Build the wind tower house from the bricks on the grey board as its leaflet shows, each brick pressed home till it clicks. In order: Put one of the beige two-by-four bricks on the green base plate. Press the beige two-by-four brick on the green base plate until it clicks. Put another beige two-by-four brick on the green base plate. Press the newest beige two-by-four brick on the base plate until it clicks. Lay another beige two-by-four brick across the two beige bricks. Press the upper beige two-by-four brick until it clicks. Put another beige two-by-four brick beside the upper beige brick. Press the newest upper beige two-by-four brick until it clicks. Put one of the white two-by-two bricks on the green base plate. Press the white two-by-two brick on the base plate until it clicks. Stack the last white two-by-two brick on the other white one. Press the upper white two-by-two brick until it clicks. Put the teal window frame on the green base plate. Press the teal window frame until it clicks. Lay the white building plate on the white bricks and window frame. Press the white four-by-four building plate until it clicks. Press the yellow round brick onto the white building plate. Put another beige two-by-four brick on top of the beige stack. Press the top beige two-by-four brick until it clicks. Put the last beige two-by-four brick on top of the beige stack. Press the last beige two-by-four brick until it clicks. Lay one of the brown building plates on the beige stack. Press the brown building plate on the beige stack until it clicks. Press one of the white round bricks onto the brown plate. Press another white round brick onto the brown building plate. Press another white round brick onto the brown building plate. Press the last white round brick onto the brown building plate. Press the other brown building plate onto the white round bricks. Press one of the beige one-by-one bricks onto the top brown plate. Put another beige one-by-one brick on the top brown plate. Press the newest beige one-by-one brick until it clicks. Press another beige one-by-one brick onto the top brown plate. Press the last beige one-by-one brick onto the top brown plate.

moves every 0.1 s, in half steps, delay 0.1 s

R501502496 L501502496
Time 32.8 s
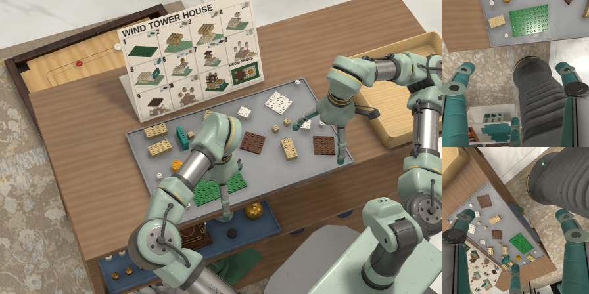C557 R580860496500600500432500427142t500418647i571541647m429541647e640830518 L509864458500600500568500573142t500582647i571459647m429459647e478813395

B503501496
B510504486
B521509473
B531513460
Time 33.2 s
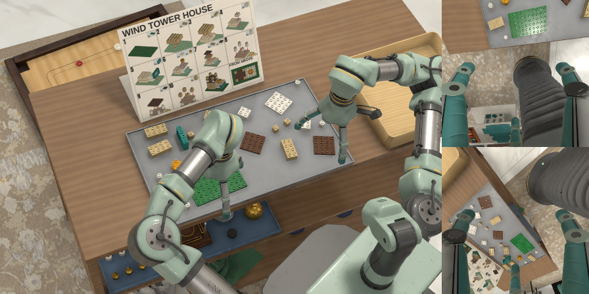C557 R582859497500600500429500430142t500418647i571541647m429541647e641830518 L509864462499600500571500571142t500582647i571459647m429459647e474813401

R489502501 B540516449
B547517441
B551518436
B551519434
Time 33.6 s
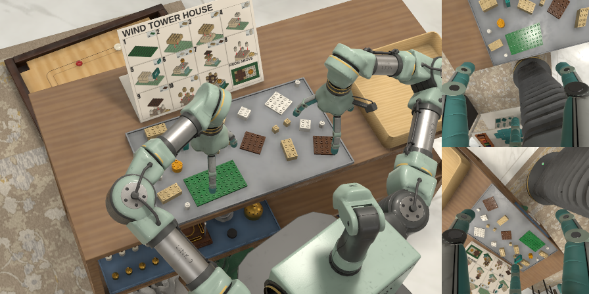C557 R580859505501600500420500440142t500418647i571541647m429541647e642830517 L504864480500600500580500560142t500582647i571459647m429459647e464814420

B549518436
B545517441
B538514450
B530512461
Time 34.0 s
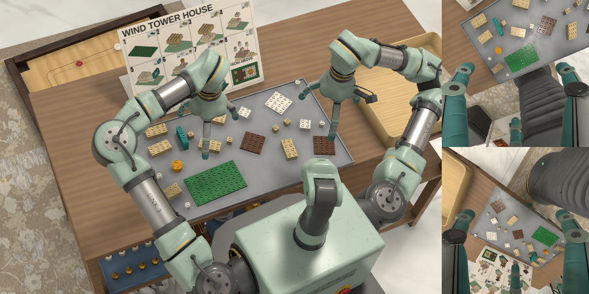C557 R583859515500600499410500456142t500418647i571541647m429541647e647830515 L504864504500600500589500545142t500582647i571459647m429459647e454813452

B520508474
B509504488
hold
hold
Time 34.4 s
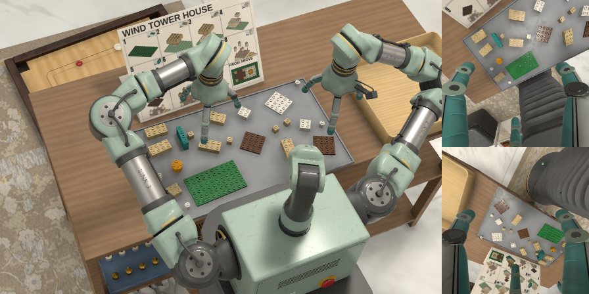C557 R585859518500600499408500461142t500418647i571541647m429541647e649830514 L505864512500600500592500539142t500582647i571459647m429459647e451813467

L495512491t500492500i493504500m507504500 B500500500
L485530492500498500500t500488500i489506500m511506500
L476548489t500489500i490506500m510506500
L474560481500496500500t500492500i491505500m509505500
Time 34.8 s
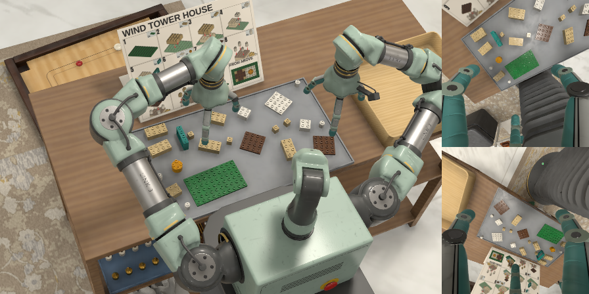C557 R585859517500600500408500461142t500418647i571541647m429541647e649830514 L504866511500600500592500540128t500572647i562464647m438464647e450814467

L472568471500494500500t500494500i490506500m510506500
L470578465500492500500t500495500i490506500m510506500
L465586464500492500500t500494500i491505500m509505500
L461590464500492500500t500493500i490506500m510506500
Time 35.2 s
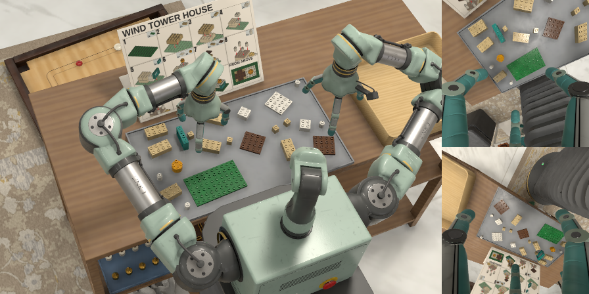C557 R585859518500600500408500461142t500418647i571541647m429541647e649830514 L500877507500600500590500543105t500564647i551471647m449471647e444821466

L461592464500490500500t500492500i490506500m510506500
L461592464500490500500t500492500i490506500m510506500
L463592464502490500500t500491500i490506500m510506500
L463590464502490500500t500491500i490506500m510506500
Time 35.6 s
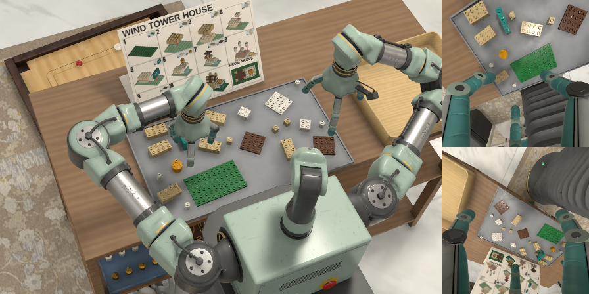C557 R585859518500600500408500461142t500418647i571541647m429541647e649830514 L494892502500600500588500547080t500554647i539477647m461477647e437830462

L463588464500490500500t500492500i490505500m510506500
L466584466500490500500t500489500i495503500m505503500
L468580470500492500500t500488500i496502500m504502500
L470574471500494500500
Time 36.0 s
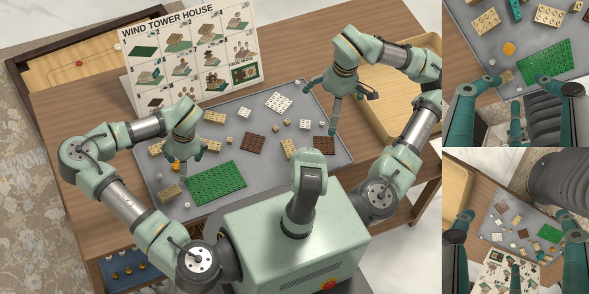C557 R585859518500600500408500461142t500418647i571541647m429541647e649830514 L488906496500600500585500552057t500542647i530483647m470483647e431840458

L475564475500494500500t500494498i489506497m511506497
L477556477t500496500i499500500m501500500
L482548482t500497500i502499500m498499500
L486540486500498500500
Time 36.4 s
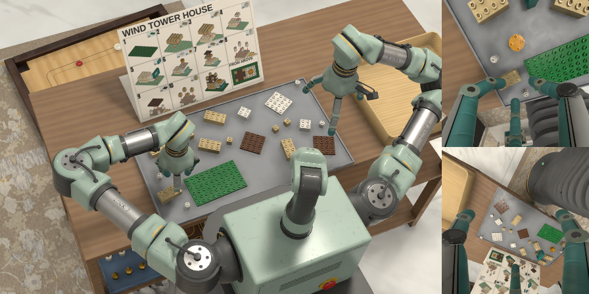C557 R585859518500600500408500461142t500418647i571541647m429541647e649830514 L484917492500600500584500555046t500533647i526485646m474485646e426848453

L491534489
L493526493
L497518494
L498514496
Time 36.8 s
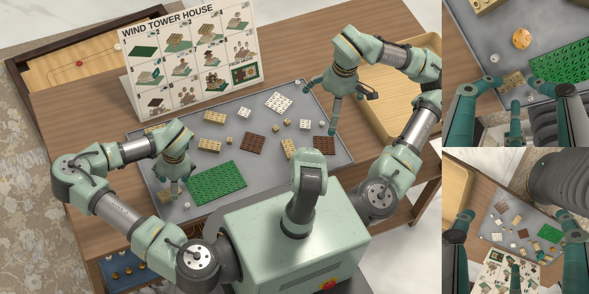C557 R585859518500600500408500461142t500418647i571541647m429541647e649830514 L482921491500600500583500555049t500532647i528484647m472484647e426851452

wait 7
L500502496
hold
hold
hold
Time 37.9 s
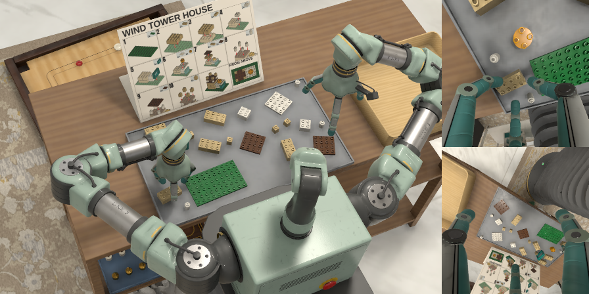C557 R585859518500600500408500461142t500418647i571541647m429541647e649830514 L482922491500600500583500555049t500532647i528484647m472484647e426852452

L500516498
L500528498
L502538498
L502538498
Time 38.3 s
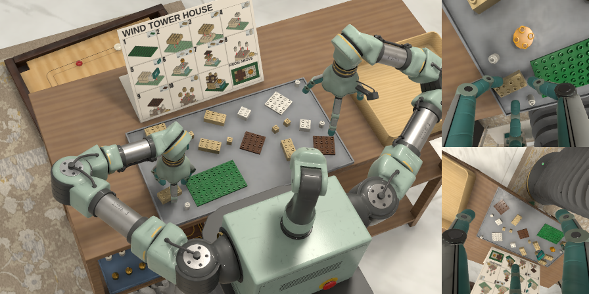C557 R585859518500600500408500461142t500418647i571541647m429541647e649830514 L482925491500600500583501555049t500532647i528484647m472484647e426854452

L500530498
L500522498502500500500
hold
L500508498
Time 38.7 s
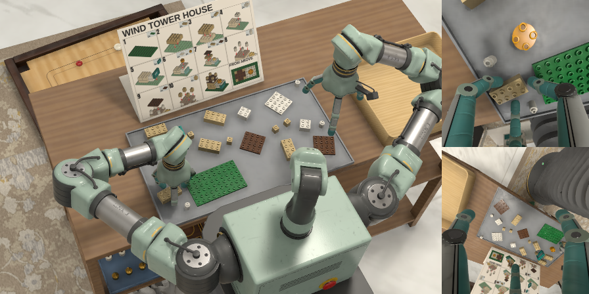C557 R585859518500600500408500461142t500418647i571541647m429541647e649830514 L482929491500600500583500555049t500532647i528484647m472484647e426856452

hold
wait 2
Lt500496500i497502500m504502500
Lt500495500i496503500
Lt500495500m504502500
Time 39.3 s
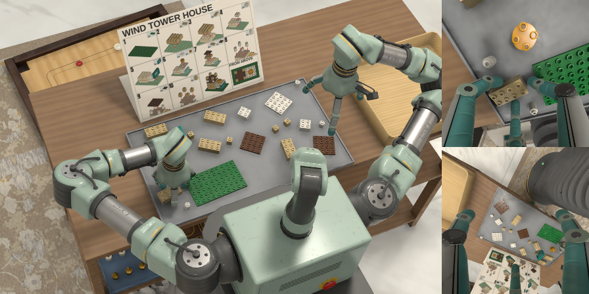C557 R585859518500600500408500461142t500418647i571541647m429541647e649830514 L482930491500600500583500555047t500531647i528484647m472484647e426857452

Lt500495500i496502500m504503500
Lt500495500i496502500m504503500
Lt500495500i496502500m504503500
Lt500499500i499500500m501500500
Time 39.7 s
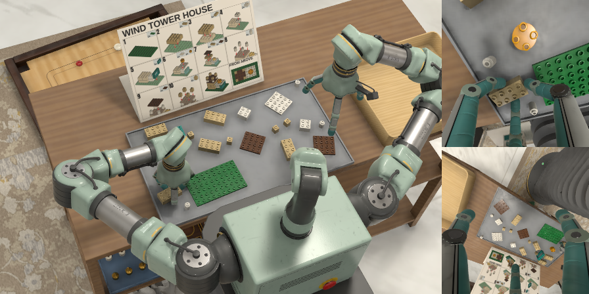C557 R585859518500600500408500461142t500418647i571541647m429541647e649830514 L482930491500600500583500555035t500524647i523487647m478488647e426857452

Lt500495498i493504497m507503497
Lt500490496i487507494m513507494
Lt500487494i483510491m517510491
Li483508492m517508492
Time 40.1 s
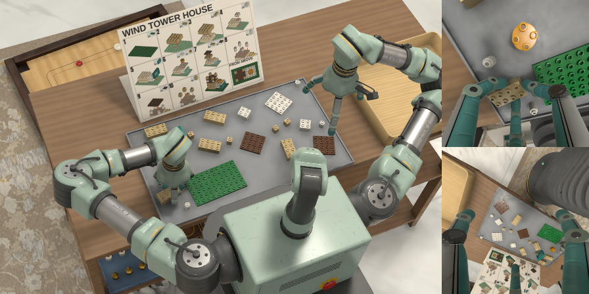C557 R585859518500600500408500461142t500418647i571541647m429541647e649830514 L482930491500600500583500555027t500519645i522490645m479490646e426857452

Lt500493497i483506493
Lt500494498i483504494
Lt500496498i483503493m518505492
Li482503493m518504492
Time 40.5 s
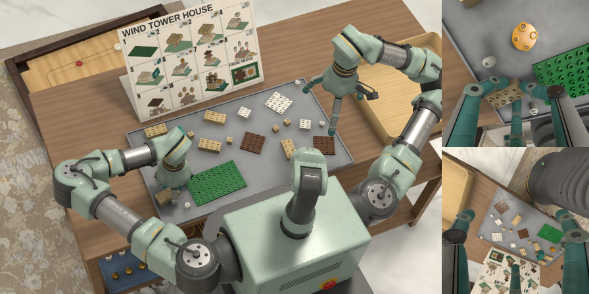C557 R585859518500600500408500461142t500418647i571541647m429541647e649830514 L482930491500600500583500555026t500517644i521491645m479491645e426857452

Lt500496498
Li482503493m518503493
Lt500497499
hold
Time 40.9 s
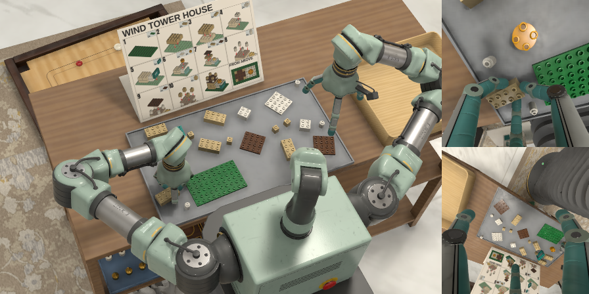C557 R585859518500600500408500461142t500418647i571541647m429541647e649830514 L482930491500600500583500555026t500517644i521490646m479491645e426857452

L502494498i481503492m519503492
L504480498
L516468502500502500500t500498499
L537464506i482502492m519502492
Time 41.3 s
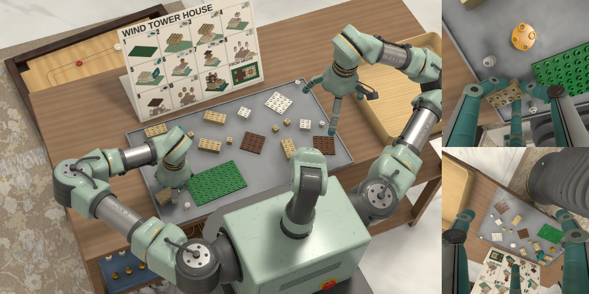C557 R585859518500600500408500461142t500418647i571541647m429541647e649830514 L483928491500600500583500555026t500517644i521490646m479490645e426856452

L568470512498506502500
L597478518498508502500
L618486524498512504500t500499500e591498590
L630494527498514504500i481503492m519502492
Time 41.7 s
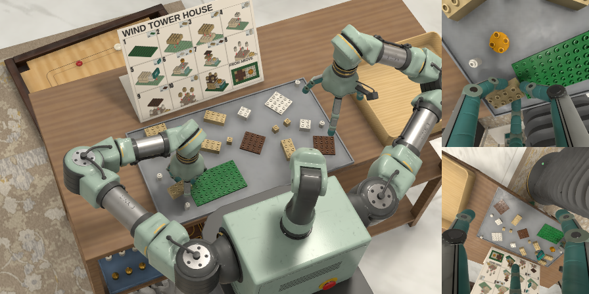C557 R585859518500600500408500461142t500418647i571541647m429541647e649830514 L494923494499600500585501553026t500517644i521489645m480490645e432853459

L630498527498514504500i480504492m520503492
L622502524498512502500i482503493m519502493
L605504520498510502500
L588506515498508502500t500499500i481504492
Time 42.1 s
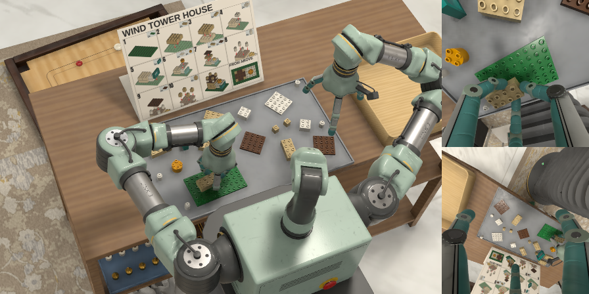C557 R585859518500600500408500461142t500418647i571541647m429541647e649830514 L514922499496600499589504546025t500517644i521488646m481490645e449854474

L568510512m519501492
L547516506500504500500
L529516503t500500499i481503492m518501492
L512514501m518501493
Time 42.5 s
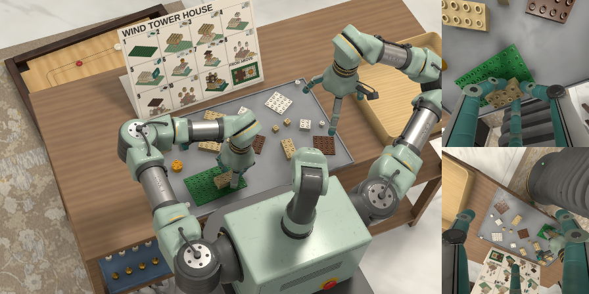C557 R585859518500600500408500461142t500418647i571541647m429541647e648830514 L525924501495600498590505543026t500517645i521488646m481490645e461854480

L504510500
Lt500494497i485508493m514507493
hold
Lt500495498m515506493
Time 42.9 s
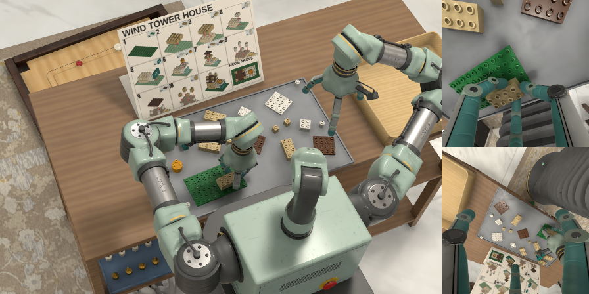C557 R585859518500600500408500461142t500418647i571541647m429541647e648830514 L526925501496600498590505543026t500517643i522490646m480491645e463856481

Li484506493
Lm515504494
Li483506493
hold
Li483505493
Lm516504494
hold
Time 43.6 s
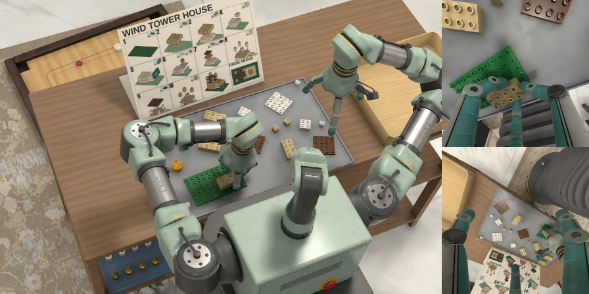C557 R585859518500600500408500461142t500418647i571541647m429541647e648830514 L526925501496600498590505543026t500517644i522490646m480491645e463856481

hold
L498502500500502502500
L498504500502504502500m516503493
L498506502
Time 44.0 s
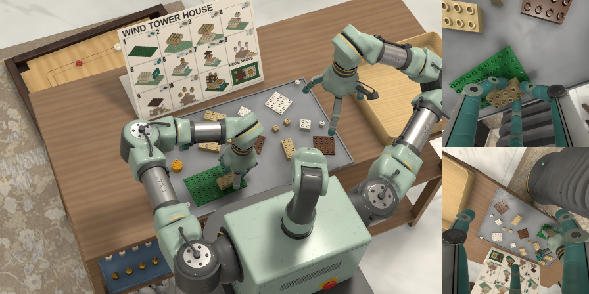C557 R585859518500600500408500461142t500418647i571541647m429541647e648830514 L526926501496600498590505543026t500517644i522490646m479491646e463856481

L498510502502504502500
L498510500
L500512498500502502500i483505493
L500510498m517503493
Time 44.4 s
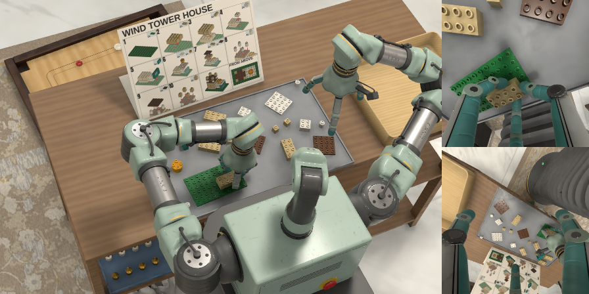C557 R585859518500600500408500461142t500418647i571541647m429541647e648830514 L526927502494600499591505541026t500517644i522490646m480491645e463856481

L500510496
L500508496
L500508496i482504493
hold
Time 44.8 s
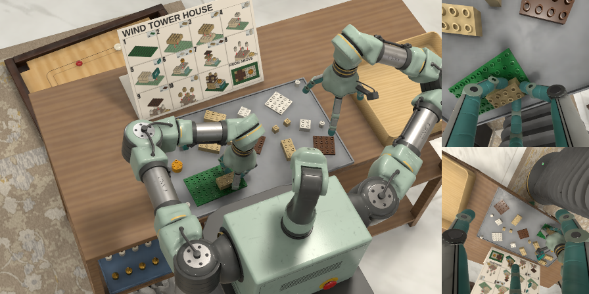C557 R585859518500600500408500461142t500418647i571541647m429541647e648830514 L526928502494600499591506541026t500516644i522490646m480491645e464857481

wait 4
L498502496t500498499i491502497m509502497
L498500496t500501500i499500500m501500500
L498498496t500502500i501499500m499499500
L500496496t500502500i502499500m498498500
L500488496500500498500t500503500i503498500m497498500
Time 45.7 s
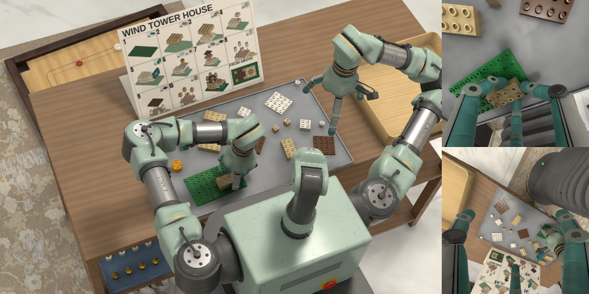C557 R585859518500600499408500461142t500418647i571541647m429541647e648830514 L526928502494600499591506540029t500518644i524489646m478490646e464856481

L500476498502500496500t500508501i505496500m495496500
L498466498503500492500t500510502i504496500m495496500
L498464498503500490500t500509502i501497500
L498472498m498497501
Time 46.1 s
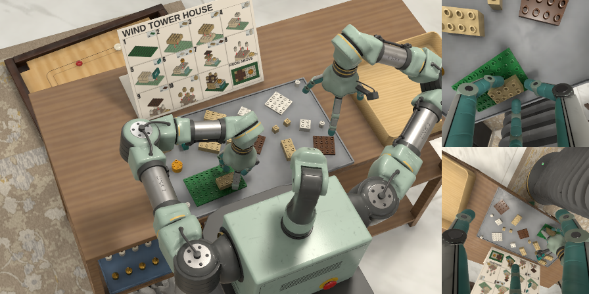C557 R585859518500600500408500461142t500418647i571541647m429541647e648830514 L526923502497600500591503541044t500528645i528485646m473486646e461854481

L498486496501500494500t500503501
hold
L500500498
Lt500501500
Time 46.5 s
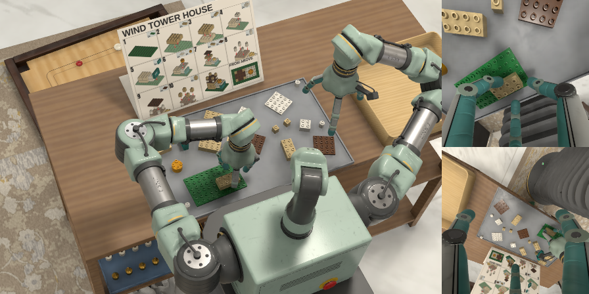C557 R585859518500600500408500461142t500418647i571541647m429541647e648830514 L526921502500600500591500541047t500531646i527484646m472484647e460854480

hold
L489502493t500492500i494504500m508504500
L470502485t500489500i491505500m511506500
L462502482t500488500i491505500m511506500
Lt500488500i490505500m511506499
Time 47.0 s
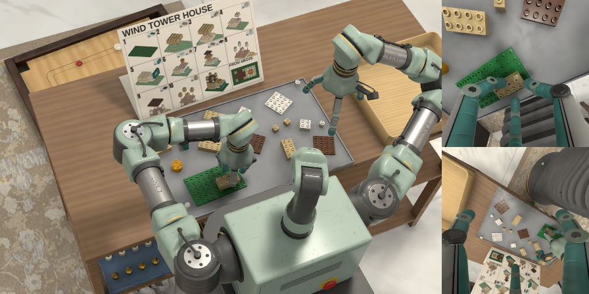C557 R585859518500600500408500461142t500418647i571541647m429541647e648830514 L523921501500600500591500541028t500521646i520488646m481489647e457853478

L485500492t500490500i490505500m510506499
Lt500495500i492505500m505503500
L498504498t500497500i496503500m504502500
L498510498t500498499i498501499m502501499
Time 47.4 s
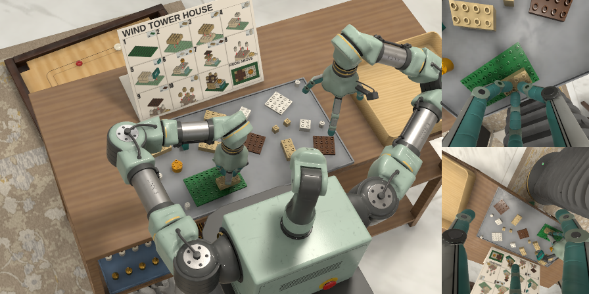C557 R585859518500600500408500461142t500418647i571541647m429541647e648830514 L521921500500600501591500541010t500513647i511493647m489494647e455853478

L498518498t500493497i493504496m508505496e500516498
L498526496t500498499i497502499m503502499
L500530496t500496498i493504497m506504497
L500532498
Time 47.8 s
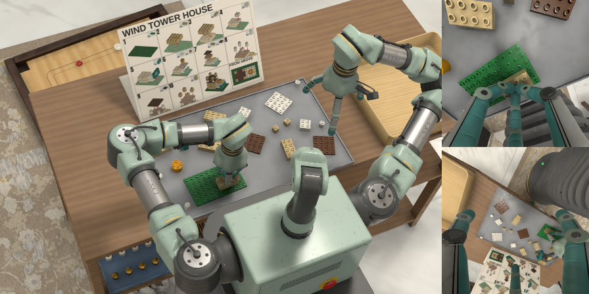C557 R585859518500600500408500461142t500418647i571541647m429541647e648830514 L521923500500600501591500541000t500508644i507496645m493496645e455856477

L498538496t500497499m506503497
L496542497t500497499i494504496m506504496
L496542497t500496499i493505496m507505496
Lt500496499i492506495m508506495
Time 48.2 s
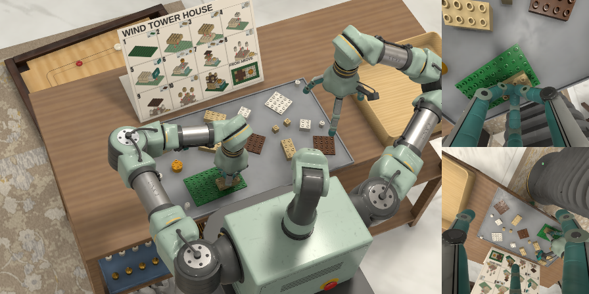C557 R585859517500600500408500461142t500418647i571541647m429541647e648830514 L522925500501600502591499541000t500506642i506495644m494495644e455857477

L493530495t500494498i490508493m511508493
L493514495t500493498i488509492m512509492
L493506495t500493497m513510491
L493504495
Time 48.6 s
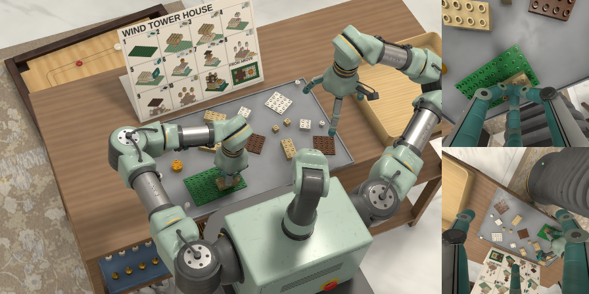C557 R585860518500600499408500461142t500418647i571541647m429541647e648830514 L521925500500600501591499540000t500505642i506495644m494495644e455857477

Lt500494497m512509492
Lt500494498i489508493m511508493
Lt500494498i490507494m510507494
Lt500495498i491506494m510506494
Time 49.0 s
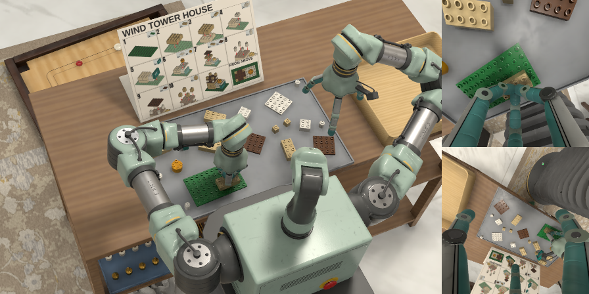C557 R585859518500600500408500461142t500418647i571541647m429541647e648830514 L521924500500600501591499541000t500506643i506496644m494496644e455857477

L498506496t500510503i508496502m492496502
L498498496t500518503i515492502m485492502
L500488496t500523503i522488502m478488502
L500480496t500529501i531483501m469482501
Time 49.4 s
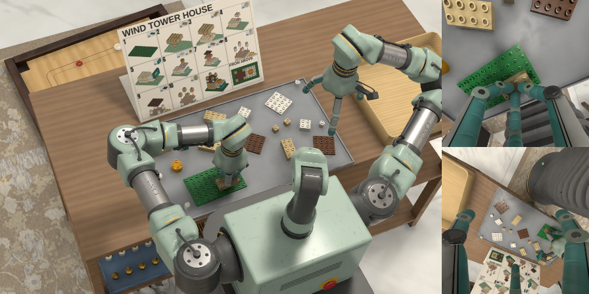C557 R585859518500600500408500461142t500418647i571541647m429541647e648830514 L521924500500600501591500541016t500518646i513492645m487493645e455856477

L500474498t500530500i530483500m468481499
L498466502t500521500i518490500m481489500
L495462511500498500500t500510500i507496500m493496500
L487468530500484500500
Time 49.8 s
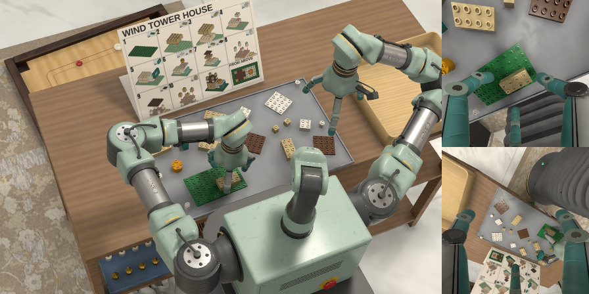C557 R585859518500600500408500461142t500418647i571541647m429541647e649830514 L521919501500600501591500541085t500550647i544475646m455474646e455852477

L480478551500468500500
L476492569500448500500
L473502580500434500500
L472510582500426500500
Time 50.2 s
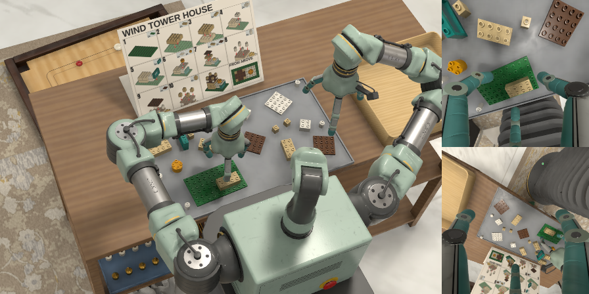C557 R585859518500600500408500461142t500418647i571541647m429541647e649830514 L518916509500600500582500557085t500550647i544475646m456475646e455851478

L471512580500422500500
L471512578502422500500
L473514578502424500500
L475516574502434500500
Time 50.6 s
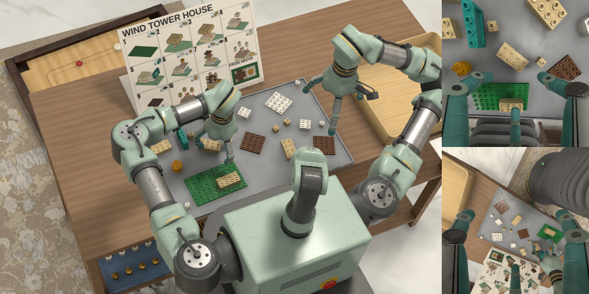C557 R585859518500600500408500461142t500418647i571541647m429541647e648830514 L513917522500600500551500586085t500550647i544475646m456475646e458853479

L476516567502446500500e532522512
L482518551502464502500
L486518536500478502500
L492516519
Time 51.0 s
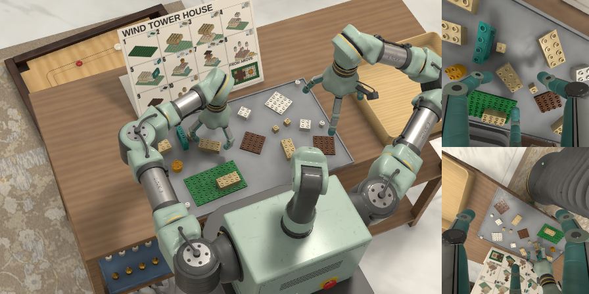C557 R585859518500600500408500461142t500418647i571541647m429541647e648830514 L510920533500600500524500597085t500550647i544475646m456475646e462857481

L495512509502496500500
L498508500502498500500
hold
hold
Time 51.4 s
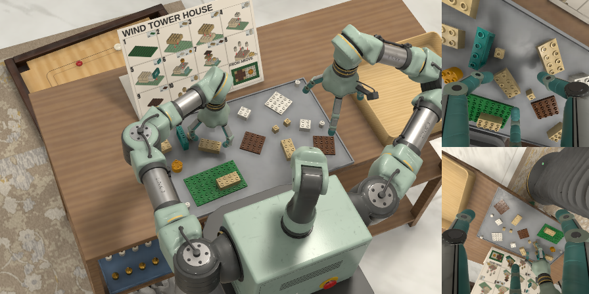C557 R585859518500600500408500461142t500418647i571541647m429541647e649830514 L509922535500600500521500598085t500550647i544475646m456475646e464858481

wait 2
L498514498
L498528498
L498538498
L498538498
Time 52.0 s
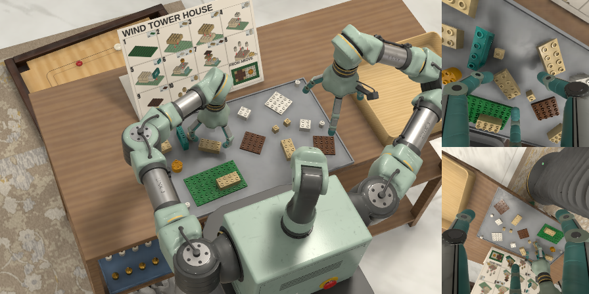C557 R585859518500600500408500461142t500418647i571541647m429541647e649830514 L509923535500600500521500598085t500550647i544475646m456475646e464859481

L498530498
L498524498
hold
hold
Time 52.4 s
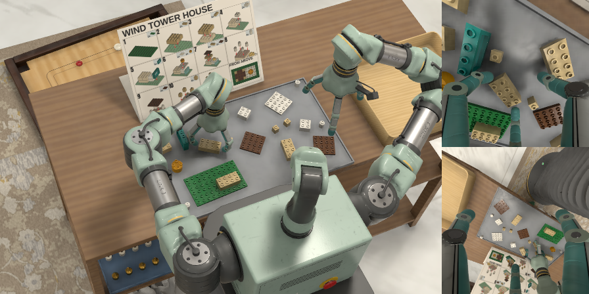C557 R585859518500600500408500461142t500418647i571541647m429541647e649830514 L509929535500600500521500598085t500550647i544475646m456475646e465862481

hold
hold
Li487507501m513507501
hold
Li487507500m513508500
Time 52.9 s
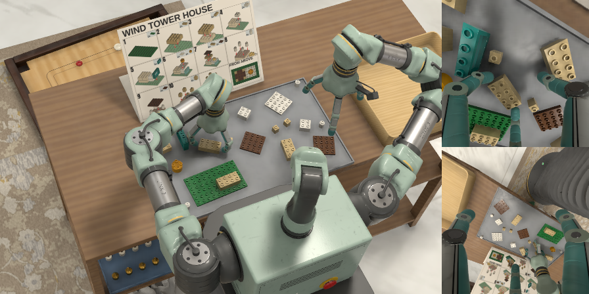C557 R585859518500600500408500461142t500418647i571541647m429541647e649830514 L509929535500600500521500598081t500550647i541476647m459476647e465863481

Li486508499m514508499
Li485507498m515507498
Li486504498m515504498
L500502498m515502498
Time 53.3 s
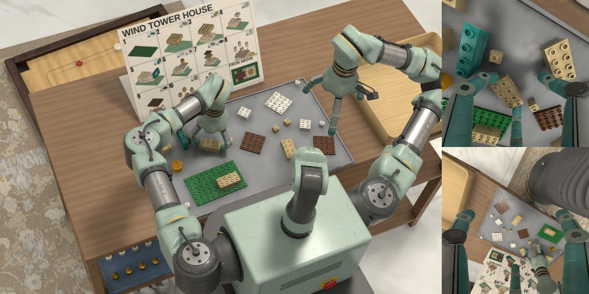C557 R585859518500600500408500461142t500418647i571541647m429541647e649830514 L509929535500600500521500598072t500550647i537483648m463483648e465863481

hold
hold
L500488498
L500474496
L501464488500498500500
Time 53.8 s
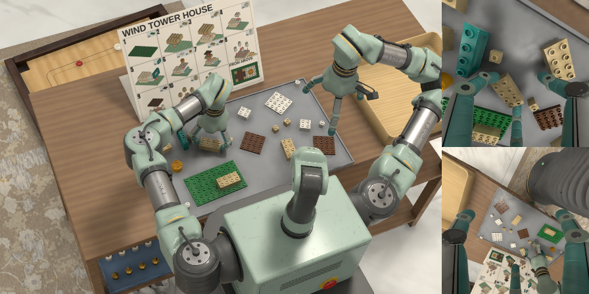C557 R585859518500600500408500461142t500418647i571541647m429541647e649830514 L509928535500600500521500598072t500550647i537483648m463482648e465863481

L503462475500494500500
L509472455500476500500
L513480438500458500500
L516488430500442500500
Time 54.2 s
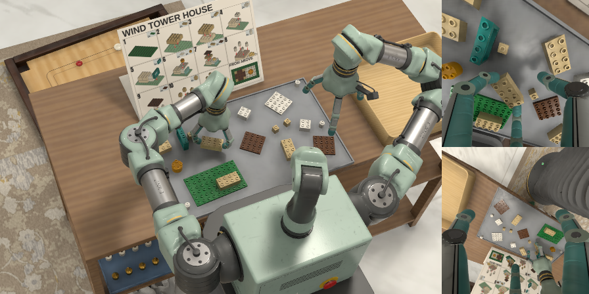C557 R585859518500600500408500461142t500418647i571541647m429541647e649830514 L510923531499600500514500599072t500550647i537483648m463482648e462859480

L517494427500434500500
L517496427500430500500
L517500425500432500500
L516502432500444500500
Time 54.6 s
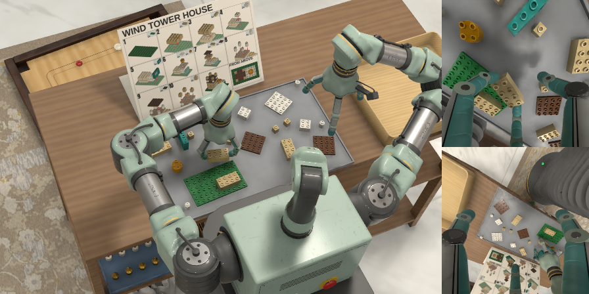C557 R585859518500600500408500461142t500418647i571541647m429541647e649830514 L513921520499600501479499598072t500550647i537483648m463482648e458861478

L513506440500458500500
L509512459500476500500
L505516475500488500500
L503518488
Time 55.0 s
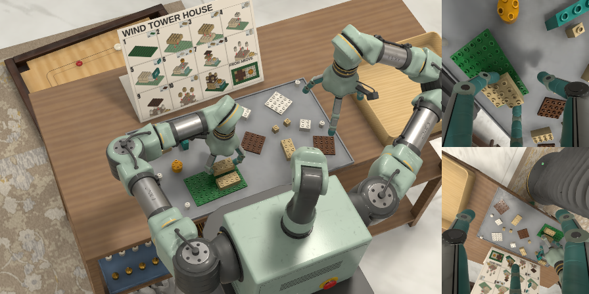C557 R585859518500600500408500461142t500418647i571541647m429541647e649830514 L515922512499600501457499590072t500550647i537483648m463482648e455865476

L499516494
hold
hold
hold
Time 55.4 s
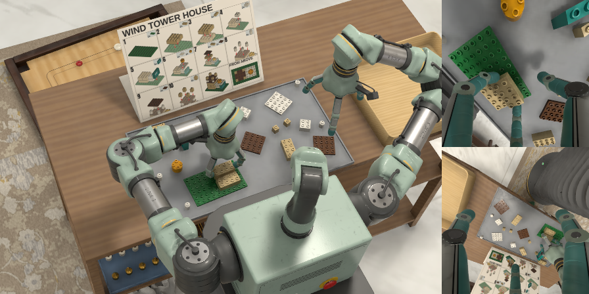C557 R585859518500600500408500461142t500418647i571541647m429541647e649830514 L515924511499600501456499590072t500550647i537483648m463482648e455867475

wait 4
L502502496498498498500
L502504496498498496500
L503506496
L502508496498498496500
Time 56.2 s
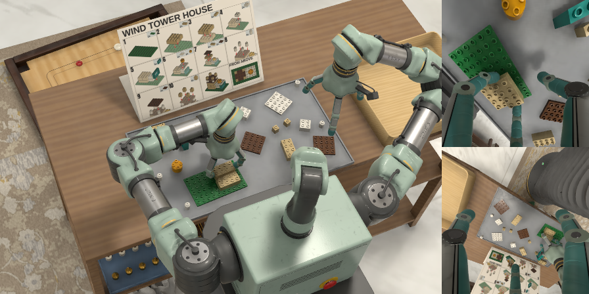C557 R585859518500600500408500461142t500418647i571541647m429541647e649830514 L516925511500600499456501590072t500550647i537483648m463482648e455868475

L500510496
L500510496
L500510498
L500510498
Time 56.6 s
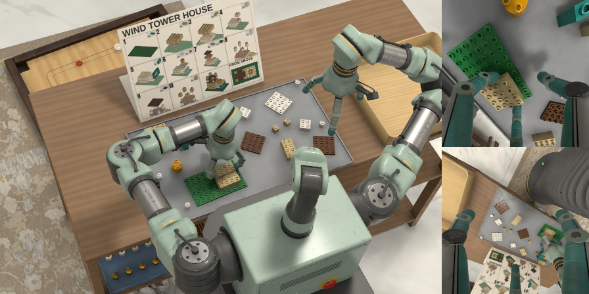C557 R585859518500600500408500461142t500418647i571541647m429541647e649830514 L516926510501600499455502589072t500550647i537483648m463482648e455869475

L500508498e502508500
L500508498
hold
hold
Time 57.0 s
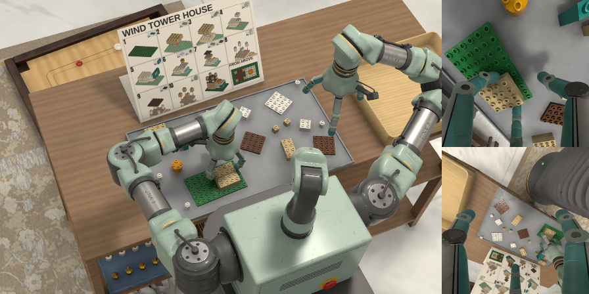C557 R585859518500600500408500461142t500418647i571541647m429541647e649830514 L516927511501600499455502589072t500550647i538483648m463482648e455870474

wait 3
L500502496i493501499m507501499
L500500496i499500500m500500501
L500498496t500502500i501499500m499499500
L498496496t500503500i502498500m498498500
L498490496t500505500i503497500m497497499
L498480498i506494499m494495499
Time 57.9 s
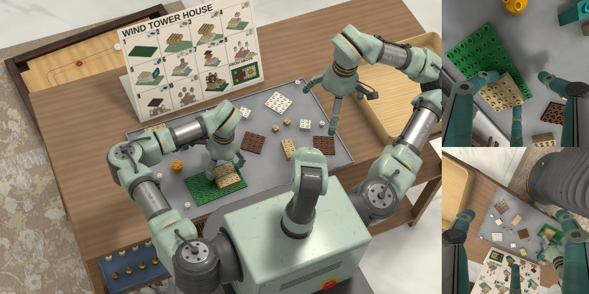C557 R585859518500600499408500461142t500418647i571541647m429541647e648830514 L516926510501600498455502589077t500553647i540482648m461481649e455870474

L500472498502500502500t500501500i505494499m494494499
L500470498504500503500t500497500i503495499m497496499
L500478496t500495500i500497499
Lm501499499
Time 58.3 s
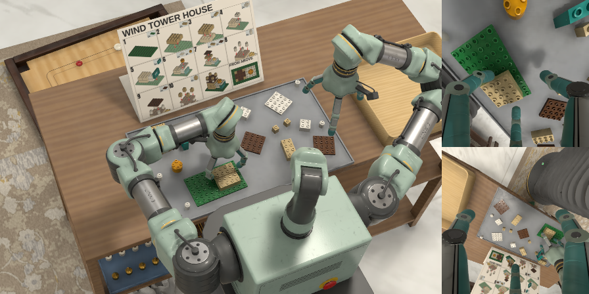C557 R585859518500600500408500461142t500418647i571541647m429541647e648830514 L516922511500600500455500589087t500553647i544476647m456476647e455867475

hold
hold
hold
L506500485t500492500i493504500m507504500
L513500476t500488500i489506500m510506500
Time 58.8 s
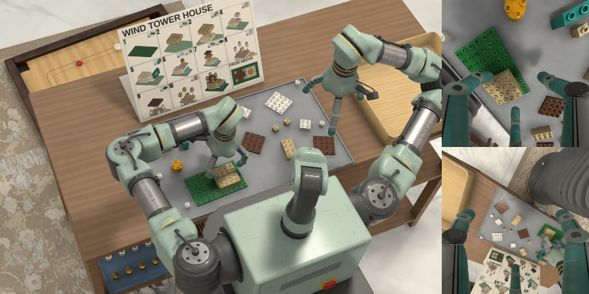C557 R585859518500600500408500461142t500418647i571541647m429541647e648830514 L516921510500600500455499589084t500550647i544475647m457475647e455866475

L513502474t500488500i489506500m510506500
L508502483t500488500i489506500m511506500
Lt500488500i489506500m511506500
Lt500488500i489506500m511506500
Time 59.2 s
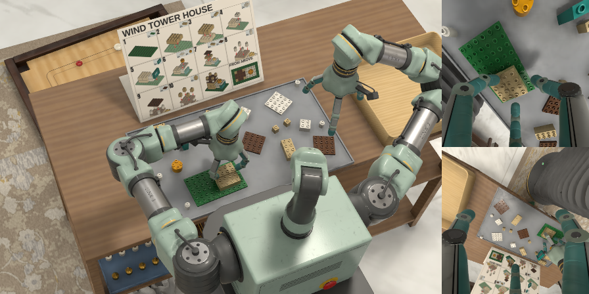C557 R585859518500600500408500461142t500418647i571541647m429541647e648830514 L518921507500600500455499589058t500536647i532482647m467481647e455867475

Lt500488500i489506500m511506500
Lt500488500i489506500m511506500
Lt500487500i489506500m511506500
L500502498t500496499i496502499m504502499
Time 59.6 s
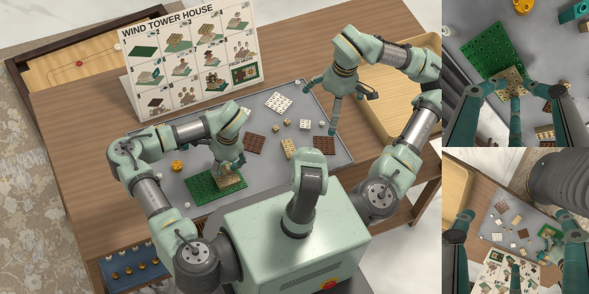C557 R585859518500600500408500461142t500418647i571541647m429541647e648830514 L518921507500600500455500589024t500519647i518490647m482489647e455867475

L500506498t500491496i489507494m511507494
L500514498t500497500i497502500m503502500
L500522498m502501501
L498528498t500500502i500500503m500500503
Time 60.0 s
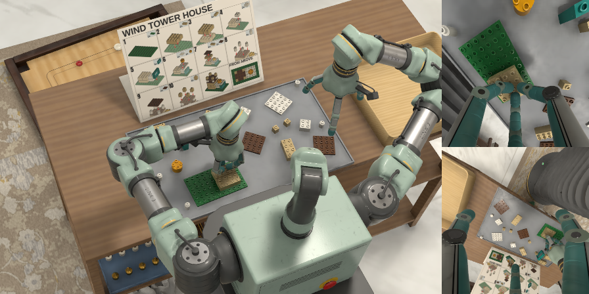C557 R585859518500600500408500461142t500418647i571541647m429541647e648830514 L518922507500600500455500589005t500511645i509495644m490494644e455867475

L498530498t500492497i490506495m509506495
L498536498t500484491i480511487m519511487
L498542496t500501500i501499501m499500501
L497540494m496498504
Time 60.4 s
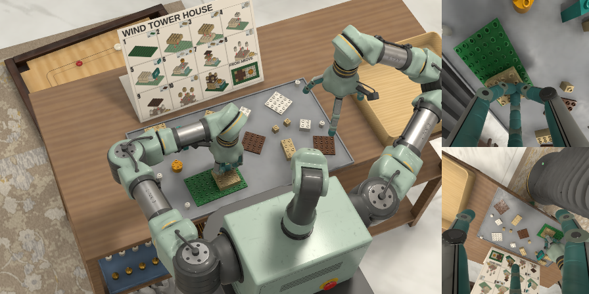C557 R585859517500600500408500461142t500418647i571541647m429541647e648830514 L518924508500600501455499589000t500509646i505497644m495496643e455869475

L499536494m495498503
L499534494t500498499i499500500m499500501
L499520494t500495498i496502498m502502499
L499506494t500491496i491504496m507505497
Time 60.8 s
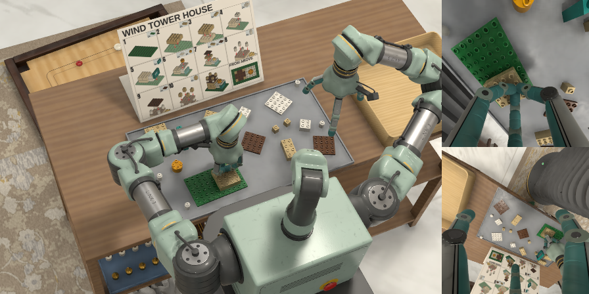C557 R585859517500600500408500461142t500418647i571541647m429541647e648830514 L518925508500600501455499589000t500510645i506497643m495496642e455869475

L499502494t500489494i488506493m510507494
L499502494t500488494i488507493
Lt500489494i489506493m509506494
Lt500490495i490505494m508506495
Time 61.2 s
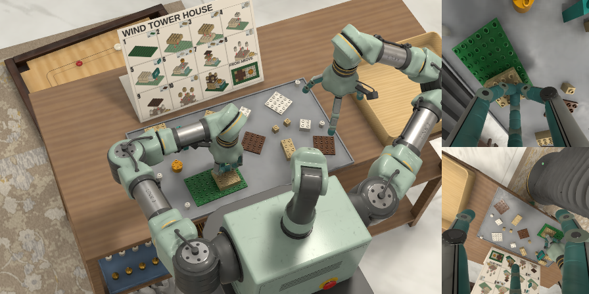C557 R585860518500600499408500461142t500418647i571541647m429541647e648830514 L518925508500600500455500589000t500509645i505497644m495496643e455869475

Lt500491496i491505495m507505496
Lt500492496i492504495
R496512500500496500500t500508500i493496500m507496500 L500500496t500493496i493503496m506504497
R490528503500490500500t500512500i490494500m510494500 L500494496t500497499i498501499m502501500
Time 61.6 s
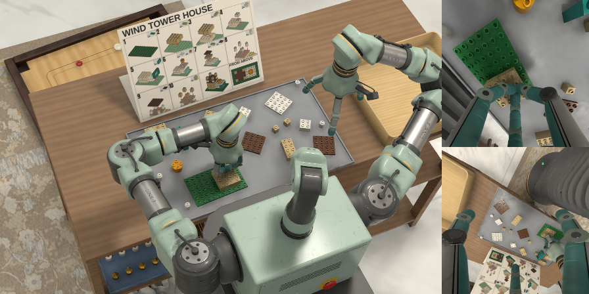C557 R585859518500600500408500461142t500418647i571541647m429541647e648830514 L518925508500600501455499589000t500509645i505497644m494497643e455869475

R483552508500476500500t500511500i490495500m510495500 L500486496t500502501i504498502m497498503
R475574513500462500500t500508499i491495499m509495499 L500478498t500504501i505497503m495497503
R470588518502448500500t500506500i491495500m509495500 L496472497i504497502
R468596520502438500500t500505500i491494500m509494500 L490468497
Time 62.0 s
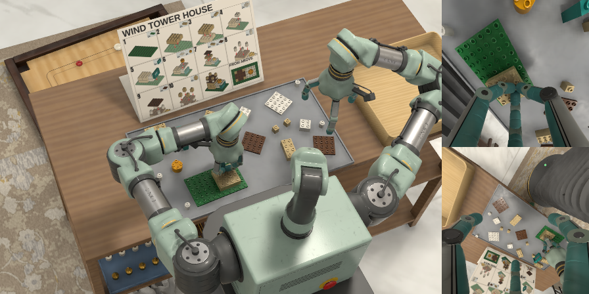C557 R583866519500600499412500452120t500432647i558534647m442534647e648834515 L518923507500600500455500589004t500511646i508496646m492495646e455868475

R468596520502430500500t500506500i490494500m510494500 L473466493500506500500
R470592520500428500500t500507500i490494500m510494500 L450466490500514500500
R472588518500428500500t500508500i490494500m510494500 L422468487500524500500
R472586518500428502500t500508500i490494500m510494500 L397468484500534500500e418462452
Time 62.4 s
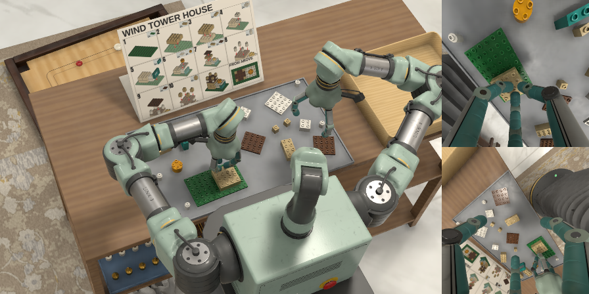C557 R578883523501600500439500421093t500441647i545526647m455526647e645842518 L513917507500600501459499591009t500513647i511494647m489494647e449862473

R472586518502428502500t500508500i491495500m509495500 L379470482500546500500e408458439
R472586519502428502500t500508500i496498500m504498500 L371472479500556500500e407458429
R472588519502428500500t500508500i497498500m503498500 L367474480500562500500
R472592519502428500500t500501500 L365476480500568500500
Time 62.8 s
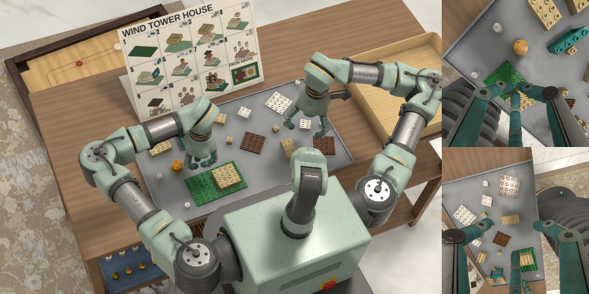C557 R574895526500600500471500404074t500450647i537521647m463521647e643846520 L497912504500600501479499598009t500513647i511494647m489494647e438857465

R472592519502432500500t500507499i488493497m512493497 L364480478498570500500
R472590518500440502500t500503500i499500500m501500500 L364480478498574500500
R476580517500450502500t500505500 L364480478500576500500
R479570513500462502500t500503500i505503501m495503501 L365478480500576500500
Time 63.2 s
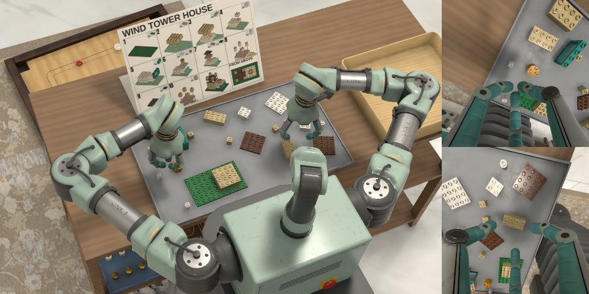C557 R569911530500600500512500401061t500457646i531518646m469518646e638853522 L472908501500600500522500598009t500513647i511494647m489494647e423848448

R485556510502472500500 L367478480500574500500
R491544505502482500500 L367478480500572502500
R494532503 L369480480500570502500
R498522500 L371480479500564500500
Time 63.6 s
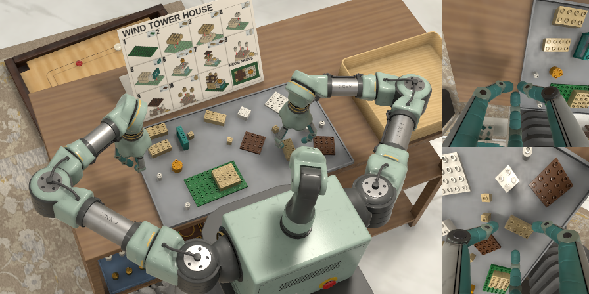C557 R566920532500600500528500404065t500459646i535520647m465520647e636857522 L451905498500600500559500581009t500513647i511494647m489494647e415842435

L381482480500556500500
R500506498 L393482483500546500500
R502504498 L410486487500536502500
L424488489500526502500
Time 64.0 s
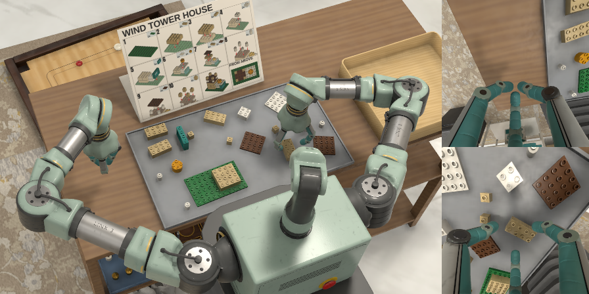C557 R566922532500600500529500404065t500459646i535520647m465520647e635858522 L432901495500600500581500559009t500513647i511494647m489494647e412838426

L440490491500520502500
L457494491500514500500
L473496493
L485498496
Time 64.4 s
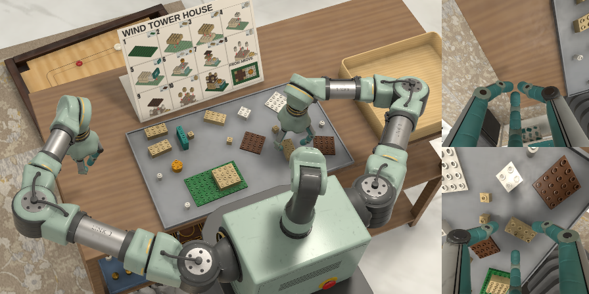C557 R566922532500600500529500404065t500459646i535520647m465520647e636858522 L422900493500600500587500550009t500513647i511494647m489494647e411837423

hold
hold
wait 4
R502502498 L504502500
hold
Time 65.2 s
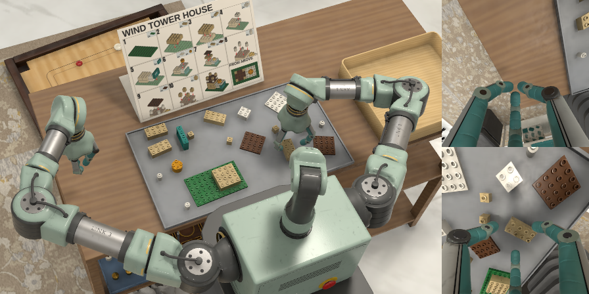C557 R566922532500600500529500404065t500459646i535520647m465520647e636858522 L420899493500600500587500549009t500513647i511494647m489494647e411837423

hold
hold
R502502498
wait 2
R502514498t500505500i496497500m504497500
R502528498500502500500
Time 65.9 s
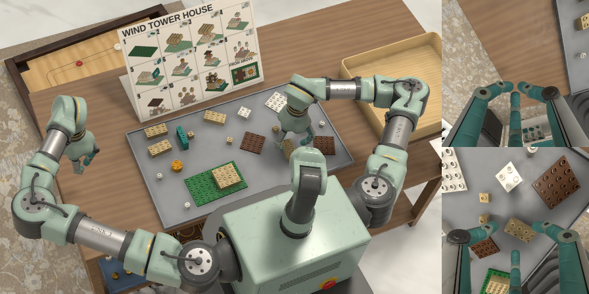C557 R566922532500600500529500404063t500460646i534520647m466520647e636858522 L421900493500600500587500549009t500513647i511494647m489494647e411837423

R500538498t500505500i496497500m504497500
R500540498t500505500i495498500m505498500
R500532498t500505500i495498500m505498500
R502524498t500504500i495498500m505498500
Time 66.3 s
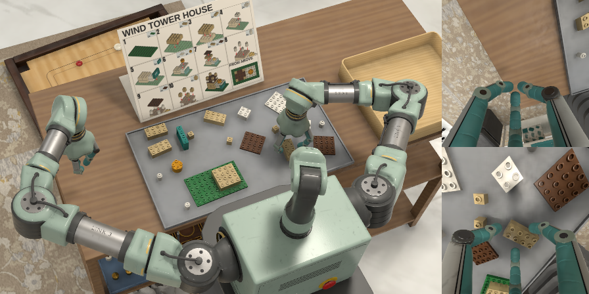C557 R566928532500600500528500404052t500466646i529517647m471517647e635861522 L421900493500600500587500549009t500513647i511494647m489494647e411837423

Rt500504500i496497500m504497500
Rt500504500i496497500m504497500
Rt500504500i496497500m504497500
Rt500504500i495498500m505498500
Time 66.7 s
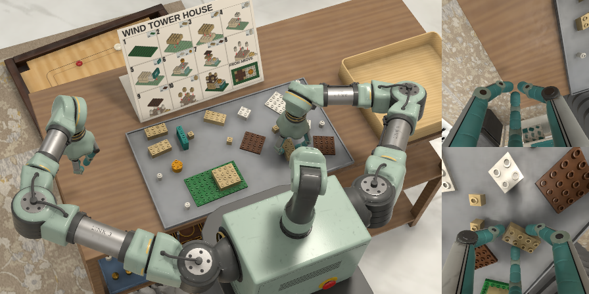C557 R566930532500600500528500404040t500472646i524514647m476514647e635862522 L421900493500600500587500549009t500513647i511494647m489494647e411837423

Rt500504500i495498500m505498500
Rt500504500i499500500m501500500
Rt500503499i495497498m505497498
Rt500507497i488494495m511494495
Rt500512494i482490491m517490491
Rt500512495m517490491
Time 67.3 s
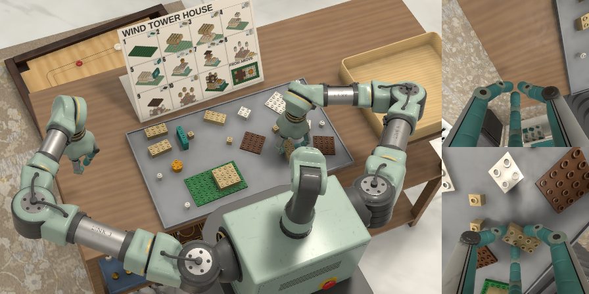C557 R566930532500600500528500404033t500475646i521512647m478512647e635862522 L421900493500600500587500549009t500513647i511494647m489494647e411837423

Rm517491492
Rt500507497i483493492m518494493
Rt500506498i482494492m518497493
hold
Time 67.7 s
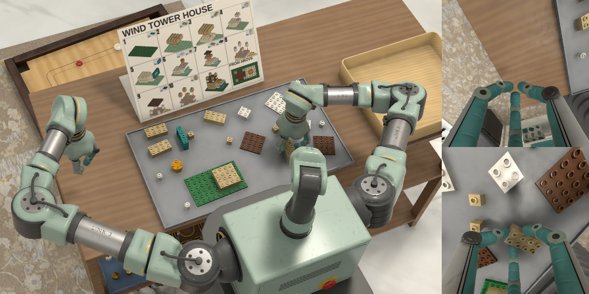C557 R566930532500600500528500404028t500480644i521510646m479508645e635862522 L421900493500600500587500549009t500513647i511494647m489494647e411837423

hold
R496494497m518497493
R489484491i482495492
R472476483500498500500m518498493
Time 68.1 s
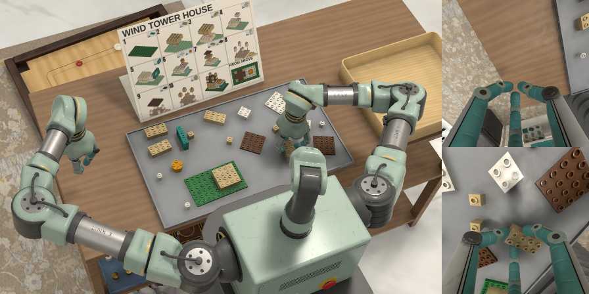C557 R566929532500600500528500404028t500480645i521510646m480509646e635862522 L421900493500600500587500549009t500513647i511494647m489494647e411837423

R452474474500496500500i481495492m519497492
R427474462500492500500t500505498i482495492m519498492
R410474453500490498500m518498493
R397476444498488498500t500504498i482496492
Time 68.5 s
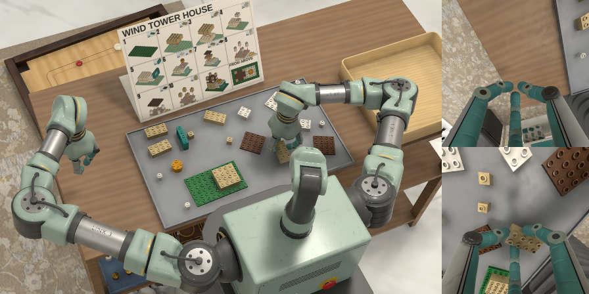C557 R558925528500600500530500405028t500481644i521510646m480510646e629861524 L421900493500600500587500549009t500513647i511494647m489494647e411837423

R390476443498486496500i481496492
R390478443498486496500m518497492
R395478444498484496500
R405482449498488498500t500503499
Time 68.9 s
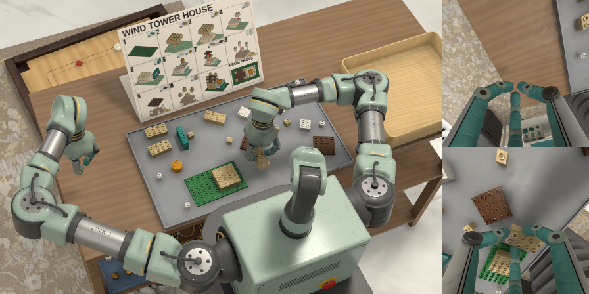C557 R540921519502600499537498407028t500481644i521510646m480511646e611860529 L421900493500600500587500549009t500513647i511494647m489494647e411837423

R416486454498490500500i480497492
R429492460500492500500
R442498467500494500500
R459504475t500502499m519497492
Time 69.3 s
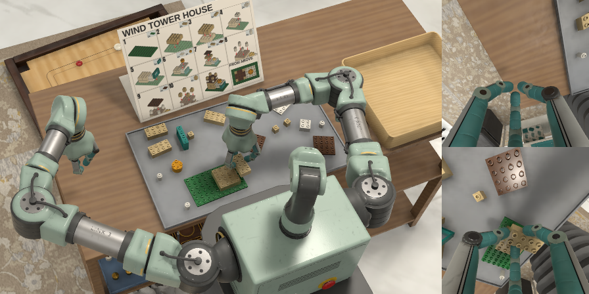C557 R525918511503600499543497410028t500481644i521511646m479511646e591859530 L420900493500600500587500549009t500513647i511494647m489494647e411837423

R472510483i480497492
R485512490
R496512497
R500508498i480498492
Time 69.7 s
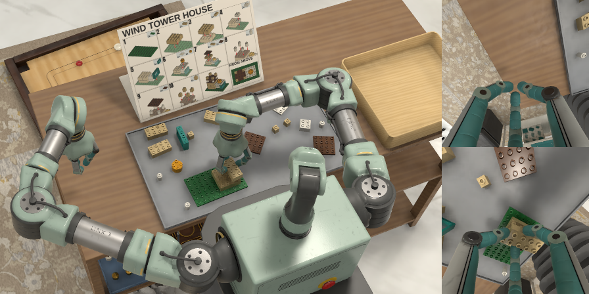C557 R521920509503600499544497410029t500480644i521511646m479511646e587860529 L420900493500600500587500549009t500513647i511494647m489494647e411837423

Rt500501500m520497492
hold
hold
hold
hold
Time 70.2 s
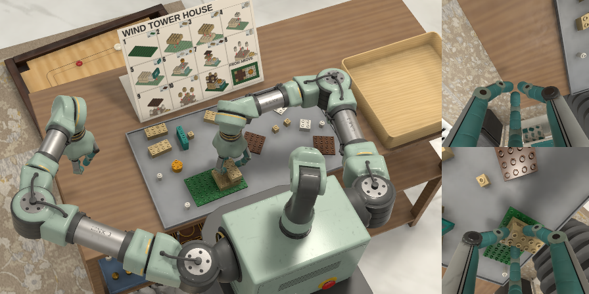C557 R521920509503600499544497410029t500480645i521511646m479512646e587860529 L420900493500600500587500549009t500513647i511494647m489494647e411837423

R504502500
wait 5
R504502500
hold
hold
R504506500500504504500
R504510502499508506500m520497491
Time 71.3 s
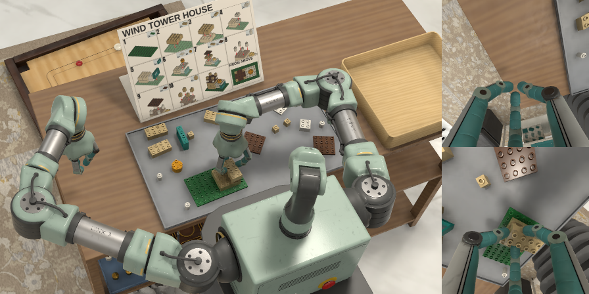C557 R521920509503600499544497410029t500480645i521511646m479512646e587860529 L420900493500600500587500549009t500513647i511494647m489494647e411837423

R504512502499510506500
R502510502
R502510500
R502510498
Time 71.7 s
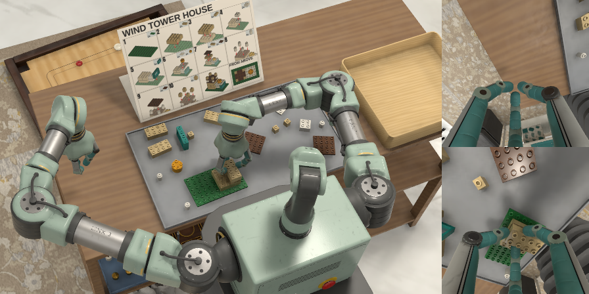C557 R521922509500600498540498408029t500480645i521511646m480512646e589863529 L421900493500600500587500549009t500513647i511494647m489494647e411837423

hold
R502508498
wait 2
Rt500501500
hold
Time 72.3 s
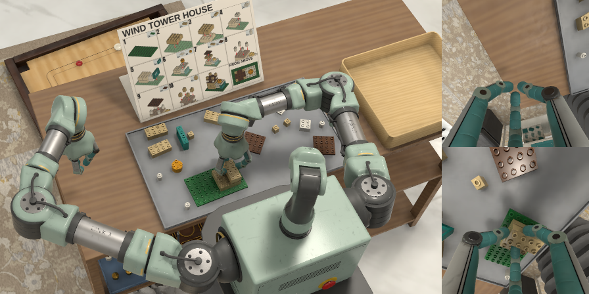C557 R521923509500600498540498408029t500480645i521511646m479512646e589863529 L420900493500600500587500549009t500513647i511494647m489494647e411837423

hold
R504502500i490498497m510498497
R504500498t500500499i499500500m501500500
R504498500t500498500i501501500m499501500
R502496498t500497500i502502500m498502500
R502488498t500496501i503502500m498502500
R502480498502500502500t500493501i505504500m495503500
R502470498504500502500t500493501m496503500
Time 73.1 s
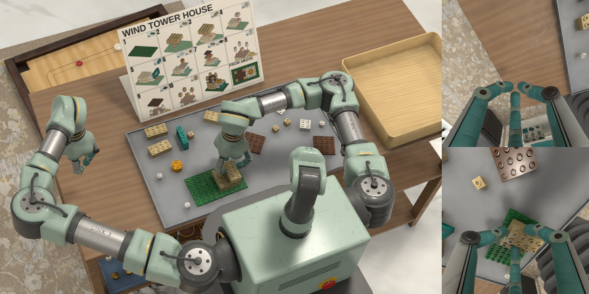C557 R521921509500600498539498408039t500475646i525513646m475514646e589862529 L421900493500600500587500549009t500513647i511494647m489494647e411837423

R504468498t500494501
R504474500504498500500m499501500
Rt500498500
R502496500
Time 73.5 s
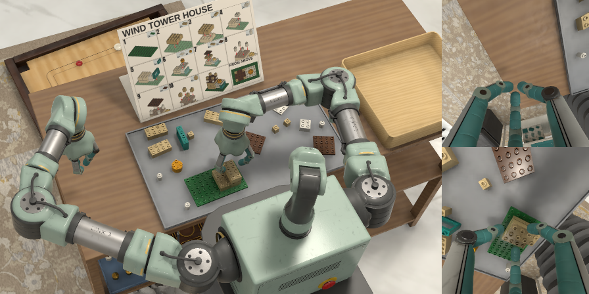C557 R522917509500600500540500408047t500469646i528515646m473516646e589859530 L420900493500600500587500549009t500513647i511494647m489494647e411837423

Rt500499500
hold
hold
R510502483t500508500i493497500m507496500
R514502468t500511500i490495500m510494500
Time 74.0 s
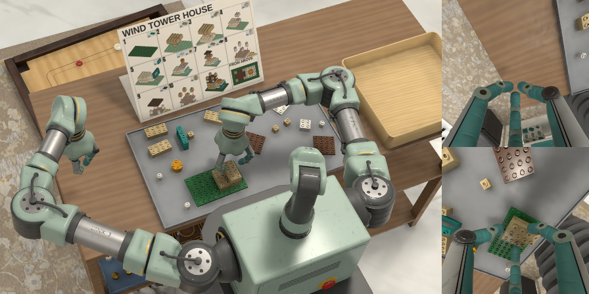C557 R521916509500600500540500408048t500468646i528515646m473516646e589859530 L420900493500600500587500549009t500513647i511494647m489494647e411837423

R516502468t500512500i490495500m510494500
Rt500512500i490494500m510494500
Rt500510500i490494500m510494500
R503502496t500506497i491495496m509495496
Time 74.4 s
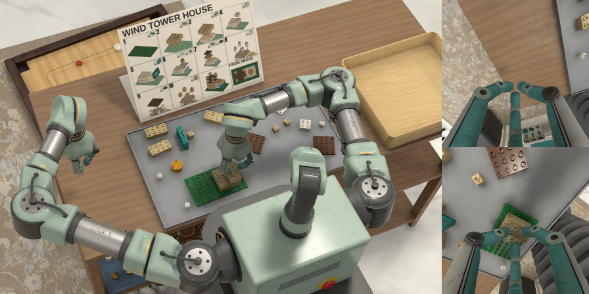C557 R523916505500600501540501408019t500484647i516509647m485509647e589859530 L421900493500600500587500549009t500513647i511494647m489494647e411837423

R502508498t500502500i498499500m502499500
R502514498t500504498i495497497m505497497
R502522498t500513494i484491491m516491491
R502528498t500501500i498499500m501499500
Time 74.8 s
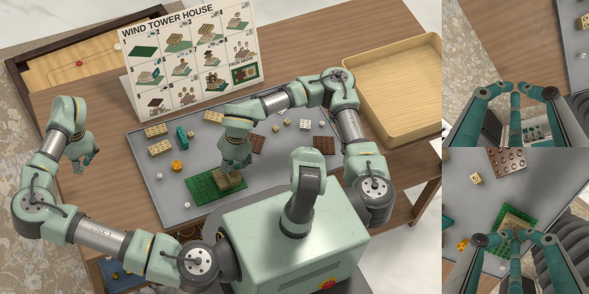C557 R523917505500600500540500408007t500489645i510506645m490506645e589860530 L420900493500600500587500549009t500513647i511494647m489494647e411837423

R502530498t500507496i490495494m510494494
R502532500t500497503i503502503m497502503
R504538498t500500501i497498499m503498499
R506542497t500505498i491494494m509494494
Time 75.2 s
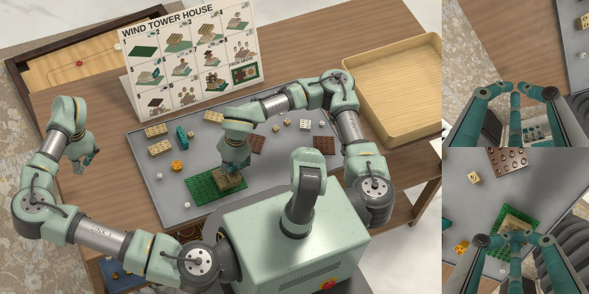C557 R523920505500600501540501408000t500493643i506504644m494504644e589861529 L421899493500600500587500549009t500513647i511494647m489494647e411837423

R504540498t500507496i486492491m513492491
R505536495t500506497i488492492m512492492
R505520495t500508497i486491491m514490491
R505506495t500510495i483489488m517489488
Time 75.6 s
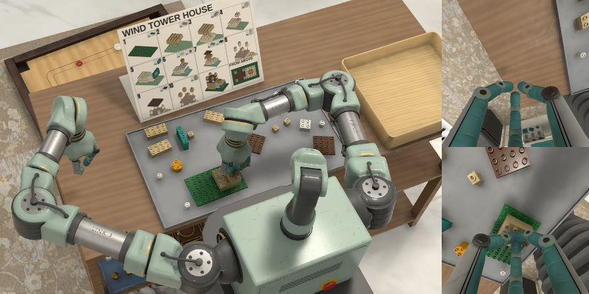C557 R523920505499600502540502408000t500495641i506504643m495505643e589862529 L421899493500600500587500549009t500513647i511494647m489494647e412837423

R505502495t500511495i482489487m518488487
Rm517488487
Rt500510495i483490488m516489488
Rt500509495i484491489m515490489
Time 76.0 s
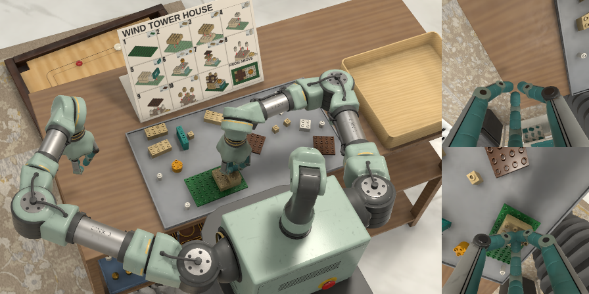C557 R523920505500600501540501408000t500494643i506504643m495504643e589861529 L420900493500600500587500549009t500513647i511494647m489494647e411837423

Rt500508496i486492491m514491491
Rt500495504i504502503m496502503
R504502498
R504494498t500495503m496502502
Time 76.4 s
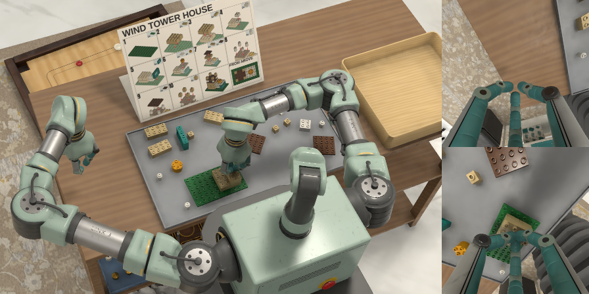C557 R523920505500600501540501408000t500493644i507504645m494504644e589861529 L420900493500600500587500549009t500513647i511494647m489494647e411837423

R504486498t500495502i503502502m496502502
R502478500i503502501
R502472500
R502470498t500499500
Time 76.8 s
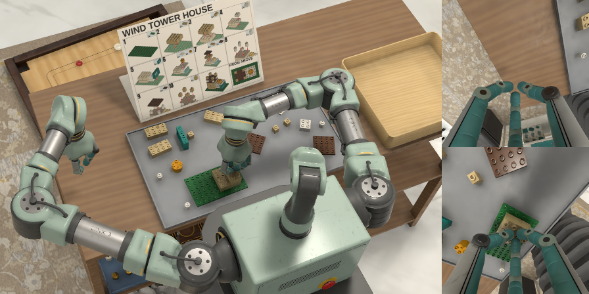C557 R523918505500600500540500408007t500488646i510506647m490506647e589860530 L420900493500600500587500549009t500513647i511494647m489494647e411837423

R504476498m499500500
R502484498
hold
hold
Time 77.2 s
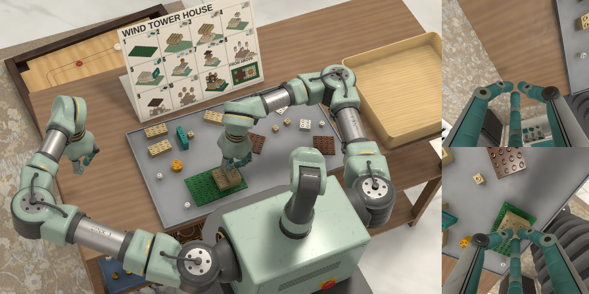C557 R523914505500600501540500408009t500487646i511506647m489506647e589857530 L421900493500600500587500549009t500513647i511494647m489494647e411837423

hold
R501498508500496500500t500496500i504502500m496502500
R498494518500486502500t500487500i511506500m489506500
R494496535500468500500t500480500i518510500m482510500
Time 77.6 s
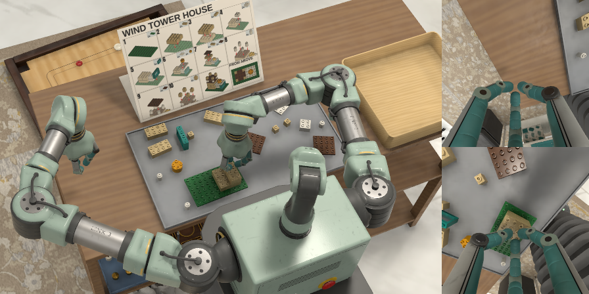C557 R523913505500600500541500409014t500485646i513507646m487507647e589857530 L420900493500600500587500549009t500513647i511494647m489494647e411837423

R490500548500448500500t500476500i522513500m478513500
R486504554500432500500t500474500i524514500m476514500
R488508552500424500500
R488508550500422502500
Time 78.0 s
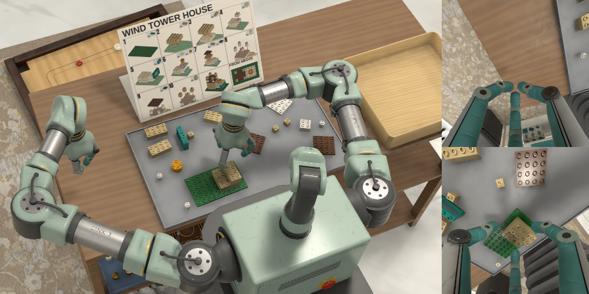C557 R521913513500600500565500424072t500455647i538522647m462522647e589853530 L420900493500600500587500549009t500513647i511494647m489494647e411837423

R489508546502422502500
R491508543502422502500m499501500
R491508539502422500500
R491508539500422500500e488486499
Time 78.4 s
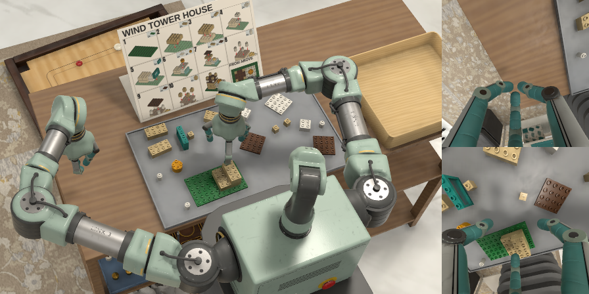C557 R519914520500600500591500459085t500449647i544525646m456525647e589849530 L420900493500600500587500549009t500513647i511494647m489494647e411837423

R491508539500422500500
R493508539500422500500
R493508539502420502500
R492506537502420502500
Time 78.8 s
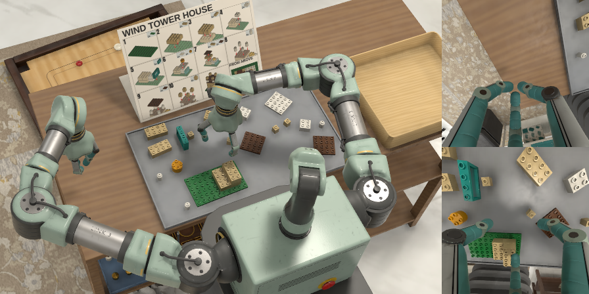C557 R517915527500600500600500501085t500449647i544525646m456525647e587847530 L420900493500600500587500549009t500513647i511494647m489494647e411837423

R492506537502420502500
R492508537500422500500
R491508539500422500500
R491510541500422500500
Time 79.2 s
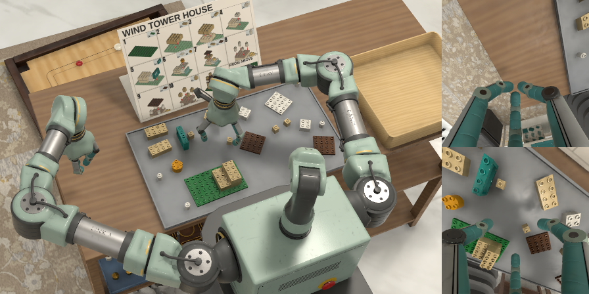C557 R515916534500600500587500548085t500449647i544525646m456525647e584844530 L420900493500600500587500549009t500513647i511494647m489494647e411837423

R491508543502422500500
R491510545502422500500
R489510546502422500500
R488514550500424500500
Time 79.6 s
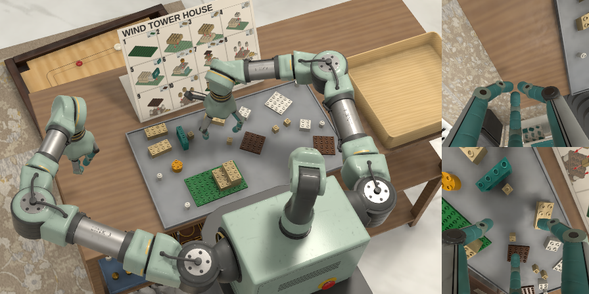C557 R513917540500600500563500578085t500449647i544525646m456525647e582843529 L420900493500600500587500549009t500513647i511494647m489494647e411837423

R488516552500428502500
R489518546500444502500
R494518535502462500500
R496514519
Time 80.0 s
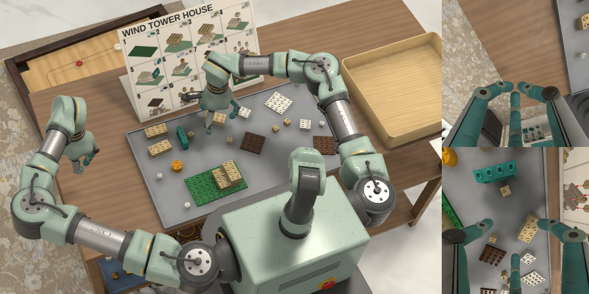C557 R511920549500600500529500596085t500449647i544525646m456525647e577844528 L420900493500600500587500549009t500513647i511494647m489494647e411837423

R499512508
hold
hold
R504502500500500502500
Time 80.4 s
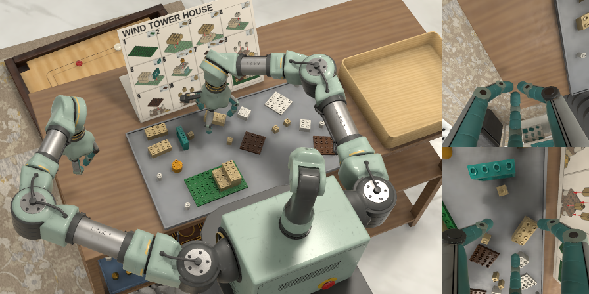C557 R510921550500600501525499597085t500449647i544525646m456525647e575845528 L420900493500600500587500549009t500513647i511494647m489494647e411837423

hold
hold
hold
R504514500
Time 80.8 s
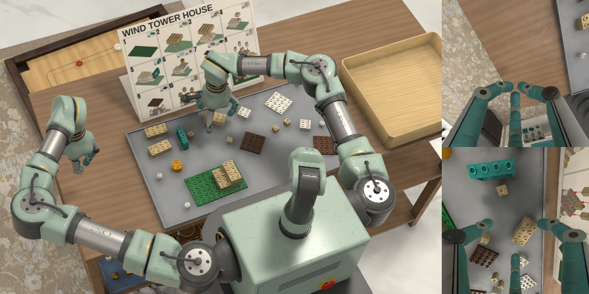C557 R510922550500600501525500597085t500449647i544525646m456525647e576845528 L420900493500600500587500549009t500513647i511494647m489494647e411837423

R504528500
R504540502
R504540500
R504534500
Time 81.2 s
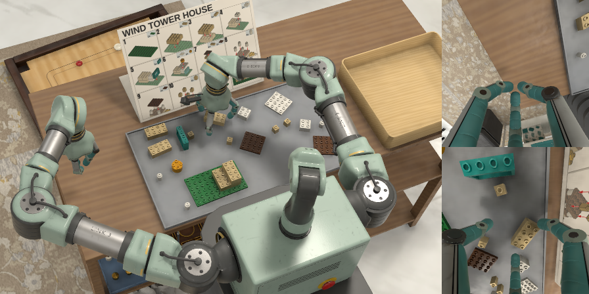C557 R510926550500600500525500597085t500449647i544525646m456525647e575848528 L420900493500600500587500549009t500513647i511494647m489494647e411837423

R504524500
hold
R502508498
hold
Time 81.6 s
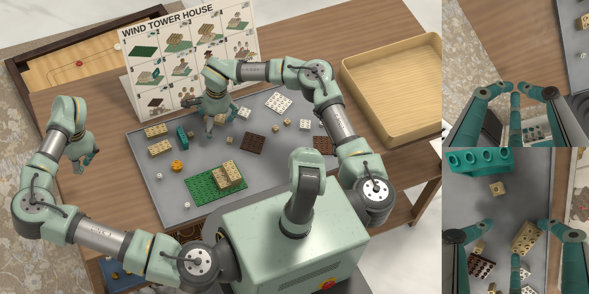C557 R511929551500600500525500597085t500449647i544525646m456525647e575850528 L420900493500600500587500549009t500513647i511494647m489494647e411837423

hold
hold
Ri490495500m509495500
Ri487492500m514492500
Ri487492500m513492500
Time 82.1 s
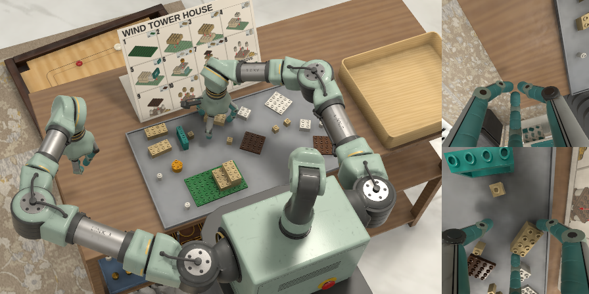C557 R510930550500600501525500597079t500449647i539523647m460523647e575850528 L420900493500600500587500549009t500513647i511494647m489494647e411837423

Ri487493500m514493499
Ri486495499m515494498
Rm515496498
Ri486497498m515498498
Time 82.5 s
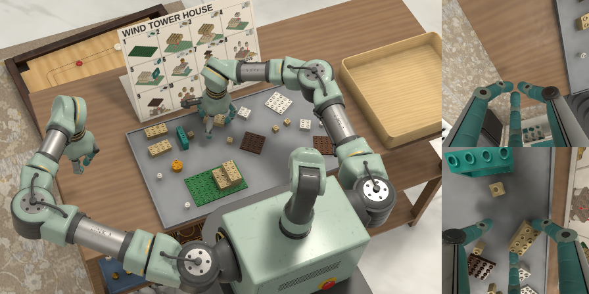C557 R510929551500600501525499597073t500449647i537518648m463517648e575850528 L421900493500600500587500549009t500513647i511494647m489494647e411837423

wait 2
R503486496
R503470488
R504456465500510500500
R504450437500522500500
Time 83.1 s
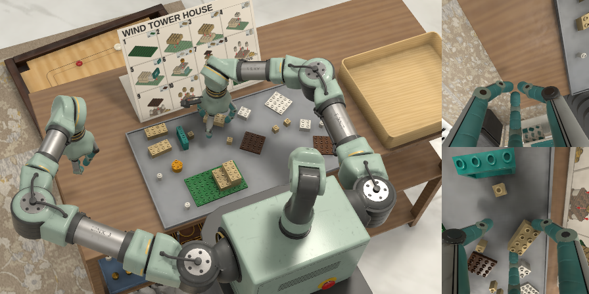C557 R510926549500600501526499597073t500449647i538518648m463517648e576848528 L420900493500600500587500549009t500513647i511494647m489494647e411837423

R505450405500542500500
R504452383500558500500e523474503
R504458369500570502500
R506464364498576502500
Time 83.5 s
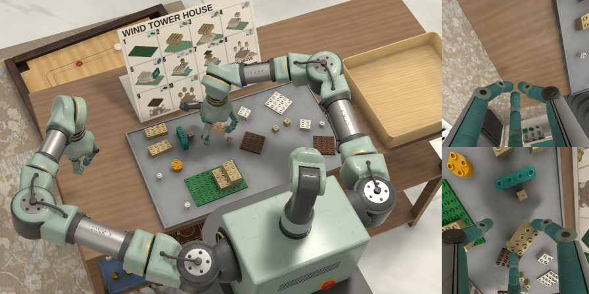C557 R511919535500600501547499588073t500449647i538518648m463517648e579843529 L421900493500600500587500549009t500513647i511494647m489494647e411837423

R504466365498578502500
R504470365498576502500
R503482375500566500500
R504496387500552500500
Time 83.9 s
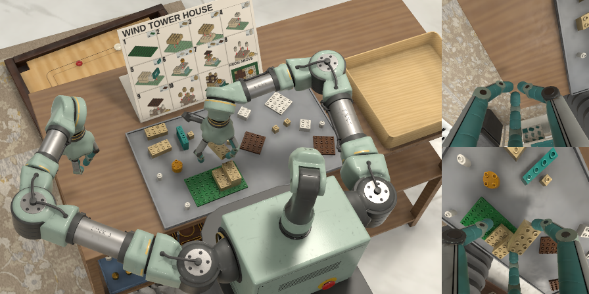C557 R511913513499600502579500562073t500449647i538518648m463517648e580842529 L420900493500600500587500549009t500513647i511494647m489494647e411837423

R503516411500536500500
R504532435
R504538463
R504538481
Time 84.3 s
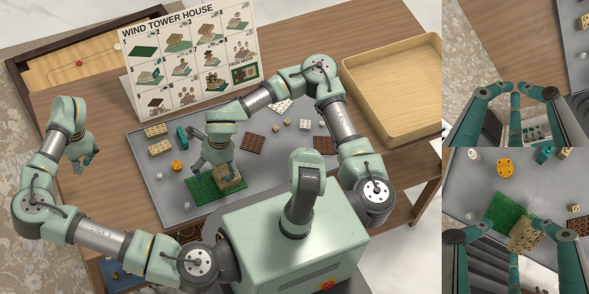C557 R511916499499600502589500545073t500449647i538518648m463517648e575846528 L420900493500600500587500549009t500513647i511494647m489494647e411837423

R503528494
R502520498
hold
hold
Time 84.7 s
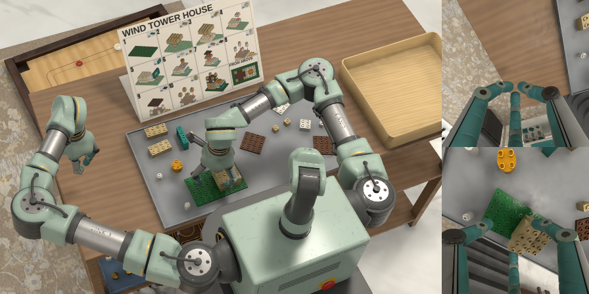C557 R511920498499600502590500545073t500449647i538518648m463517648e574849528 L421900493500600500587500549009t500513647i511494647m489494647e411837423

hold
R502502500500502500500
hold
hold
hold
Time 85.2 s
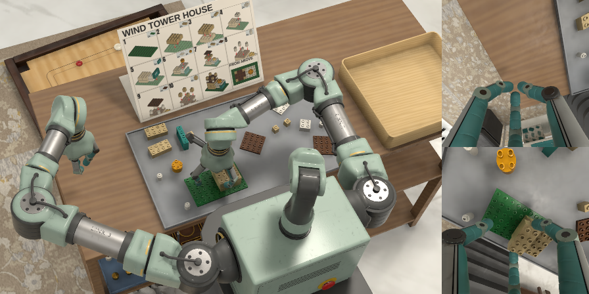C557 R511920498499600502590500544073t500449647i538518648m463517648e574849528 L420900493500600500587500549009t500513647i511494647m489494647e411837423

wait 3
R506502499
R508504503500500498500
R511506505
R511508505500502498500
R508508501500502498500
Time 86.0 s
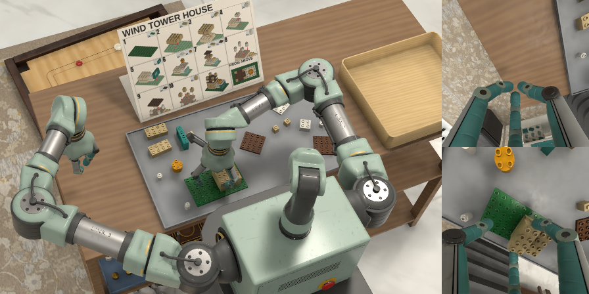C557 R512920499500600502590499544073t500449647i538518648m463517648e574849528 L420900493500600500587500549009t500513647i511494647m489494647e411837423

R504510500
R502510500
R502510500
hold
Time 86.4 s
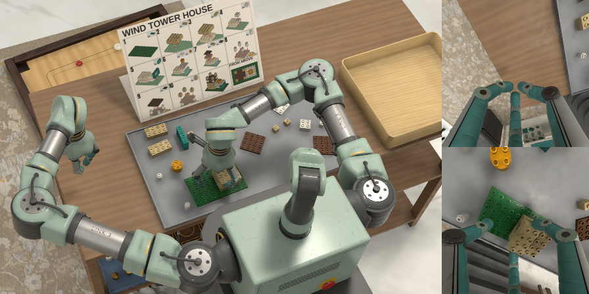C557 R513922499501600502590499543073t500449647i538518648m463517648e575850528 L420900493500600500587500549009t500513647i511494647m489494647e411837423

R504506498
R504506498
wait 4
R502504500
R500504502
hold
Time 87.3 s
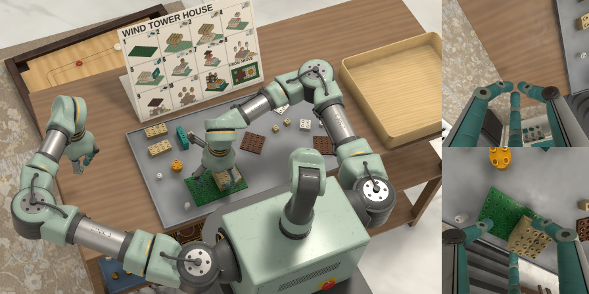C557 R513922499501600502590498543073t500449647i538518648m463517648e574850528 L420900493500600500587500549009t500513647i511494647m489494647e411837423

hold
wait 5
R502500500i493499499m507499499
R502498500i500500501m501500500
Rt500498500i501501500m499501500
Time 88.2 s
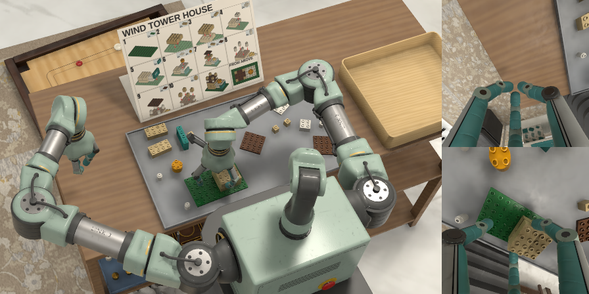C557 R513922499501600502590498543074t500449647i538518648m462517648e574850528 L420900493500600500587500549009t500513647i511494647m489494647e411837423

R502496500t500497500i502502500m498502500
R502490500t500495500i503502499m497502500
R502480500i506505499m494505499
R502474498498500502500t500500499i505505499m494506499
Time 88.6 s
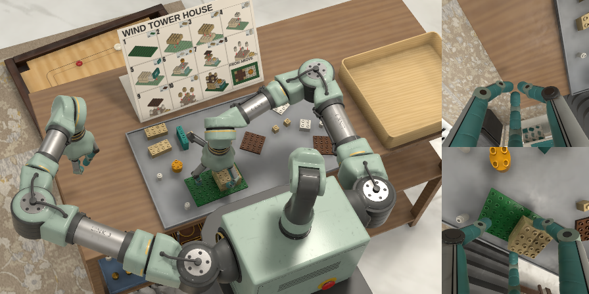C557 R512921500501600502590499543080t500445647i541520648m460519648e575849528 L420900493500600500587500549009t500513647i511494647m489494647e411837423

R504472498t500504500i503504499m497505499
R504478498t500505500i500502499
Ri499501499m501501499
hold
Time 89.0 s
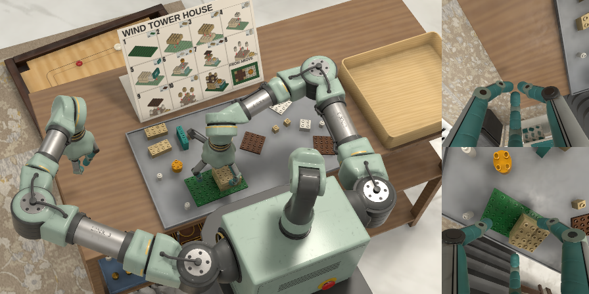C557 R512916500500600501590500543085t500449646i544524647m456524647e575846528 L420900493500600500587500549009t500513647i511494647m489494647e411837423

hold
hold
R517502506t500508500i492496500m507496500
R529504511t500512500i489494500m511494500
R531504510t500512500i489494500m511495500
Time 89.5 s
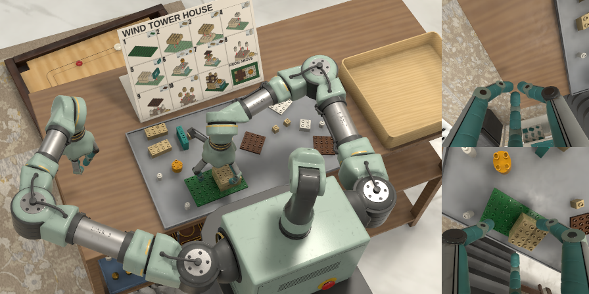C557 R513916500500600501590500543076t500454647i540523647m460523647e576846528 L420900493500600500587500549009t500513647i511494647m489494647e411837423

Rt500512500i489494500m511494500
Rt500512500i489494500m511494500
Rt500512500i489494500m510494500
Rt500512500i489494500m511494500
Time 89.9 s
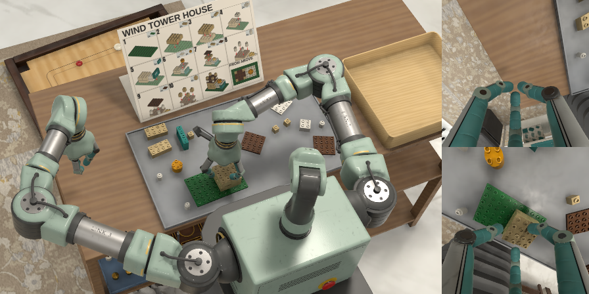C557 R516917501500600501590500543045t500470647i526515647m473516647e580846529 L421900493500600500587500549009t500513647i511494647m489494647e411837423

Rt500512500i489494500m511494500
Rt500512500i489494500m511494500
Rt500504499i497498499m504498499
R502506500t500508496i489493494m511493494
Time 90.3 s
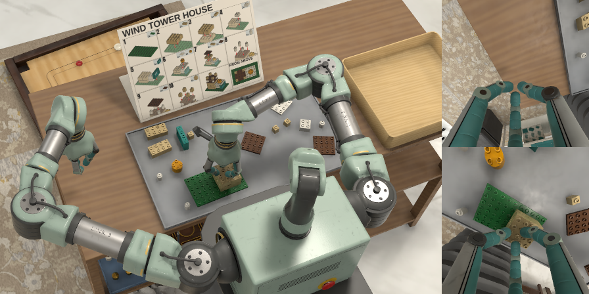C557 R516917501500600501590500543017t500484647i514508647m485509647e580846529 L420900493500600500587500549009t500513647i511494647m489494647e411837423

R502514500t500503500i497498500m503498500
R502522500
R502528500t500501502i501501502m500500502
R502530500t500508496i489494494m511493494
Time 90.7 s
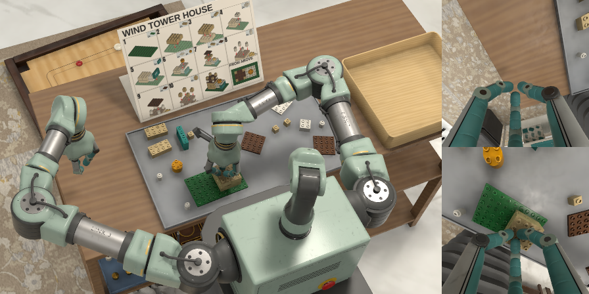C557 R516918501500600501590500543008t500488646i510506646m489506646e579847529 L420900493500600500587500549009t500513647i511494647m489494647e411837423

R504536500t500517490i478487485m522487485
R504542498i481489487m519489487
R506540499t500508496i491495495m508495495e504534500
R506538499m509495495e502528500
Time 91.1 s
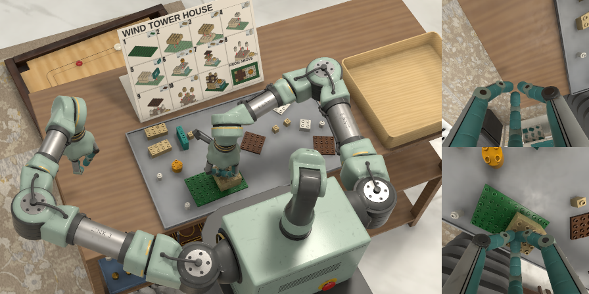C557 R516921501499600501590500543000t500492644i505503643m495503643e579849529 L421900493500600500587500549009t500513647i511494647m489494647e411837423

R506534499498500498500t500509495i490494494m510494494
R506518499t500510494i488493493m511493493
R506504499t500511494i487492492m513492492
R506500499t500512493i486491491m514492491
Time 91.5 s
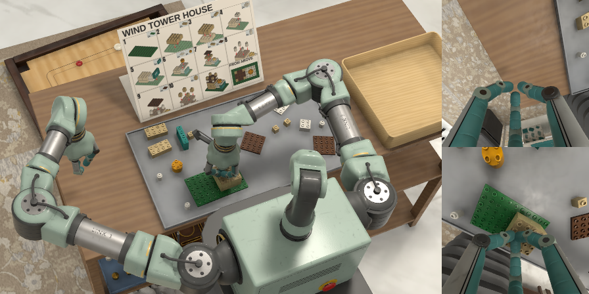C557 R516921501500600501590500543000t500491644i505503642m495503642e579850529 L421900493500600500587500549009t500513647i511494647m489494647e412838423

Rt500513493i485491491
Ri486492491
Rt500512493i487492491m513493491
Rt500511494i488493492m512493492
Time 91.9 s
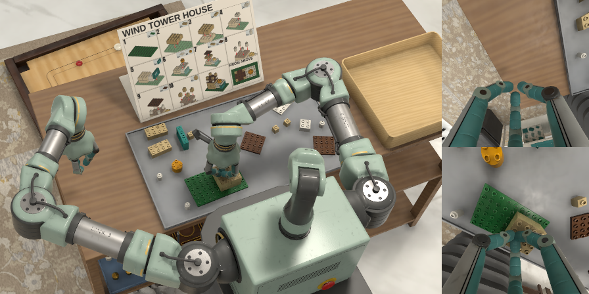C557 R516920501500600500590500543000t500491645i505503643m495503643e579850529 L420900493500600500587500549009t500513647i511494647m489494647e411838423

Rt500510495i489494493m511494494
R504500498t500509495i490495494m510495494
R504494498t500504498i496498498m504498498
R504486498t500499501i503502502m497502502
R502478500t500497502i506503503m495503503
R502472500t500497501
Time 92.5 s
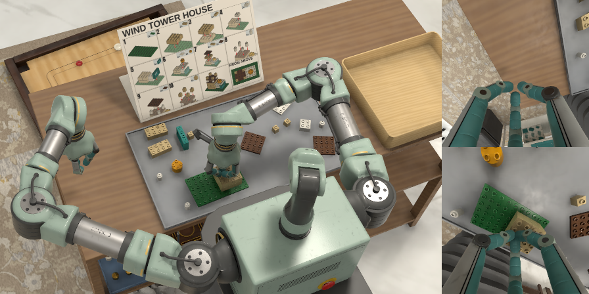C557 R516919501500600500590500543002t500490646i507504645m493504645e580848529 L420900493500600500587500549009t500513647i511494647m489494647e411838423

R502472500
R502476498
hold
hold
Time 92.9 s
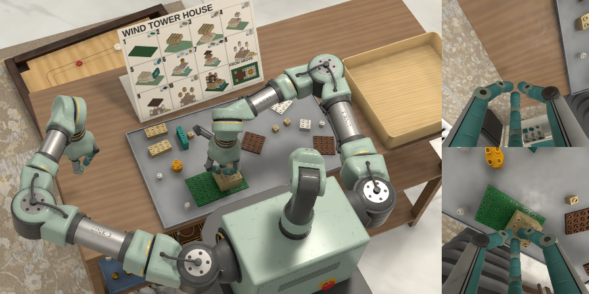C557 R516915501500600500590500543008t500488646i511506646m489506646e580845529 L420900493500600500587500549009t500513647i511494647m489494647e411838423

hold
hold
R505496509500498502500t500491500i507505500m492505500
R511494521500496502500t500483500i515509500m485509500
R517494544500490500500t500477500i520512500m480512500
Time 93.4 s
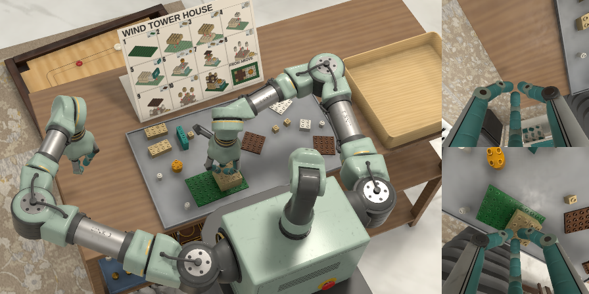C557 R516914501500600500590500543012t500485646i512507647m488507646e580845529 L420900493500600500587500549009t500513647i511494647m489494647e411838423

R524500566500482500500t500484500
R531508591500472500500
R538512610500460500500
R541516624500450500500
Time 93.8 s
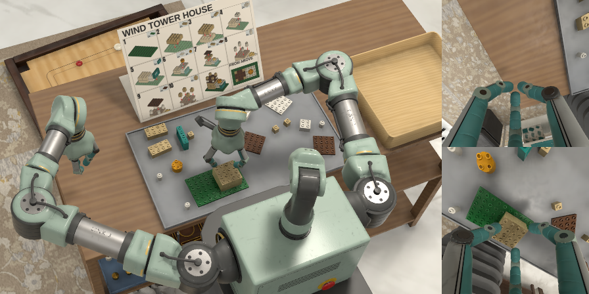C557 R519913510500600500586500551056t500464646i531518647m469518646e586843530 L420900493500600500587500549009t500513647i511494647m489494647e411838423

R544518630502444500500
R542518632502442500500
R542518628502444502500
R540518618502452500500
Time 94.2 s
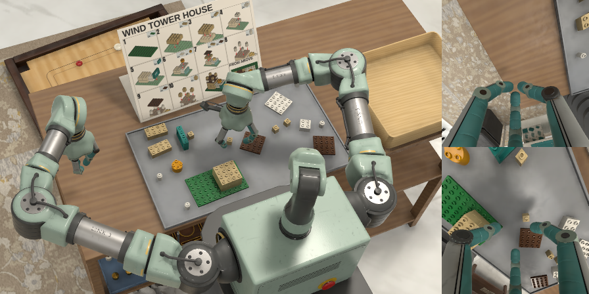C557 R526916534500600500565500576058t500463646i532519647m468518646e595841531 L421900493500600500587500549009t500513647i511494647m489494647e411838423

R535518605500458502500
R531516587502468500500
R525516572502476500500
R520516552502484500500
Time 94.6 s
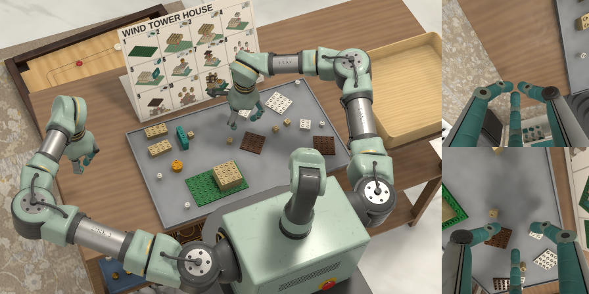C557 R530919549500600500548500588058t500463646i532519647m468518646e597842531 L420900493500600500587500549009t500513647i511494647m489494647e411838423

R514516537
R509514521
R505510509
R502508502
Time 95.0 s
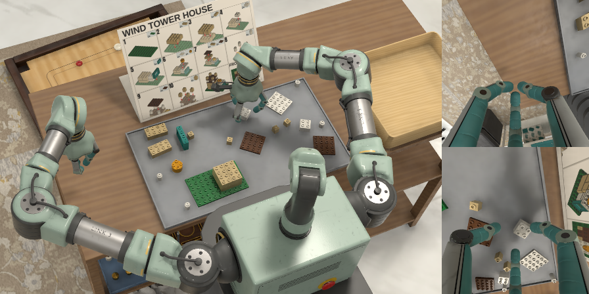C557 R533921557500600500542500591058t500463646i532519647m468518646e596844531 L421900493500600500587500549009t500513647i511494647m489494647e411838423

hold
hold
hold
hold
R502514500500502500500t500505500i496498500m504498500
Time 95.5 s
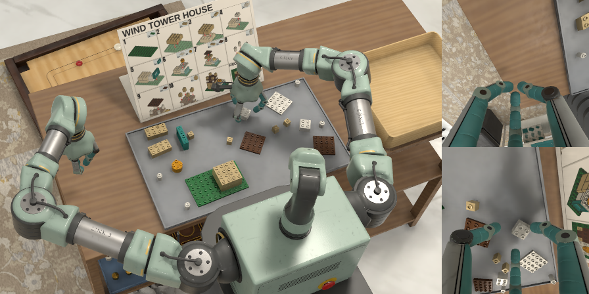C557 R533922557500600501542499591058t500463646i532519647m468518646e596844531 L420900493500600500587500549009t500513647i511494647m489494647e411838423

R502528502500504500500
R502540504t500505500i496498500m504498500
R502540502500504500500t500505500i496497500m504498500
R502532502t500505500i496497500m504498500
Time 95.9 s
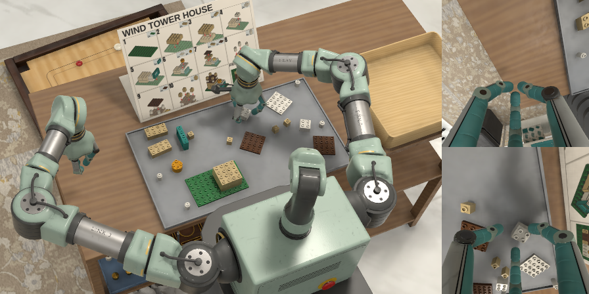C557 R533927558500600500544500590047t500470646i528516647m472516646e595847531 L420900493500600500587500549009t500513647i511494647m489494647e411838423

R502524498t500505500i496497500m504498500
R502514498t500504500i496498500m504498500
Rt500504500i496498500m504497500
Rt500504500i496498500m504497500
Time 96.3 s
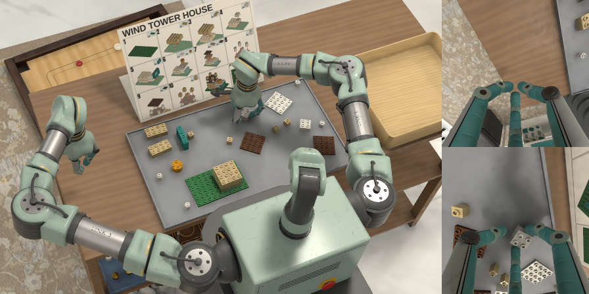C557 R533929558500600500544500590037t500475646i524513647m477514646e595849531 L421900493500600500587500549009t500513647i511494647m489494647e411838423

Rt500504500i498499500m501499500
Rt500504500i500501500m499500500
Rt500504500
Rt500504501
Rt500504500
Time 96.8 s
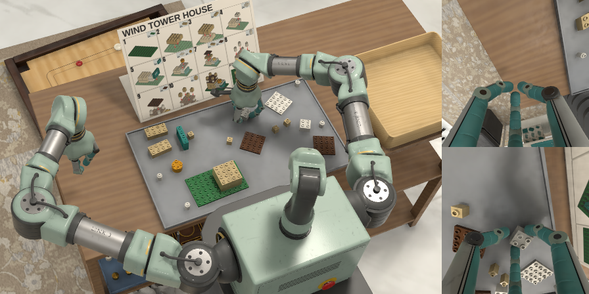C557 R533930558500600500544500590032t500481646i523513647m476513647e595849531 L420900493500600500587500549009t500513647i511494647m489494647e411838423

Rt500505500
Rt500506500
Rt500505500
Rt500505500
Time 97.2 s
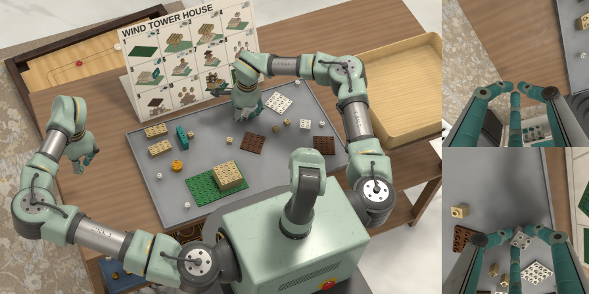C557 R533930558500600500544500590029t500486647i523514647m476513647e595849531 L420900493500600500587500549009t500513647i511494647m489494647e411838423

Rt500506500
Rt500505500
Rt500501499i498498499m502499499
Rt500505496i491494496m509495496
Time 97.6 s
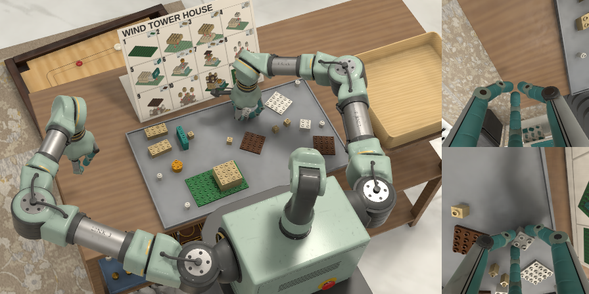C557 R533930558500600500544500590025t500493647i523514647m476513647e595849531 L420900493500600500587500549009t500513647i511494647m489494647e411838423

Rt500510493i484490493m516491493
Rt500513492i481489491m519490491
hold
Rt500511494i482491491
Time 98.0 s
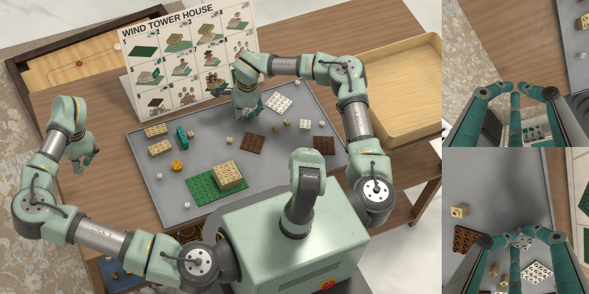C557 R533930558500600500544500590019t500495645i521511646m479511646e595849531 L420900493500600500587500549009t500513647i511494647m489494647e411838423

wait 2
R502490496
R501480492
R493472477500504500500
R483472456500508500500
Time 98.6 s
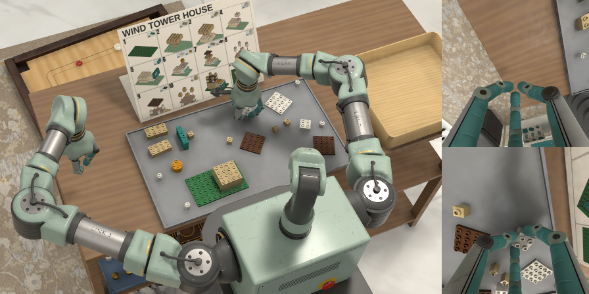C557 R533928557500600500544500590019t500495645i521511646m479511645e595847531 L420900493500600500587500549009t500513647i511494647m489494647e411838423

R469472429502518500500
R458472404502526500500
R450470387504536500500
R447470377504542498500t500510494i481492491
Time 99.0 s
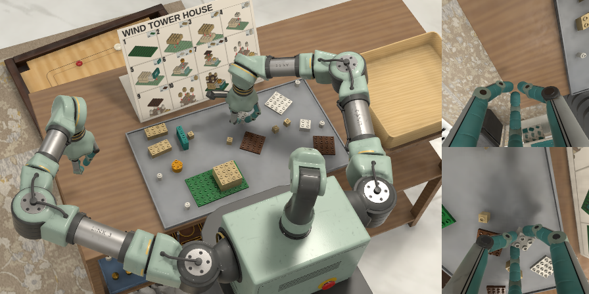C557 R528924548500600501551499586019t500495645i521511646m479511645e594845531 L421900493500600500587500549009t500513647i511494647m489494647e411838423

R446470374504546498500e445488495
R444468372504550498500e439494493
R444468372504550498500e430494490
R444468374504550498500
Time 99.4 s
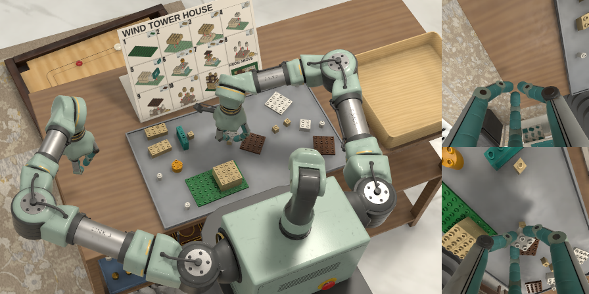C557 R520919529502600504570496571019t500495645i521512646m479511645e587843530 L420900493500600500587500549009t500513647i511494647m489494647e411838423

R445470376502546498500
R447472377502540498500
R453478391500532498500
R463492408500522498500
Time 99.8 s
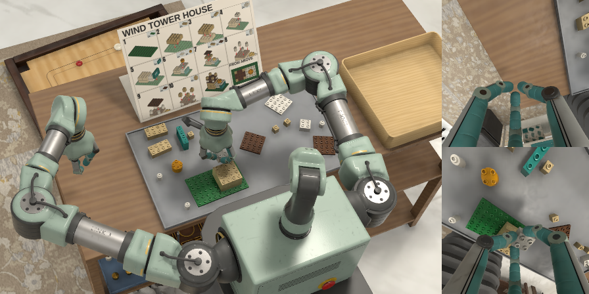C557 R510913509504600505586494551019t500495645i520512646m478511645e574842527 L420900493500600500587500549009t500513647i511494647m489494647e411837423

R474518435
R485544458
R493560479
R499564490
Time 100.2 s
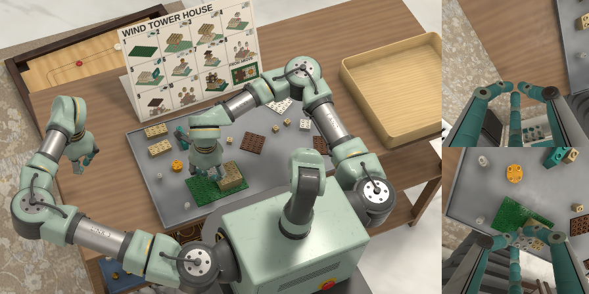C557 R505915496506600504590493542019t500495645i520512646m478511645e563846524 L420900493500600500587500549009t500513647i511494647m489494647e411837423

R502556496
R502544500t500509495m519492491
R502530500
R502518500
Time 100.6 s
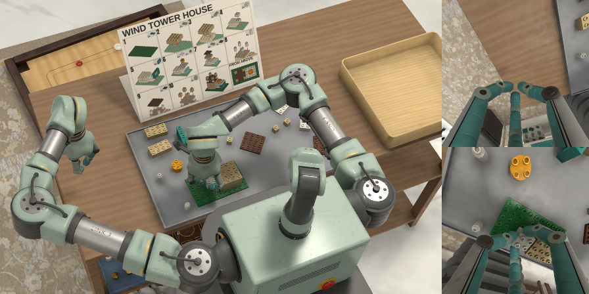C557 R504923495506600504590493542019t500495645i521512646m479511645e562850524 L421900493500600500587500549009t500513647i511494647m489494647e411837423

hold
hold
hold
hold
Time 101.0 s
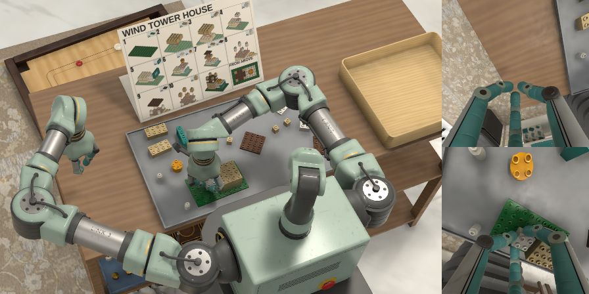C557 R504925495506600504590493542019t500495645i521512646m479511645e562852523 L420900493500600500587500549009t500513647i511494647m489494647e411837423

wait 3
R506502501
R508504503500498498500
R511506505
R509508505
R506510503
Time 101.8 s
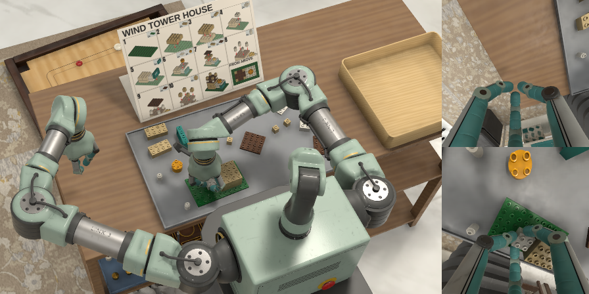C557 R505926496506600504590492543019t500495645i521512646m479511645e563852524 L420900493500600500587500549009t500513647i511494647m489494647e411837423

R504510502
R504510500
R504508498
R504508498
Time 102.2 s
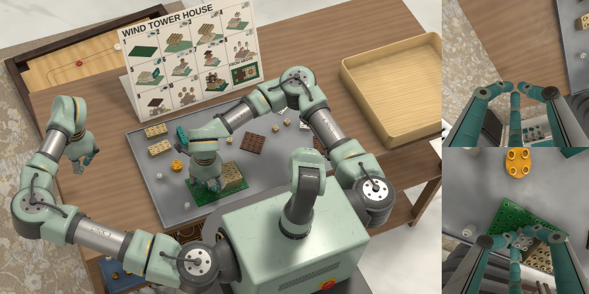C557 R506927496507600504590492543019t500495645i521512646m479511645e563852524 L420900493500600500587500549009t500513647i511494647m489494647e411837423

R502508498t500508496i481491490m520493491
hold
hold
hold
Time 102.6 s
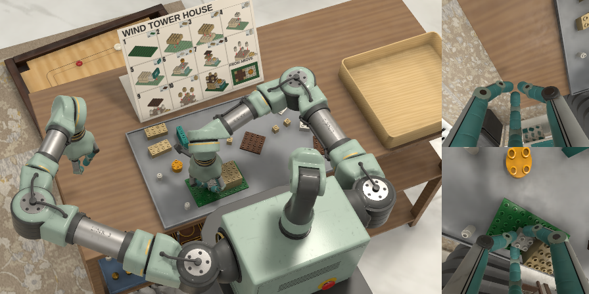C557 R506928496507600504590492543019t500495645i521511645m479511645e563853524 L420900493500600500587500549009t500513647i511494647m489494647e411837423

hold
hold
R504502500500498500500
R506502499
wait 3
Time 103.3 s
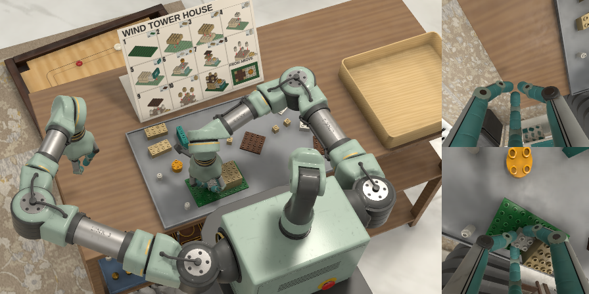C557 R506928496507600504590492544019t500495645i521511645m479511645e563853524 L420900493500600500587500549009t500513647i511494647m489494647e411837423

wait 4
R506502499
R506504499500498500500
hold
hold
hold
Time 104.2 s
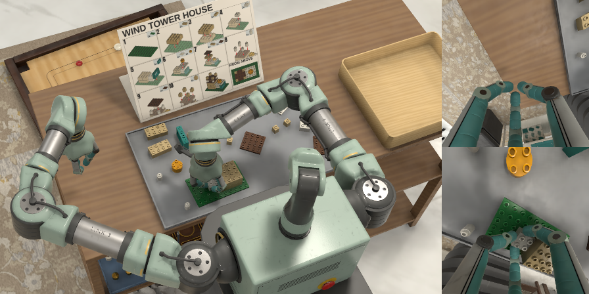C557 R506928496507600504589492544019t500495645i521511645m479511645e564853524 L420900493500600500587500549009t500513647i511494647m489494647e411837423

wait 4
R506500499t500504498i490496496m510496496
R506498499t500501500i499500500m501500500
Rt500499500i501501500m499501500
R504496500t500497500i502501500m498502500
R502488498500500502500t500496500i503502500m497502500
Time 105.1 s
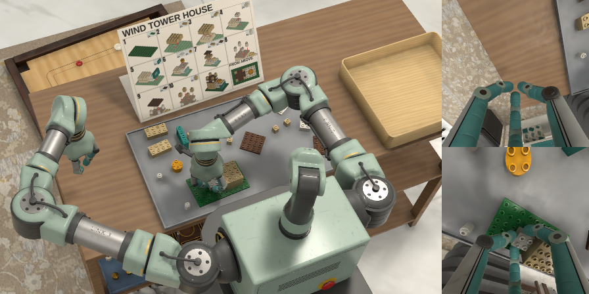C557 R507928496507600504589492544023t500493646i523512646m477512646e564852524 L421900493500600500587500549009t500513647i511494647m489494647e411837423

R502478498498500504500t500487500i507504500m493505500
R502468500495500509500t500479500i510506500m490507500
R502466500494500513500t500482501i506504501m494505501
R504474502493500511500t500489501i501502501m499501501
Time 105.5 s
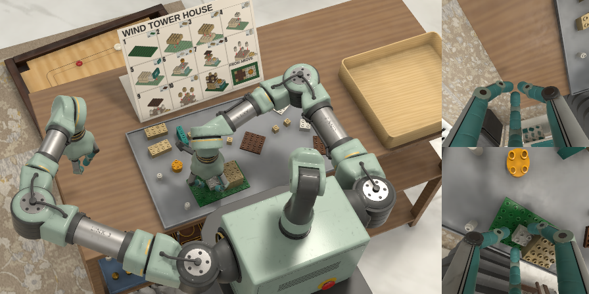C557 R506924496504600503589495544046t500476646i530516646m469517646e565851525 L420900493500600500587500549009t500513647i511494647m489494647e411837423

R504486500i497499500m503499500
Ri496498500m505497500
R502500498500500502500m504498500
Ri498499500
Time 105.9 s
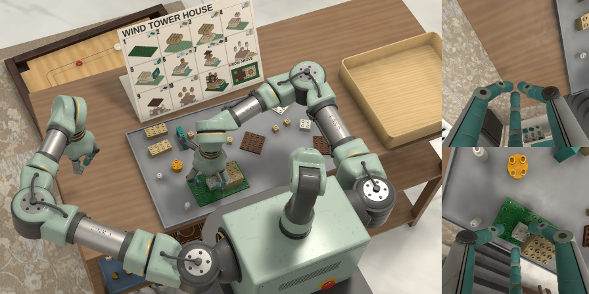C557 R507921496500600500590500544048t500470647i528516647m471516647e569850526 L421900493500600500587500549009t500513647i511494647m489494647e411837423

hold
hold
R515502504t500509500i493496500m507496500
R523502507t500512500i489494500m511494500
R523500509t500512500i489494500m511494500
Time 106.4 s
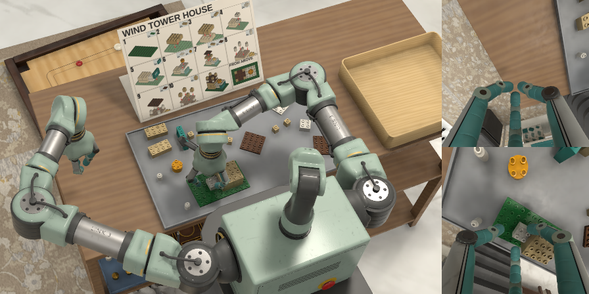C557 R507921496500600501590500544043t500471647i526515647m474515647e569850526 L420900493500600500587500549009t500513647i511494647m489494647e411837423

Rt500512500i489494500m511494500
Rt500504499i495497498m505497498
R502502498t500513494i484491491m516490491
R502508498t500502499i497498499m503498499
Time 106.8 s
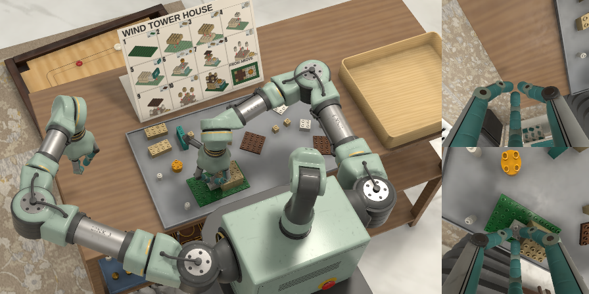C557 R509921498500600501590500544012t500486646i513507646m488507646e572850527 L421900493500600500587500549009t500513647i511494647m489494647e411837423

R502514498t500509496i489494494m511494494
R504522500t500510495i488493493m512494493
R504526500t500498501i502501501m499501501
R504530500t500497502i502501502
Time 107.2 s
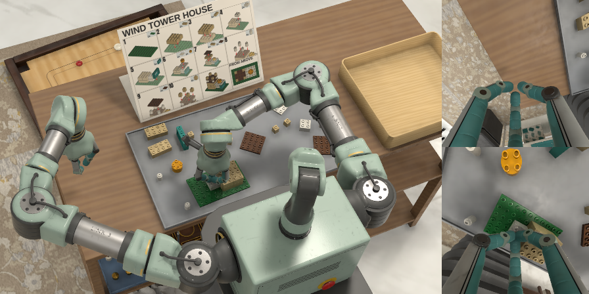C557 R509923497500600501590500545000t500492644i506503643m494503643e572851527 L420900493500600500587500549009t500513647i511494647m489494647e411837423

R502530498t500497503i503502504m497502504
R502532500t500501500i499500501m501501501
R504536500t500511495i490495495m510495495
R504538500t500516490i483492489m517492489
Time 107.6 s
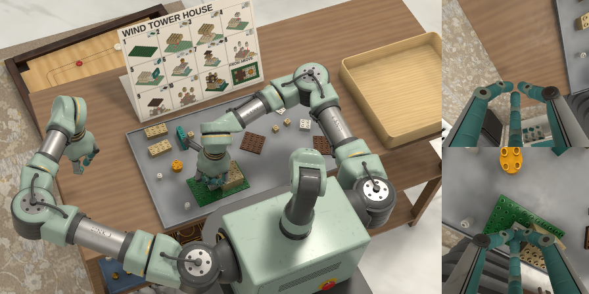C557 R509925497499600501590500544001t500489646i507503643m494502643e572852527 L421899493500600500587500549009t500513647i511494647m489494647e411837423

R504534498t500511494i489495494m511495494e500526498
R504518498t500509495i491496497m509497496
R504504498t500511494i488495495m512495494
R504502498t500513493i487494494m513494493
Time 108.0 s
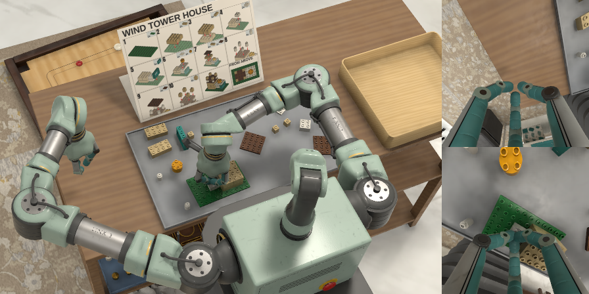C557 R509925498499600501590501544000t500491645i505502641m495501641e572854527 L421900493500600500587500549009t500513647i511494647m489494647e412838423

R504502498
Rt500512493i488494493m513495493
Rt500499500i503503503m497504503
Rt500504498i497500499m503500499
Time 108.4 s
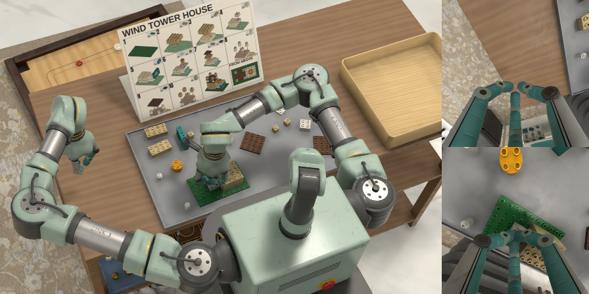C557 R509925497500600501590500544000t500491645i505502642m494501642e572853527 L420900493500600500587500549009t500513647i511494647m489494647e411837423

Rt500509496i492497496m509497496
R504500500t500509495i493497496m508498496
R504486500t500502498i498500500m502501500
R504478500t500496501i505504503m495505503
R504476498t500494501i507505503m493505503
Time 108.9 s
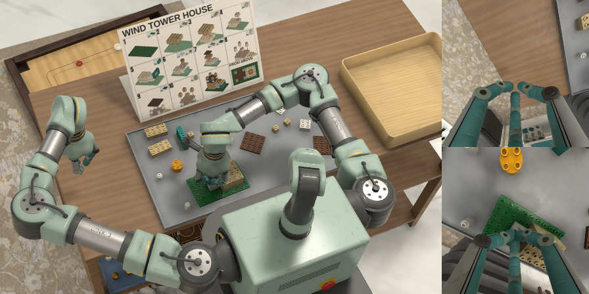C557 R509924497500600501590500544000t500490645i506503644m493502644e572852527 L420900493500600500587500549009t500513647i511494647m489494647e411837423

R504482498 L504500498
hold
hold
hold
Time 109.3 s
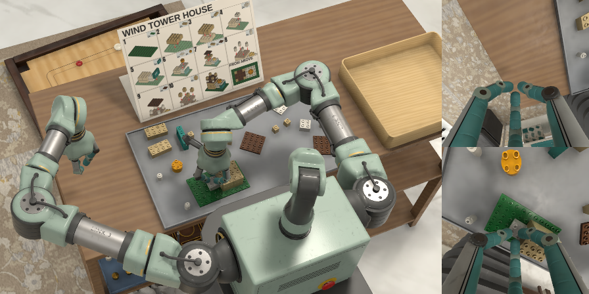C557 R509921497500600501590500544013t500485646i512507646m487507646e572850527 L421900493500600500587500549009t500513647i511494647m489494647e411837423

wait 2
R508502501i499500500m501500500
R512506503t500507497i491495495m509495495
R513510505t500503500i498499500m502499500
R510516503t500505498i493496497m507496497
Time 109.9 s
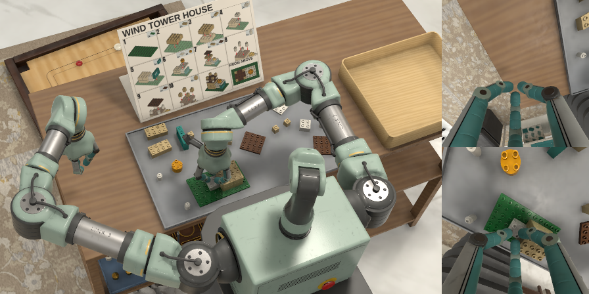C557 R510921498500600501590500544009t500487646i511506645m489506645e573850527 L421900493500600500587500549009t500513647i511494647m489494647e411837423

R506524501t500513493i484491489m516491489
R504530500t500501500i499499500m501500500
R502532498t500501500i498499499m502499499
R502532498t500496502i504503503m496503503
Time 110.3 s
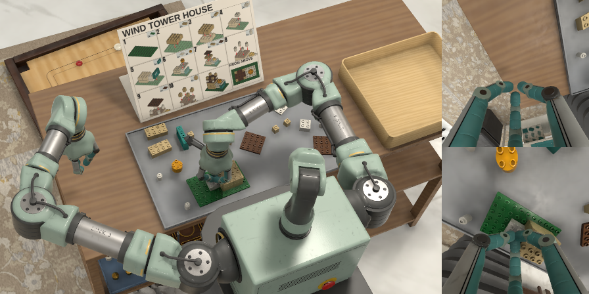C557 R511924498500600501590500545000t500492644i506503643m494503643e573852527 L421900493500600500587500549009t500513647i511494647m489494647e411837423

R506538499t500501500i498500500m502500500
R508544499t500505498i492496496m508496496
R508544501t500510495i486492491m515493490
R508538501
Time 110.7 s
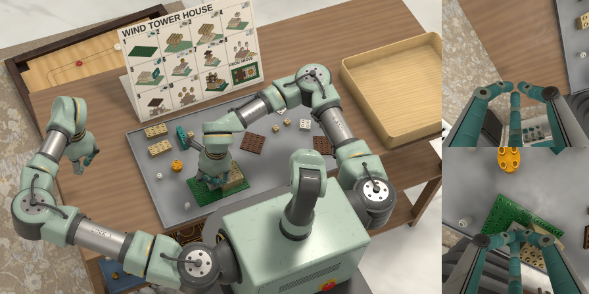C557 R510925498499600501590501545000t500493643i506504643m494503644e573853527 L421899493500600500587500549009t500513647i511494647m489494647e411837423

R510522501
R510506501t500509496i485491490m515491490
R510504501i485490489m516491489
R510504501t500510495
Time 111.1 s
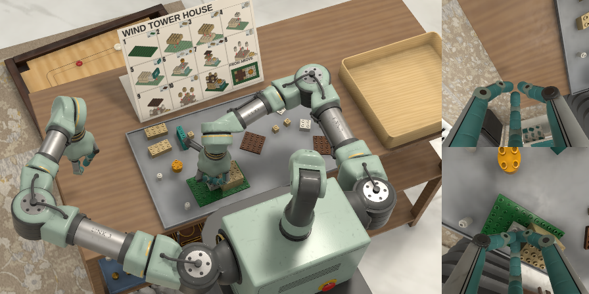C557 R510925498500600501590500544000t500493643i505503643m494503643e573853527 L420900493500600500587500549009t500513647i511494647m489494647e412838424

Rt500510495i485492490m515492490
Rt500510495i486492491m514493491
Rt500509496i487493492m513494492
Rt500508496i488494492
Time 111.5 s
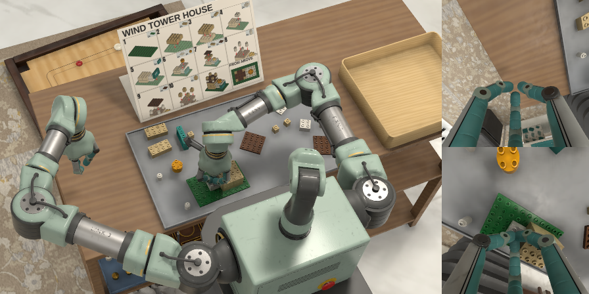C557 R510924498499600500590500544000t500492644i505503644m494502644e573853527 L421900493500600500587500549009t500513647i511494647m489494647e411837423

Ri489494493m512495493
R502502500500500500500t500507496m511495493
hold
Ri490494493
Rm511496493
Rt500507496
Rt500506496i491494493
R504494502t500504497i493496495m508497495
R506484503t500498500i501500499m500501499
R506478503t500493502i507504502m493505502
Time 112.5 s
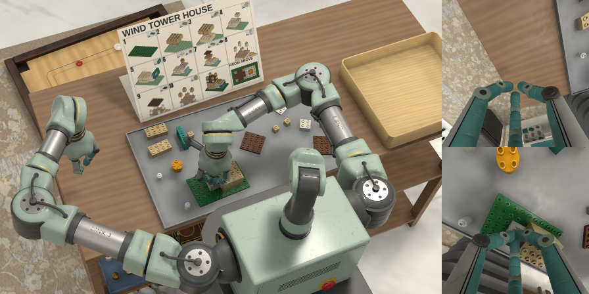C557 R510924498500600501590500544000t500491644i506503644m493503644e573852527 L421900493500600500587500549009t500513647i511494647m489494647e411837423

R506480501t500492503i509505503m492506503
R504488500i507504503
Rt500498501i503502502
R502498500m499501501
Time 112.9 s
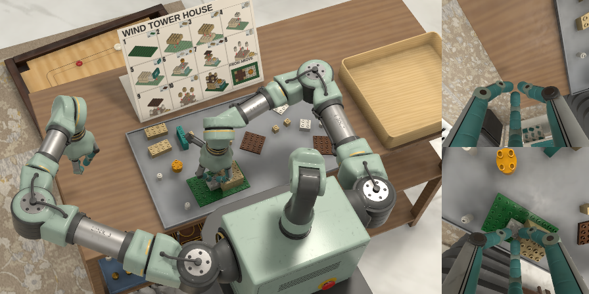C557 R511921499499600501590500544016t500484646i514507646m487508646e574850528 L421900493500600500587500549009t500513647i511494647m489494647e411837423

hold
hold
Ri499500500m501500500
Rt500501500m501499500
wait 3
R499504494t500504500i496498500m504498500
R499506488t500506498i491495496m509495496
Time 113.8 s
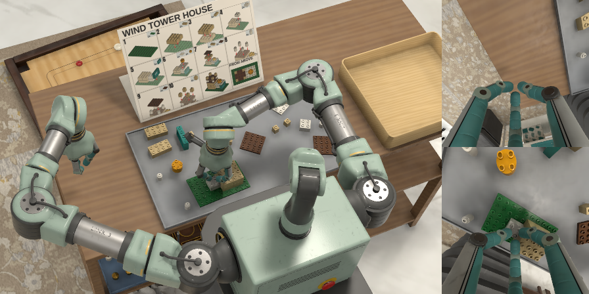C557 R511921499499600501590500544013t500486646i513507647m487507647e574850528 L421900493500600500587500549009t500513647i511494647m489494647e411837423

R499510488t500502500i497498499m503499499
R501516492t500506497i492495495m508495495
R502524498t500512494i486492491m514492491
R502530500t500501500i499500500m501500500
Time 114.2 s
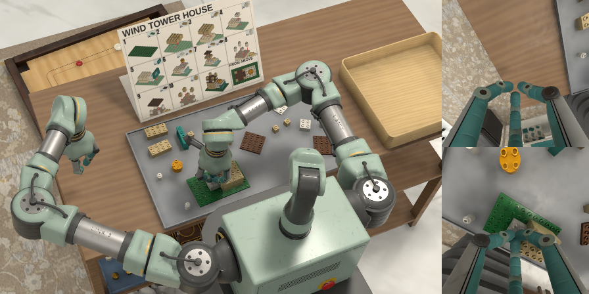C557 R510923497499600501590500545000t500492644i506503644m494503644e573851527 L421900493500600500587500549009t500513647i511494647m489494647e411837423

R502532500i499500500m501500500
R502532498t500496502i504503502m496503502
R504536498t500498501i504502502m497502502
R504542498498500498500t500501500i501501502m499501501
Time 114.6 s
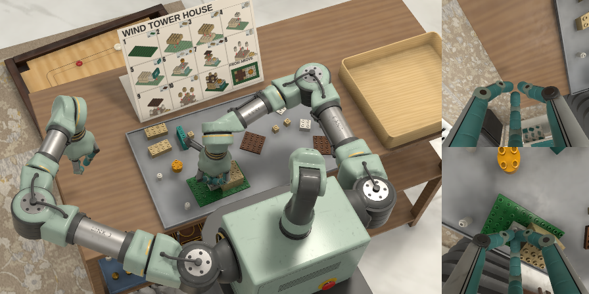C557 R510925498499600501590500544001t500489646i506504644m494504644e573853527 L421899493500600500587500549009t500513647i511494647m489494647e411837423

Rt500505498i497498500m503498499
R506538499t500508496i493495497m507495496
R506522499t500508496i492494496m508494496
R506506497m508495496
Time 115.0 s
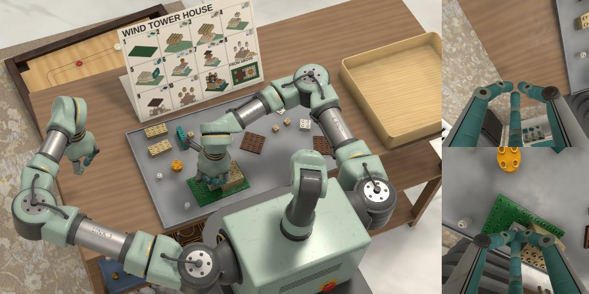C557 R510925498501600501590499544000t500491645i505504643m495504643e571853527 L421900493500600500587500549009t500513647i511494647m489494647e412838424

R506502497
Rt500506497i493496497
Rt500505497i495496497m506496497
Rt500504498i496497498m505497498
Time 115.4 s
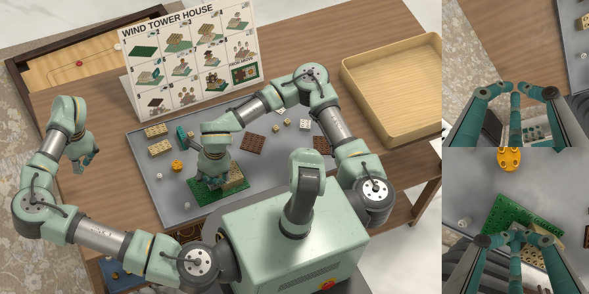C557 R510925498501600500590499544000t500491645i506503644m495503644e572852527 L420900493500600500587500549009t500513647i511494647m489494647e412838423

Rt500503498i497498498m503498498
Ri498499499m502499499
R504498498t500502499i498499499m501499499
R504486498t500499500i502501501m498501501
R504478498t500495501i505503502m494503502
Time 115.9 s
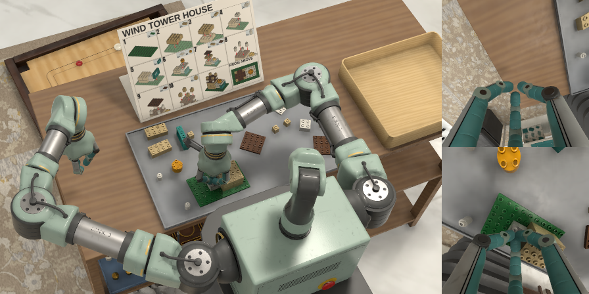C557 R510925498500600500590500544000t500491645i506504644m495503644e572853527 L421900493500600500587500549009t500513647i511494647m489494647e411837423

R502474498t500495501i506504502m493504502
R502482498t500496501
Rm497502501
hold
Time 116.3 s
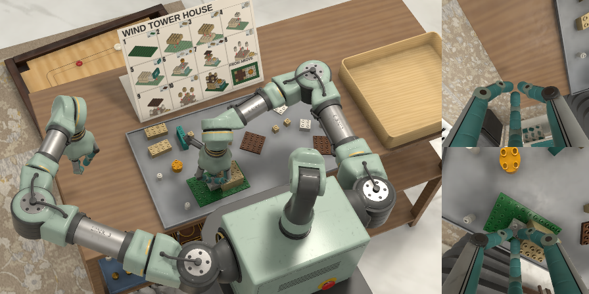C557 R510921497500600500590500544013t500486646i512507646m487507646e573850527 L421900493500600500587500549009t500513647i511494647m489494647e411837423

R502500500
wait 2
R504502500t500501500i499499500m502499500
R504504500t500507497i492495496m509495495
R504510500t500503500i498499500m503498500
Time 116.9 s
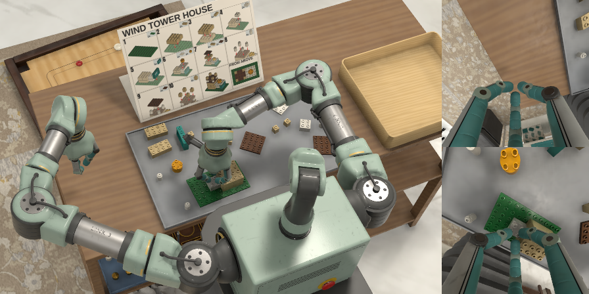C557 R510921498500600500590500544009t500487646i511506646m490506646e573850527 L421900493500600500587500549009t500513647i511494647m489494647e411837423

R502516500t500505498i494497497m506496497
R502524500t500511494i486492491m514492491
R502528500t500501500i499499500m501500500
R504532500t500500501i500500501m501500500
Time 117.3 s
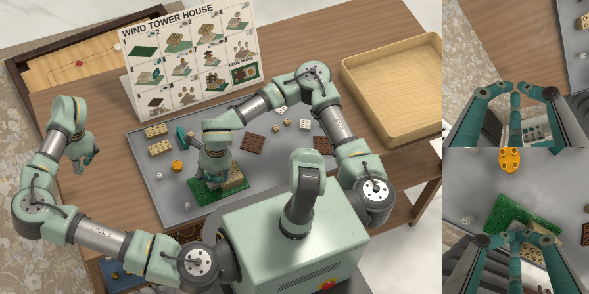C557 R510924498500600500590500544000t500492644i506503644m494503644e573852527 L421900493500600500587500549009t500513647i511494647m489494647e411837423

R504532498t500499501i501501501m500501501
R504534500t500499500i502501501m499501501
R504540500t500502499i498499500m503499499
R504540500t500505497i495497498m506497497
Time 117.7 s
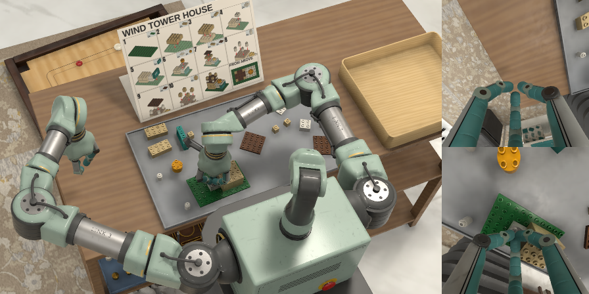C557 R510925498500600501590500544000t500490645i506504643m494503644e572853527 L421899493500600500587500549009t500513647i511494647m489494647e411837423

R504538500t500506497i494496497m507496496
R506520499t500507497i494495497m507496496
R506504499t500507497i493495497m508495496
R506502499t500508496i492494496m509495495
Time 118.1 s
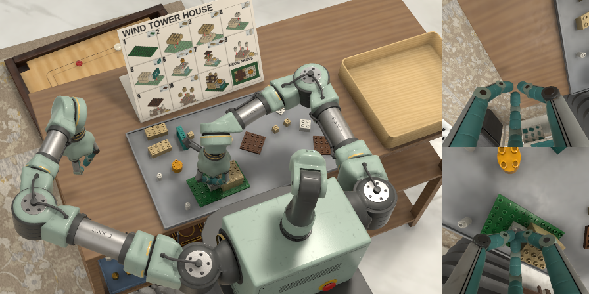C557 R510925498501600501590499544000t500491645i505504643m495503644e571852527 L421900493500600500587500549009t500513647i511494647m489494647e412838424

Rm510494494
R506502497t500507496i493495496m508495495
Rt500506497i494496497m507496496
Rt500505498i496497498m505497497
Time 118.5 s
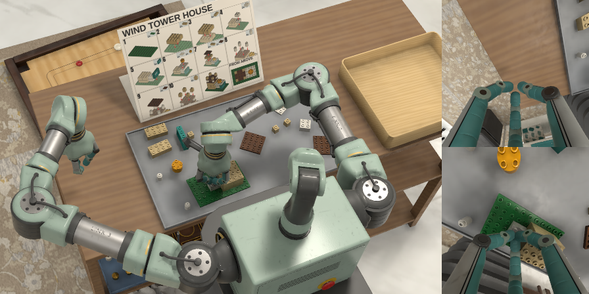C557 R510925498500600500590500545000t500491645i506503644m495503644e572852527 L421900493500600500587500549009t500513647i511494647m489494647e411837423

Rt500504498i496498498m504498498
R504496500t500503498i497498498m503498498
R504484500t500500499i501501500m499501500
R502476500t500496501i505503502m494504502
R502476498t500495501i506504502m494504502
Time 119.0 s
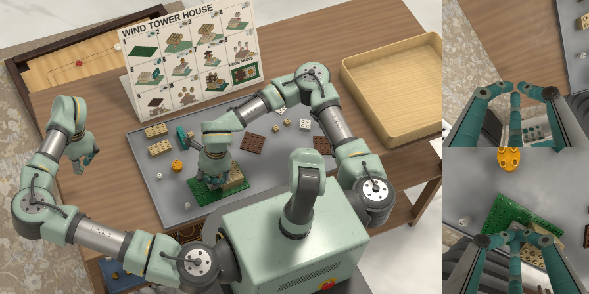C557 R510924498500600500590500544000t500490645i507503644m493503645e573852527 L421900493500600500587500549009t500513647i511494647m489494647e411837423

R502484498i505503502
Rm497502501
R502496500
hold
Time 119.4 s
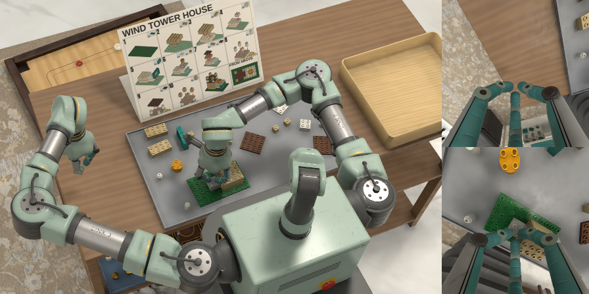C557 R510921498500600500590500544013t500486646i512507646m488507646e573849527 L421900493500600500587500549009t500513647i511494647m489494647e411837423

hold
hold
R500504496t500503500i497498500m503498500
R497506494t500505498i493496496m508496496
R497512494t500502500i498499500m503498500
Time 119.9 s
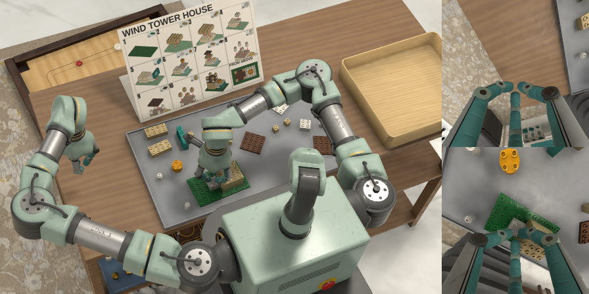C557 R510920498500600500590500544012t500486646i512507647m487507647e573849527 L421900493500600500587500549009t500513647i511494647m489494647e411837423

R498516496t500505498i493496496m508496496
R500522498t500512494i486492491m514492491
R502526500t500501499i499499499m502499499
R504528500t500500501i499500500m502499500
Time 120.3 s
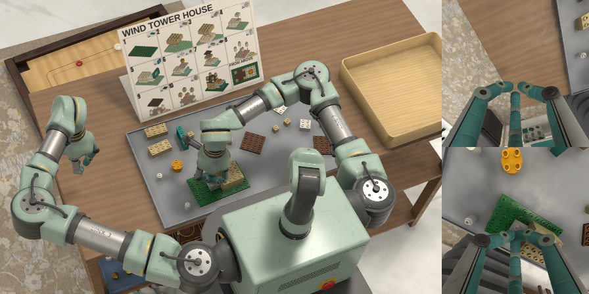C557 R509922497500600500590500544000t500492644i506503644m494503644e572851527 L421900493500600500587500549009t500513647i511494647m489494647e411837423

R504528498t500498502i502502502m498501502
R502528498t500501500i499500500m500500501
R502534498t500499501i503502503m496503503
R502536500i503503503m495503503
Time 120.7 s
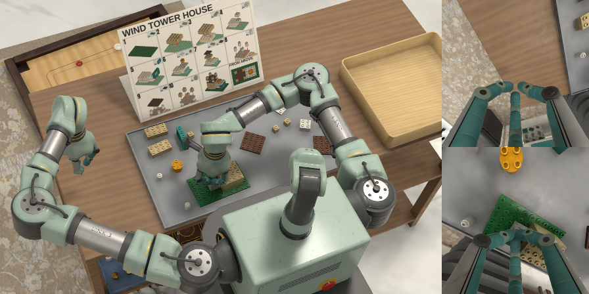C557 R509925497500600500590500544000t500490646i507503644m494503644e572852527 L421899493500600500587500549009t500513647i511494647m489494647e411837423

Ri504503504m494504504
Ri504504505m494504505
Ri505505506m494505506
Ri506505507m493505507
Ri508506507m493506507
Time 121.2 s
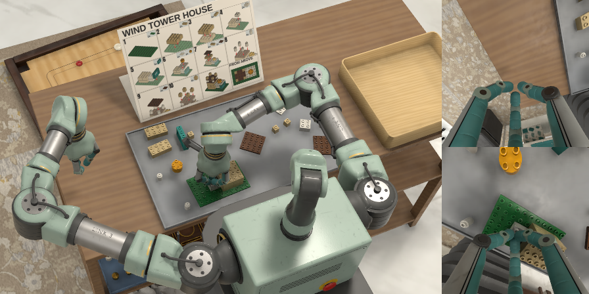C557 R509925498499600500590500544001t500489647i506503644m493503643e572852527 L421899493500600500587500549009t500513647i511494647m489494647e412838424

Rm492506507
Ri510506507
Ri511507507m491507507
R504536498m490507507
R504520498t500498500i514509507m488509507
R504490498i515509507m487509507
R506470497i516509507m486509507
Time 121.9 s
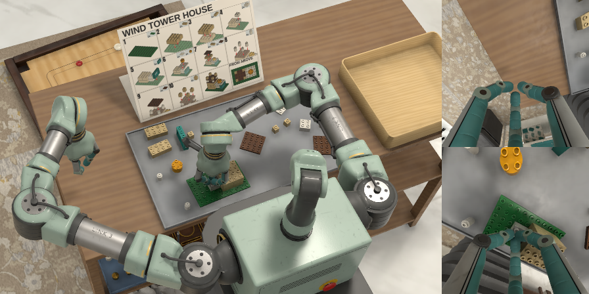C557 R509924497499600500590500544001t500489647i506504645m493504645e571852527 L421900493500600500587500549009t500513647i511494647m489494647e412838424

R506460497i516508507m486509507
R506458497i502501500m495503502e504474502
R505462495i493495496m506496497
R503472496i491494495m508494495
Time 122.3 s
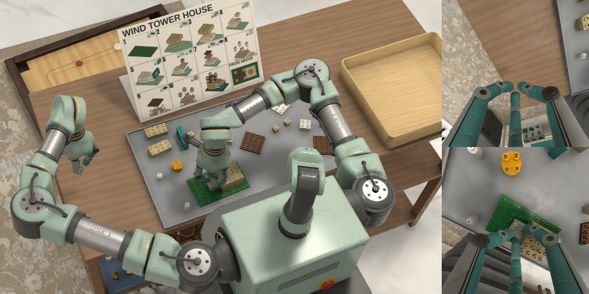C557 R509919497500600500590500544023t500487647i520512651m480512652e572848527 L421900493500600500587500549009t500513647i511494647m489494647e411838423

Ri493496497m507495496
hold
Ri498499499m502499499
hold
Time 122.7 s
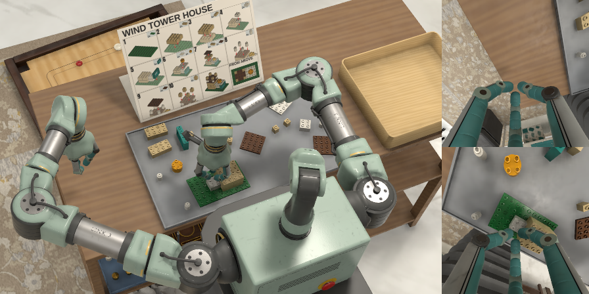C557 R509916497500600500590500544010t500487647i511507647m488507647e572847527 L420900493500600500587500549009t500513647i511494647m489494647e411838423

hold
R508494503t500496500i504502500m497502500
R517490510500504500500t500488500i511506500m490506500
R535490524500516500500t500480500i518510500m483510500
R553496540500528500500t500481500i518510500m482510500
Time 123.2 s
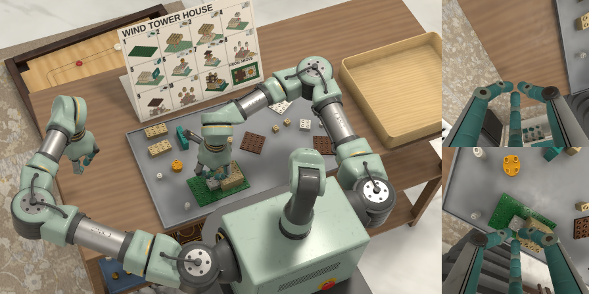C557 R510915498500600500590500544018t500482647i514508646m486508647e573846527 L421900493500600500587500549009t500513647i511494647m489494647e411838423

R575504555500546500500
R589508566500560500500i506504500
R595510569500572500500t500498500
R593510567500578500500
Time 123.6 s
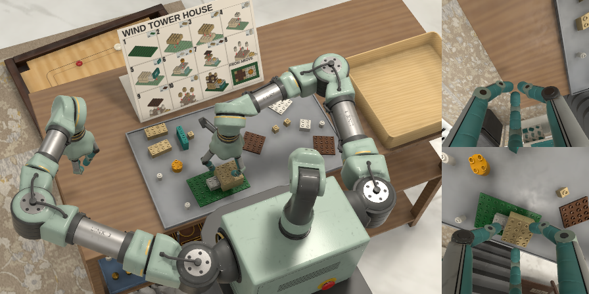C557 R520915506500600500597500524056t500464647i531518647m469518647e585846530 L421900493500600500587500549009t500513647i511494647m489494647e411838423

R588508564500580500500
R584508560500580500500
R580508559500580500500
R579508557500580500500
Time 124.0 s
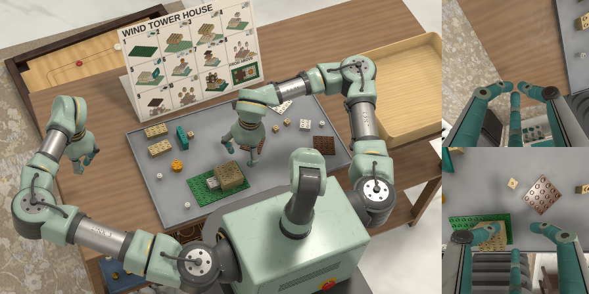C557 R535916518499600500597500475058t500463647i532518647m468519647e606850531 L421900493500600500587500549009t500513647i511494647m489494647e411838423

R577508557500580500500
R577510555500578500500
R575508557500578500500
R577508557500580498500
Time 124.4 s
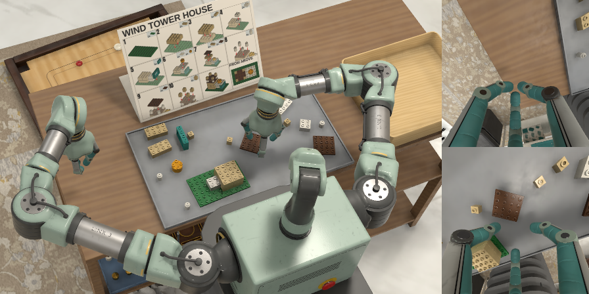C557 R546917526499600500580500440058t500463647i532518647m468519647e617852529 L421900493500600500587500549009t500513647i511494647m489494647e411838423

R580508559500580498500
R582508559500580498500
R584508562500580500500
R589510566500578500500
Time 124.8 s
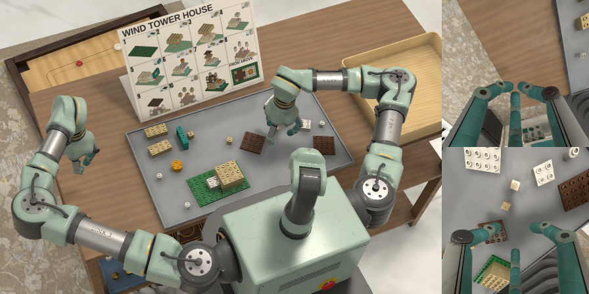C557 R560918537500600500541500409058t500463647i532518647m468519647e631854525 L421900493500600500587500549009t500513647i511494647m489494647e411838423

R589508566502572500500
R584508562502562500500
R575508553500550500500
R562510545500536500500
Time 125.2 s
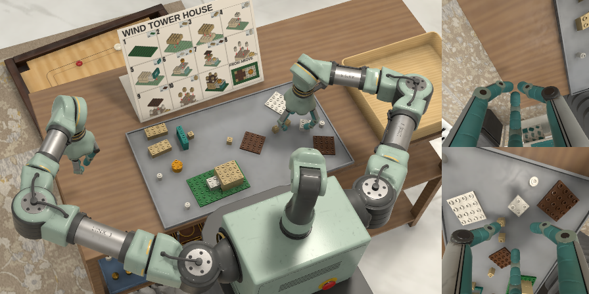C557 R573919548500600500503500400058t500463647i532518647m468519647e640855521 L421900493500600500587500549009t500513647i511494647m489494647e411838423

R544512533500524500500
R529516521
R515516510
R506514501
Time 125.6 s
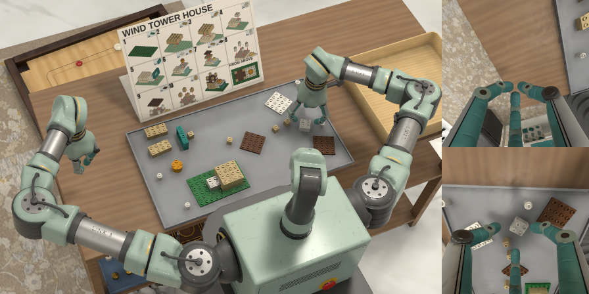C557 R580921554499600500489500401058t500463647i532518647m468519647e642856519 L421900493500600500587500549009t500513647i511494647m489494647e411838423

hold
hold
hold
hold
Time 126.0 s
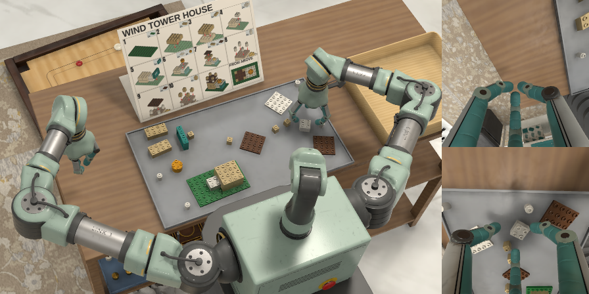C557 R581922554500600500489500401058t500463647i532518647m468519647e643857519 L421900493500600500587500549009t500513647i511494647m489494647e411838423

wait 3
R498500498
hold
hold
R500502498
hold
hold
R500514498t500506500i496498500m505497500
R500528498
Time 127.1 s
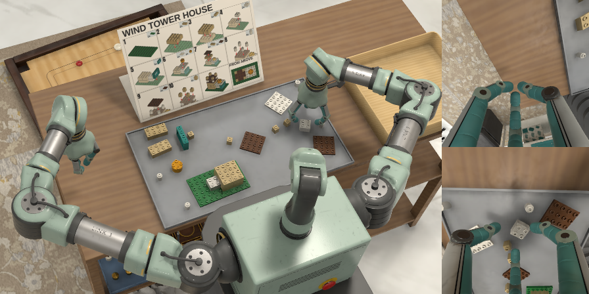C557 R580922554500600500489500401058t500463647i532518647m468518647e642857519 L421900493500600500587500549009t500513647i511494647m489494647e411838423

R500538498500502500500t500506500i496497500m505497500
R500540498t500506500i496497500m505497500
R500532498t500506500i496498500m505497500
R500524498t500506500i496498500m505497500
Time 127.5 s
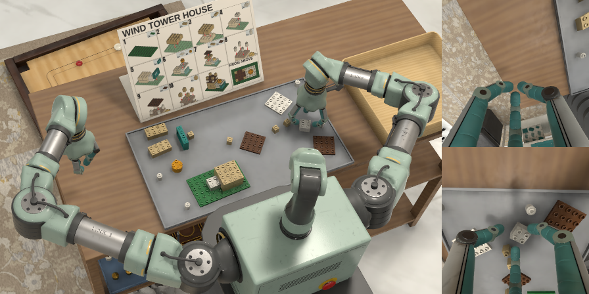C557 R580927554500600500489500401045t500471647i527516647m474515647e642859519 L421900493500600500587500549009t500513647i511494647m489494647e411838423

Rt500506500i496498500m505497500
Rt500506500i496498500m505497500
Rt500506500i499500500m501500500
Rt500506500i500501500
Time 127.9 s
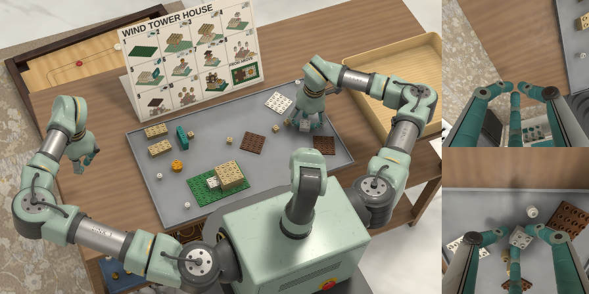C557 R580930554500600500488500401032t500480647i524513647m479512647e641861519 L421900493500600500587500549009t500513647i511494647m489494647e411838423

Rt500506500
Rt500506500m501500499
Rt500506500
Rt500506500
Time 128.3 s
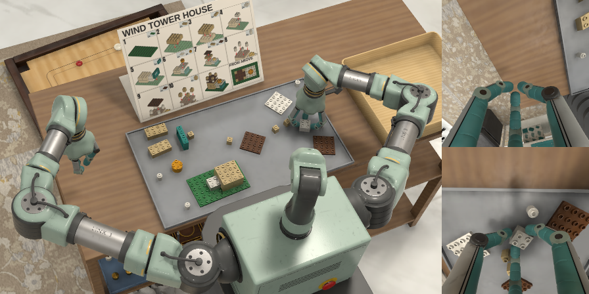C557 R580930554500600500488500401029t500486647i524514647m478513647e641861519 L421900493500600500587500549009t500513647i511494647m489494647e411838423

Rt500506500
Rt500503498i494496498m506497498
Rt500507495i486491494m513492494
Rt500511492i480488490m520489490
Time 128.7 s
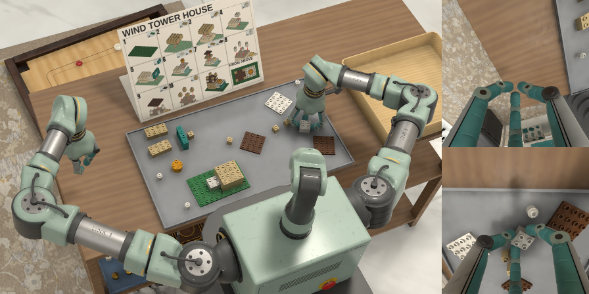C557 R580930554500600500488500401024t500492647i524514647m479512647e641861519 L421900493500600500587500549009t500513647i511494647m489494647e411838423

Rt500512493i480491491m520490490
Rt500510494
Rt500508495i480493491m520495491
hold
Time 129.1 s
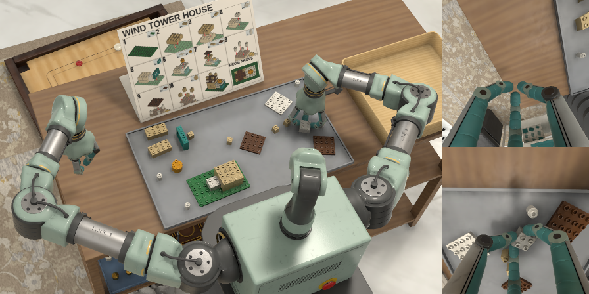C557 R580930554500600500488500401018t500495644i522511646m480508645e641861519 L421900493500600500587500549009t500513647i511494647m489494647e411838423

Rt500507496
Ri479493491m520495491
Ri479494491m521496491
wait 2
R495494495500498500500m521496491
R489484489500496500500t500506497m521497491
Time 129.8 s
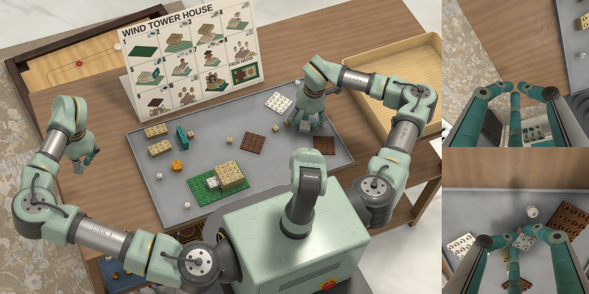C557 R580930554500600500488500401018t500495644i522511646m480509645e641861519 L421900493500600500587500549009t500513647i511494647m489494647e411838423

R471478475500486500500
R453476461500474500500i479495491
R433476446500458500500t500505497
R417474433498442498500
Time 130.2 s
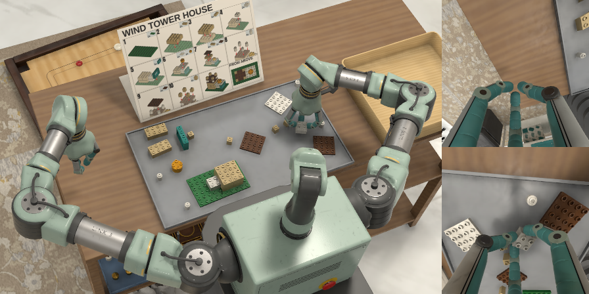C557 R574926549500600500500500400018t500495644i522511646m480509646e639859521 L421900493500600500587500549009t500513647i511494647m489494647e411838423

R411476428496432498500
R411478428496426498500m522497490
R415480432496424498500t500504498i478495490
R420482435498422498500
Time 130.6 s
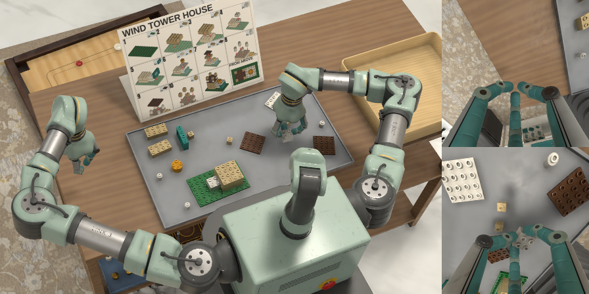C557 R561922539501600498534498406018t500495644i522511646m481509645e631857525 L421900493500600500587500549009t500513647i511494647m489494647e411838423

R424484439498422498500
R426486440498422498500i478496490
R429484442498424498500t500503498
R429486442498424498500m522498490
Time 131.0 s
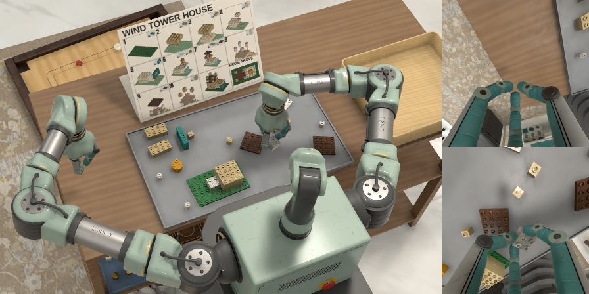C557 R549919529503600498570496429018t500495644i522512646m480509645e619854529 L421900493500600500587500549009t500513647i511494647m489494647e411838423

R429484442498424498500t500503499
R428486440500424496500
R426484440500422496500t500502499i477496490m523498490
R424486439500422496500
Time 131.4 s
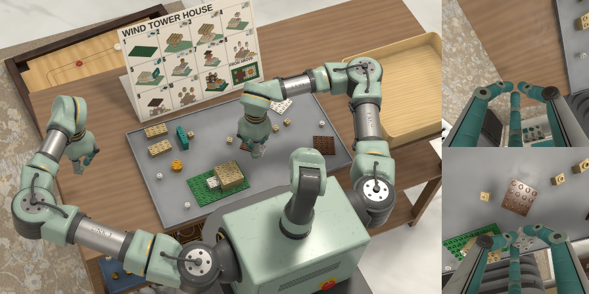C557 R536916519506600499595494470018t500495644i522512646m481510646e601849531 L421900493500600500587500549009t500513647i511494647m489494647e411838423

R422486437500422498500
R419488433500424498500
R415490430502426498500
R412494426502430498500
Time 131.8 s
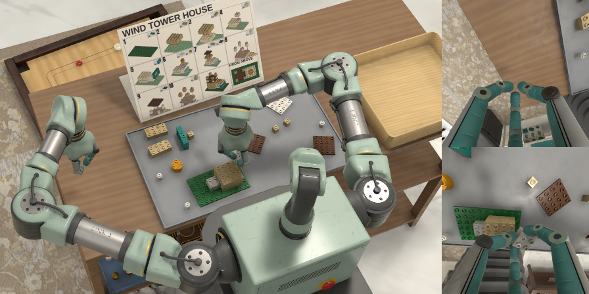C557 R522914508508600502599492512018t500495644i522512646m481510646e583844530 L421900493500600500587500549009t500513647i511494647m489494647e411838423

R415500430502438498500
R422508437500450500500t500501500
R440522451500466500500
R457532463
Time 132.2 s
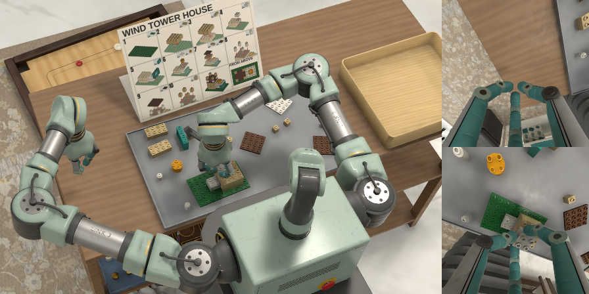C557 R510914499508600505591491540019t500495645i522512646m481510646e570842526 L420900493500600500587500549009t500513647i511494647m489494647e411838423

R477536479t500502499
R491532489
R498524496
R502516498t500501499
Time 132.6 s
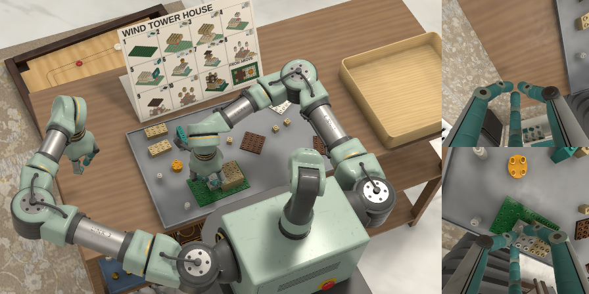C557 R506920495508600505589491544019t500495645i522512646m481510646e562846524 L421900493500600500587500549009t500513647i511494647m489494647e411838423

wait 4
R502502500
hold
hold
Rt500501500
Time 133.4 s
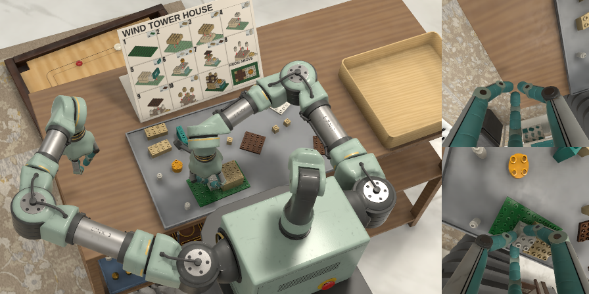C557 R506921495508600505589491544019t500495644i522512646m481510646e562847524 L421900493500600500587500549009t500513647i511494647m489494647e411838423

hold
hold
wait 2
R506502499
hold
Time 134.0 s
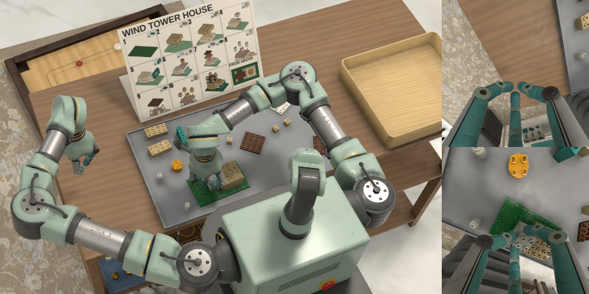C557 R506921495508600505589491544019t500494645i522512646m481510646e562847524 L421900493500600500587500549009t500513647i511494647m489494647e411838423

hold
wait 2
R504502500
R506504501500500502500
R508506501
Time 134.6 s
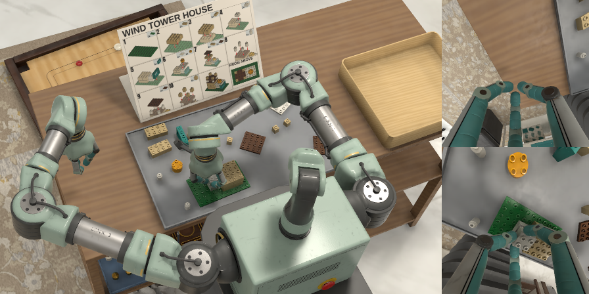C557 R506921496508600505589491544019t500494645i522512646m481510646e563847524 L421900493500600500587500549009t500513647i511494647m489494647e411838423

R508508501498502504500
R506508499
R504510500
R502510500
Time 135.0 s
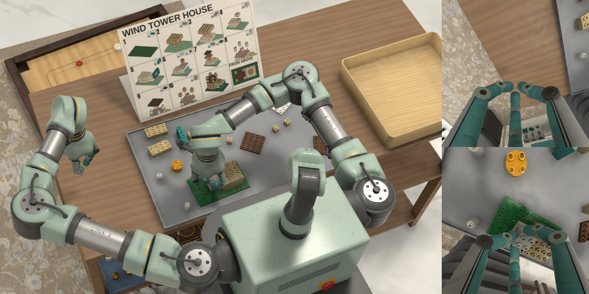C557 R507922496506600505590493544019t500494645i522512646m481510646e565848525 L421900493500600500587500549009t500513647i511494647m489494647e411838423

R502510500
R502508500
R504508498
hold
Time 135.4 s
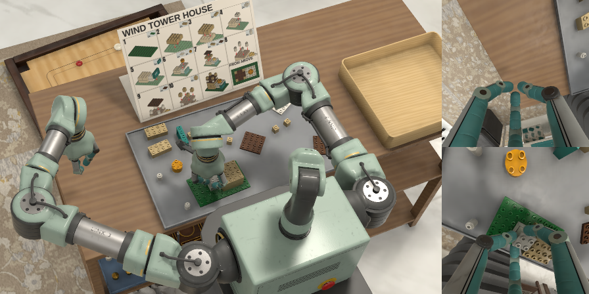C557 R507923496506600505590493544019t500494645i522512646m481510646e565849525 L421900493500600500587500549009t500513647i511494647m489494647e411838423

hold
Ri476496489
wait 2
R504504498
R504502498
R503500496
hold
R502502496
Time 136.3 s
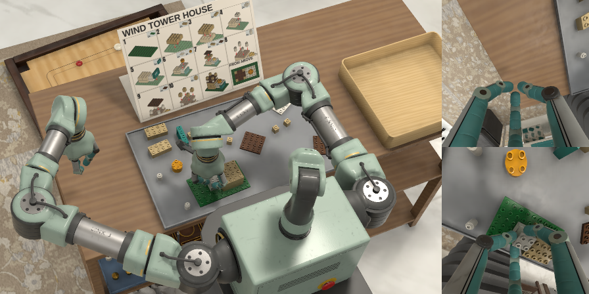C557 R507923496506600505590493544019t500494645i522512646m481510645e565849525 L421900493500600500587500549009t500513647i511494647m489494647e411838423

hold
hold
hold
hold
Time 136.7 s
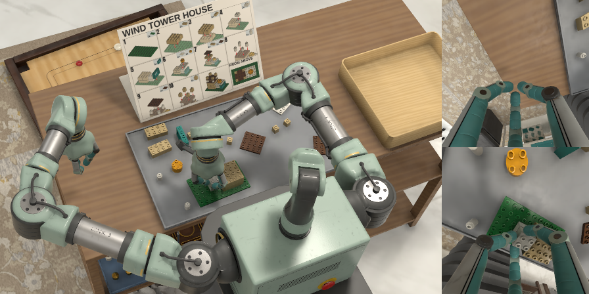C557 R507923496506600505590493544019t500494645i522512646m481510646e564849524 L421900493500600500587500549009t500513647i511494647m489494647e411838423

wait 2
Ri488497496m511497496
R504500498t500501500i499500500m501500500
Rt500498500i501501500m499501500
Rt500497500i502502500m498502500
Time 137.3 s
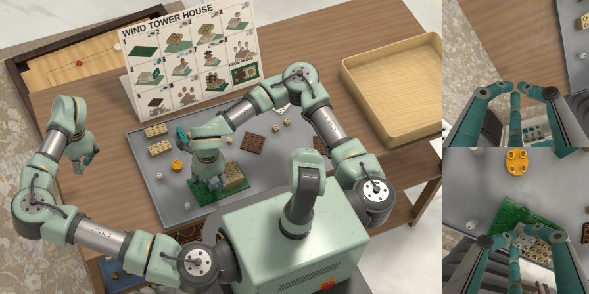C557 R507923495506600505590493544021t500494645i524512646m479510646e564849524 L421900493500600500587500549009t500513647i511494647m489494647e411838423

Rt500495500i502502500m497502500
Rt500487501i506505500m493505500
Rt500479501i510507500m491507500
Rt500482501i507505500m494505500
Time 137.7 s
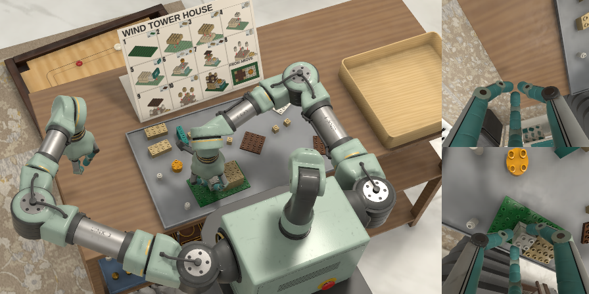C557 R507923495506600505590493544035t500484646i528515646m475513646e564849524 L421900493500600500587500549009t500513647i511494647m489494647e411838423

Ri502502500m499502500
Ri498499500m502499500
R502500500i495497500
Rt500499500i495497500e500500500
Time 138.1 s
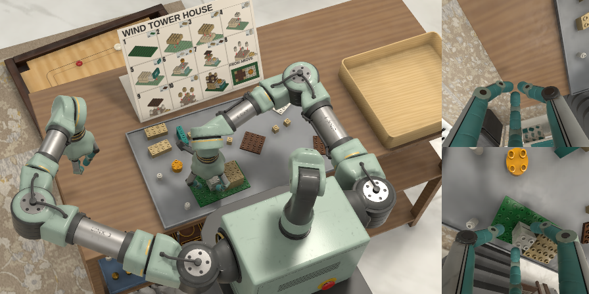C557 R507923495506600504590493544050t500470646i532518646m472516646e564849524 L421900493500600500587500549009t500513647i511494647m489494647e411838423

R502494500
R502484498500500502500
R504472498497500504500
R504464500493500511500
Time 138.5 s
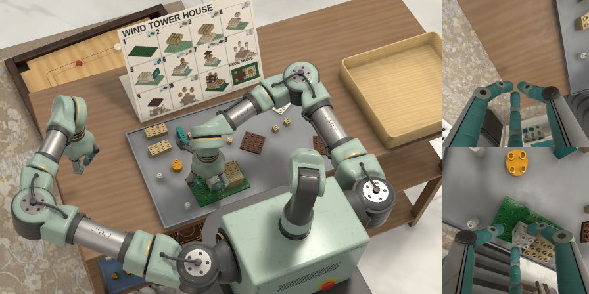C557 R507921495505600504590493544047t500469646i527516646m473516646e565849525 L421900493500600500587500549009t500513647i511494647m489494647e411838423

R504466502491500511500
hold
hold
R502498498
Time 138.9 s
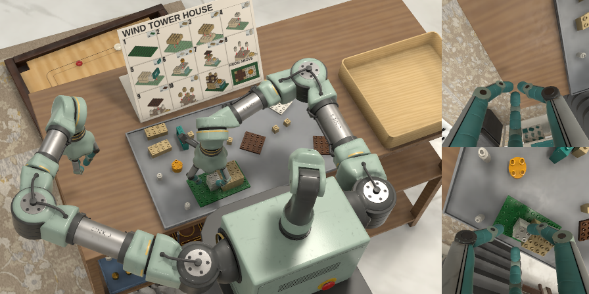C557 R507917496500600500590499544047t500469646i527516646m473516646e569847526 L421900493500600500587500549009t500513647i511494647m489494647e411838423

hold
hold
R517502508t500504500i497498500m503499500
R530502515t500511500i490494500m509495500
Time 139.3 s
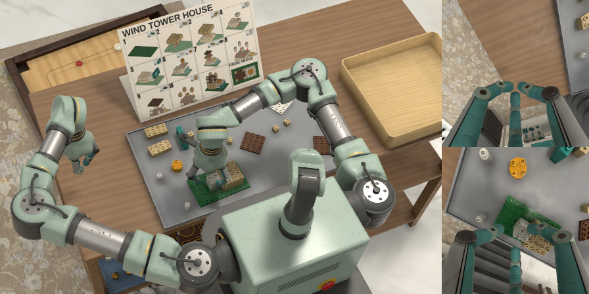C557 R507916496500600500590500544045t500470646i527515646m473515646e569847526 L420900493500600500587500549009t500513647i511494647m489494647e411838423

R532502516t500511500m509495500
Rt500512500i490494500m509494500
Rt500511500i490494500m510494500
Rt500505500i496498500m509495500
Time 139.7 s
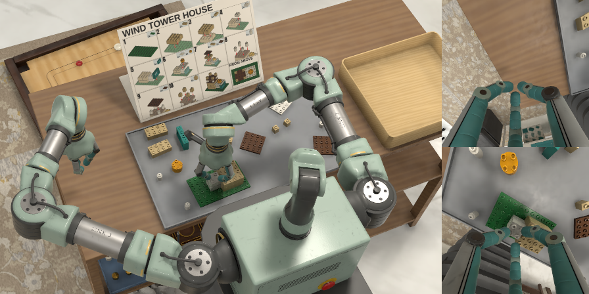C557 R511916498500600500590500544021t500483647i517509647m483510646e573847527 L421900493500600500587500549009t500513647i511494647m489494647e411838423

R502508498t500504500i495497500m504498500
R502514498t500501500i499499500
R502520498t500505498i493496497m505497497
R502522500t500501500i498499500m502499500
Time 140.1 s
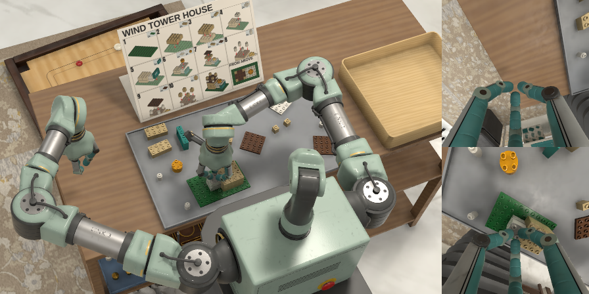C557 R511918498500600500590500544008t500489646i511506646m489506646e573848527 L420900493500600500587500549009t500513647i511494647m489494647e411838423

R502522500t500504498i494497497m505497497
R504522500t500505498i494496497m506496497
R504526498t500504498i496497498m504498498
R504524500t500504498i497498498m503499499
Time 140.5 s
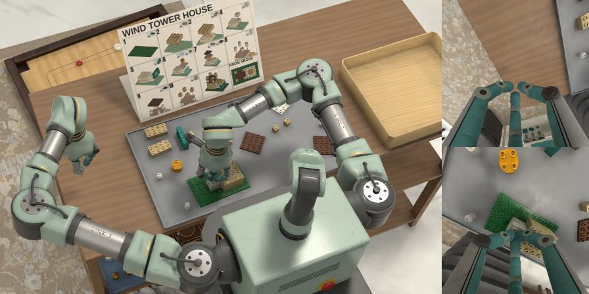C557 R510920498500600500590500544000t500491645i506503644m493504644e573849527 L421900493500600500587500549009t500513647i511494647m489494647e411838423

R504522500t500505498i496498498m504498498
Ri495497498m505497498
R506510499t500506497i494497497m506497497
R506504499t500507497i493496497m507496497
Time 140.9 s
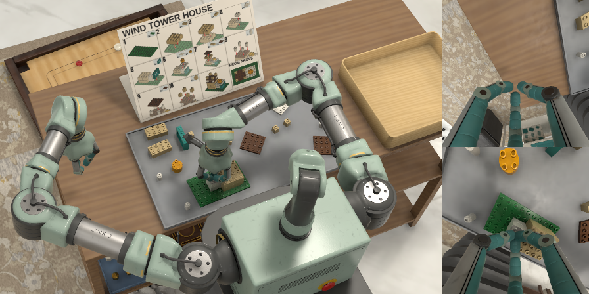C557 R510920498500600501590500544000t500491645i506503643m494503643e573849527 L421899493500600500587500549009t500513647i511494647m489494647e412838423

R506502499
Ri494497497m506497497
Rt500506497i495497497m505498497
Rt500504497i497499498m503499498
Rt500503498i498499499m502500499
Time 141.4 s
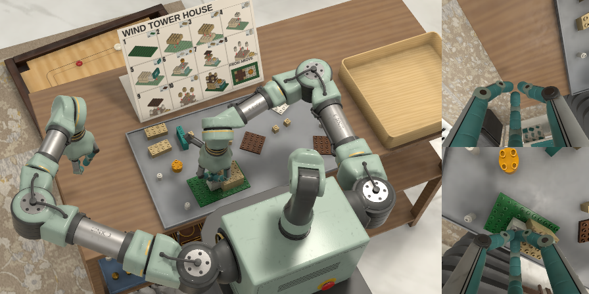C557 R510920498500600500590500544000t500491646i506503644m494503644e573849527 L421900493500600500587500549009t500513647i511494647m489494647e412838423

Rt500503499i499500500m501500500
R504500500t500502499
R504494500t500501500i502501501m499501501
R504486500t500498500i504503502m496503502
R504478498t500497501i505503502m496503502
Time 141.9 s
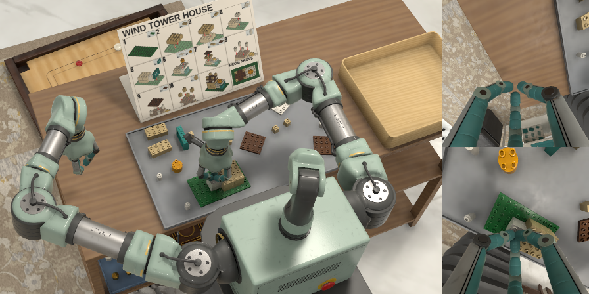C557 R511919498500600500590499544003t500490646i508504645m492504645e573848527 L421900493500600500587500549009t500513647i511494647m489494647e412838423

R502472498t500497501m497502502
R502470498i502501501
R502474498e504488502
Re504494502
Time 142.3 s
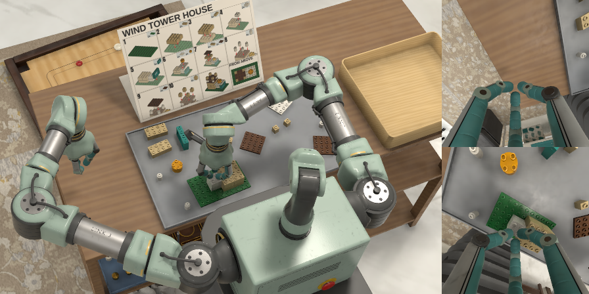C557 R511915498500600500590500544009t500487647i511506646m489506647e573846527 L421900493500600500587500549009t500513647i511494647m489494647e411838423

hold
R502500500
hold
hold
R499496506500508502500t500496500i503502500m497502500
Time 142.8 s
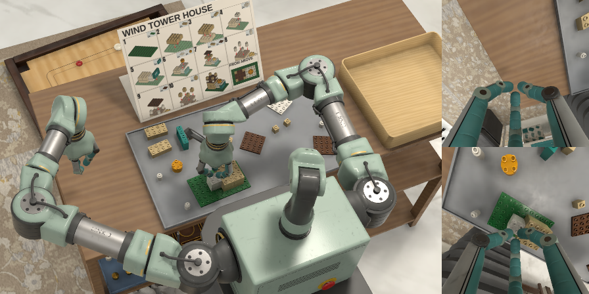C557 R511914498500600500590500544010t500487647i511506647m489506647e574845528 L421900493500600500587500549009t500513647i511494647m489494647e411838423

R496492517500518502500t500488500i510506500m489506500
R489492529500538502500t500480500i517510500m483510500
R486496536500558500500t500476500i522513500m478513500
R484500538500570500500t500474500i524514500m476514500
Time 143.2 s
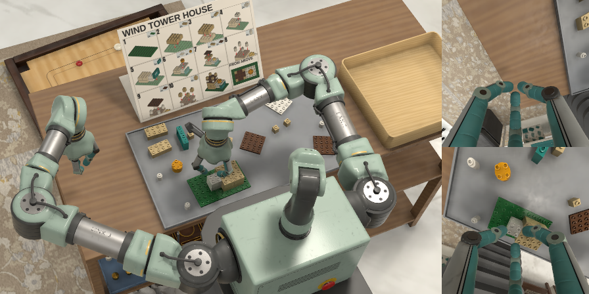C557 R509912501500600500595500532038t500471647i523513647m477513647e574845528 L421900493500600500587500549009t500513647i511494647m489494647e411838423

R484502536500576500500
R486502534500578500500
R488504532500578500500
R489504529500578500500
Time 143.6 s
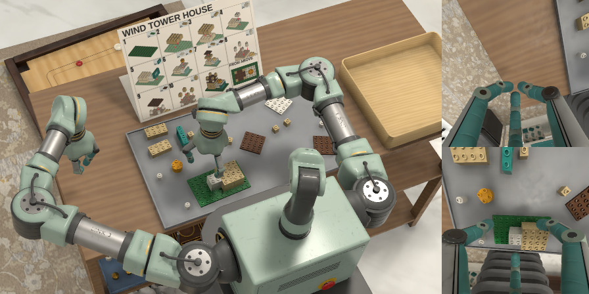C557 R506912507500600500600500491083t500450647i543524647m457525647e574847528 L421900493500600500587500549009t500513647i511494647m489494647e411838423

R489504529500578500500
R489504529500578500500
R491504527500578500500
R491504525500578502500
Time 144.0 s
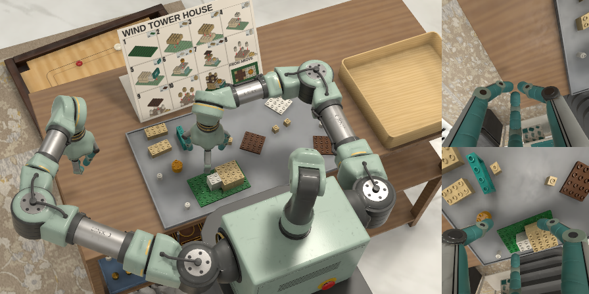C557 R504913512500600500586500449084t500450647i543525647m457525647e573850527 L421900493500600500587500549009t500513647i511494647m489494647e411838423

R491504525500578500500e494522497
R491504525500578500500e489524495
R491504525500578500500
R491504525500578500500
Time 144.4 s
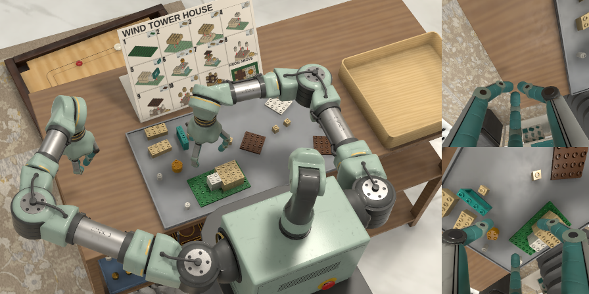C557 R502913516500600500557500418084t500450647i543525647m457525647e572854527 L421900493500600500587500549009t500513647i511494647m489494647e411838423

R491504525500578500500
R491504525500578500500
R491502525502578500500
R491504525502578500500
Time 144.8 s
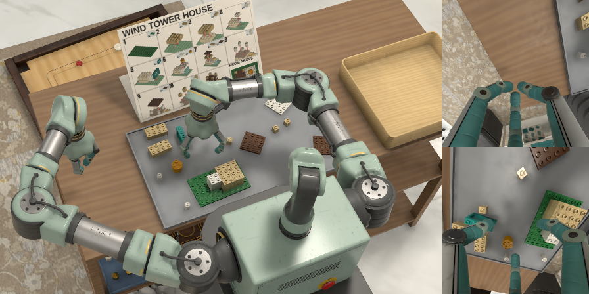C557 R500914520500600500516500401084t500450647i543525647m457525647e571857526 L421900493500600500587500549009t500513647i511494647m489494647e411837423

R491504525500578500500
R489504527500578502500
R489504527500578502500
R489504527500578500500
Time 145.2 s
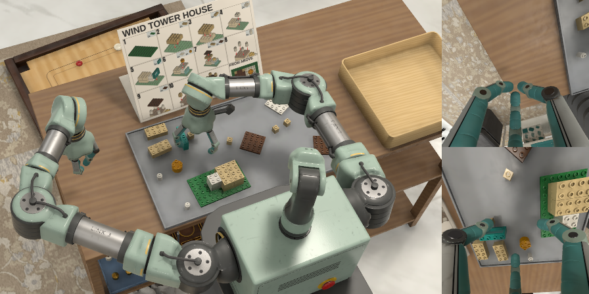C557 R498914525500600500467500405084t500450647i543525647m457525647e569860525 L421900493500600500587500549009t500513647i511494647m489494647e411837423

R489506529500576500500
R490504531500576500500
R488506534500578500500
R486506536500578500500
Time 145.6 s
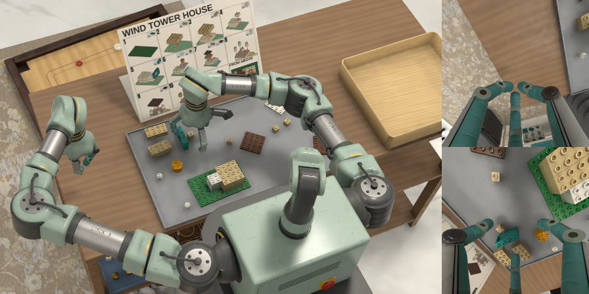C557 R496915530500600500431500428084t500450647i543525647m457525647e566862524 L421900493500600500587500549009t500513647i511494647m489494647e411837423

R484510538500574500500
R486512534500560500500e473496489
R489514527500544502500e475494493
R494512519e485490496
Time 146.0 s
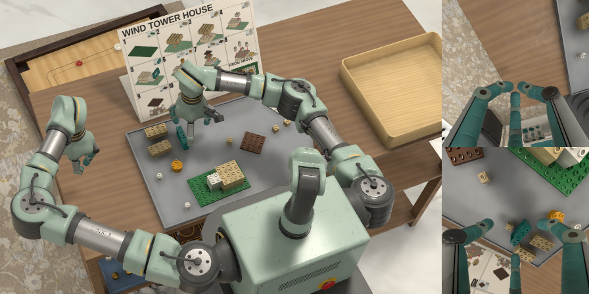C557 R493916536500600499411500455084t500450647i543525647m457525647e563863522 L421900493500600500587500549009t500513647i511494647m489494647e411837423

R499510510502512502500e490488499
Re494492499
hold
hold
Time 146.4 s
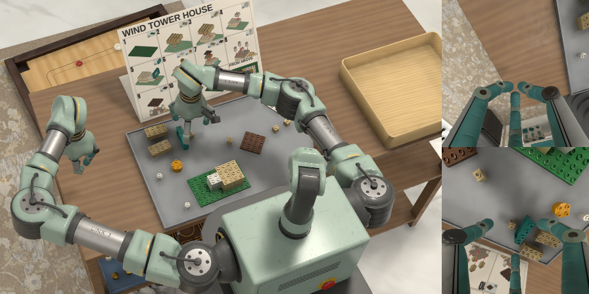C557 R493918538500600500407500462084t500450647i543525647m457525647e562862522 L421900493500600500587500549009t500513647i511494647m489494647e411837423

R502502498
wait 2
R504514498
R504528498
R504540498
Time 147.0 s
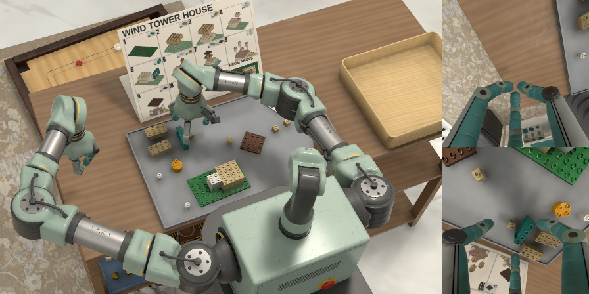C557 R492919537500600500408500462084t500450647i543525647m457525647e562862522 L421900493500600500587500549009t500513647i511494647m489494647e411837423

R504540500
R502534500
R502524500
hold
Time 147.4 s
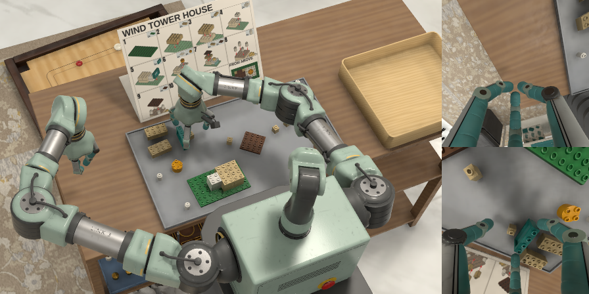C557 R492924538500600500408500462084t500450647i543525647m457525647e562866521 L421900493500600500587500549009t500513647i511494647m489494647e411837423

hold
R504502498
hold
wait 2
Ri486492500m514492500
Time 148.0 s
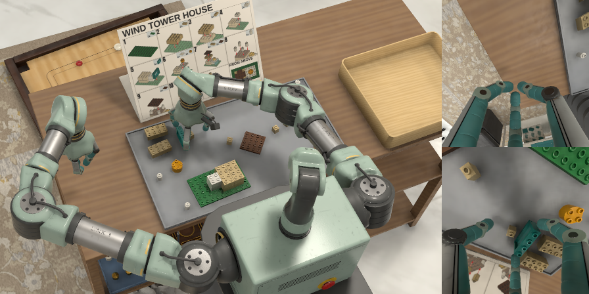C557 R493926537500600500408500462084t500450647i543525647m457525647e562867521 L421900493500600500587500549009t500513647i511494647m489494647e411837423

hold
Ri487493500m513492500
Ri485494499m515493499
Rm516495498
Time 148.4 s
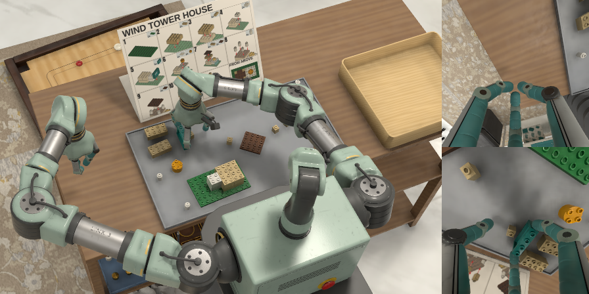C557 R492925537500600500408500462074t500450647i537519648m462519648e562867521 L421900493500600500587500549009t500513647i511494647m489494647e411837423

Ri485496498
Rm516497498
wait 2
R504488500
R504472498
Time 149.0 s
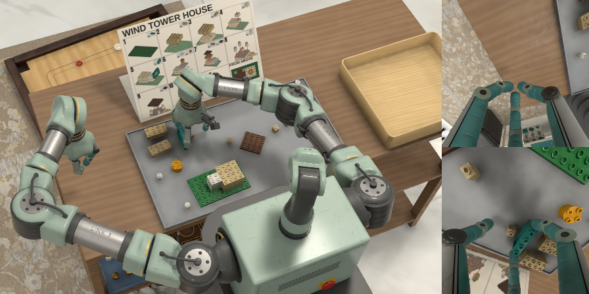C557 R492925537499600500408499462072t500450647i537517648m463518649e562867521 L421900493500600500587500549009t500513647i511494647m489494647e411837423

R504460485500490498500
R505458471500476498500
R507468459502456498500
R508476453502438498500
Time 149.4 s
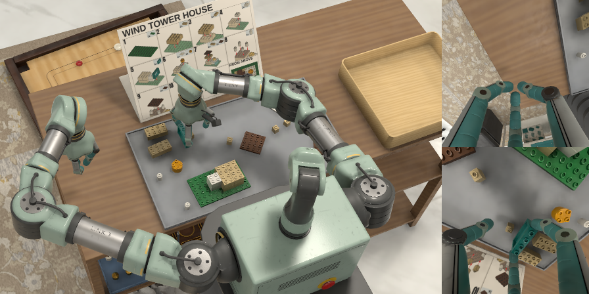C557 R493919535500600500410500455072t500450647i537517648m463517649e562863522 L421900493500600500587500549009t500513647i511494647m489494647e411837423

R508486453502426498500
R507490457502420498500
R507492459502418498500
R507494461502418498500
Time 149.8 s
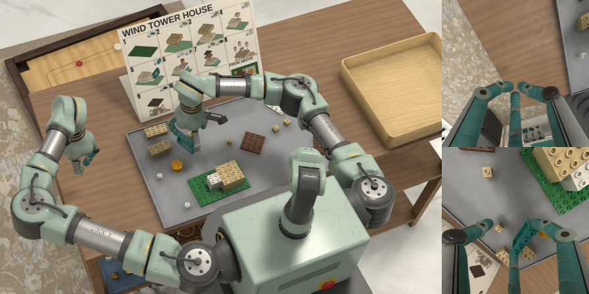C557 R494917528501600502435502424072t500450647i537517648m463517649e564860523 L421900493500600500587500549009t500513647i511494647m489494647e411837423

R506492463502418498500
R506494465502418500500
R506494467504418500500
R508494467504418500500
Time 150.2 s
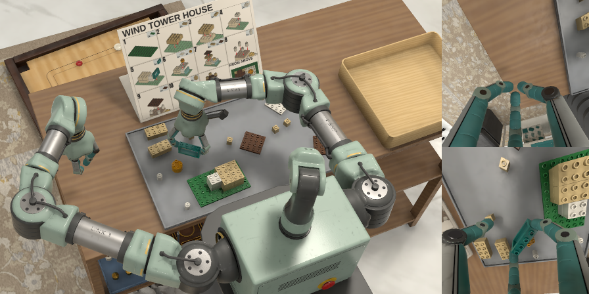C557 R494915522501600503476504403072t500450647i537517648m463517649e564856524 L421900493500600500587500549009t500513647i511494647m489494647e411837423

R508496467504418500500
R506494467502418500500
R506494467502418502500
R506494469502418502500e506484503
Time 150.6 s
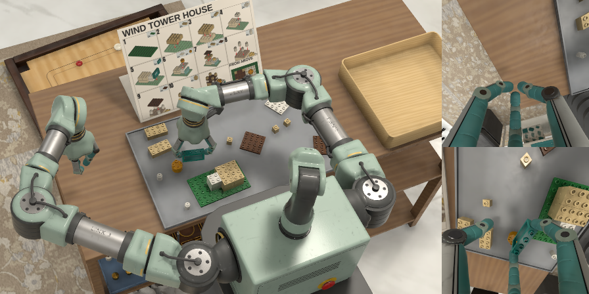C557 R495914517499600505521505402072t500450647i537517648m463517649e565852525 L421900493500600500587500549009t500513647i511494647m489494647e411837423

R506494469502418502500e508490503
R506496469502418502500e508488503
R506494467502418504500
R506496467502418504500
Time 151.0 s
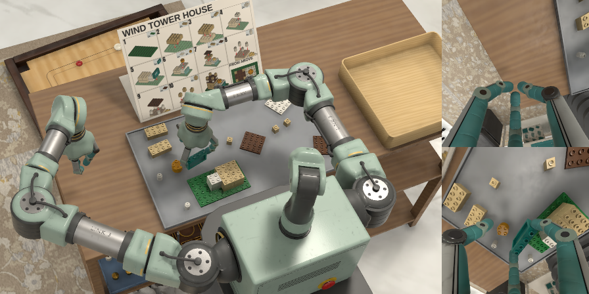C557 R495913513495600505563507422072t500450647i537517648m463517649e567850525 L421899493500600500587500549009t500513647i511494647m489494647e411837423

R508496467502420504500
R508494469502420504500
R508494467502418504500
R506494467502418504500
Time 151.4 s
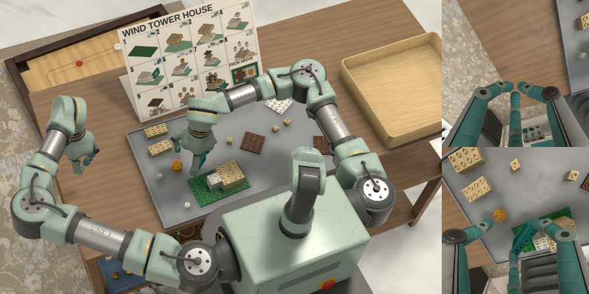C557 R496912508491600504590509458072t500450647i537517648m463517649e568848526 L421900493500600500587500549009t500513647i511494647m489494647e411837423

R508494463500418502500
R507494461500418502500
R507492459500418504500
R507494455500420504500
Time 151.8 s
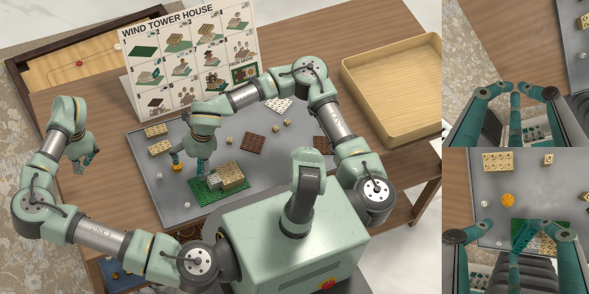C557 R497911502489599500599511502072t500450647i537517648m463517649e569845526 L421900493500600500587500549009t500513647i511494647m489494647e411837423

R508500451500430504500
R508510449498444502500
R507528459498464502500
R505544473
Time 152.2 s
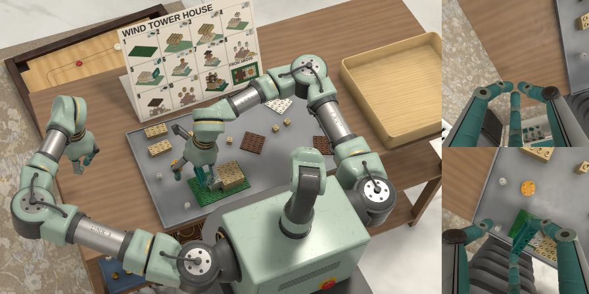C557 R498912493489599495590512541072t500450647i537517648m463517649e568844526 L421900493500600500587500549009t500513647i511494647m489494647e411837423

R505550487500494500500
R503544496
R504530498
R502520498
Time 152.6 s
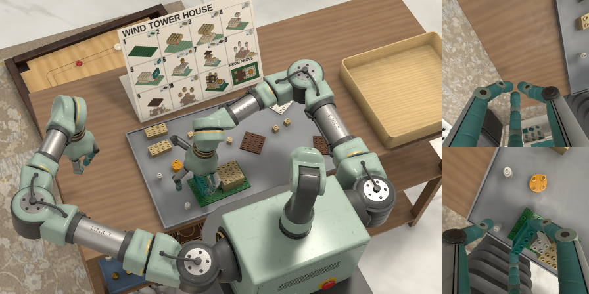C557 R498918492489599494589512543072t500450647i537517648m463517649e567847525 L421900493500600500587500549009t500513647i511494647m489494647e411837423

hold
hold
hold
hold
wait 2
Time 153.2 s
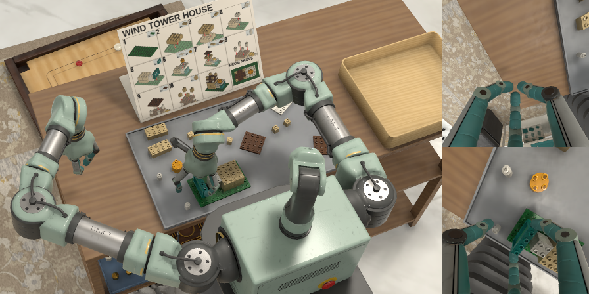C557 R498920492489599495589512543072t500450647i537517648m463517649e567849525 L421900493500600500587500549009t500513647i511494647m489494647e411837423

hold
R504502500502500496500
R504504500505500491500
R504506498505500487500
R504510498505500489500
R504510498
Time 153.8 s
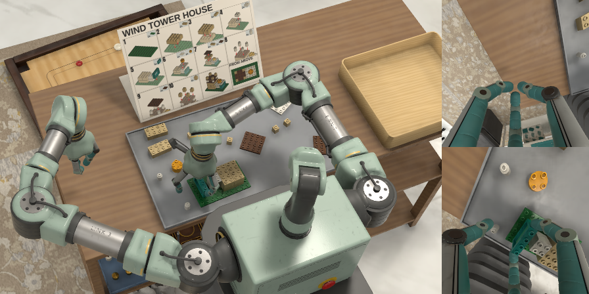C557 R498921492493600496590507544072t500450647i537517648m463517649e564848524 L421900493500600500587500549009t500513647i511494647m489494647e411837423

R504512498
R504510500
R504510500
R502508500
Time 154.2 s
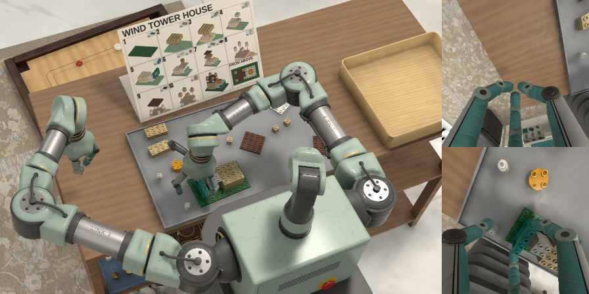C557 R498922492495600497590505544072t500450647i537517648m463517649e563848524 L421900493500600500587500549009t500513647i511494647m489494647e411837423

R502508498
hold
hold
hold
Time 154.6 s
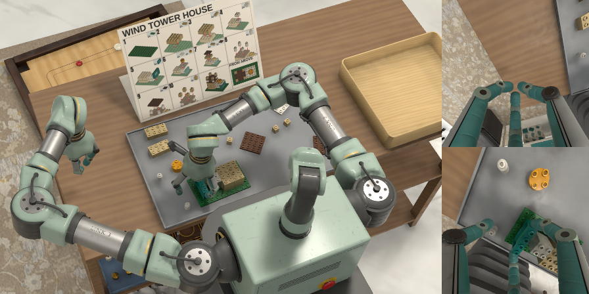C557 R498923492495600497590505543072t500450647i537517648m463517649e562848524 L421900493500600500587500549009t500513647i511494647m489494647e411837423

R504504500
hold
hold
R504502500i492499499m508499499
R502498500i500500501m501500500
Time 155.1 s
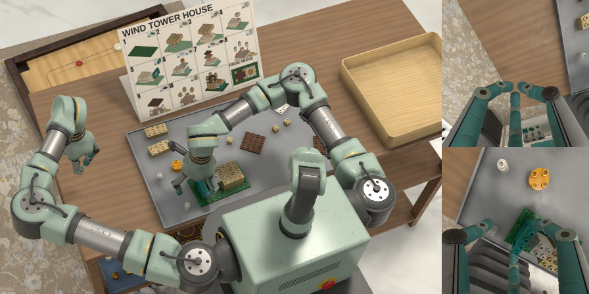C557 R498923492496600497590505544072t500450647i537517648m463517649e562848524 L421900493500600500587500549009t500513647i511494647m489494647e411837423

Rt500498500i501501500m499501500
R502496500t500497500i502502500m498502500
R502488498502500498500t500495500i503502499m497502500
R504478498t500496500i506505499m494505499
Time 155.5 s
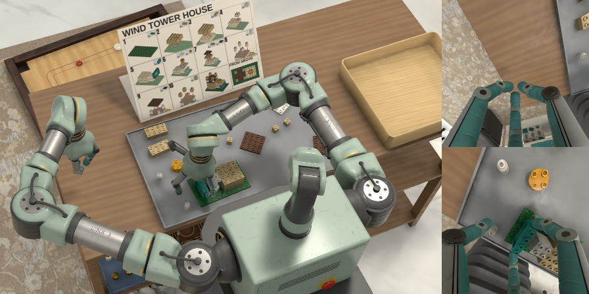C557 R498922492496600497590505544077t500447647i540518649m460518649e562848524 L421900493500600500587500549009t500513647i511494647m489494647e411837423

R504468498503500496500t500499500i506506499m494507499
R502466498505500493500t500503500i503505499m497506498
R502474498t500505500i500503499
Rm501501499
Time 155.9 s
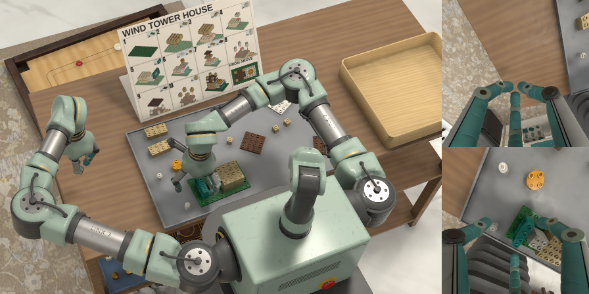C557 R498917492498600499590502543087t500447647i545524647m456525647e561844523 L421900493500600500587500549009t500513647i511494647m489494647e411837423

hold
R504500500500500498500
hold
hold
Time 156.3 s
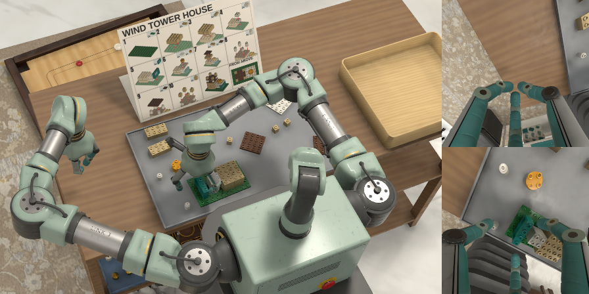C557 R498916492500600500590500544085t500449647i544525647m456525647e560842522 L421900493500600500587500549009t500513647i511494647m489494647e411837423

hold
R506500499t500508500i493496500m507496500
R508500501t500512500i490495500m510494500
R512502503t500512500i489495500m510494500
R513502505t500513500i489494500m511494500
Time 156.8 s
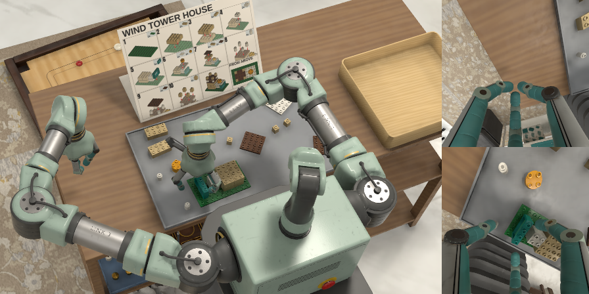C557 R499916492500600500590500544068t500458647i537521647m463521647e561842523 L421900493500600500587500549009t500513647i511494647m489494647e411837423

R515502504t500513500i489494500m511494500
R512502503t500513500i489493500m511494500
R512502503t500513500i489493500m511494500
R510502503t500513500i489493500m511494500
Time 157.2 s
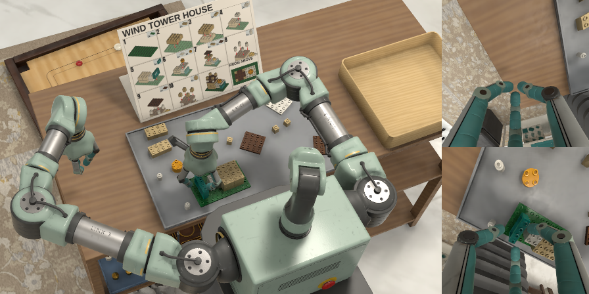C557 R501916493500600500590500544042t500472647i526515647m474515647e562842523 L421900493500600500587500549009t500513647i511494647m489494647e411837423

R510500503t500513499i488493499m511493499
R508500503t500507499i490494499m511494499
R508500501t500505500i494497500m505497500
R508502501t500502500i497498500m504498500
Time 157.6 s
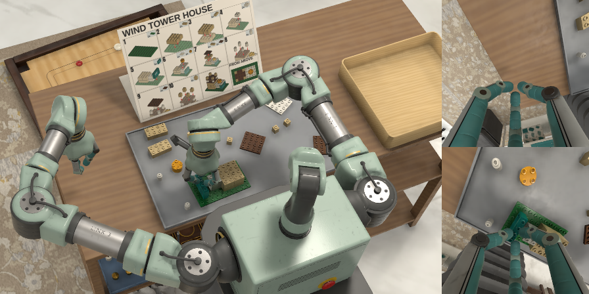C557 R502916493500600500590500544010t500488646i511506647m488507647e563842524 L421900493500600500587500549009t500513647i511494647m489494647e411837423

Rt500505498i495497497m505497497
R506502501t500501500i499500500m502499500
R506502499t500499500
Ri501501501
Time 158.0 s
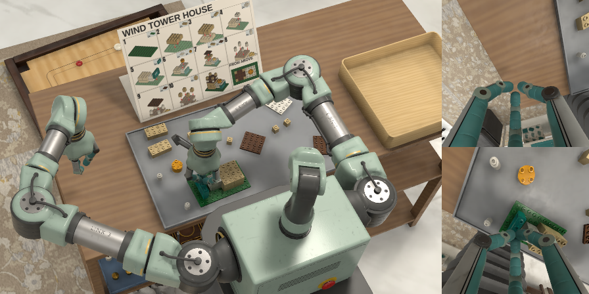C557 R502916494500600500590500544002t500491646i508504646m492505645e564842524 L421900493500600500587500549009t500513647i511494647m489494647e411837423

hold
R504502500
R504506500
R504512500
R502516500
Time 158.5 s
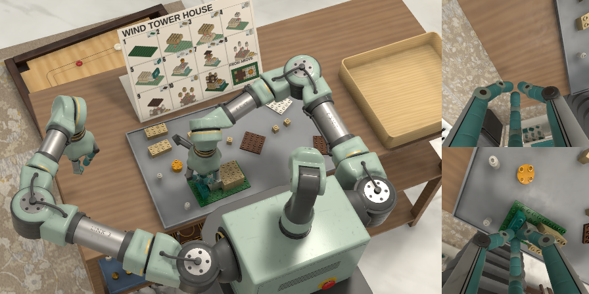C557 R503916494500600500590500544005t500489646i509505647m491505647e564842524 L421900493500600500587500549009t500513647i511494647m489494647e411837423

R502516500
R502520498
R502524498
R502526498e502524502
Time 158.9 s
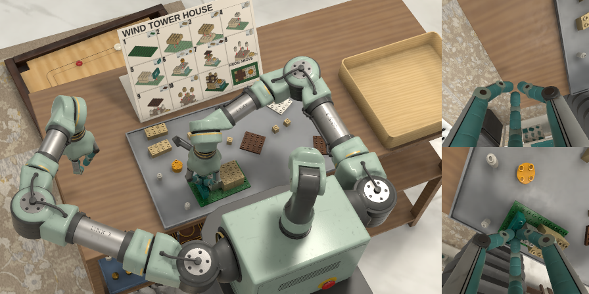C557 R503919494500600500590500544005t500489646i509505647m491505647e564843524 L421900493500600500587500549009t500513647i511494647m489494647e411837423

R502528500e500526502
Re502522500
Rt500500501
R502514500t500499500
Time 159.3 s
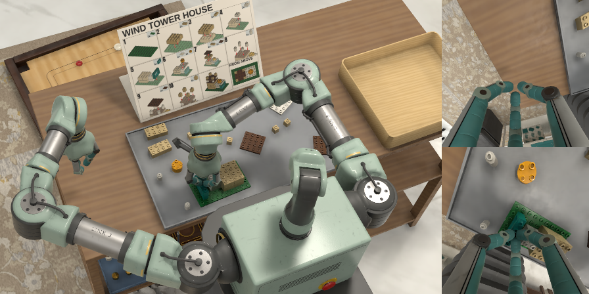C557 R503920494500600500590500544004t500490646i508506646m492506646e564846524 L421899493500600500587500549009t500513647i511494647m489494647e412837423

R502510500t500503499i496497498m504497498
R504508500t500505498i492495496m508495496
Rt500506497i492495495m508495495
Ri494495496m508495496
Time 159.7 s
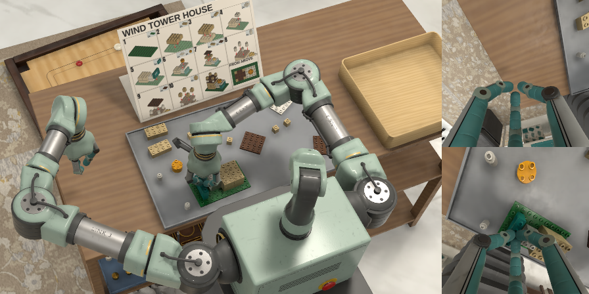C557 R503920494500600500590500544000t500492645i505505645m492505645e564846524 L421900493500600500587500549009t500513647i511494647m489494647e412838423

Rt500503498i496497497m507496496
Ri497497498m506496497
Rm507496497
R502502498t500499500i500499499m503498498
R502494498t500485502i514507502m489506501
R502484498t500473503i529516503m473515502
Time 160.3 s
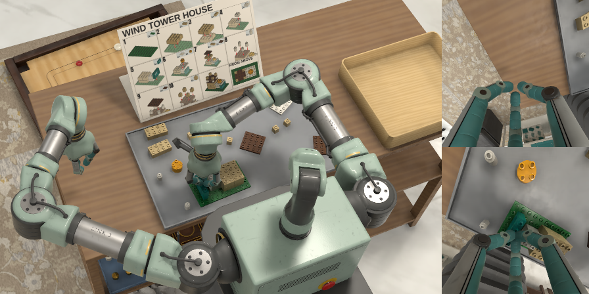C557 R503920494500600500590500544001t500491645i506505644m492505645e564846524 L421900493500600500587500549009t500513647i511494647m489494647e411837423

R502476498t500470502i531517503m469518502
R504470502t500476499i523513500
R509468507t500486499
R519470522
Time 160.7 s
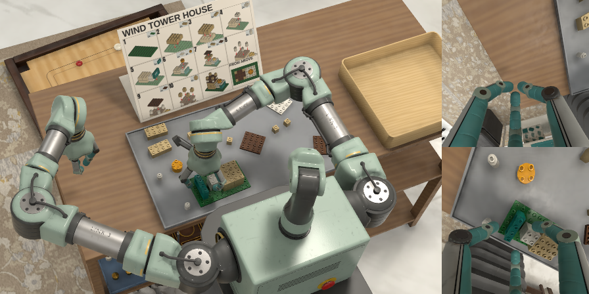C557 R503916494500600500590500544073t500455647i538522647m461523647e565843525 L421900493500600500587500549009t500513647i511494647m489494647e411837423

R533476540500496500500t500498500
R552486564500492500500
R569494584500488500500
R581504601500484502500
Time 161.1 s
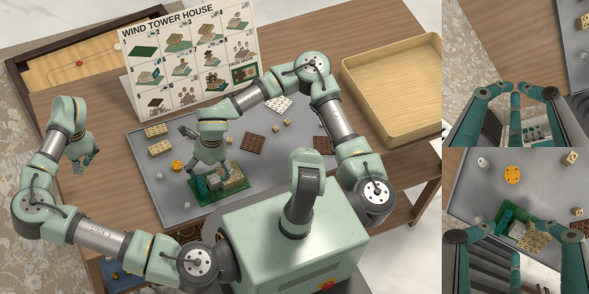C557 R509913503500600500588500547077t500453647i540523646m460523647e574839527 L420900493500600500587500549009t500513647i511494647m489494647e411837423

R588508608500480502500
R590512612500478500500
R590514612502476500500
R590516612502474500500
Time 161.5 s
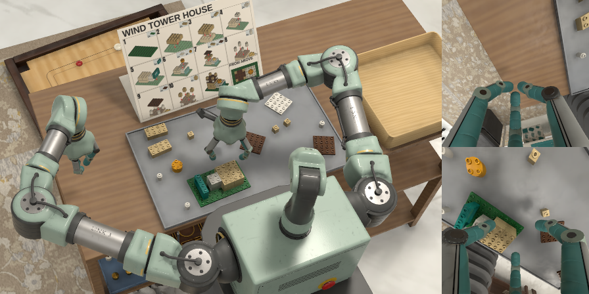C557 R523914521500600500582500557077t500453647i540523646m460523647e591838530 L421900493500600500587500549009t500513647i511494647m489494647e411837423

R590516612502472500500
R590516614500474500500
R590518614500474500500
R588518612500476500500
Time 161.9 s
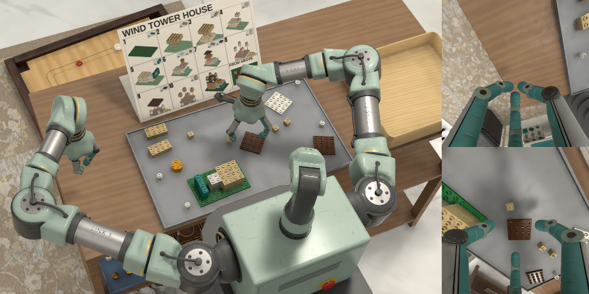C557 R535916537500600500574500567077t500453647i540523646m460523647e602838531 L421900493500600500587500549009t500513647i511494647m489494647e411837423

R588518610502476500500
R583518603502478500500
R576518594502482500500
R564516579502486500500
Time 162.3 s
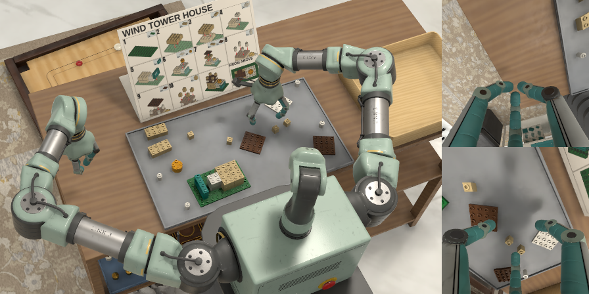C557 R550919557500600500564501577077t500453647i540523646m460523647e612840530 L421900493500600500587500549009t500513647i511494647m489494647e411837423

R554514566502490500500
R542514551
R533514536500496500500
R521514524
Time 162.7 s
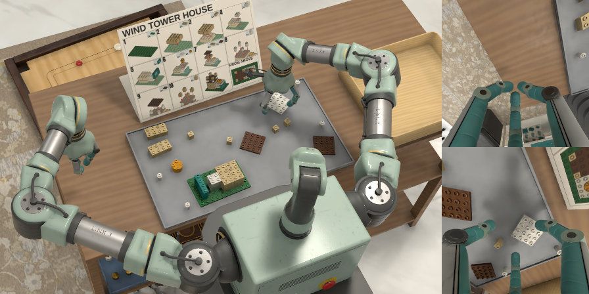C557 R557921566500600500561500579077t500453647i540523646m460523647e614841529 L421900493500600500587500549009t500513647i511494647m489494647e411837423

R511512511
R504508503
R502506500
hold
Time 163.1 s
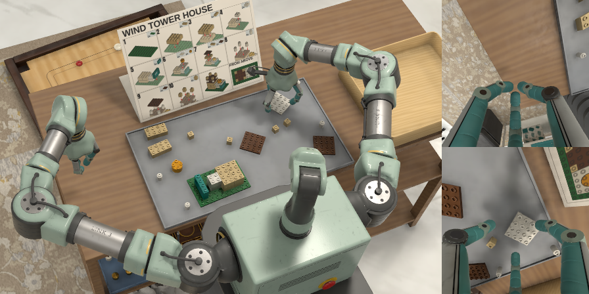C557 R559923568500600500560500580077t500453647i540523646m460523647e614842530 L421900493500600500587500549009t500513647i511494647m489494647e411837423

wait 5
R500500496
hold
hold
hold
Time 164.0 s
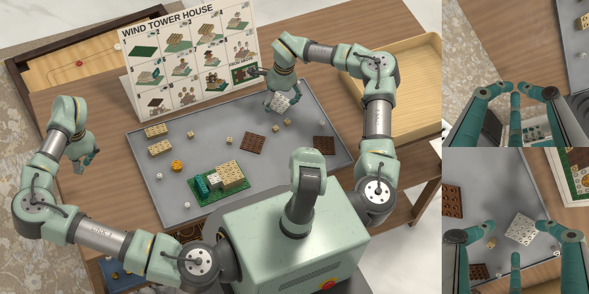C557 R558923568500600500560500580077t500453647i540523646m460523647e614842530 L421900493500600500587500549009t500513647i511494647m489494647e411837423

hold
R502514498
R500528498
R500538498
R500538498
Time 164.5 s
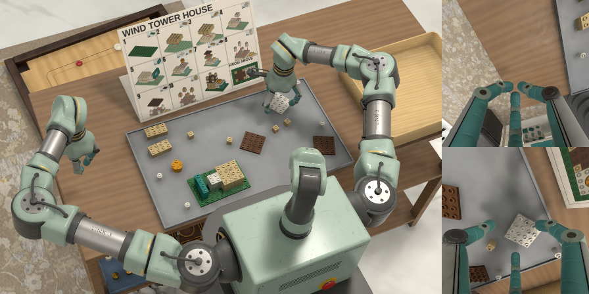C557 R558926568500600500560500580077t500453647i540523646m460523647e613844530 L421900493500600500587500549009t500513647i511494647m489494647e411837423

R502532498
R502524498
hold
R502506498
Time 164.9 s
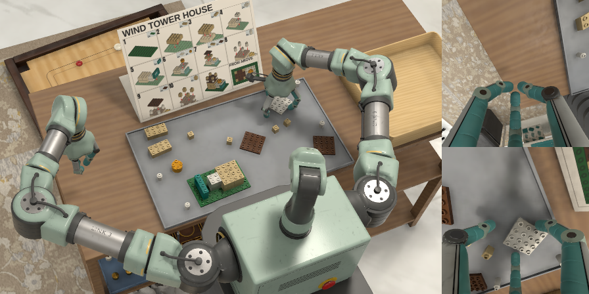C557 R558930568500600500560500580077t500453647i540523646m460523647e613847530 L421900493500600500587500549009t500513647i511494647m489494647e411837423

hold
hold
Ri489494500m511494499
hold
Rm509495500
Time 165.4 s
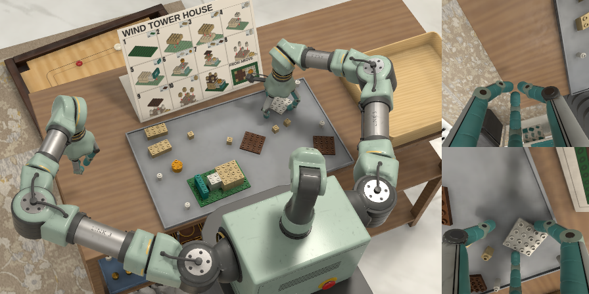C557 R558930568500600500560500580070t500453647i535521646m465521647e613847530 L421900493500600500587500549009t500513647i511494647m489494647e411837423

Ri491495500m508495500
Ri487493499m512493499
Ri485493498m515492498
Ri482492496m517492496
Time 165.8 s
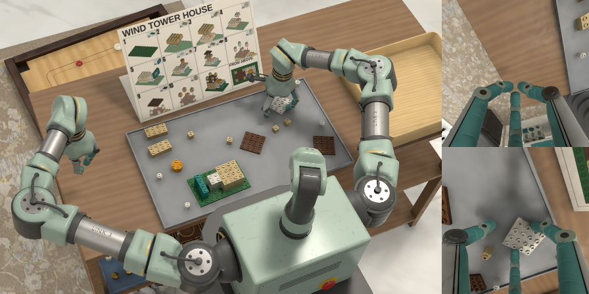C557 R558930569500600500560500580066t500453647i534518648m466518648e613847530 L421900493500600500587500549009t500513647i511494647m489494647e411837423

Ri481493495m519493495
Ri480495495m520494495
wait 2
R499492494
R497476490
R490460481
R478448466500502500500
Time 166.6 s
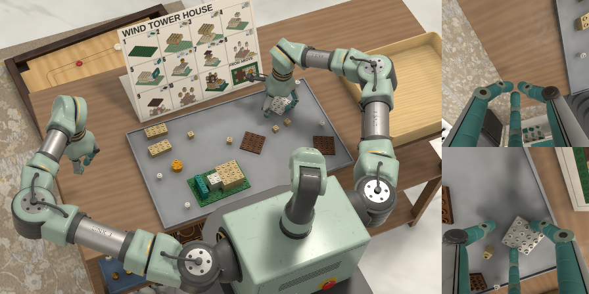C557 R558929568500600500560500580065t500453647i534517648m467515648e613846530 L421900493500600500587500549009t500513647i511494647m489494647e411838423

R461450442500506500500
R444452422498510502500
R430462406498516502500
R423468396496518502500
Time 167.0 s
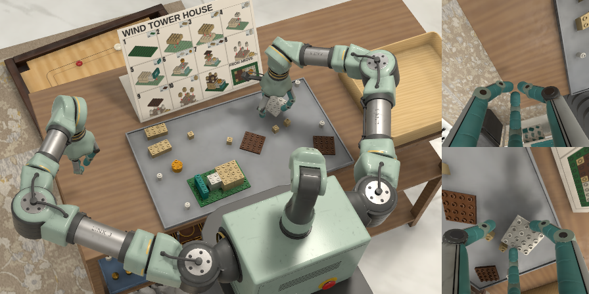C557 R551920559499600500563501578065t500453647i534517648m467515648e613840530 L421900493500600500587500549009t500513647i511494647m489494647e411837423

R420474391496522502500
R420478389497524504500
R422482389497524504500
R422484389497526504500
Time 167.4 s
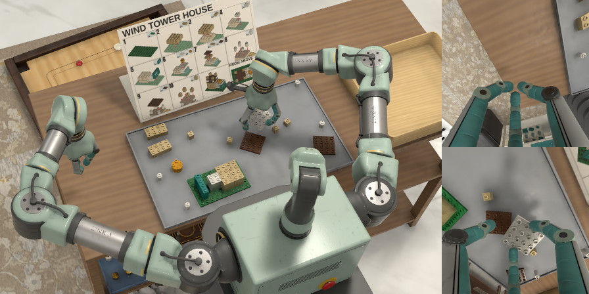C557 R540916544498600499571502571065t500453647i534517648m467514648e608838530 L421900493500600500587500549009t500513647i511494647m489494647e411837423

R422486389497526504500
R420486389497526504500
R420486389497526504500
R420486389497524504500
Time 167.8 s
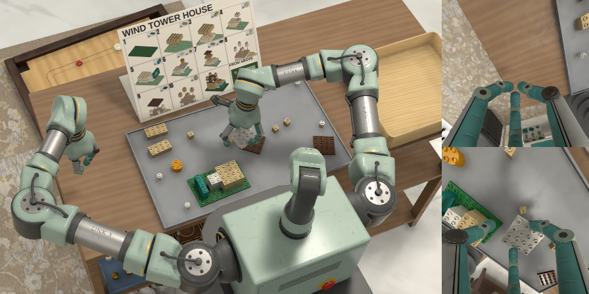C557 R526913524495600498581505559065t500453647i534517648m467514648e595838531 L421900493500600500587500549009t500513647i511494647m489494647e411837423

R422490391497522504500
R427492396498520504500
R434498405498516504500
R442502416498512502500
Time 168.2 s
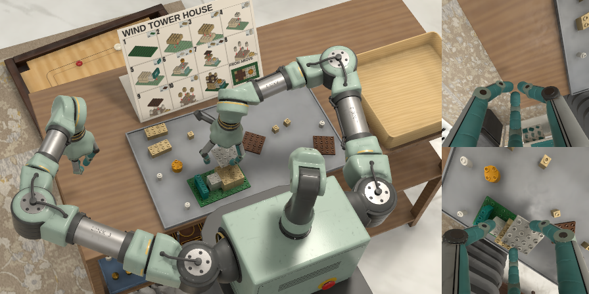C557 R514911509493600497587507549065t500453647i534517648m467514648e585839530 L421900493500600500587500549009t500513647i511494647m489494647e411837423

R453508431498508502500
R463516446498506502500
R478520464
R487524479
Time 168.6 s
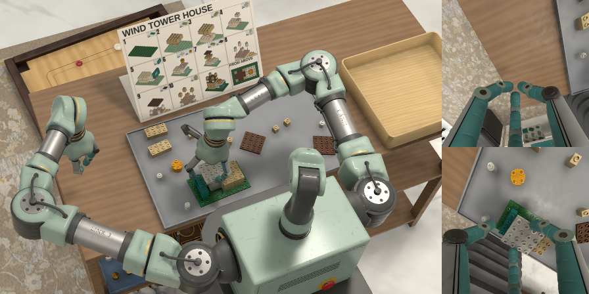C557 R505912496492600497590509544065t500453647i534517648m467514648e572842527 L420900493500600500587500549009t500513647i511494647m489494647e411837423

R497520490
R500516496
hold
hold
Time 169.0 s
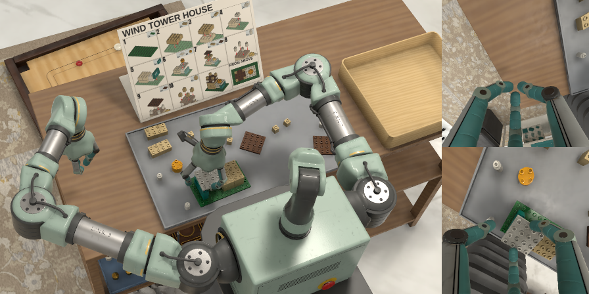C557 R504915494491600497590509543065t500453647i534517648m467514648e571843527 L421900493500600500587500549009t500513647i511494647m489494647e411837423

hold
hold
R504502500
hold
R506502501
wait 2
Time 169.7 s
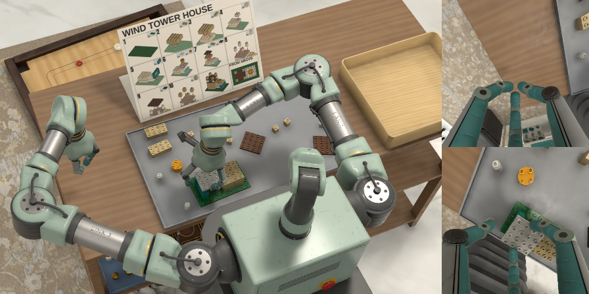C557 R504915494491600497590509543065t500453647i534517648m467514648e571844527 L421900493500600500587500549009t500513647i511494647m489494647e411837423

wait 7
R502502498
hold
hold
R504504498502496498500
R504508498502494498500
R504510498
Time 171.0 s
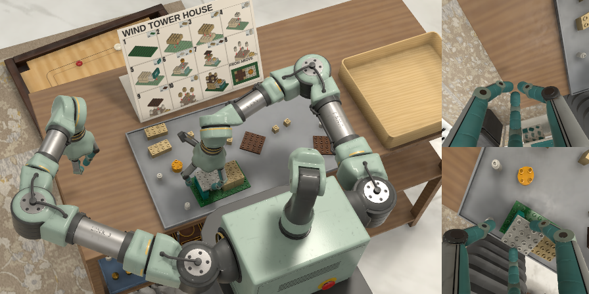C557 R504916494492600497589509544065t500453647i534517648m467514648e571844527 L421900493500600500587500549009t500513647i511494647m489494647e411837423

R504510498500496500500
R504510500
R504508500
R504508500
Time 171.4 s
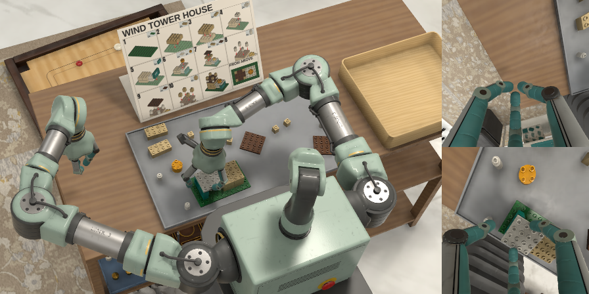C557 R504917494492600497588508546065t500453647i534517648m467514648e570844527 L421900493500600500587500549009t500513647i511494647m489494647e411837423

R502506498
R502506498
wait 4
R502502498i497500499m502501499
R502498498i500500501m501500500
Rt500498500i501501500m499501500
R504496498500500500500t500497500i503501500m497501500
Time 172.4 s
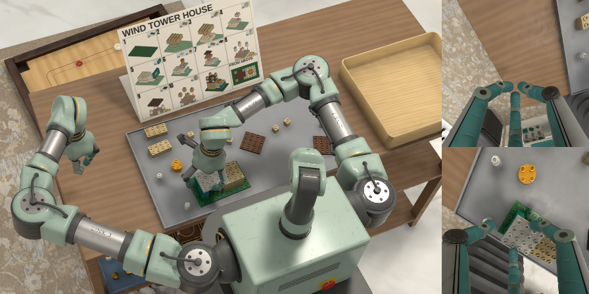C557 R504917494492600497588508546065t500453647i534517648m466515648e570844527 L421900493500600500587500549009t500513647i511494647m489494647e411837423

R504494500t500495500i504503499m495503500
R502492500502500496500t500497500i508506499m491507499
R502490498505500491500t500501500i505505499m494507499
R500490498506500485500t500504500i502503499m497505499
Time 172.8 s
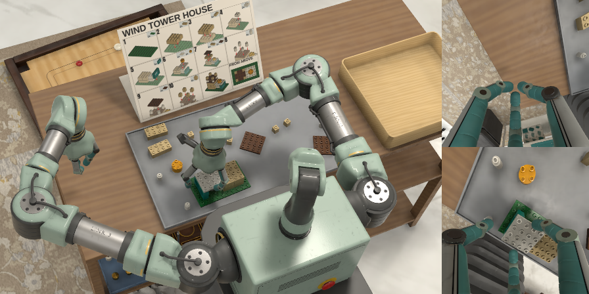C557 R504916494493600497588508546075t500449647i538520648m462518648e570844526 L421900493500600500587500549009t500513647i511494647m489494647e411837423

R502492496t500504500m500502499
Rt500503500m501501499
hold
hold
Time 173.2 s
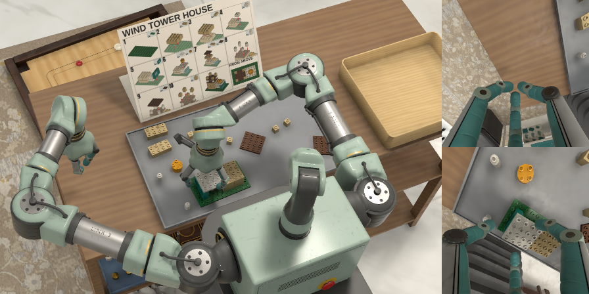C557 R504915494499600500589501546077t500453647i540522647m460523647e566840525 L420900493500600500587500549009t500513647i511494647m489494647e411837423

hold
hold
R515502506t500508500i492496499m507496500
R526502513t500512500i489495499m510494500
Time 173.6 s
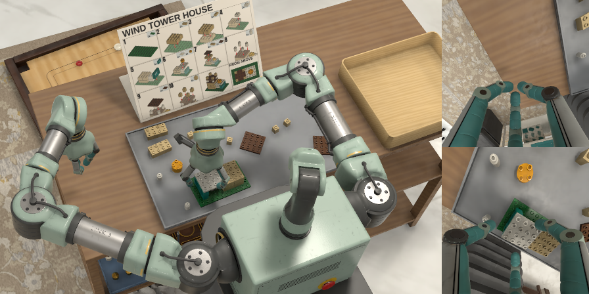C557 R504915494499600500589501546077t500454647i540522647m460523646e566840525 L421900493500600500587500549009t500513647i511494647m489494647e411837423

R526502515t500512500i489494500m510494500
Rt500512500i490494500m510494500
R508502503t500512500i490494500m510494500
Rt500512500i489494500m510494500
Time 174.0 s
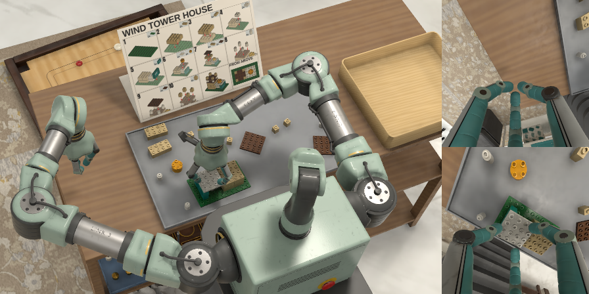C557 R507915496499600500589501546050t500468647i529516647m470517646e569840526 L421900493500600500587500549009t500513647i511494647m489494647e411837423

Rt500512500i489494500m511494500
Rt500512500i489494500m511494500
Rt500506500i490495500m511494500
Rt500506500i495497500m505497500
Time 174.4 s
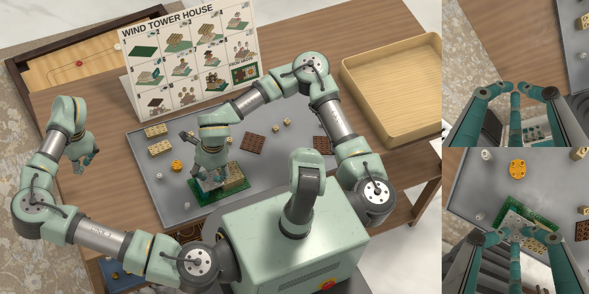C557 R507915496499600500589500546017t500485647i515508647m484509647e569840526 L420900493500600500587500549009t500513647i511494647m489494647e411837423

R502506498t500501499i498499499m503499499
R502514498t500506498i494496497m506497497
R502522498t500501500i499499500m502499500
R504528500t500503499i496497498m504497498
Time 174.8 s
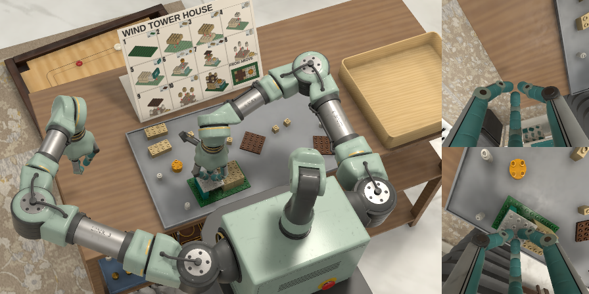C557 R507915496499600500589501546007t500489646i510506646m490506646e569840526 L421900493500600500587500549009t500513647i511494647m489494647e411837423

R504530500t500507497i491495495m508495495
R504534500t500499500i502501501m499501501
R504536500t500498501i504503503m496503503
R506538499500500498500m497503503
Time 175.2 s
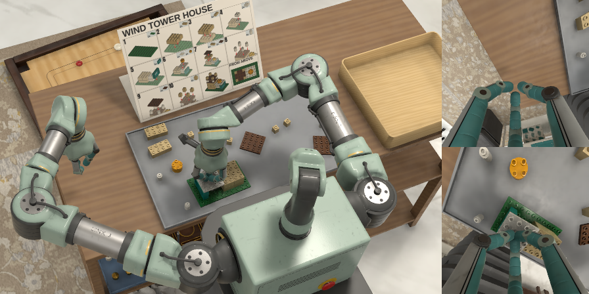C557 R507918496499600500589501546000t500491645i506503644m494503644e569843526 L421899493500600500587500549009t500513647i511494647m489494647e411837423

R506538499t500500501i502501501m498501501
R506534499t500504499i498499500m502500500
R506520499t500507497i494497498m506497498
R506504501t500508496i492495496m508496496
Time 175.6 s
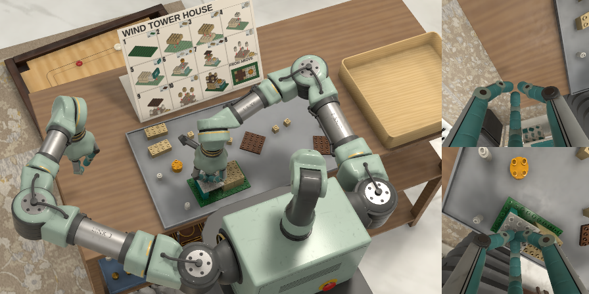C557 R507919496499600501588501547000t500491645i505504643m494504643e568843526 L421899493500600500587500549009t500513647i511494647m489494647e412838423

R508502501
Rt500507496i493496496m507496496
R506502499i494496497m507497497
R506502499t500506497m506497498
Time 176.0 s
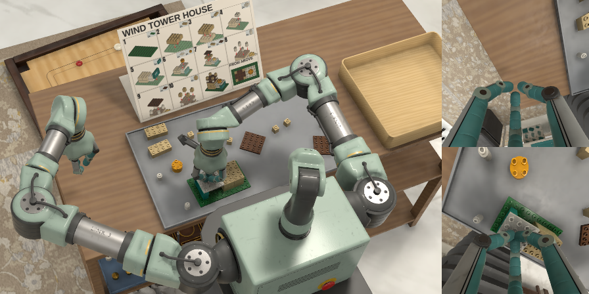C557 R507919496500600500588500547000t500491646i505503643m494503643e569843526 L420900493500600500587500549009t500513647i511494647m489494647e412837423

Ri495497498
Rm505498497
R506500499t500505497i496498498m504499498
R506494499t500502499i500501500m501501500
R506484499t500498500i504503502m497503502
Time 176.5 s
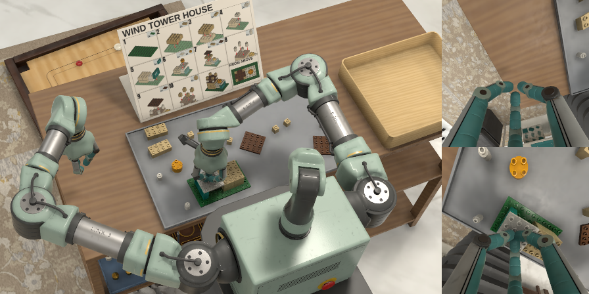C557 R507918496500600500588500547000t500490646i505503644m494503644e569842526 L421900493500600500587500549009t500513647i511494647m489494647e411837423

R504476500t500497501i505503503m496503503
R502472498
R502470498
R502476498i501501500m499501500
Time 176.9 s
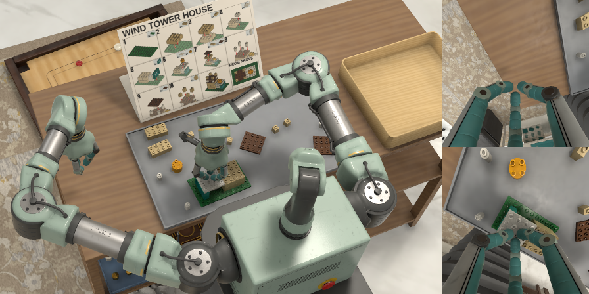C557 R508914496500600500589500546008t500488647i510506647m490506647e569839526 L421900493500600500587500549009t500513647i511494647m489494647e411837423

hold
hold
hold
hold
R495494505t500492500i507504500m493504500
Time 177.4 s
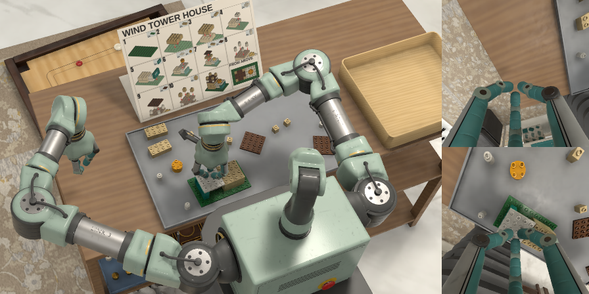C557 R508912496500600500589500546009t500488647i511506647m489506647e569838526 L421900493500600500587500549009t500513647i511494647m489494647e411837423

R483490512t500483500i514508500m485508500
R463490527500498500500t500480500i518510500m482510500
R442496539500496500500
R424504554500494500500
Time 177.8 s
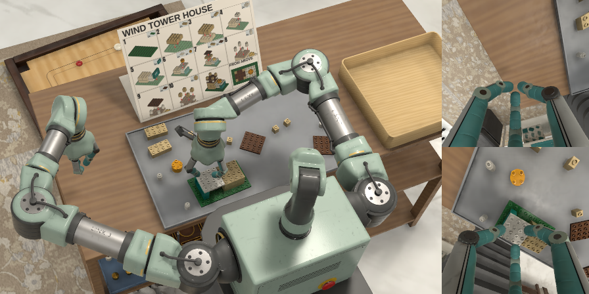C557 R504911499500600500588500547043t500469647i525514647m475514647e568837525 L421900493500600500587500549009t500513647i511494647m489494647e411837423

R412508559500492502500
R418516556500492502500
R431524549
R450536536502496502500
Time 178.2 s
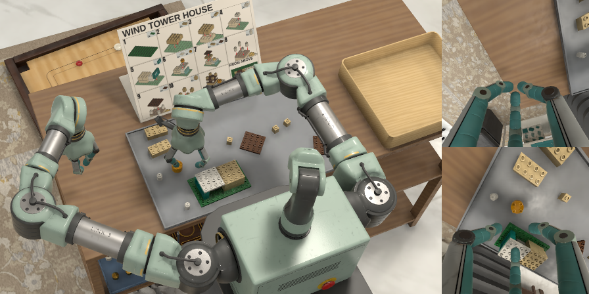C557 R490912508500600499586500550053t500466647i530517647m470517647e559838522 L420900493500600500587500549009t500513647i511494647m489494647e411837423

R467544524
R481546512
R493542505
R498530502
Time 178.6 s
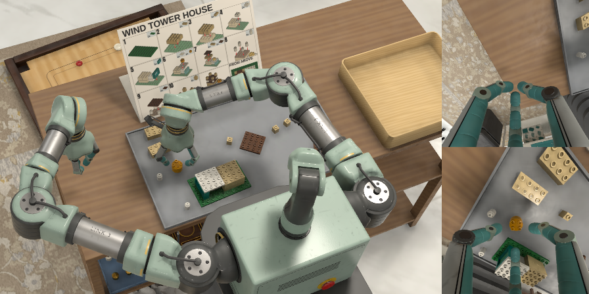C557 R484919512500600500586500552053t500466647i530517647m470517647e553843519 L421900493500600500587500549009t500513647i511494647m489494647e411837423

R502520500500500500500
hold
hold
hold
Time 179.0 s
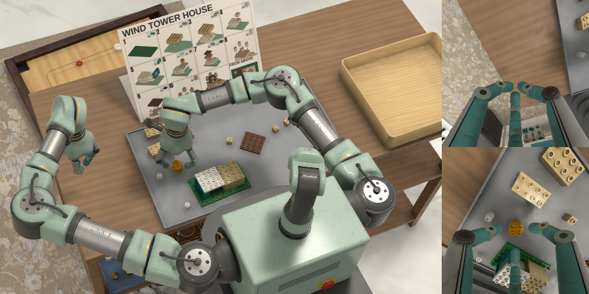C557 R484922512500600500586500552053t500466647i530517647m470517647e552845518 L421900493500600500587500549009t500513647i511494647m489494647e411837423

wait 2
R504516500t500505500i496498500m504498500
R506528499
R506538499t500505500i496498500m504498500
R506538499t500505500i496498500m504498500
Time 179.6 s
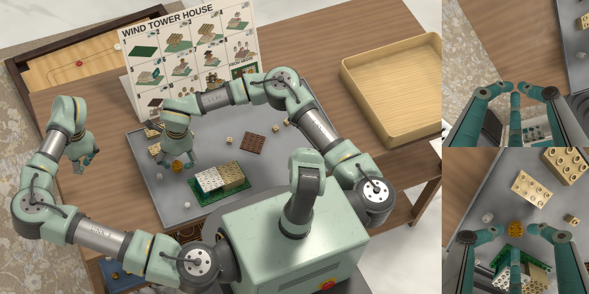C557 R484925512500600500586500552044t500471647i526515647m474515647e552847518 L421900493500600500587500549009t500513647i511494647m489494647e411837423

R504532500t500505500i496498500m504498500
R502524500t500505500i496498500m504498500
R502514498t500505500i496497500m504497500
Rt500505500i496497500m504497500
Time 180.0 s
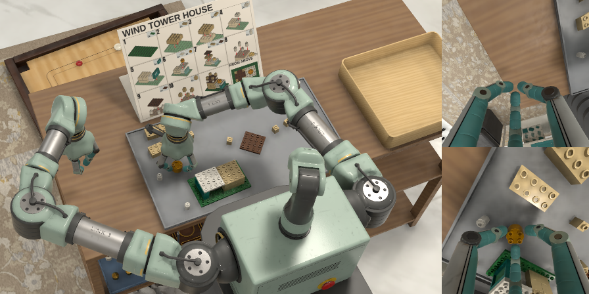C557 R484929512500600500586500552033t500477647i522513647m478513647e552850518 L421900493500600500587500549009t500513647i511494647m489494647e411837423

Rt500505500i496497500m504497500
Rt500501500i498499500m505498500
Rt500504498i495497498m505498498
Rt500511495i487492493m513493493
Rt500517492i479488488m520488488
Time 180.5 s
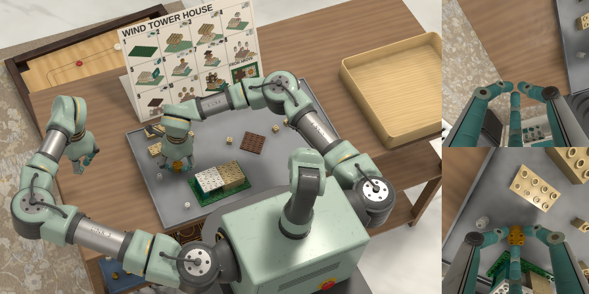C557 R484929512500600500586500552028t500480647i520511647m481511647e552850518 L421900493500600500587500549009t500513647i511494647m489494647e411837423

Rt500517492i478488488m521488488
Rm520488488
hold
hold
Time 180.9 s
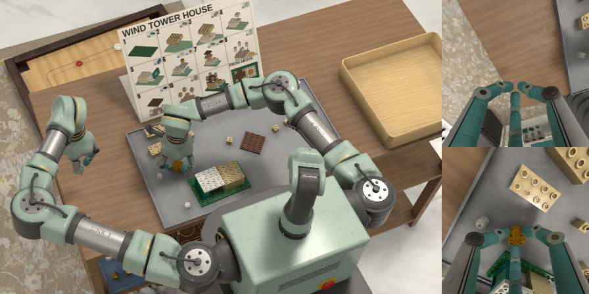C557 R484929512500600500586500552026t500481646i519511646m482510646e552850518 L421900493500600500587500549009t500513647i511494647m489494647e411837423

R504484500
R504466498
R507442495
R513430490500504500500
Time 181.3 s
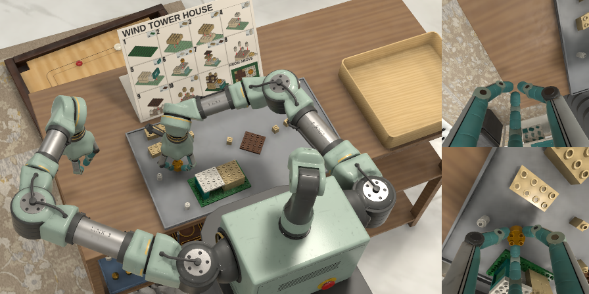C557 R484927512500600500586500552026t500481646i519511646m482510646e552849518 L421900493500600500587500549009t500513647i511494647m489494647e411837423

R524428485500516502500e522458511
R535438476500528500500
R548454466500542502500
R561468458500552502500
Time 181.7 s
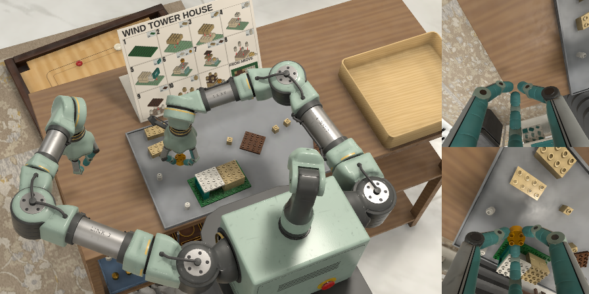C557 R487916510499600500589500546026t500481646i519511646m482510646e556842520 L421900493500600500587500549009t500513647i511494647m489494647e411837423

R570478449500562502500
R578486444500566500500
R574492447500560500500
R567500452500548500500
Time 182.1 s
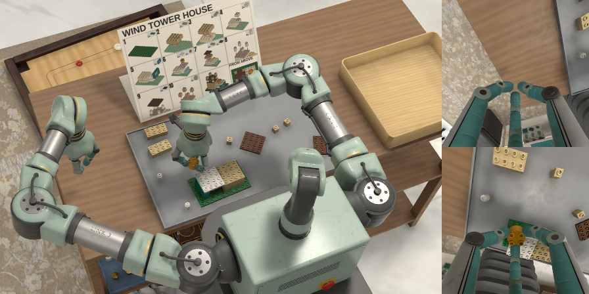C557 R497912503498600501599501516026t500481646i519511646m482510646e564840524 L421900493500600500587500549009t500513647i511494647m489494647e411837423

R550508464500532500500
R535514474500518500500
R521516487
R511514493
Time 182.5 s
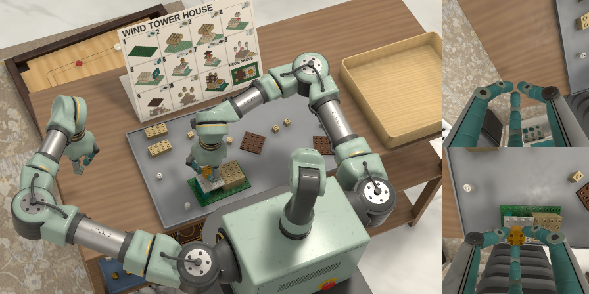C557 R506912497498600502600502494026t500481646i519511646m482510646e569841526 L421900493500600500587500549009t500513647i511494647m489494647e411838423

R506510497
hold
hold
hold
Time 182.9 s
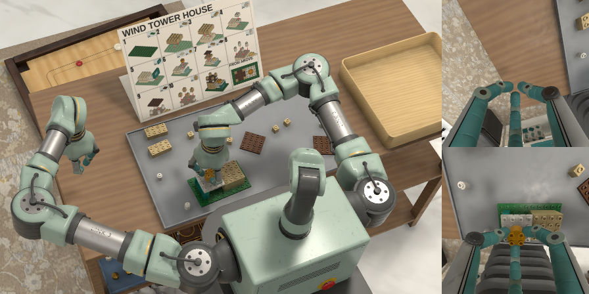C557 R507914496499600502600501493026t500481646i519511646m482510646e570842526 L421900493500600500587500549009t500513647i511494647m489494647e411838423

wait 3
R502504500502500500500
R502508500
R502510500
R504510498
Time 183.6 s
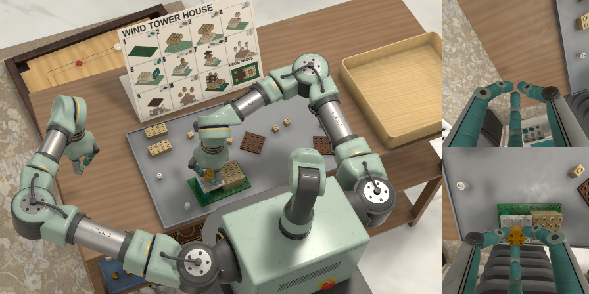C557 R507914496499600502600501493026t500481646i519511646m482510646e569842526 L421900493500600500587500549009t500513647i511494647m489494647e411838423

R504510498
R504510498
R502512500
R502512500
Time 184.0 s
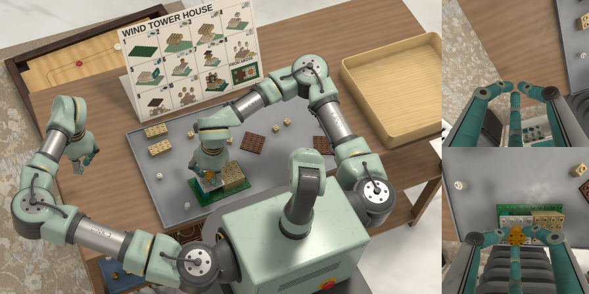C557 R507916496499600503600501493026t500481646i519511646m482510646e569843526 L421900493500600500587500549009t500513647i511494647m489494647e411838423

R502514500
R502518500
R502522500
R502524500
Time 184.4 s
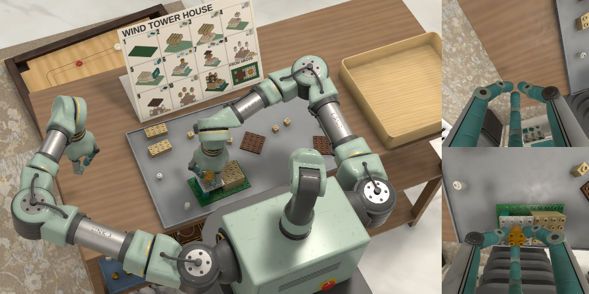C557 R507917496499600503600501493025t500481646i519511646m482510646e569844526 L421899493500600500587500549009t500513647i511494647m489494647e411838423

hold
hold
R504510500
R504504500
R504502498
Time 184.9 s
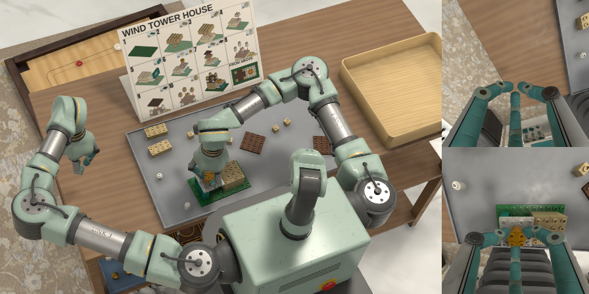C557 R507917496499600503600502493025t500481646i519511646m482511645e569845526 L421900493500600500587500549009t500513647i511494647m489494647e412838423

hold
hold
hold
R504500500t500508496i489494495m511494495 L510498503t500508500i507496500m492496500
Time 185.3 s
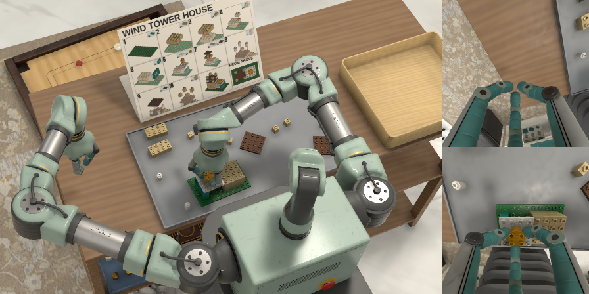C557 R507917496499600503600501493025t500481646i519511646m482510645e569844526 L421900493500600500587500549009t500513647i511494647m489494647e411838423

R504498500t500501500i499500500m501500500 L519498508t500517500i515491500m485492500
Rt500499500i501501500m499501500 L539502521t500523500i521488500m479488500
R502496500t500498500i502501500m498501500 L556512531
R504482500t500497500i503502500m497502500 L578524547
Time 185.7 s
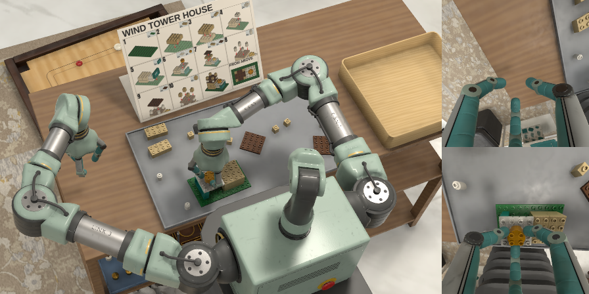C557 R507917496499600503600501493030t500479647i521512647m480512646e569844526 L424900495500600500587500549046t500533647i527485647m473485647e412837425

R508468501t500494500i504502500m496503500 L596534557
R523464507t500494500i503501500m496502500 L606540564
R542468515m498501500 L613544565
R570476530 L615544567
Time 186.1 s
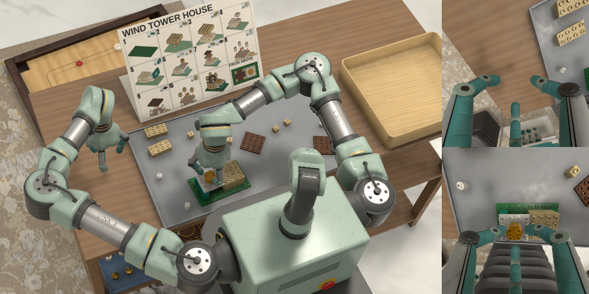C557 R510912497499600503600501493040t500472646i524514646m476514646e572840527 L440906506500600500587500549060t500538647i533481647m467481647e418841440

R593480539500498500500 L615544569
R612484547i500501500 L613546567
R621484552 L608544563
R625484553498498498500 L600542558
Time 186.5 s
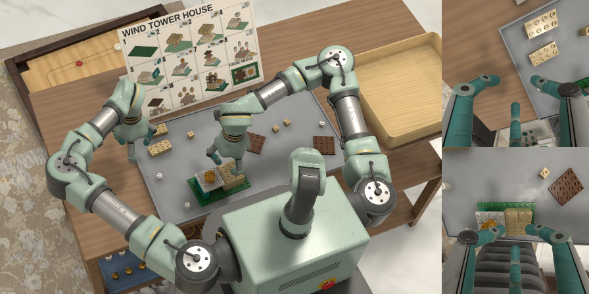C557 R525908505498600503600502494040t500472646i524514646m476514646e590837530 L458913517500600500587500549060t500538647i533481647m467481647e427845455

R628484555498496498500m500500501 L589538552
R628482555 L574534543
R628484555 L560530533
R627484553500496498500 L543526525
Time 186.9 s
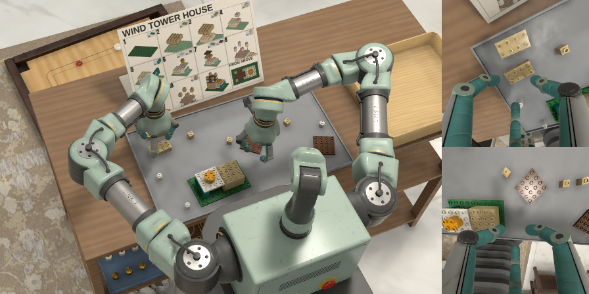C557 R543906513499600501600501495041t500472646i524514646m475514647e608835530 L470918525500600500587500549060t500538647i533481647m467481647e435849463

R625484553 L530522516
R623484552498496498500 L517518508
R617484550 L508514501
R606486546
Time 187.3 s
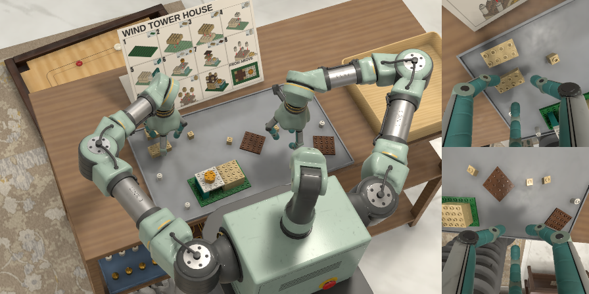C557 R563903523499600501600501497040t500472646i524514646m476514647e631833524 L475921528500600500587500549060t500538647i533481647m467481647e440851467

R596488541500498498500 L500506498
R579490535
R566492528
R549494520
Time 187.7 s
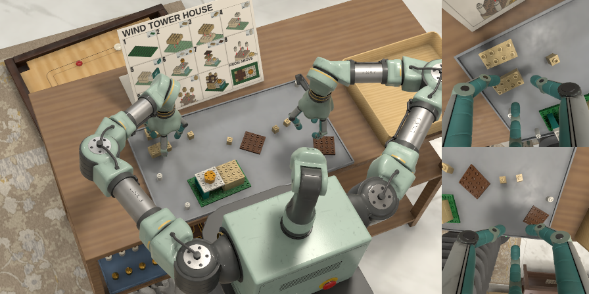C557 R580901530499600500600501498040t500472646i524514646m476514647e648833515 L475922528500600500587500549060t500538647i533481647m467481647e440852467

R534496514
R521498506
hold
hold
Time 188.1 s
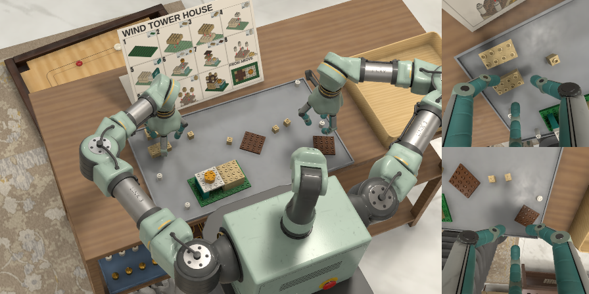C557 R584900532500600500600500498040t500472646i524514646m476514647e652833513 L475922528500600500587500549060t500538647i533481647m467481647e440852467

R500500498
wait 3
R498500496
R496500497 L498500496
R494500497
hold
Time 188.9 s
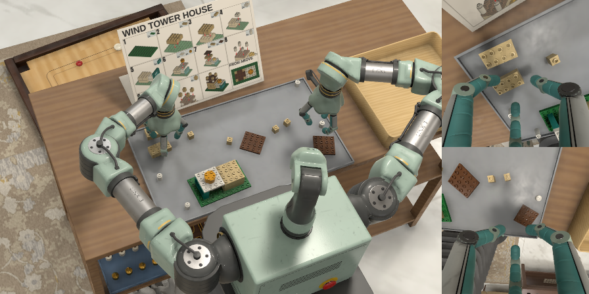C557 R584900532500600500600500498040t500472646i524514646m476514647e652833513 L475922528500600500587500549060t500538647i533481647m467481647e440852467

hold
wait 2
L498506496t500495500i496503500m504502500
L496514498
L494524499t500495500i495502500m504502500
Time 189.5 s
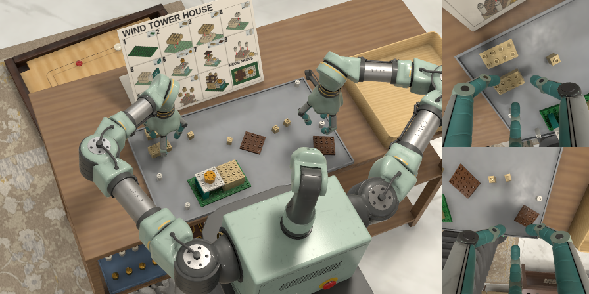C557 R584900532500600500600500498040t500472646i524514646m476514647e652833513 L475922528500600500587500549055t500535647i531482647m468482647e440852467

L494530501500502500500t500495500i495502500m504502500
L496532498t500495500i495502500m504503500
L498532498t500495500i496503500m504503500
L500526496t500495500i496503500m504503500
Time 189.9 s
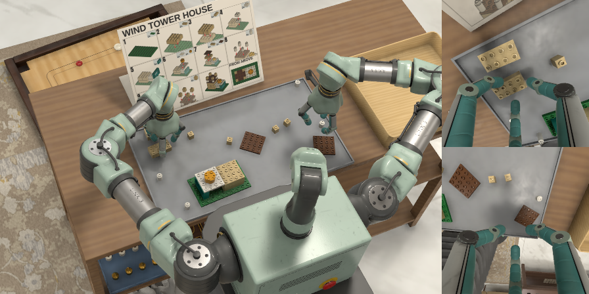C557 R584900532500600500600500498040t500472646i524514646m476514647e652833513 L474927528500600500587500549043t500529647i525485647m473485647e440855467

L500518498t500495500i496503500m505502500
Lt500495500i495502500m505502500
Lt500495500i495502500m505502500
L498504496t500497499i496502498m504502498
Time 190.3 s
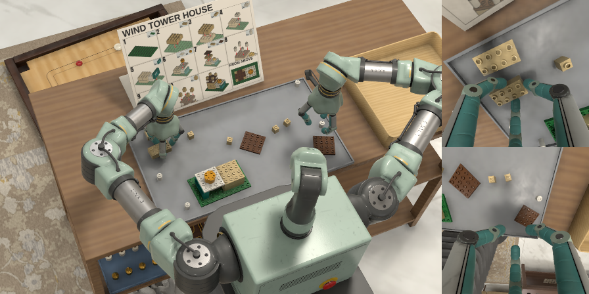C557 R584900532500600500600500498040t500472646i524514646m476514647e652833513 L474929528500600500588500548034t500524647i522487647m477487647e441856468

Lt500493497i489506495m511506495
Lt500488494i484509491m516509491
Li484509492m516509492
hold
hold
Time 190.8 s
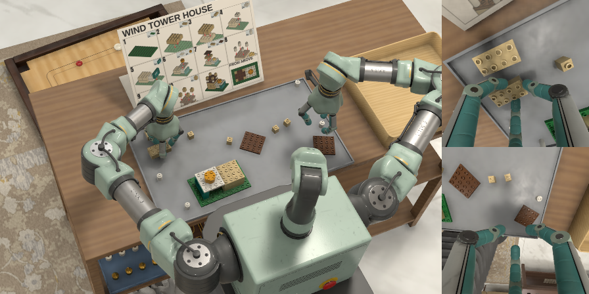C557 R584900532500600500600500498040t500472646i524514646m476514647e652833513 L474929528500600500588500548030t500522646i521489646m478488646e441857467

L505490493
L513480490m516508493
L530466482
L551460472
L574452461500502500500
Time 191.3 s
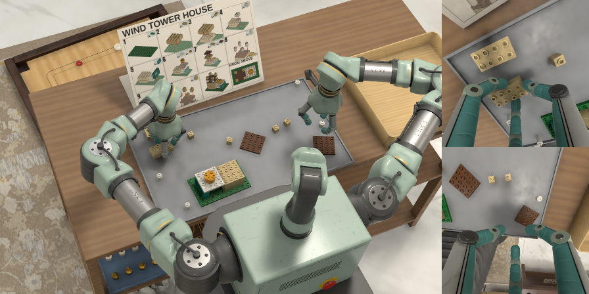C557 R584900532500600500600500498040t500472646i524514646m476514647e652833513 L476926527500600500587500549030t500522646i521489646m478488646e440855467

L591448451
L602446445500504500500
L606444443500504500500e529472523
L610446440e538476528
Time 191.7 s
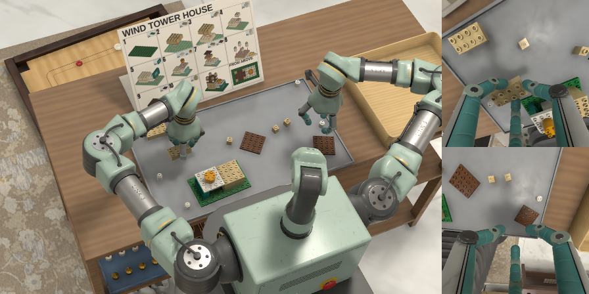C557 R584900532500600500600500498040t500472646i524514646m476514647e652833513 L493916519500600500588500547030t500522646i521489646m479488646e443849470

L609446438498504500500
L609448438498504500500
L608452441498504500500
L604462443
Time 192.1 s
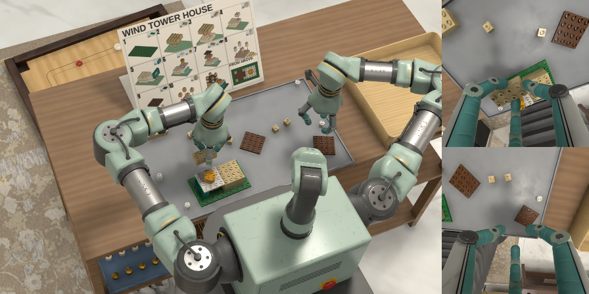C557 R584900532500600500600500498040t500472646i524514646m476514647e651833513 L511908510499600500589501545030t500522646i521489646m479488646e451845475

L594476448500504498500i484507492m516507493
L579500454
L562520464
L543540475
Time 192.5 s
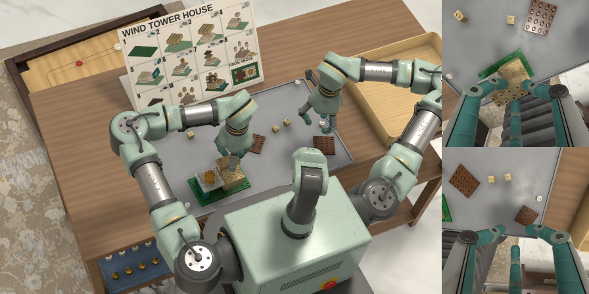C557 R584900532500600500600500498040t500472646i524514646m476514647e651833513 L525906503500600500590500543030t500522646i521489646m479488646e459845480

L524548485
L511546491500500500500
L503538494
L500528496
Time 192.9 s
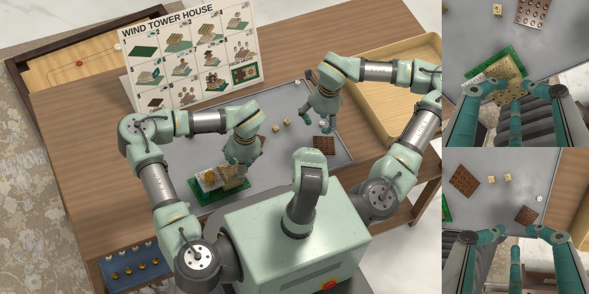C557 R584900532500600500600500498040t500472646i524514646m476514647e651833513 L529912501500600499590500544030t500522646i521489646m479488646e461849481

L500518498
L500510498
hold
hold
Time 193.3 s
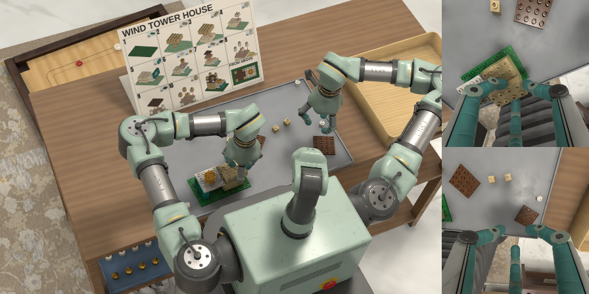C557 R584900532500600500600500498040t500472646i524514646m476514647e651833513 L529915501500600500590500543030t500522646i521489646m479488646e462851481

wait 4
L496502498
L492504499
L490508501
L490510501
L494510501
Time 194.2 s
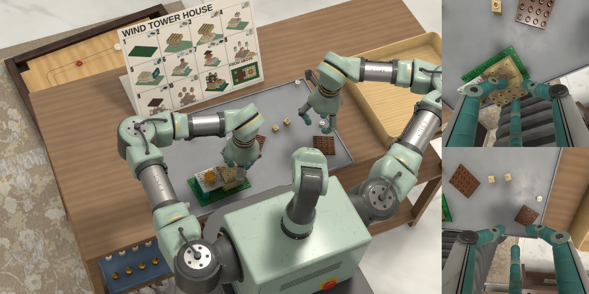C557 R584900532500600500600500498040t500472646i524514646m476514647e651833513 L528916501500600500590500543030t500522646i521489646m479488646e461852481

L496510498i484507493m517506493
L498510498
L498510496
L500508496
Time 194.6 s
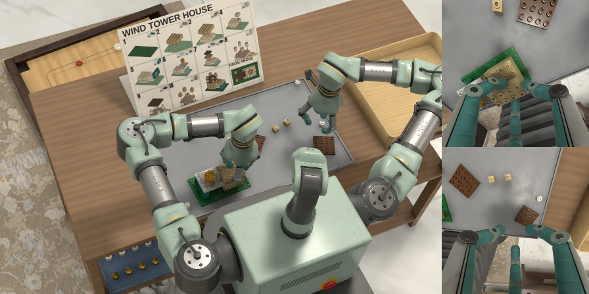C557 R584900532500600500600500498040t500472646i524514646m476514647e651833513 L527917502500600500590500543030t500521645i521488646m479488646e461852480

L500508496
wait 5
L500502496t500495498i491503497m509504497
L500500496t500501500i499500500m501500500
Lt500502500i501499500m499499500
L500498498t500502500i502499500m498499500
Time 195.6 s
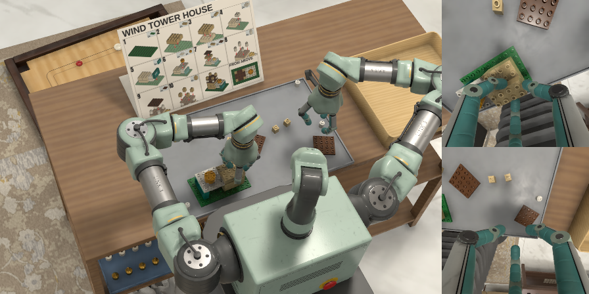C557 R584900532500600500600500498040t500472646i524514646m476514647e651833513 L527917502500600500590500544032t500522646i522488646m478487646e461853480

L500490498t500503500i503498500m497498500
L498480498t500506500i504497500m495497500
L498470498t500506500i504497500e498482500
L498468496t500505501m498499500
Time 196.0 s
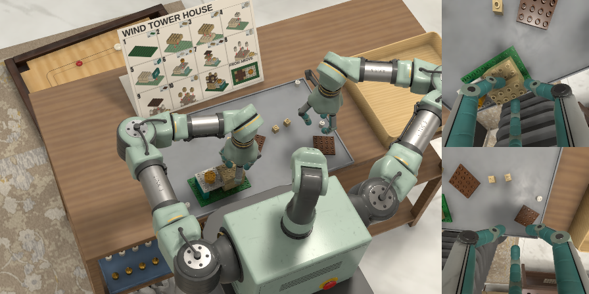C557 R584900532500600500600500498040t500472646i524514646m476514647e651833513 L527915502500600500590500543042t500528646i526485646m474485646e461851480

L500476496i501499500
hold
Lt500501500
hold
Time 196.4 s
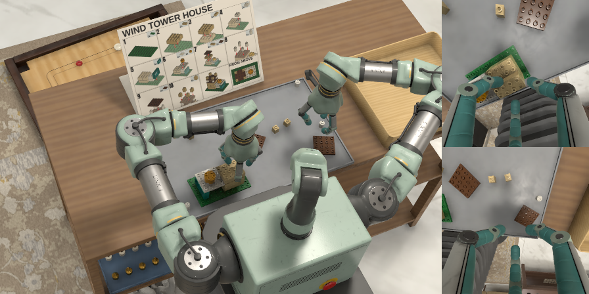C557 R584900532500600500600500498040t500472646i524514646m476514647e651834513 L527912501500600500590500543047t500531647i528484646m473484646e461849480

hold
L485500492t500491500i493504500m506504500
L474500485t500488500i490506500m510506500
L474500485t500488500i490506500m510506500
Lt500488500i490506500m510506500
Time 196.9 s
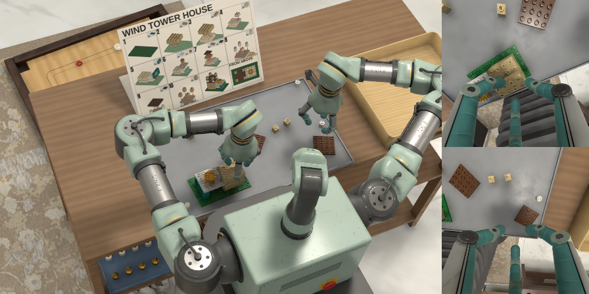C557 R584900532500600500600500498040t500472646i524514646m476514647e651834513 L525911500500600500590500543031t500522647i521488647m479488646e458849479

L493502495t500492500i492505500m508504500
Lt500492497i490506496m510505496
L498508498t500497500i497501500m502501500
L498514496t500496498i495503497m505503497
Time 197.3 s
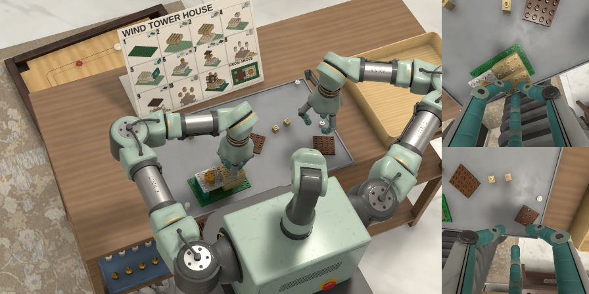C557 R584900532500600500600500498040t500472646i524514646m476514647e651834513 L524911500500600500590500543007t500511645i510494645m490494645e457849479

L498522496t500488494i485509491m515509491
L500528496t500499500i499501500m501501500
L500530498t500494497i492505495m508505496
L500532496t500504503i503498503m497498503
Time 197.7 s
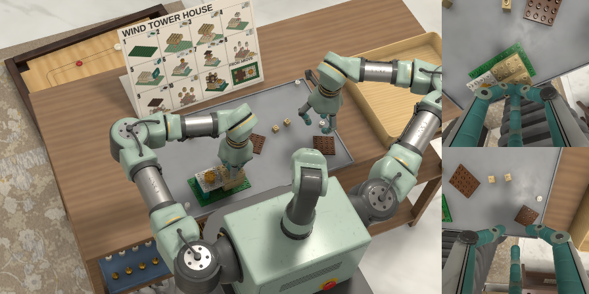C557 R584900532500600500600500498040t500472646i524514646m476514647e651833513 L524914500500600500590500543000t500507644i507496644m493496644e457851479

L498538496t500500501i497502498m503502498
L496542497t500494497i490506494m509506494
L495540495t500494497i488508493m511508493
L493536495i488508493
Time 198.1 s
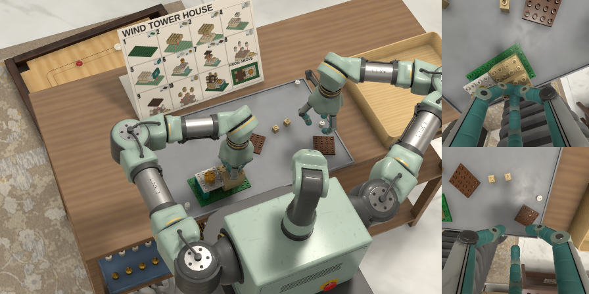C557 R584900532500600500600500498040t500472646i524514646m476514647e651834513 L524915500501600501590499543000t500504642i506495643m494495643e457852479

L493520495t500492497i485510490m514510491
L493506495t500491496i484511489m516511489
L493504495
L495504495m515510489
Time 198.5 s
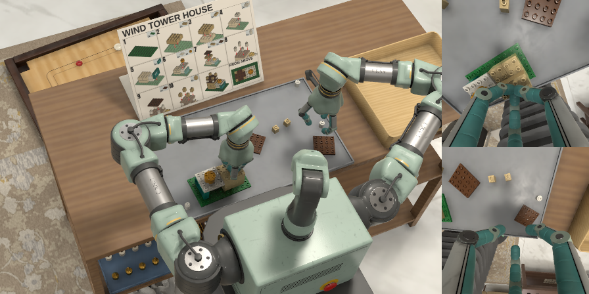C557 R584900532500600500600500498040t500472646i524514646m476514647e651834513 L524915500500600500590499543000t500505642i506495644m494495643e457852479

Lt500491495i485509489m514509490
Lt500492496i487508491m513508492
Lt500493497i488507493m511507493
Li489507493
Lt500505503i503499502m497499502
L500502498500500500500t500501501i497502499m503502499
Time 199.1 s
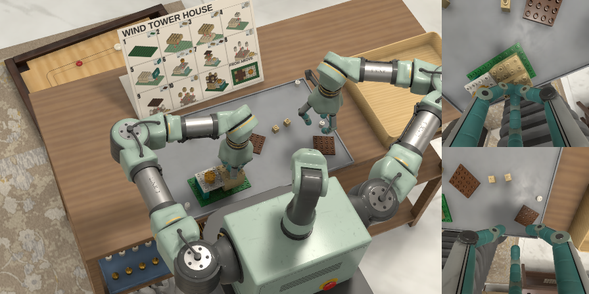C557 R584900532500600500600500498040t500472646i524514646m476514647e651834513 L524915500500600500590500544000t500507644i507496645m493496645e457851479

L500502498t500496498i491506494m509506495
Lt500493496i488507492m512507492
Li488507492
hold
L500500496t500512503i510494503m490494503
L500494496t500520503i517490503m483490503
L500488496t500527503i523486502m477486502
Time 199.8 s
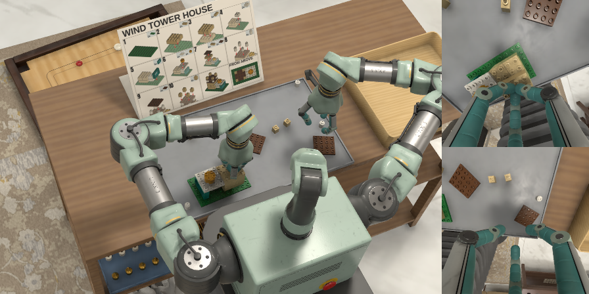C557 R584900532500600500600500498040t500472646i524514646m476514647e651834513 L524914500500600500590500543005t500512645i508495645m491495645e457851479

L498482498t500527501i531482501m471483501
L498476498t500526500i526485500m474486500
L492470501t500517500i516491500m484491500
L485470508500504500500
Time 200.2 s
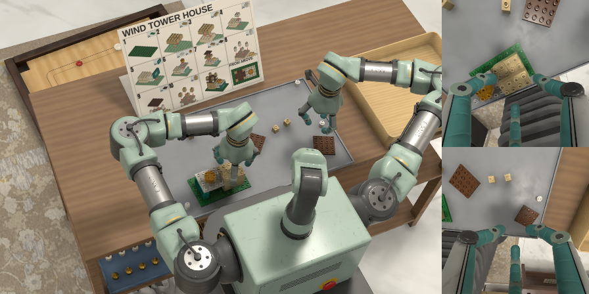C557 R584900532500600500600500498040t500472646i524514646m476514647e651834513 L524911500500600500590500543081t500548647i542475647m458476647e457848479

L468478520500514500500t500502500m498499500
L450488534500528500500
L429500547500546500500
L418508552500560500500
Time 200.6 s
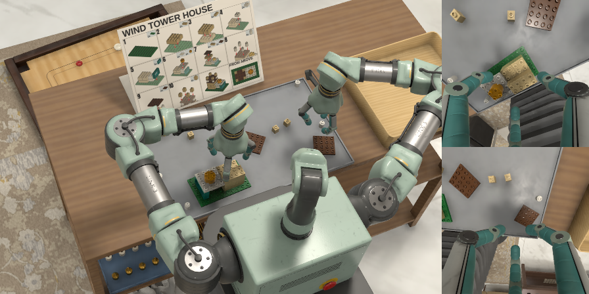C557 R584900532500600500600500498040t500472646i524514646m476514647e651834513 L519908504500600500594500535085t500550647i544475647m456475647e455845477

L416514554502570500500
L420516552502572500500
L425518549500574500500
L429520547500576500500
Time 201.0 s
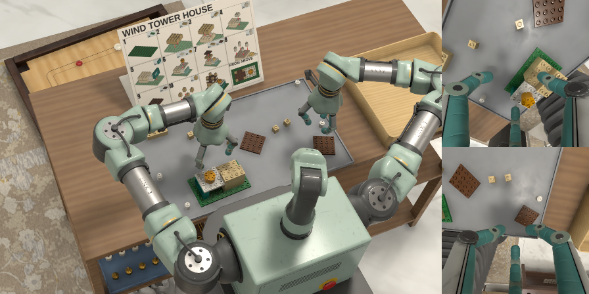C557 R584900532500600500600500498040t500472646i524514646m476514647e651834513 L504910514500600500600500493085t500550647i544475647m456475647e448842473

L431520547500576500500
L431520545502576500500
L431518545502576500500
L429518545502576500500
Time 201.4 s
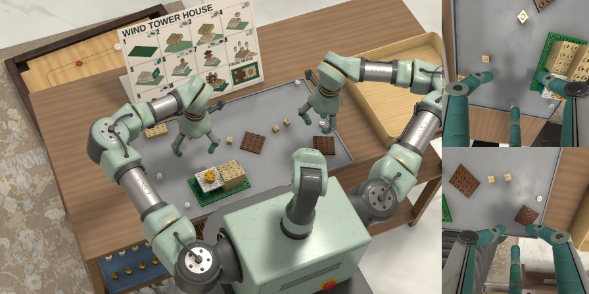C557 R584900532500600500600500498040t500472646i524514646m476514647e651834513 L494913520500600500591500458085t500550647i544475647m456475647e446841472

L427520549500576500500
L425522549500574500500
L426522551500570500500
L427524547502564500500
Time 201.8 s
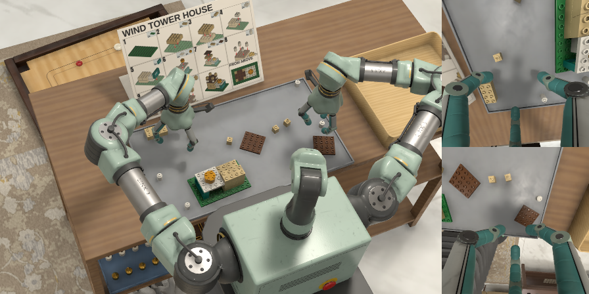C557 R584900532500600500600500498040t500472646i524514646m476514647e652834513 L481916530500600499562499422085t500550647i544475647m456475647e445841471

L435522542502552500500
L446522533502538500500
L461518525502524500500
L472516516500514502500
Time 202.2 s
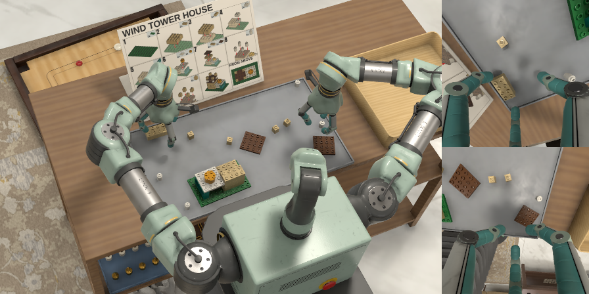C557 R584900532500600500600500498040t500472646i524514646m476514647e652834513 L472919536501600500541500409085t500550647i544475647m456475647e446843472

L485514508
L492512501
L498508498
hold
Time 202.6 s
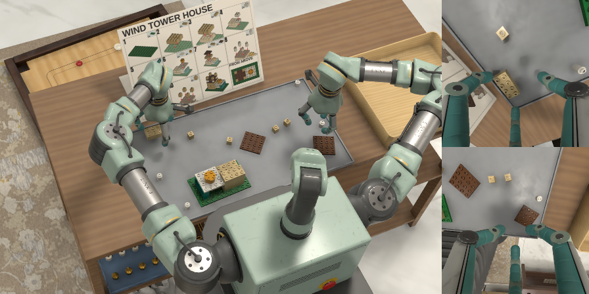C557 R584900532500600500600500498040t500472646i524514646m476514647e652834513 L470921537500600500538500408085t500550647i544475647m456475647e447845473

hold
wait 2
L498514496
L496526497
L496536497
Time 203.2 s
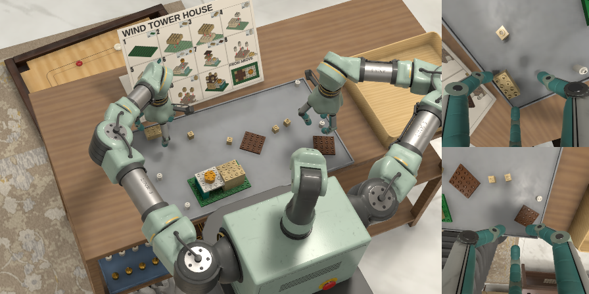C557 R584900532500600500600500498040t500472646i524514646m476514647e652834513 L470923537500600500538500408085t500550647i544475647m456475647e447846473

L496536498502502500500
L498530498
L498524498
hold
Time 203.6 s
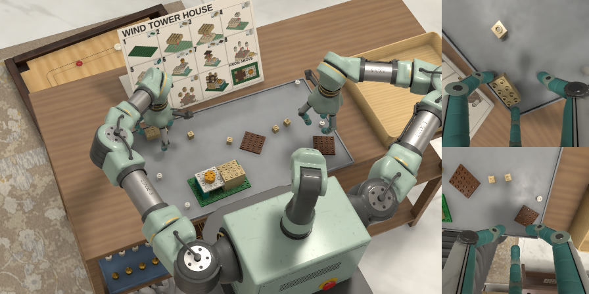C557 R584900532500600500600500498040t500472646i524514646m476514647e652834513 L469928537500600500538500407085t500550647i544475647m456475647e447849473

hold
hold
hold
Li486508500m514508500
hold
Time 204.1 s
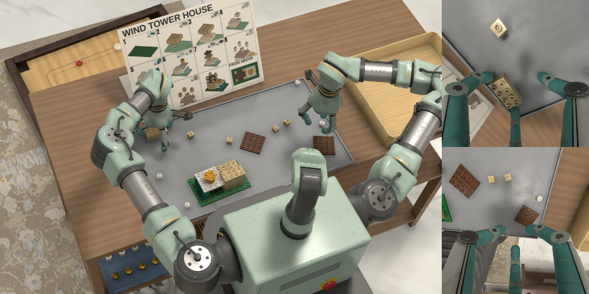C557 R584900532500600500600500498040t500472646i524514646m476514647e652834513 L469929538500600500538500407081t500550647i541476647m459476647e448850473

Li486508500m514508500
Li485507498m515507498
Li484506498m516506498
Lm516504498
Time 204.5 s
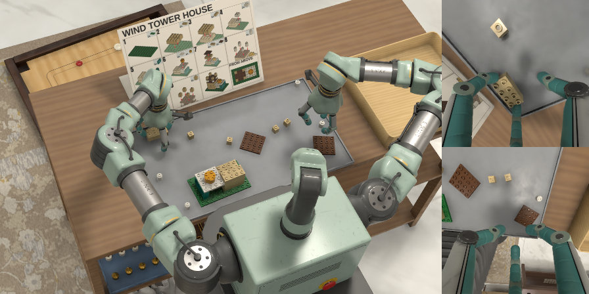C557 R584900532500600500600500498040t500472646i524514646m476514647e652834513 L469928538500600500538500407072t500550647i537482648m463483648e448849473

Li484503498
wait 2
L505492491
L512482486
L531470476
L552462465500498500500e493472493
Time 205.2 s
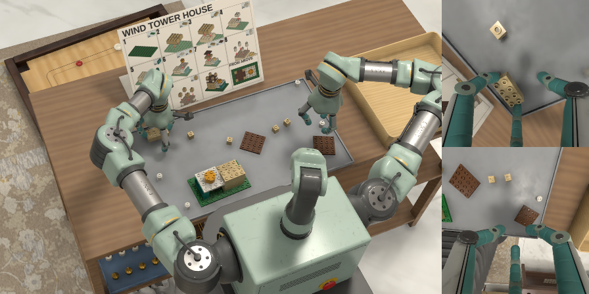C557 R584900532500600500600500498040t500472646i524514646m476514647e652834513 L470927537500600500538500407072t500550647i537482649m463483649e447848473

L577456450e498470498
L595454438500496498500
L604452431500496498500
L610454426500494498500
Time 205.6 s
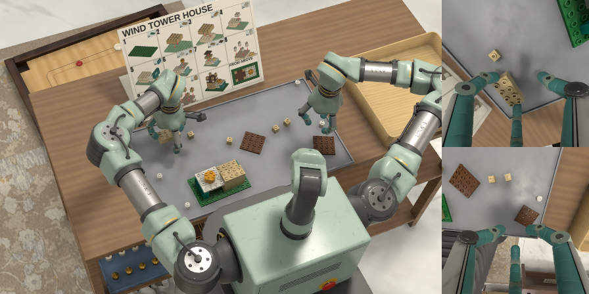C557 R584900532500600500600500498040t500472646i524514646m476514647e652834513 L480921531500600500539500408072t500550647i537482649m463483649e446844472

L610454424
L612454424498496500500
L612458426498496500500
L608464428
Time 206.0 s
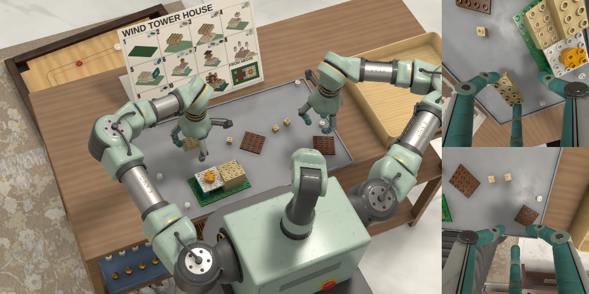C557 R584900532500600500600500498040t500472646i524514646m476514647e652834513 L499913520500600501541500409072t500550647i537482649m463483649e448838473

L601474433500496498500
L589488439
L569508451
L550526464
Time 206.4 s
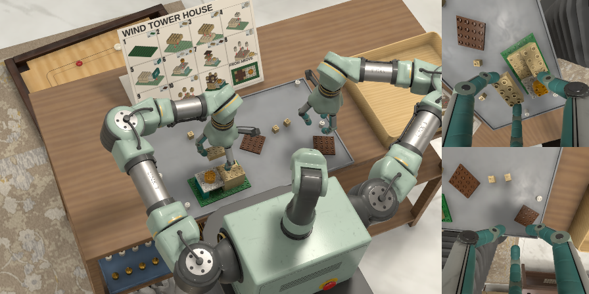C557 R584900532500600500600500498040t500472646i524514646m476514647e651834513 L517908508500600500543500410072t500550647i537482649m463483649e456835477

L528534479
L513534488
L503526494
L500518496
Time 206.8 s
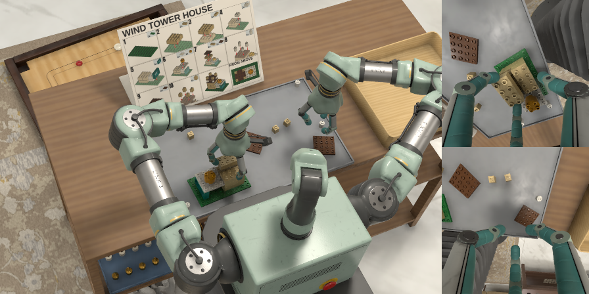C557 R584900532500600500600500498040t500472646i524514646m476514647e651834513 L522912505501600500543500410072t500550647i537482649m463483649e458838479

L500510498
L500506498
hold
hold
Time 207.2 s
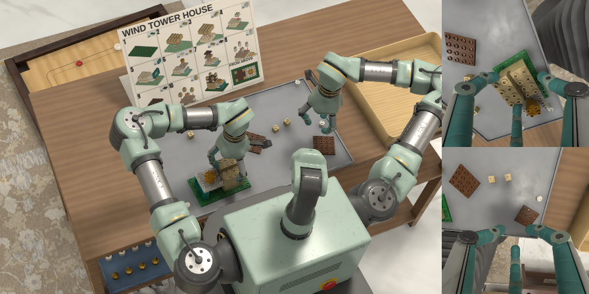C557 R584900532500600500600500498040t500472646i524514646m476514647e651834513 L522914505501600500543500410072t500550647i537482649m463483649e459840479

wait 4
L497502494502498502500
L497502492502498504500
L495504491
L497504490502500504500
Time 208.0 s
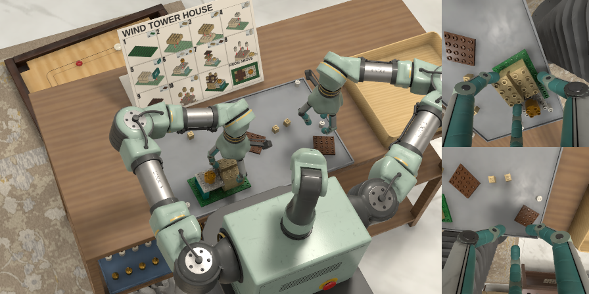C557 R584900532500600500600500498040t500472646i524514646m476514647e651834513 L522915504500600501544501410072t500550647i537482649m463483649e459839479

L497506492
L497508494502500502500
L498510496e498510500
L500510498
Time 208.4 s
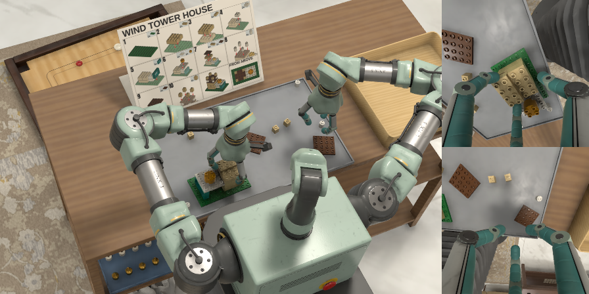C557 R584900532500600500600500498040t500472646i524514646m476514647e651834513 L522915504498600502544502410072t500550647i537482649m463483649e459840479

L500508498
L500508498
hold
hold
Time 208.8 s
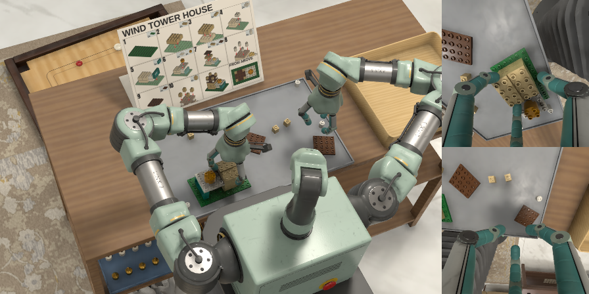C557 R584900532500600500600500498040t500472646i524514646m476514647e651834513 L522916504498600502544502410072t500550647i537483649m463483649e459841479

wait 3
L500502498i492501499m508501499
L500500498i500500501m501500500
Lt500502500i501499500m499499500
L500498496t500503500i502498500m498498500
L500490496t500505500i503498499m497498500
L498482496500500498500t500505500i507494499m494494499
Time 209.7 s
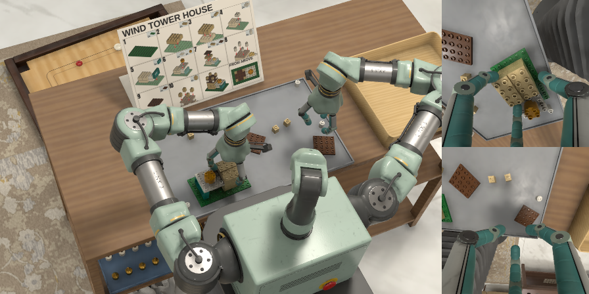C557 R584900532500600500600500498040t500472646i524514646m476514647e651834513 L522916504498600502544503410077t500553647i539482649m460482649e459841479

L498476498498500496500t500501500i506494499m494493499
L498474498496500497500t500498500i503495499m497495499
L498480498t500495500i500497499m500497499
Lt500495500i499499499m501499499
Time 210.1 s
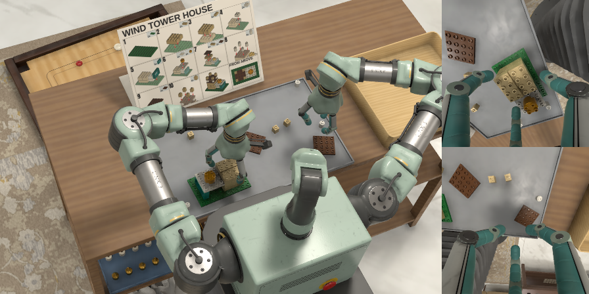C557 R584900532500600500600500498040t500472646i524514646m476514647e651834513 L522912504500600500544500410087t500553647i544475648m456475648e458838479

hold
hold
hold
L493500511t500496500i496502500m504502500
L489502522t500488500i490506500m510506500
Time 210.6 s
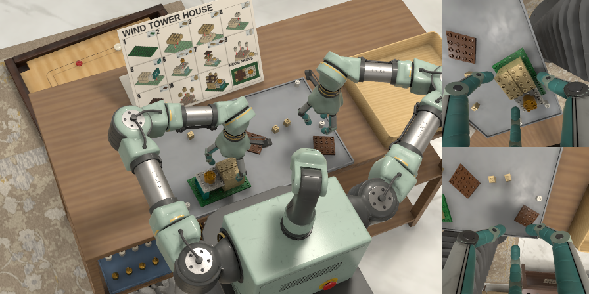C557 R584900532500600500600500498040t500472646i524514646m476514647e651834513 L522911504500600500544500410084t500550647i544475647m456475647e458838479

L489502522t500488500i490506500m510506500
L491502511t500488500i489506500m511506500
Lt500487500i489506500m511506500
Lt500487500i489506500m511506500
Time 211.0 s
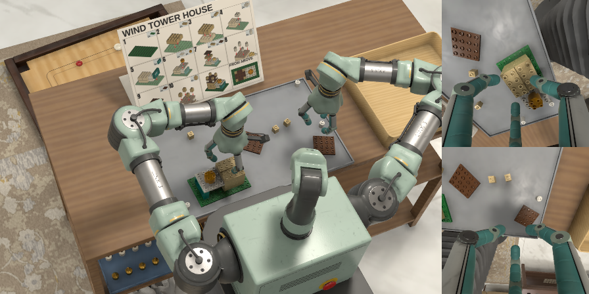C557 R584900532500600500600500498040t500472646i524514646m476514647e651834513 L520911507500600500544500410052t500533647i530483647m470483647e458838478

Lt500487500i489506500m511506500
Lt500487500i488506500m511507500
Lt500487499i488507499m512507499
L500502498t500494499i489506499m511506499
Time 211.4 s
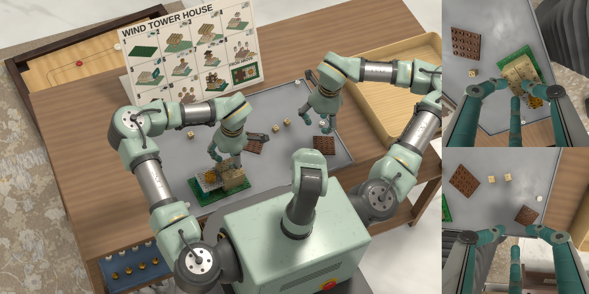C557 R584900532500600500600500498040t500472646i524514646m476514647e651834513 L520911507500600500544500410021t500516647i517490647m483490647e458838478

L500508498t500495500i495503500m506503500
L500514498t500499500i498501500m502501500
L500522496t500494497i494504496m506504496
L500528496t500499499i499501499m501501499
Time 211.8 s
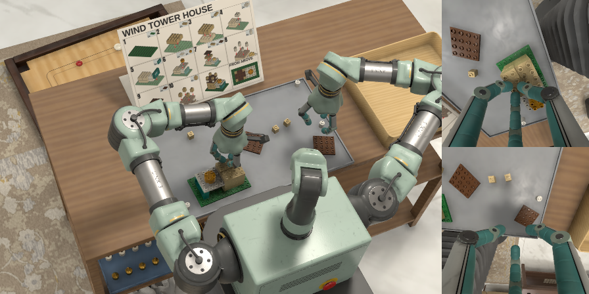C557 R584900532500600500600500498040t500472646i524514646m476514647e651834513 L520912507500600500544500410009t500512647i511493647m489493647e458838479

L500530498t500495498i494504497m507504497
L498532498t500495498i493504497m507504497
L498540500t500497500i496502499m504502499
L496542502
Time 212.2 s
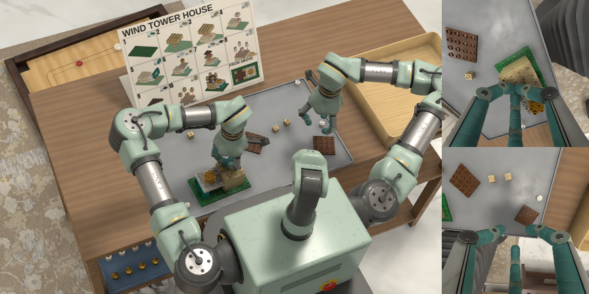C557 R584899532500600500600500498040t500472646i524514646m476514647e651834513 L520915506500600500544500410000t500508644i506496644m494496644e458840479

L496540502
L496538502
L496522502
L496508502
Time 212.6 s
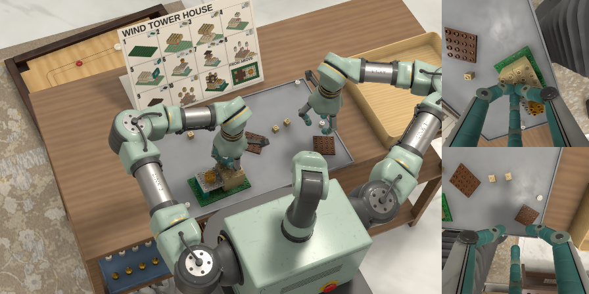C557 R584900532500600500600500498040t500472646i524514646m476514647e651834513 L520915506500600500544500410000t500507643i506495644m494495644e458841479

L496506502
L496506502
Lm503502498
Lt500503502i503498502m497498502
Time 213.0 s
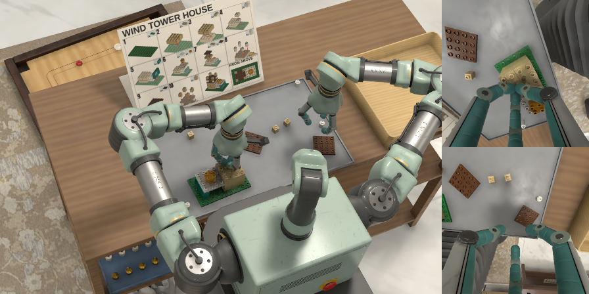C557 R584900532500600500600500498040t500472646i524514646m476514647e651834513 L520914507500600499544499410000t500509645i507496645m493496645e458840479

hold
Lt500504502
Lt500501501i503498502
Li504497502m497497502
L500502498t500499500i504497503m496496503
Li505496503
Lm495496503
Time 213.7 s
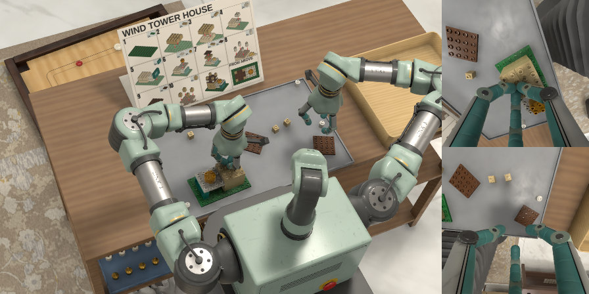C557 R584900532500600500600500498040t500472646i524514646m476514647e651834513 L520914507500600500544500410002t500511647i507496645m493496645e458840479

L498502498i506496503m495496503
hold
Rt500494500i505503500m495503500 L498500498t500502499i508495503m493494503
R500502498t500485500i512507500m487507500 L498494498i509494503m492494503
R502508500t500483500i515508500m485509500 L498488500t500501500i509494504m492494503
R506528501 L498480498m494497502
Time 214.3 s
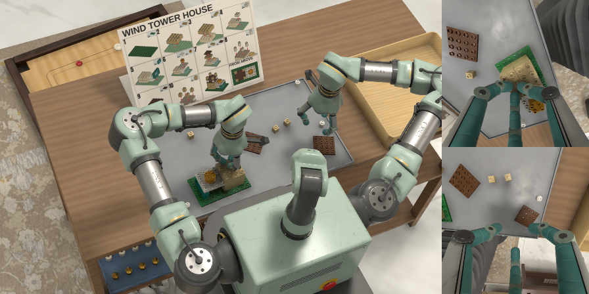C557 R584900532500600500600500498064t500459647i534520647m465520647e651834513 L520913507500600500544500410015t500513646i515491648m486491648e458839479

R510552503 L498474498i500501500m500501500
R516576502 L494468497i496503498m503503499
R517588504 L483466494500498500500i495504498m504503498
R517588504 L459468493500490500500
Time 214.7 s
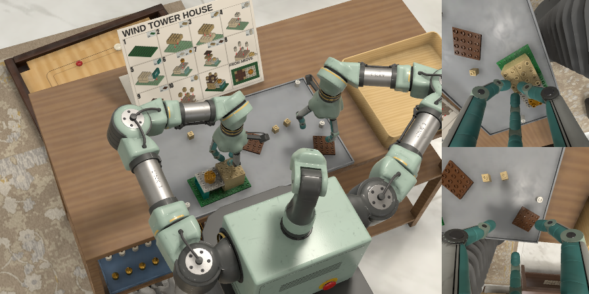C557 R586908533500600500600500498076t500454646i540523646m460523647e652837513 L520909507500600500544500410013t500512647i514492648m487492648e458837478

R512578503 L432472490500480500500i498501499
R508560501 L406478487500468500500
R504544500 L385480484500456500500
R502528500 L373484483500446500500
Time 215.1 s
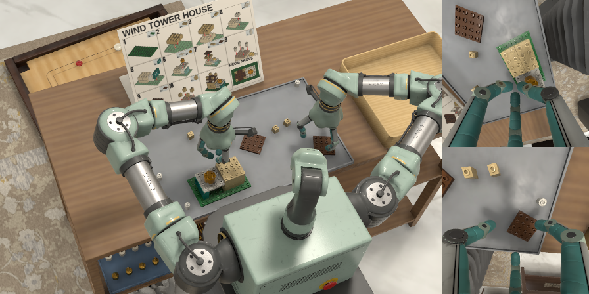C557 R588920534500600500600500498076t500454646i540523646m460523647e653843513 L509905506500600500554500416010t500512647i511494647m488493647e450833473

R502518498 L367488482500438500500
L367490482500434500500
L367492482500434500500
R500502498 L371492483500436500500
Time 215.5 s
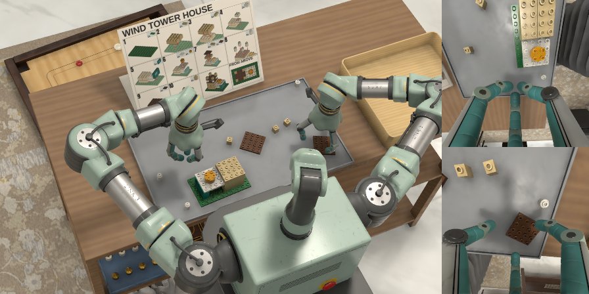C557 R588923534500600500600500498076t500454646i540523646m460523647e653845513 L485902503500600500582500442010t500512647i511493647m488493647e432832458

L377492485500440500500
L389492485500450500500
L402494486500460500500
L418496488500470500500
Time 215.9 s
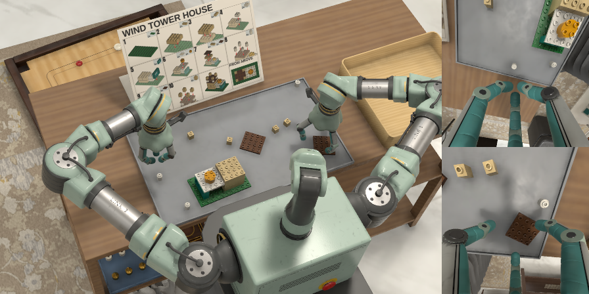C557 R588923534500600500600500498076t500454646i540523646m460523647e653845513 L467901501501600500595499469010t500512647i511493647m488493647e423833446

L432498490500478502500
L451498492500484502500
L465498494
L479500494500494500500
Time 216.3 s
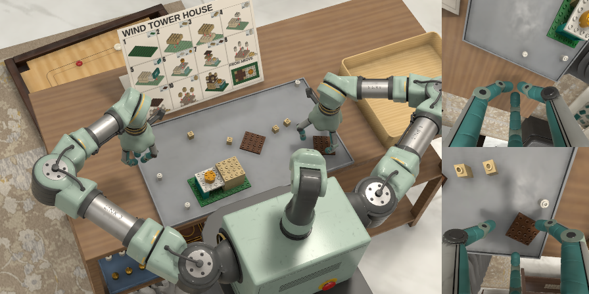C557 R588923534500600500600500498076t500454646i540523646m460523647e653845513 L457900499500600500598500480010t500512647i511493647m488493647e419833440

hold
hold
L500502498
hold
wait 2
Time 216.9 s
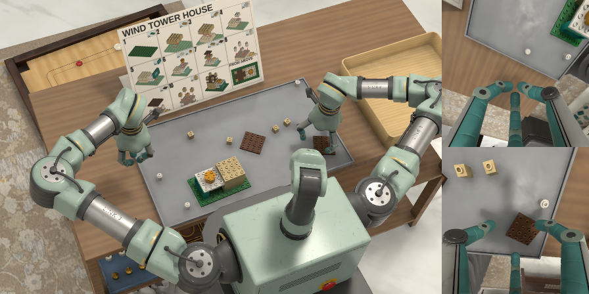C557 R588923534500600500600500498076t500454646i540523646m460523647e653845513 L456900499501600500598500481010t500512647i511493647m488493647e419833439

hold
L502502498
R502502498
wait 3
R500514498
R502528498
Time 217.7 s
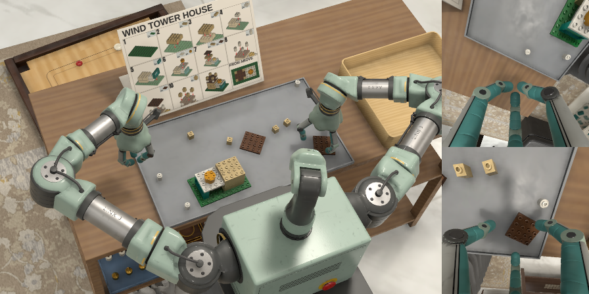C557 R589923534500600500600500498076t500454646i540523646m460523647e653845513 L456900499501600500598500481010t500512647i511493647m488493647e419833440

R502538500
R502538500
R502532498
R500524498
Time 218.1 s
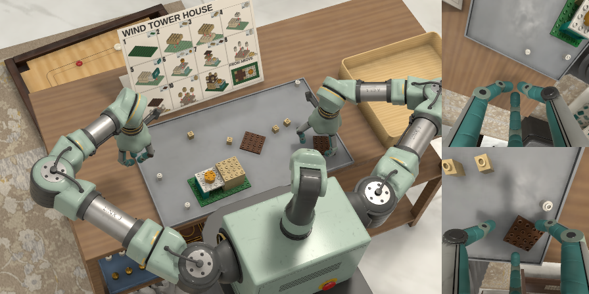C557 R589928534500600500600500498076t500454646i540523646m460523647e653847513 L456900499501600500598500481010t500512647i511493647m488493647e419833440

R500514498 L500500498
hold
hold
hold
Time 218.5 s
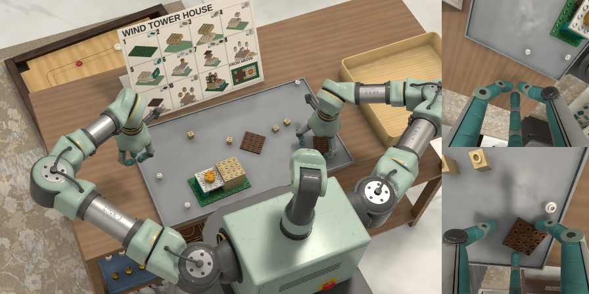C557 R589931534500600500600500498076t500454646i540523646m460523647e652848514 L456900499501600500598500481010t500512647i511493647m488493647e419833440

Ri491495500m509495500
Ri489494500m511494500
hold
Ri490495500m510494499
Ri486493498m514492497
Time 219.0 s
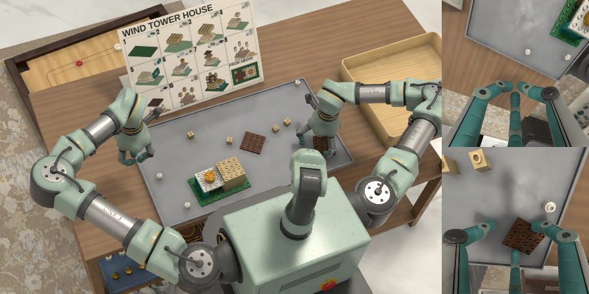C557 R589930534500600500600500498067t500454646i534519647m466519647e652848514 L456900499501600500598500481010t500512647i511493647m488493647e419833440

Ri485493497m516491496
Ri482493496m518492495
Ri480494495m519493495
Ri479496494m520495494
hold
L500502498
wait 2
R491494495
R483484490500502502500
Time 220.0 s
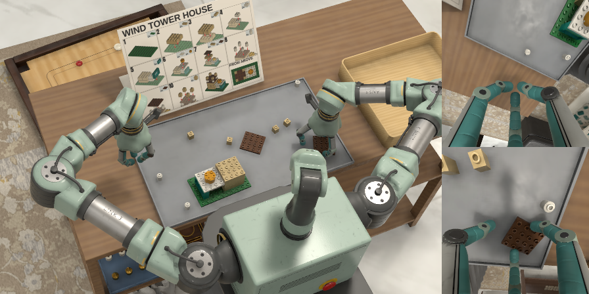C557 R589930534500600500600500498066t500454646i534518648m466517647e652848514 L456900499500600500598500481010t500512647i511493647m488493647e419833440

R462472484500510502500
R443466475500520502500
R417460466500532502500e442484537
R398458458500544502500e423484546
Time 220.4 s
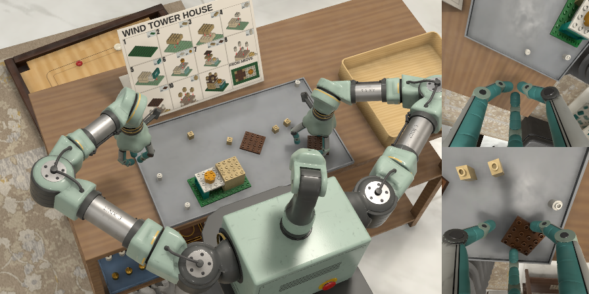C557 R583926532499600500600501492065t500454646i534518648m466516647e650847515 L456900499500600500598500481010t500512647i511493647m488493647e419833440

R384456454500554504500e409484551
R379458450500562504500 Le500500502
R377458450501568506500
R377462448503570506500
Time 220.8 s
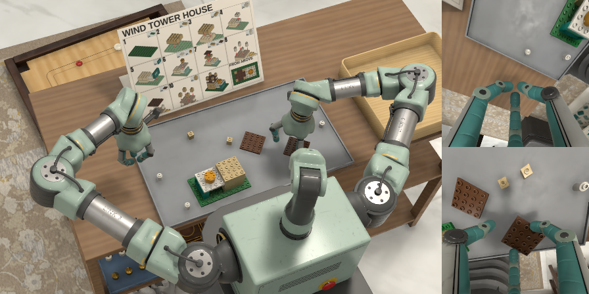C557 R562918524498600501591503459065t500454646i534518648m466516647e633845524 L456900499501600500598500481010t500512647i511493647m488493647e419833440

R377460450502572504500
R375460451502570504500
R377462450502566504500
R381466452502560504500
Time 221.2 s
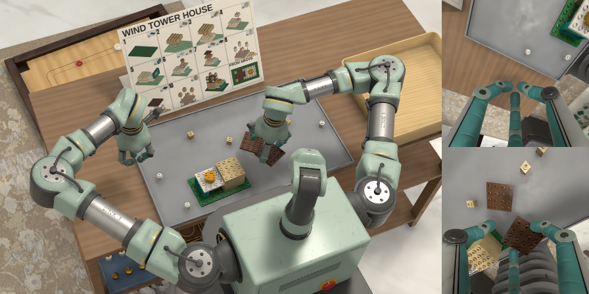C557 R542911516497600504568505427065t500454646i534518648m466516647e612845530 L456900499501600500598499481010t500512647i511493647m488493647e419833440

R392472455502550504500
R402480459502542502500
R419492465502530502500
R436502471502520502500
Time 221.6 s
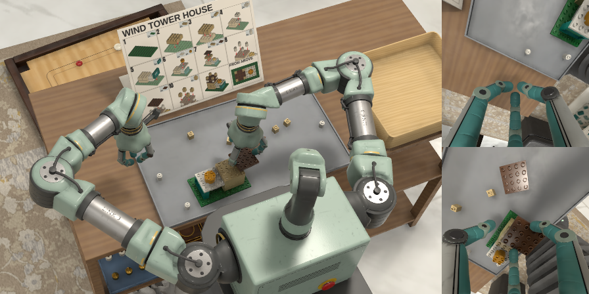C557 R526907510497600507548507412065t500454646i534518648m466516647e593845531 L456900499501600500598499481010t500512647i511493647m488493647e419833440

R457514481
R476520489
R491520495
R500516498500500500500
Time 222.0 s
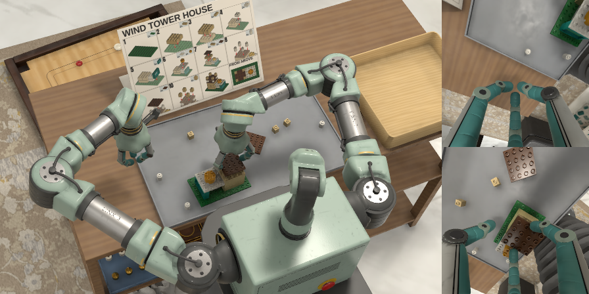C557 R520909507497600507544508410065t500454646i534518648m466516647e587847530 L456900499501600500598499481010t500512647i511493647m488493647e419833440

hold
hold
R502504498
hold
hold
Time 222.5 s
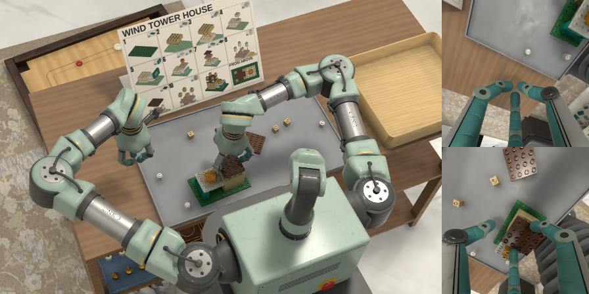C557 R520911507497600507544508411065t500454646i534518648m466516647e586848530 L456900499501600500598499481010t500512647i511493647m488493647e419833440

hold
hold
hold
R504502500
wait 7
R504502498502500500500
R505502495504498502500
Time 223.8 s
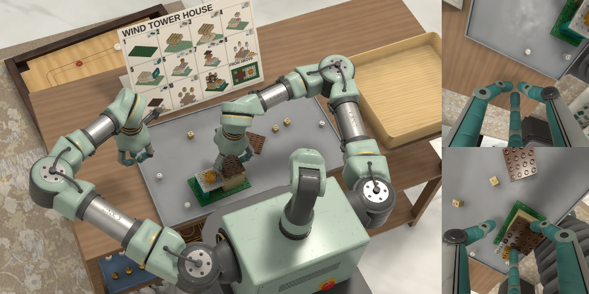C557 R520911507497600507544508411065t500454646i534518648m466516647e586848530 L456900499501600500598499481010t500512647i511493647m488493647e419833440

R505504493504496502500
R503504494504496502500
R503506496
R502508498
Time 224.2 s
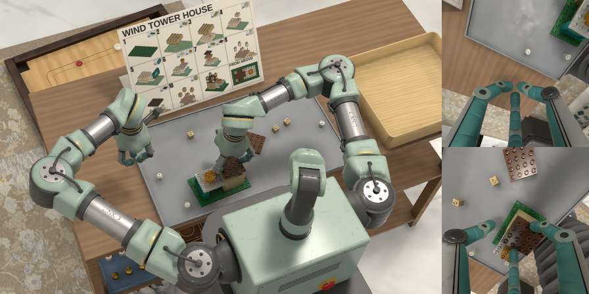C557 R520911507496600509545510411065t500454646i534518648m466516647e586848530 L456900499501600500598499481010t500512647i511493647m488493647e419833440

R502508498
R502510498
R502508498
R502508498
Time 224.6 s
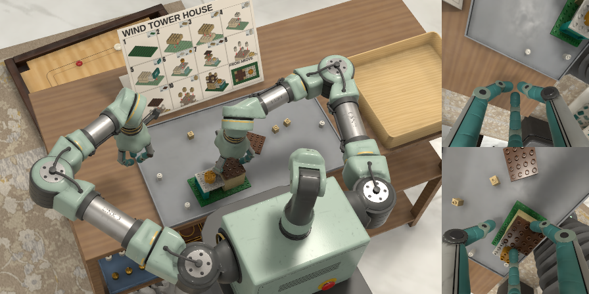C557 R520912507496599510546510412065t500454646i534518648m466516647e586848530 L456900499501600500598499481010t500512647i511493647m488493647e419833440

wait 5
R502502500i498500500m503501500
R502500500i499500500m501500500
R502498500t500498500i501501500m499501500
Rt500497500i503501500m497501500
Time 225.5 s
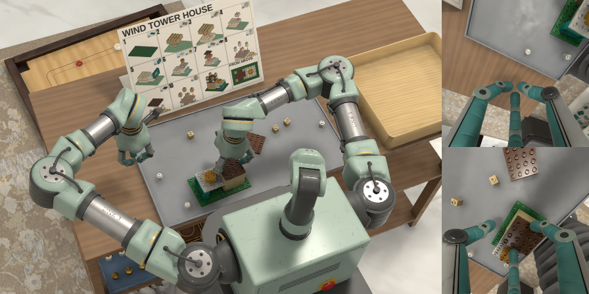C557 R520913507496599510546510412066t500453646i534517648m466516647e586849530 L456900499501600500598499481010t500512647i511493647m488493647e419833440

R504494498498500500500t500495500i504502500m496502500
R504492498496500498500t500499500i507505499m493505499
R502488500487500495500t500502500i505505499m496506499
R500486502481500494500t500504500i503503499
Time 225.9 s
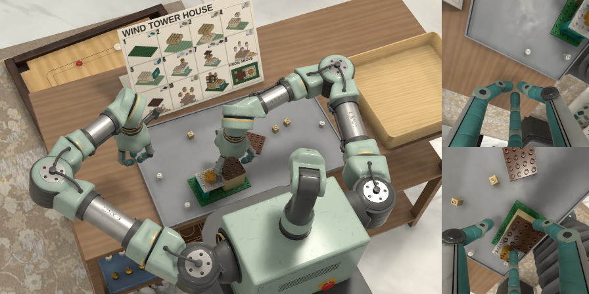C557 R520912507497600508546509411076t500450646i539521647m461519647e586848530 L456900499501600500598499481010t500512647i511493647m488493647e419833440

R500490502483500494500i500501500
Rm500501500
hold
hold
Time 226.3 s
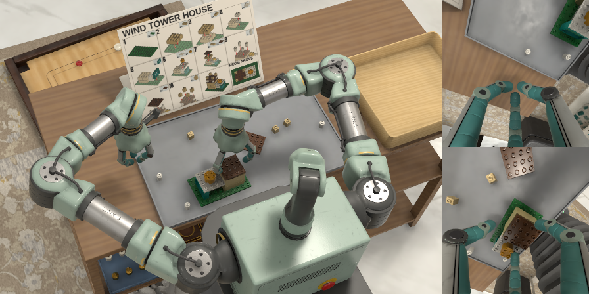C557 R520910507500600500546500411076t500454646i540523647m460523646e586848530 L456900499501600500598499481010t500512647i511493647m488493647e419833440

hold
R510502483t500508500i492496499m508496500
R515502472t500512500i489494499m511494500
R515502472t500512500i489494500m511494500
Rt500512500i490494500m510494500
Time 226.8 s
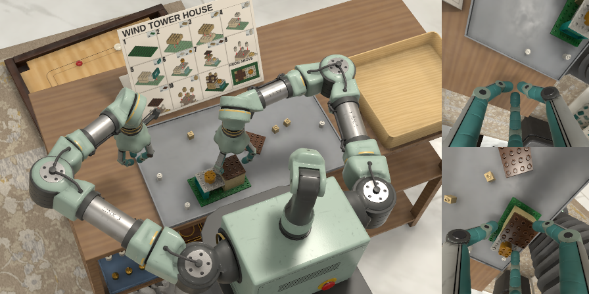C557 R521910504500600500546500411059t500463647i532518646m467519647e587848530 L456900499501600500598499481010t500512647i511493647m488493647e419833440

R505502493t500512500i490494500m510494500
Rt500512500i489494500m510494500
Rt500512500i490494500m511494500
Rt500512500i489494500m511494500
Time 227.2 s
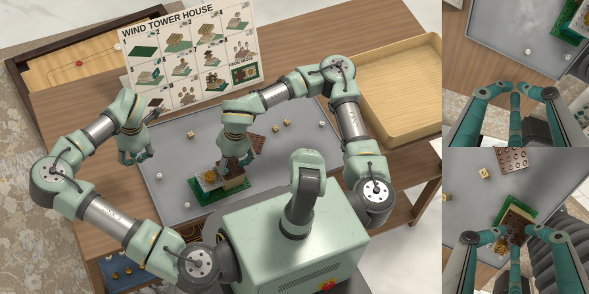C557 R522910503500600500546500411031t500477647i520512647m479512647e587848530 L456900499501600500598499481010t500512647i511493647m488493647e419833440

Rt500506500i495497500m506497500
Rt500508497i489494495m510494495
R502508498t500503500i497498500m503498500
R502514498t500506497i492496496m508496496
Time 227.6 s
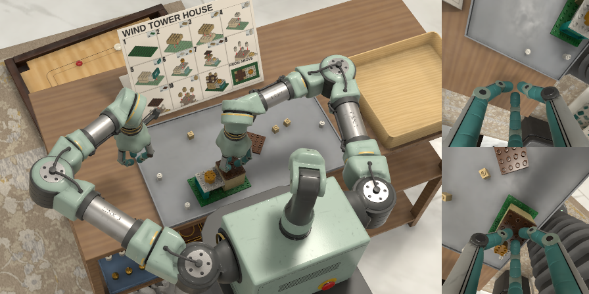C557 R522910503500600500546500411011t500487646i512507646m488507646e587848530 L456900499501600500598499481010t500512647i511493647m488493647e419833440

R502524498t500513493i484491490m516491490
R502530500t500501500i499500500m501500500
R502532500t500500501i499499500m501500500
R504534498t500496503i503502503m497502503
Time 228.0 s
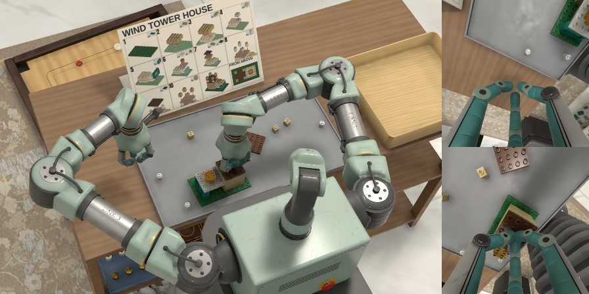C557 R522913503500600500546500411000t500493644i506504644m494504643e587850530 L456900499501600500598499481010t500512647i511493647m488493647e419833440

R504542498t500498501i498498500m501499500
R504550498t500503499i493495496m507495496
Rt500507497i489493493m511493493
Rt500507497i488492492m512492493
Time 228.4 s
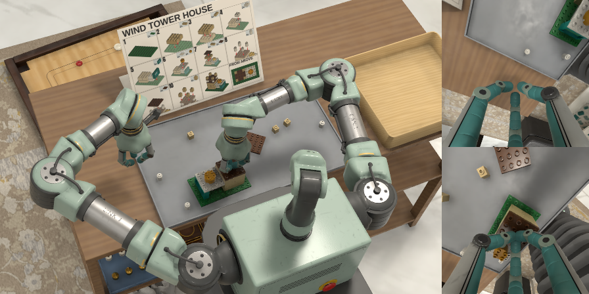C557 R522914504499600501546502411000t500494642i506504643m494504643e587851530 L456900499501600500598500481010t500512647i511493647m488493647e419833440

R505542495t500509496i485490490m514490490
Rt500509496i484489489m516490490
Rt500510495i483489488m517489488
Ri482489487
Rt500511495
Ri481488487m518488487
R505522493t500509496i484490489m516490489 L502502500t500509500i507496500m493496500
R505492493t500507497i486491491m513491491 L506500501t500514500i511494500m489494500
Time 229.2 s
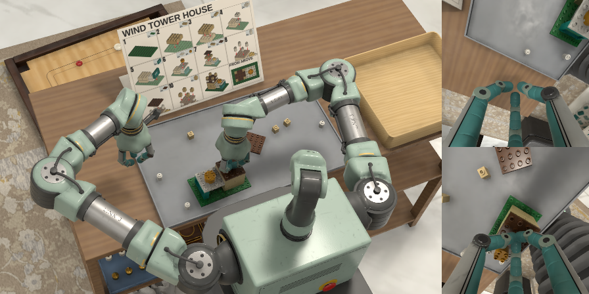C557 R522914504498600501546502411000t500495641i505504643m495504642e587851530 L456900499501600500598500481010t500512647i511493647m488493647e419833440

R505472493t500506498i488492492m512492493 L514506502i510494500
R505462495t500505498i489493493m510493494 L525520503500502500500t500506500
R506456499t500494503i505503503m495503503 L537538504
R511458505t500494503i505503503m495503503 L549558506500504500500
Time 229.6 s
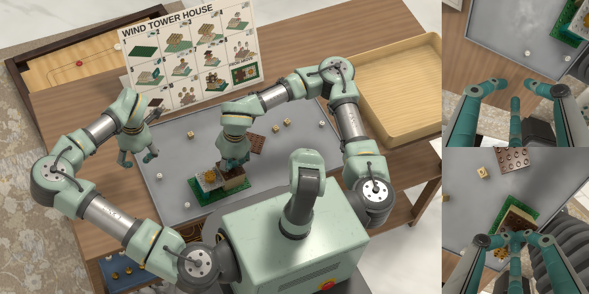C557 R522910503500600500546500411000t500493643i506504644m494504644e587848530 L458902500501600500598499480035t500526647i522487647m478487647e420834442

R514466512500498500500 L547560506
L533544506
R507492507
hold
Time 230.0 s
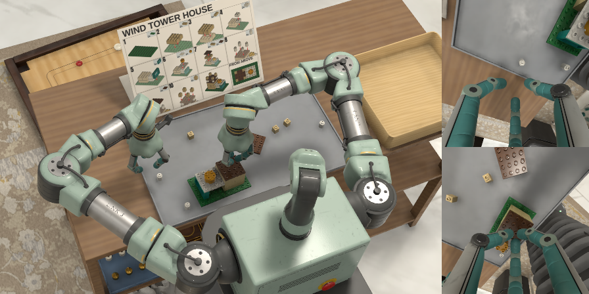C557 R523905505500600500546500411008t500488646i510506646m490506646e589845530 L464909501501600500598499479036t500526647i522487647m478487647e422838446

hold
R506488503 L506500497
R512476513500498500500 L510502499
R526472533500492500500 L520516502
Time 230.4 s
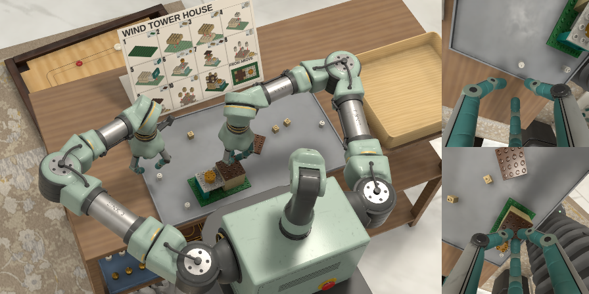C557 R524904505500600500547500412009t500487646i511506646m489506646e590843530 L465910501501600500598499479036t500526647i522487647m478487647e422839447

R543476555500484500500 L529532503500502502500
R562484579500472500500 L535548504
R574490598500462500500 L535554504
R583494607500452500500 L527548503500502500500
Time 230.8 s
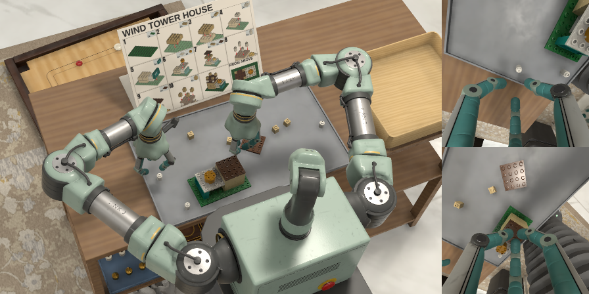C557 R530900515500600500555500417009t500487646i511506646m489506646e601839531 L469915502500600500598500478036t500526647i522487647m478487647e424842450

R586498610502446500500 L518540502
R586500610502442502500 L510528501
R584500609502444500500 L504518500
R577502602502450500500 L502510498
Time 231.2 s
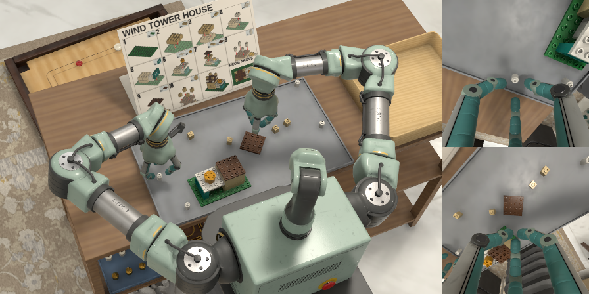C557 R544899533500600500577500436009t500487646i511506646m489506646e615836529 L472921503500600500597500478036t500526647i522487647m478487647e426846452

R569502590502458500500
R557502576500466500500
R548500563500474500500
R536500546
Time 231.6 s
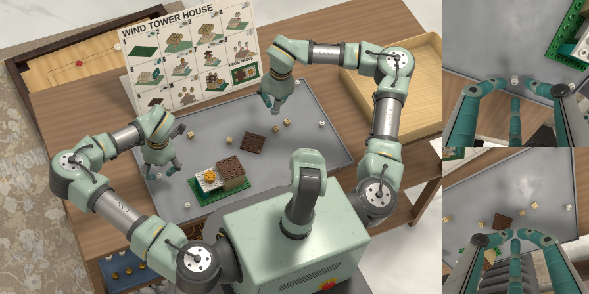C557 R554900548500600500590500456009t500487646i511506646m489506646e622835527 L472922503500600500597500477036t500526647i522487647m478487647e426846452

R528500533502490500500 L500502498
R516502518
hold
hold
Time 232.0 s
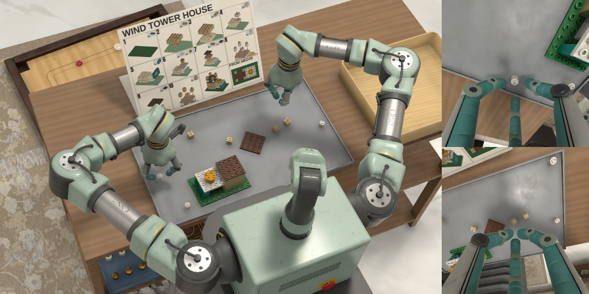C557 R559900554500600500592500461009t500487646i511506646m489506646e624835526 L472922503500600500597500477036t500526647i522487647m478487647e426846452

hold
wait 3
R498500496
hold
R498500496
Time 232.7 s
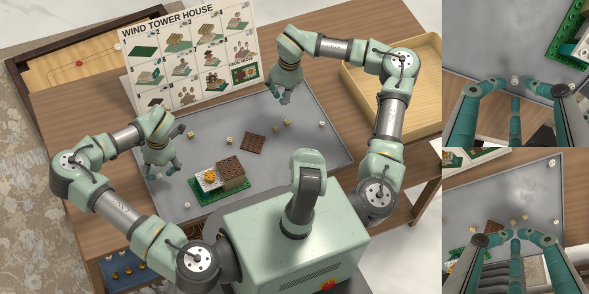C557 R558900554500600500592500461009t500487646i511506646m489506646e624835526 L472922503500600500597500477036t500526647i522487647m478487647e426846452

hold
hold
L500514498t500495500i496502500m504502500
L500526498i496503500m504503500
L500538498t500495500i496503500m504503500
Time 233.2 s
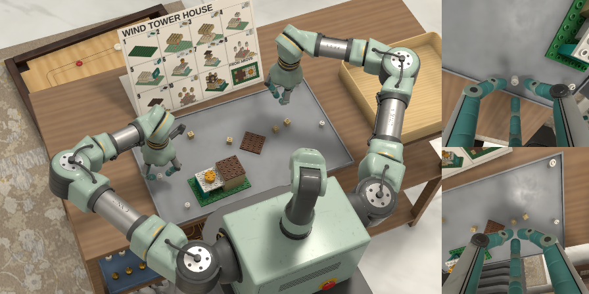C557 R558899554500600500592500461009t500487646i511506646m489506646e624834526 L472923503500600500597500477029t500522647i520488647m480488647e426847452

L500538498t500495500i495503500m505503500
L500532498t500495500i495502500m505502500
L500524498t500495500i495502500m505502500
L500514498t500495500i495503500m505503500
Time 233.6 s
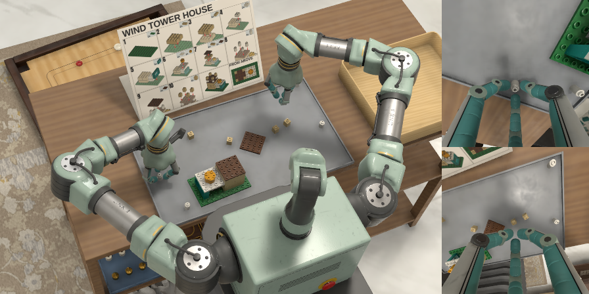C557 R558899554500600500592500461009t500487646i511506646m489506646e624834526 L472928503500600500597500477019t500517647i515491647m485491647e426850453

Lt500495500i495503500m505503500
Lt500495500i495503500m505503500
Lt500497499i496503498m504502498
Lt500492495i490506493m510506493
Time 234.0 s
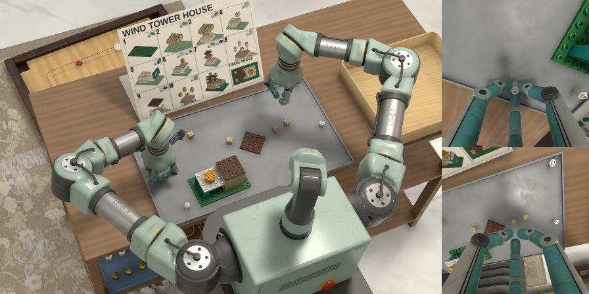C557 R558899554500600500592500461009t500487646i511506646m489506646e624834526 L472929503500600500597500477012t500514648i512493648m488493648e426851453

Lt500488492i484510489m516509489
Lt500487492i483510489m516510489
Lm515509491
Lt500488494
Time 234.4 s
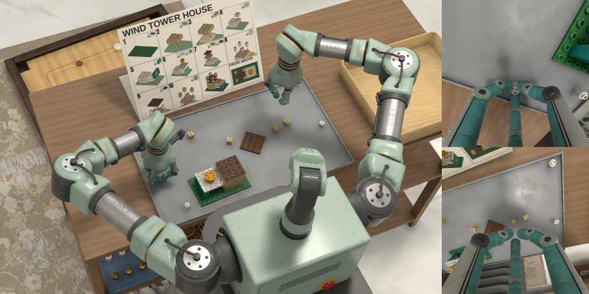C557 R558899554500600500592500461009t500487646i511506646m489506646e624834526 L472929503500600500597500477010t500513646i512493646m489494646e426851453

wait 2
L506490499
L516476498
L538462499500502500500
L563454500500504500500
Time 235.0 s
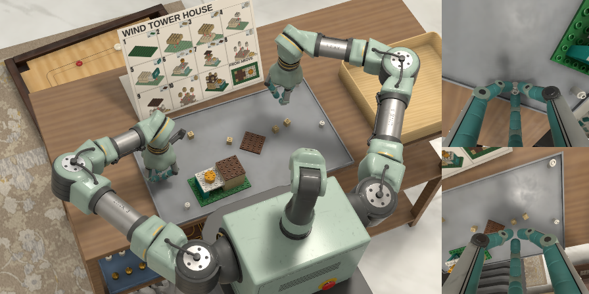C557 R558899554500600500592500461009t500487646i511506646m489506646e624834526 L473927503500600500597500478010t500513646i512493646m489494646e427849454

L591448503502508500500
L609442505502508502500
L619442504502510500500
L619444504502510500500
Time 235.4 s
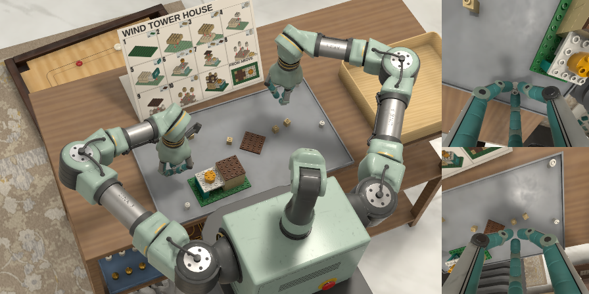C557 R558899554500600500592500461009t500487646i511506646m489506646e624834526 L485920504500600501597500474010t500513646i512493646m489494646e432845460

L611448503502510500500
L601456502502508500500
L587464502502506500500
L573474501
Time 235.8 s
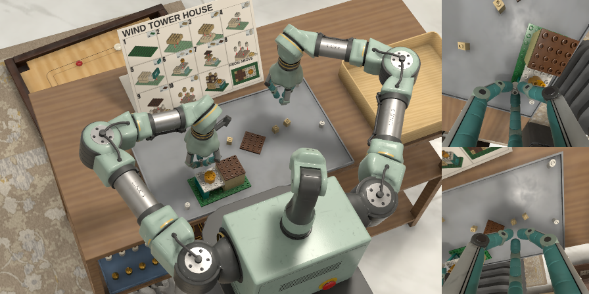C557 R558899554500600500592500461009t500487646i511506646m489506646e624834526 L505910505500600502595501469010t500513646i512493646m489494646e446839471

L555488501500502498500
L538498499500502498500
L520508500
hold
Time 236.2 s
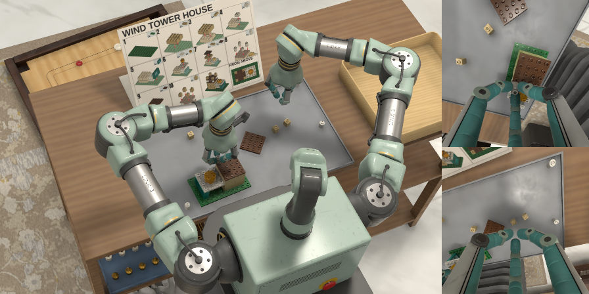C557 R558899554500600500592500461009t500487646i511506646m489506646e623834526 L514908506500600502595500468010t500513646i512493646m489494646e451839475

L502508498
hold
hold
hold
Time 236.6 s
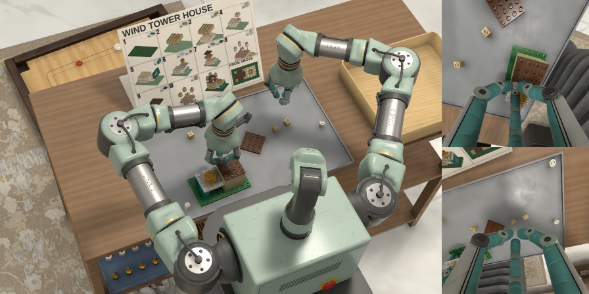C557 R558899554500600500592500461009t500487646i511506646m489506646e623834526 L514909506501600502595500467010t500513646i512493646m489494646e452839475

hold
hold
hold
L498502496
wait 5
L498504498
L496508498498500502500
L496510498
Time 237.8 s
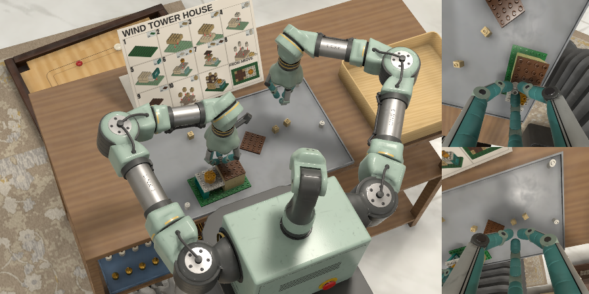C557 R558899554500600500592500461009t500487646i511506646m489506646e624834526 L514909506501600501595500467010t500513646i512493646m489494646e451839475

L498510498
L498510498
L498510498
L498510496
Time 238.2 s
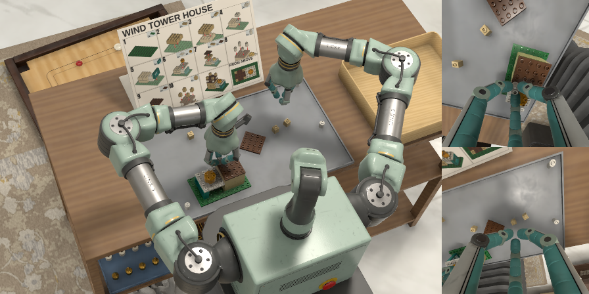C557 R558899554500600500592500461009t500487646i511506646m489506646e624834526 L514910506500600501594501467010t500513646i512493646m489494646e452840475

L500512496
L500516496
L500520496
hold
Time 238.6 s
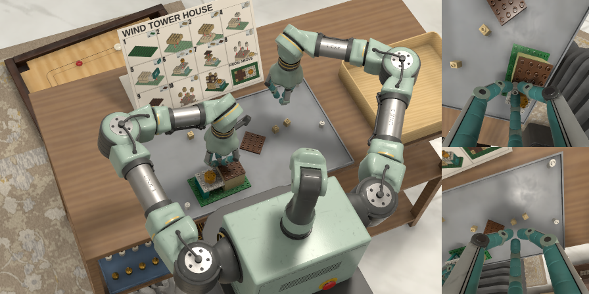C557 R558899554500600500592500461009t500487646i511506646m489506646e624834526 L514912506500600501595501467010t500513646i512493646m489494646e452841475

hold
L500508496
L498504496
hold
L500504496
L500504496
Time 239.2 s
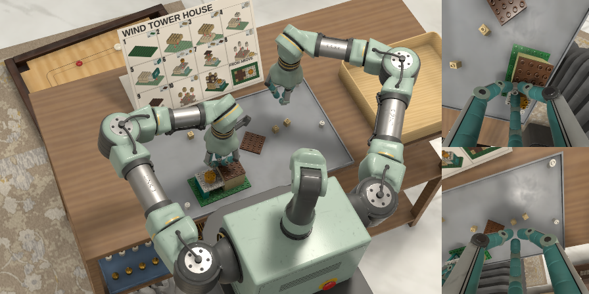C557 R558900554500600500592500461009t500487646i511506646m489506646e623835526 L514912506500600501595500467010t500513646i512493646m489494646e452841476

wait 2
L500502496t500494497i491505495m508504496
L500498496t500499500i499500500m501500500
Lt500501500i501499500m499499500
L498494496t500503500i502499500m498499500
L498480496t500504499i503499499m497499499
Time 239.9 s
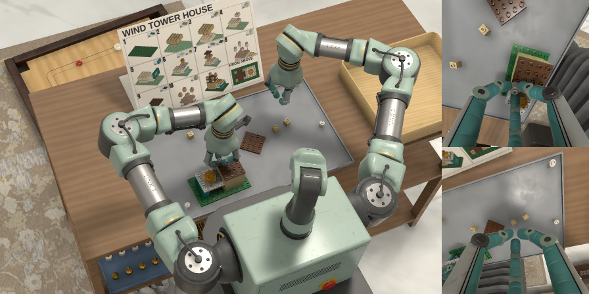C557 R558899554500600500592500461009t500487646i511506646m489506646e623834526 L514912506500600501595501467014t500514646i513492647m487492647e452841476

L495464493t500508500i507496500m493496500
L488460481t500509500i508495500m491495500
L476468471500498500500
L460490450500496500500t500504500e454496469
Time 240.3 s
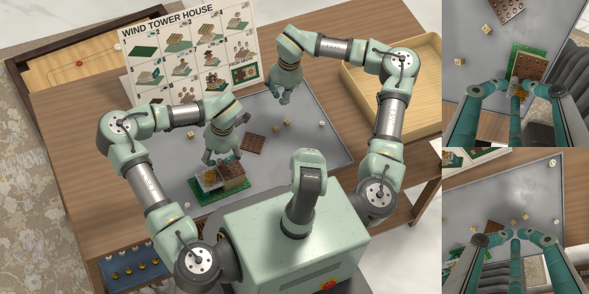C557 R558899554500600500592500461009t500487646i511506646m489506646e624834526 L513906505500600501594501467030t500523646i520488647m480489646e451838475

L446512436500492500500e439510459
L434532419500490500500e423526447
L429542412500488500500
L429548412498488500500
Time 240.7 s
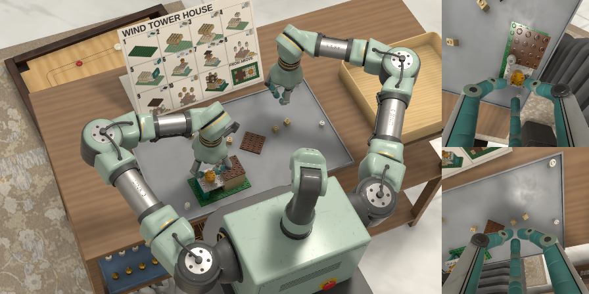C557 R558900554500600500592500461009t500487646i511506646m489506646e623834526 L505908495500600501596500471035t500526646i522487647m478487646e442838469

L436548421498490500500
L450548436
L462548450500496500500
L476544467
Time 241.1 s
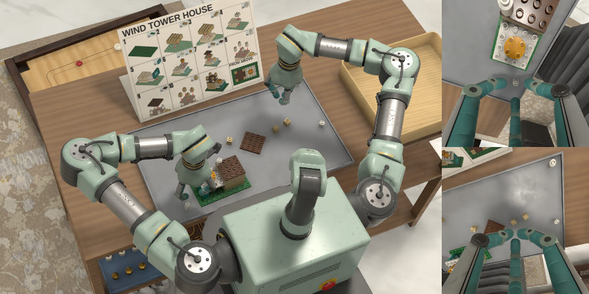C557 R558899554500600500592500461009t500487646i511506646m489506646e624835526 L494916482500600500597500476035t500526646i522487647m478487646e430845458

L485538480500498500500
L493528491
L497518494
L500510498
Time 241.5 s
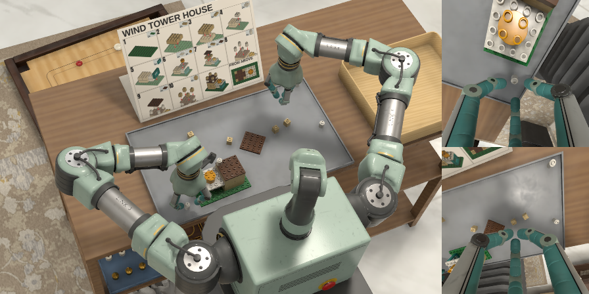C557 R558899554500600500592500461009t500487646i511506646m489506646e624835526 L492921480500600500597500477035t500526646i522487647m478487646e428848456

hold
hold
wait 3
L500516498t500497500i496502500m503502500
L498528498t500496500i496503500
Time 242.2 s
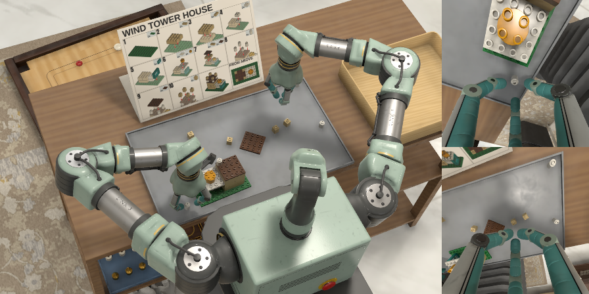C557 R558899554500600500592500461009t500487646i511506646m489506646e623835526 L492922480500600500597500477035t500526646i522487647m478487646e428849456

L498538498t500496500i496503500m504502500
L498538498t500496500i496503500m504502500
L500532498t500496500i495502500m504502500
L500524498t500496500i495502500m504502500
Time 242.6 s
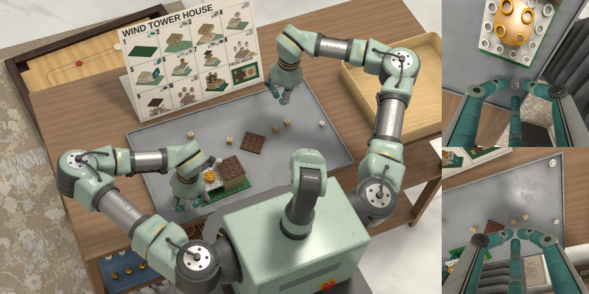C557 R558899554500600500592500461009t500487646i511506646m489506646e623835526 L492926480500600500597500477026t500521646i518490647m482489646e428852456

L500514498500500500500t500496500i495503500m504502500
Lt500496500i495503500m504502500
Lt500496500i495503499m504502500
Lt500496500i495503499m504503500
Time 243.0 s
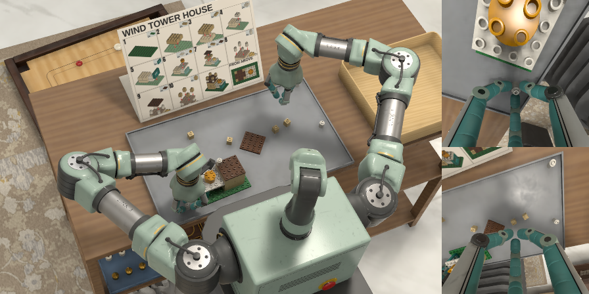C557 R558899554500600500592500461009t500487646i511506646m489506646e623835526 L492929480500600500597500477014t500516646i512493647m487492647e429854456

L500502498t500499499i497502498m502502499
Lt500494497i490506495m508505495
Lt500489494i485509490m514508491
Lt500491496i488507493m511506494
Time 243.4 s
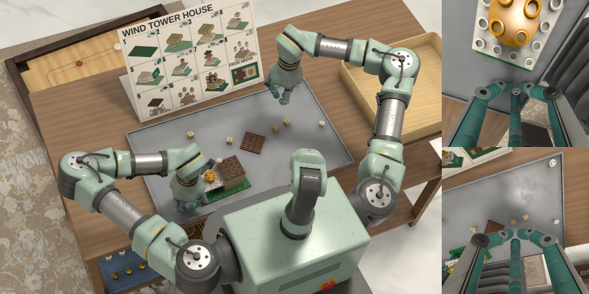C557 R558899554500600500592500461009t500487646i511506646m489506646e623835526 L492929480500600500597500477012t500515646i511494647m488493647e429854456

hold
Li489506494
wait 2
L500486498
L502470498
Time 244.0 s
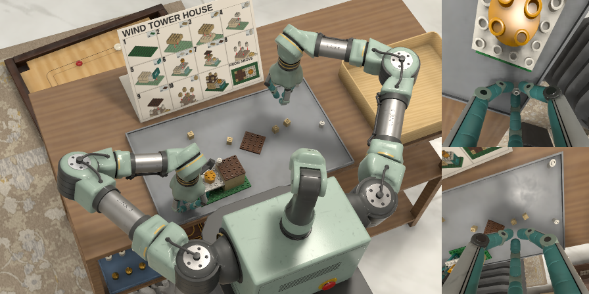C557 R558899554500600500592500461009t500487646i511506646m489506646e623835526 L492929480500600500597500477010t500515646i510494646m488493646e429854456

L504446500
L508432503
L519426508500502500500
L530428516498504500500
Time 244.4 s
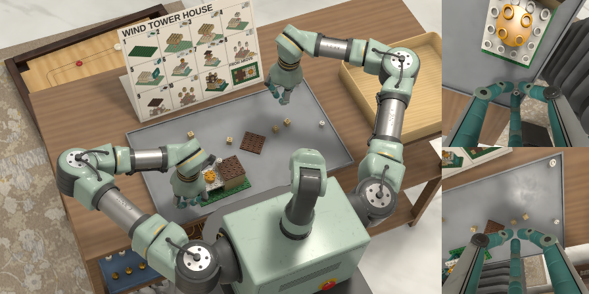C557 R558899554500600500592500461009t500487646i511506646m489506646e623835526 L493921480500600500597500477010t500515646i510494646m488493646e429847457

L545438523498506500500
L558448531496508500500
L573456539496510500500
L582460544496510500500
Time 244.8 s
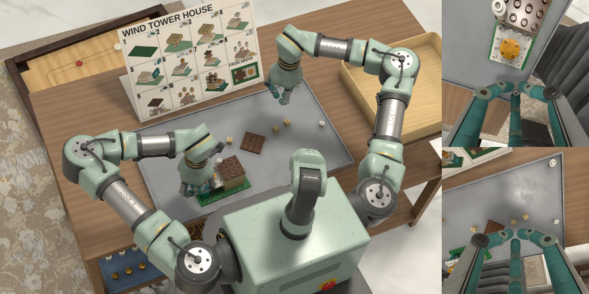C557 R558899554500600500592500461009t500487646i511506646m489506646e623835526 L499911484500600499597500475010t500515646i510494646m488493646e434842461

L584466546498510500500
L580474545498510500500
L569490536
L554504528
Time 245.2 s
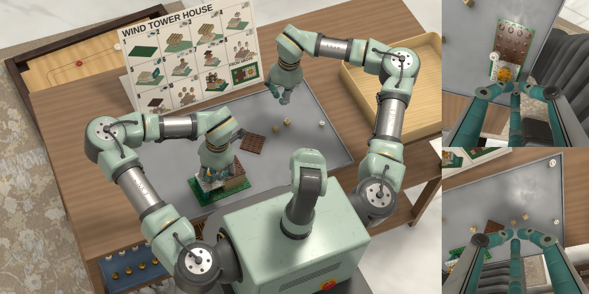C557 R558900554500600500592500461009t500487646i511506646m489506646e623835526 L513905492499600497595500468010t500515646i510494646m488493646e449837473

L534518518500502500500
L517526508
L506524501
L502518498
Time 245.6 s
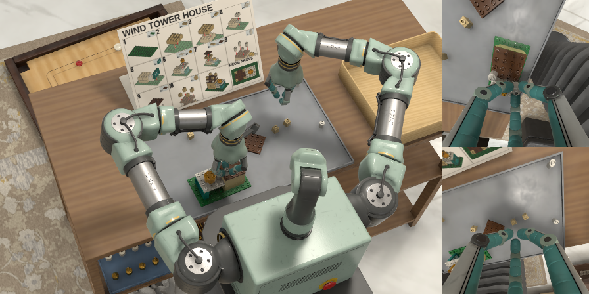C557 R558899554500600500592500461009t500487646i511506646m489506646e623835526 L519907496499600497594500467010t500515646i510494646m488493646e454838476

hold
Li490507494
hold
hold
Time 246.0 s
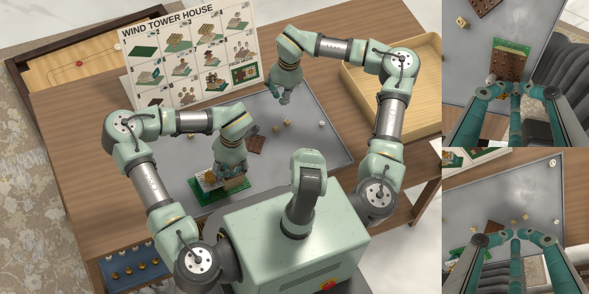C557 R558899554500600500592500461009t500487646i511506646m489506646e623834526 L519909496499600497594500467010t500515646i510494646m488493646e454839476

hold
L498502498
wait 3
L498506498498500498500
L498508498496500498500
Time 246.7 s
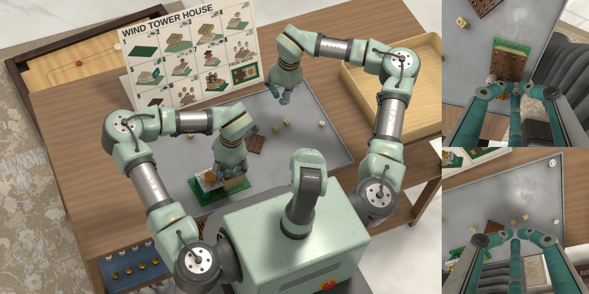C557 R558899554500600500592500461009t500487646i511506646m489506646e623835526 L519909496499600497594500467010t500515646i510494646m488493646e454839476

L498512498
L500512498
L500512498
L500510498
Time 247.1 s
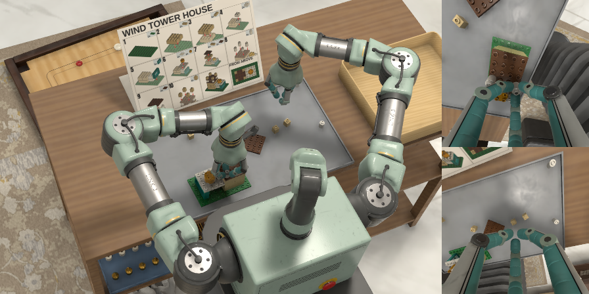C557 R558899554500600500592500461009t500487646i511506646m489506646e623835526 L519910496500600495594499467010t500515646i510494646m488493646e454841477

L500510496
L500512496
L498518496t500490495
L498522496t500489494i487508492m511507493
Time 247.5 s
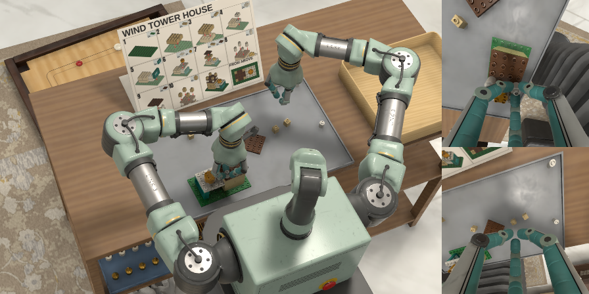C557 R558899554500600500592500461009t500487646i511506646m489506646e623834526 L519911496500600495594499467010t500514646i511494646m489493646e454841477

L498522496t500488494i485509491m512508493
Li484510490m513509492
L498506498i486509491
L498502498
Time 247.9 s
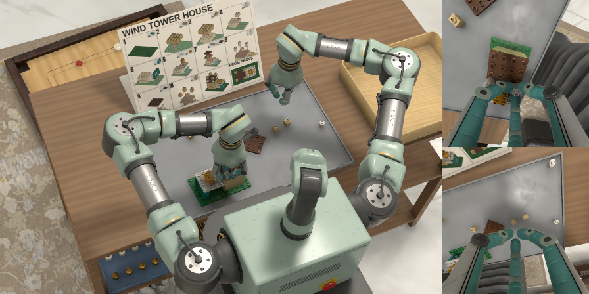C557 R558899554500600500592500461009t500487646i511506646m489506646e623835526 L519912496500600495594499467010t500514646i510495646m488493645e454842477

hold
hold
hold
R502500504t500495500i504502500m496502500 L498500498500500500500t500491495i489507494m510507494
R508500513500498500500t500487500i512507500m488507500 L498498498t500497498i496502498m504502498
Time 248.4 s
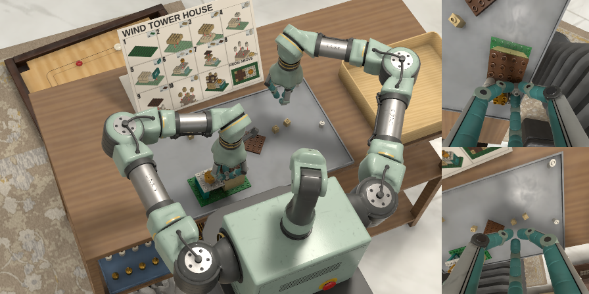C557 R558900554500600500592500461009t500487646i511506646m489506646e623835526 L519912496500600495594498467010t500514646i510495646m488493645e454842477

R518510532500496500500 L498496498t500501500i501500500m499500500
R526522551500494500500 L500492498t500502500i502499500m498499500
R539540574500492500500 L500476496t500503500i502498500m497498500
R547552589500488500500 L498458496i502499500
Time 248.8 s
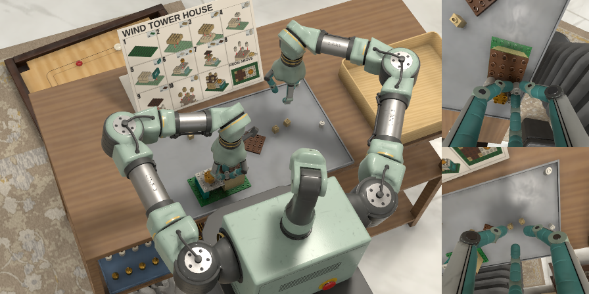C557 R561901560500600500593500463034t500475646i522513646m478513646e624835526 L519912496500600495594498467014t500517646i512494646m486492646e454842477

R552560600502484500500 L485450492i503498500
R554562600502484500500 L466454488i504498500m498499500
R552558596502484500500 L435466478t500501500i503498500e443478461
R547554585502486500500 L406480469502500500500t500501501m499499501
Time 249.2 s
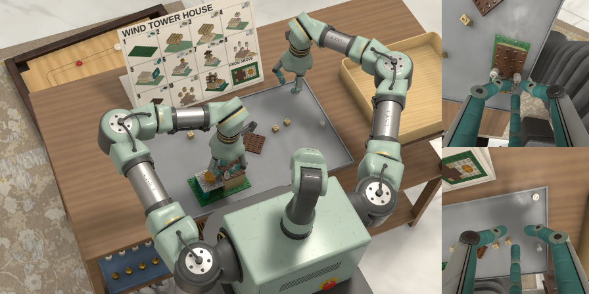C557 R569911576500600499596500471036t500475646i522513646m477513646e621840528 L516904495500600495594499467020t500519646i515492646m484491646e452837475

R537548570 L381488462m499499501
R531542557502492500500 L366494458504500500500i501499500
R523534542 L362494456
R518528528 L360494455504500500500
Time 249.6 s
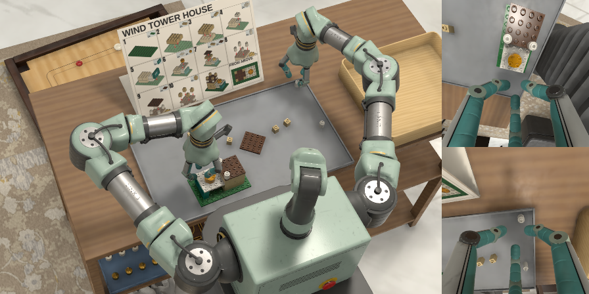C557 R575918588500600499597500476036t500475646i522513646m477513646e615846530 L497902490500600496594499467023t500520647i517491646m483490647e437835464

R510520515 L362494454
R502514504 L364496456504500502500
R500508498 L372496459
R500504498502500500500 L385496464
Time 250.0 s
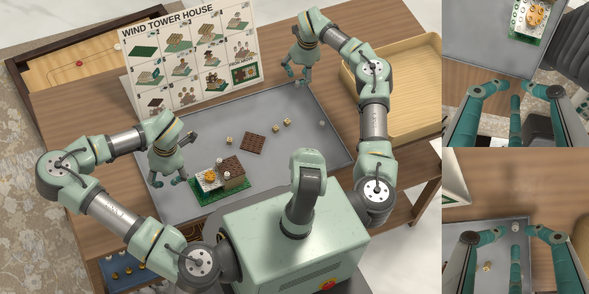C557 R577921591500600499597500477036t500475646i522513646m477513646e611849530 L473900482500600499594499467023t500520647i517490646m483490647e419833439

L403498467502500500500
L420498473
L441498481
L456498485
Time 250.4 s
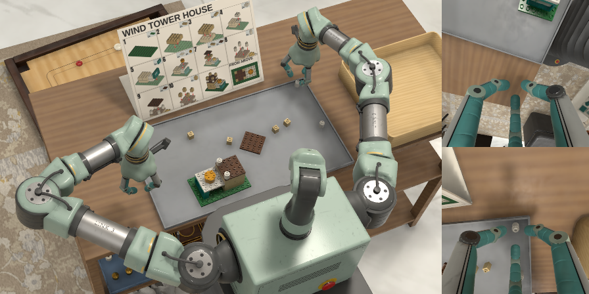C557 R577922591500600500597500477036t500475646i522513646m477513646e611850530 L460900478501600500594499467023t500520647i517490646m483490647e413833427

L475500491
hold
hold
hold
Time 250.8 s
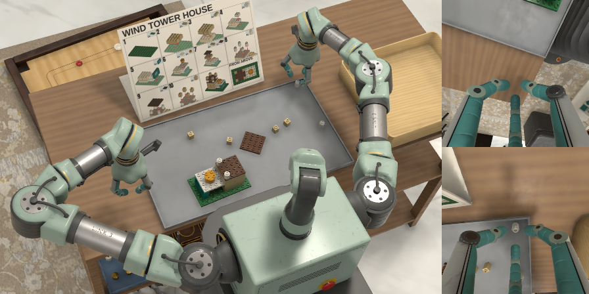C557 R577922591500600500597500477036t500475646i522513646m477513646e611850530 L455900477500600500594500467023t500520647i517490646m483490647e412833422

hold
hold
hold
R502500496 L504502500
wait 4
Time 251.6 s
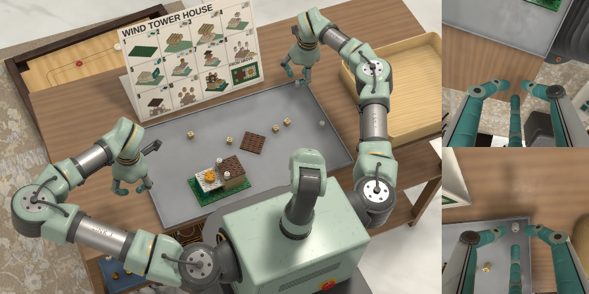C557 R577922591500600500597500477036t500475646i522513646m477513646e612850530 L455900477500600500594500467023t500520647i517490646m483490647e412833422

R502514496t500503500i497498500m503498500
R501528494t500504500i496498500m504498500
R501538494t500504500i496498500m504498500
R500540496t500504500i496498500m504498500
R500532498t500504500i496498500m504498500
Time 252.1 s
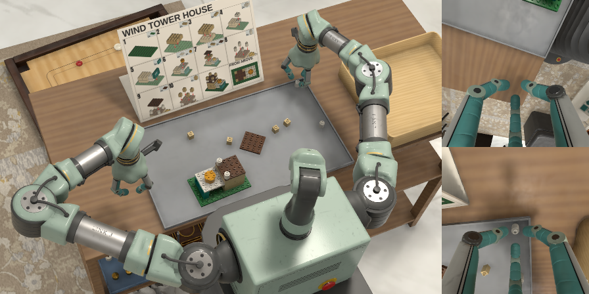C557 R577926591500600500597500477027t500479646i519511646m481511646e611852530 L455900477500600500594500467023t500520647i517490646m483490647e412833422

R500524496t500504500i496497500m504498500
R502514496t500504500i496497500m504497500
Rt500504500i496497500m504497500
Rt500504500i496498500m504497500
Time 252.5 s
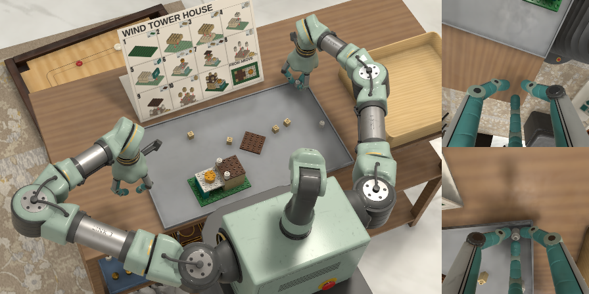C557 R577929591500600500597500477018t500483646i515509647m485509646e611854530 L455900477500600500594500467023t500520647i517490646m483490647e412833422

Rt500504500i496498500m504498500
Rt500500499i499499499m501500499
Rt500504498i493496496m507496496
Rt500509495i487492492m513493492
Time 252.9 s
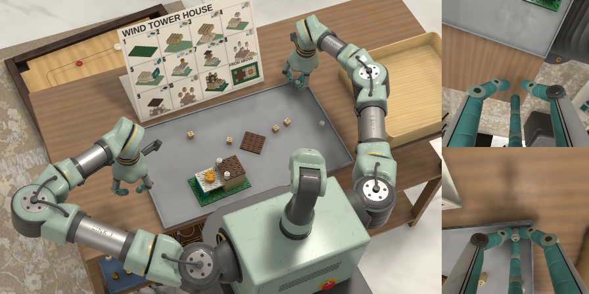C557 R577929591500600500597500477013t500485646i513507647m487507647e611854530 L455900477500600500594500467023t500520647i517490646m483490647e412833422

Rt500513494i484491490m516491491
hold
Rm514492491
Rm514491491
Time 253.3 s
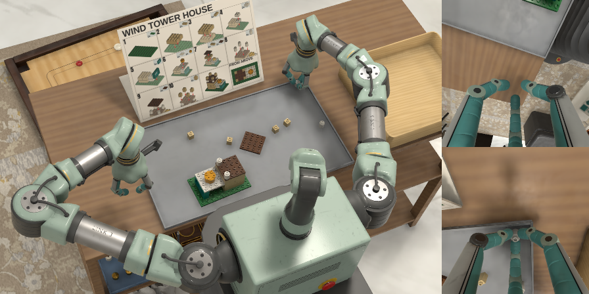C557 R577929591500600500597500477010t500487646i512506646m489507646e611854530 L455900477500600500594500467023t500520647i517490646m483490647e412833422

hold
R499496494
R496488486
R489480473
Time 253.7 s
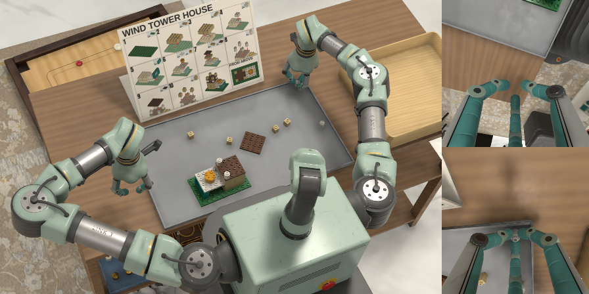C557 R577929590500600500597500477010t500487646i512506646m489506646e611854530 L455900477500600500594500467023t500520647i517490646m483490647e412833422

R476474453500498500500
R463472428
R452470405500496500500
R442468388500494500500
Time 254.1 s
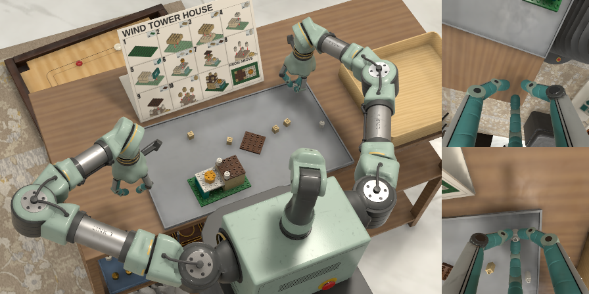C557 R573925583500600500598500478010t500487646i512506646m489506646e616851529 L455900477500600500594500467023t500520647i517490646m483490647e412833422

R437468379498494500500
R435470375498494500500
R434472373498494500500
R435472375498492500500
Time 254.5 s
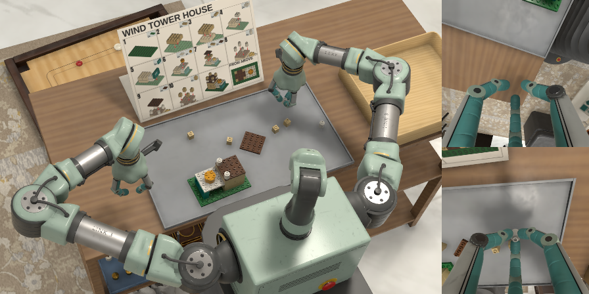C557 R563920564500600500598500481010t500487646i512506646m489506646e622846528 L455900477500600500594500467023t500520647i517490646m483490647e412833422

R435472375498492500500
R435472375498492500500
R434472373498492500500
R434474373498492500500
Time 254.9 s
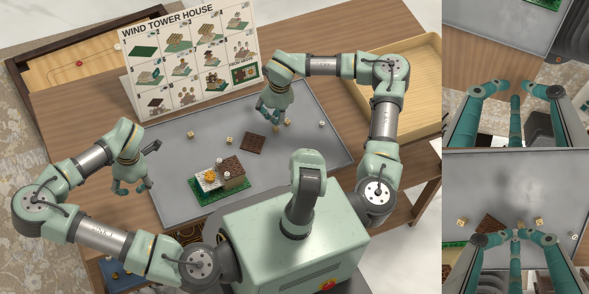C557 R552915544500600500599500485010t500487646i512506646m489506646e621843528 L455900477500600500594500467023t500520647i517490646m483490647e412833422

R434474375498492500500
R435476377498492500500
R437476379
R442480384498494500500
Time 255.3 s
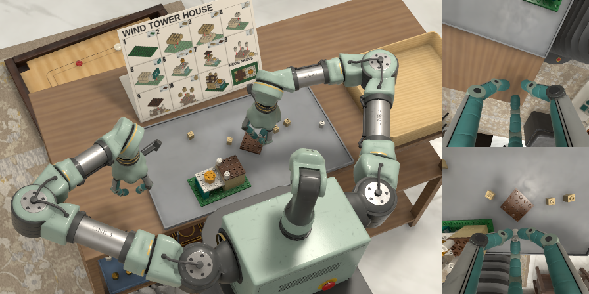C557 R542911524500600500599500490010t500487646i512506646m489506646e613841530 L455900477500600500594500467023t500520647i517490646m483490647e412833422

R447482396
R455488411498496500500
R463492426
R473498441
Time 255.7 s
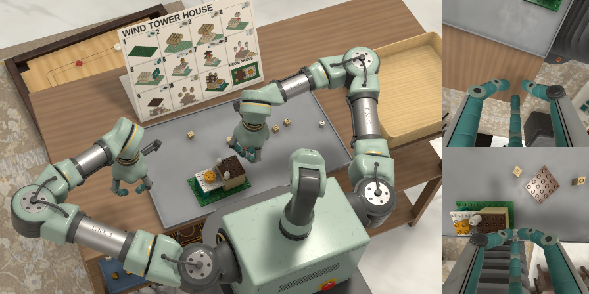C557 R532908506500600499600500492010t500487646i512506646m489506646e598840531 L455900477500600500594500467023t500520647i517490646m483490647e412833422

R481504458
R489508473
R496510484
R499510492
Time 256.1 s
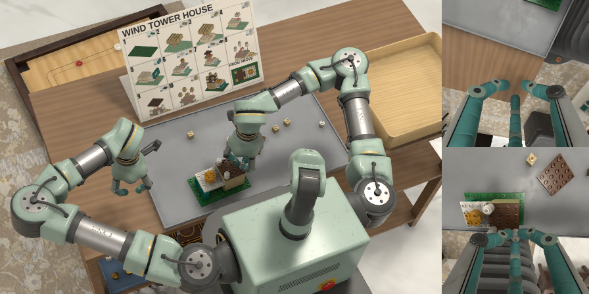C557 R529908501500600499600500493010t500487646i512506646m489506646e593841531 L455900477500600500594499467023t500520647i517490646m483490647e412833422

hold
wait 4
R504502500
R504502502
hold
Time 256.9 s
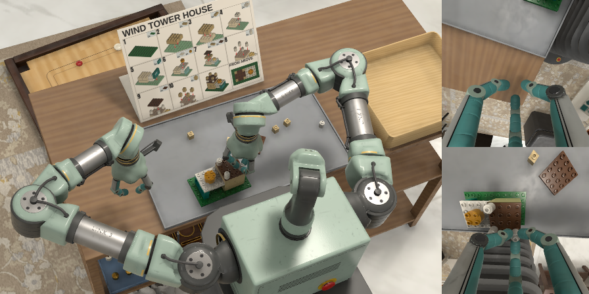C557 R529909501500600499600500493010t500487646i512506646m489506646e593842531 L455900477500600500594499467023t500520647i517490646m483490647e412833422

R504502502
hold
Rt500512494i485491491m513491492
hold
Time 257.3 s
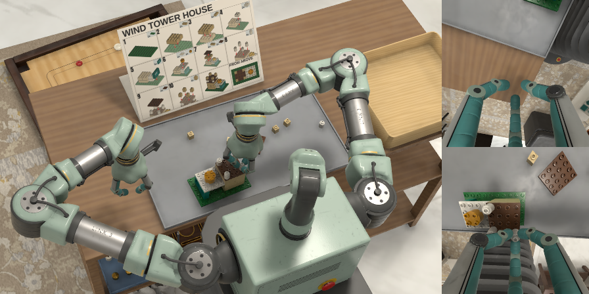C557 R530909501500600499600500493010t500487646i512506646m489506646e593842531 L455900477500600500594499467023t500520647i517490646m483490647e412833422

hold
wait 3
R504506498
R505510495498498498500
R505512495
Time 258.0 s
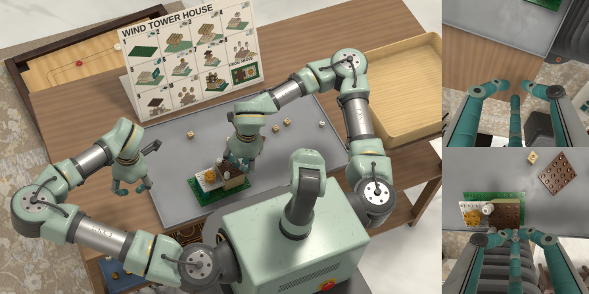C557 R530909501500600499600500493010t500487646i512506646m489506646e593842531 L455900477500600500594499467023t500520647i517490646m483490647e412833422

R504512498
R502510500
R502510500
R502510498
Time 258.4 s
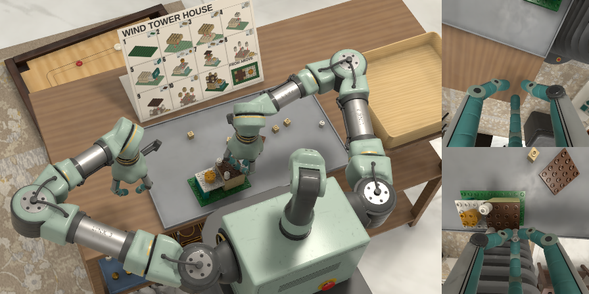C557 R530911501501600498600499493010t500487646i512506646m489506646e593843531 L455900477500600500594499467023t500520647i517490646m483490647e412833422

R502512498
R502516498
R502520500
R502518500
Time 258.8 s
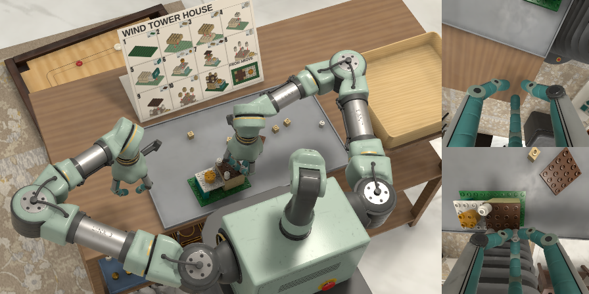C557 R530912501501600498600499493010t500487646i512506646m489506646e593843531 L455900477500600500594500467023t500520647i517490646m483490647e412833422

hold
R504510498
R504506498
R504504498
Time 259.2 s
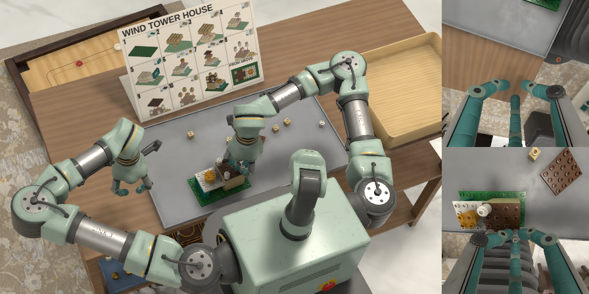C557 R530912501500600498600499493010t500487646i511506646m489506646e593844531 L455900477500600500594500467023t500520647i517490646m483490647e412834422

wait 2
R502502498t500509495i489493494m510493494
R502498498t500503498i496497498m503498498
Rt500499500i501500500m499500500
R502494498t500498500i502501500m498501500
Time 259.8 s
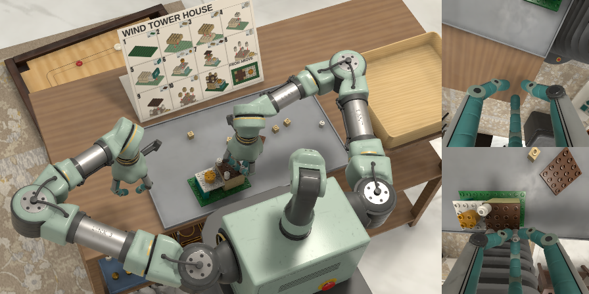C557 R530912501501600498600499493012t500486646i512507646m488507646e593844531 L455900477500600500594500467023t500520647i517490646m483490647e412833422

R502478498t500497500i502502500m498501500
R504460500t500496500i503502500m497502500
R511452507t500491500i508505500m492505500
R524458515m492505500
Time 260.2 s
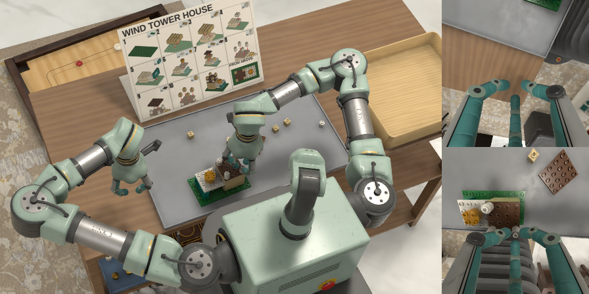C557 R530908501501600498600499494019t500482646i515509646m485508646e593842531 L455900477500600500594499467023t500520647i517490646m483490647e412833422

R544478531t500494500
R564496547t500497501m497502501
R584514564500498500500
R600524577502496502500i501501500
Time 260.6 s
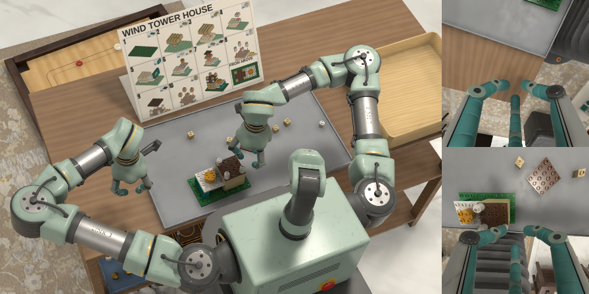C557 R538905508501600498600499494035t500474647i522513646m478513647e605838530 L455900477500600500594499467023t500520647i517490646m483490647e412833422

R609528582502494502500
R613530585502494500500
R613530585502494500500
R613532585502494500500
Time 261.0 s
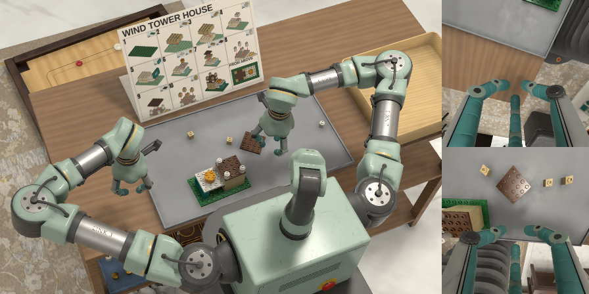C557 R553908520500600498600500496036t500474647i522513646m478513647e620839528 L455900477500600500594500467023t500520647i517490646m483490647e412833422

R611532585502494500500
R611532585502494500500
R611530583502494500500
R607530582504494500500
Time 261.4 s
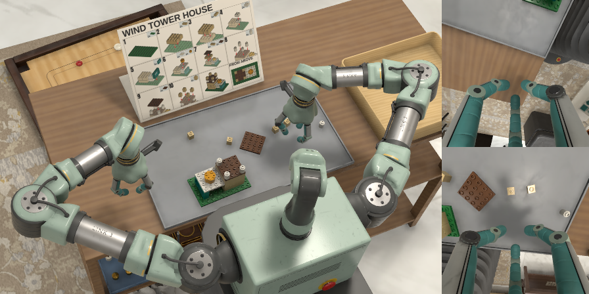C557 R573914536500600499600500500036t500474647i522513646m478513647e641842520 L455900477500600500594500467023t500520647i517490646m483490647e412833422

R598528575
R589526566502496500500
R573522556
R560520545502498500500
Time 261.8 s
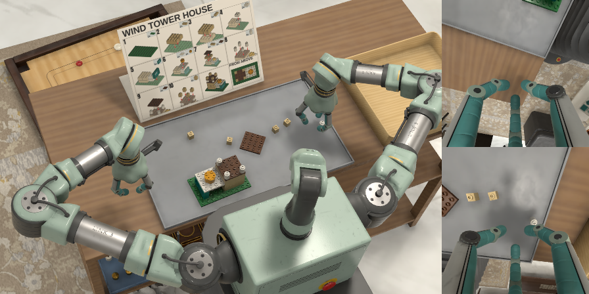C557 R588918548500600499600500503036t500474647i522513646m478513647e649844516 L456900477500600500594500467023t500520647i517490646m483490647e412833422

R542520531
R526520519
R513516508
R506514501
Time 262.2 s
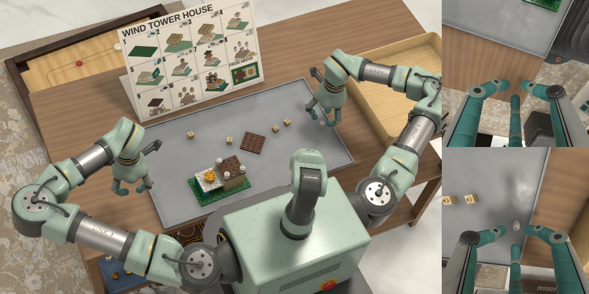C557 R593921552500600500600500503036t500474647i522513646m478513647e651845514 L456900477500600500594500467023t500520647i517490646m483490647e412833422

hold
hold
hold
hold
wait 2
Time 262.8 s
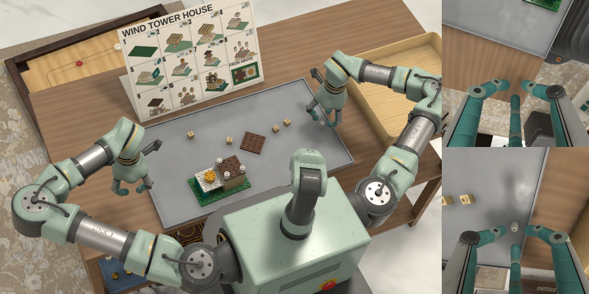C557 R594922552500600500600500503036t500474647i522513646m478513647e651845514 L456900477500600500594500467023t500520647i517490646m483490647e412833422

hold
R498500498
R496500498
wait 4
R500514496t500506500i496497500m505497500
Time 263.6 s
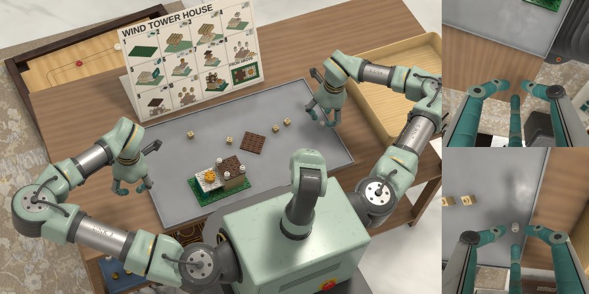C557 R593922552500600500600500503036t500474647i522513646m478513647e651845515 L456900477500600500594500467023t500520647i517490646m483490647e412833422

R500528496
R498538496t500506500m505497500
R500540496t500506500i496498500m505497500
R500532498t500506500i496498500m505497500
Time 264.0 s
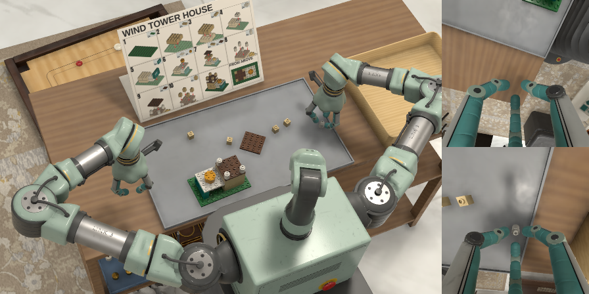C557 R593926552500600500600500503025t500480647i519511646m483510647e650847515 L456900477500600500594500467023t500520647i517490646m483490647e412833422

R500524498t500506500i496498500m505497500
R500514498t500506500i496498500m505497500
Rt500506500i496498500m505497500
Rt500501499i496497500m501499499
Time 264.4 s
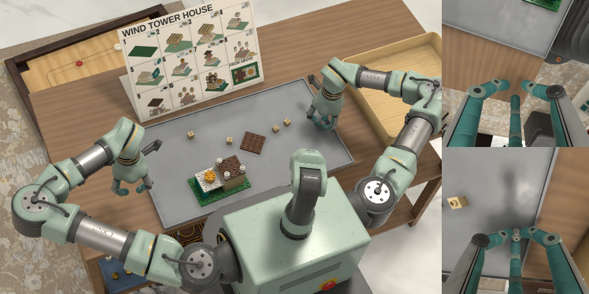C557 R593929552500600500600500503013t500488648i514508647m488507648e650849515 L456900477500600500594500467023t500520647i517490646m483490647e412833422

Rt500504498i496497498m506497497
Rt500509495i490494494m512493493
Rt500511494i489494493m513493492
Rt500510495
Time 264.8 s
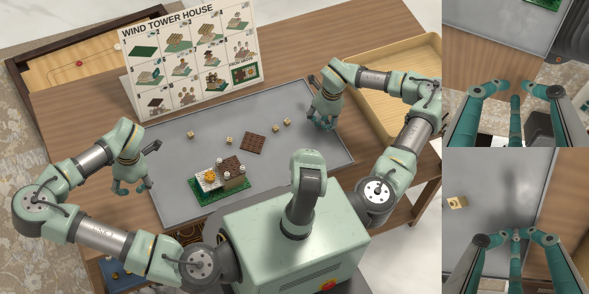C557 R593930552500600500600500503010t500488647i513508646m489506647e650849515 L456900477500600500594500467023t500520647i517490646m483490647e412833422

Rm512493493
Ri489494494
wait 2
R493492495
R485482490
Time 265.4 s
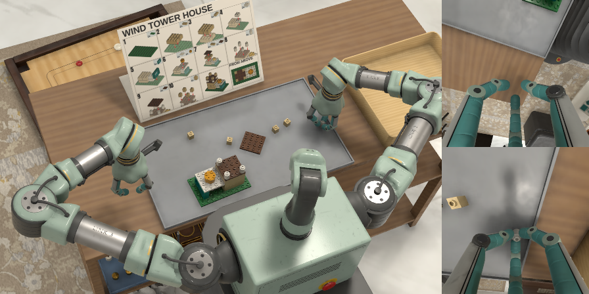C557 R593930552500600500600500503010t500489646i514508646m489507646e650849515 L456900477500600500594500467023t500520647i517490646m483490647e412833422

R465472478500502500500
R443468465500506500500
R417464450502510500500
R400462440502514500500e444476533
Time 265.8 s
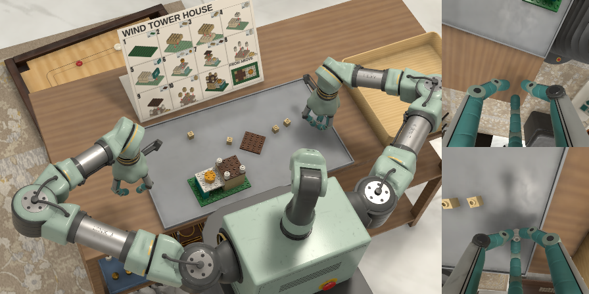C557 R587925549500600500600500501010t500489646i514508646m489507646e648848516 L456900477500600500594500467023t500520647i517490646m483490647e412833422

R387462431502516500500
R383464430502520500500
R380464426502522500500
R378464426502522500500
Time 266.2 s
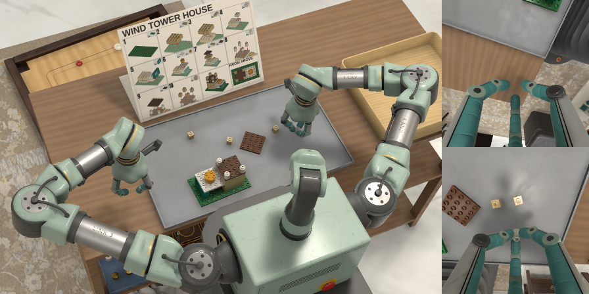C557 R569919538500600502600500492010t500489646i514508646m489507646e638844522 L455900477500600500594500467023t500520647i517490646m483490647e412834422

R378464426502522500500
R380466428500522500500
R380468428500522502500
R385470429502522502500
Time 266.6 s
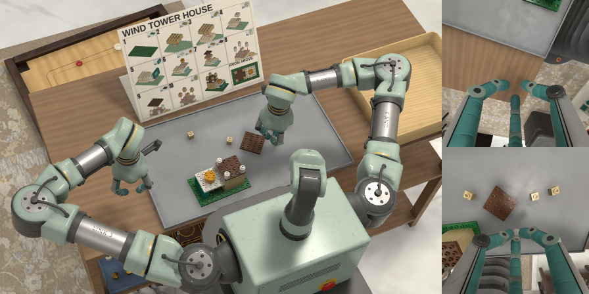C557 R547912525501600503598500478010t500489646i514508646m489507646e616842529 L455900477500600500594500467023t500520647i517490646m483490647e412834422

R393474434502518500500
R404478441502514500500
R420484451500510500500
R434490458500508502500i488494494m511492494
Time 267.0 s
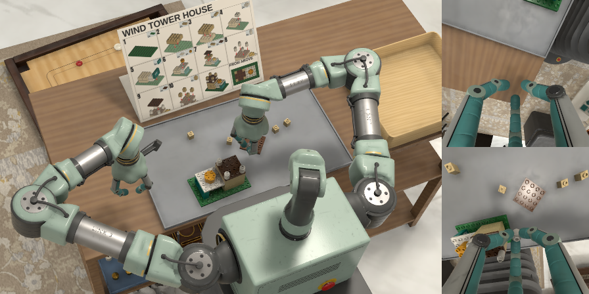C557 R531908515501600504595500470010t500489646i514508646m489507646e598841531 L455900477500600500594500467023t500520647i517490646m483490647e412834422

R452498470
R467504478
R484510488
R493510493
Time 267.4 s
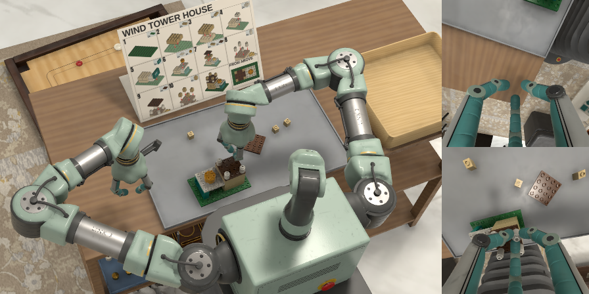C557 R524908511501600504595500467010t500489646i513508646m489506647e591841530 L455900477500600500594500467023t500520647i517490646m483490647e412834422

hold
hold
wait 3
R506502499
hold
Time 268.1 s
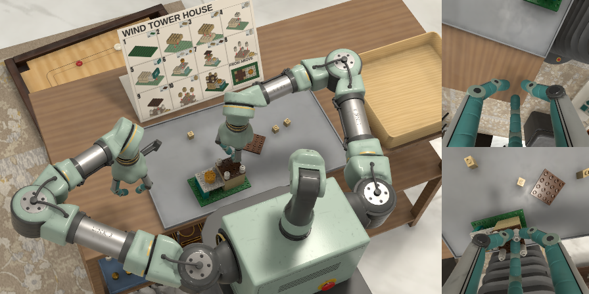C557 R524909511501600504595501467010t500489646i513508646m489506647e590842530 L455900477500600500594499467023t500520647i517490646m483490647e412834422

hold
R504502500
hold
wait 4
R504506500496500498500
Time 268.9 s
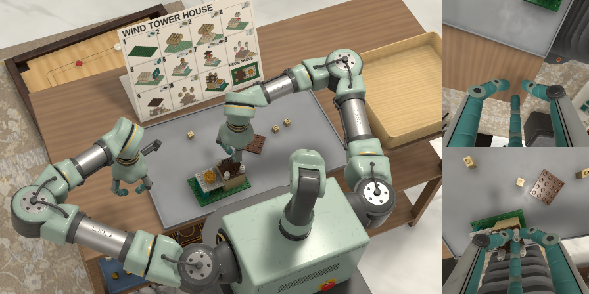C557 R524909511501600504595501467010t500489646i513508646m489506647e590842530 L455900477500600500594499467023t500520647i517490646m483490647e412834422

R504510500494500497500
R504512500
R502512498
R502510498
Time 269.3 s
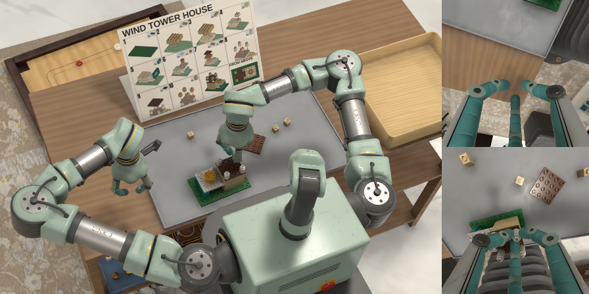C557 R524910511502600501595498467010t500489646i513508646m489506647e590843530 L455900477500600500594499467023t500520647i517490646m483490647e412834422

R502510498
R502510498
R504514498
R504518498
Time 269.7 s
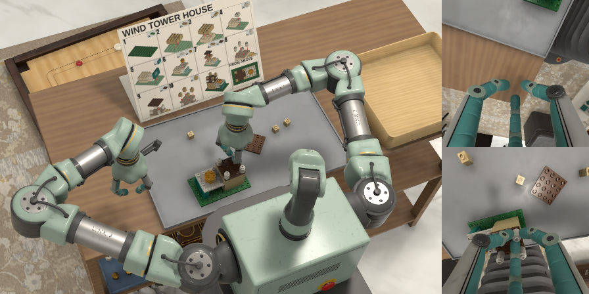C557 R524911511502600501595498467010t500489646i513508646m489506647e590844530 L455900477500600500594500467023t500520647i517490646m483490647e412834422

R504522498t500510495i487492492m513492492
Rt500511494i485491491m515492491
Rt500512493i484491490m516491490
R504510498t500512494i484491491m515491491
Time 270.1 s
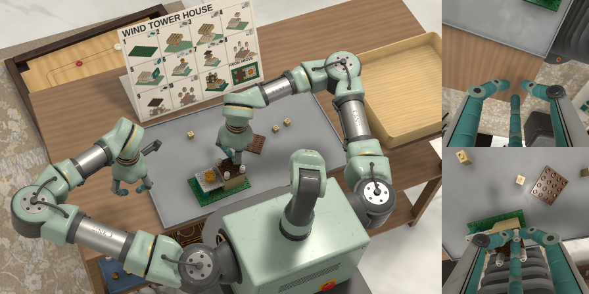C557 R524912511502600501595499467009t500489646i513507645m490506646e590845531 L455900477500600500594500467023t500520647i517490646m483490647e412834422

R504506498
R504504498
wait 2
R504502498t500509496i488493494m512493494
R504498498t500503499i496498498m504498498
Rt500499500i501500500m499500500
R502496498t500498500i502501500m498501500
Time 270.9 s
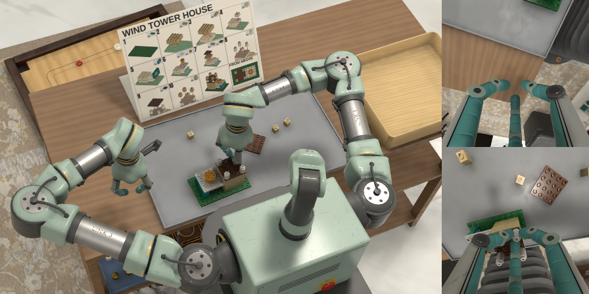C557 R524912511502600501595498467011t500488646i514507646m489506646e590844531 L455900477500600500594499467023t500520647i517490646m483490647e412834422

R502490498t500497499i502502499m498501499
R502482498t500496499i503502499m497502499
R502474500t500495500i504502500m496503500
R504474500i502501501
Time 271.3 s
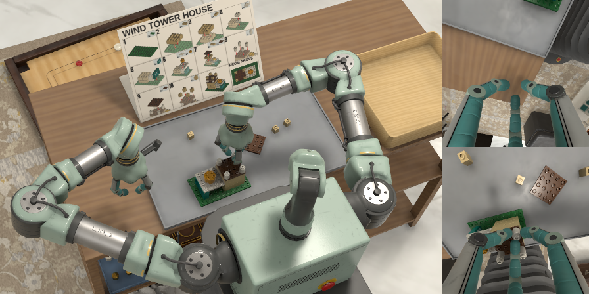C557 R524911511502600501595498467017t500485646i516509645m487507646e590843530 L455900477500600500594499467023t500520647i517490646m483490647e412834422

R502480500i499500501m497502501
hold
Rt500499500
hold
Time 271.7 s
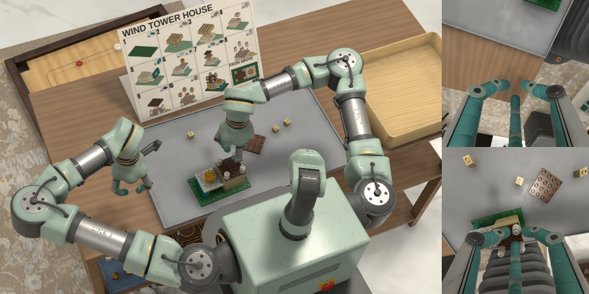C557 R524907511502600501595498467023t500481646i518510646m483510647e590841530 L455900477500600500594500467023t500520647i517490646m483490647e412834422

hold
R507496507t500491500i507504500m493504500
R512492519t500483500i515509500m485508500
R523492542t500477500i521512500m479512500
R532498561t500482500i517510500m483510500
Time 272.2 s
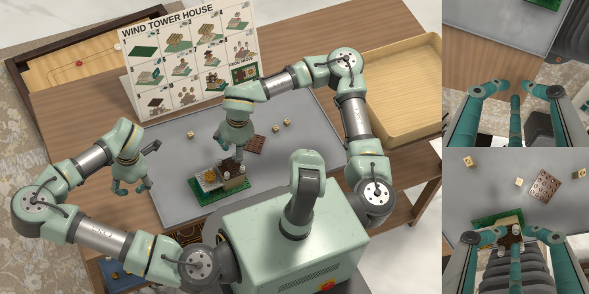C557 R525906512502600501595498468038t500472647i523513646m477513647e591840530 L455900477500600500594499467023t500520647i517490646m483490647e412834422

R538506580498498502500
R541510588
R541518586498498504500i502501500
R537526574
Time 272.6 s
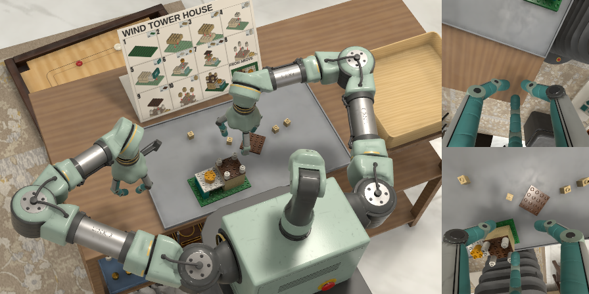C557 R530907525501600500595499468075t500454646i539523646m460523647e600840531 L455900477500600500594500467023t500520647i517490646m483490647e412834422

R529540559
R522550546
R514560529
R510562517
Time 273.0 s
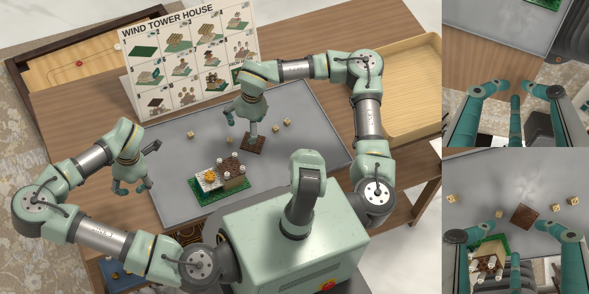C557 R534911534500600500595499468076t500454646i540523646m460523647e604843531 L455900477500600500594500467023t500520647i517490646m483490647e412834422

R507556507
R504544502
R502530500
R502520498
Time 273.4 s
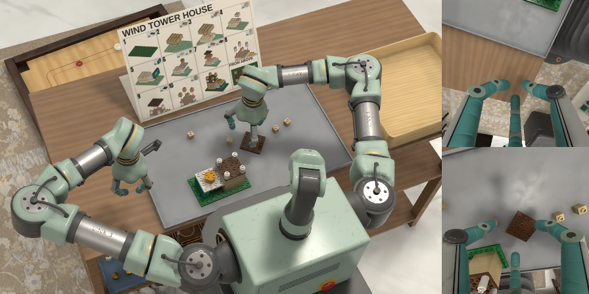C557 R535920537501600500595499469076t500454646i540523646m460523647e604848531 L455900477500600500594500467023t500520647i517490646m483490647e412834422

hold
hold
hold
hold
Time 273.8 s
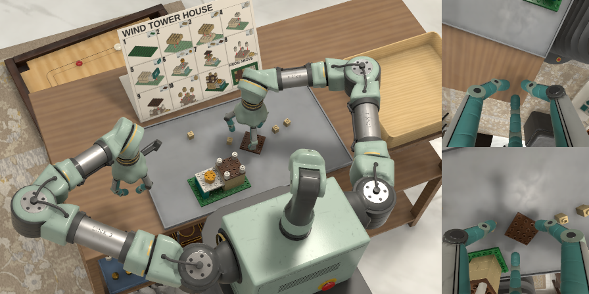C557 R535923537500600500595500469076t500454646i540523646m460523647e604850531 L455900477500600500594500467023t500520647i517490646m483490647e412834422

hold
R502516498
R500528498
R500540498
R500540500500498502500
R502532500
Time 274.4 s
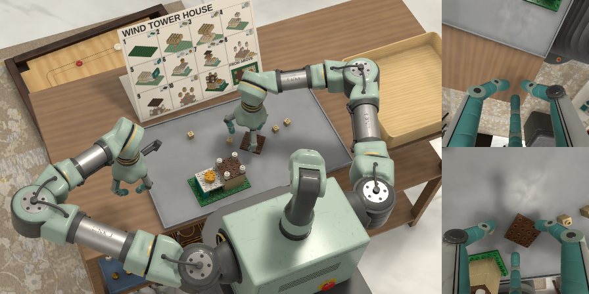C557 R535927537500600500595500468076t500454646i540523646m460523647e603853531 L455900477500600500594500467023t500520647i517490646m483490647e412834422

R502524498
R502514498
R502508498
hold
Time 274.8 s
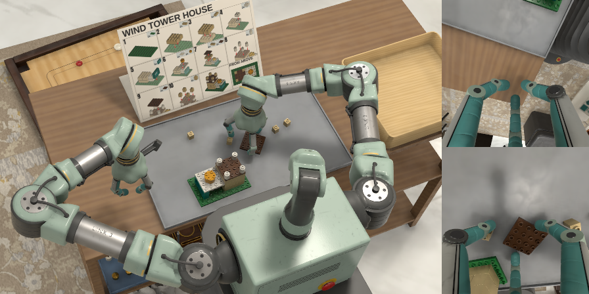C557 R535930537500600500595500469076t500454646i540523646m460523647e604854531 L455900477500600500594500467023t500520647i517490646m483490647e412834422

hold
hold
Ri490494500m510494500
hold
Rm509495500
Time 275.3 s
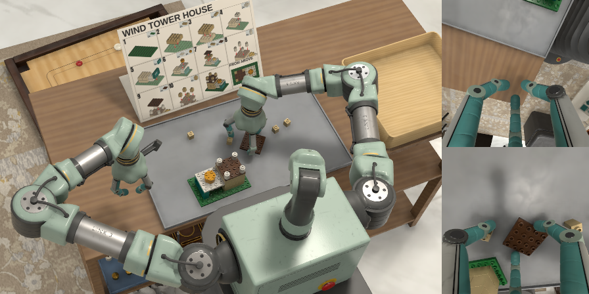C557 R535931537500600500595500469069t500454646i535520647m465520647e604855531 L455900477500600500594500467023t500520647i517490646m483490647e412834422

Ri489494499m510495499
Ri486494499m514493498
Ri485495498m516493497
Ri483495497m518493495
Ri480495495m520494495
Ri479497494m520495494
hold
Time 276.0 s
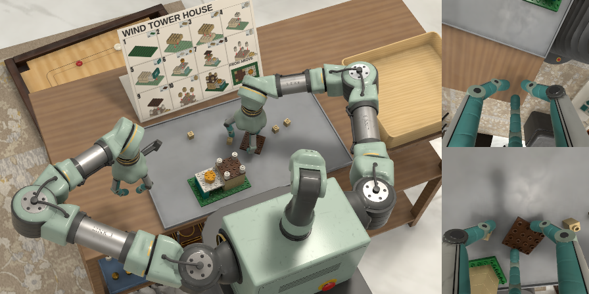C557 R536930537500600500595500469066t500454647i534518648m466518648e604854531 L455900477500600500594500467023t500520647i517490646m483490647e412834422

hold
R500490500
R500474498
R500446498
R499424494500502500500 L502500498
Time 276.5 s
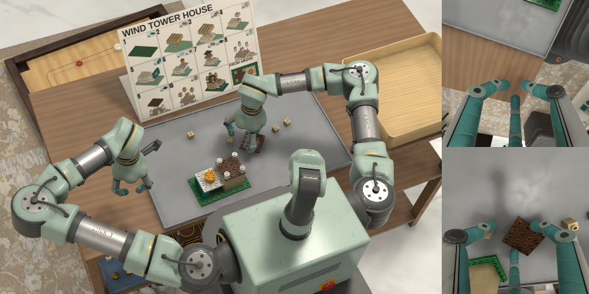C557 R535927537500600500595500469065t500454647i534518648m466516648e604852531 L455900477500600500594499467023t500520647i517490646m483490647e412834422

R496412486500508500500
R491410479500518502500
R486418467502530504500
R481428456502542504500
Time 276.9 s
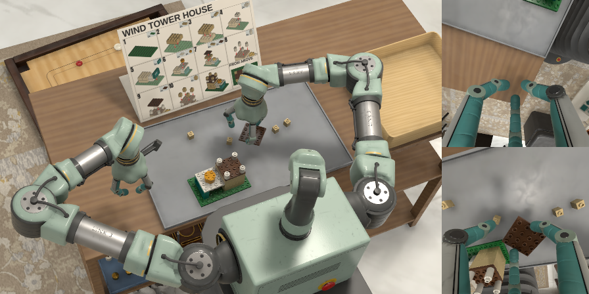C557 R534914535499600500593501464065t500454647i534518648m466516648e604846531 L455900477500600500594500467023t500520647i517490646m483490647e412834422

R475442445502554504500
R470454433503562506500
R465464424503568506500
R462468418505570505500
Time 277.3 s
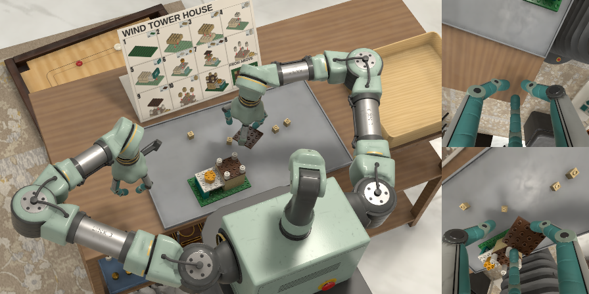C557 R530905526497600503579504439065t500454647i534518648m466516648e602841531 L455900477500600500594500467023t500520647i517490646m483490647e412834422

R460474418505566505500
R460480420504558503500
R465494430502544504500
R473508443500530502500
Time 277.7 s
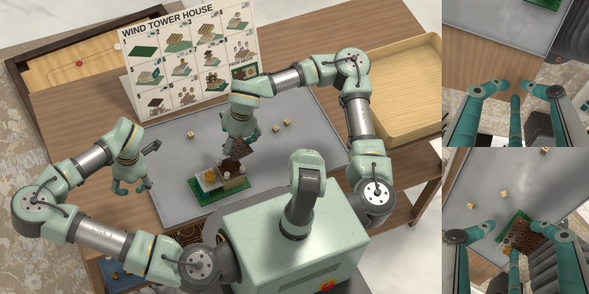C557 R523900512496600507550508414065t500454647i534518648m466516648e592841530 L455900477500600500594499467023t500520647i517490646m483490647e412834422

R483520462
R493524479500508500500
R499522490
R502516498
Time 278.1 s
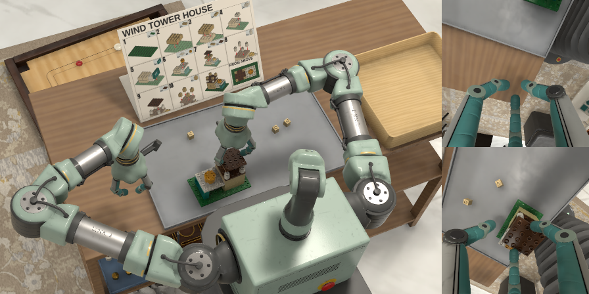C557 R520903507496600508543508410065t500454647i534518648m466516648e587844530 L455900477500600500594499467023t500520647i517490646m483490647e412834422

R502510500
hold
hold
hold
hold
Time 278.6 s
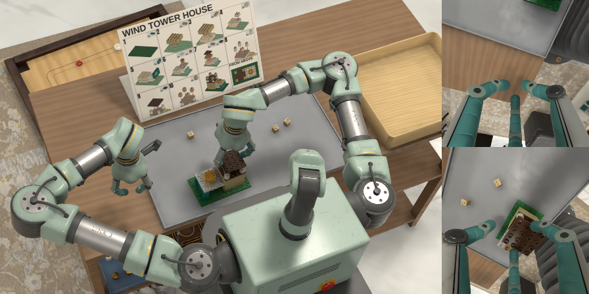C557 R520904507496600508543509410065t500454647i534518648m466516648e587844530 L455900477500600500594499467023t500520647i517490646m483490647e412834422

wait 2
R503506496504498502500
R503508494506496503500
R503510494506494503500
R503510496
R504510498
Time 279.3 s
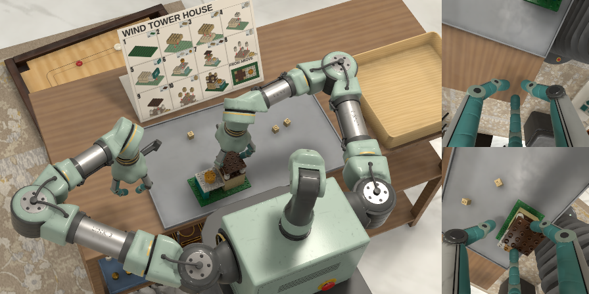C557 R520905507495599510545511411065t500454647i534518648m466516648e587845530 L455900477500600500594499467023t500520647i517490646m483490647e412834422

R502510500502500500500
R502512500
R502514500
R502516498
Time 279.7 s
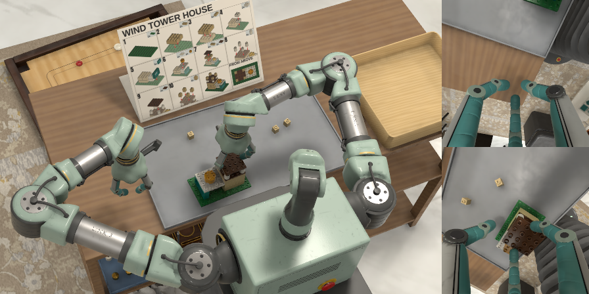C557 R520906507495599511545512412065t500454647i534518648m466516648e587845530 L455900477500600500594499467023t500520647i517490646m483490647e412834422

R502522500
R502526500
R502526500
R502524500i493500499m506502499
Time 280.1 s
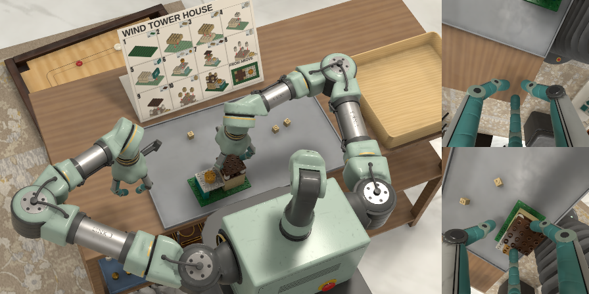C557 R520907507495599511545512412065t500454647i534517647m466515647e587846530 L455899476500600500594500467023t500520647i517490646m483490647e412834422

Ri489500499m510504499
R502514502i484500498m514505498
R504504500i481502498m517506498
R504504500i480503498m520505498
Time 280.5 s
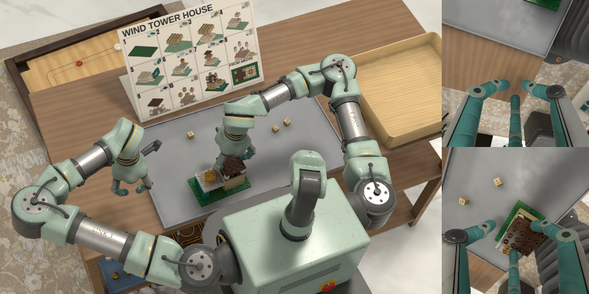C557 R520908507495599511545512412066t500454647i535518647m466516647e586846530 L455900477500600500594500467023t500520647i517490646m483490647e412834422

R504504498i479504497
hold
hold
hold
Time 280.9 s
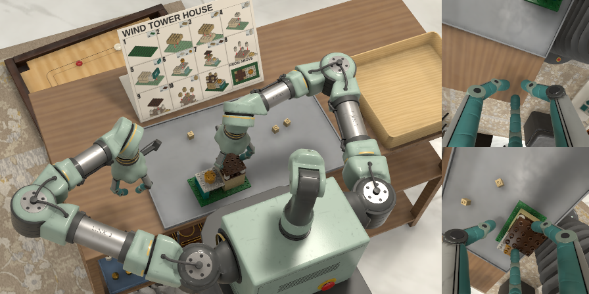C557 R520907507495599511545512412067t500454647i534520648m466519648e587846530 L455900477500600500594499467023t500520647i517490646m483490647e412834422

hold
R505504495i497498499m502499499
R505500495i499500500m500501500
R505498495t500498500i501501500m499501500
R504496498t500497500i503503500m498503500
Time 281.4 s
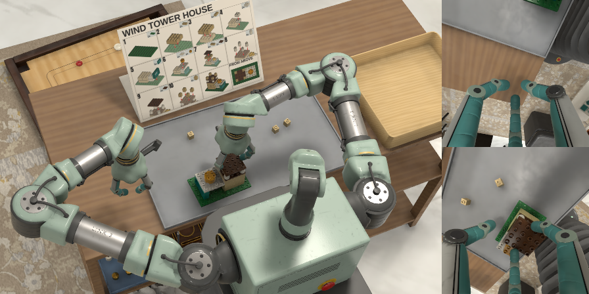C557 R520907507495599511545512412066t500454647i534519648m466518648e587846530 L455900477500600500594499467023t500520647i517490646m483490647e412834422

R502490498t500495500i505503500m496503500
R502482500t500498500
R502476500t500502500i505503499m494504499
R502474500t500504500i503502499m496503499
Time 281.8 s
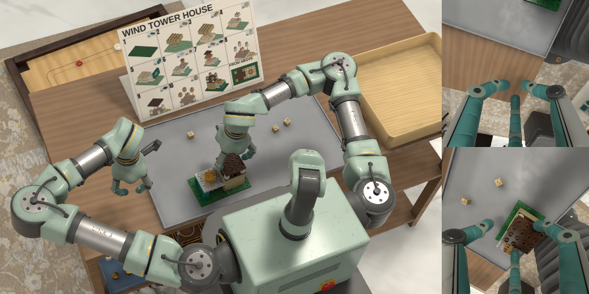C557 R520905507495599511545512412075t500450646i538522648m463521648e587844530 L455900477500600500594499467023t500520647i517490646m483490647e412834422

R504480498i501501499m498502499
hold
hold
hold
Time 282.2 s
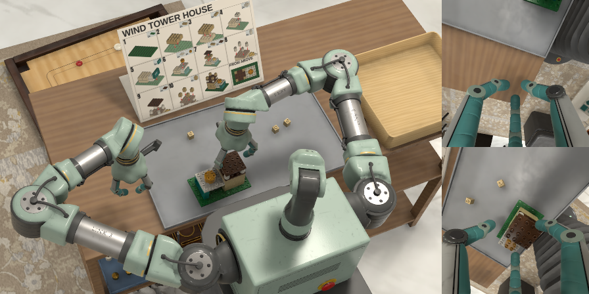C557 R520902507495599511545512412077t500454647i540524647m460523647e587842530 L455900477500600500594499467023t500520647i517490646m483490647e412834422

hold
R502490504t500508500i493495500m507496500
R503480512500502500500t500512500i490494500m511494500
R506484530498510500500t500512500i490494500m511494500
R508498547496520498500t500512500i489494500m511494500
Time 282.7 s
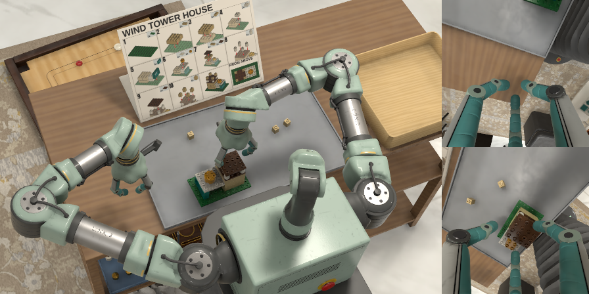C557 R520900508495599511545512411060t500463647i533519647m467519647e588840530 L455900477500600500594499467023t500520647i517490646m483490647e412834422

R508522569492536499500t500507498i490494497m510494497
R510538585490552497500t500502500i498499500m503498500
R512550595488564497500t500505499i494497498m506496498
R512554595488568499500t500514496i484491494m516491493
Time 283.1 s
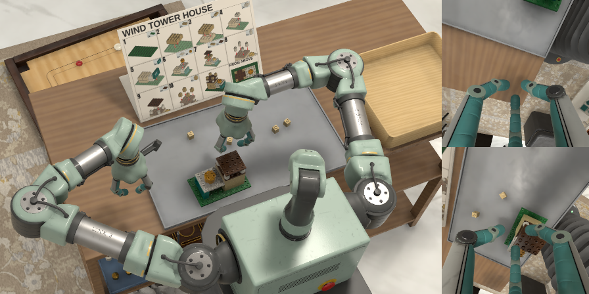C557 R521903519498600507526508404041t500471646i525514646m476514646e591845531 L455900477500600500594500467023t500520647i517490646m483490647e412834422

R510560585490564499500t500502499i497498499m503498499
R509564573492554501500t500496502i505503503m495503503
R508564553494538501500i509505504m490506504
R506562535496524500500
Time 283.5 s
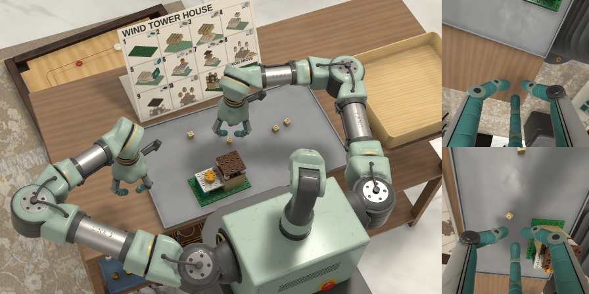C557 R522912532500600501492501400033t500474646i521512646m480512646e593852531 L455900477500600500594500467023t500520647i517490646m483490647e412834422

R504552518
R503542508t500499500
R502528502
R502518498
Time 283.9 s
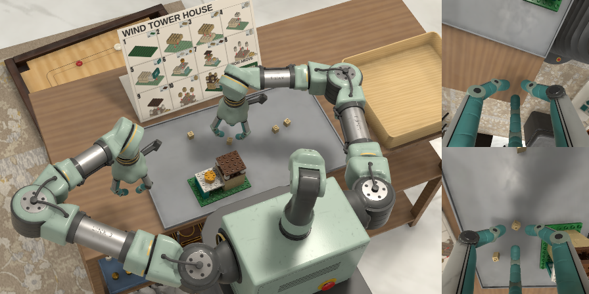C557 R523920536500600500484500401040t500472647i524514646m476514646e593857530 L455900477500600500594500467023t500520647i517490646m483490647e412834422

R502510498
hold
hold
hold
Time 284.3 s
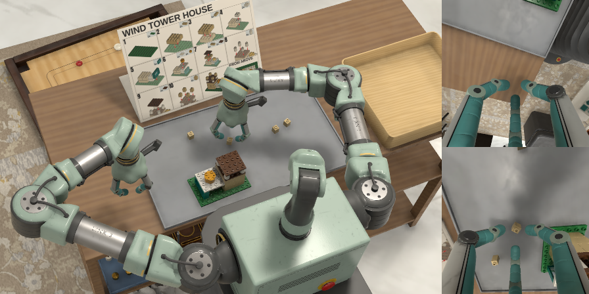C557 R523922536500600500485500401040t500472647i524514646m475514646e593858530 L455900477500600500594500467023t500520647i517490646m483490647e412834422

hold
R502514498500502502500t500505500i496498500m504498500
R502528498500504502500
R502540498t500505500i496497500m504498500
R502540500500504500500t500505500i496497500m504498500
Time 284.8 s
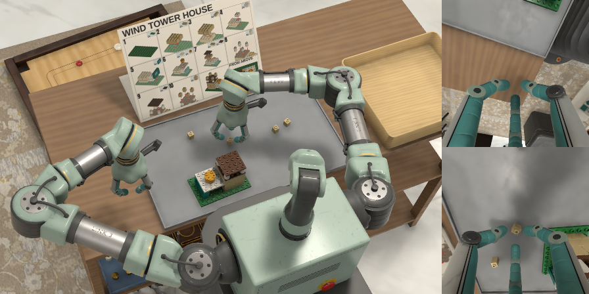C557 R523924536500600500483500401033t500476647i521512647m478513646e593859530 L455900477500600500594500467023t500520647i517490646m483490647e412834422

R502534500t500505500i496497500m504498500
R502524500t500505500i496498500m504498500
Rt500505500i496498500m504498500
R502508498t500505500i496498500m504497500
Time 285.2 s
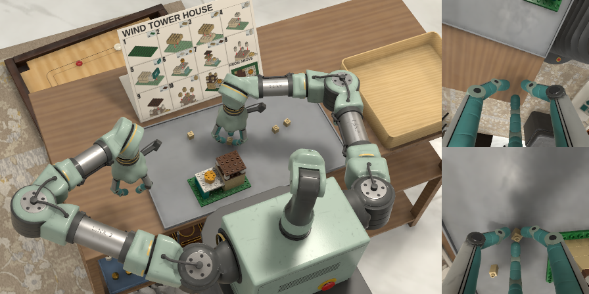C557 R523929536500600500482500402021t500483647i516509647m483510646e593863530 L455900477500600500594499467023t500520647i517490646m483490647e412834422

Rt500505500i496498500m504497500
R502502498t500505500i495497500m504497500
Rt500505500i500500499m500501500
Rt500501500i497499499m502499499
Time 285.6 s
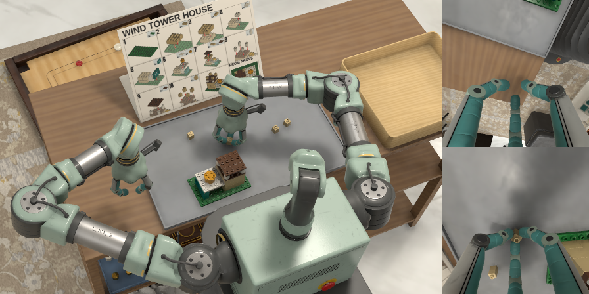C557 R523930536500600500482500402014t500488647i514507648m485508647e593863530 L455900477500600500594500467023t500520647i517490646m483490647e412834422

Rt500505497i491496495m508496496
Rt500509495i485492492m515491492
Rt500512493i482490489m518490489
Rt500507496i487494494m513494494
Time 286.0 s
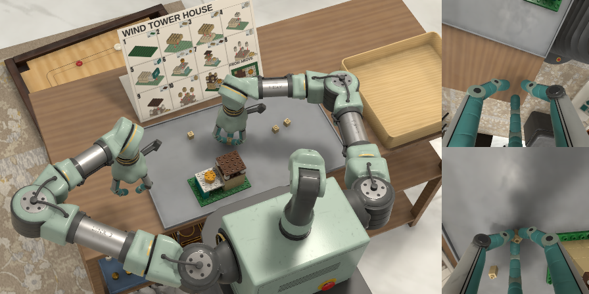C557 R523930536500600500482500402011t500490646i513507646m486507646e593863530 L455900477500600500594499467023t500520647i517490646m483490647e412834422

hold
hold
R502486500
R502468498
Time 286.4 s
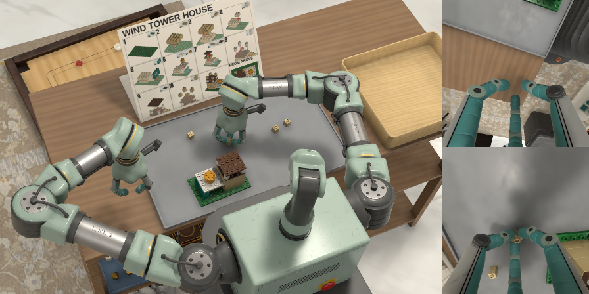C557 R523929536500600500482500402011t500490646i513506647m486507647e593863530 L455900477500600500594500467023t500520647i517490646m483490647e412834422

R503442496500498500500
R505424487500494500500
R503416477500480500500
R504418465500466500500
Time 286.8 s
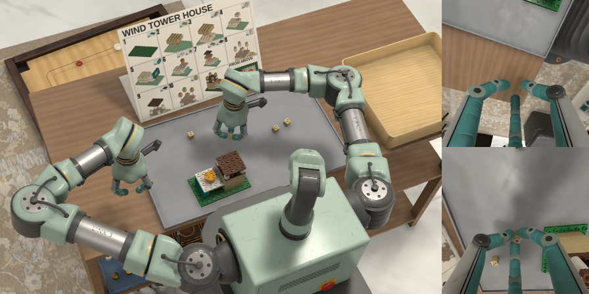C557 R523919535500600500485500401011t500490646i513506647m486507647e593856531 L455900477500600500594499467023t500520647i517490646m483490647e412834422

R506428449500450500500
R508438435498440500500i487495493m513495493
R509446424498434500500e500460500
R509452422498434500500
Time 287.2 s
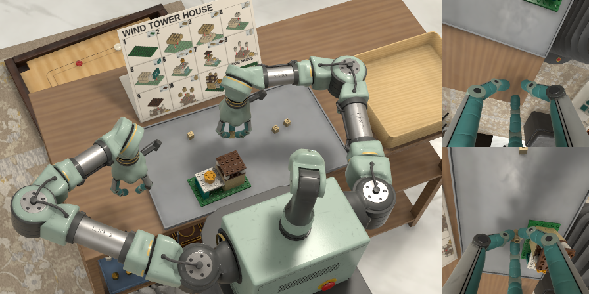C557 R523909527500600500511500401010t500490646i513506647m486507646e594849531 L455900477500600500594499467023t500520647i517490646m483490647e412834422

R509460424498442500500
R506468433498456500500
R506486447498472500500
R504498463498484500500
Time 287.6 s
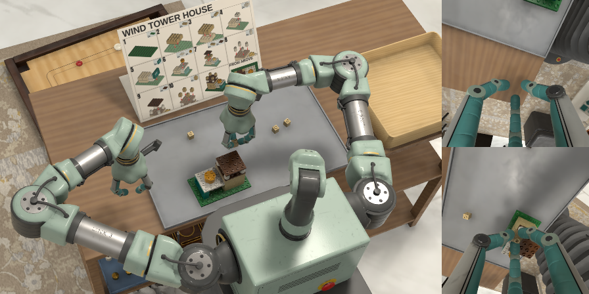C557 R524902516500600499541499409010t500490646i513506646m486507646e594844531 L455900477500600500594499467023t500520647i517490646m483490647e412834422

R504508479i487496494
R503510490
hold
Rm514496493
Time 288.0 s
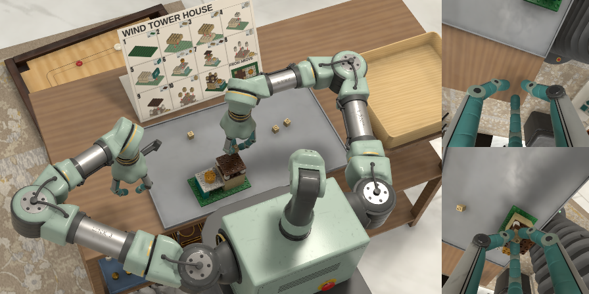C557 R524903512500600498545498411011t500490646i513507647m486507646e593844531 L455900477500600500594499467023t500520647i517490646m483490647e412834422

hold
hold
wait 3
R502506500500504496500
R502510500497508494500t500506497i486496493m514495493
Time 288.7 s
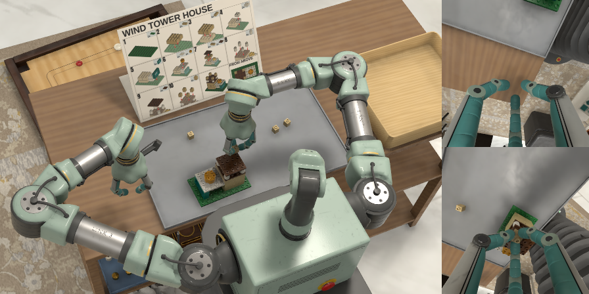C557 R524903512500600498545498411011t500490646i513507647m487507646e593845531 L455900477500600500594499467023t500520647i517490646m483490647e412834422

R502512500497508494500
R502512500
R502510498500502498500
R502510498
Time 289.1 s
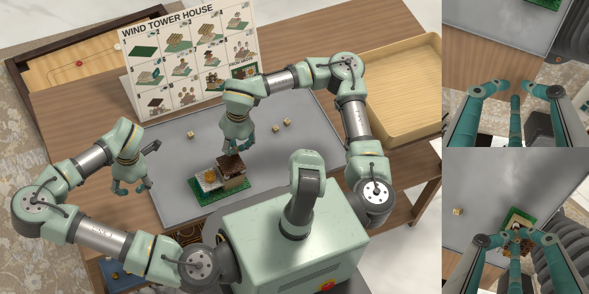C557 R524904512503600497541496409011t500490646i513507647m487507646e592845531 L455900477500600500594499467023t500520647i517490646m483490647e412834422

R502512498
R502514500
R502516500
R504520500i484495492m516494491
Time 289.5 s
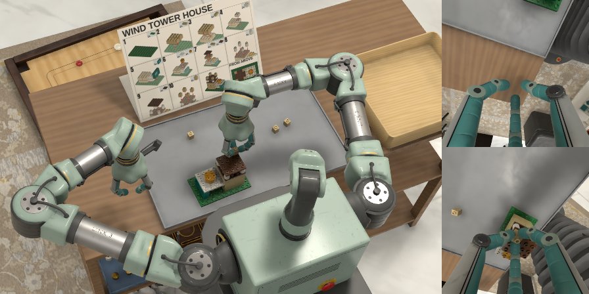C557 R524906512503600497541496409010t500490646i513507646m487507646e591846531 L455900477500600500594500467023t500520647i517490646m483490647e412834422

R504518498t500508496i482495491m518494490
Rt500509495i481494490m519493490
R502510498m518494490
R502504498
hold
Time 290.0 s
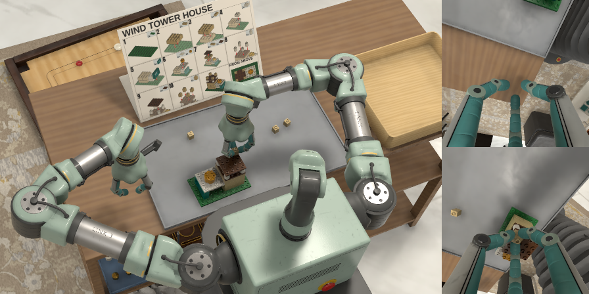C557 R524906512503600497541496409010t500491645i513507646m487507646e591847531 L455900477500600500594500467023t500520647i517490646m483490647e412834422

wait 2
R504502498t500504498i490497496m510497496
R504498498t500501500i499500500m501500500
Rt500499500i501501500m499501500
R502494498t500498500i502501500m498501500
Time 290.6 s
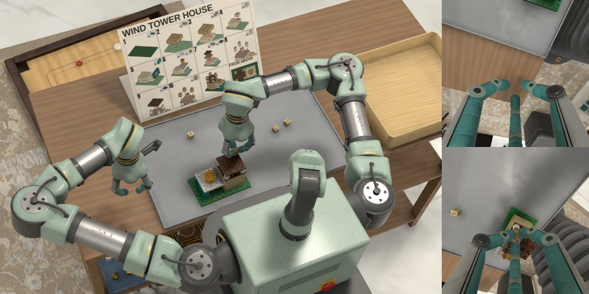C557 R524906512503600497541496409012t500490646i514507647m486508646e591846531 L455900477500600500594499467023t500520647i517490646m483490647e412834422

R502478498t500496499i503502499m497502499
R504458498t500490500i506504500m493504500
R506442501t500486501i510506500m490506500
R511438507t500488501i507505500m494504501
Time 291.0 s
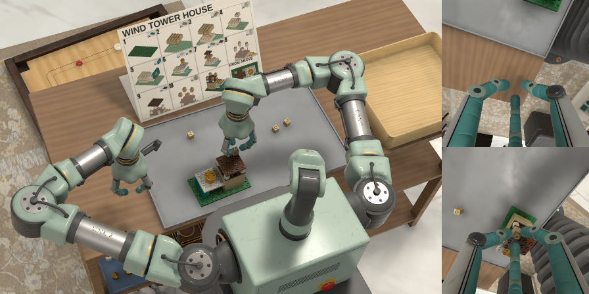C557 R525901512503600497541496409029t500479646i520511646m479512646e591843531 L455900477500600500594500467023t500520647i517490646m483490647e412834422

R522456517
R536480532500498500500
R554512550500494500500t500499500
R570534564502488502500
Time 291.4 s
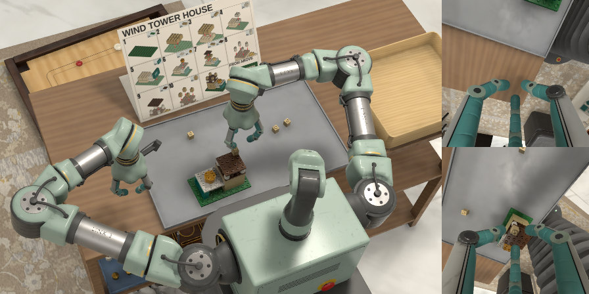C557 R529895517503600497542496409039t500473646i524514646m476514647e597839530 L455900477500600500594499467023t500520647i517490646m483490647e412834422

R584550574502484502500
R590556582502480502500
R595560585502476502500
R595560585502474504500
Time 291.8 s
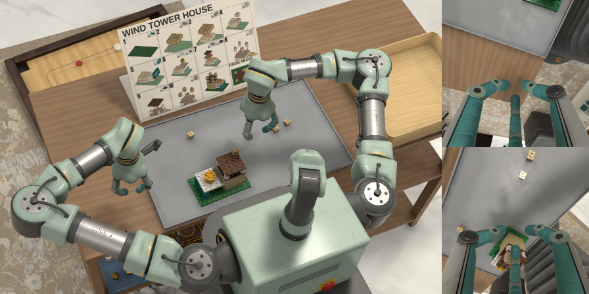C557 R542903530502600498551497414039t500473646i524514646m476514647e611842530 L455900477500600500594500467023t500520647i517490646m483490647e412834422

R595560585502476504500
R591558584504478503500
R584554576504480502500
R575550568502484502500
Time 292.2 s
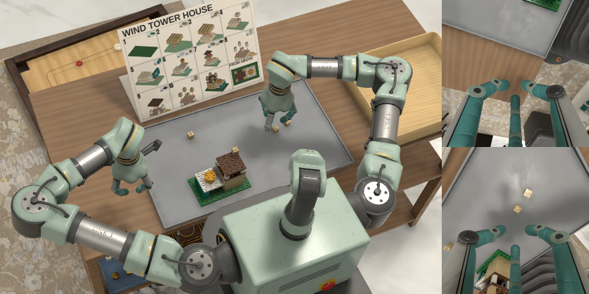C557 R555912542501600499561499421039t500473646i524514646m476514647e622845528 L455900477500600500594500467023t500520647i517490646m483490647e412834422

R563542555502488502500
R550536546502490502500
R536532532502494500500
R522526519
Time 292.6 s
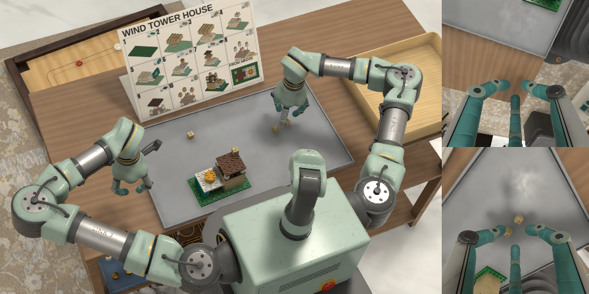C557 R565919552500600500567500426039t500473646i524514646m476514647e630849525 L455900477500600500594500467023t500520647i517490646m483490647e412834422

R511520509
R506514503
hold
R502506498
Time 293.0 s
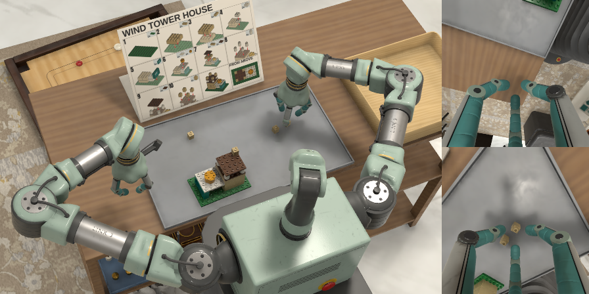C557 R567922554500600500567500426039t500473646i524514646m476514647e630850525 L455900477500600500594500467023t500520647i517490646m483490647e412834422

hold
hold
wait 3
R498500496
hold
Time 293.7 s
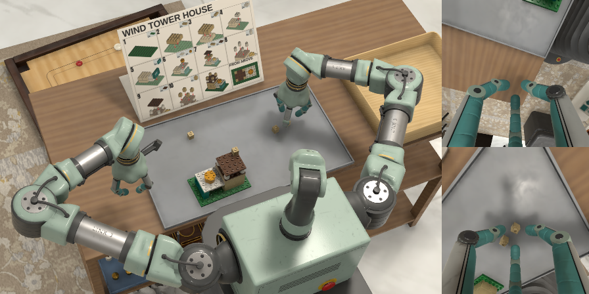C557 R567922554500600500567500426039t500473646i524514646m476514647e630850525 L455900477500600500594500467023t500520647i517490646m483490647e412834422

hold
hold
hold
R500514498500502500500t500504500i496498500m505498500
R498528498
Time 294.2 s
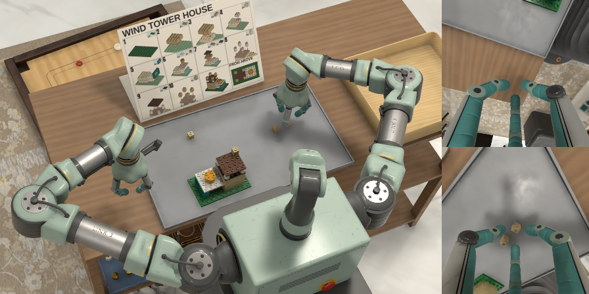C557 R566922553500600500567500426039t500473646i524514646m476514647e630851525 L455900477500600500594500467023t500520647i517490646m483490647e412834422

R498538496500504500500t500504500i496498500m505497500
R498540496t500504500i496498500m505497500
R500532498t500504500i496498500m505497500
R500524498t500504500i496497500m505497499
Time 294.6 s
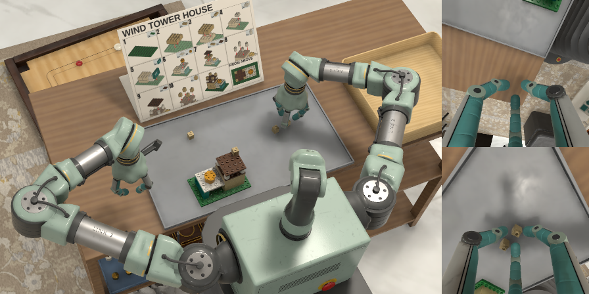C557 R566927553500600500566500425027t500478646i519511646m483510647e629854526 L455900477500600500594500467023t500520647i517490646m483490647e412834422

Rt500504500i496497500m505497499
R500508498t500504500i496497500m504497500
Rt500504500i501500500m504498500
Rt500504500i500501500m499501500
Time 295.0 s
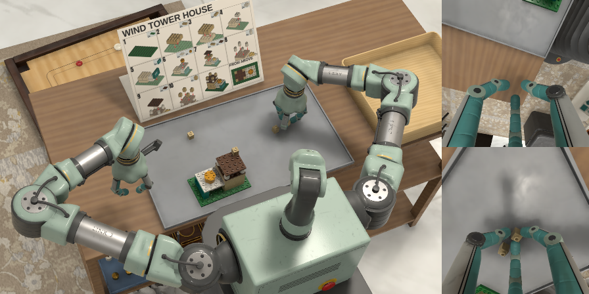C557 R566929553500600500566500425017t500483646i516509647m487507647e629855526 L455900477500600500594500467023t500520647i517490646m483490647e412834422

Rt500504501
Rt500504501
Rt500505500
Rt500506500
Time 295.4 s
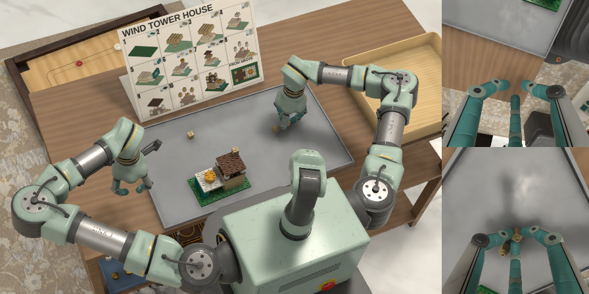C557 R566930553500600500566500425016t500488647i517510647m486508647e629855526 L455900477500600500594500467023t500520647i517490646m483490647e412834422

Rt500504498i495497498m504497498
Rt500507495i488493494m511493494
Rt500509494i485491492m515491492
Rm514494493
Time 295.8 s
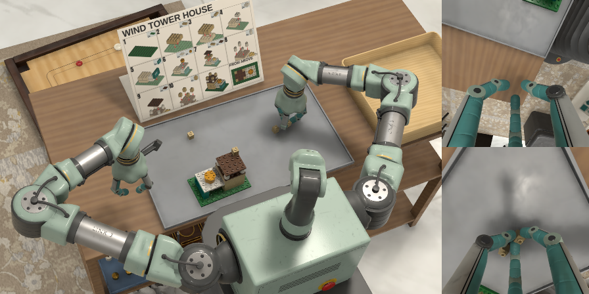C557 R566930553500600500566500425008t500494645i514507646m487505645e629855526 L455900477500600500594500467023t500520647i517490646m483490647e412834422

Ri486494493
Rm514496493
Ri485494493m515496493
Ri485494492
R500492496t500507496i484494492m516496492
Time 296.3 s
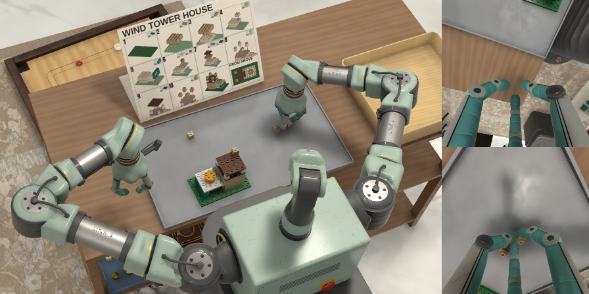C557 R566930553500600500566500425006t500495644i514507646m488505645e629855526 L455900477500600500594500467023t500520647i517490646m483490647e412834422

R499478494
R490462483
R476448465500504500500i484494491
R457440441498506500500
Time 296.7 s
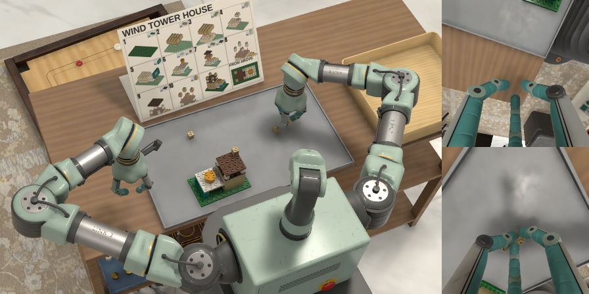C557 R565926552500600500566500425006t500495644i514507646m488505645e629853526 L455900477500600500594500467023t500520647i517490646m483490647e412834422

R442436420498510498500i483494491m517496491
R430438406496514497500
R425442398496516497500
R423444395494518497500
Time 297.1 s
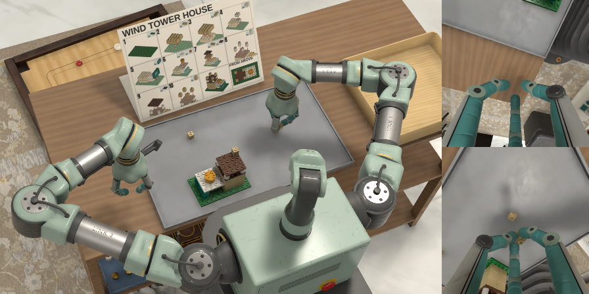C557 R554914538501600499560498420006t500495644i514507646m488505645e623848528 L455900477500600500594500467023t500520647i517490646m483490647e412834422

R423446393494520497500t500506497
R423446393494520499500
R425448394494518499500
R429452400496516498500
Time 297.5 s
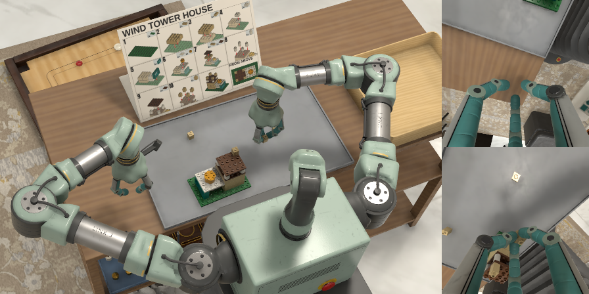C557 R542905521502600496551495414006t500495644i514507646m488505645e611845530 L455900477500600500594500467023t500520647i517490646m483490647e412834422

R434460407496514498500m518497491
R444474418496510498500
R451488431t500505497
R466502450498504500500i482494491
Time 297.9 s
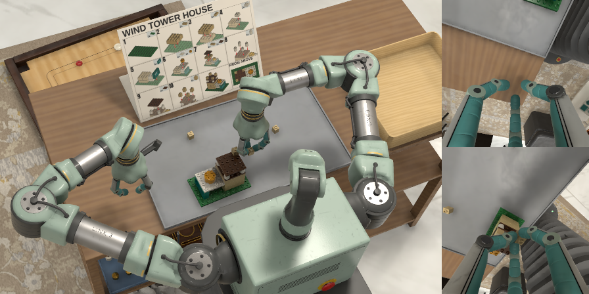C557 R533900508503600494546493411006t500495644i514507646m488505645e600843531 L455900477500600500594500467023t500520647i517490646m483490647e412834422

R478516468
R492520483
R497520492i482494490
hold
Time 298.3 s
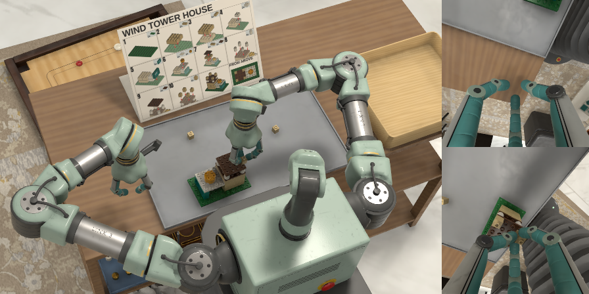C557 R529902503503600494544493411006t500495644i514507646m488505645e593845531 L455900477500600500594499467023t500520647i517490646m483490647e412834422

Rm518496490
Rt500504498
hold
hold
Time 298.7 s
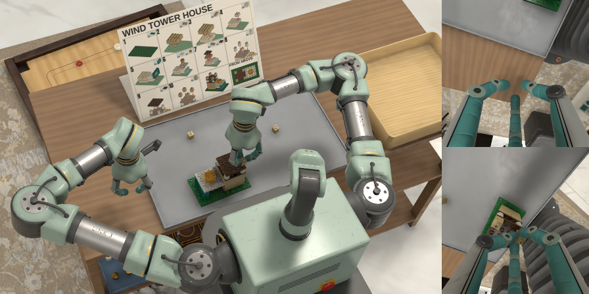C557 R528903503502600493544493411006t500495644i514507646m488505645e593846531 L455900477500600500594499467023t500520647i517490646m483490647e412834422

hold
R504502500m519497490
R506504499i481494490
hold
Rt500504498i482495490
hold
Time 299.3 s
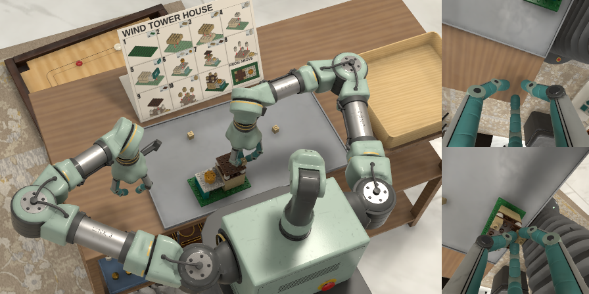C557 R529903503502600493544493411006t500495645i514507646m488505645e594846531 L455900477500600500594500467023t500520647i517490646m483490647e412834422

hold
hold
Rt500503498
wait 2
R500502502494500497500i481495490
R500502504487498492500t500503499
R498506504483498490500
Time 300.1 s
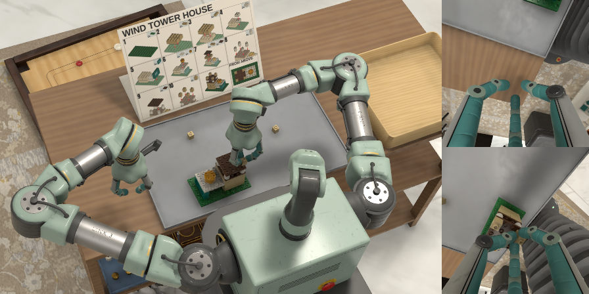C557 R529903503504599491544490411006t500495644i514507646m488505645e593846531 L455900477500600500594500467023t500520647i517490646m483490647e412834422

R500506504485498492500
R500508502489500495500
R502508500
R502510498
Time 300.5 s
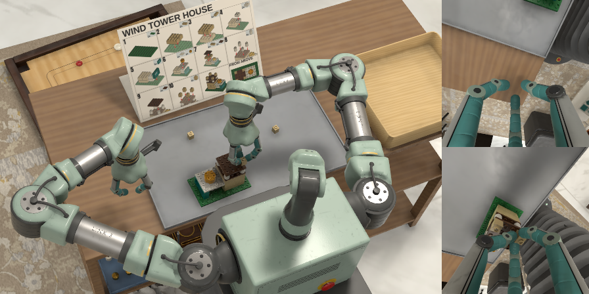C557 R529904504508598484544482412006t500495645i514507646m488505645e592847531 L455900477500600500594499467023t500520647i517490646m483490647e412834422

R502510498
R502510498
Rt500502499
hold
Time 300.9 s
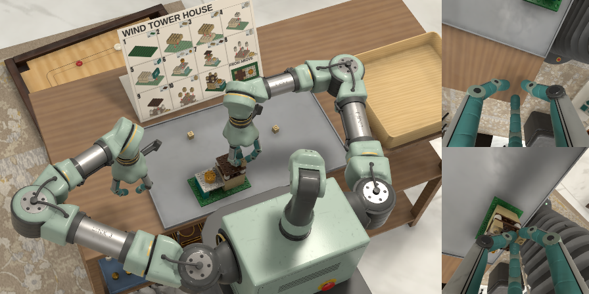C557 R529905504508598484544482412006t500495645i514507646m488505645e592848531 L455900477500600500594500467023t500520647i517490646m483490647e412834422

hold
Rm520497490
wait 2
R502504500
R504506500
R503506496504500500500
R505504491506500499500
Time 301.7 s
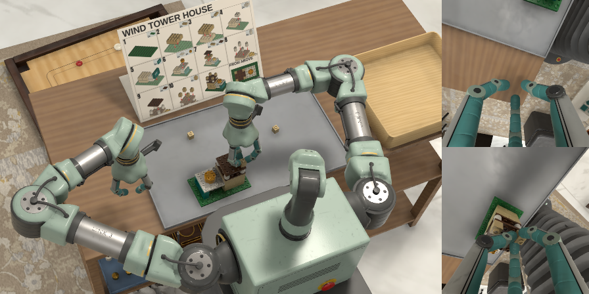C557 R529906504508598484544482412006t500495645i514507645m488505645e592848531 L455900477500600500594499467023t500520647i517490646m483490647e412834422

hold
R505504493504500500500
hold
hold
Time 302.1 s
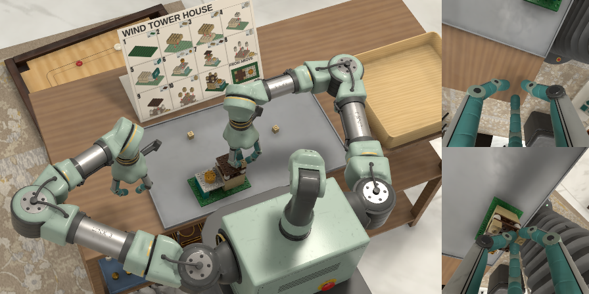C557 R529906503508599486544484412006t500495645i514507645m488505645e591848531 L455900477500600500594499467023t500520647i517490646m483490647e412834422

hold
hold
hold
hold
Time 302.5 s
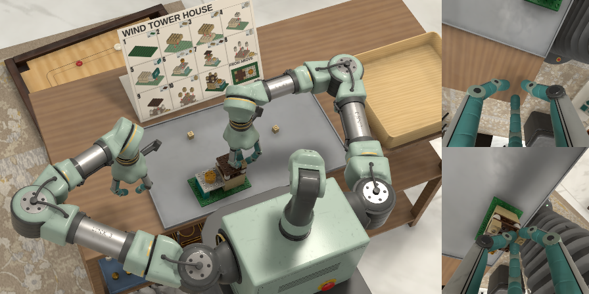C557 R529906503508599486544484412006t500495645i514507646m488505645e591848531 L455900477500600500594499467023t500520647i517490646m483490647e412834422

Rt500501499i490497495m510498495
R502500498t500501500i499500500m501500500
Rt500498500i501501500m499501500
R502498498t500497500i502501500m498502500
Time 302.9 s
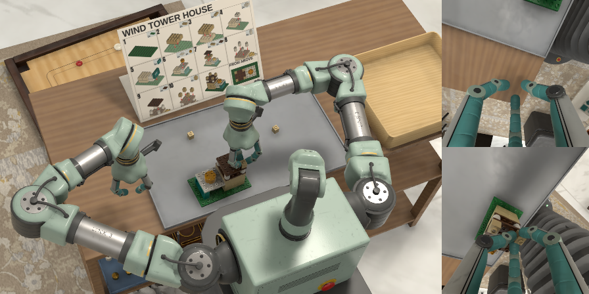C557 R529906503509599486544484412009t500494645i515508646m487505646e591848531 L455900477500600500594499467023t500520647i517490646m483490647e412834422

R504488498504500503500t500496500i503502500m497502500
R504478498509500505500t500488501i507504500m493505500
R504466498518500512500t500488501i506505500
R503462496524500515500i503503501m498503501
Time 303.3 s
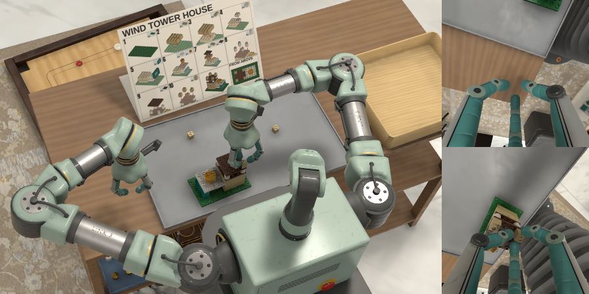C557 R529904503507599489544487411022t500485646i520510646m482508646e592847531 L455900477500600500594499467023t500520647i517490646m483490647e412834422

R503470496522500513500t500495501i498500501m500502501
R504484498
hold
hold
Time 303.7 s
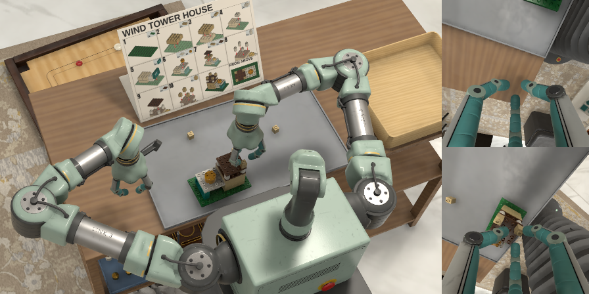C557 R529899502500600500545500411028t500478647i520511647m481511647e593842531 L455900477500600500594500467023t500520647i517490646m483490647e412834422

hold
hold
R507502489t500509500i492496500m507496500
R512502482t500504499i495497498m504498499
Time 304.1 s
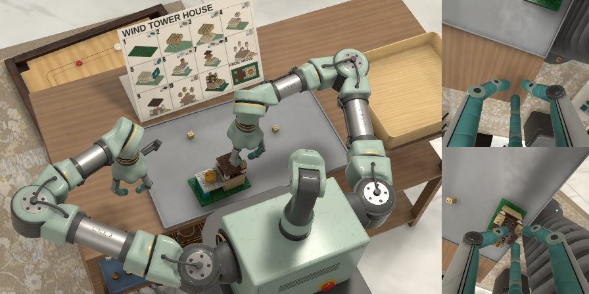C557 R529899503500600500545500411027t500478647i519511647m481511647e593842531 L455900477500600500594499467023t500520647i517490646m483490647e412834422

R512502482t500513494i483490491m516491492
Rt500505500i495497500m504497500
R503508496t500501502i500500502m501499502
R502514498t500499503i503502504m498501504
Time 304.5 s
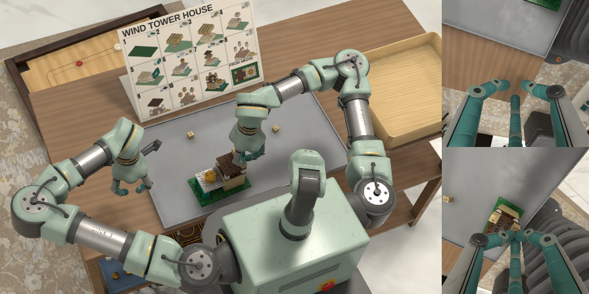C557 R530899501500600500545500411006t500488646i509505645m490506645e594843531 L455900477500600500594500467023t500520647i517490646m483490647e412834422

R502518498t500506497i492495496m508495496
R502520498t500517491i479488486m521488486
R502518498t500499501i501501501m499501501
R502516498t500497502
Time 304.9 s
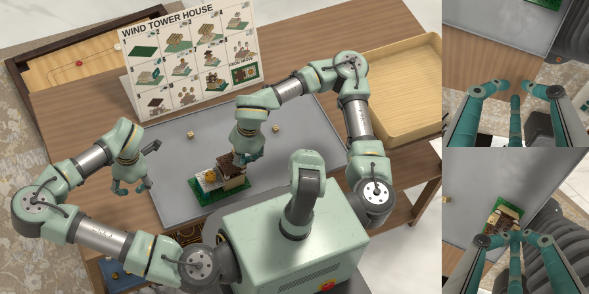C557 R530902500500600500545500411000t500492645i506503644m494503644e593844531 L455900477500600500594499467023t500520647i517490646m483490647e412834422

R502514500
Ri504503503
R504508500
Ri506504504
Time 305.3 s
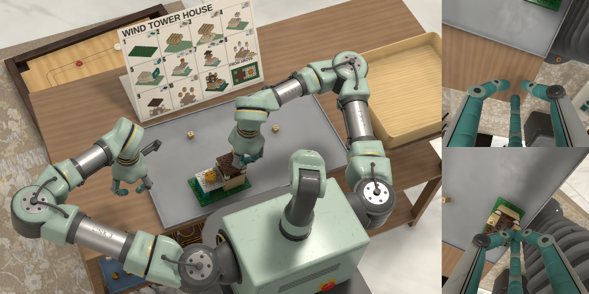C557 R530902501500600500545500411003t500489646i506503644m490506647e593845531 L455900477500600500594499467023t500520647i517490646m483490647e412834422

R504506498i507505505
Ri508505505
Ri509506505
Ri509506506
Ri510507506
Ri511507506
R506502497t500491500i520513505m493504500
R506492497t500483500i530519504m485508500
R506482497i529518502
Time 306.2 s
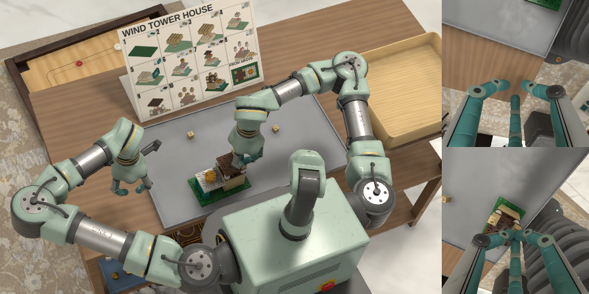C557 R530902500500600500545500411016t500484646i516509648m487507647e593845531 L455900477500600500594499467023t500520647i517490646m483490647e412834422

R504472500i506503498m491505500
R504470502i495496498
R507468505i492494499
R514476518i495496499
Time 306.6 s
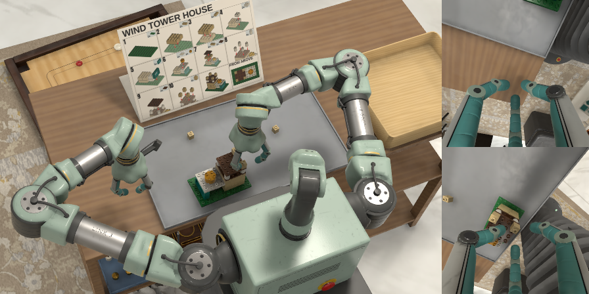C557 R530898501500600500545500411043t500472646i528517647m476514647e594841531 L455900477500600500594500467023t500520647i517490646m483490647e412834422

R525492539500498500500
R540516564500496500500
R553536584500494500500i499500500
R562552599500492502500
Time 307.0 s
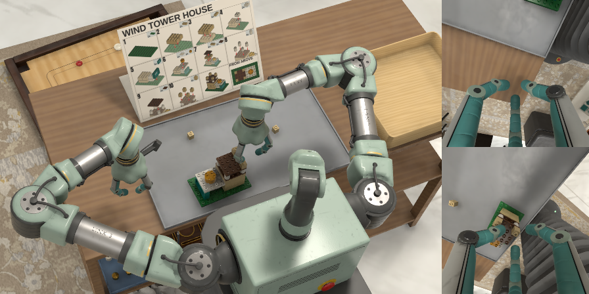C557 R534897507500600500546500411040t500472646i525514647m476514647e602841531 L455900477500600500594499467023t500520647i517490646m483490647e412834422

R567562607502490502500
R570566610502490500500
R568568611502488500500
R565566605502490500500
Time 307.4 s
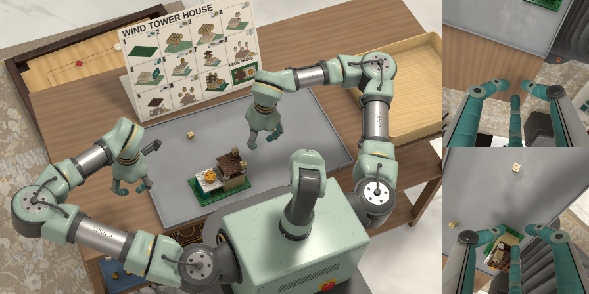C557 R544906525500600500551500414040t500472646i524514647m476514647e616845529 L455900477500600500594500467023t500520647i517490646m483490647e412834422

R560562595502490500500
R552554582
R542548567502494500500
R533540552
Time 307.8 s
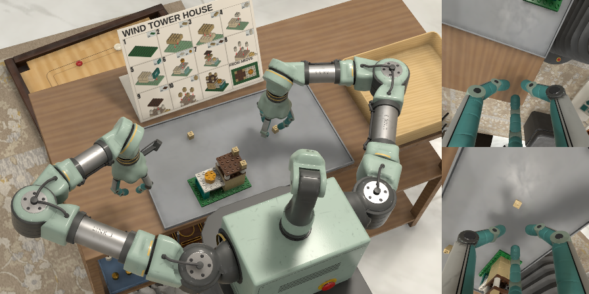C557 R552915539500600500555500416040t500472646i524514647m476514647e622848528 L455900477500600500594500467023t500520647i517490646m483490647e412834422

R525534537
R515526522
R509518511
R504510503
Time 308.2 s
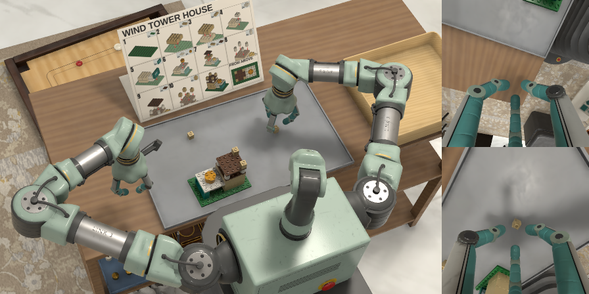C557 R557921547500600500556500417040t500472646i524514647m476514647e624851527 L455900477500600500594500467023t500520647i517490646m483490647e412834422

R502506500500500500500
hold
hold
hold
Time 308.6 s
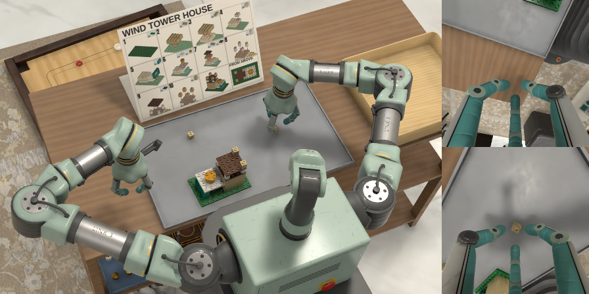C557 R557922547500600500556500417040t500472646i524514647m476514647e624852527 L455900477500600500594500467023t500520647i517490646m483490647e412834422

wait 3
R500502496
hold
hold
R500500498
hold
hold
R502514500t500504500i496497500m505498500
R502528500500498500500
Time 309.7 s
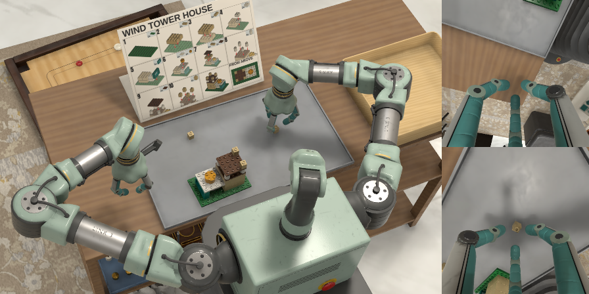C557 R557922547500600500556500417040t500472646i524514647m476514647e624852527 L455900477500600500594500467023t500520647i517490646m483490647e412834422

R502538500t500504500i496497500m505498500
R502540500t500504500i495498500m505497500
R502532500t500504500i495498500m504497500
R502524498t500504500i495498500m504497500
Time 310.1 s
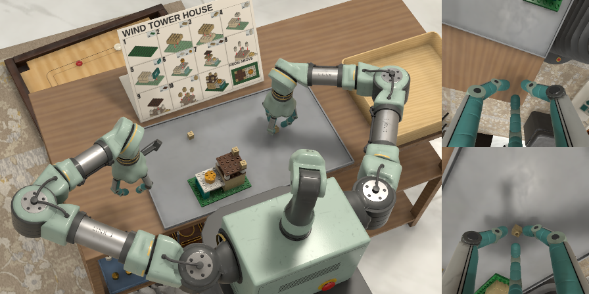C557 R557926547500600500557500418029t500477646i520511647m481511647e623854527 L455900477500600500594500467023t500520647i517490646m483490647e412834422

R500514498t500504500i495497500m505497500
Rt500504500i495497500m505497500
Rt500504500i498498500m505497500
Rt500504500i500500499m500500499
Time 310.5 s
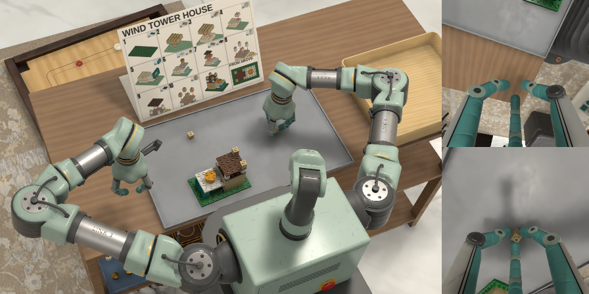C557 R557929547500600500557500418018t500482646i515508647m486508647e623856527 L455900477500600500594500467023t500520647i517490646m483490647e412834422

Rt500504500
Rt500504500
Rt500504500
hold
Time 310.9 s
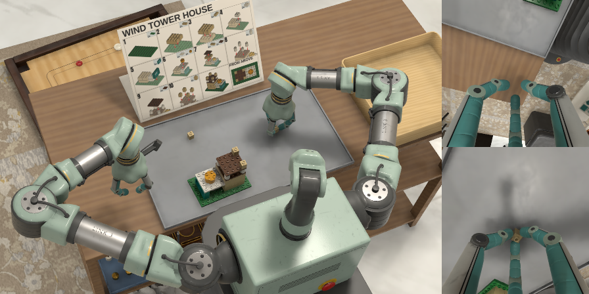C557 R557930547500600500557500418016t500487646i516509647m485508647e623856527 L455900477500600500594500467023t500520647i517490646m483490647e412834422

Rt500503498i493496497m507496497
Rt500507495i487493493m513493493
Rt500511494i484491491m516491491
hold
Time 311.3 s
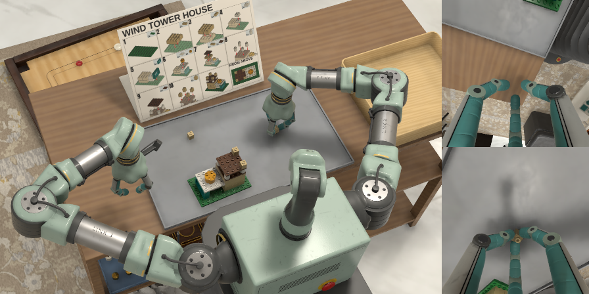C557 R557930547500600500557500418011t500490645i514507646m487507646e623856527 L455900477500600500594500467023t500520647i517490646m483490647e412834422

Rt500509495
hold
hold
R500486496
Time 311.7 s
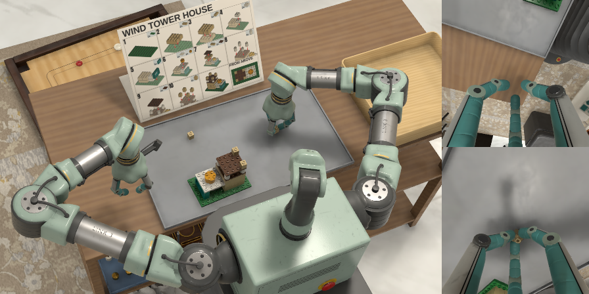C557 R557930547500600500557500418010t500491645i514507645m487506645e623856527 L455900477500600500594500467023t500520647i517490646m483490647e412834422

R497470492
R481450480
R466438466500502500500
R443430448500506500500
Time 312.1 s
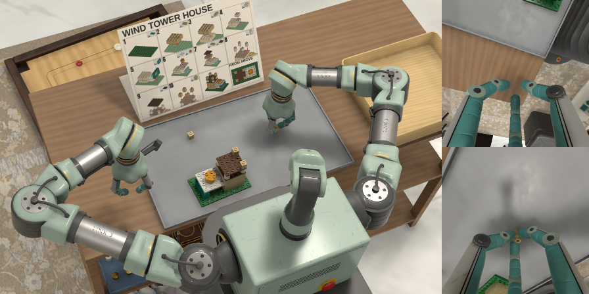C557 R556926546500600500557500418010t500491645i514507645m487506645e623854528 L455900477500600500594500467023t500520647i517490646m483490647e412834422

R430424434498508500500
R420424425498510498500
R416426420498510498500
R414428418498510498500
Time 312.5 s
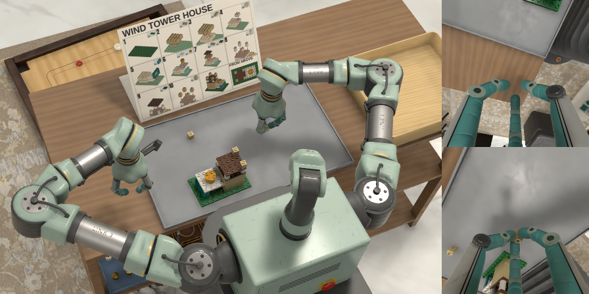C557 R544912536500600499553499415010t500491645i514507645m487506645e612846530 L455900477500600500594500467023t500520647i517490646m483490647e412834422

R414430418496512498500
R414428418496512498500
R413432416496512498500
R416440420
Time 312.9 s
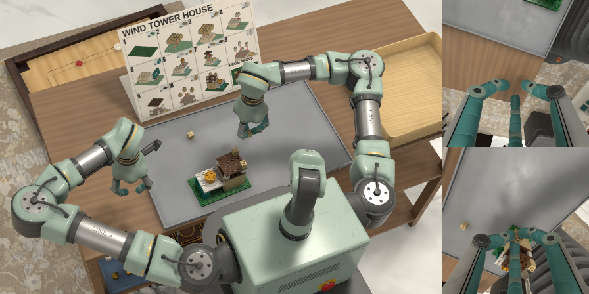C557 R530901523501600498548498412010t500491645i514507645m487506645e598840531 L455900477500600500594500467023t500520647i517490646m483490647e412834422

R420456423498508500500
R432480434
R445504446
R465530464
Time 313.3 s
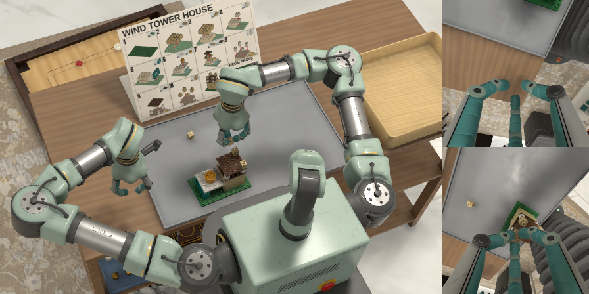C557 R518894512501600497544497410010t500491645i514507645m487506645e586838530 L455900477500600500594500467023t500520647i517490646m483490647e412834422

R481546478
R493548491
R499540494
R502528498
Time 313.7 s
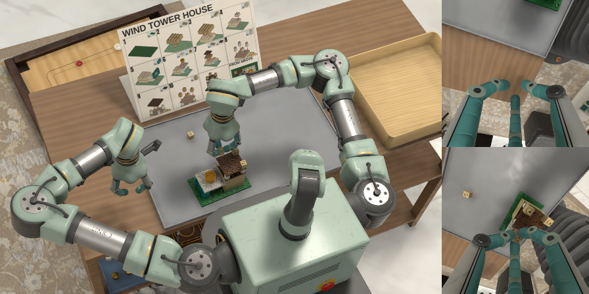C557 R514899507502600497544497410010t500491645i514507645m487506645e580842529 L455900477500600500594499467023t500520647i517490646m483490647e412834422

R502518498
hold
hold
hold
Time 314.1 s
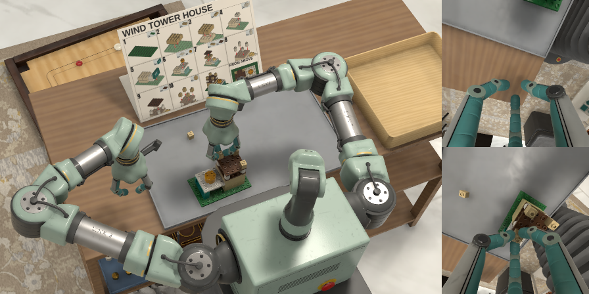C557 R513903507501600497544497410010t500491645i514507645m487506645e580844529 L455900477500600500594499467023t500520647i517490646m483490647e412834422

R504502500
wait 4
R504502500
hold
hold
Rt500508496m515493491
hold
hold
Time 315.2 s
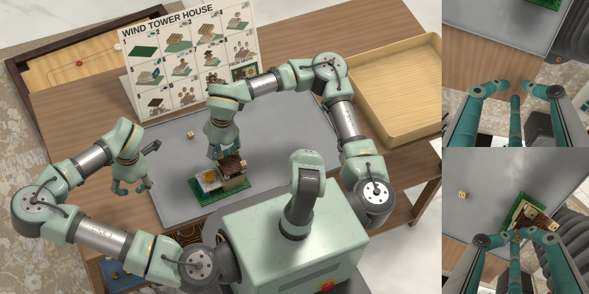C557 R514903507501600497544497410010t500491645i514507645m487506645e580844529 L455900477500600500594499467023t500520647i517490646m483490647e412834422

R504504500498502500500
R504506500
R504510500498502502500
R502510498498500502500
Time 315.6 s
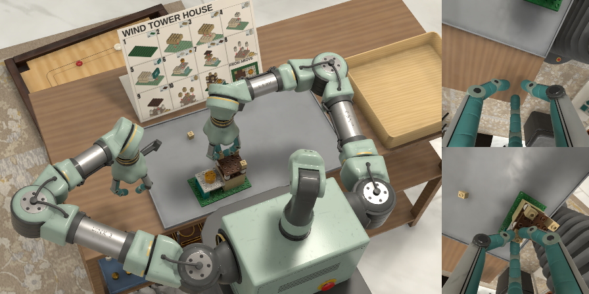C557 R514903507501600496543496410010t500491645i514507645m488506645e581845529 L455900477500600500594499467023t500520647i517490646m483490647e412834422

R502510498
R502510498
R502512500
R504514500
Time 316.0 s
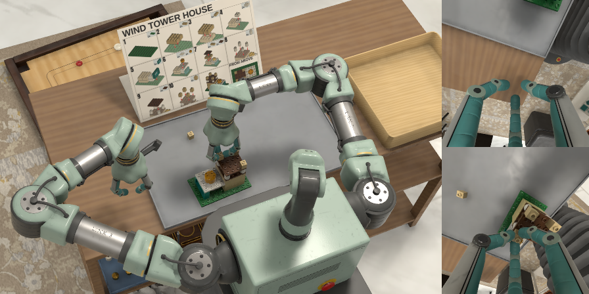C557 R514904507500600496543496410010t500491645i514507645m488506645e581846529 L455900477500600500594499467023t500520647i517490646m483490647e412834422

R504516500
R504518500
R504516498
hold
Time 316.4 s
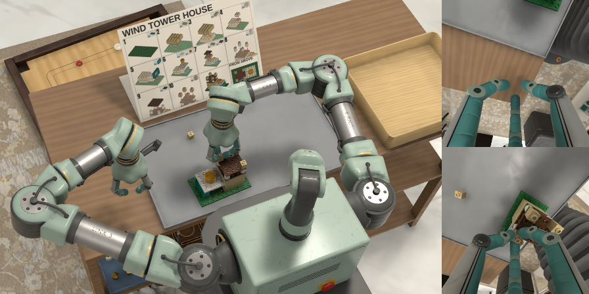C557 R514906507500600495543496410009t500491645i514506645m487506645e581847529 L455900477500600500594500467023t500520647i517490646m483490647e412834422

R504508500
R504504500
R504502500t500507496i484494492m515493492
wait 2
R504500500t500505497i488495494m512494494
Rt500502499i496498498m504498498
R504498500t500499500i501500500m499500500
R504496500t500498500i502501500m499501500
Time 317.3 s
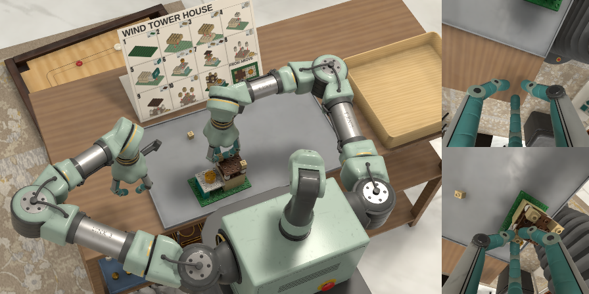C557 R514906507500600495543496410010t500491645i514506645m487506645e581847529 L455900477500600500594499467023t500520647i517490646m483490647e412834422

R504482500t500497500i503502500m498502500
R502470500t500496500i503502500m497502500
R493470511t500486501i509506501m490507500
R485482526t500486502i507505501m491506501
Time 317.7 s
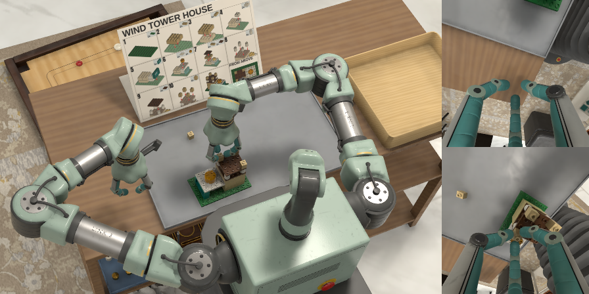C557 R514904507500600495543496410017t500487645i517508645m484508646e581845529 L455900477500600500594499467023t500520647i517490646m483490647e412834422

R472500548502496500500t500489501i505504501m494504501
R460516567502494500500
R448530585504492502500i501501500
R441538598506490501500
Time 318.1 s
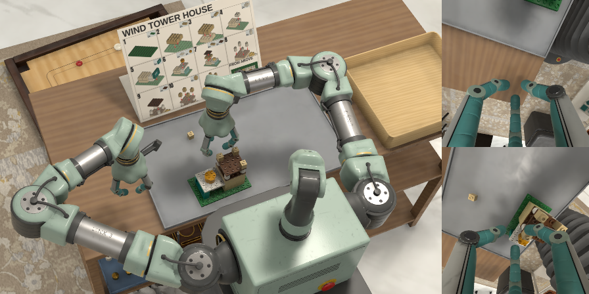C557 R510902514501600496544496411038t500473646i523513647m476513647e579843529 L455900477500600500594500467023t500520647i517490646m483490647e412834422

R438540602506490501500
R440540602506490501500i500501500
R447544591506492501500
R455548576
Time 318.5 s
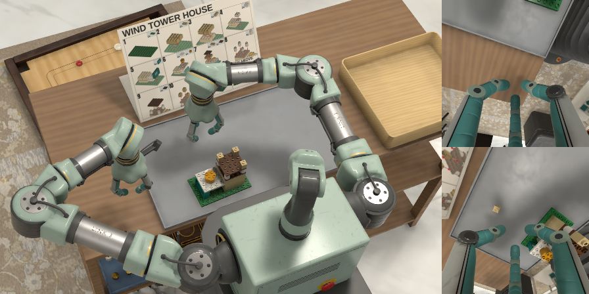C557 R498909531501600498550498413039t500472646i524514646m476513647e567846525 L455900477500600500594500467023t500520647i517490646m483490647e412834422

R472554550504496502500
R485556528
R495550511
R500542502
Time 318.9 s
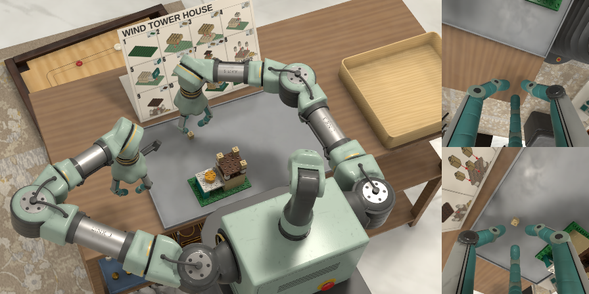C557 R493917540501600500552499414039t500472646i524514646m476513647e561851523 L455900477500600500594499467023t500520647i517490646m483490647e412834422

R502528500
R502518498
R504510498
hold
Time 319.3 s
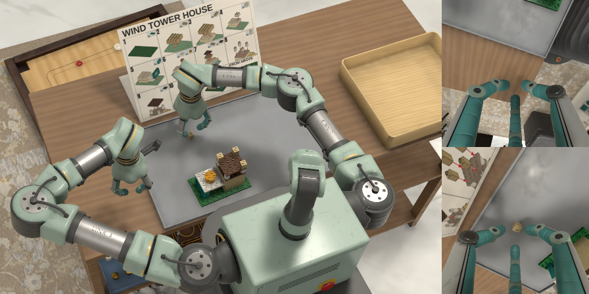C557 R493921540501600500552500414039t500472646i524514646m476513647e561853523 L455900477500600500594500467023t500520647i517490646m483490647e412834422

hold
hold
hold
R504514498500502502500t500504500i496497500m505498500
R504528498
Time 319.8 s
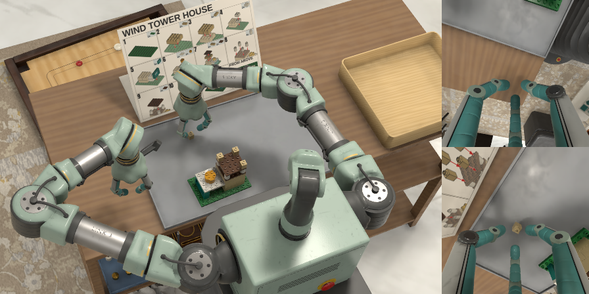C557 R493922540500600500552500414039t500473646i524514646m476513647e561854523 L455900477500600500594499467023t500520647i517490646m483490647e412834422

R506538497t500504500i496497500m505498500
R506538497500502500500t500504500i496498500m505497500
R504532498t500504500i496498500m505497500
R502524498t500504500i496498500m505497500
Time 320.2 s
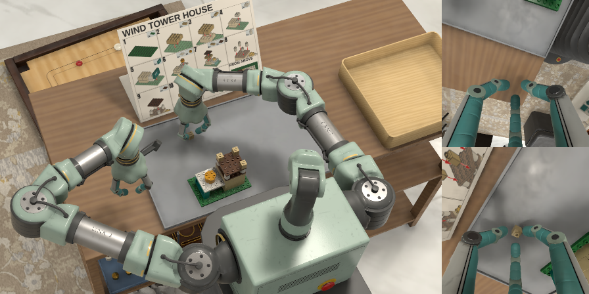C557 R493927540500600500551500414027t500478646i519511647m482511647e561857523 L455900477500600500594499467023t500520647i517490646m483490647e412834422

Rt500504500i496498500m505497500
Rt500504500i496498500m505497500
R504504500t500504500i496497500m503498500
Rt500504500i500500499m500500499
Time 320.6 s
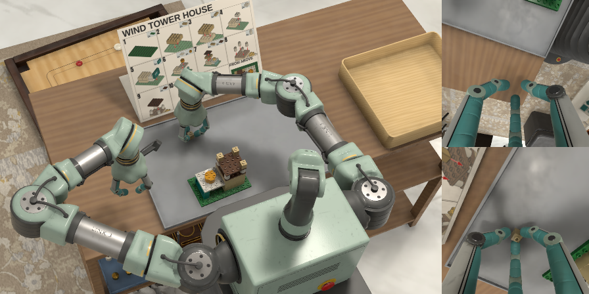C557 R493929540500600500550500414017t500483646i515509647m486508648e561858522 L455900477500600500594499467023t500520647i517490646m483490647e412834422

Rt500504500i500501499m500500499
Rt500504500
Rt500504500
Rt500505500
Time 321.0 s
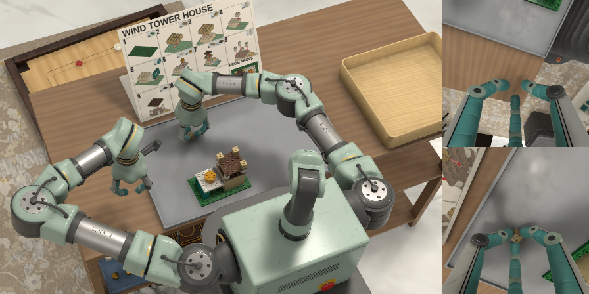C557 R493930540500600500550500414015t500487646i516509646m486508647e561859522 L455900477500600500594499467023t500520647i517490646m483490647e412834422

R504500498t500502498i496497498m506497497
Rt500504497i491495496m510495495
Rt500506496i488493494m513493493
Ri489495495m511495495
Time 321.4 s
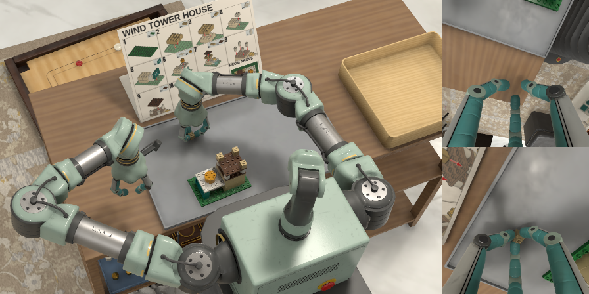C557 R493930540500600500550500414010t500491645i515507646m487506646e561859522 L455900477500600500594499467023t500520647i517490646m483490647e412834422

hold
Rt500504498i489497495m511497495
hold
hold
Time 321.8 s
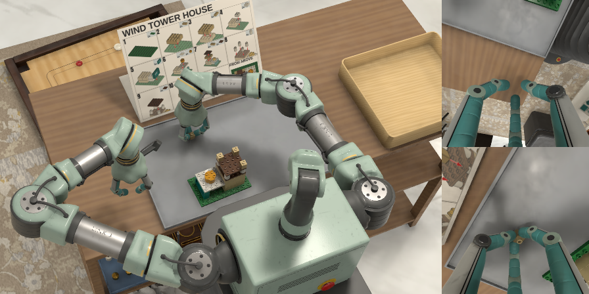C557 R493930540500600500550500414008t500492644i514507646m488505646e561859522 L455900477500600500594499467023t500520647i517490646m483490647e412834422

R502486498
R504468498
R507442491t500503498
R512424484
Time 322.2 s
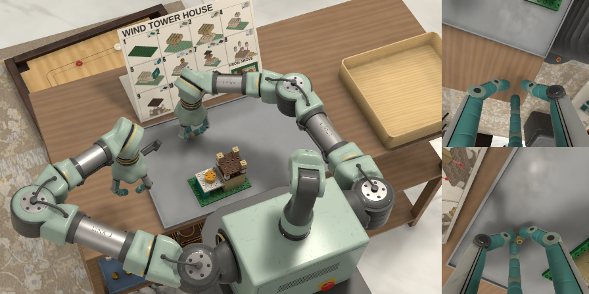C557 R493927540500600500550500414008t500492644i514507646m488505646e561856523 L455900477500600500594499467023t500520647i517490646m483490647e412834422

R520412467
R530410450498502498500m512498495
R544414428
R552420413496504498500t500504498i488497494m512497494
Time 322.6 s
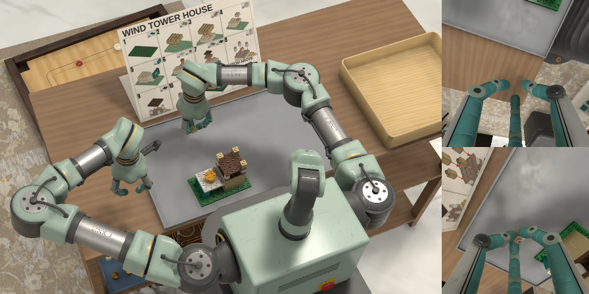C557 R495915536500600500550500414009t500492644i514507646m488505646e565849525 L455900477500600500594499467023t500520647i517490646m483490647e412834422

R559428402496504498500t500505498i486496493m514496493
R562432398494504497500t500506497i484495492m516495492
R564436394t500506497m516495491
R564440394494502497500
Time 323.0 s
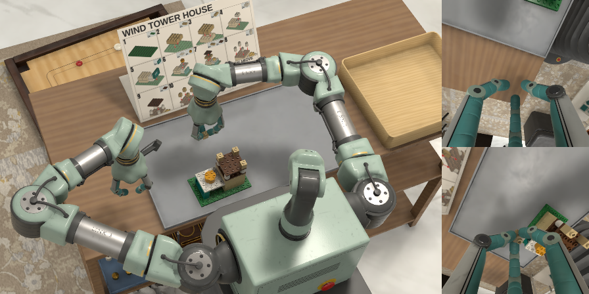C557 R504902522501600499548498412008t500493644i514507645m488505646e574841527 L455900477500600500594499467023t500520647i517490646m483490647e412834422

R562450398i483495491
R557466406496504498500m516495491
R549490422496502498500
R539516439
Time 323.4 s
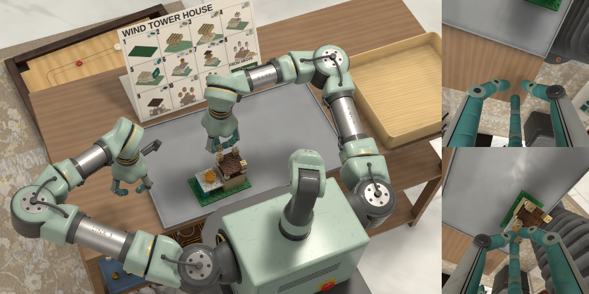C557 R515893504502600496547496412008t500493644i514507645m488505645e581836528 L455900477500600500594499467023t500520647i517490646m483490647e412834422

R525538459t500501499i488497494m512498494
R515550476
R508550487
R505540493
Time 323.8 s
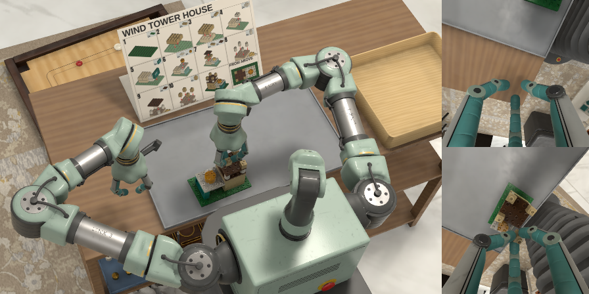C557 R518898497502600495547495412009t500492644i514507645m488505645e581841529 L455900477500600500594499467023t500520647i517490646m483490647e412834422

R504528498
R504518498
Ri487497494
R502506500
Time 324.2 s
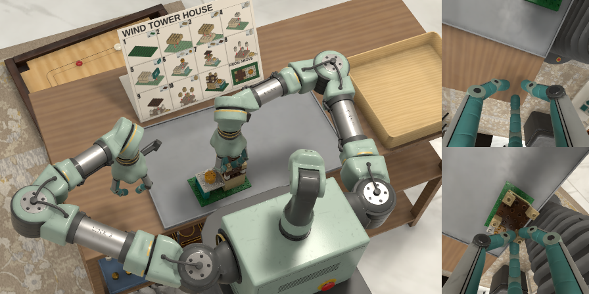C557 R519902497502600495547494412009t500492644i514507645m488505645e581843529 L455900477500600500594499467023t500520647i517490646m483490647e412834422

hold
Rt500502500m513498494
hold
hold
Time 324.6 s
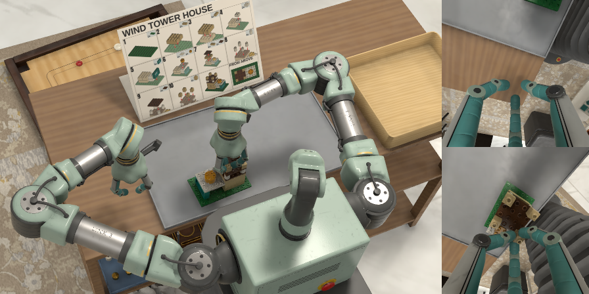C557 R519903497502600495547494412009t500492644i514507645m488505645e581843529 L455900477500600500594499467023t500520647i517490646m483490647e412834422

hold
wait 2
Rt500501499
hold
hold
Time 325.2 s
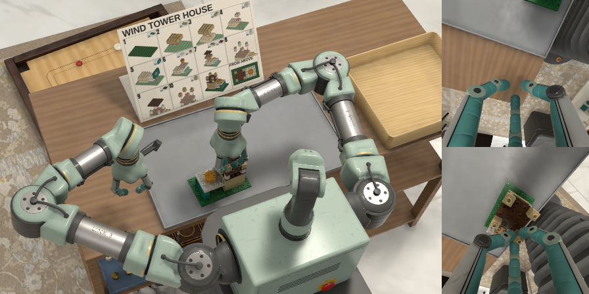C557 R519903497502600495547494412008t500492645i514507645m488505646e581843529 L455900477500600500594499467023t500520647i517490646m483490647e412834422

R502502500496502498500
R502504500492502497500
R502506502487502495500
R502508502i486497494
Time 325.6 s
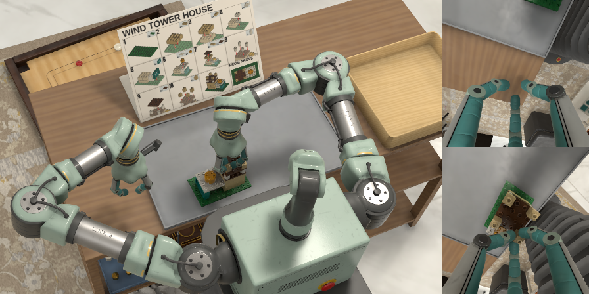C557 R518903497503600493546493412009t500492645i514507645m488505645e581844529 L455900477500600500594499467023t500520647i517490646m483490647e412834422

R502508502494500497500
R502510500
R502510498
R502510498i486497493
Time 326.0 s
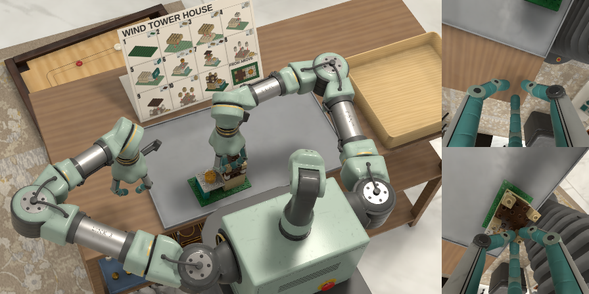C557 R518904497505599489546488412009t500492645i514507645m488505645e581845529 L455900477500600500594499467023t500520647i517490646m483490647e412834422

R502510498
R504512498
R504516498
R504520498i485497493m514498493
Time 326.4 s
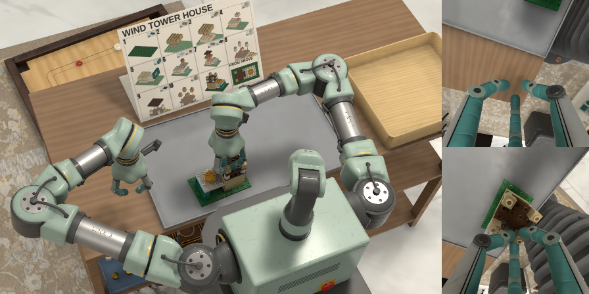C557 R518906497505599489546487412008t500492645i514507645m488505645e581846529 L455900477500600500594499467023t500520647i517490646m483490647e412834422

Rt500503498i484496492m516497492
Rt500505498i483496492m517497492
R504506500i482495491m518497491
R504502500
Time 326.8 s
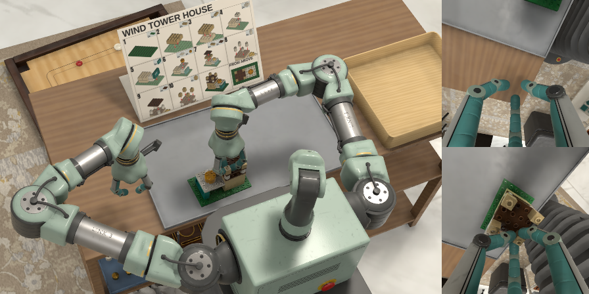C557 R518907497505599489546488412007t500493644i513506645m488505645e581847529 L455900477500600500594500467023t500520647i517490646m483490647e412834422

R504500498
hold
hold
Rt500503499i487496494m513496494
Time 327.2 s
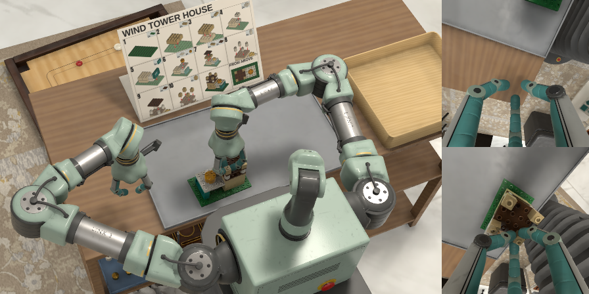C557 R518907497505599488546487412008t500493645i514506645m488505645e581847529 L455900477500600500594499467023t500520647i517490646m483490647e412834422

R504500500t500501499i495499498m505499498
R504498500t500499500i501500500m499500500
R504496500t500498500i502501500m498501500
R504486498502500502500t500497500i503502500m498502500
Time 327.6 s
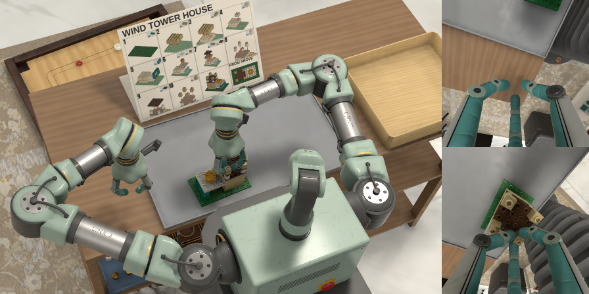C557 R519906497505599488546487412011t500491645i515507645m485505646e581846529 L455900477500600500594499467023t500520647i517490646m483490647e412834422

R502474498506500503500t500496500i503502500m498503500
R503464496515500506500t500490501i504504501m495505500
R503460496521500510500t500490501i502503501
R503470496519500508500m498503501
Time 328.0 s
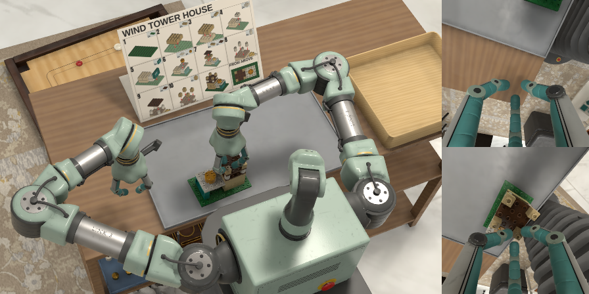C557 R519902497503600493546492412022t500484645i518510646m482508646e581844529 L455900477500600500594499467023t500520647i517490646m483490647e412834422

Rt500496501
hold
R502500500502500502500
hold
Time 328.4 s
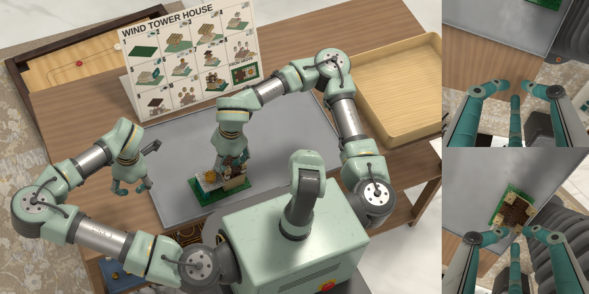C557 R518899497500600500546500411027t500478646i519511646m481511647e581840529 L455900477500600500594499467023t500520647i517490646m483490647e412834422

hold
hold
R507502491t500508500i494496500m508496500
R510502485t500503499i497498499m504498498
Rt500512495i485492493m516491492
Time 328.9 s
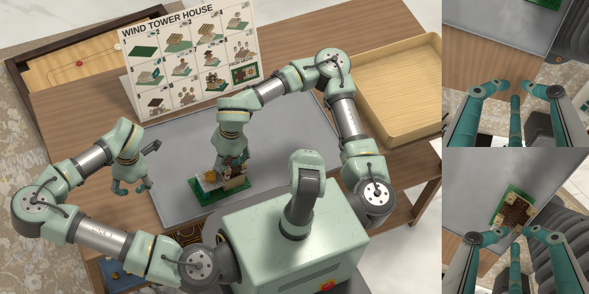C557 R518899497500600500546500411025t500480647i518510646m482510647e581840529 L455900477500600500594499467023t500520647i517490646m483490647e412834422

R507502491t500505500i497498500m504498500
R505506495t500501501i500500502m500500502
R504512498t500500503i502501504m498501504
R504518498t500500501i500500501m499501501
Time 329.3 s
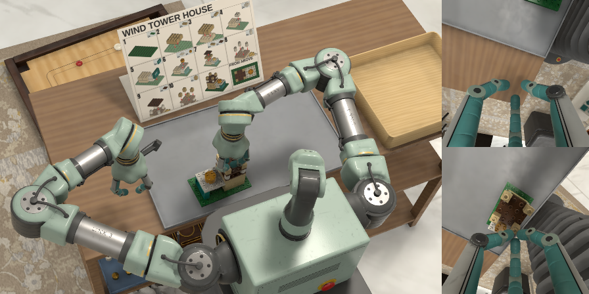C557 R519899495500600500546500411010t500487646i512507646m490506646e581840529 L455900477500600500594499467023t500520647i517490646m483490647e412834422

R502520500t500511495i487492492m513492492
R502520500t500501500i498499500m501499500
R502516500t500506497i493496496m507496496
Rt500500501i500501500m500500501
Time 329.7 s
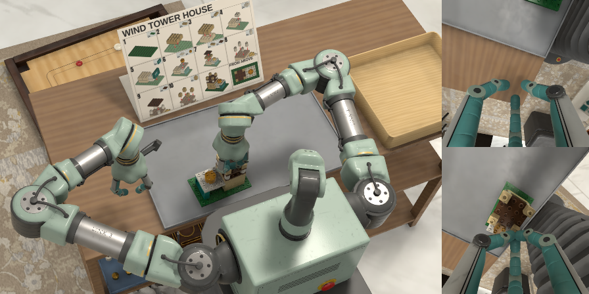C557 R519902495500600500546500411001t500491645i508504645m493504645e581842529 L455900477500600500594499467023t500520647i517490646m483490647e412834422

Rt500498501i502502502m497502502
Ri503502502m498502502
Rt500501499i498499499m502499499
R504502498t500504498i495497497m505497497
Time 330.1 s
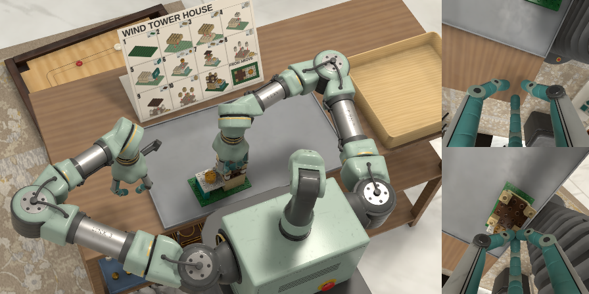C557 R519902495500600500546500411003t500490646i508505646m492505646e581842529 L455900477500600500594500467023t500520647i517490646m483490647e412834422

Ri496497498m504497498
hold
Ri497498498m504498498
Rt500502499
Ri498499499m503498498
R502496500t500501500m502499499
R502486500t500498500i501501500m498501500
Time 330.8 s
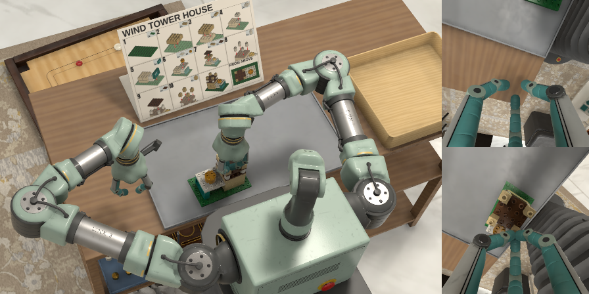C557 R520902495500600500546500411000t500491645i507504644m494504645e581842529 L455900477500600500594499467023t500520647i517490646m483490647e412834422

R502478500t500495501i505503501m495503501
R502476498t500494501i506504502m494504501
R502482498
hold
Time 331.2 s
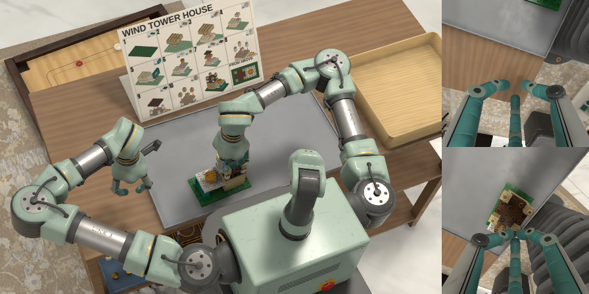C557 R519900495500600500546500411009t500487646i511506645m490506646e581840529 L455900477500600500594499467023t500520647i517490646m483490647e412834422

Rm499500501
hold
R504502500
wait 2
R504504500t500501500i499499500m502499499
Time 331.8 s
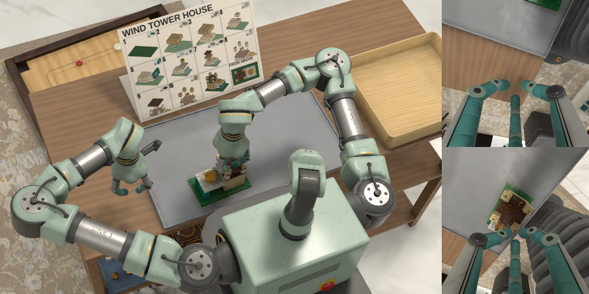C557 R520898495500600500546500411014t500485646i513508647m487507647e581839529 L455900477500600500594499467023t500520647i517490646m483490647e412834422

R504508500t500507497i491495495m510495495
R502512500t500503500i497498500m503498500
R502516498t500505498i493496497m506496497
R502520498t500512494i485491490m515491490
R504524498t500501500i499499500m501499500
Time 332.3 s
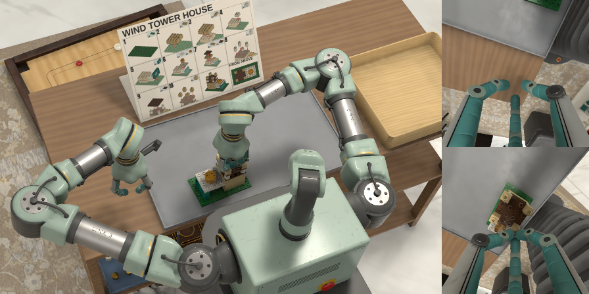C557 R520900495500600500546500411003t500489645i508505645m492504645e581840529 L455900477500600500594499467023t500520647i517490646m483490647e412834422

R504524500t500500501i499500500m502500500
R502520500500500500500t500497502i503502502m498502502
R502514500t500501500i499500500m502500500
Rt500499501i502502502m497503502
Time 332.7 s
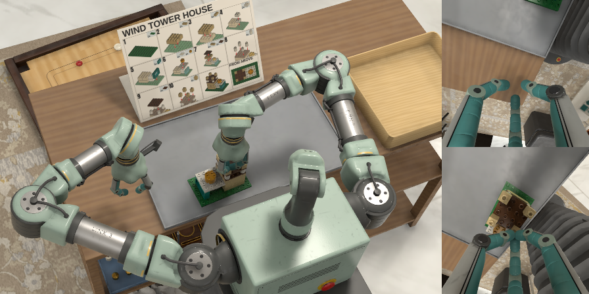C557 R520903495500600500546500411002t500490646i508504645m493504645e581842529 L455900477500600500594500467023t500520647i517490646m483490647e412834422

R504506500t500499501m496502502
R504502500t500498501i502502502m495503503
hold
Ri503502502m496502503
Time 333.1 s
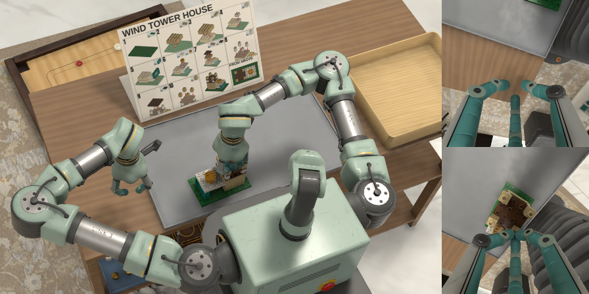C557 R520903495500600500546500411004t500489647i508505646m492505646e581842529 L455900477500600500594499467023t500520647i517490646m483490647e412834422

Rm496502502
Rt500501500i503502502m496502502
Ri503501502
Rm496502502
R502500498t500498500i505503502m494503502
R502492498i506503501m494503502
R502484498i506503501
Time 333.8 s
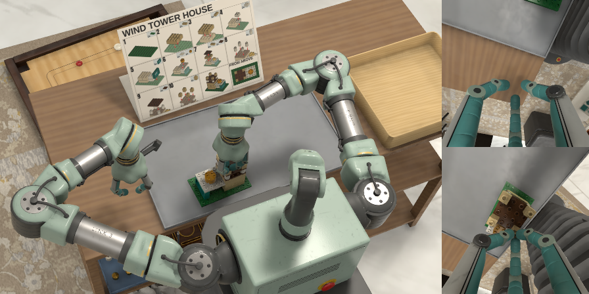C557 R520902495500600500546500411006t500489647i509505647m490506647e581842529 L455900477500600500594500467023t500520647i517490646m483490647e412834422

R502476500i501500500m500500499
R504474500i498499500m503498499
R504472500i497499499m503498499
R504470498i498499499m502499499
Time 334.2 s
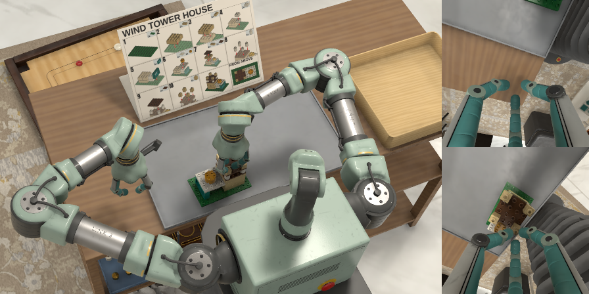C557 R519899495500600500546500411013t500487647i513507648m487508647e581840529 L455900477500600500594499467023t500520647i517490646m483490647e412834422

R504468498
R502472498
hold
hold
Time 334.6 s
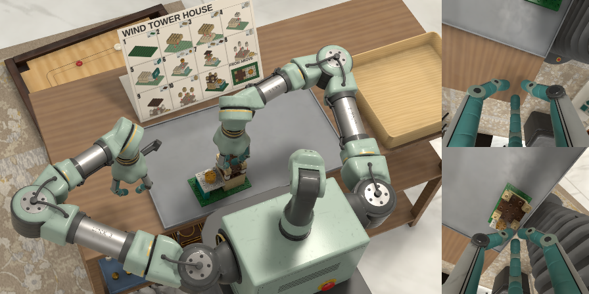C557 R520894495500600500546500411010t500487647i511507647m489506646e581836529 L455900477500600500594499467023t500520647i517490646m483490647e412834422

hold
hold
R522496495t500496500i504502500m496502500
R545492491t500488500i511506500m489506500
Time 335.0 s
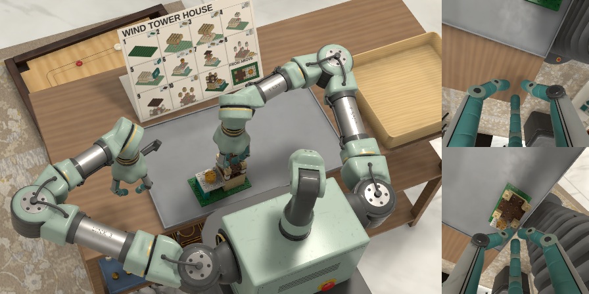C557 R520893495500600500546500411011t500486647i512507647m488507646e582836529 L455900477500600500594499467023t500520647i517490646m483490647e412834422

R575486485t500480500i518510500m483510500
R597482482t500475500i522513500m478513500
R612478478t500474500i524514500m476514500
R618478476t500474500i524514500m476514500
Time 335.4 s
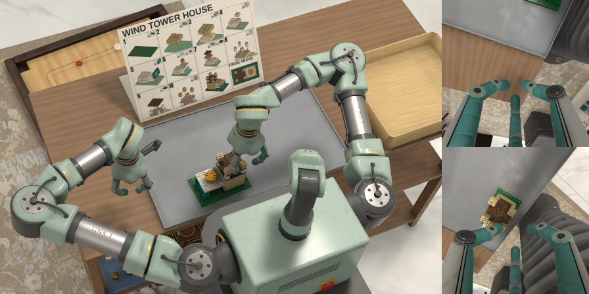C557 R533890493500600500546500411064t500458647i534520647m466520647e593834530 L455900477500600500594499467023t500520647i517490646m483490647e412834422

R612478476t500482500i518510500m482510500
R602480478
R586484481
R573488485
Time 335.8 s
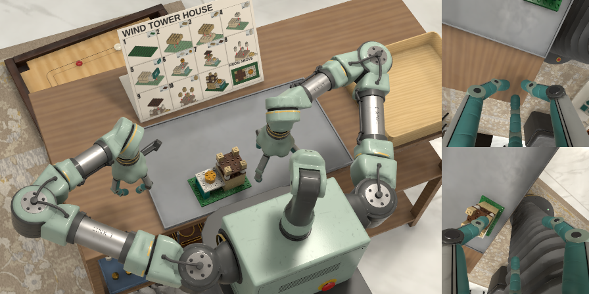C557 R548887490499600500546501411102t500441647i551529647m449529647e605833529 L455900477500600500594500467023t500520647i517490646m483490647e412834422

R557490489
R541492493
R526496495
hold
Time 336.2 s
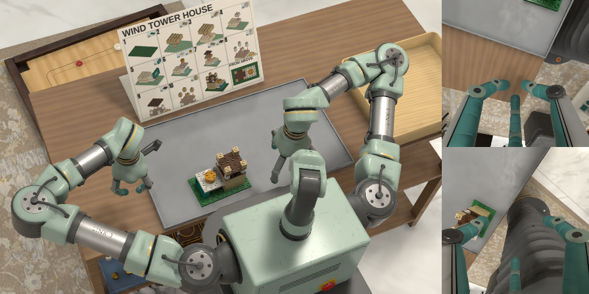C557 R557885489499600500546500411103t500441647i552530647m448530647e614832528 L455900477500600500594500467023t500520647i517490646m483490647e412834422

hold
hold
hold
hold
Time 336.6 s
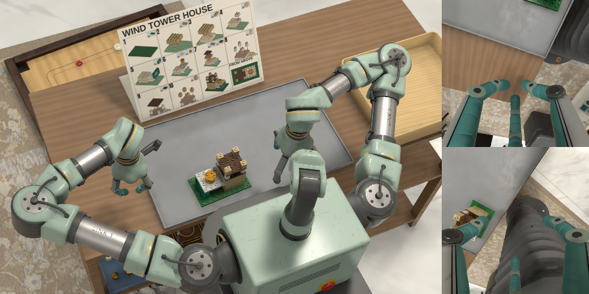C557 R558885489500600500546500411103t500441647i552530647m448530647e616832528 L455900477500600500594500467023t500520647i517490646m483490647e412834422

hold
hold
hold
hold
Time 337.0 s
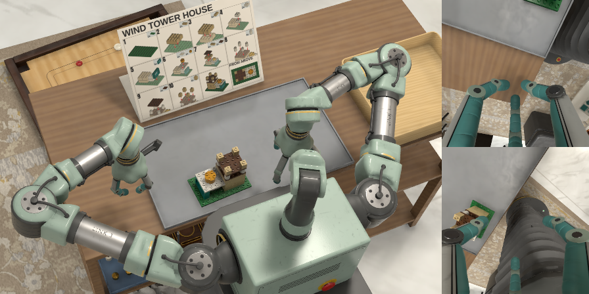C557 R558885489500600500546500411103t500441647i552530647m448530647e616832528 L455900477500600500594500467023t500520647i517490646m483490647e412834422

done
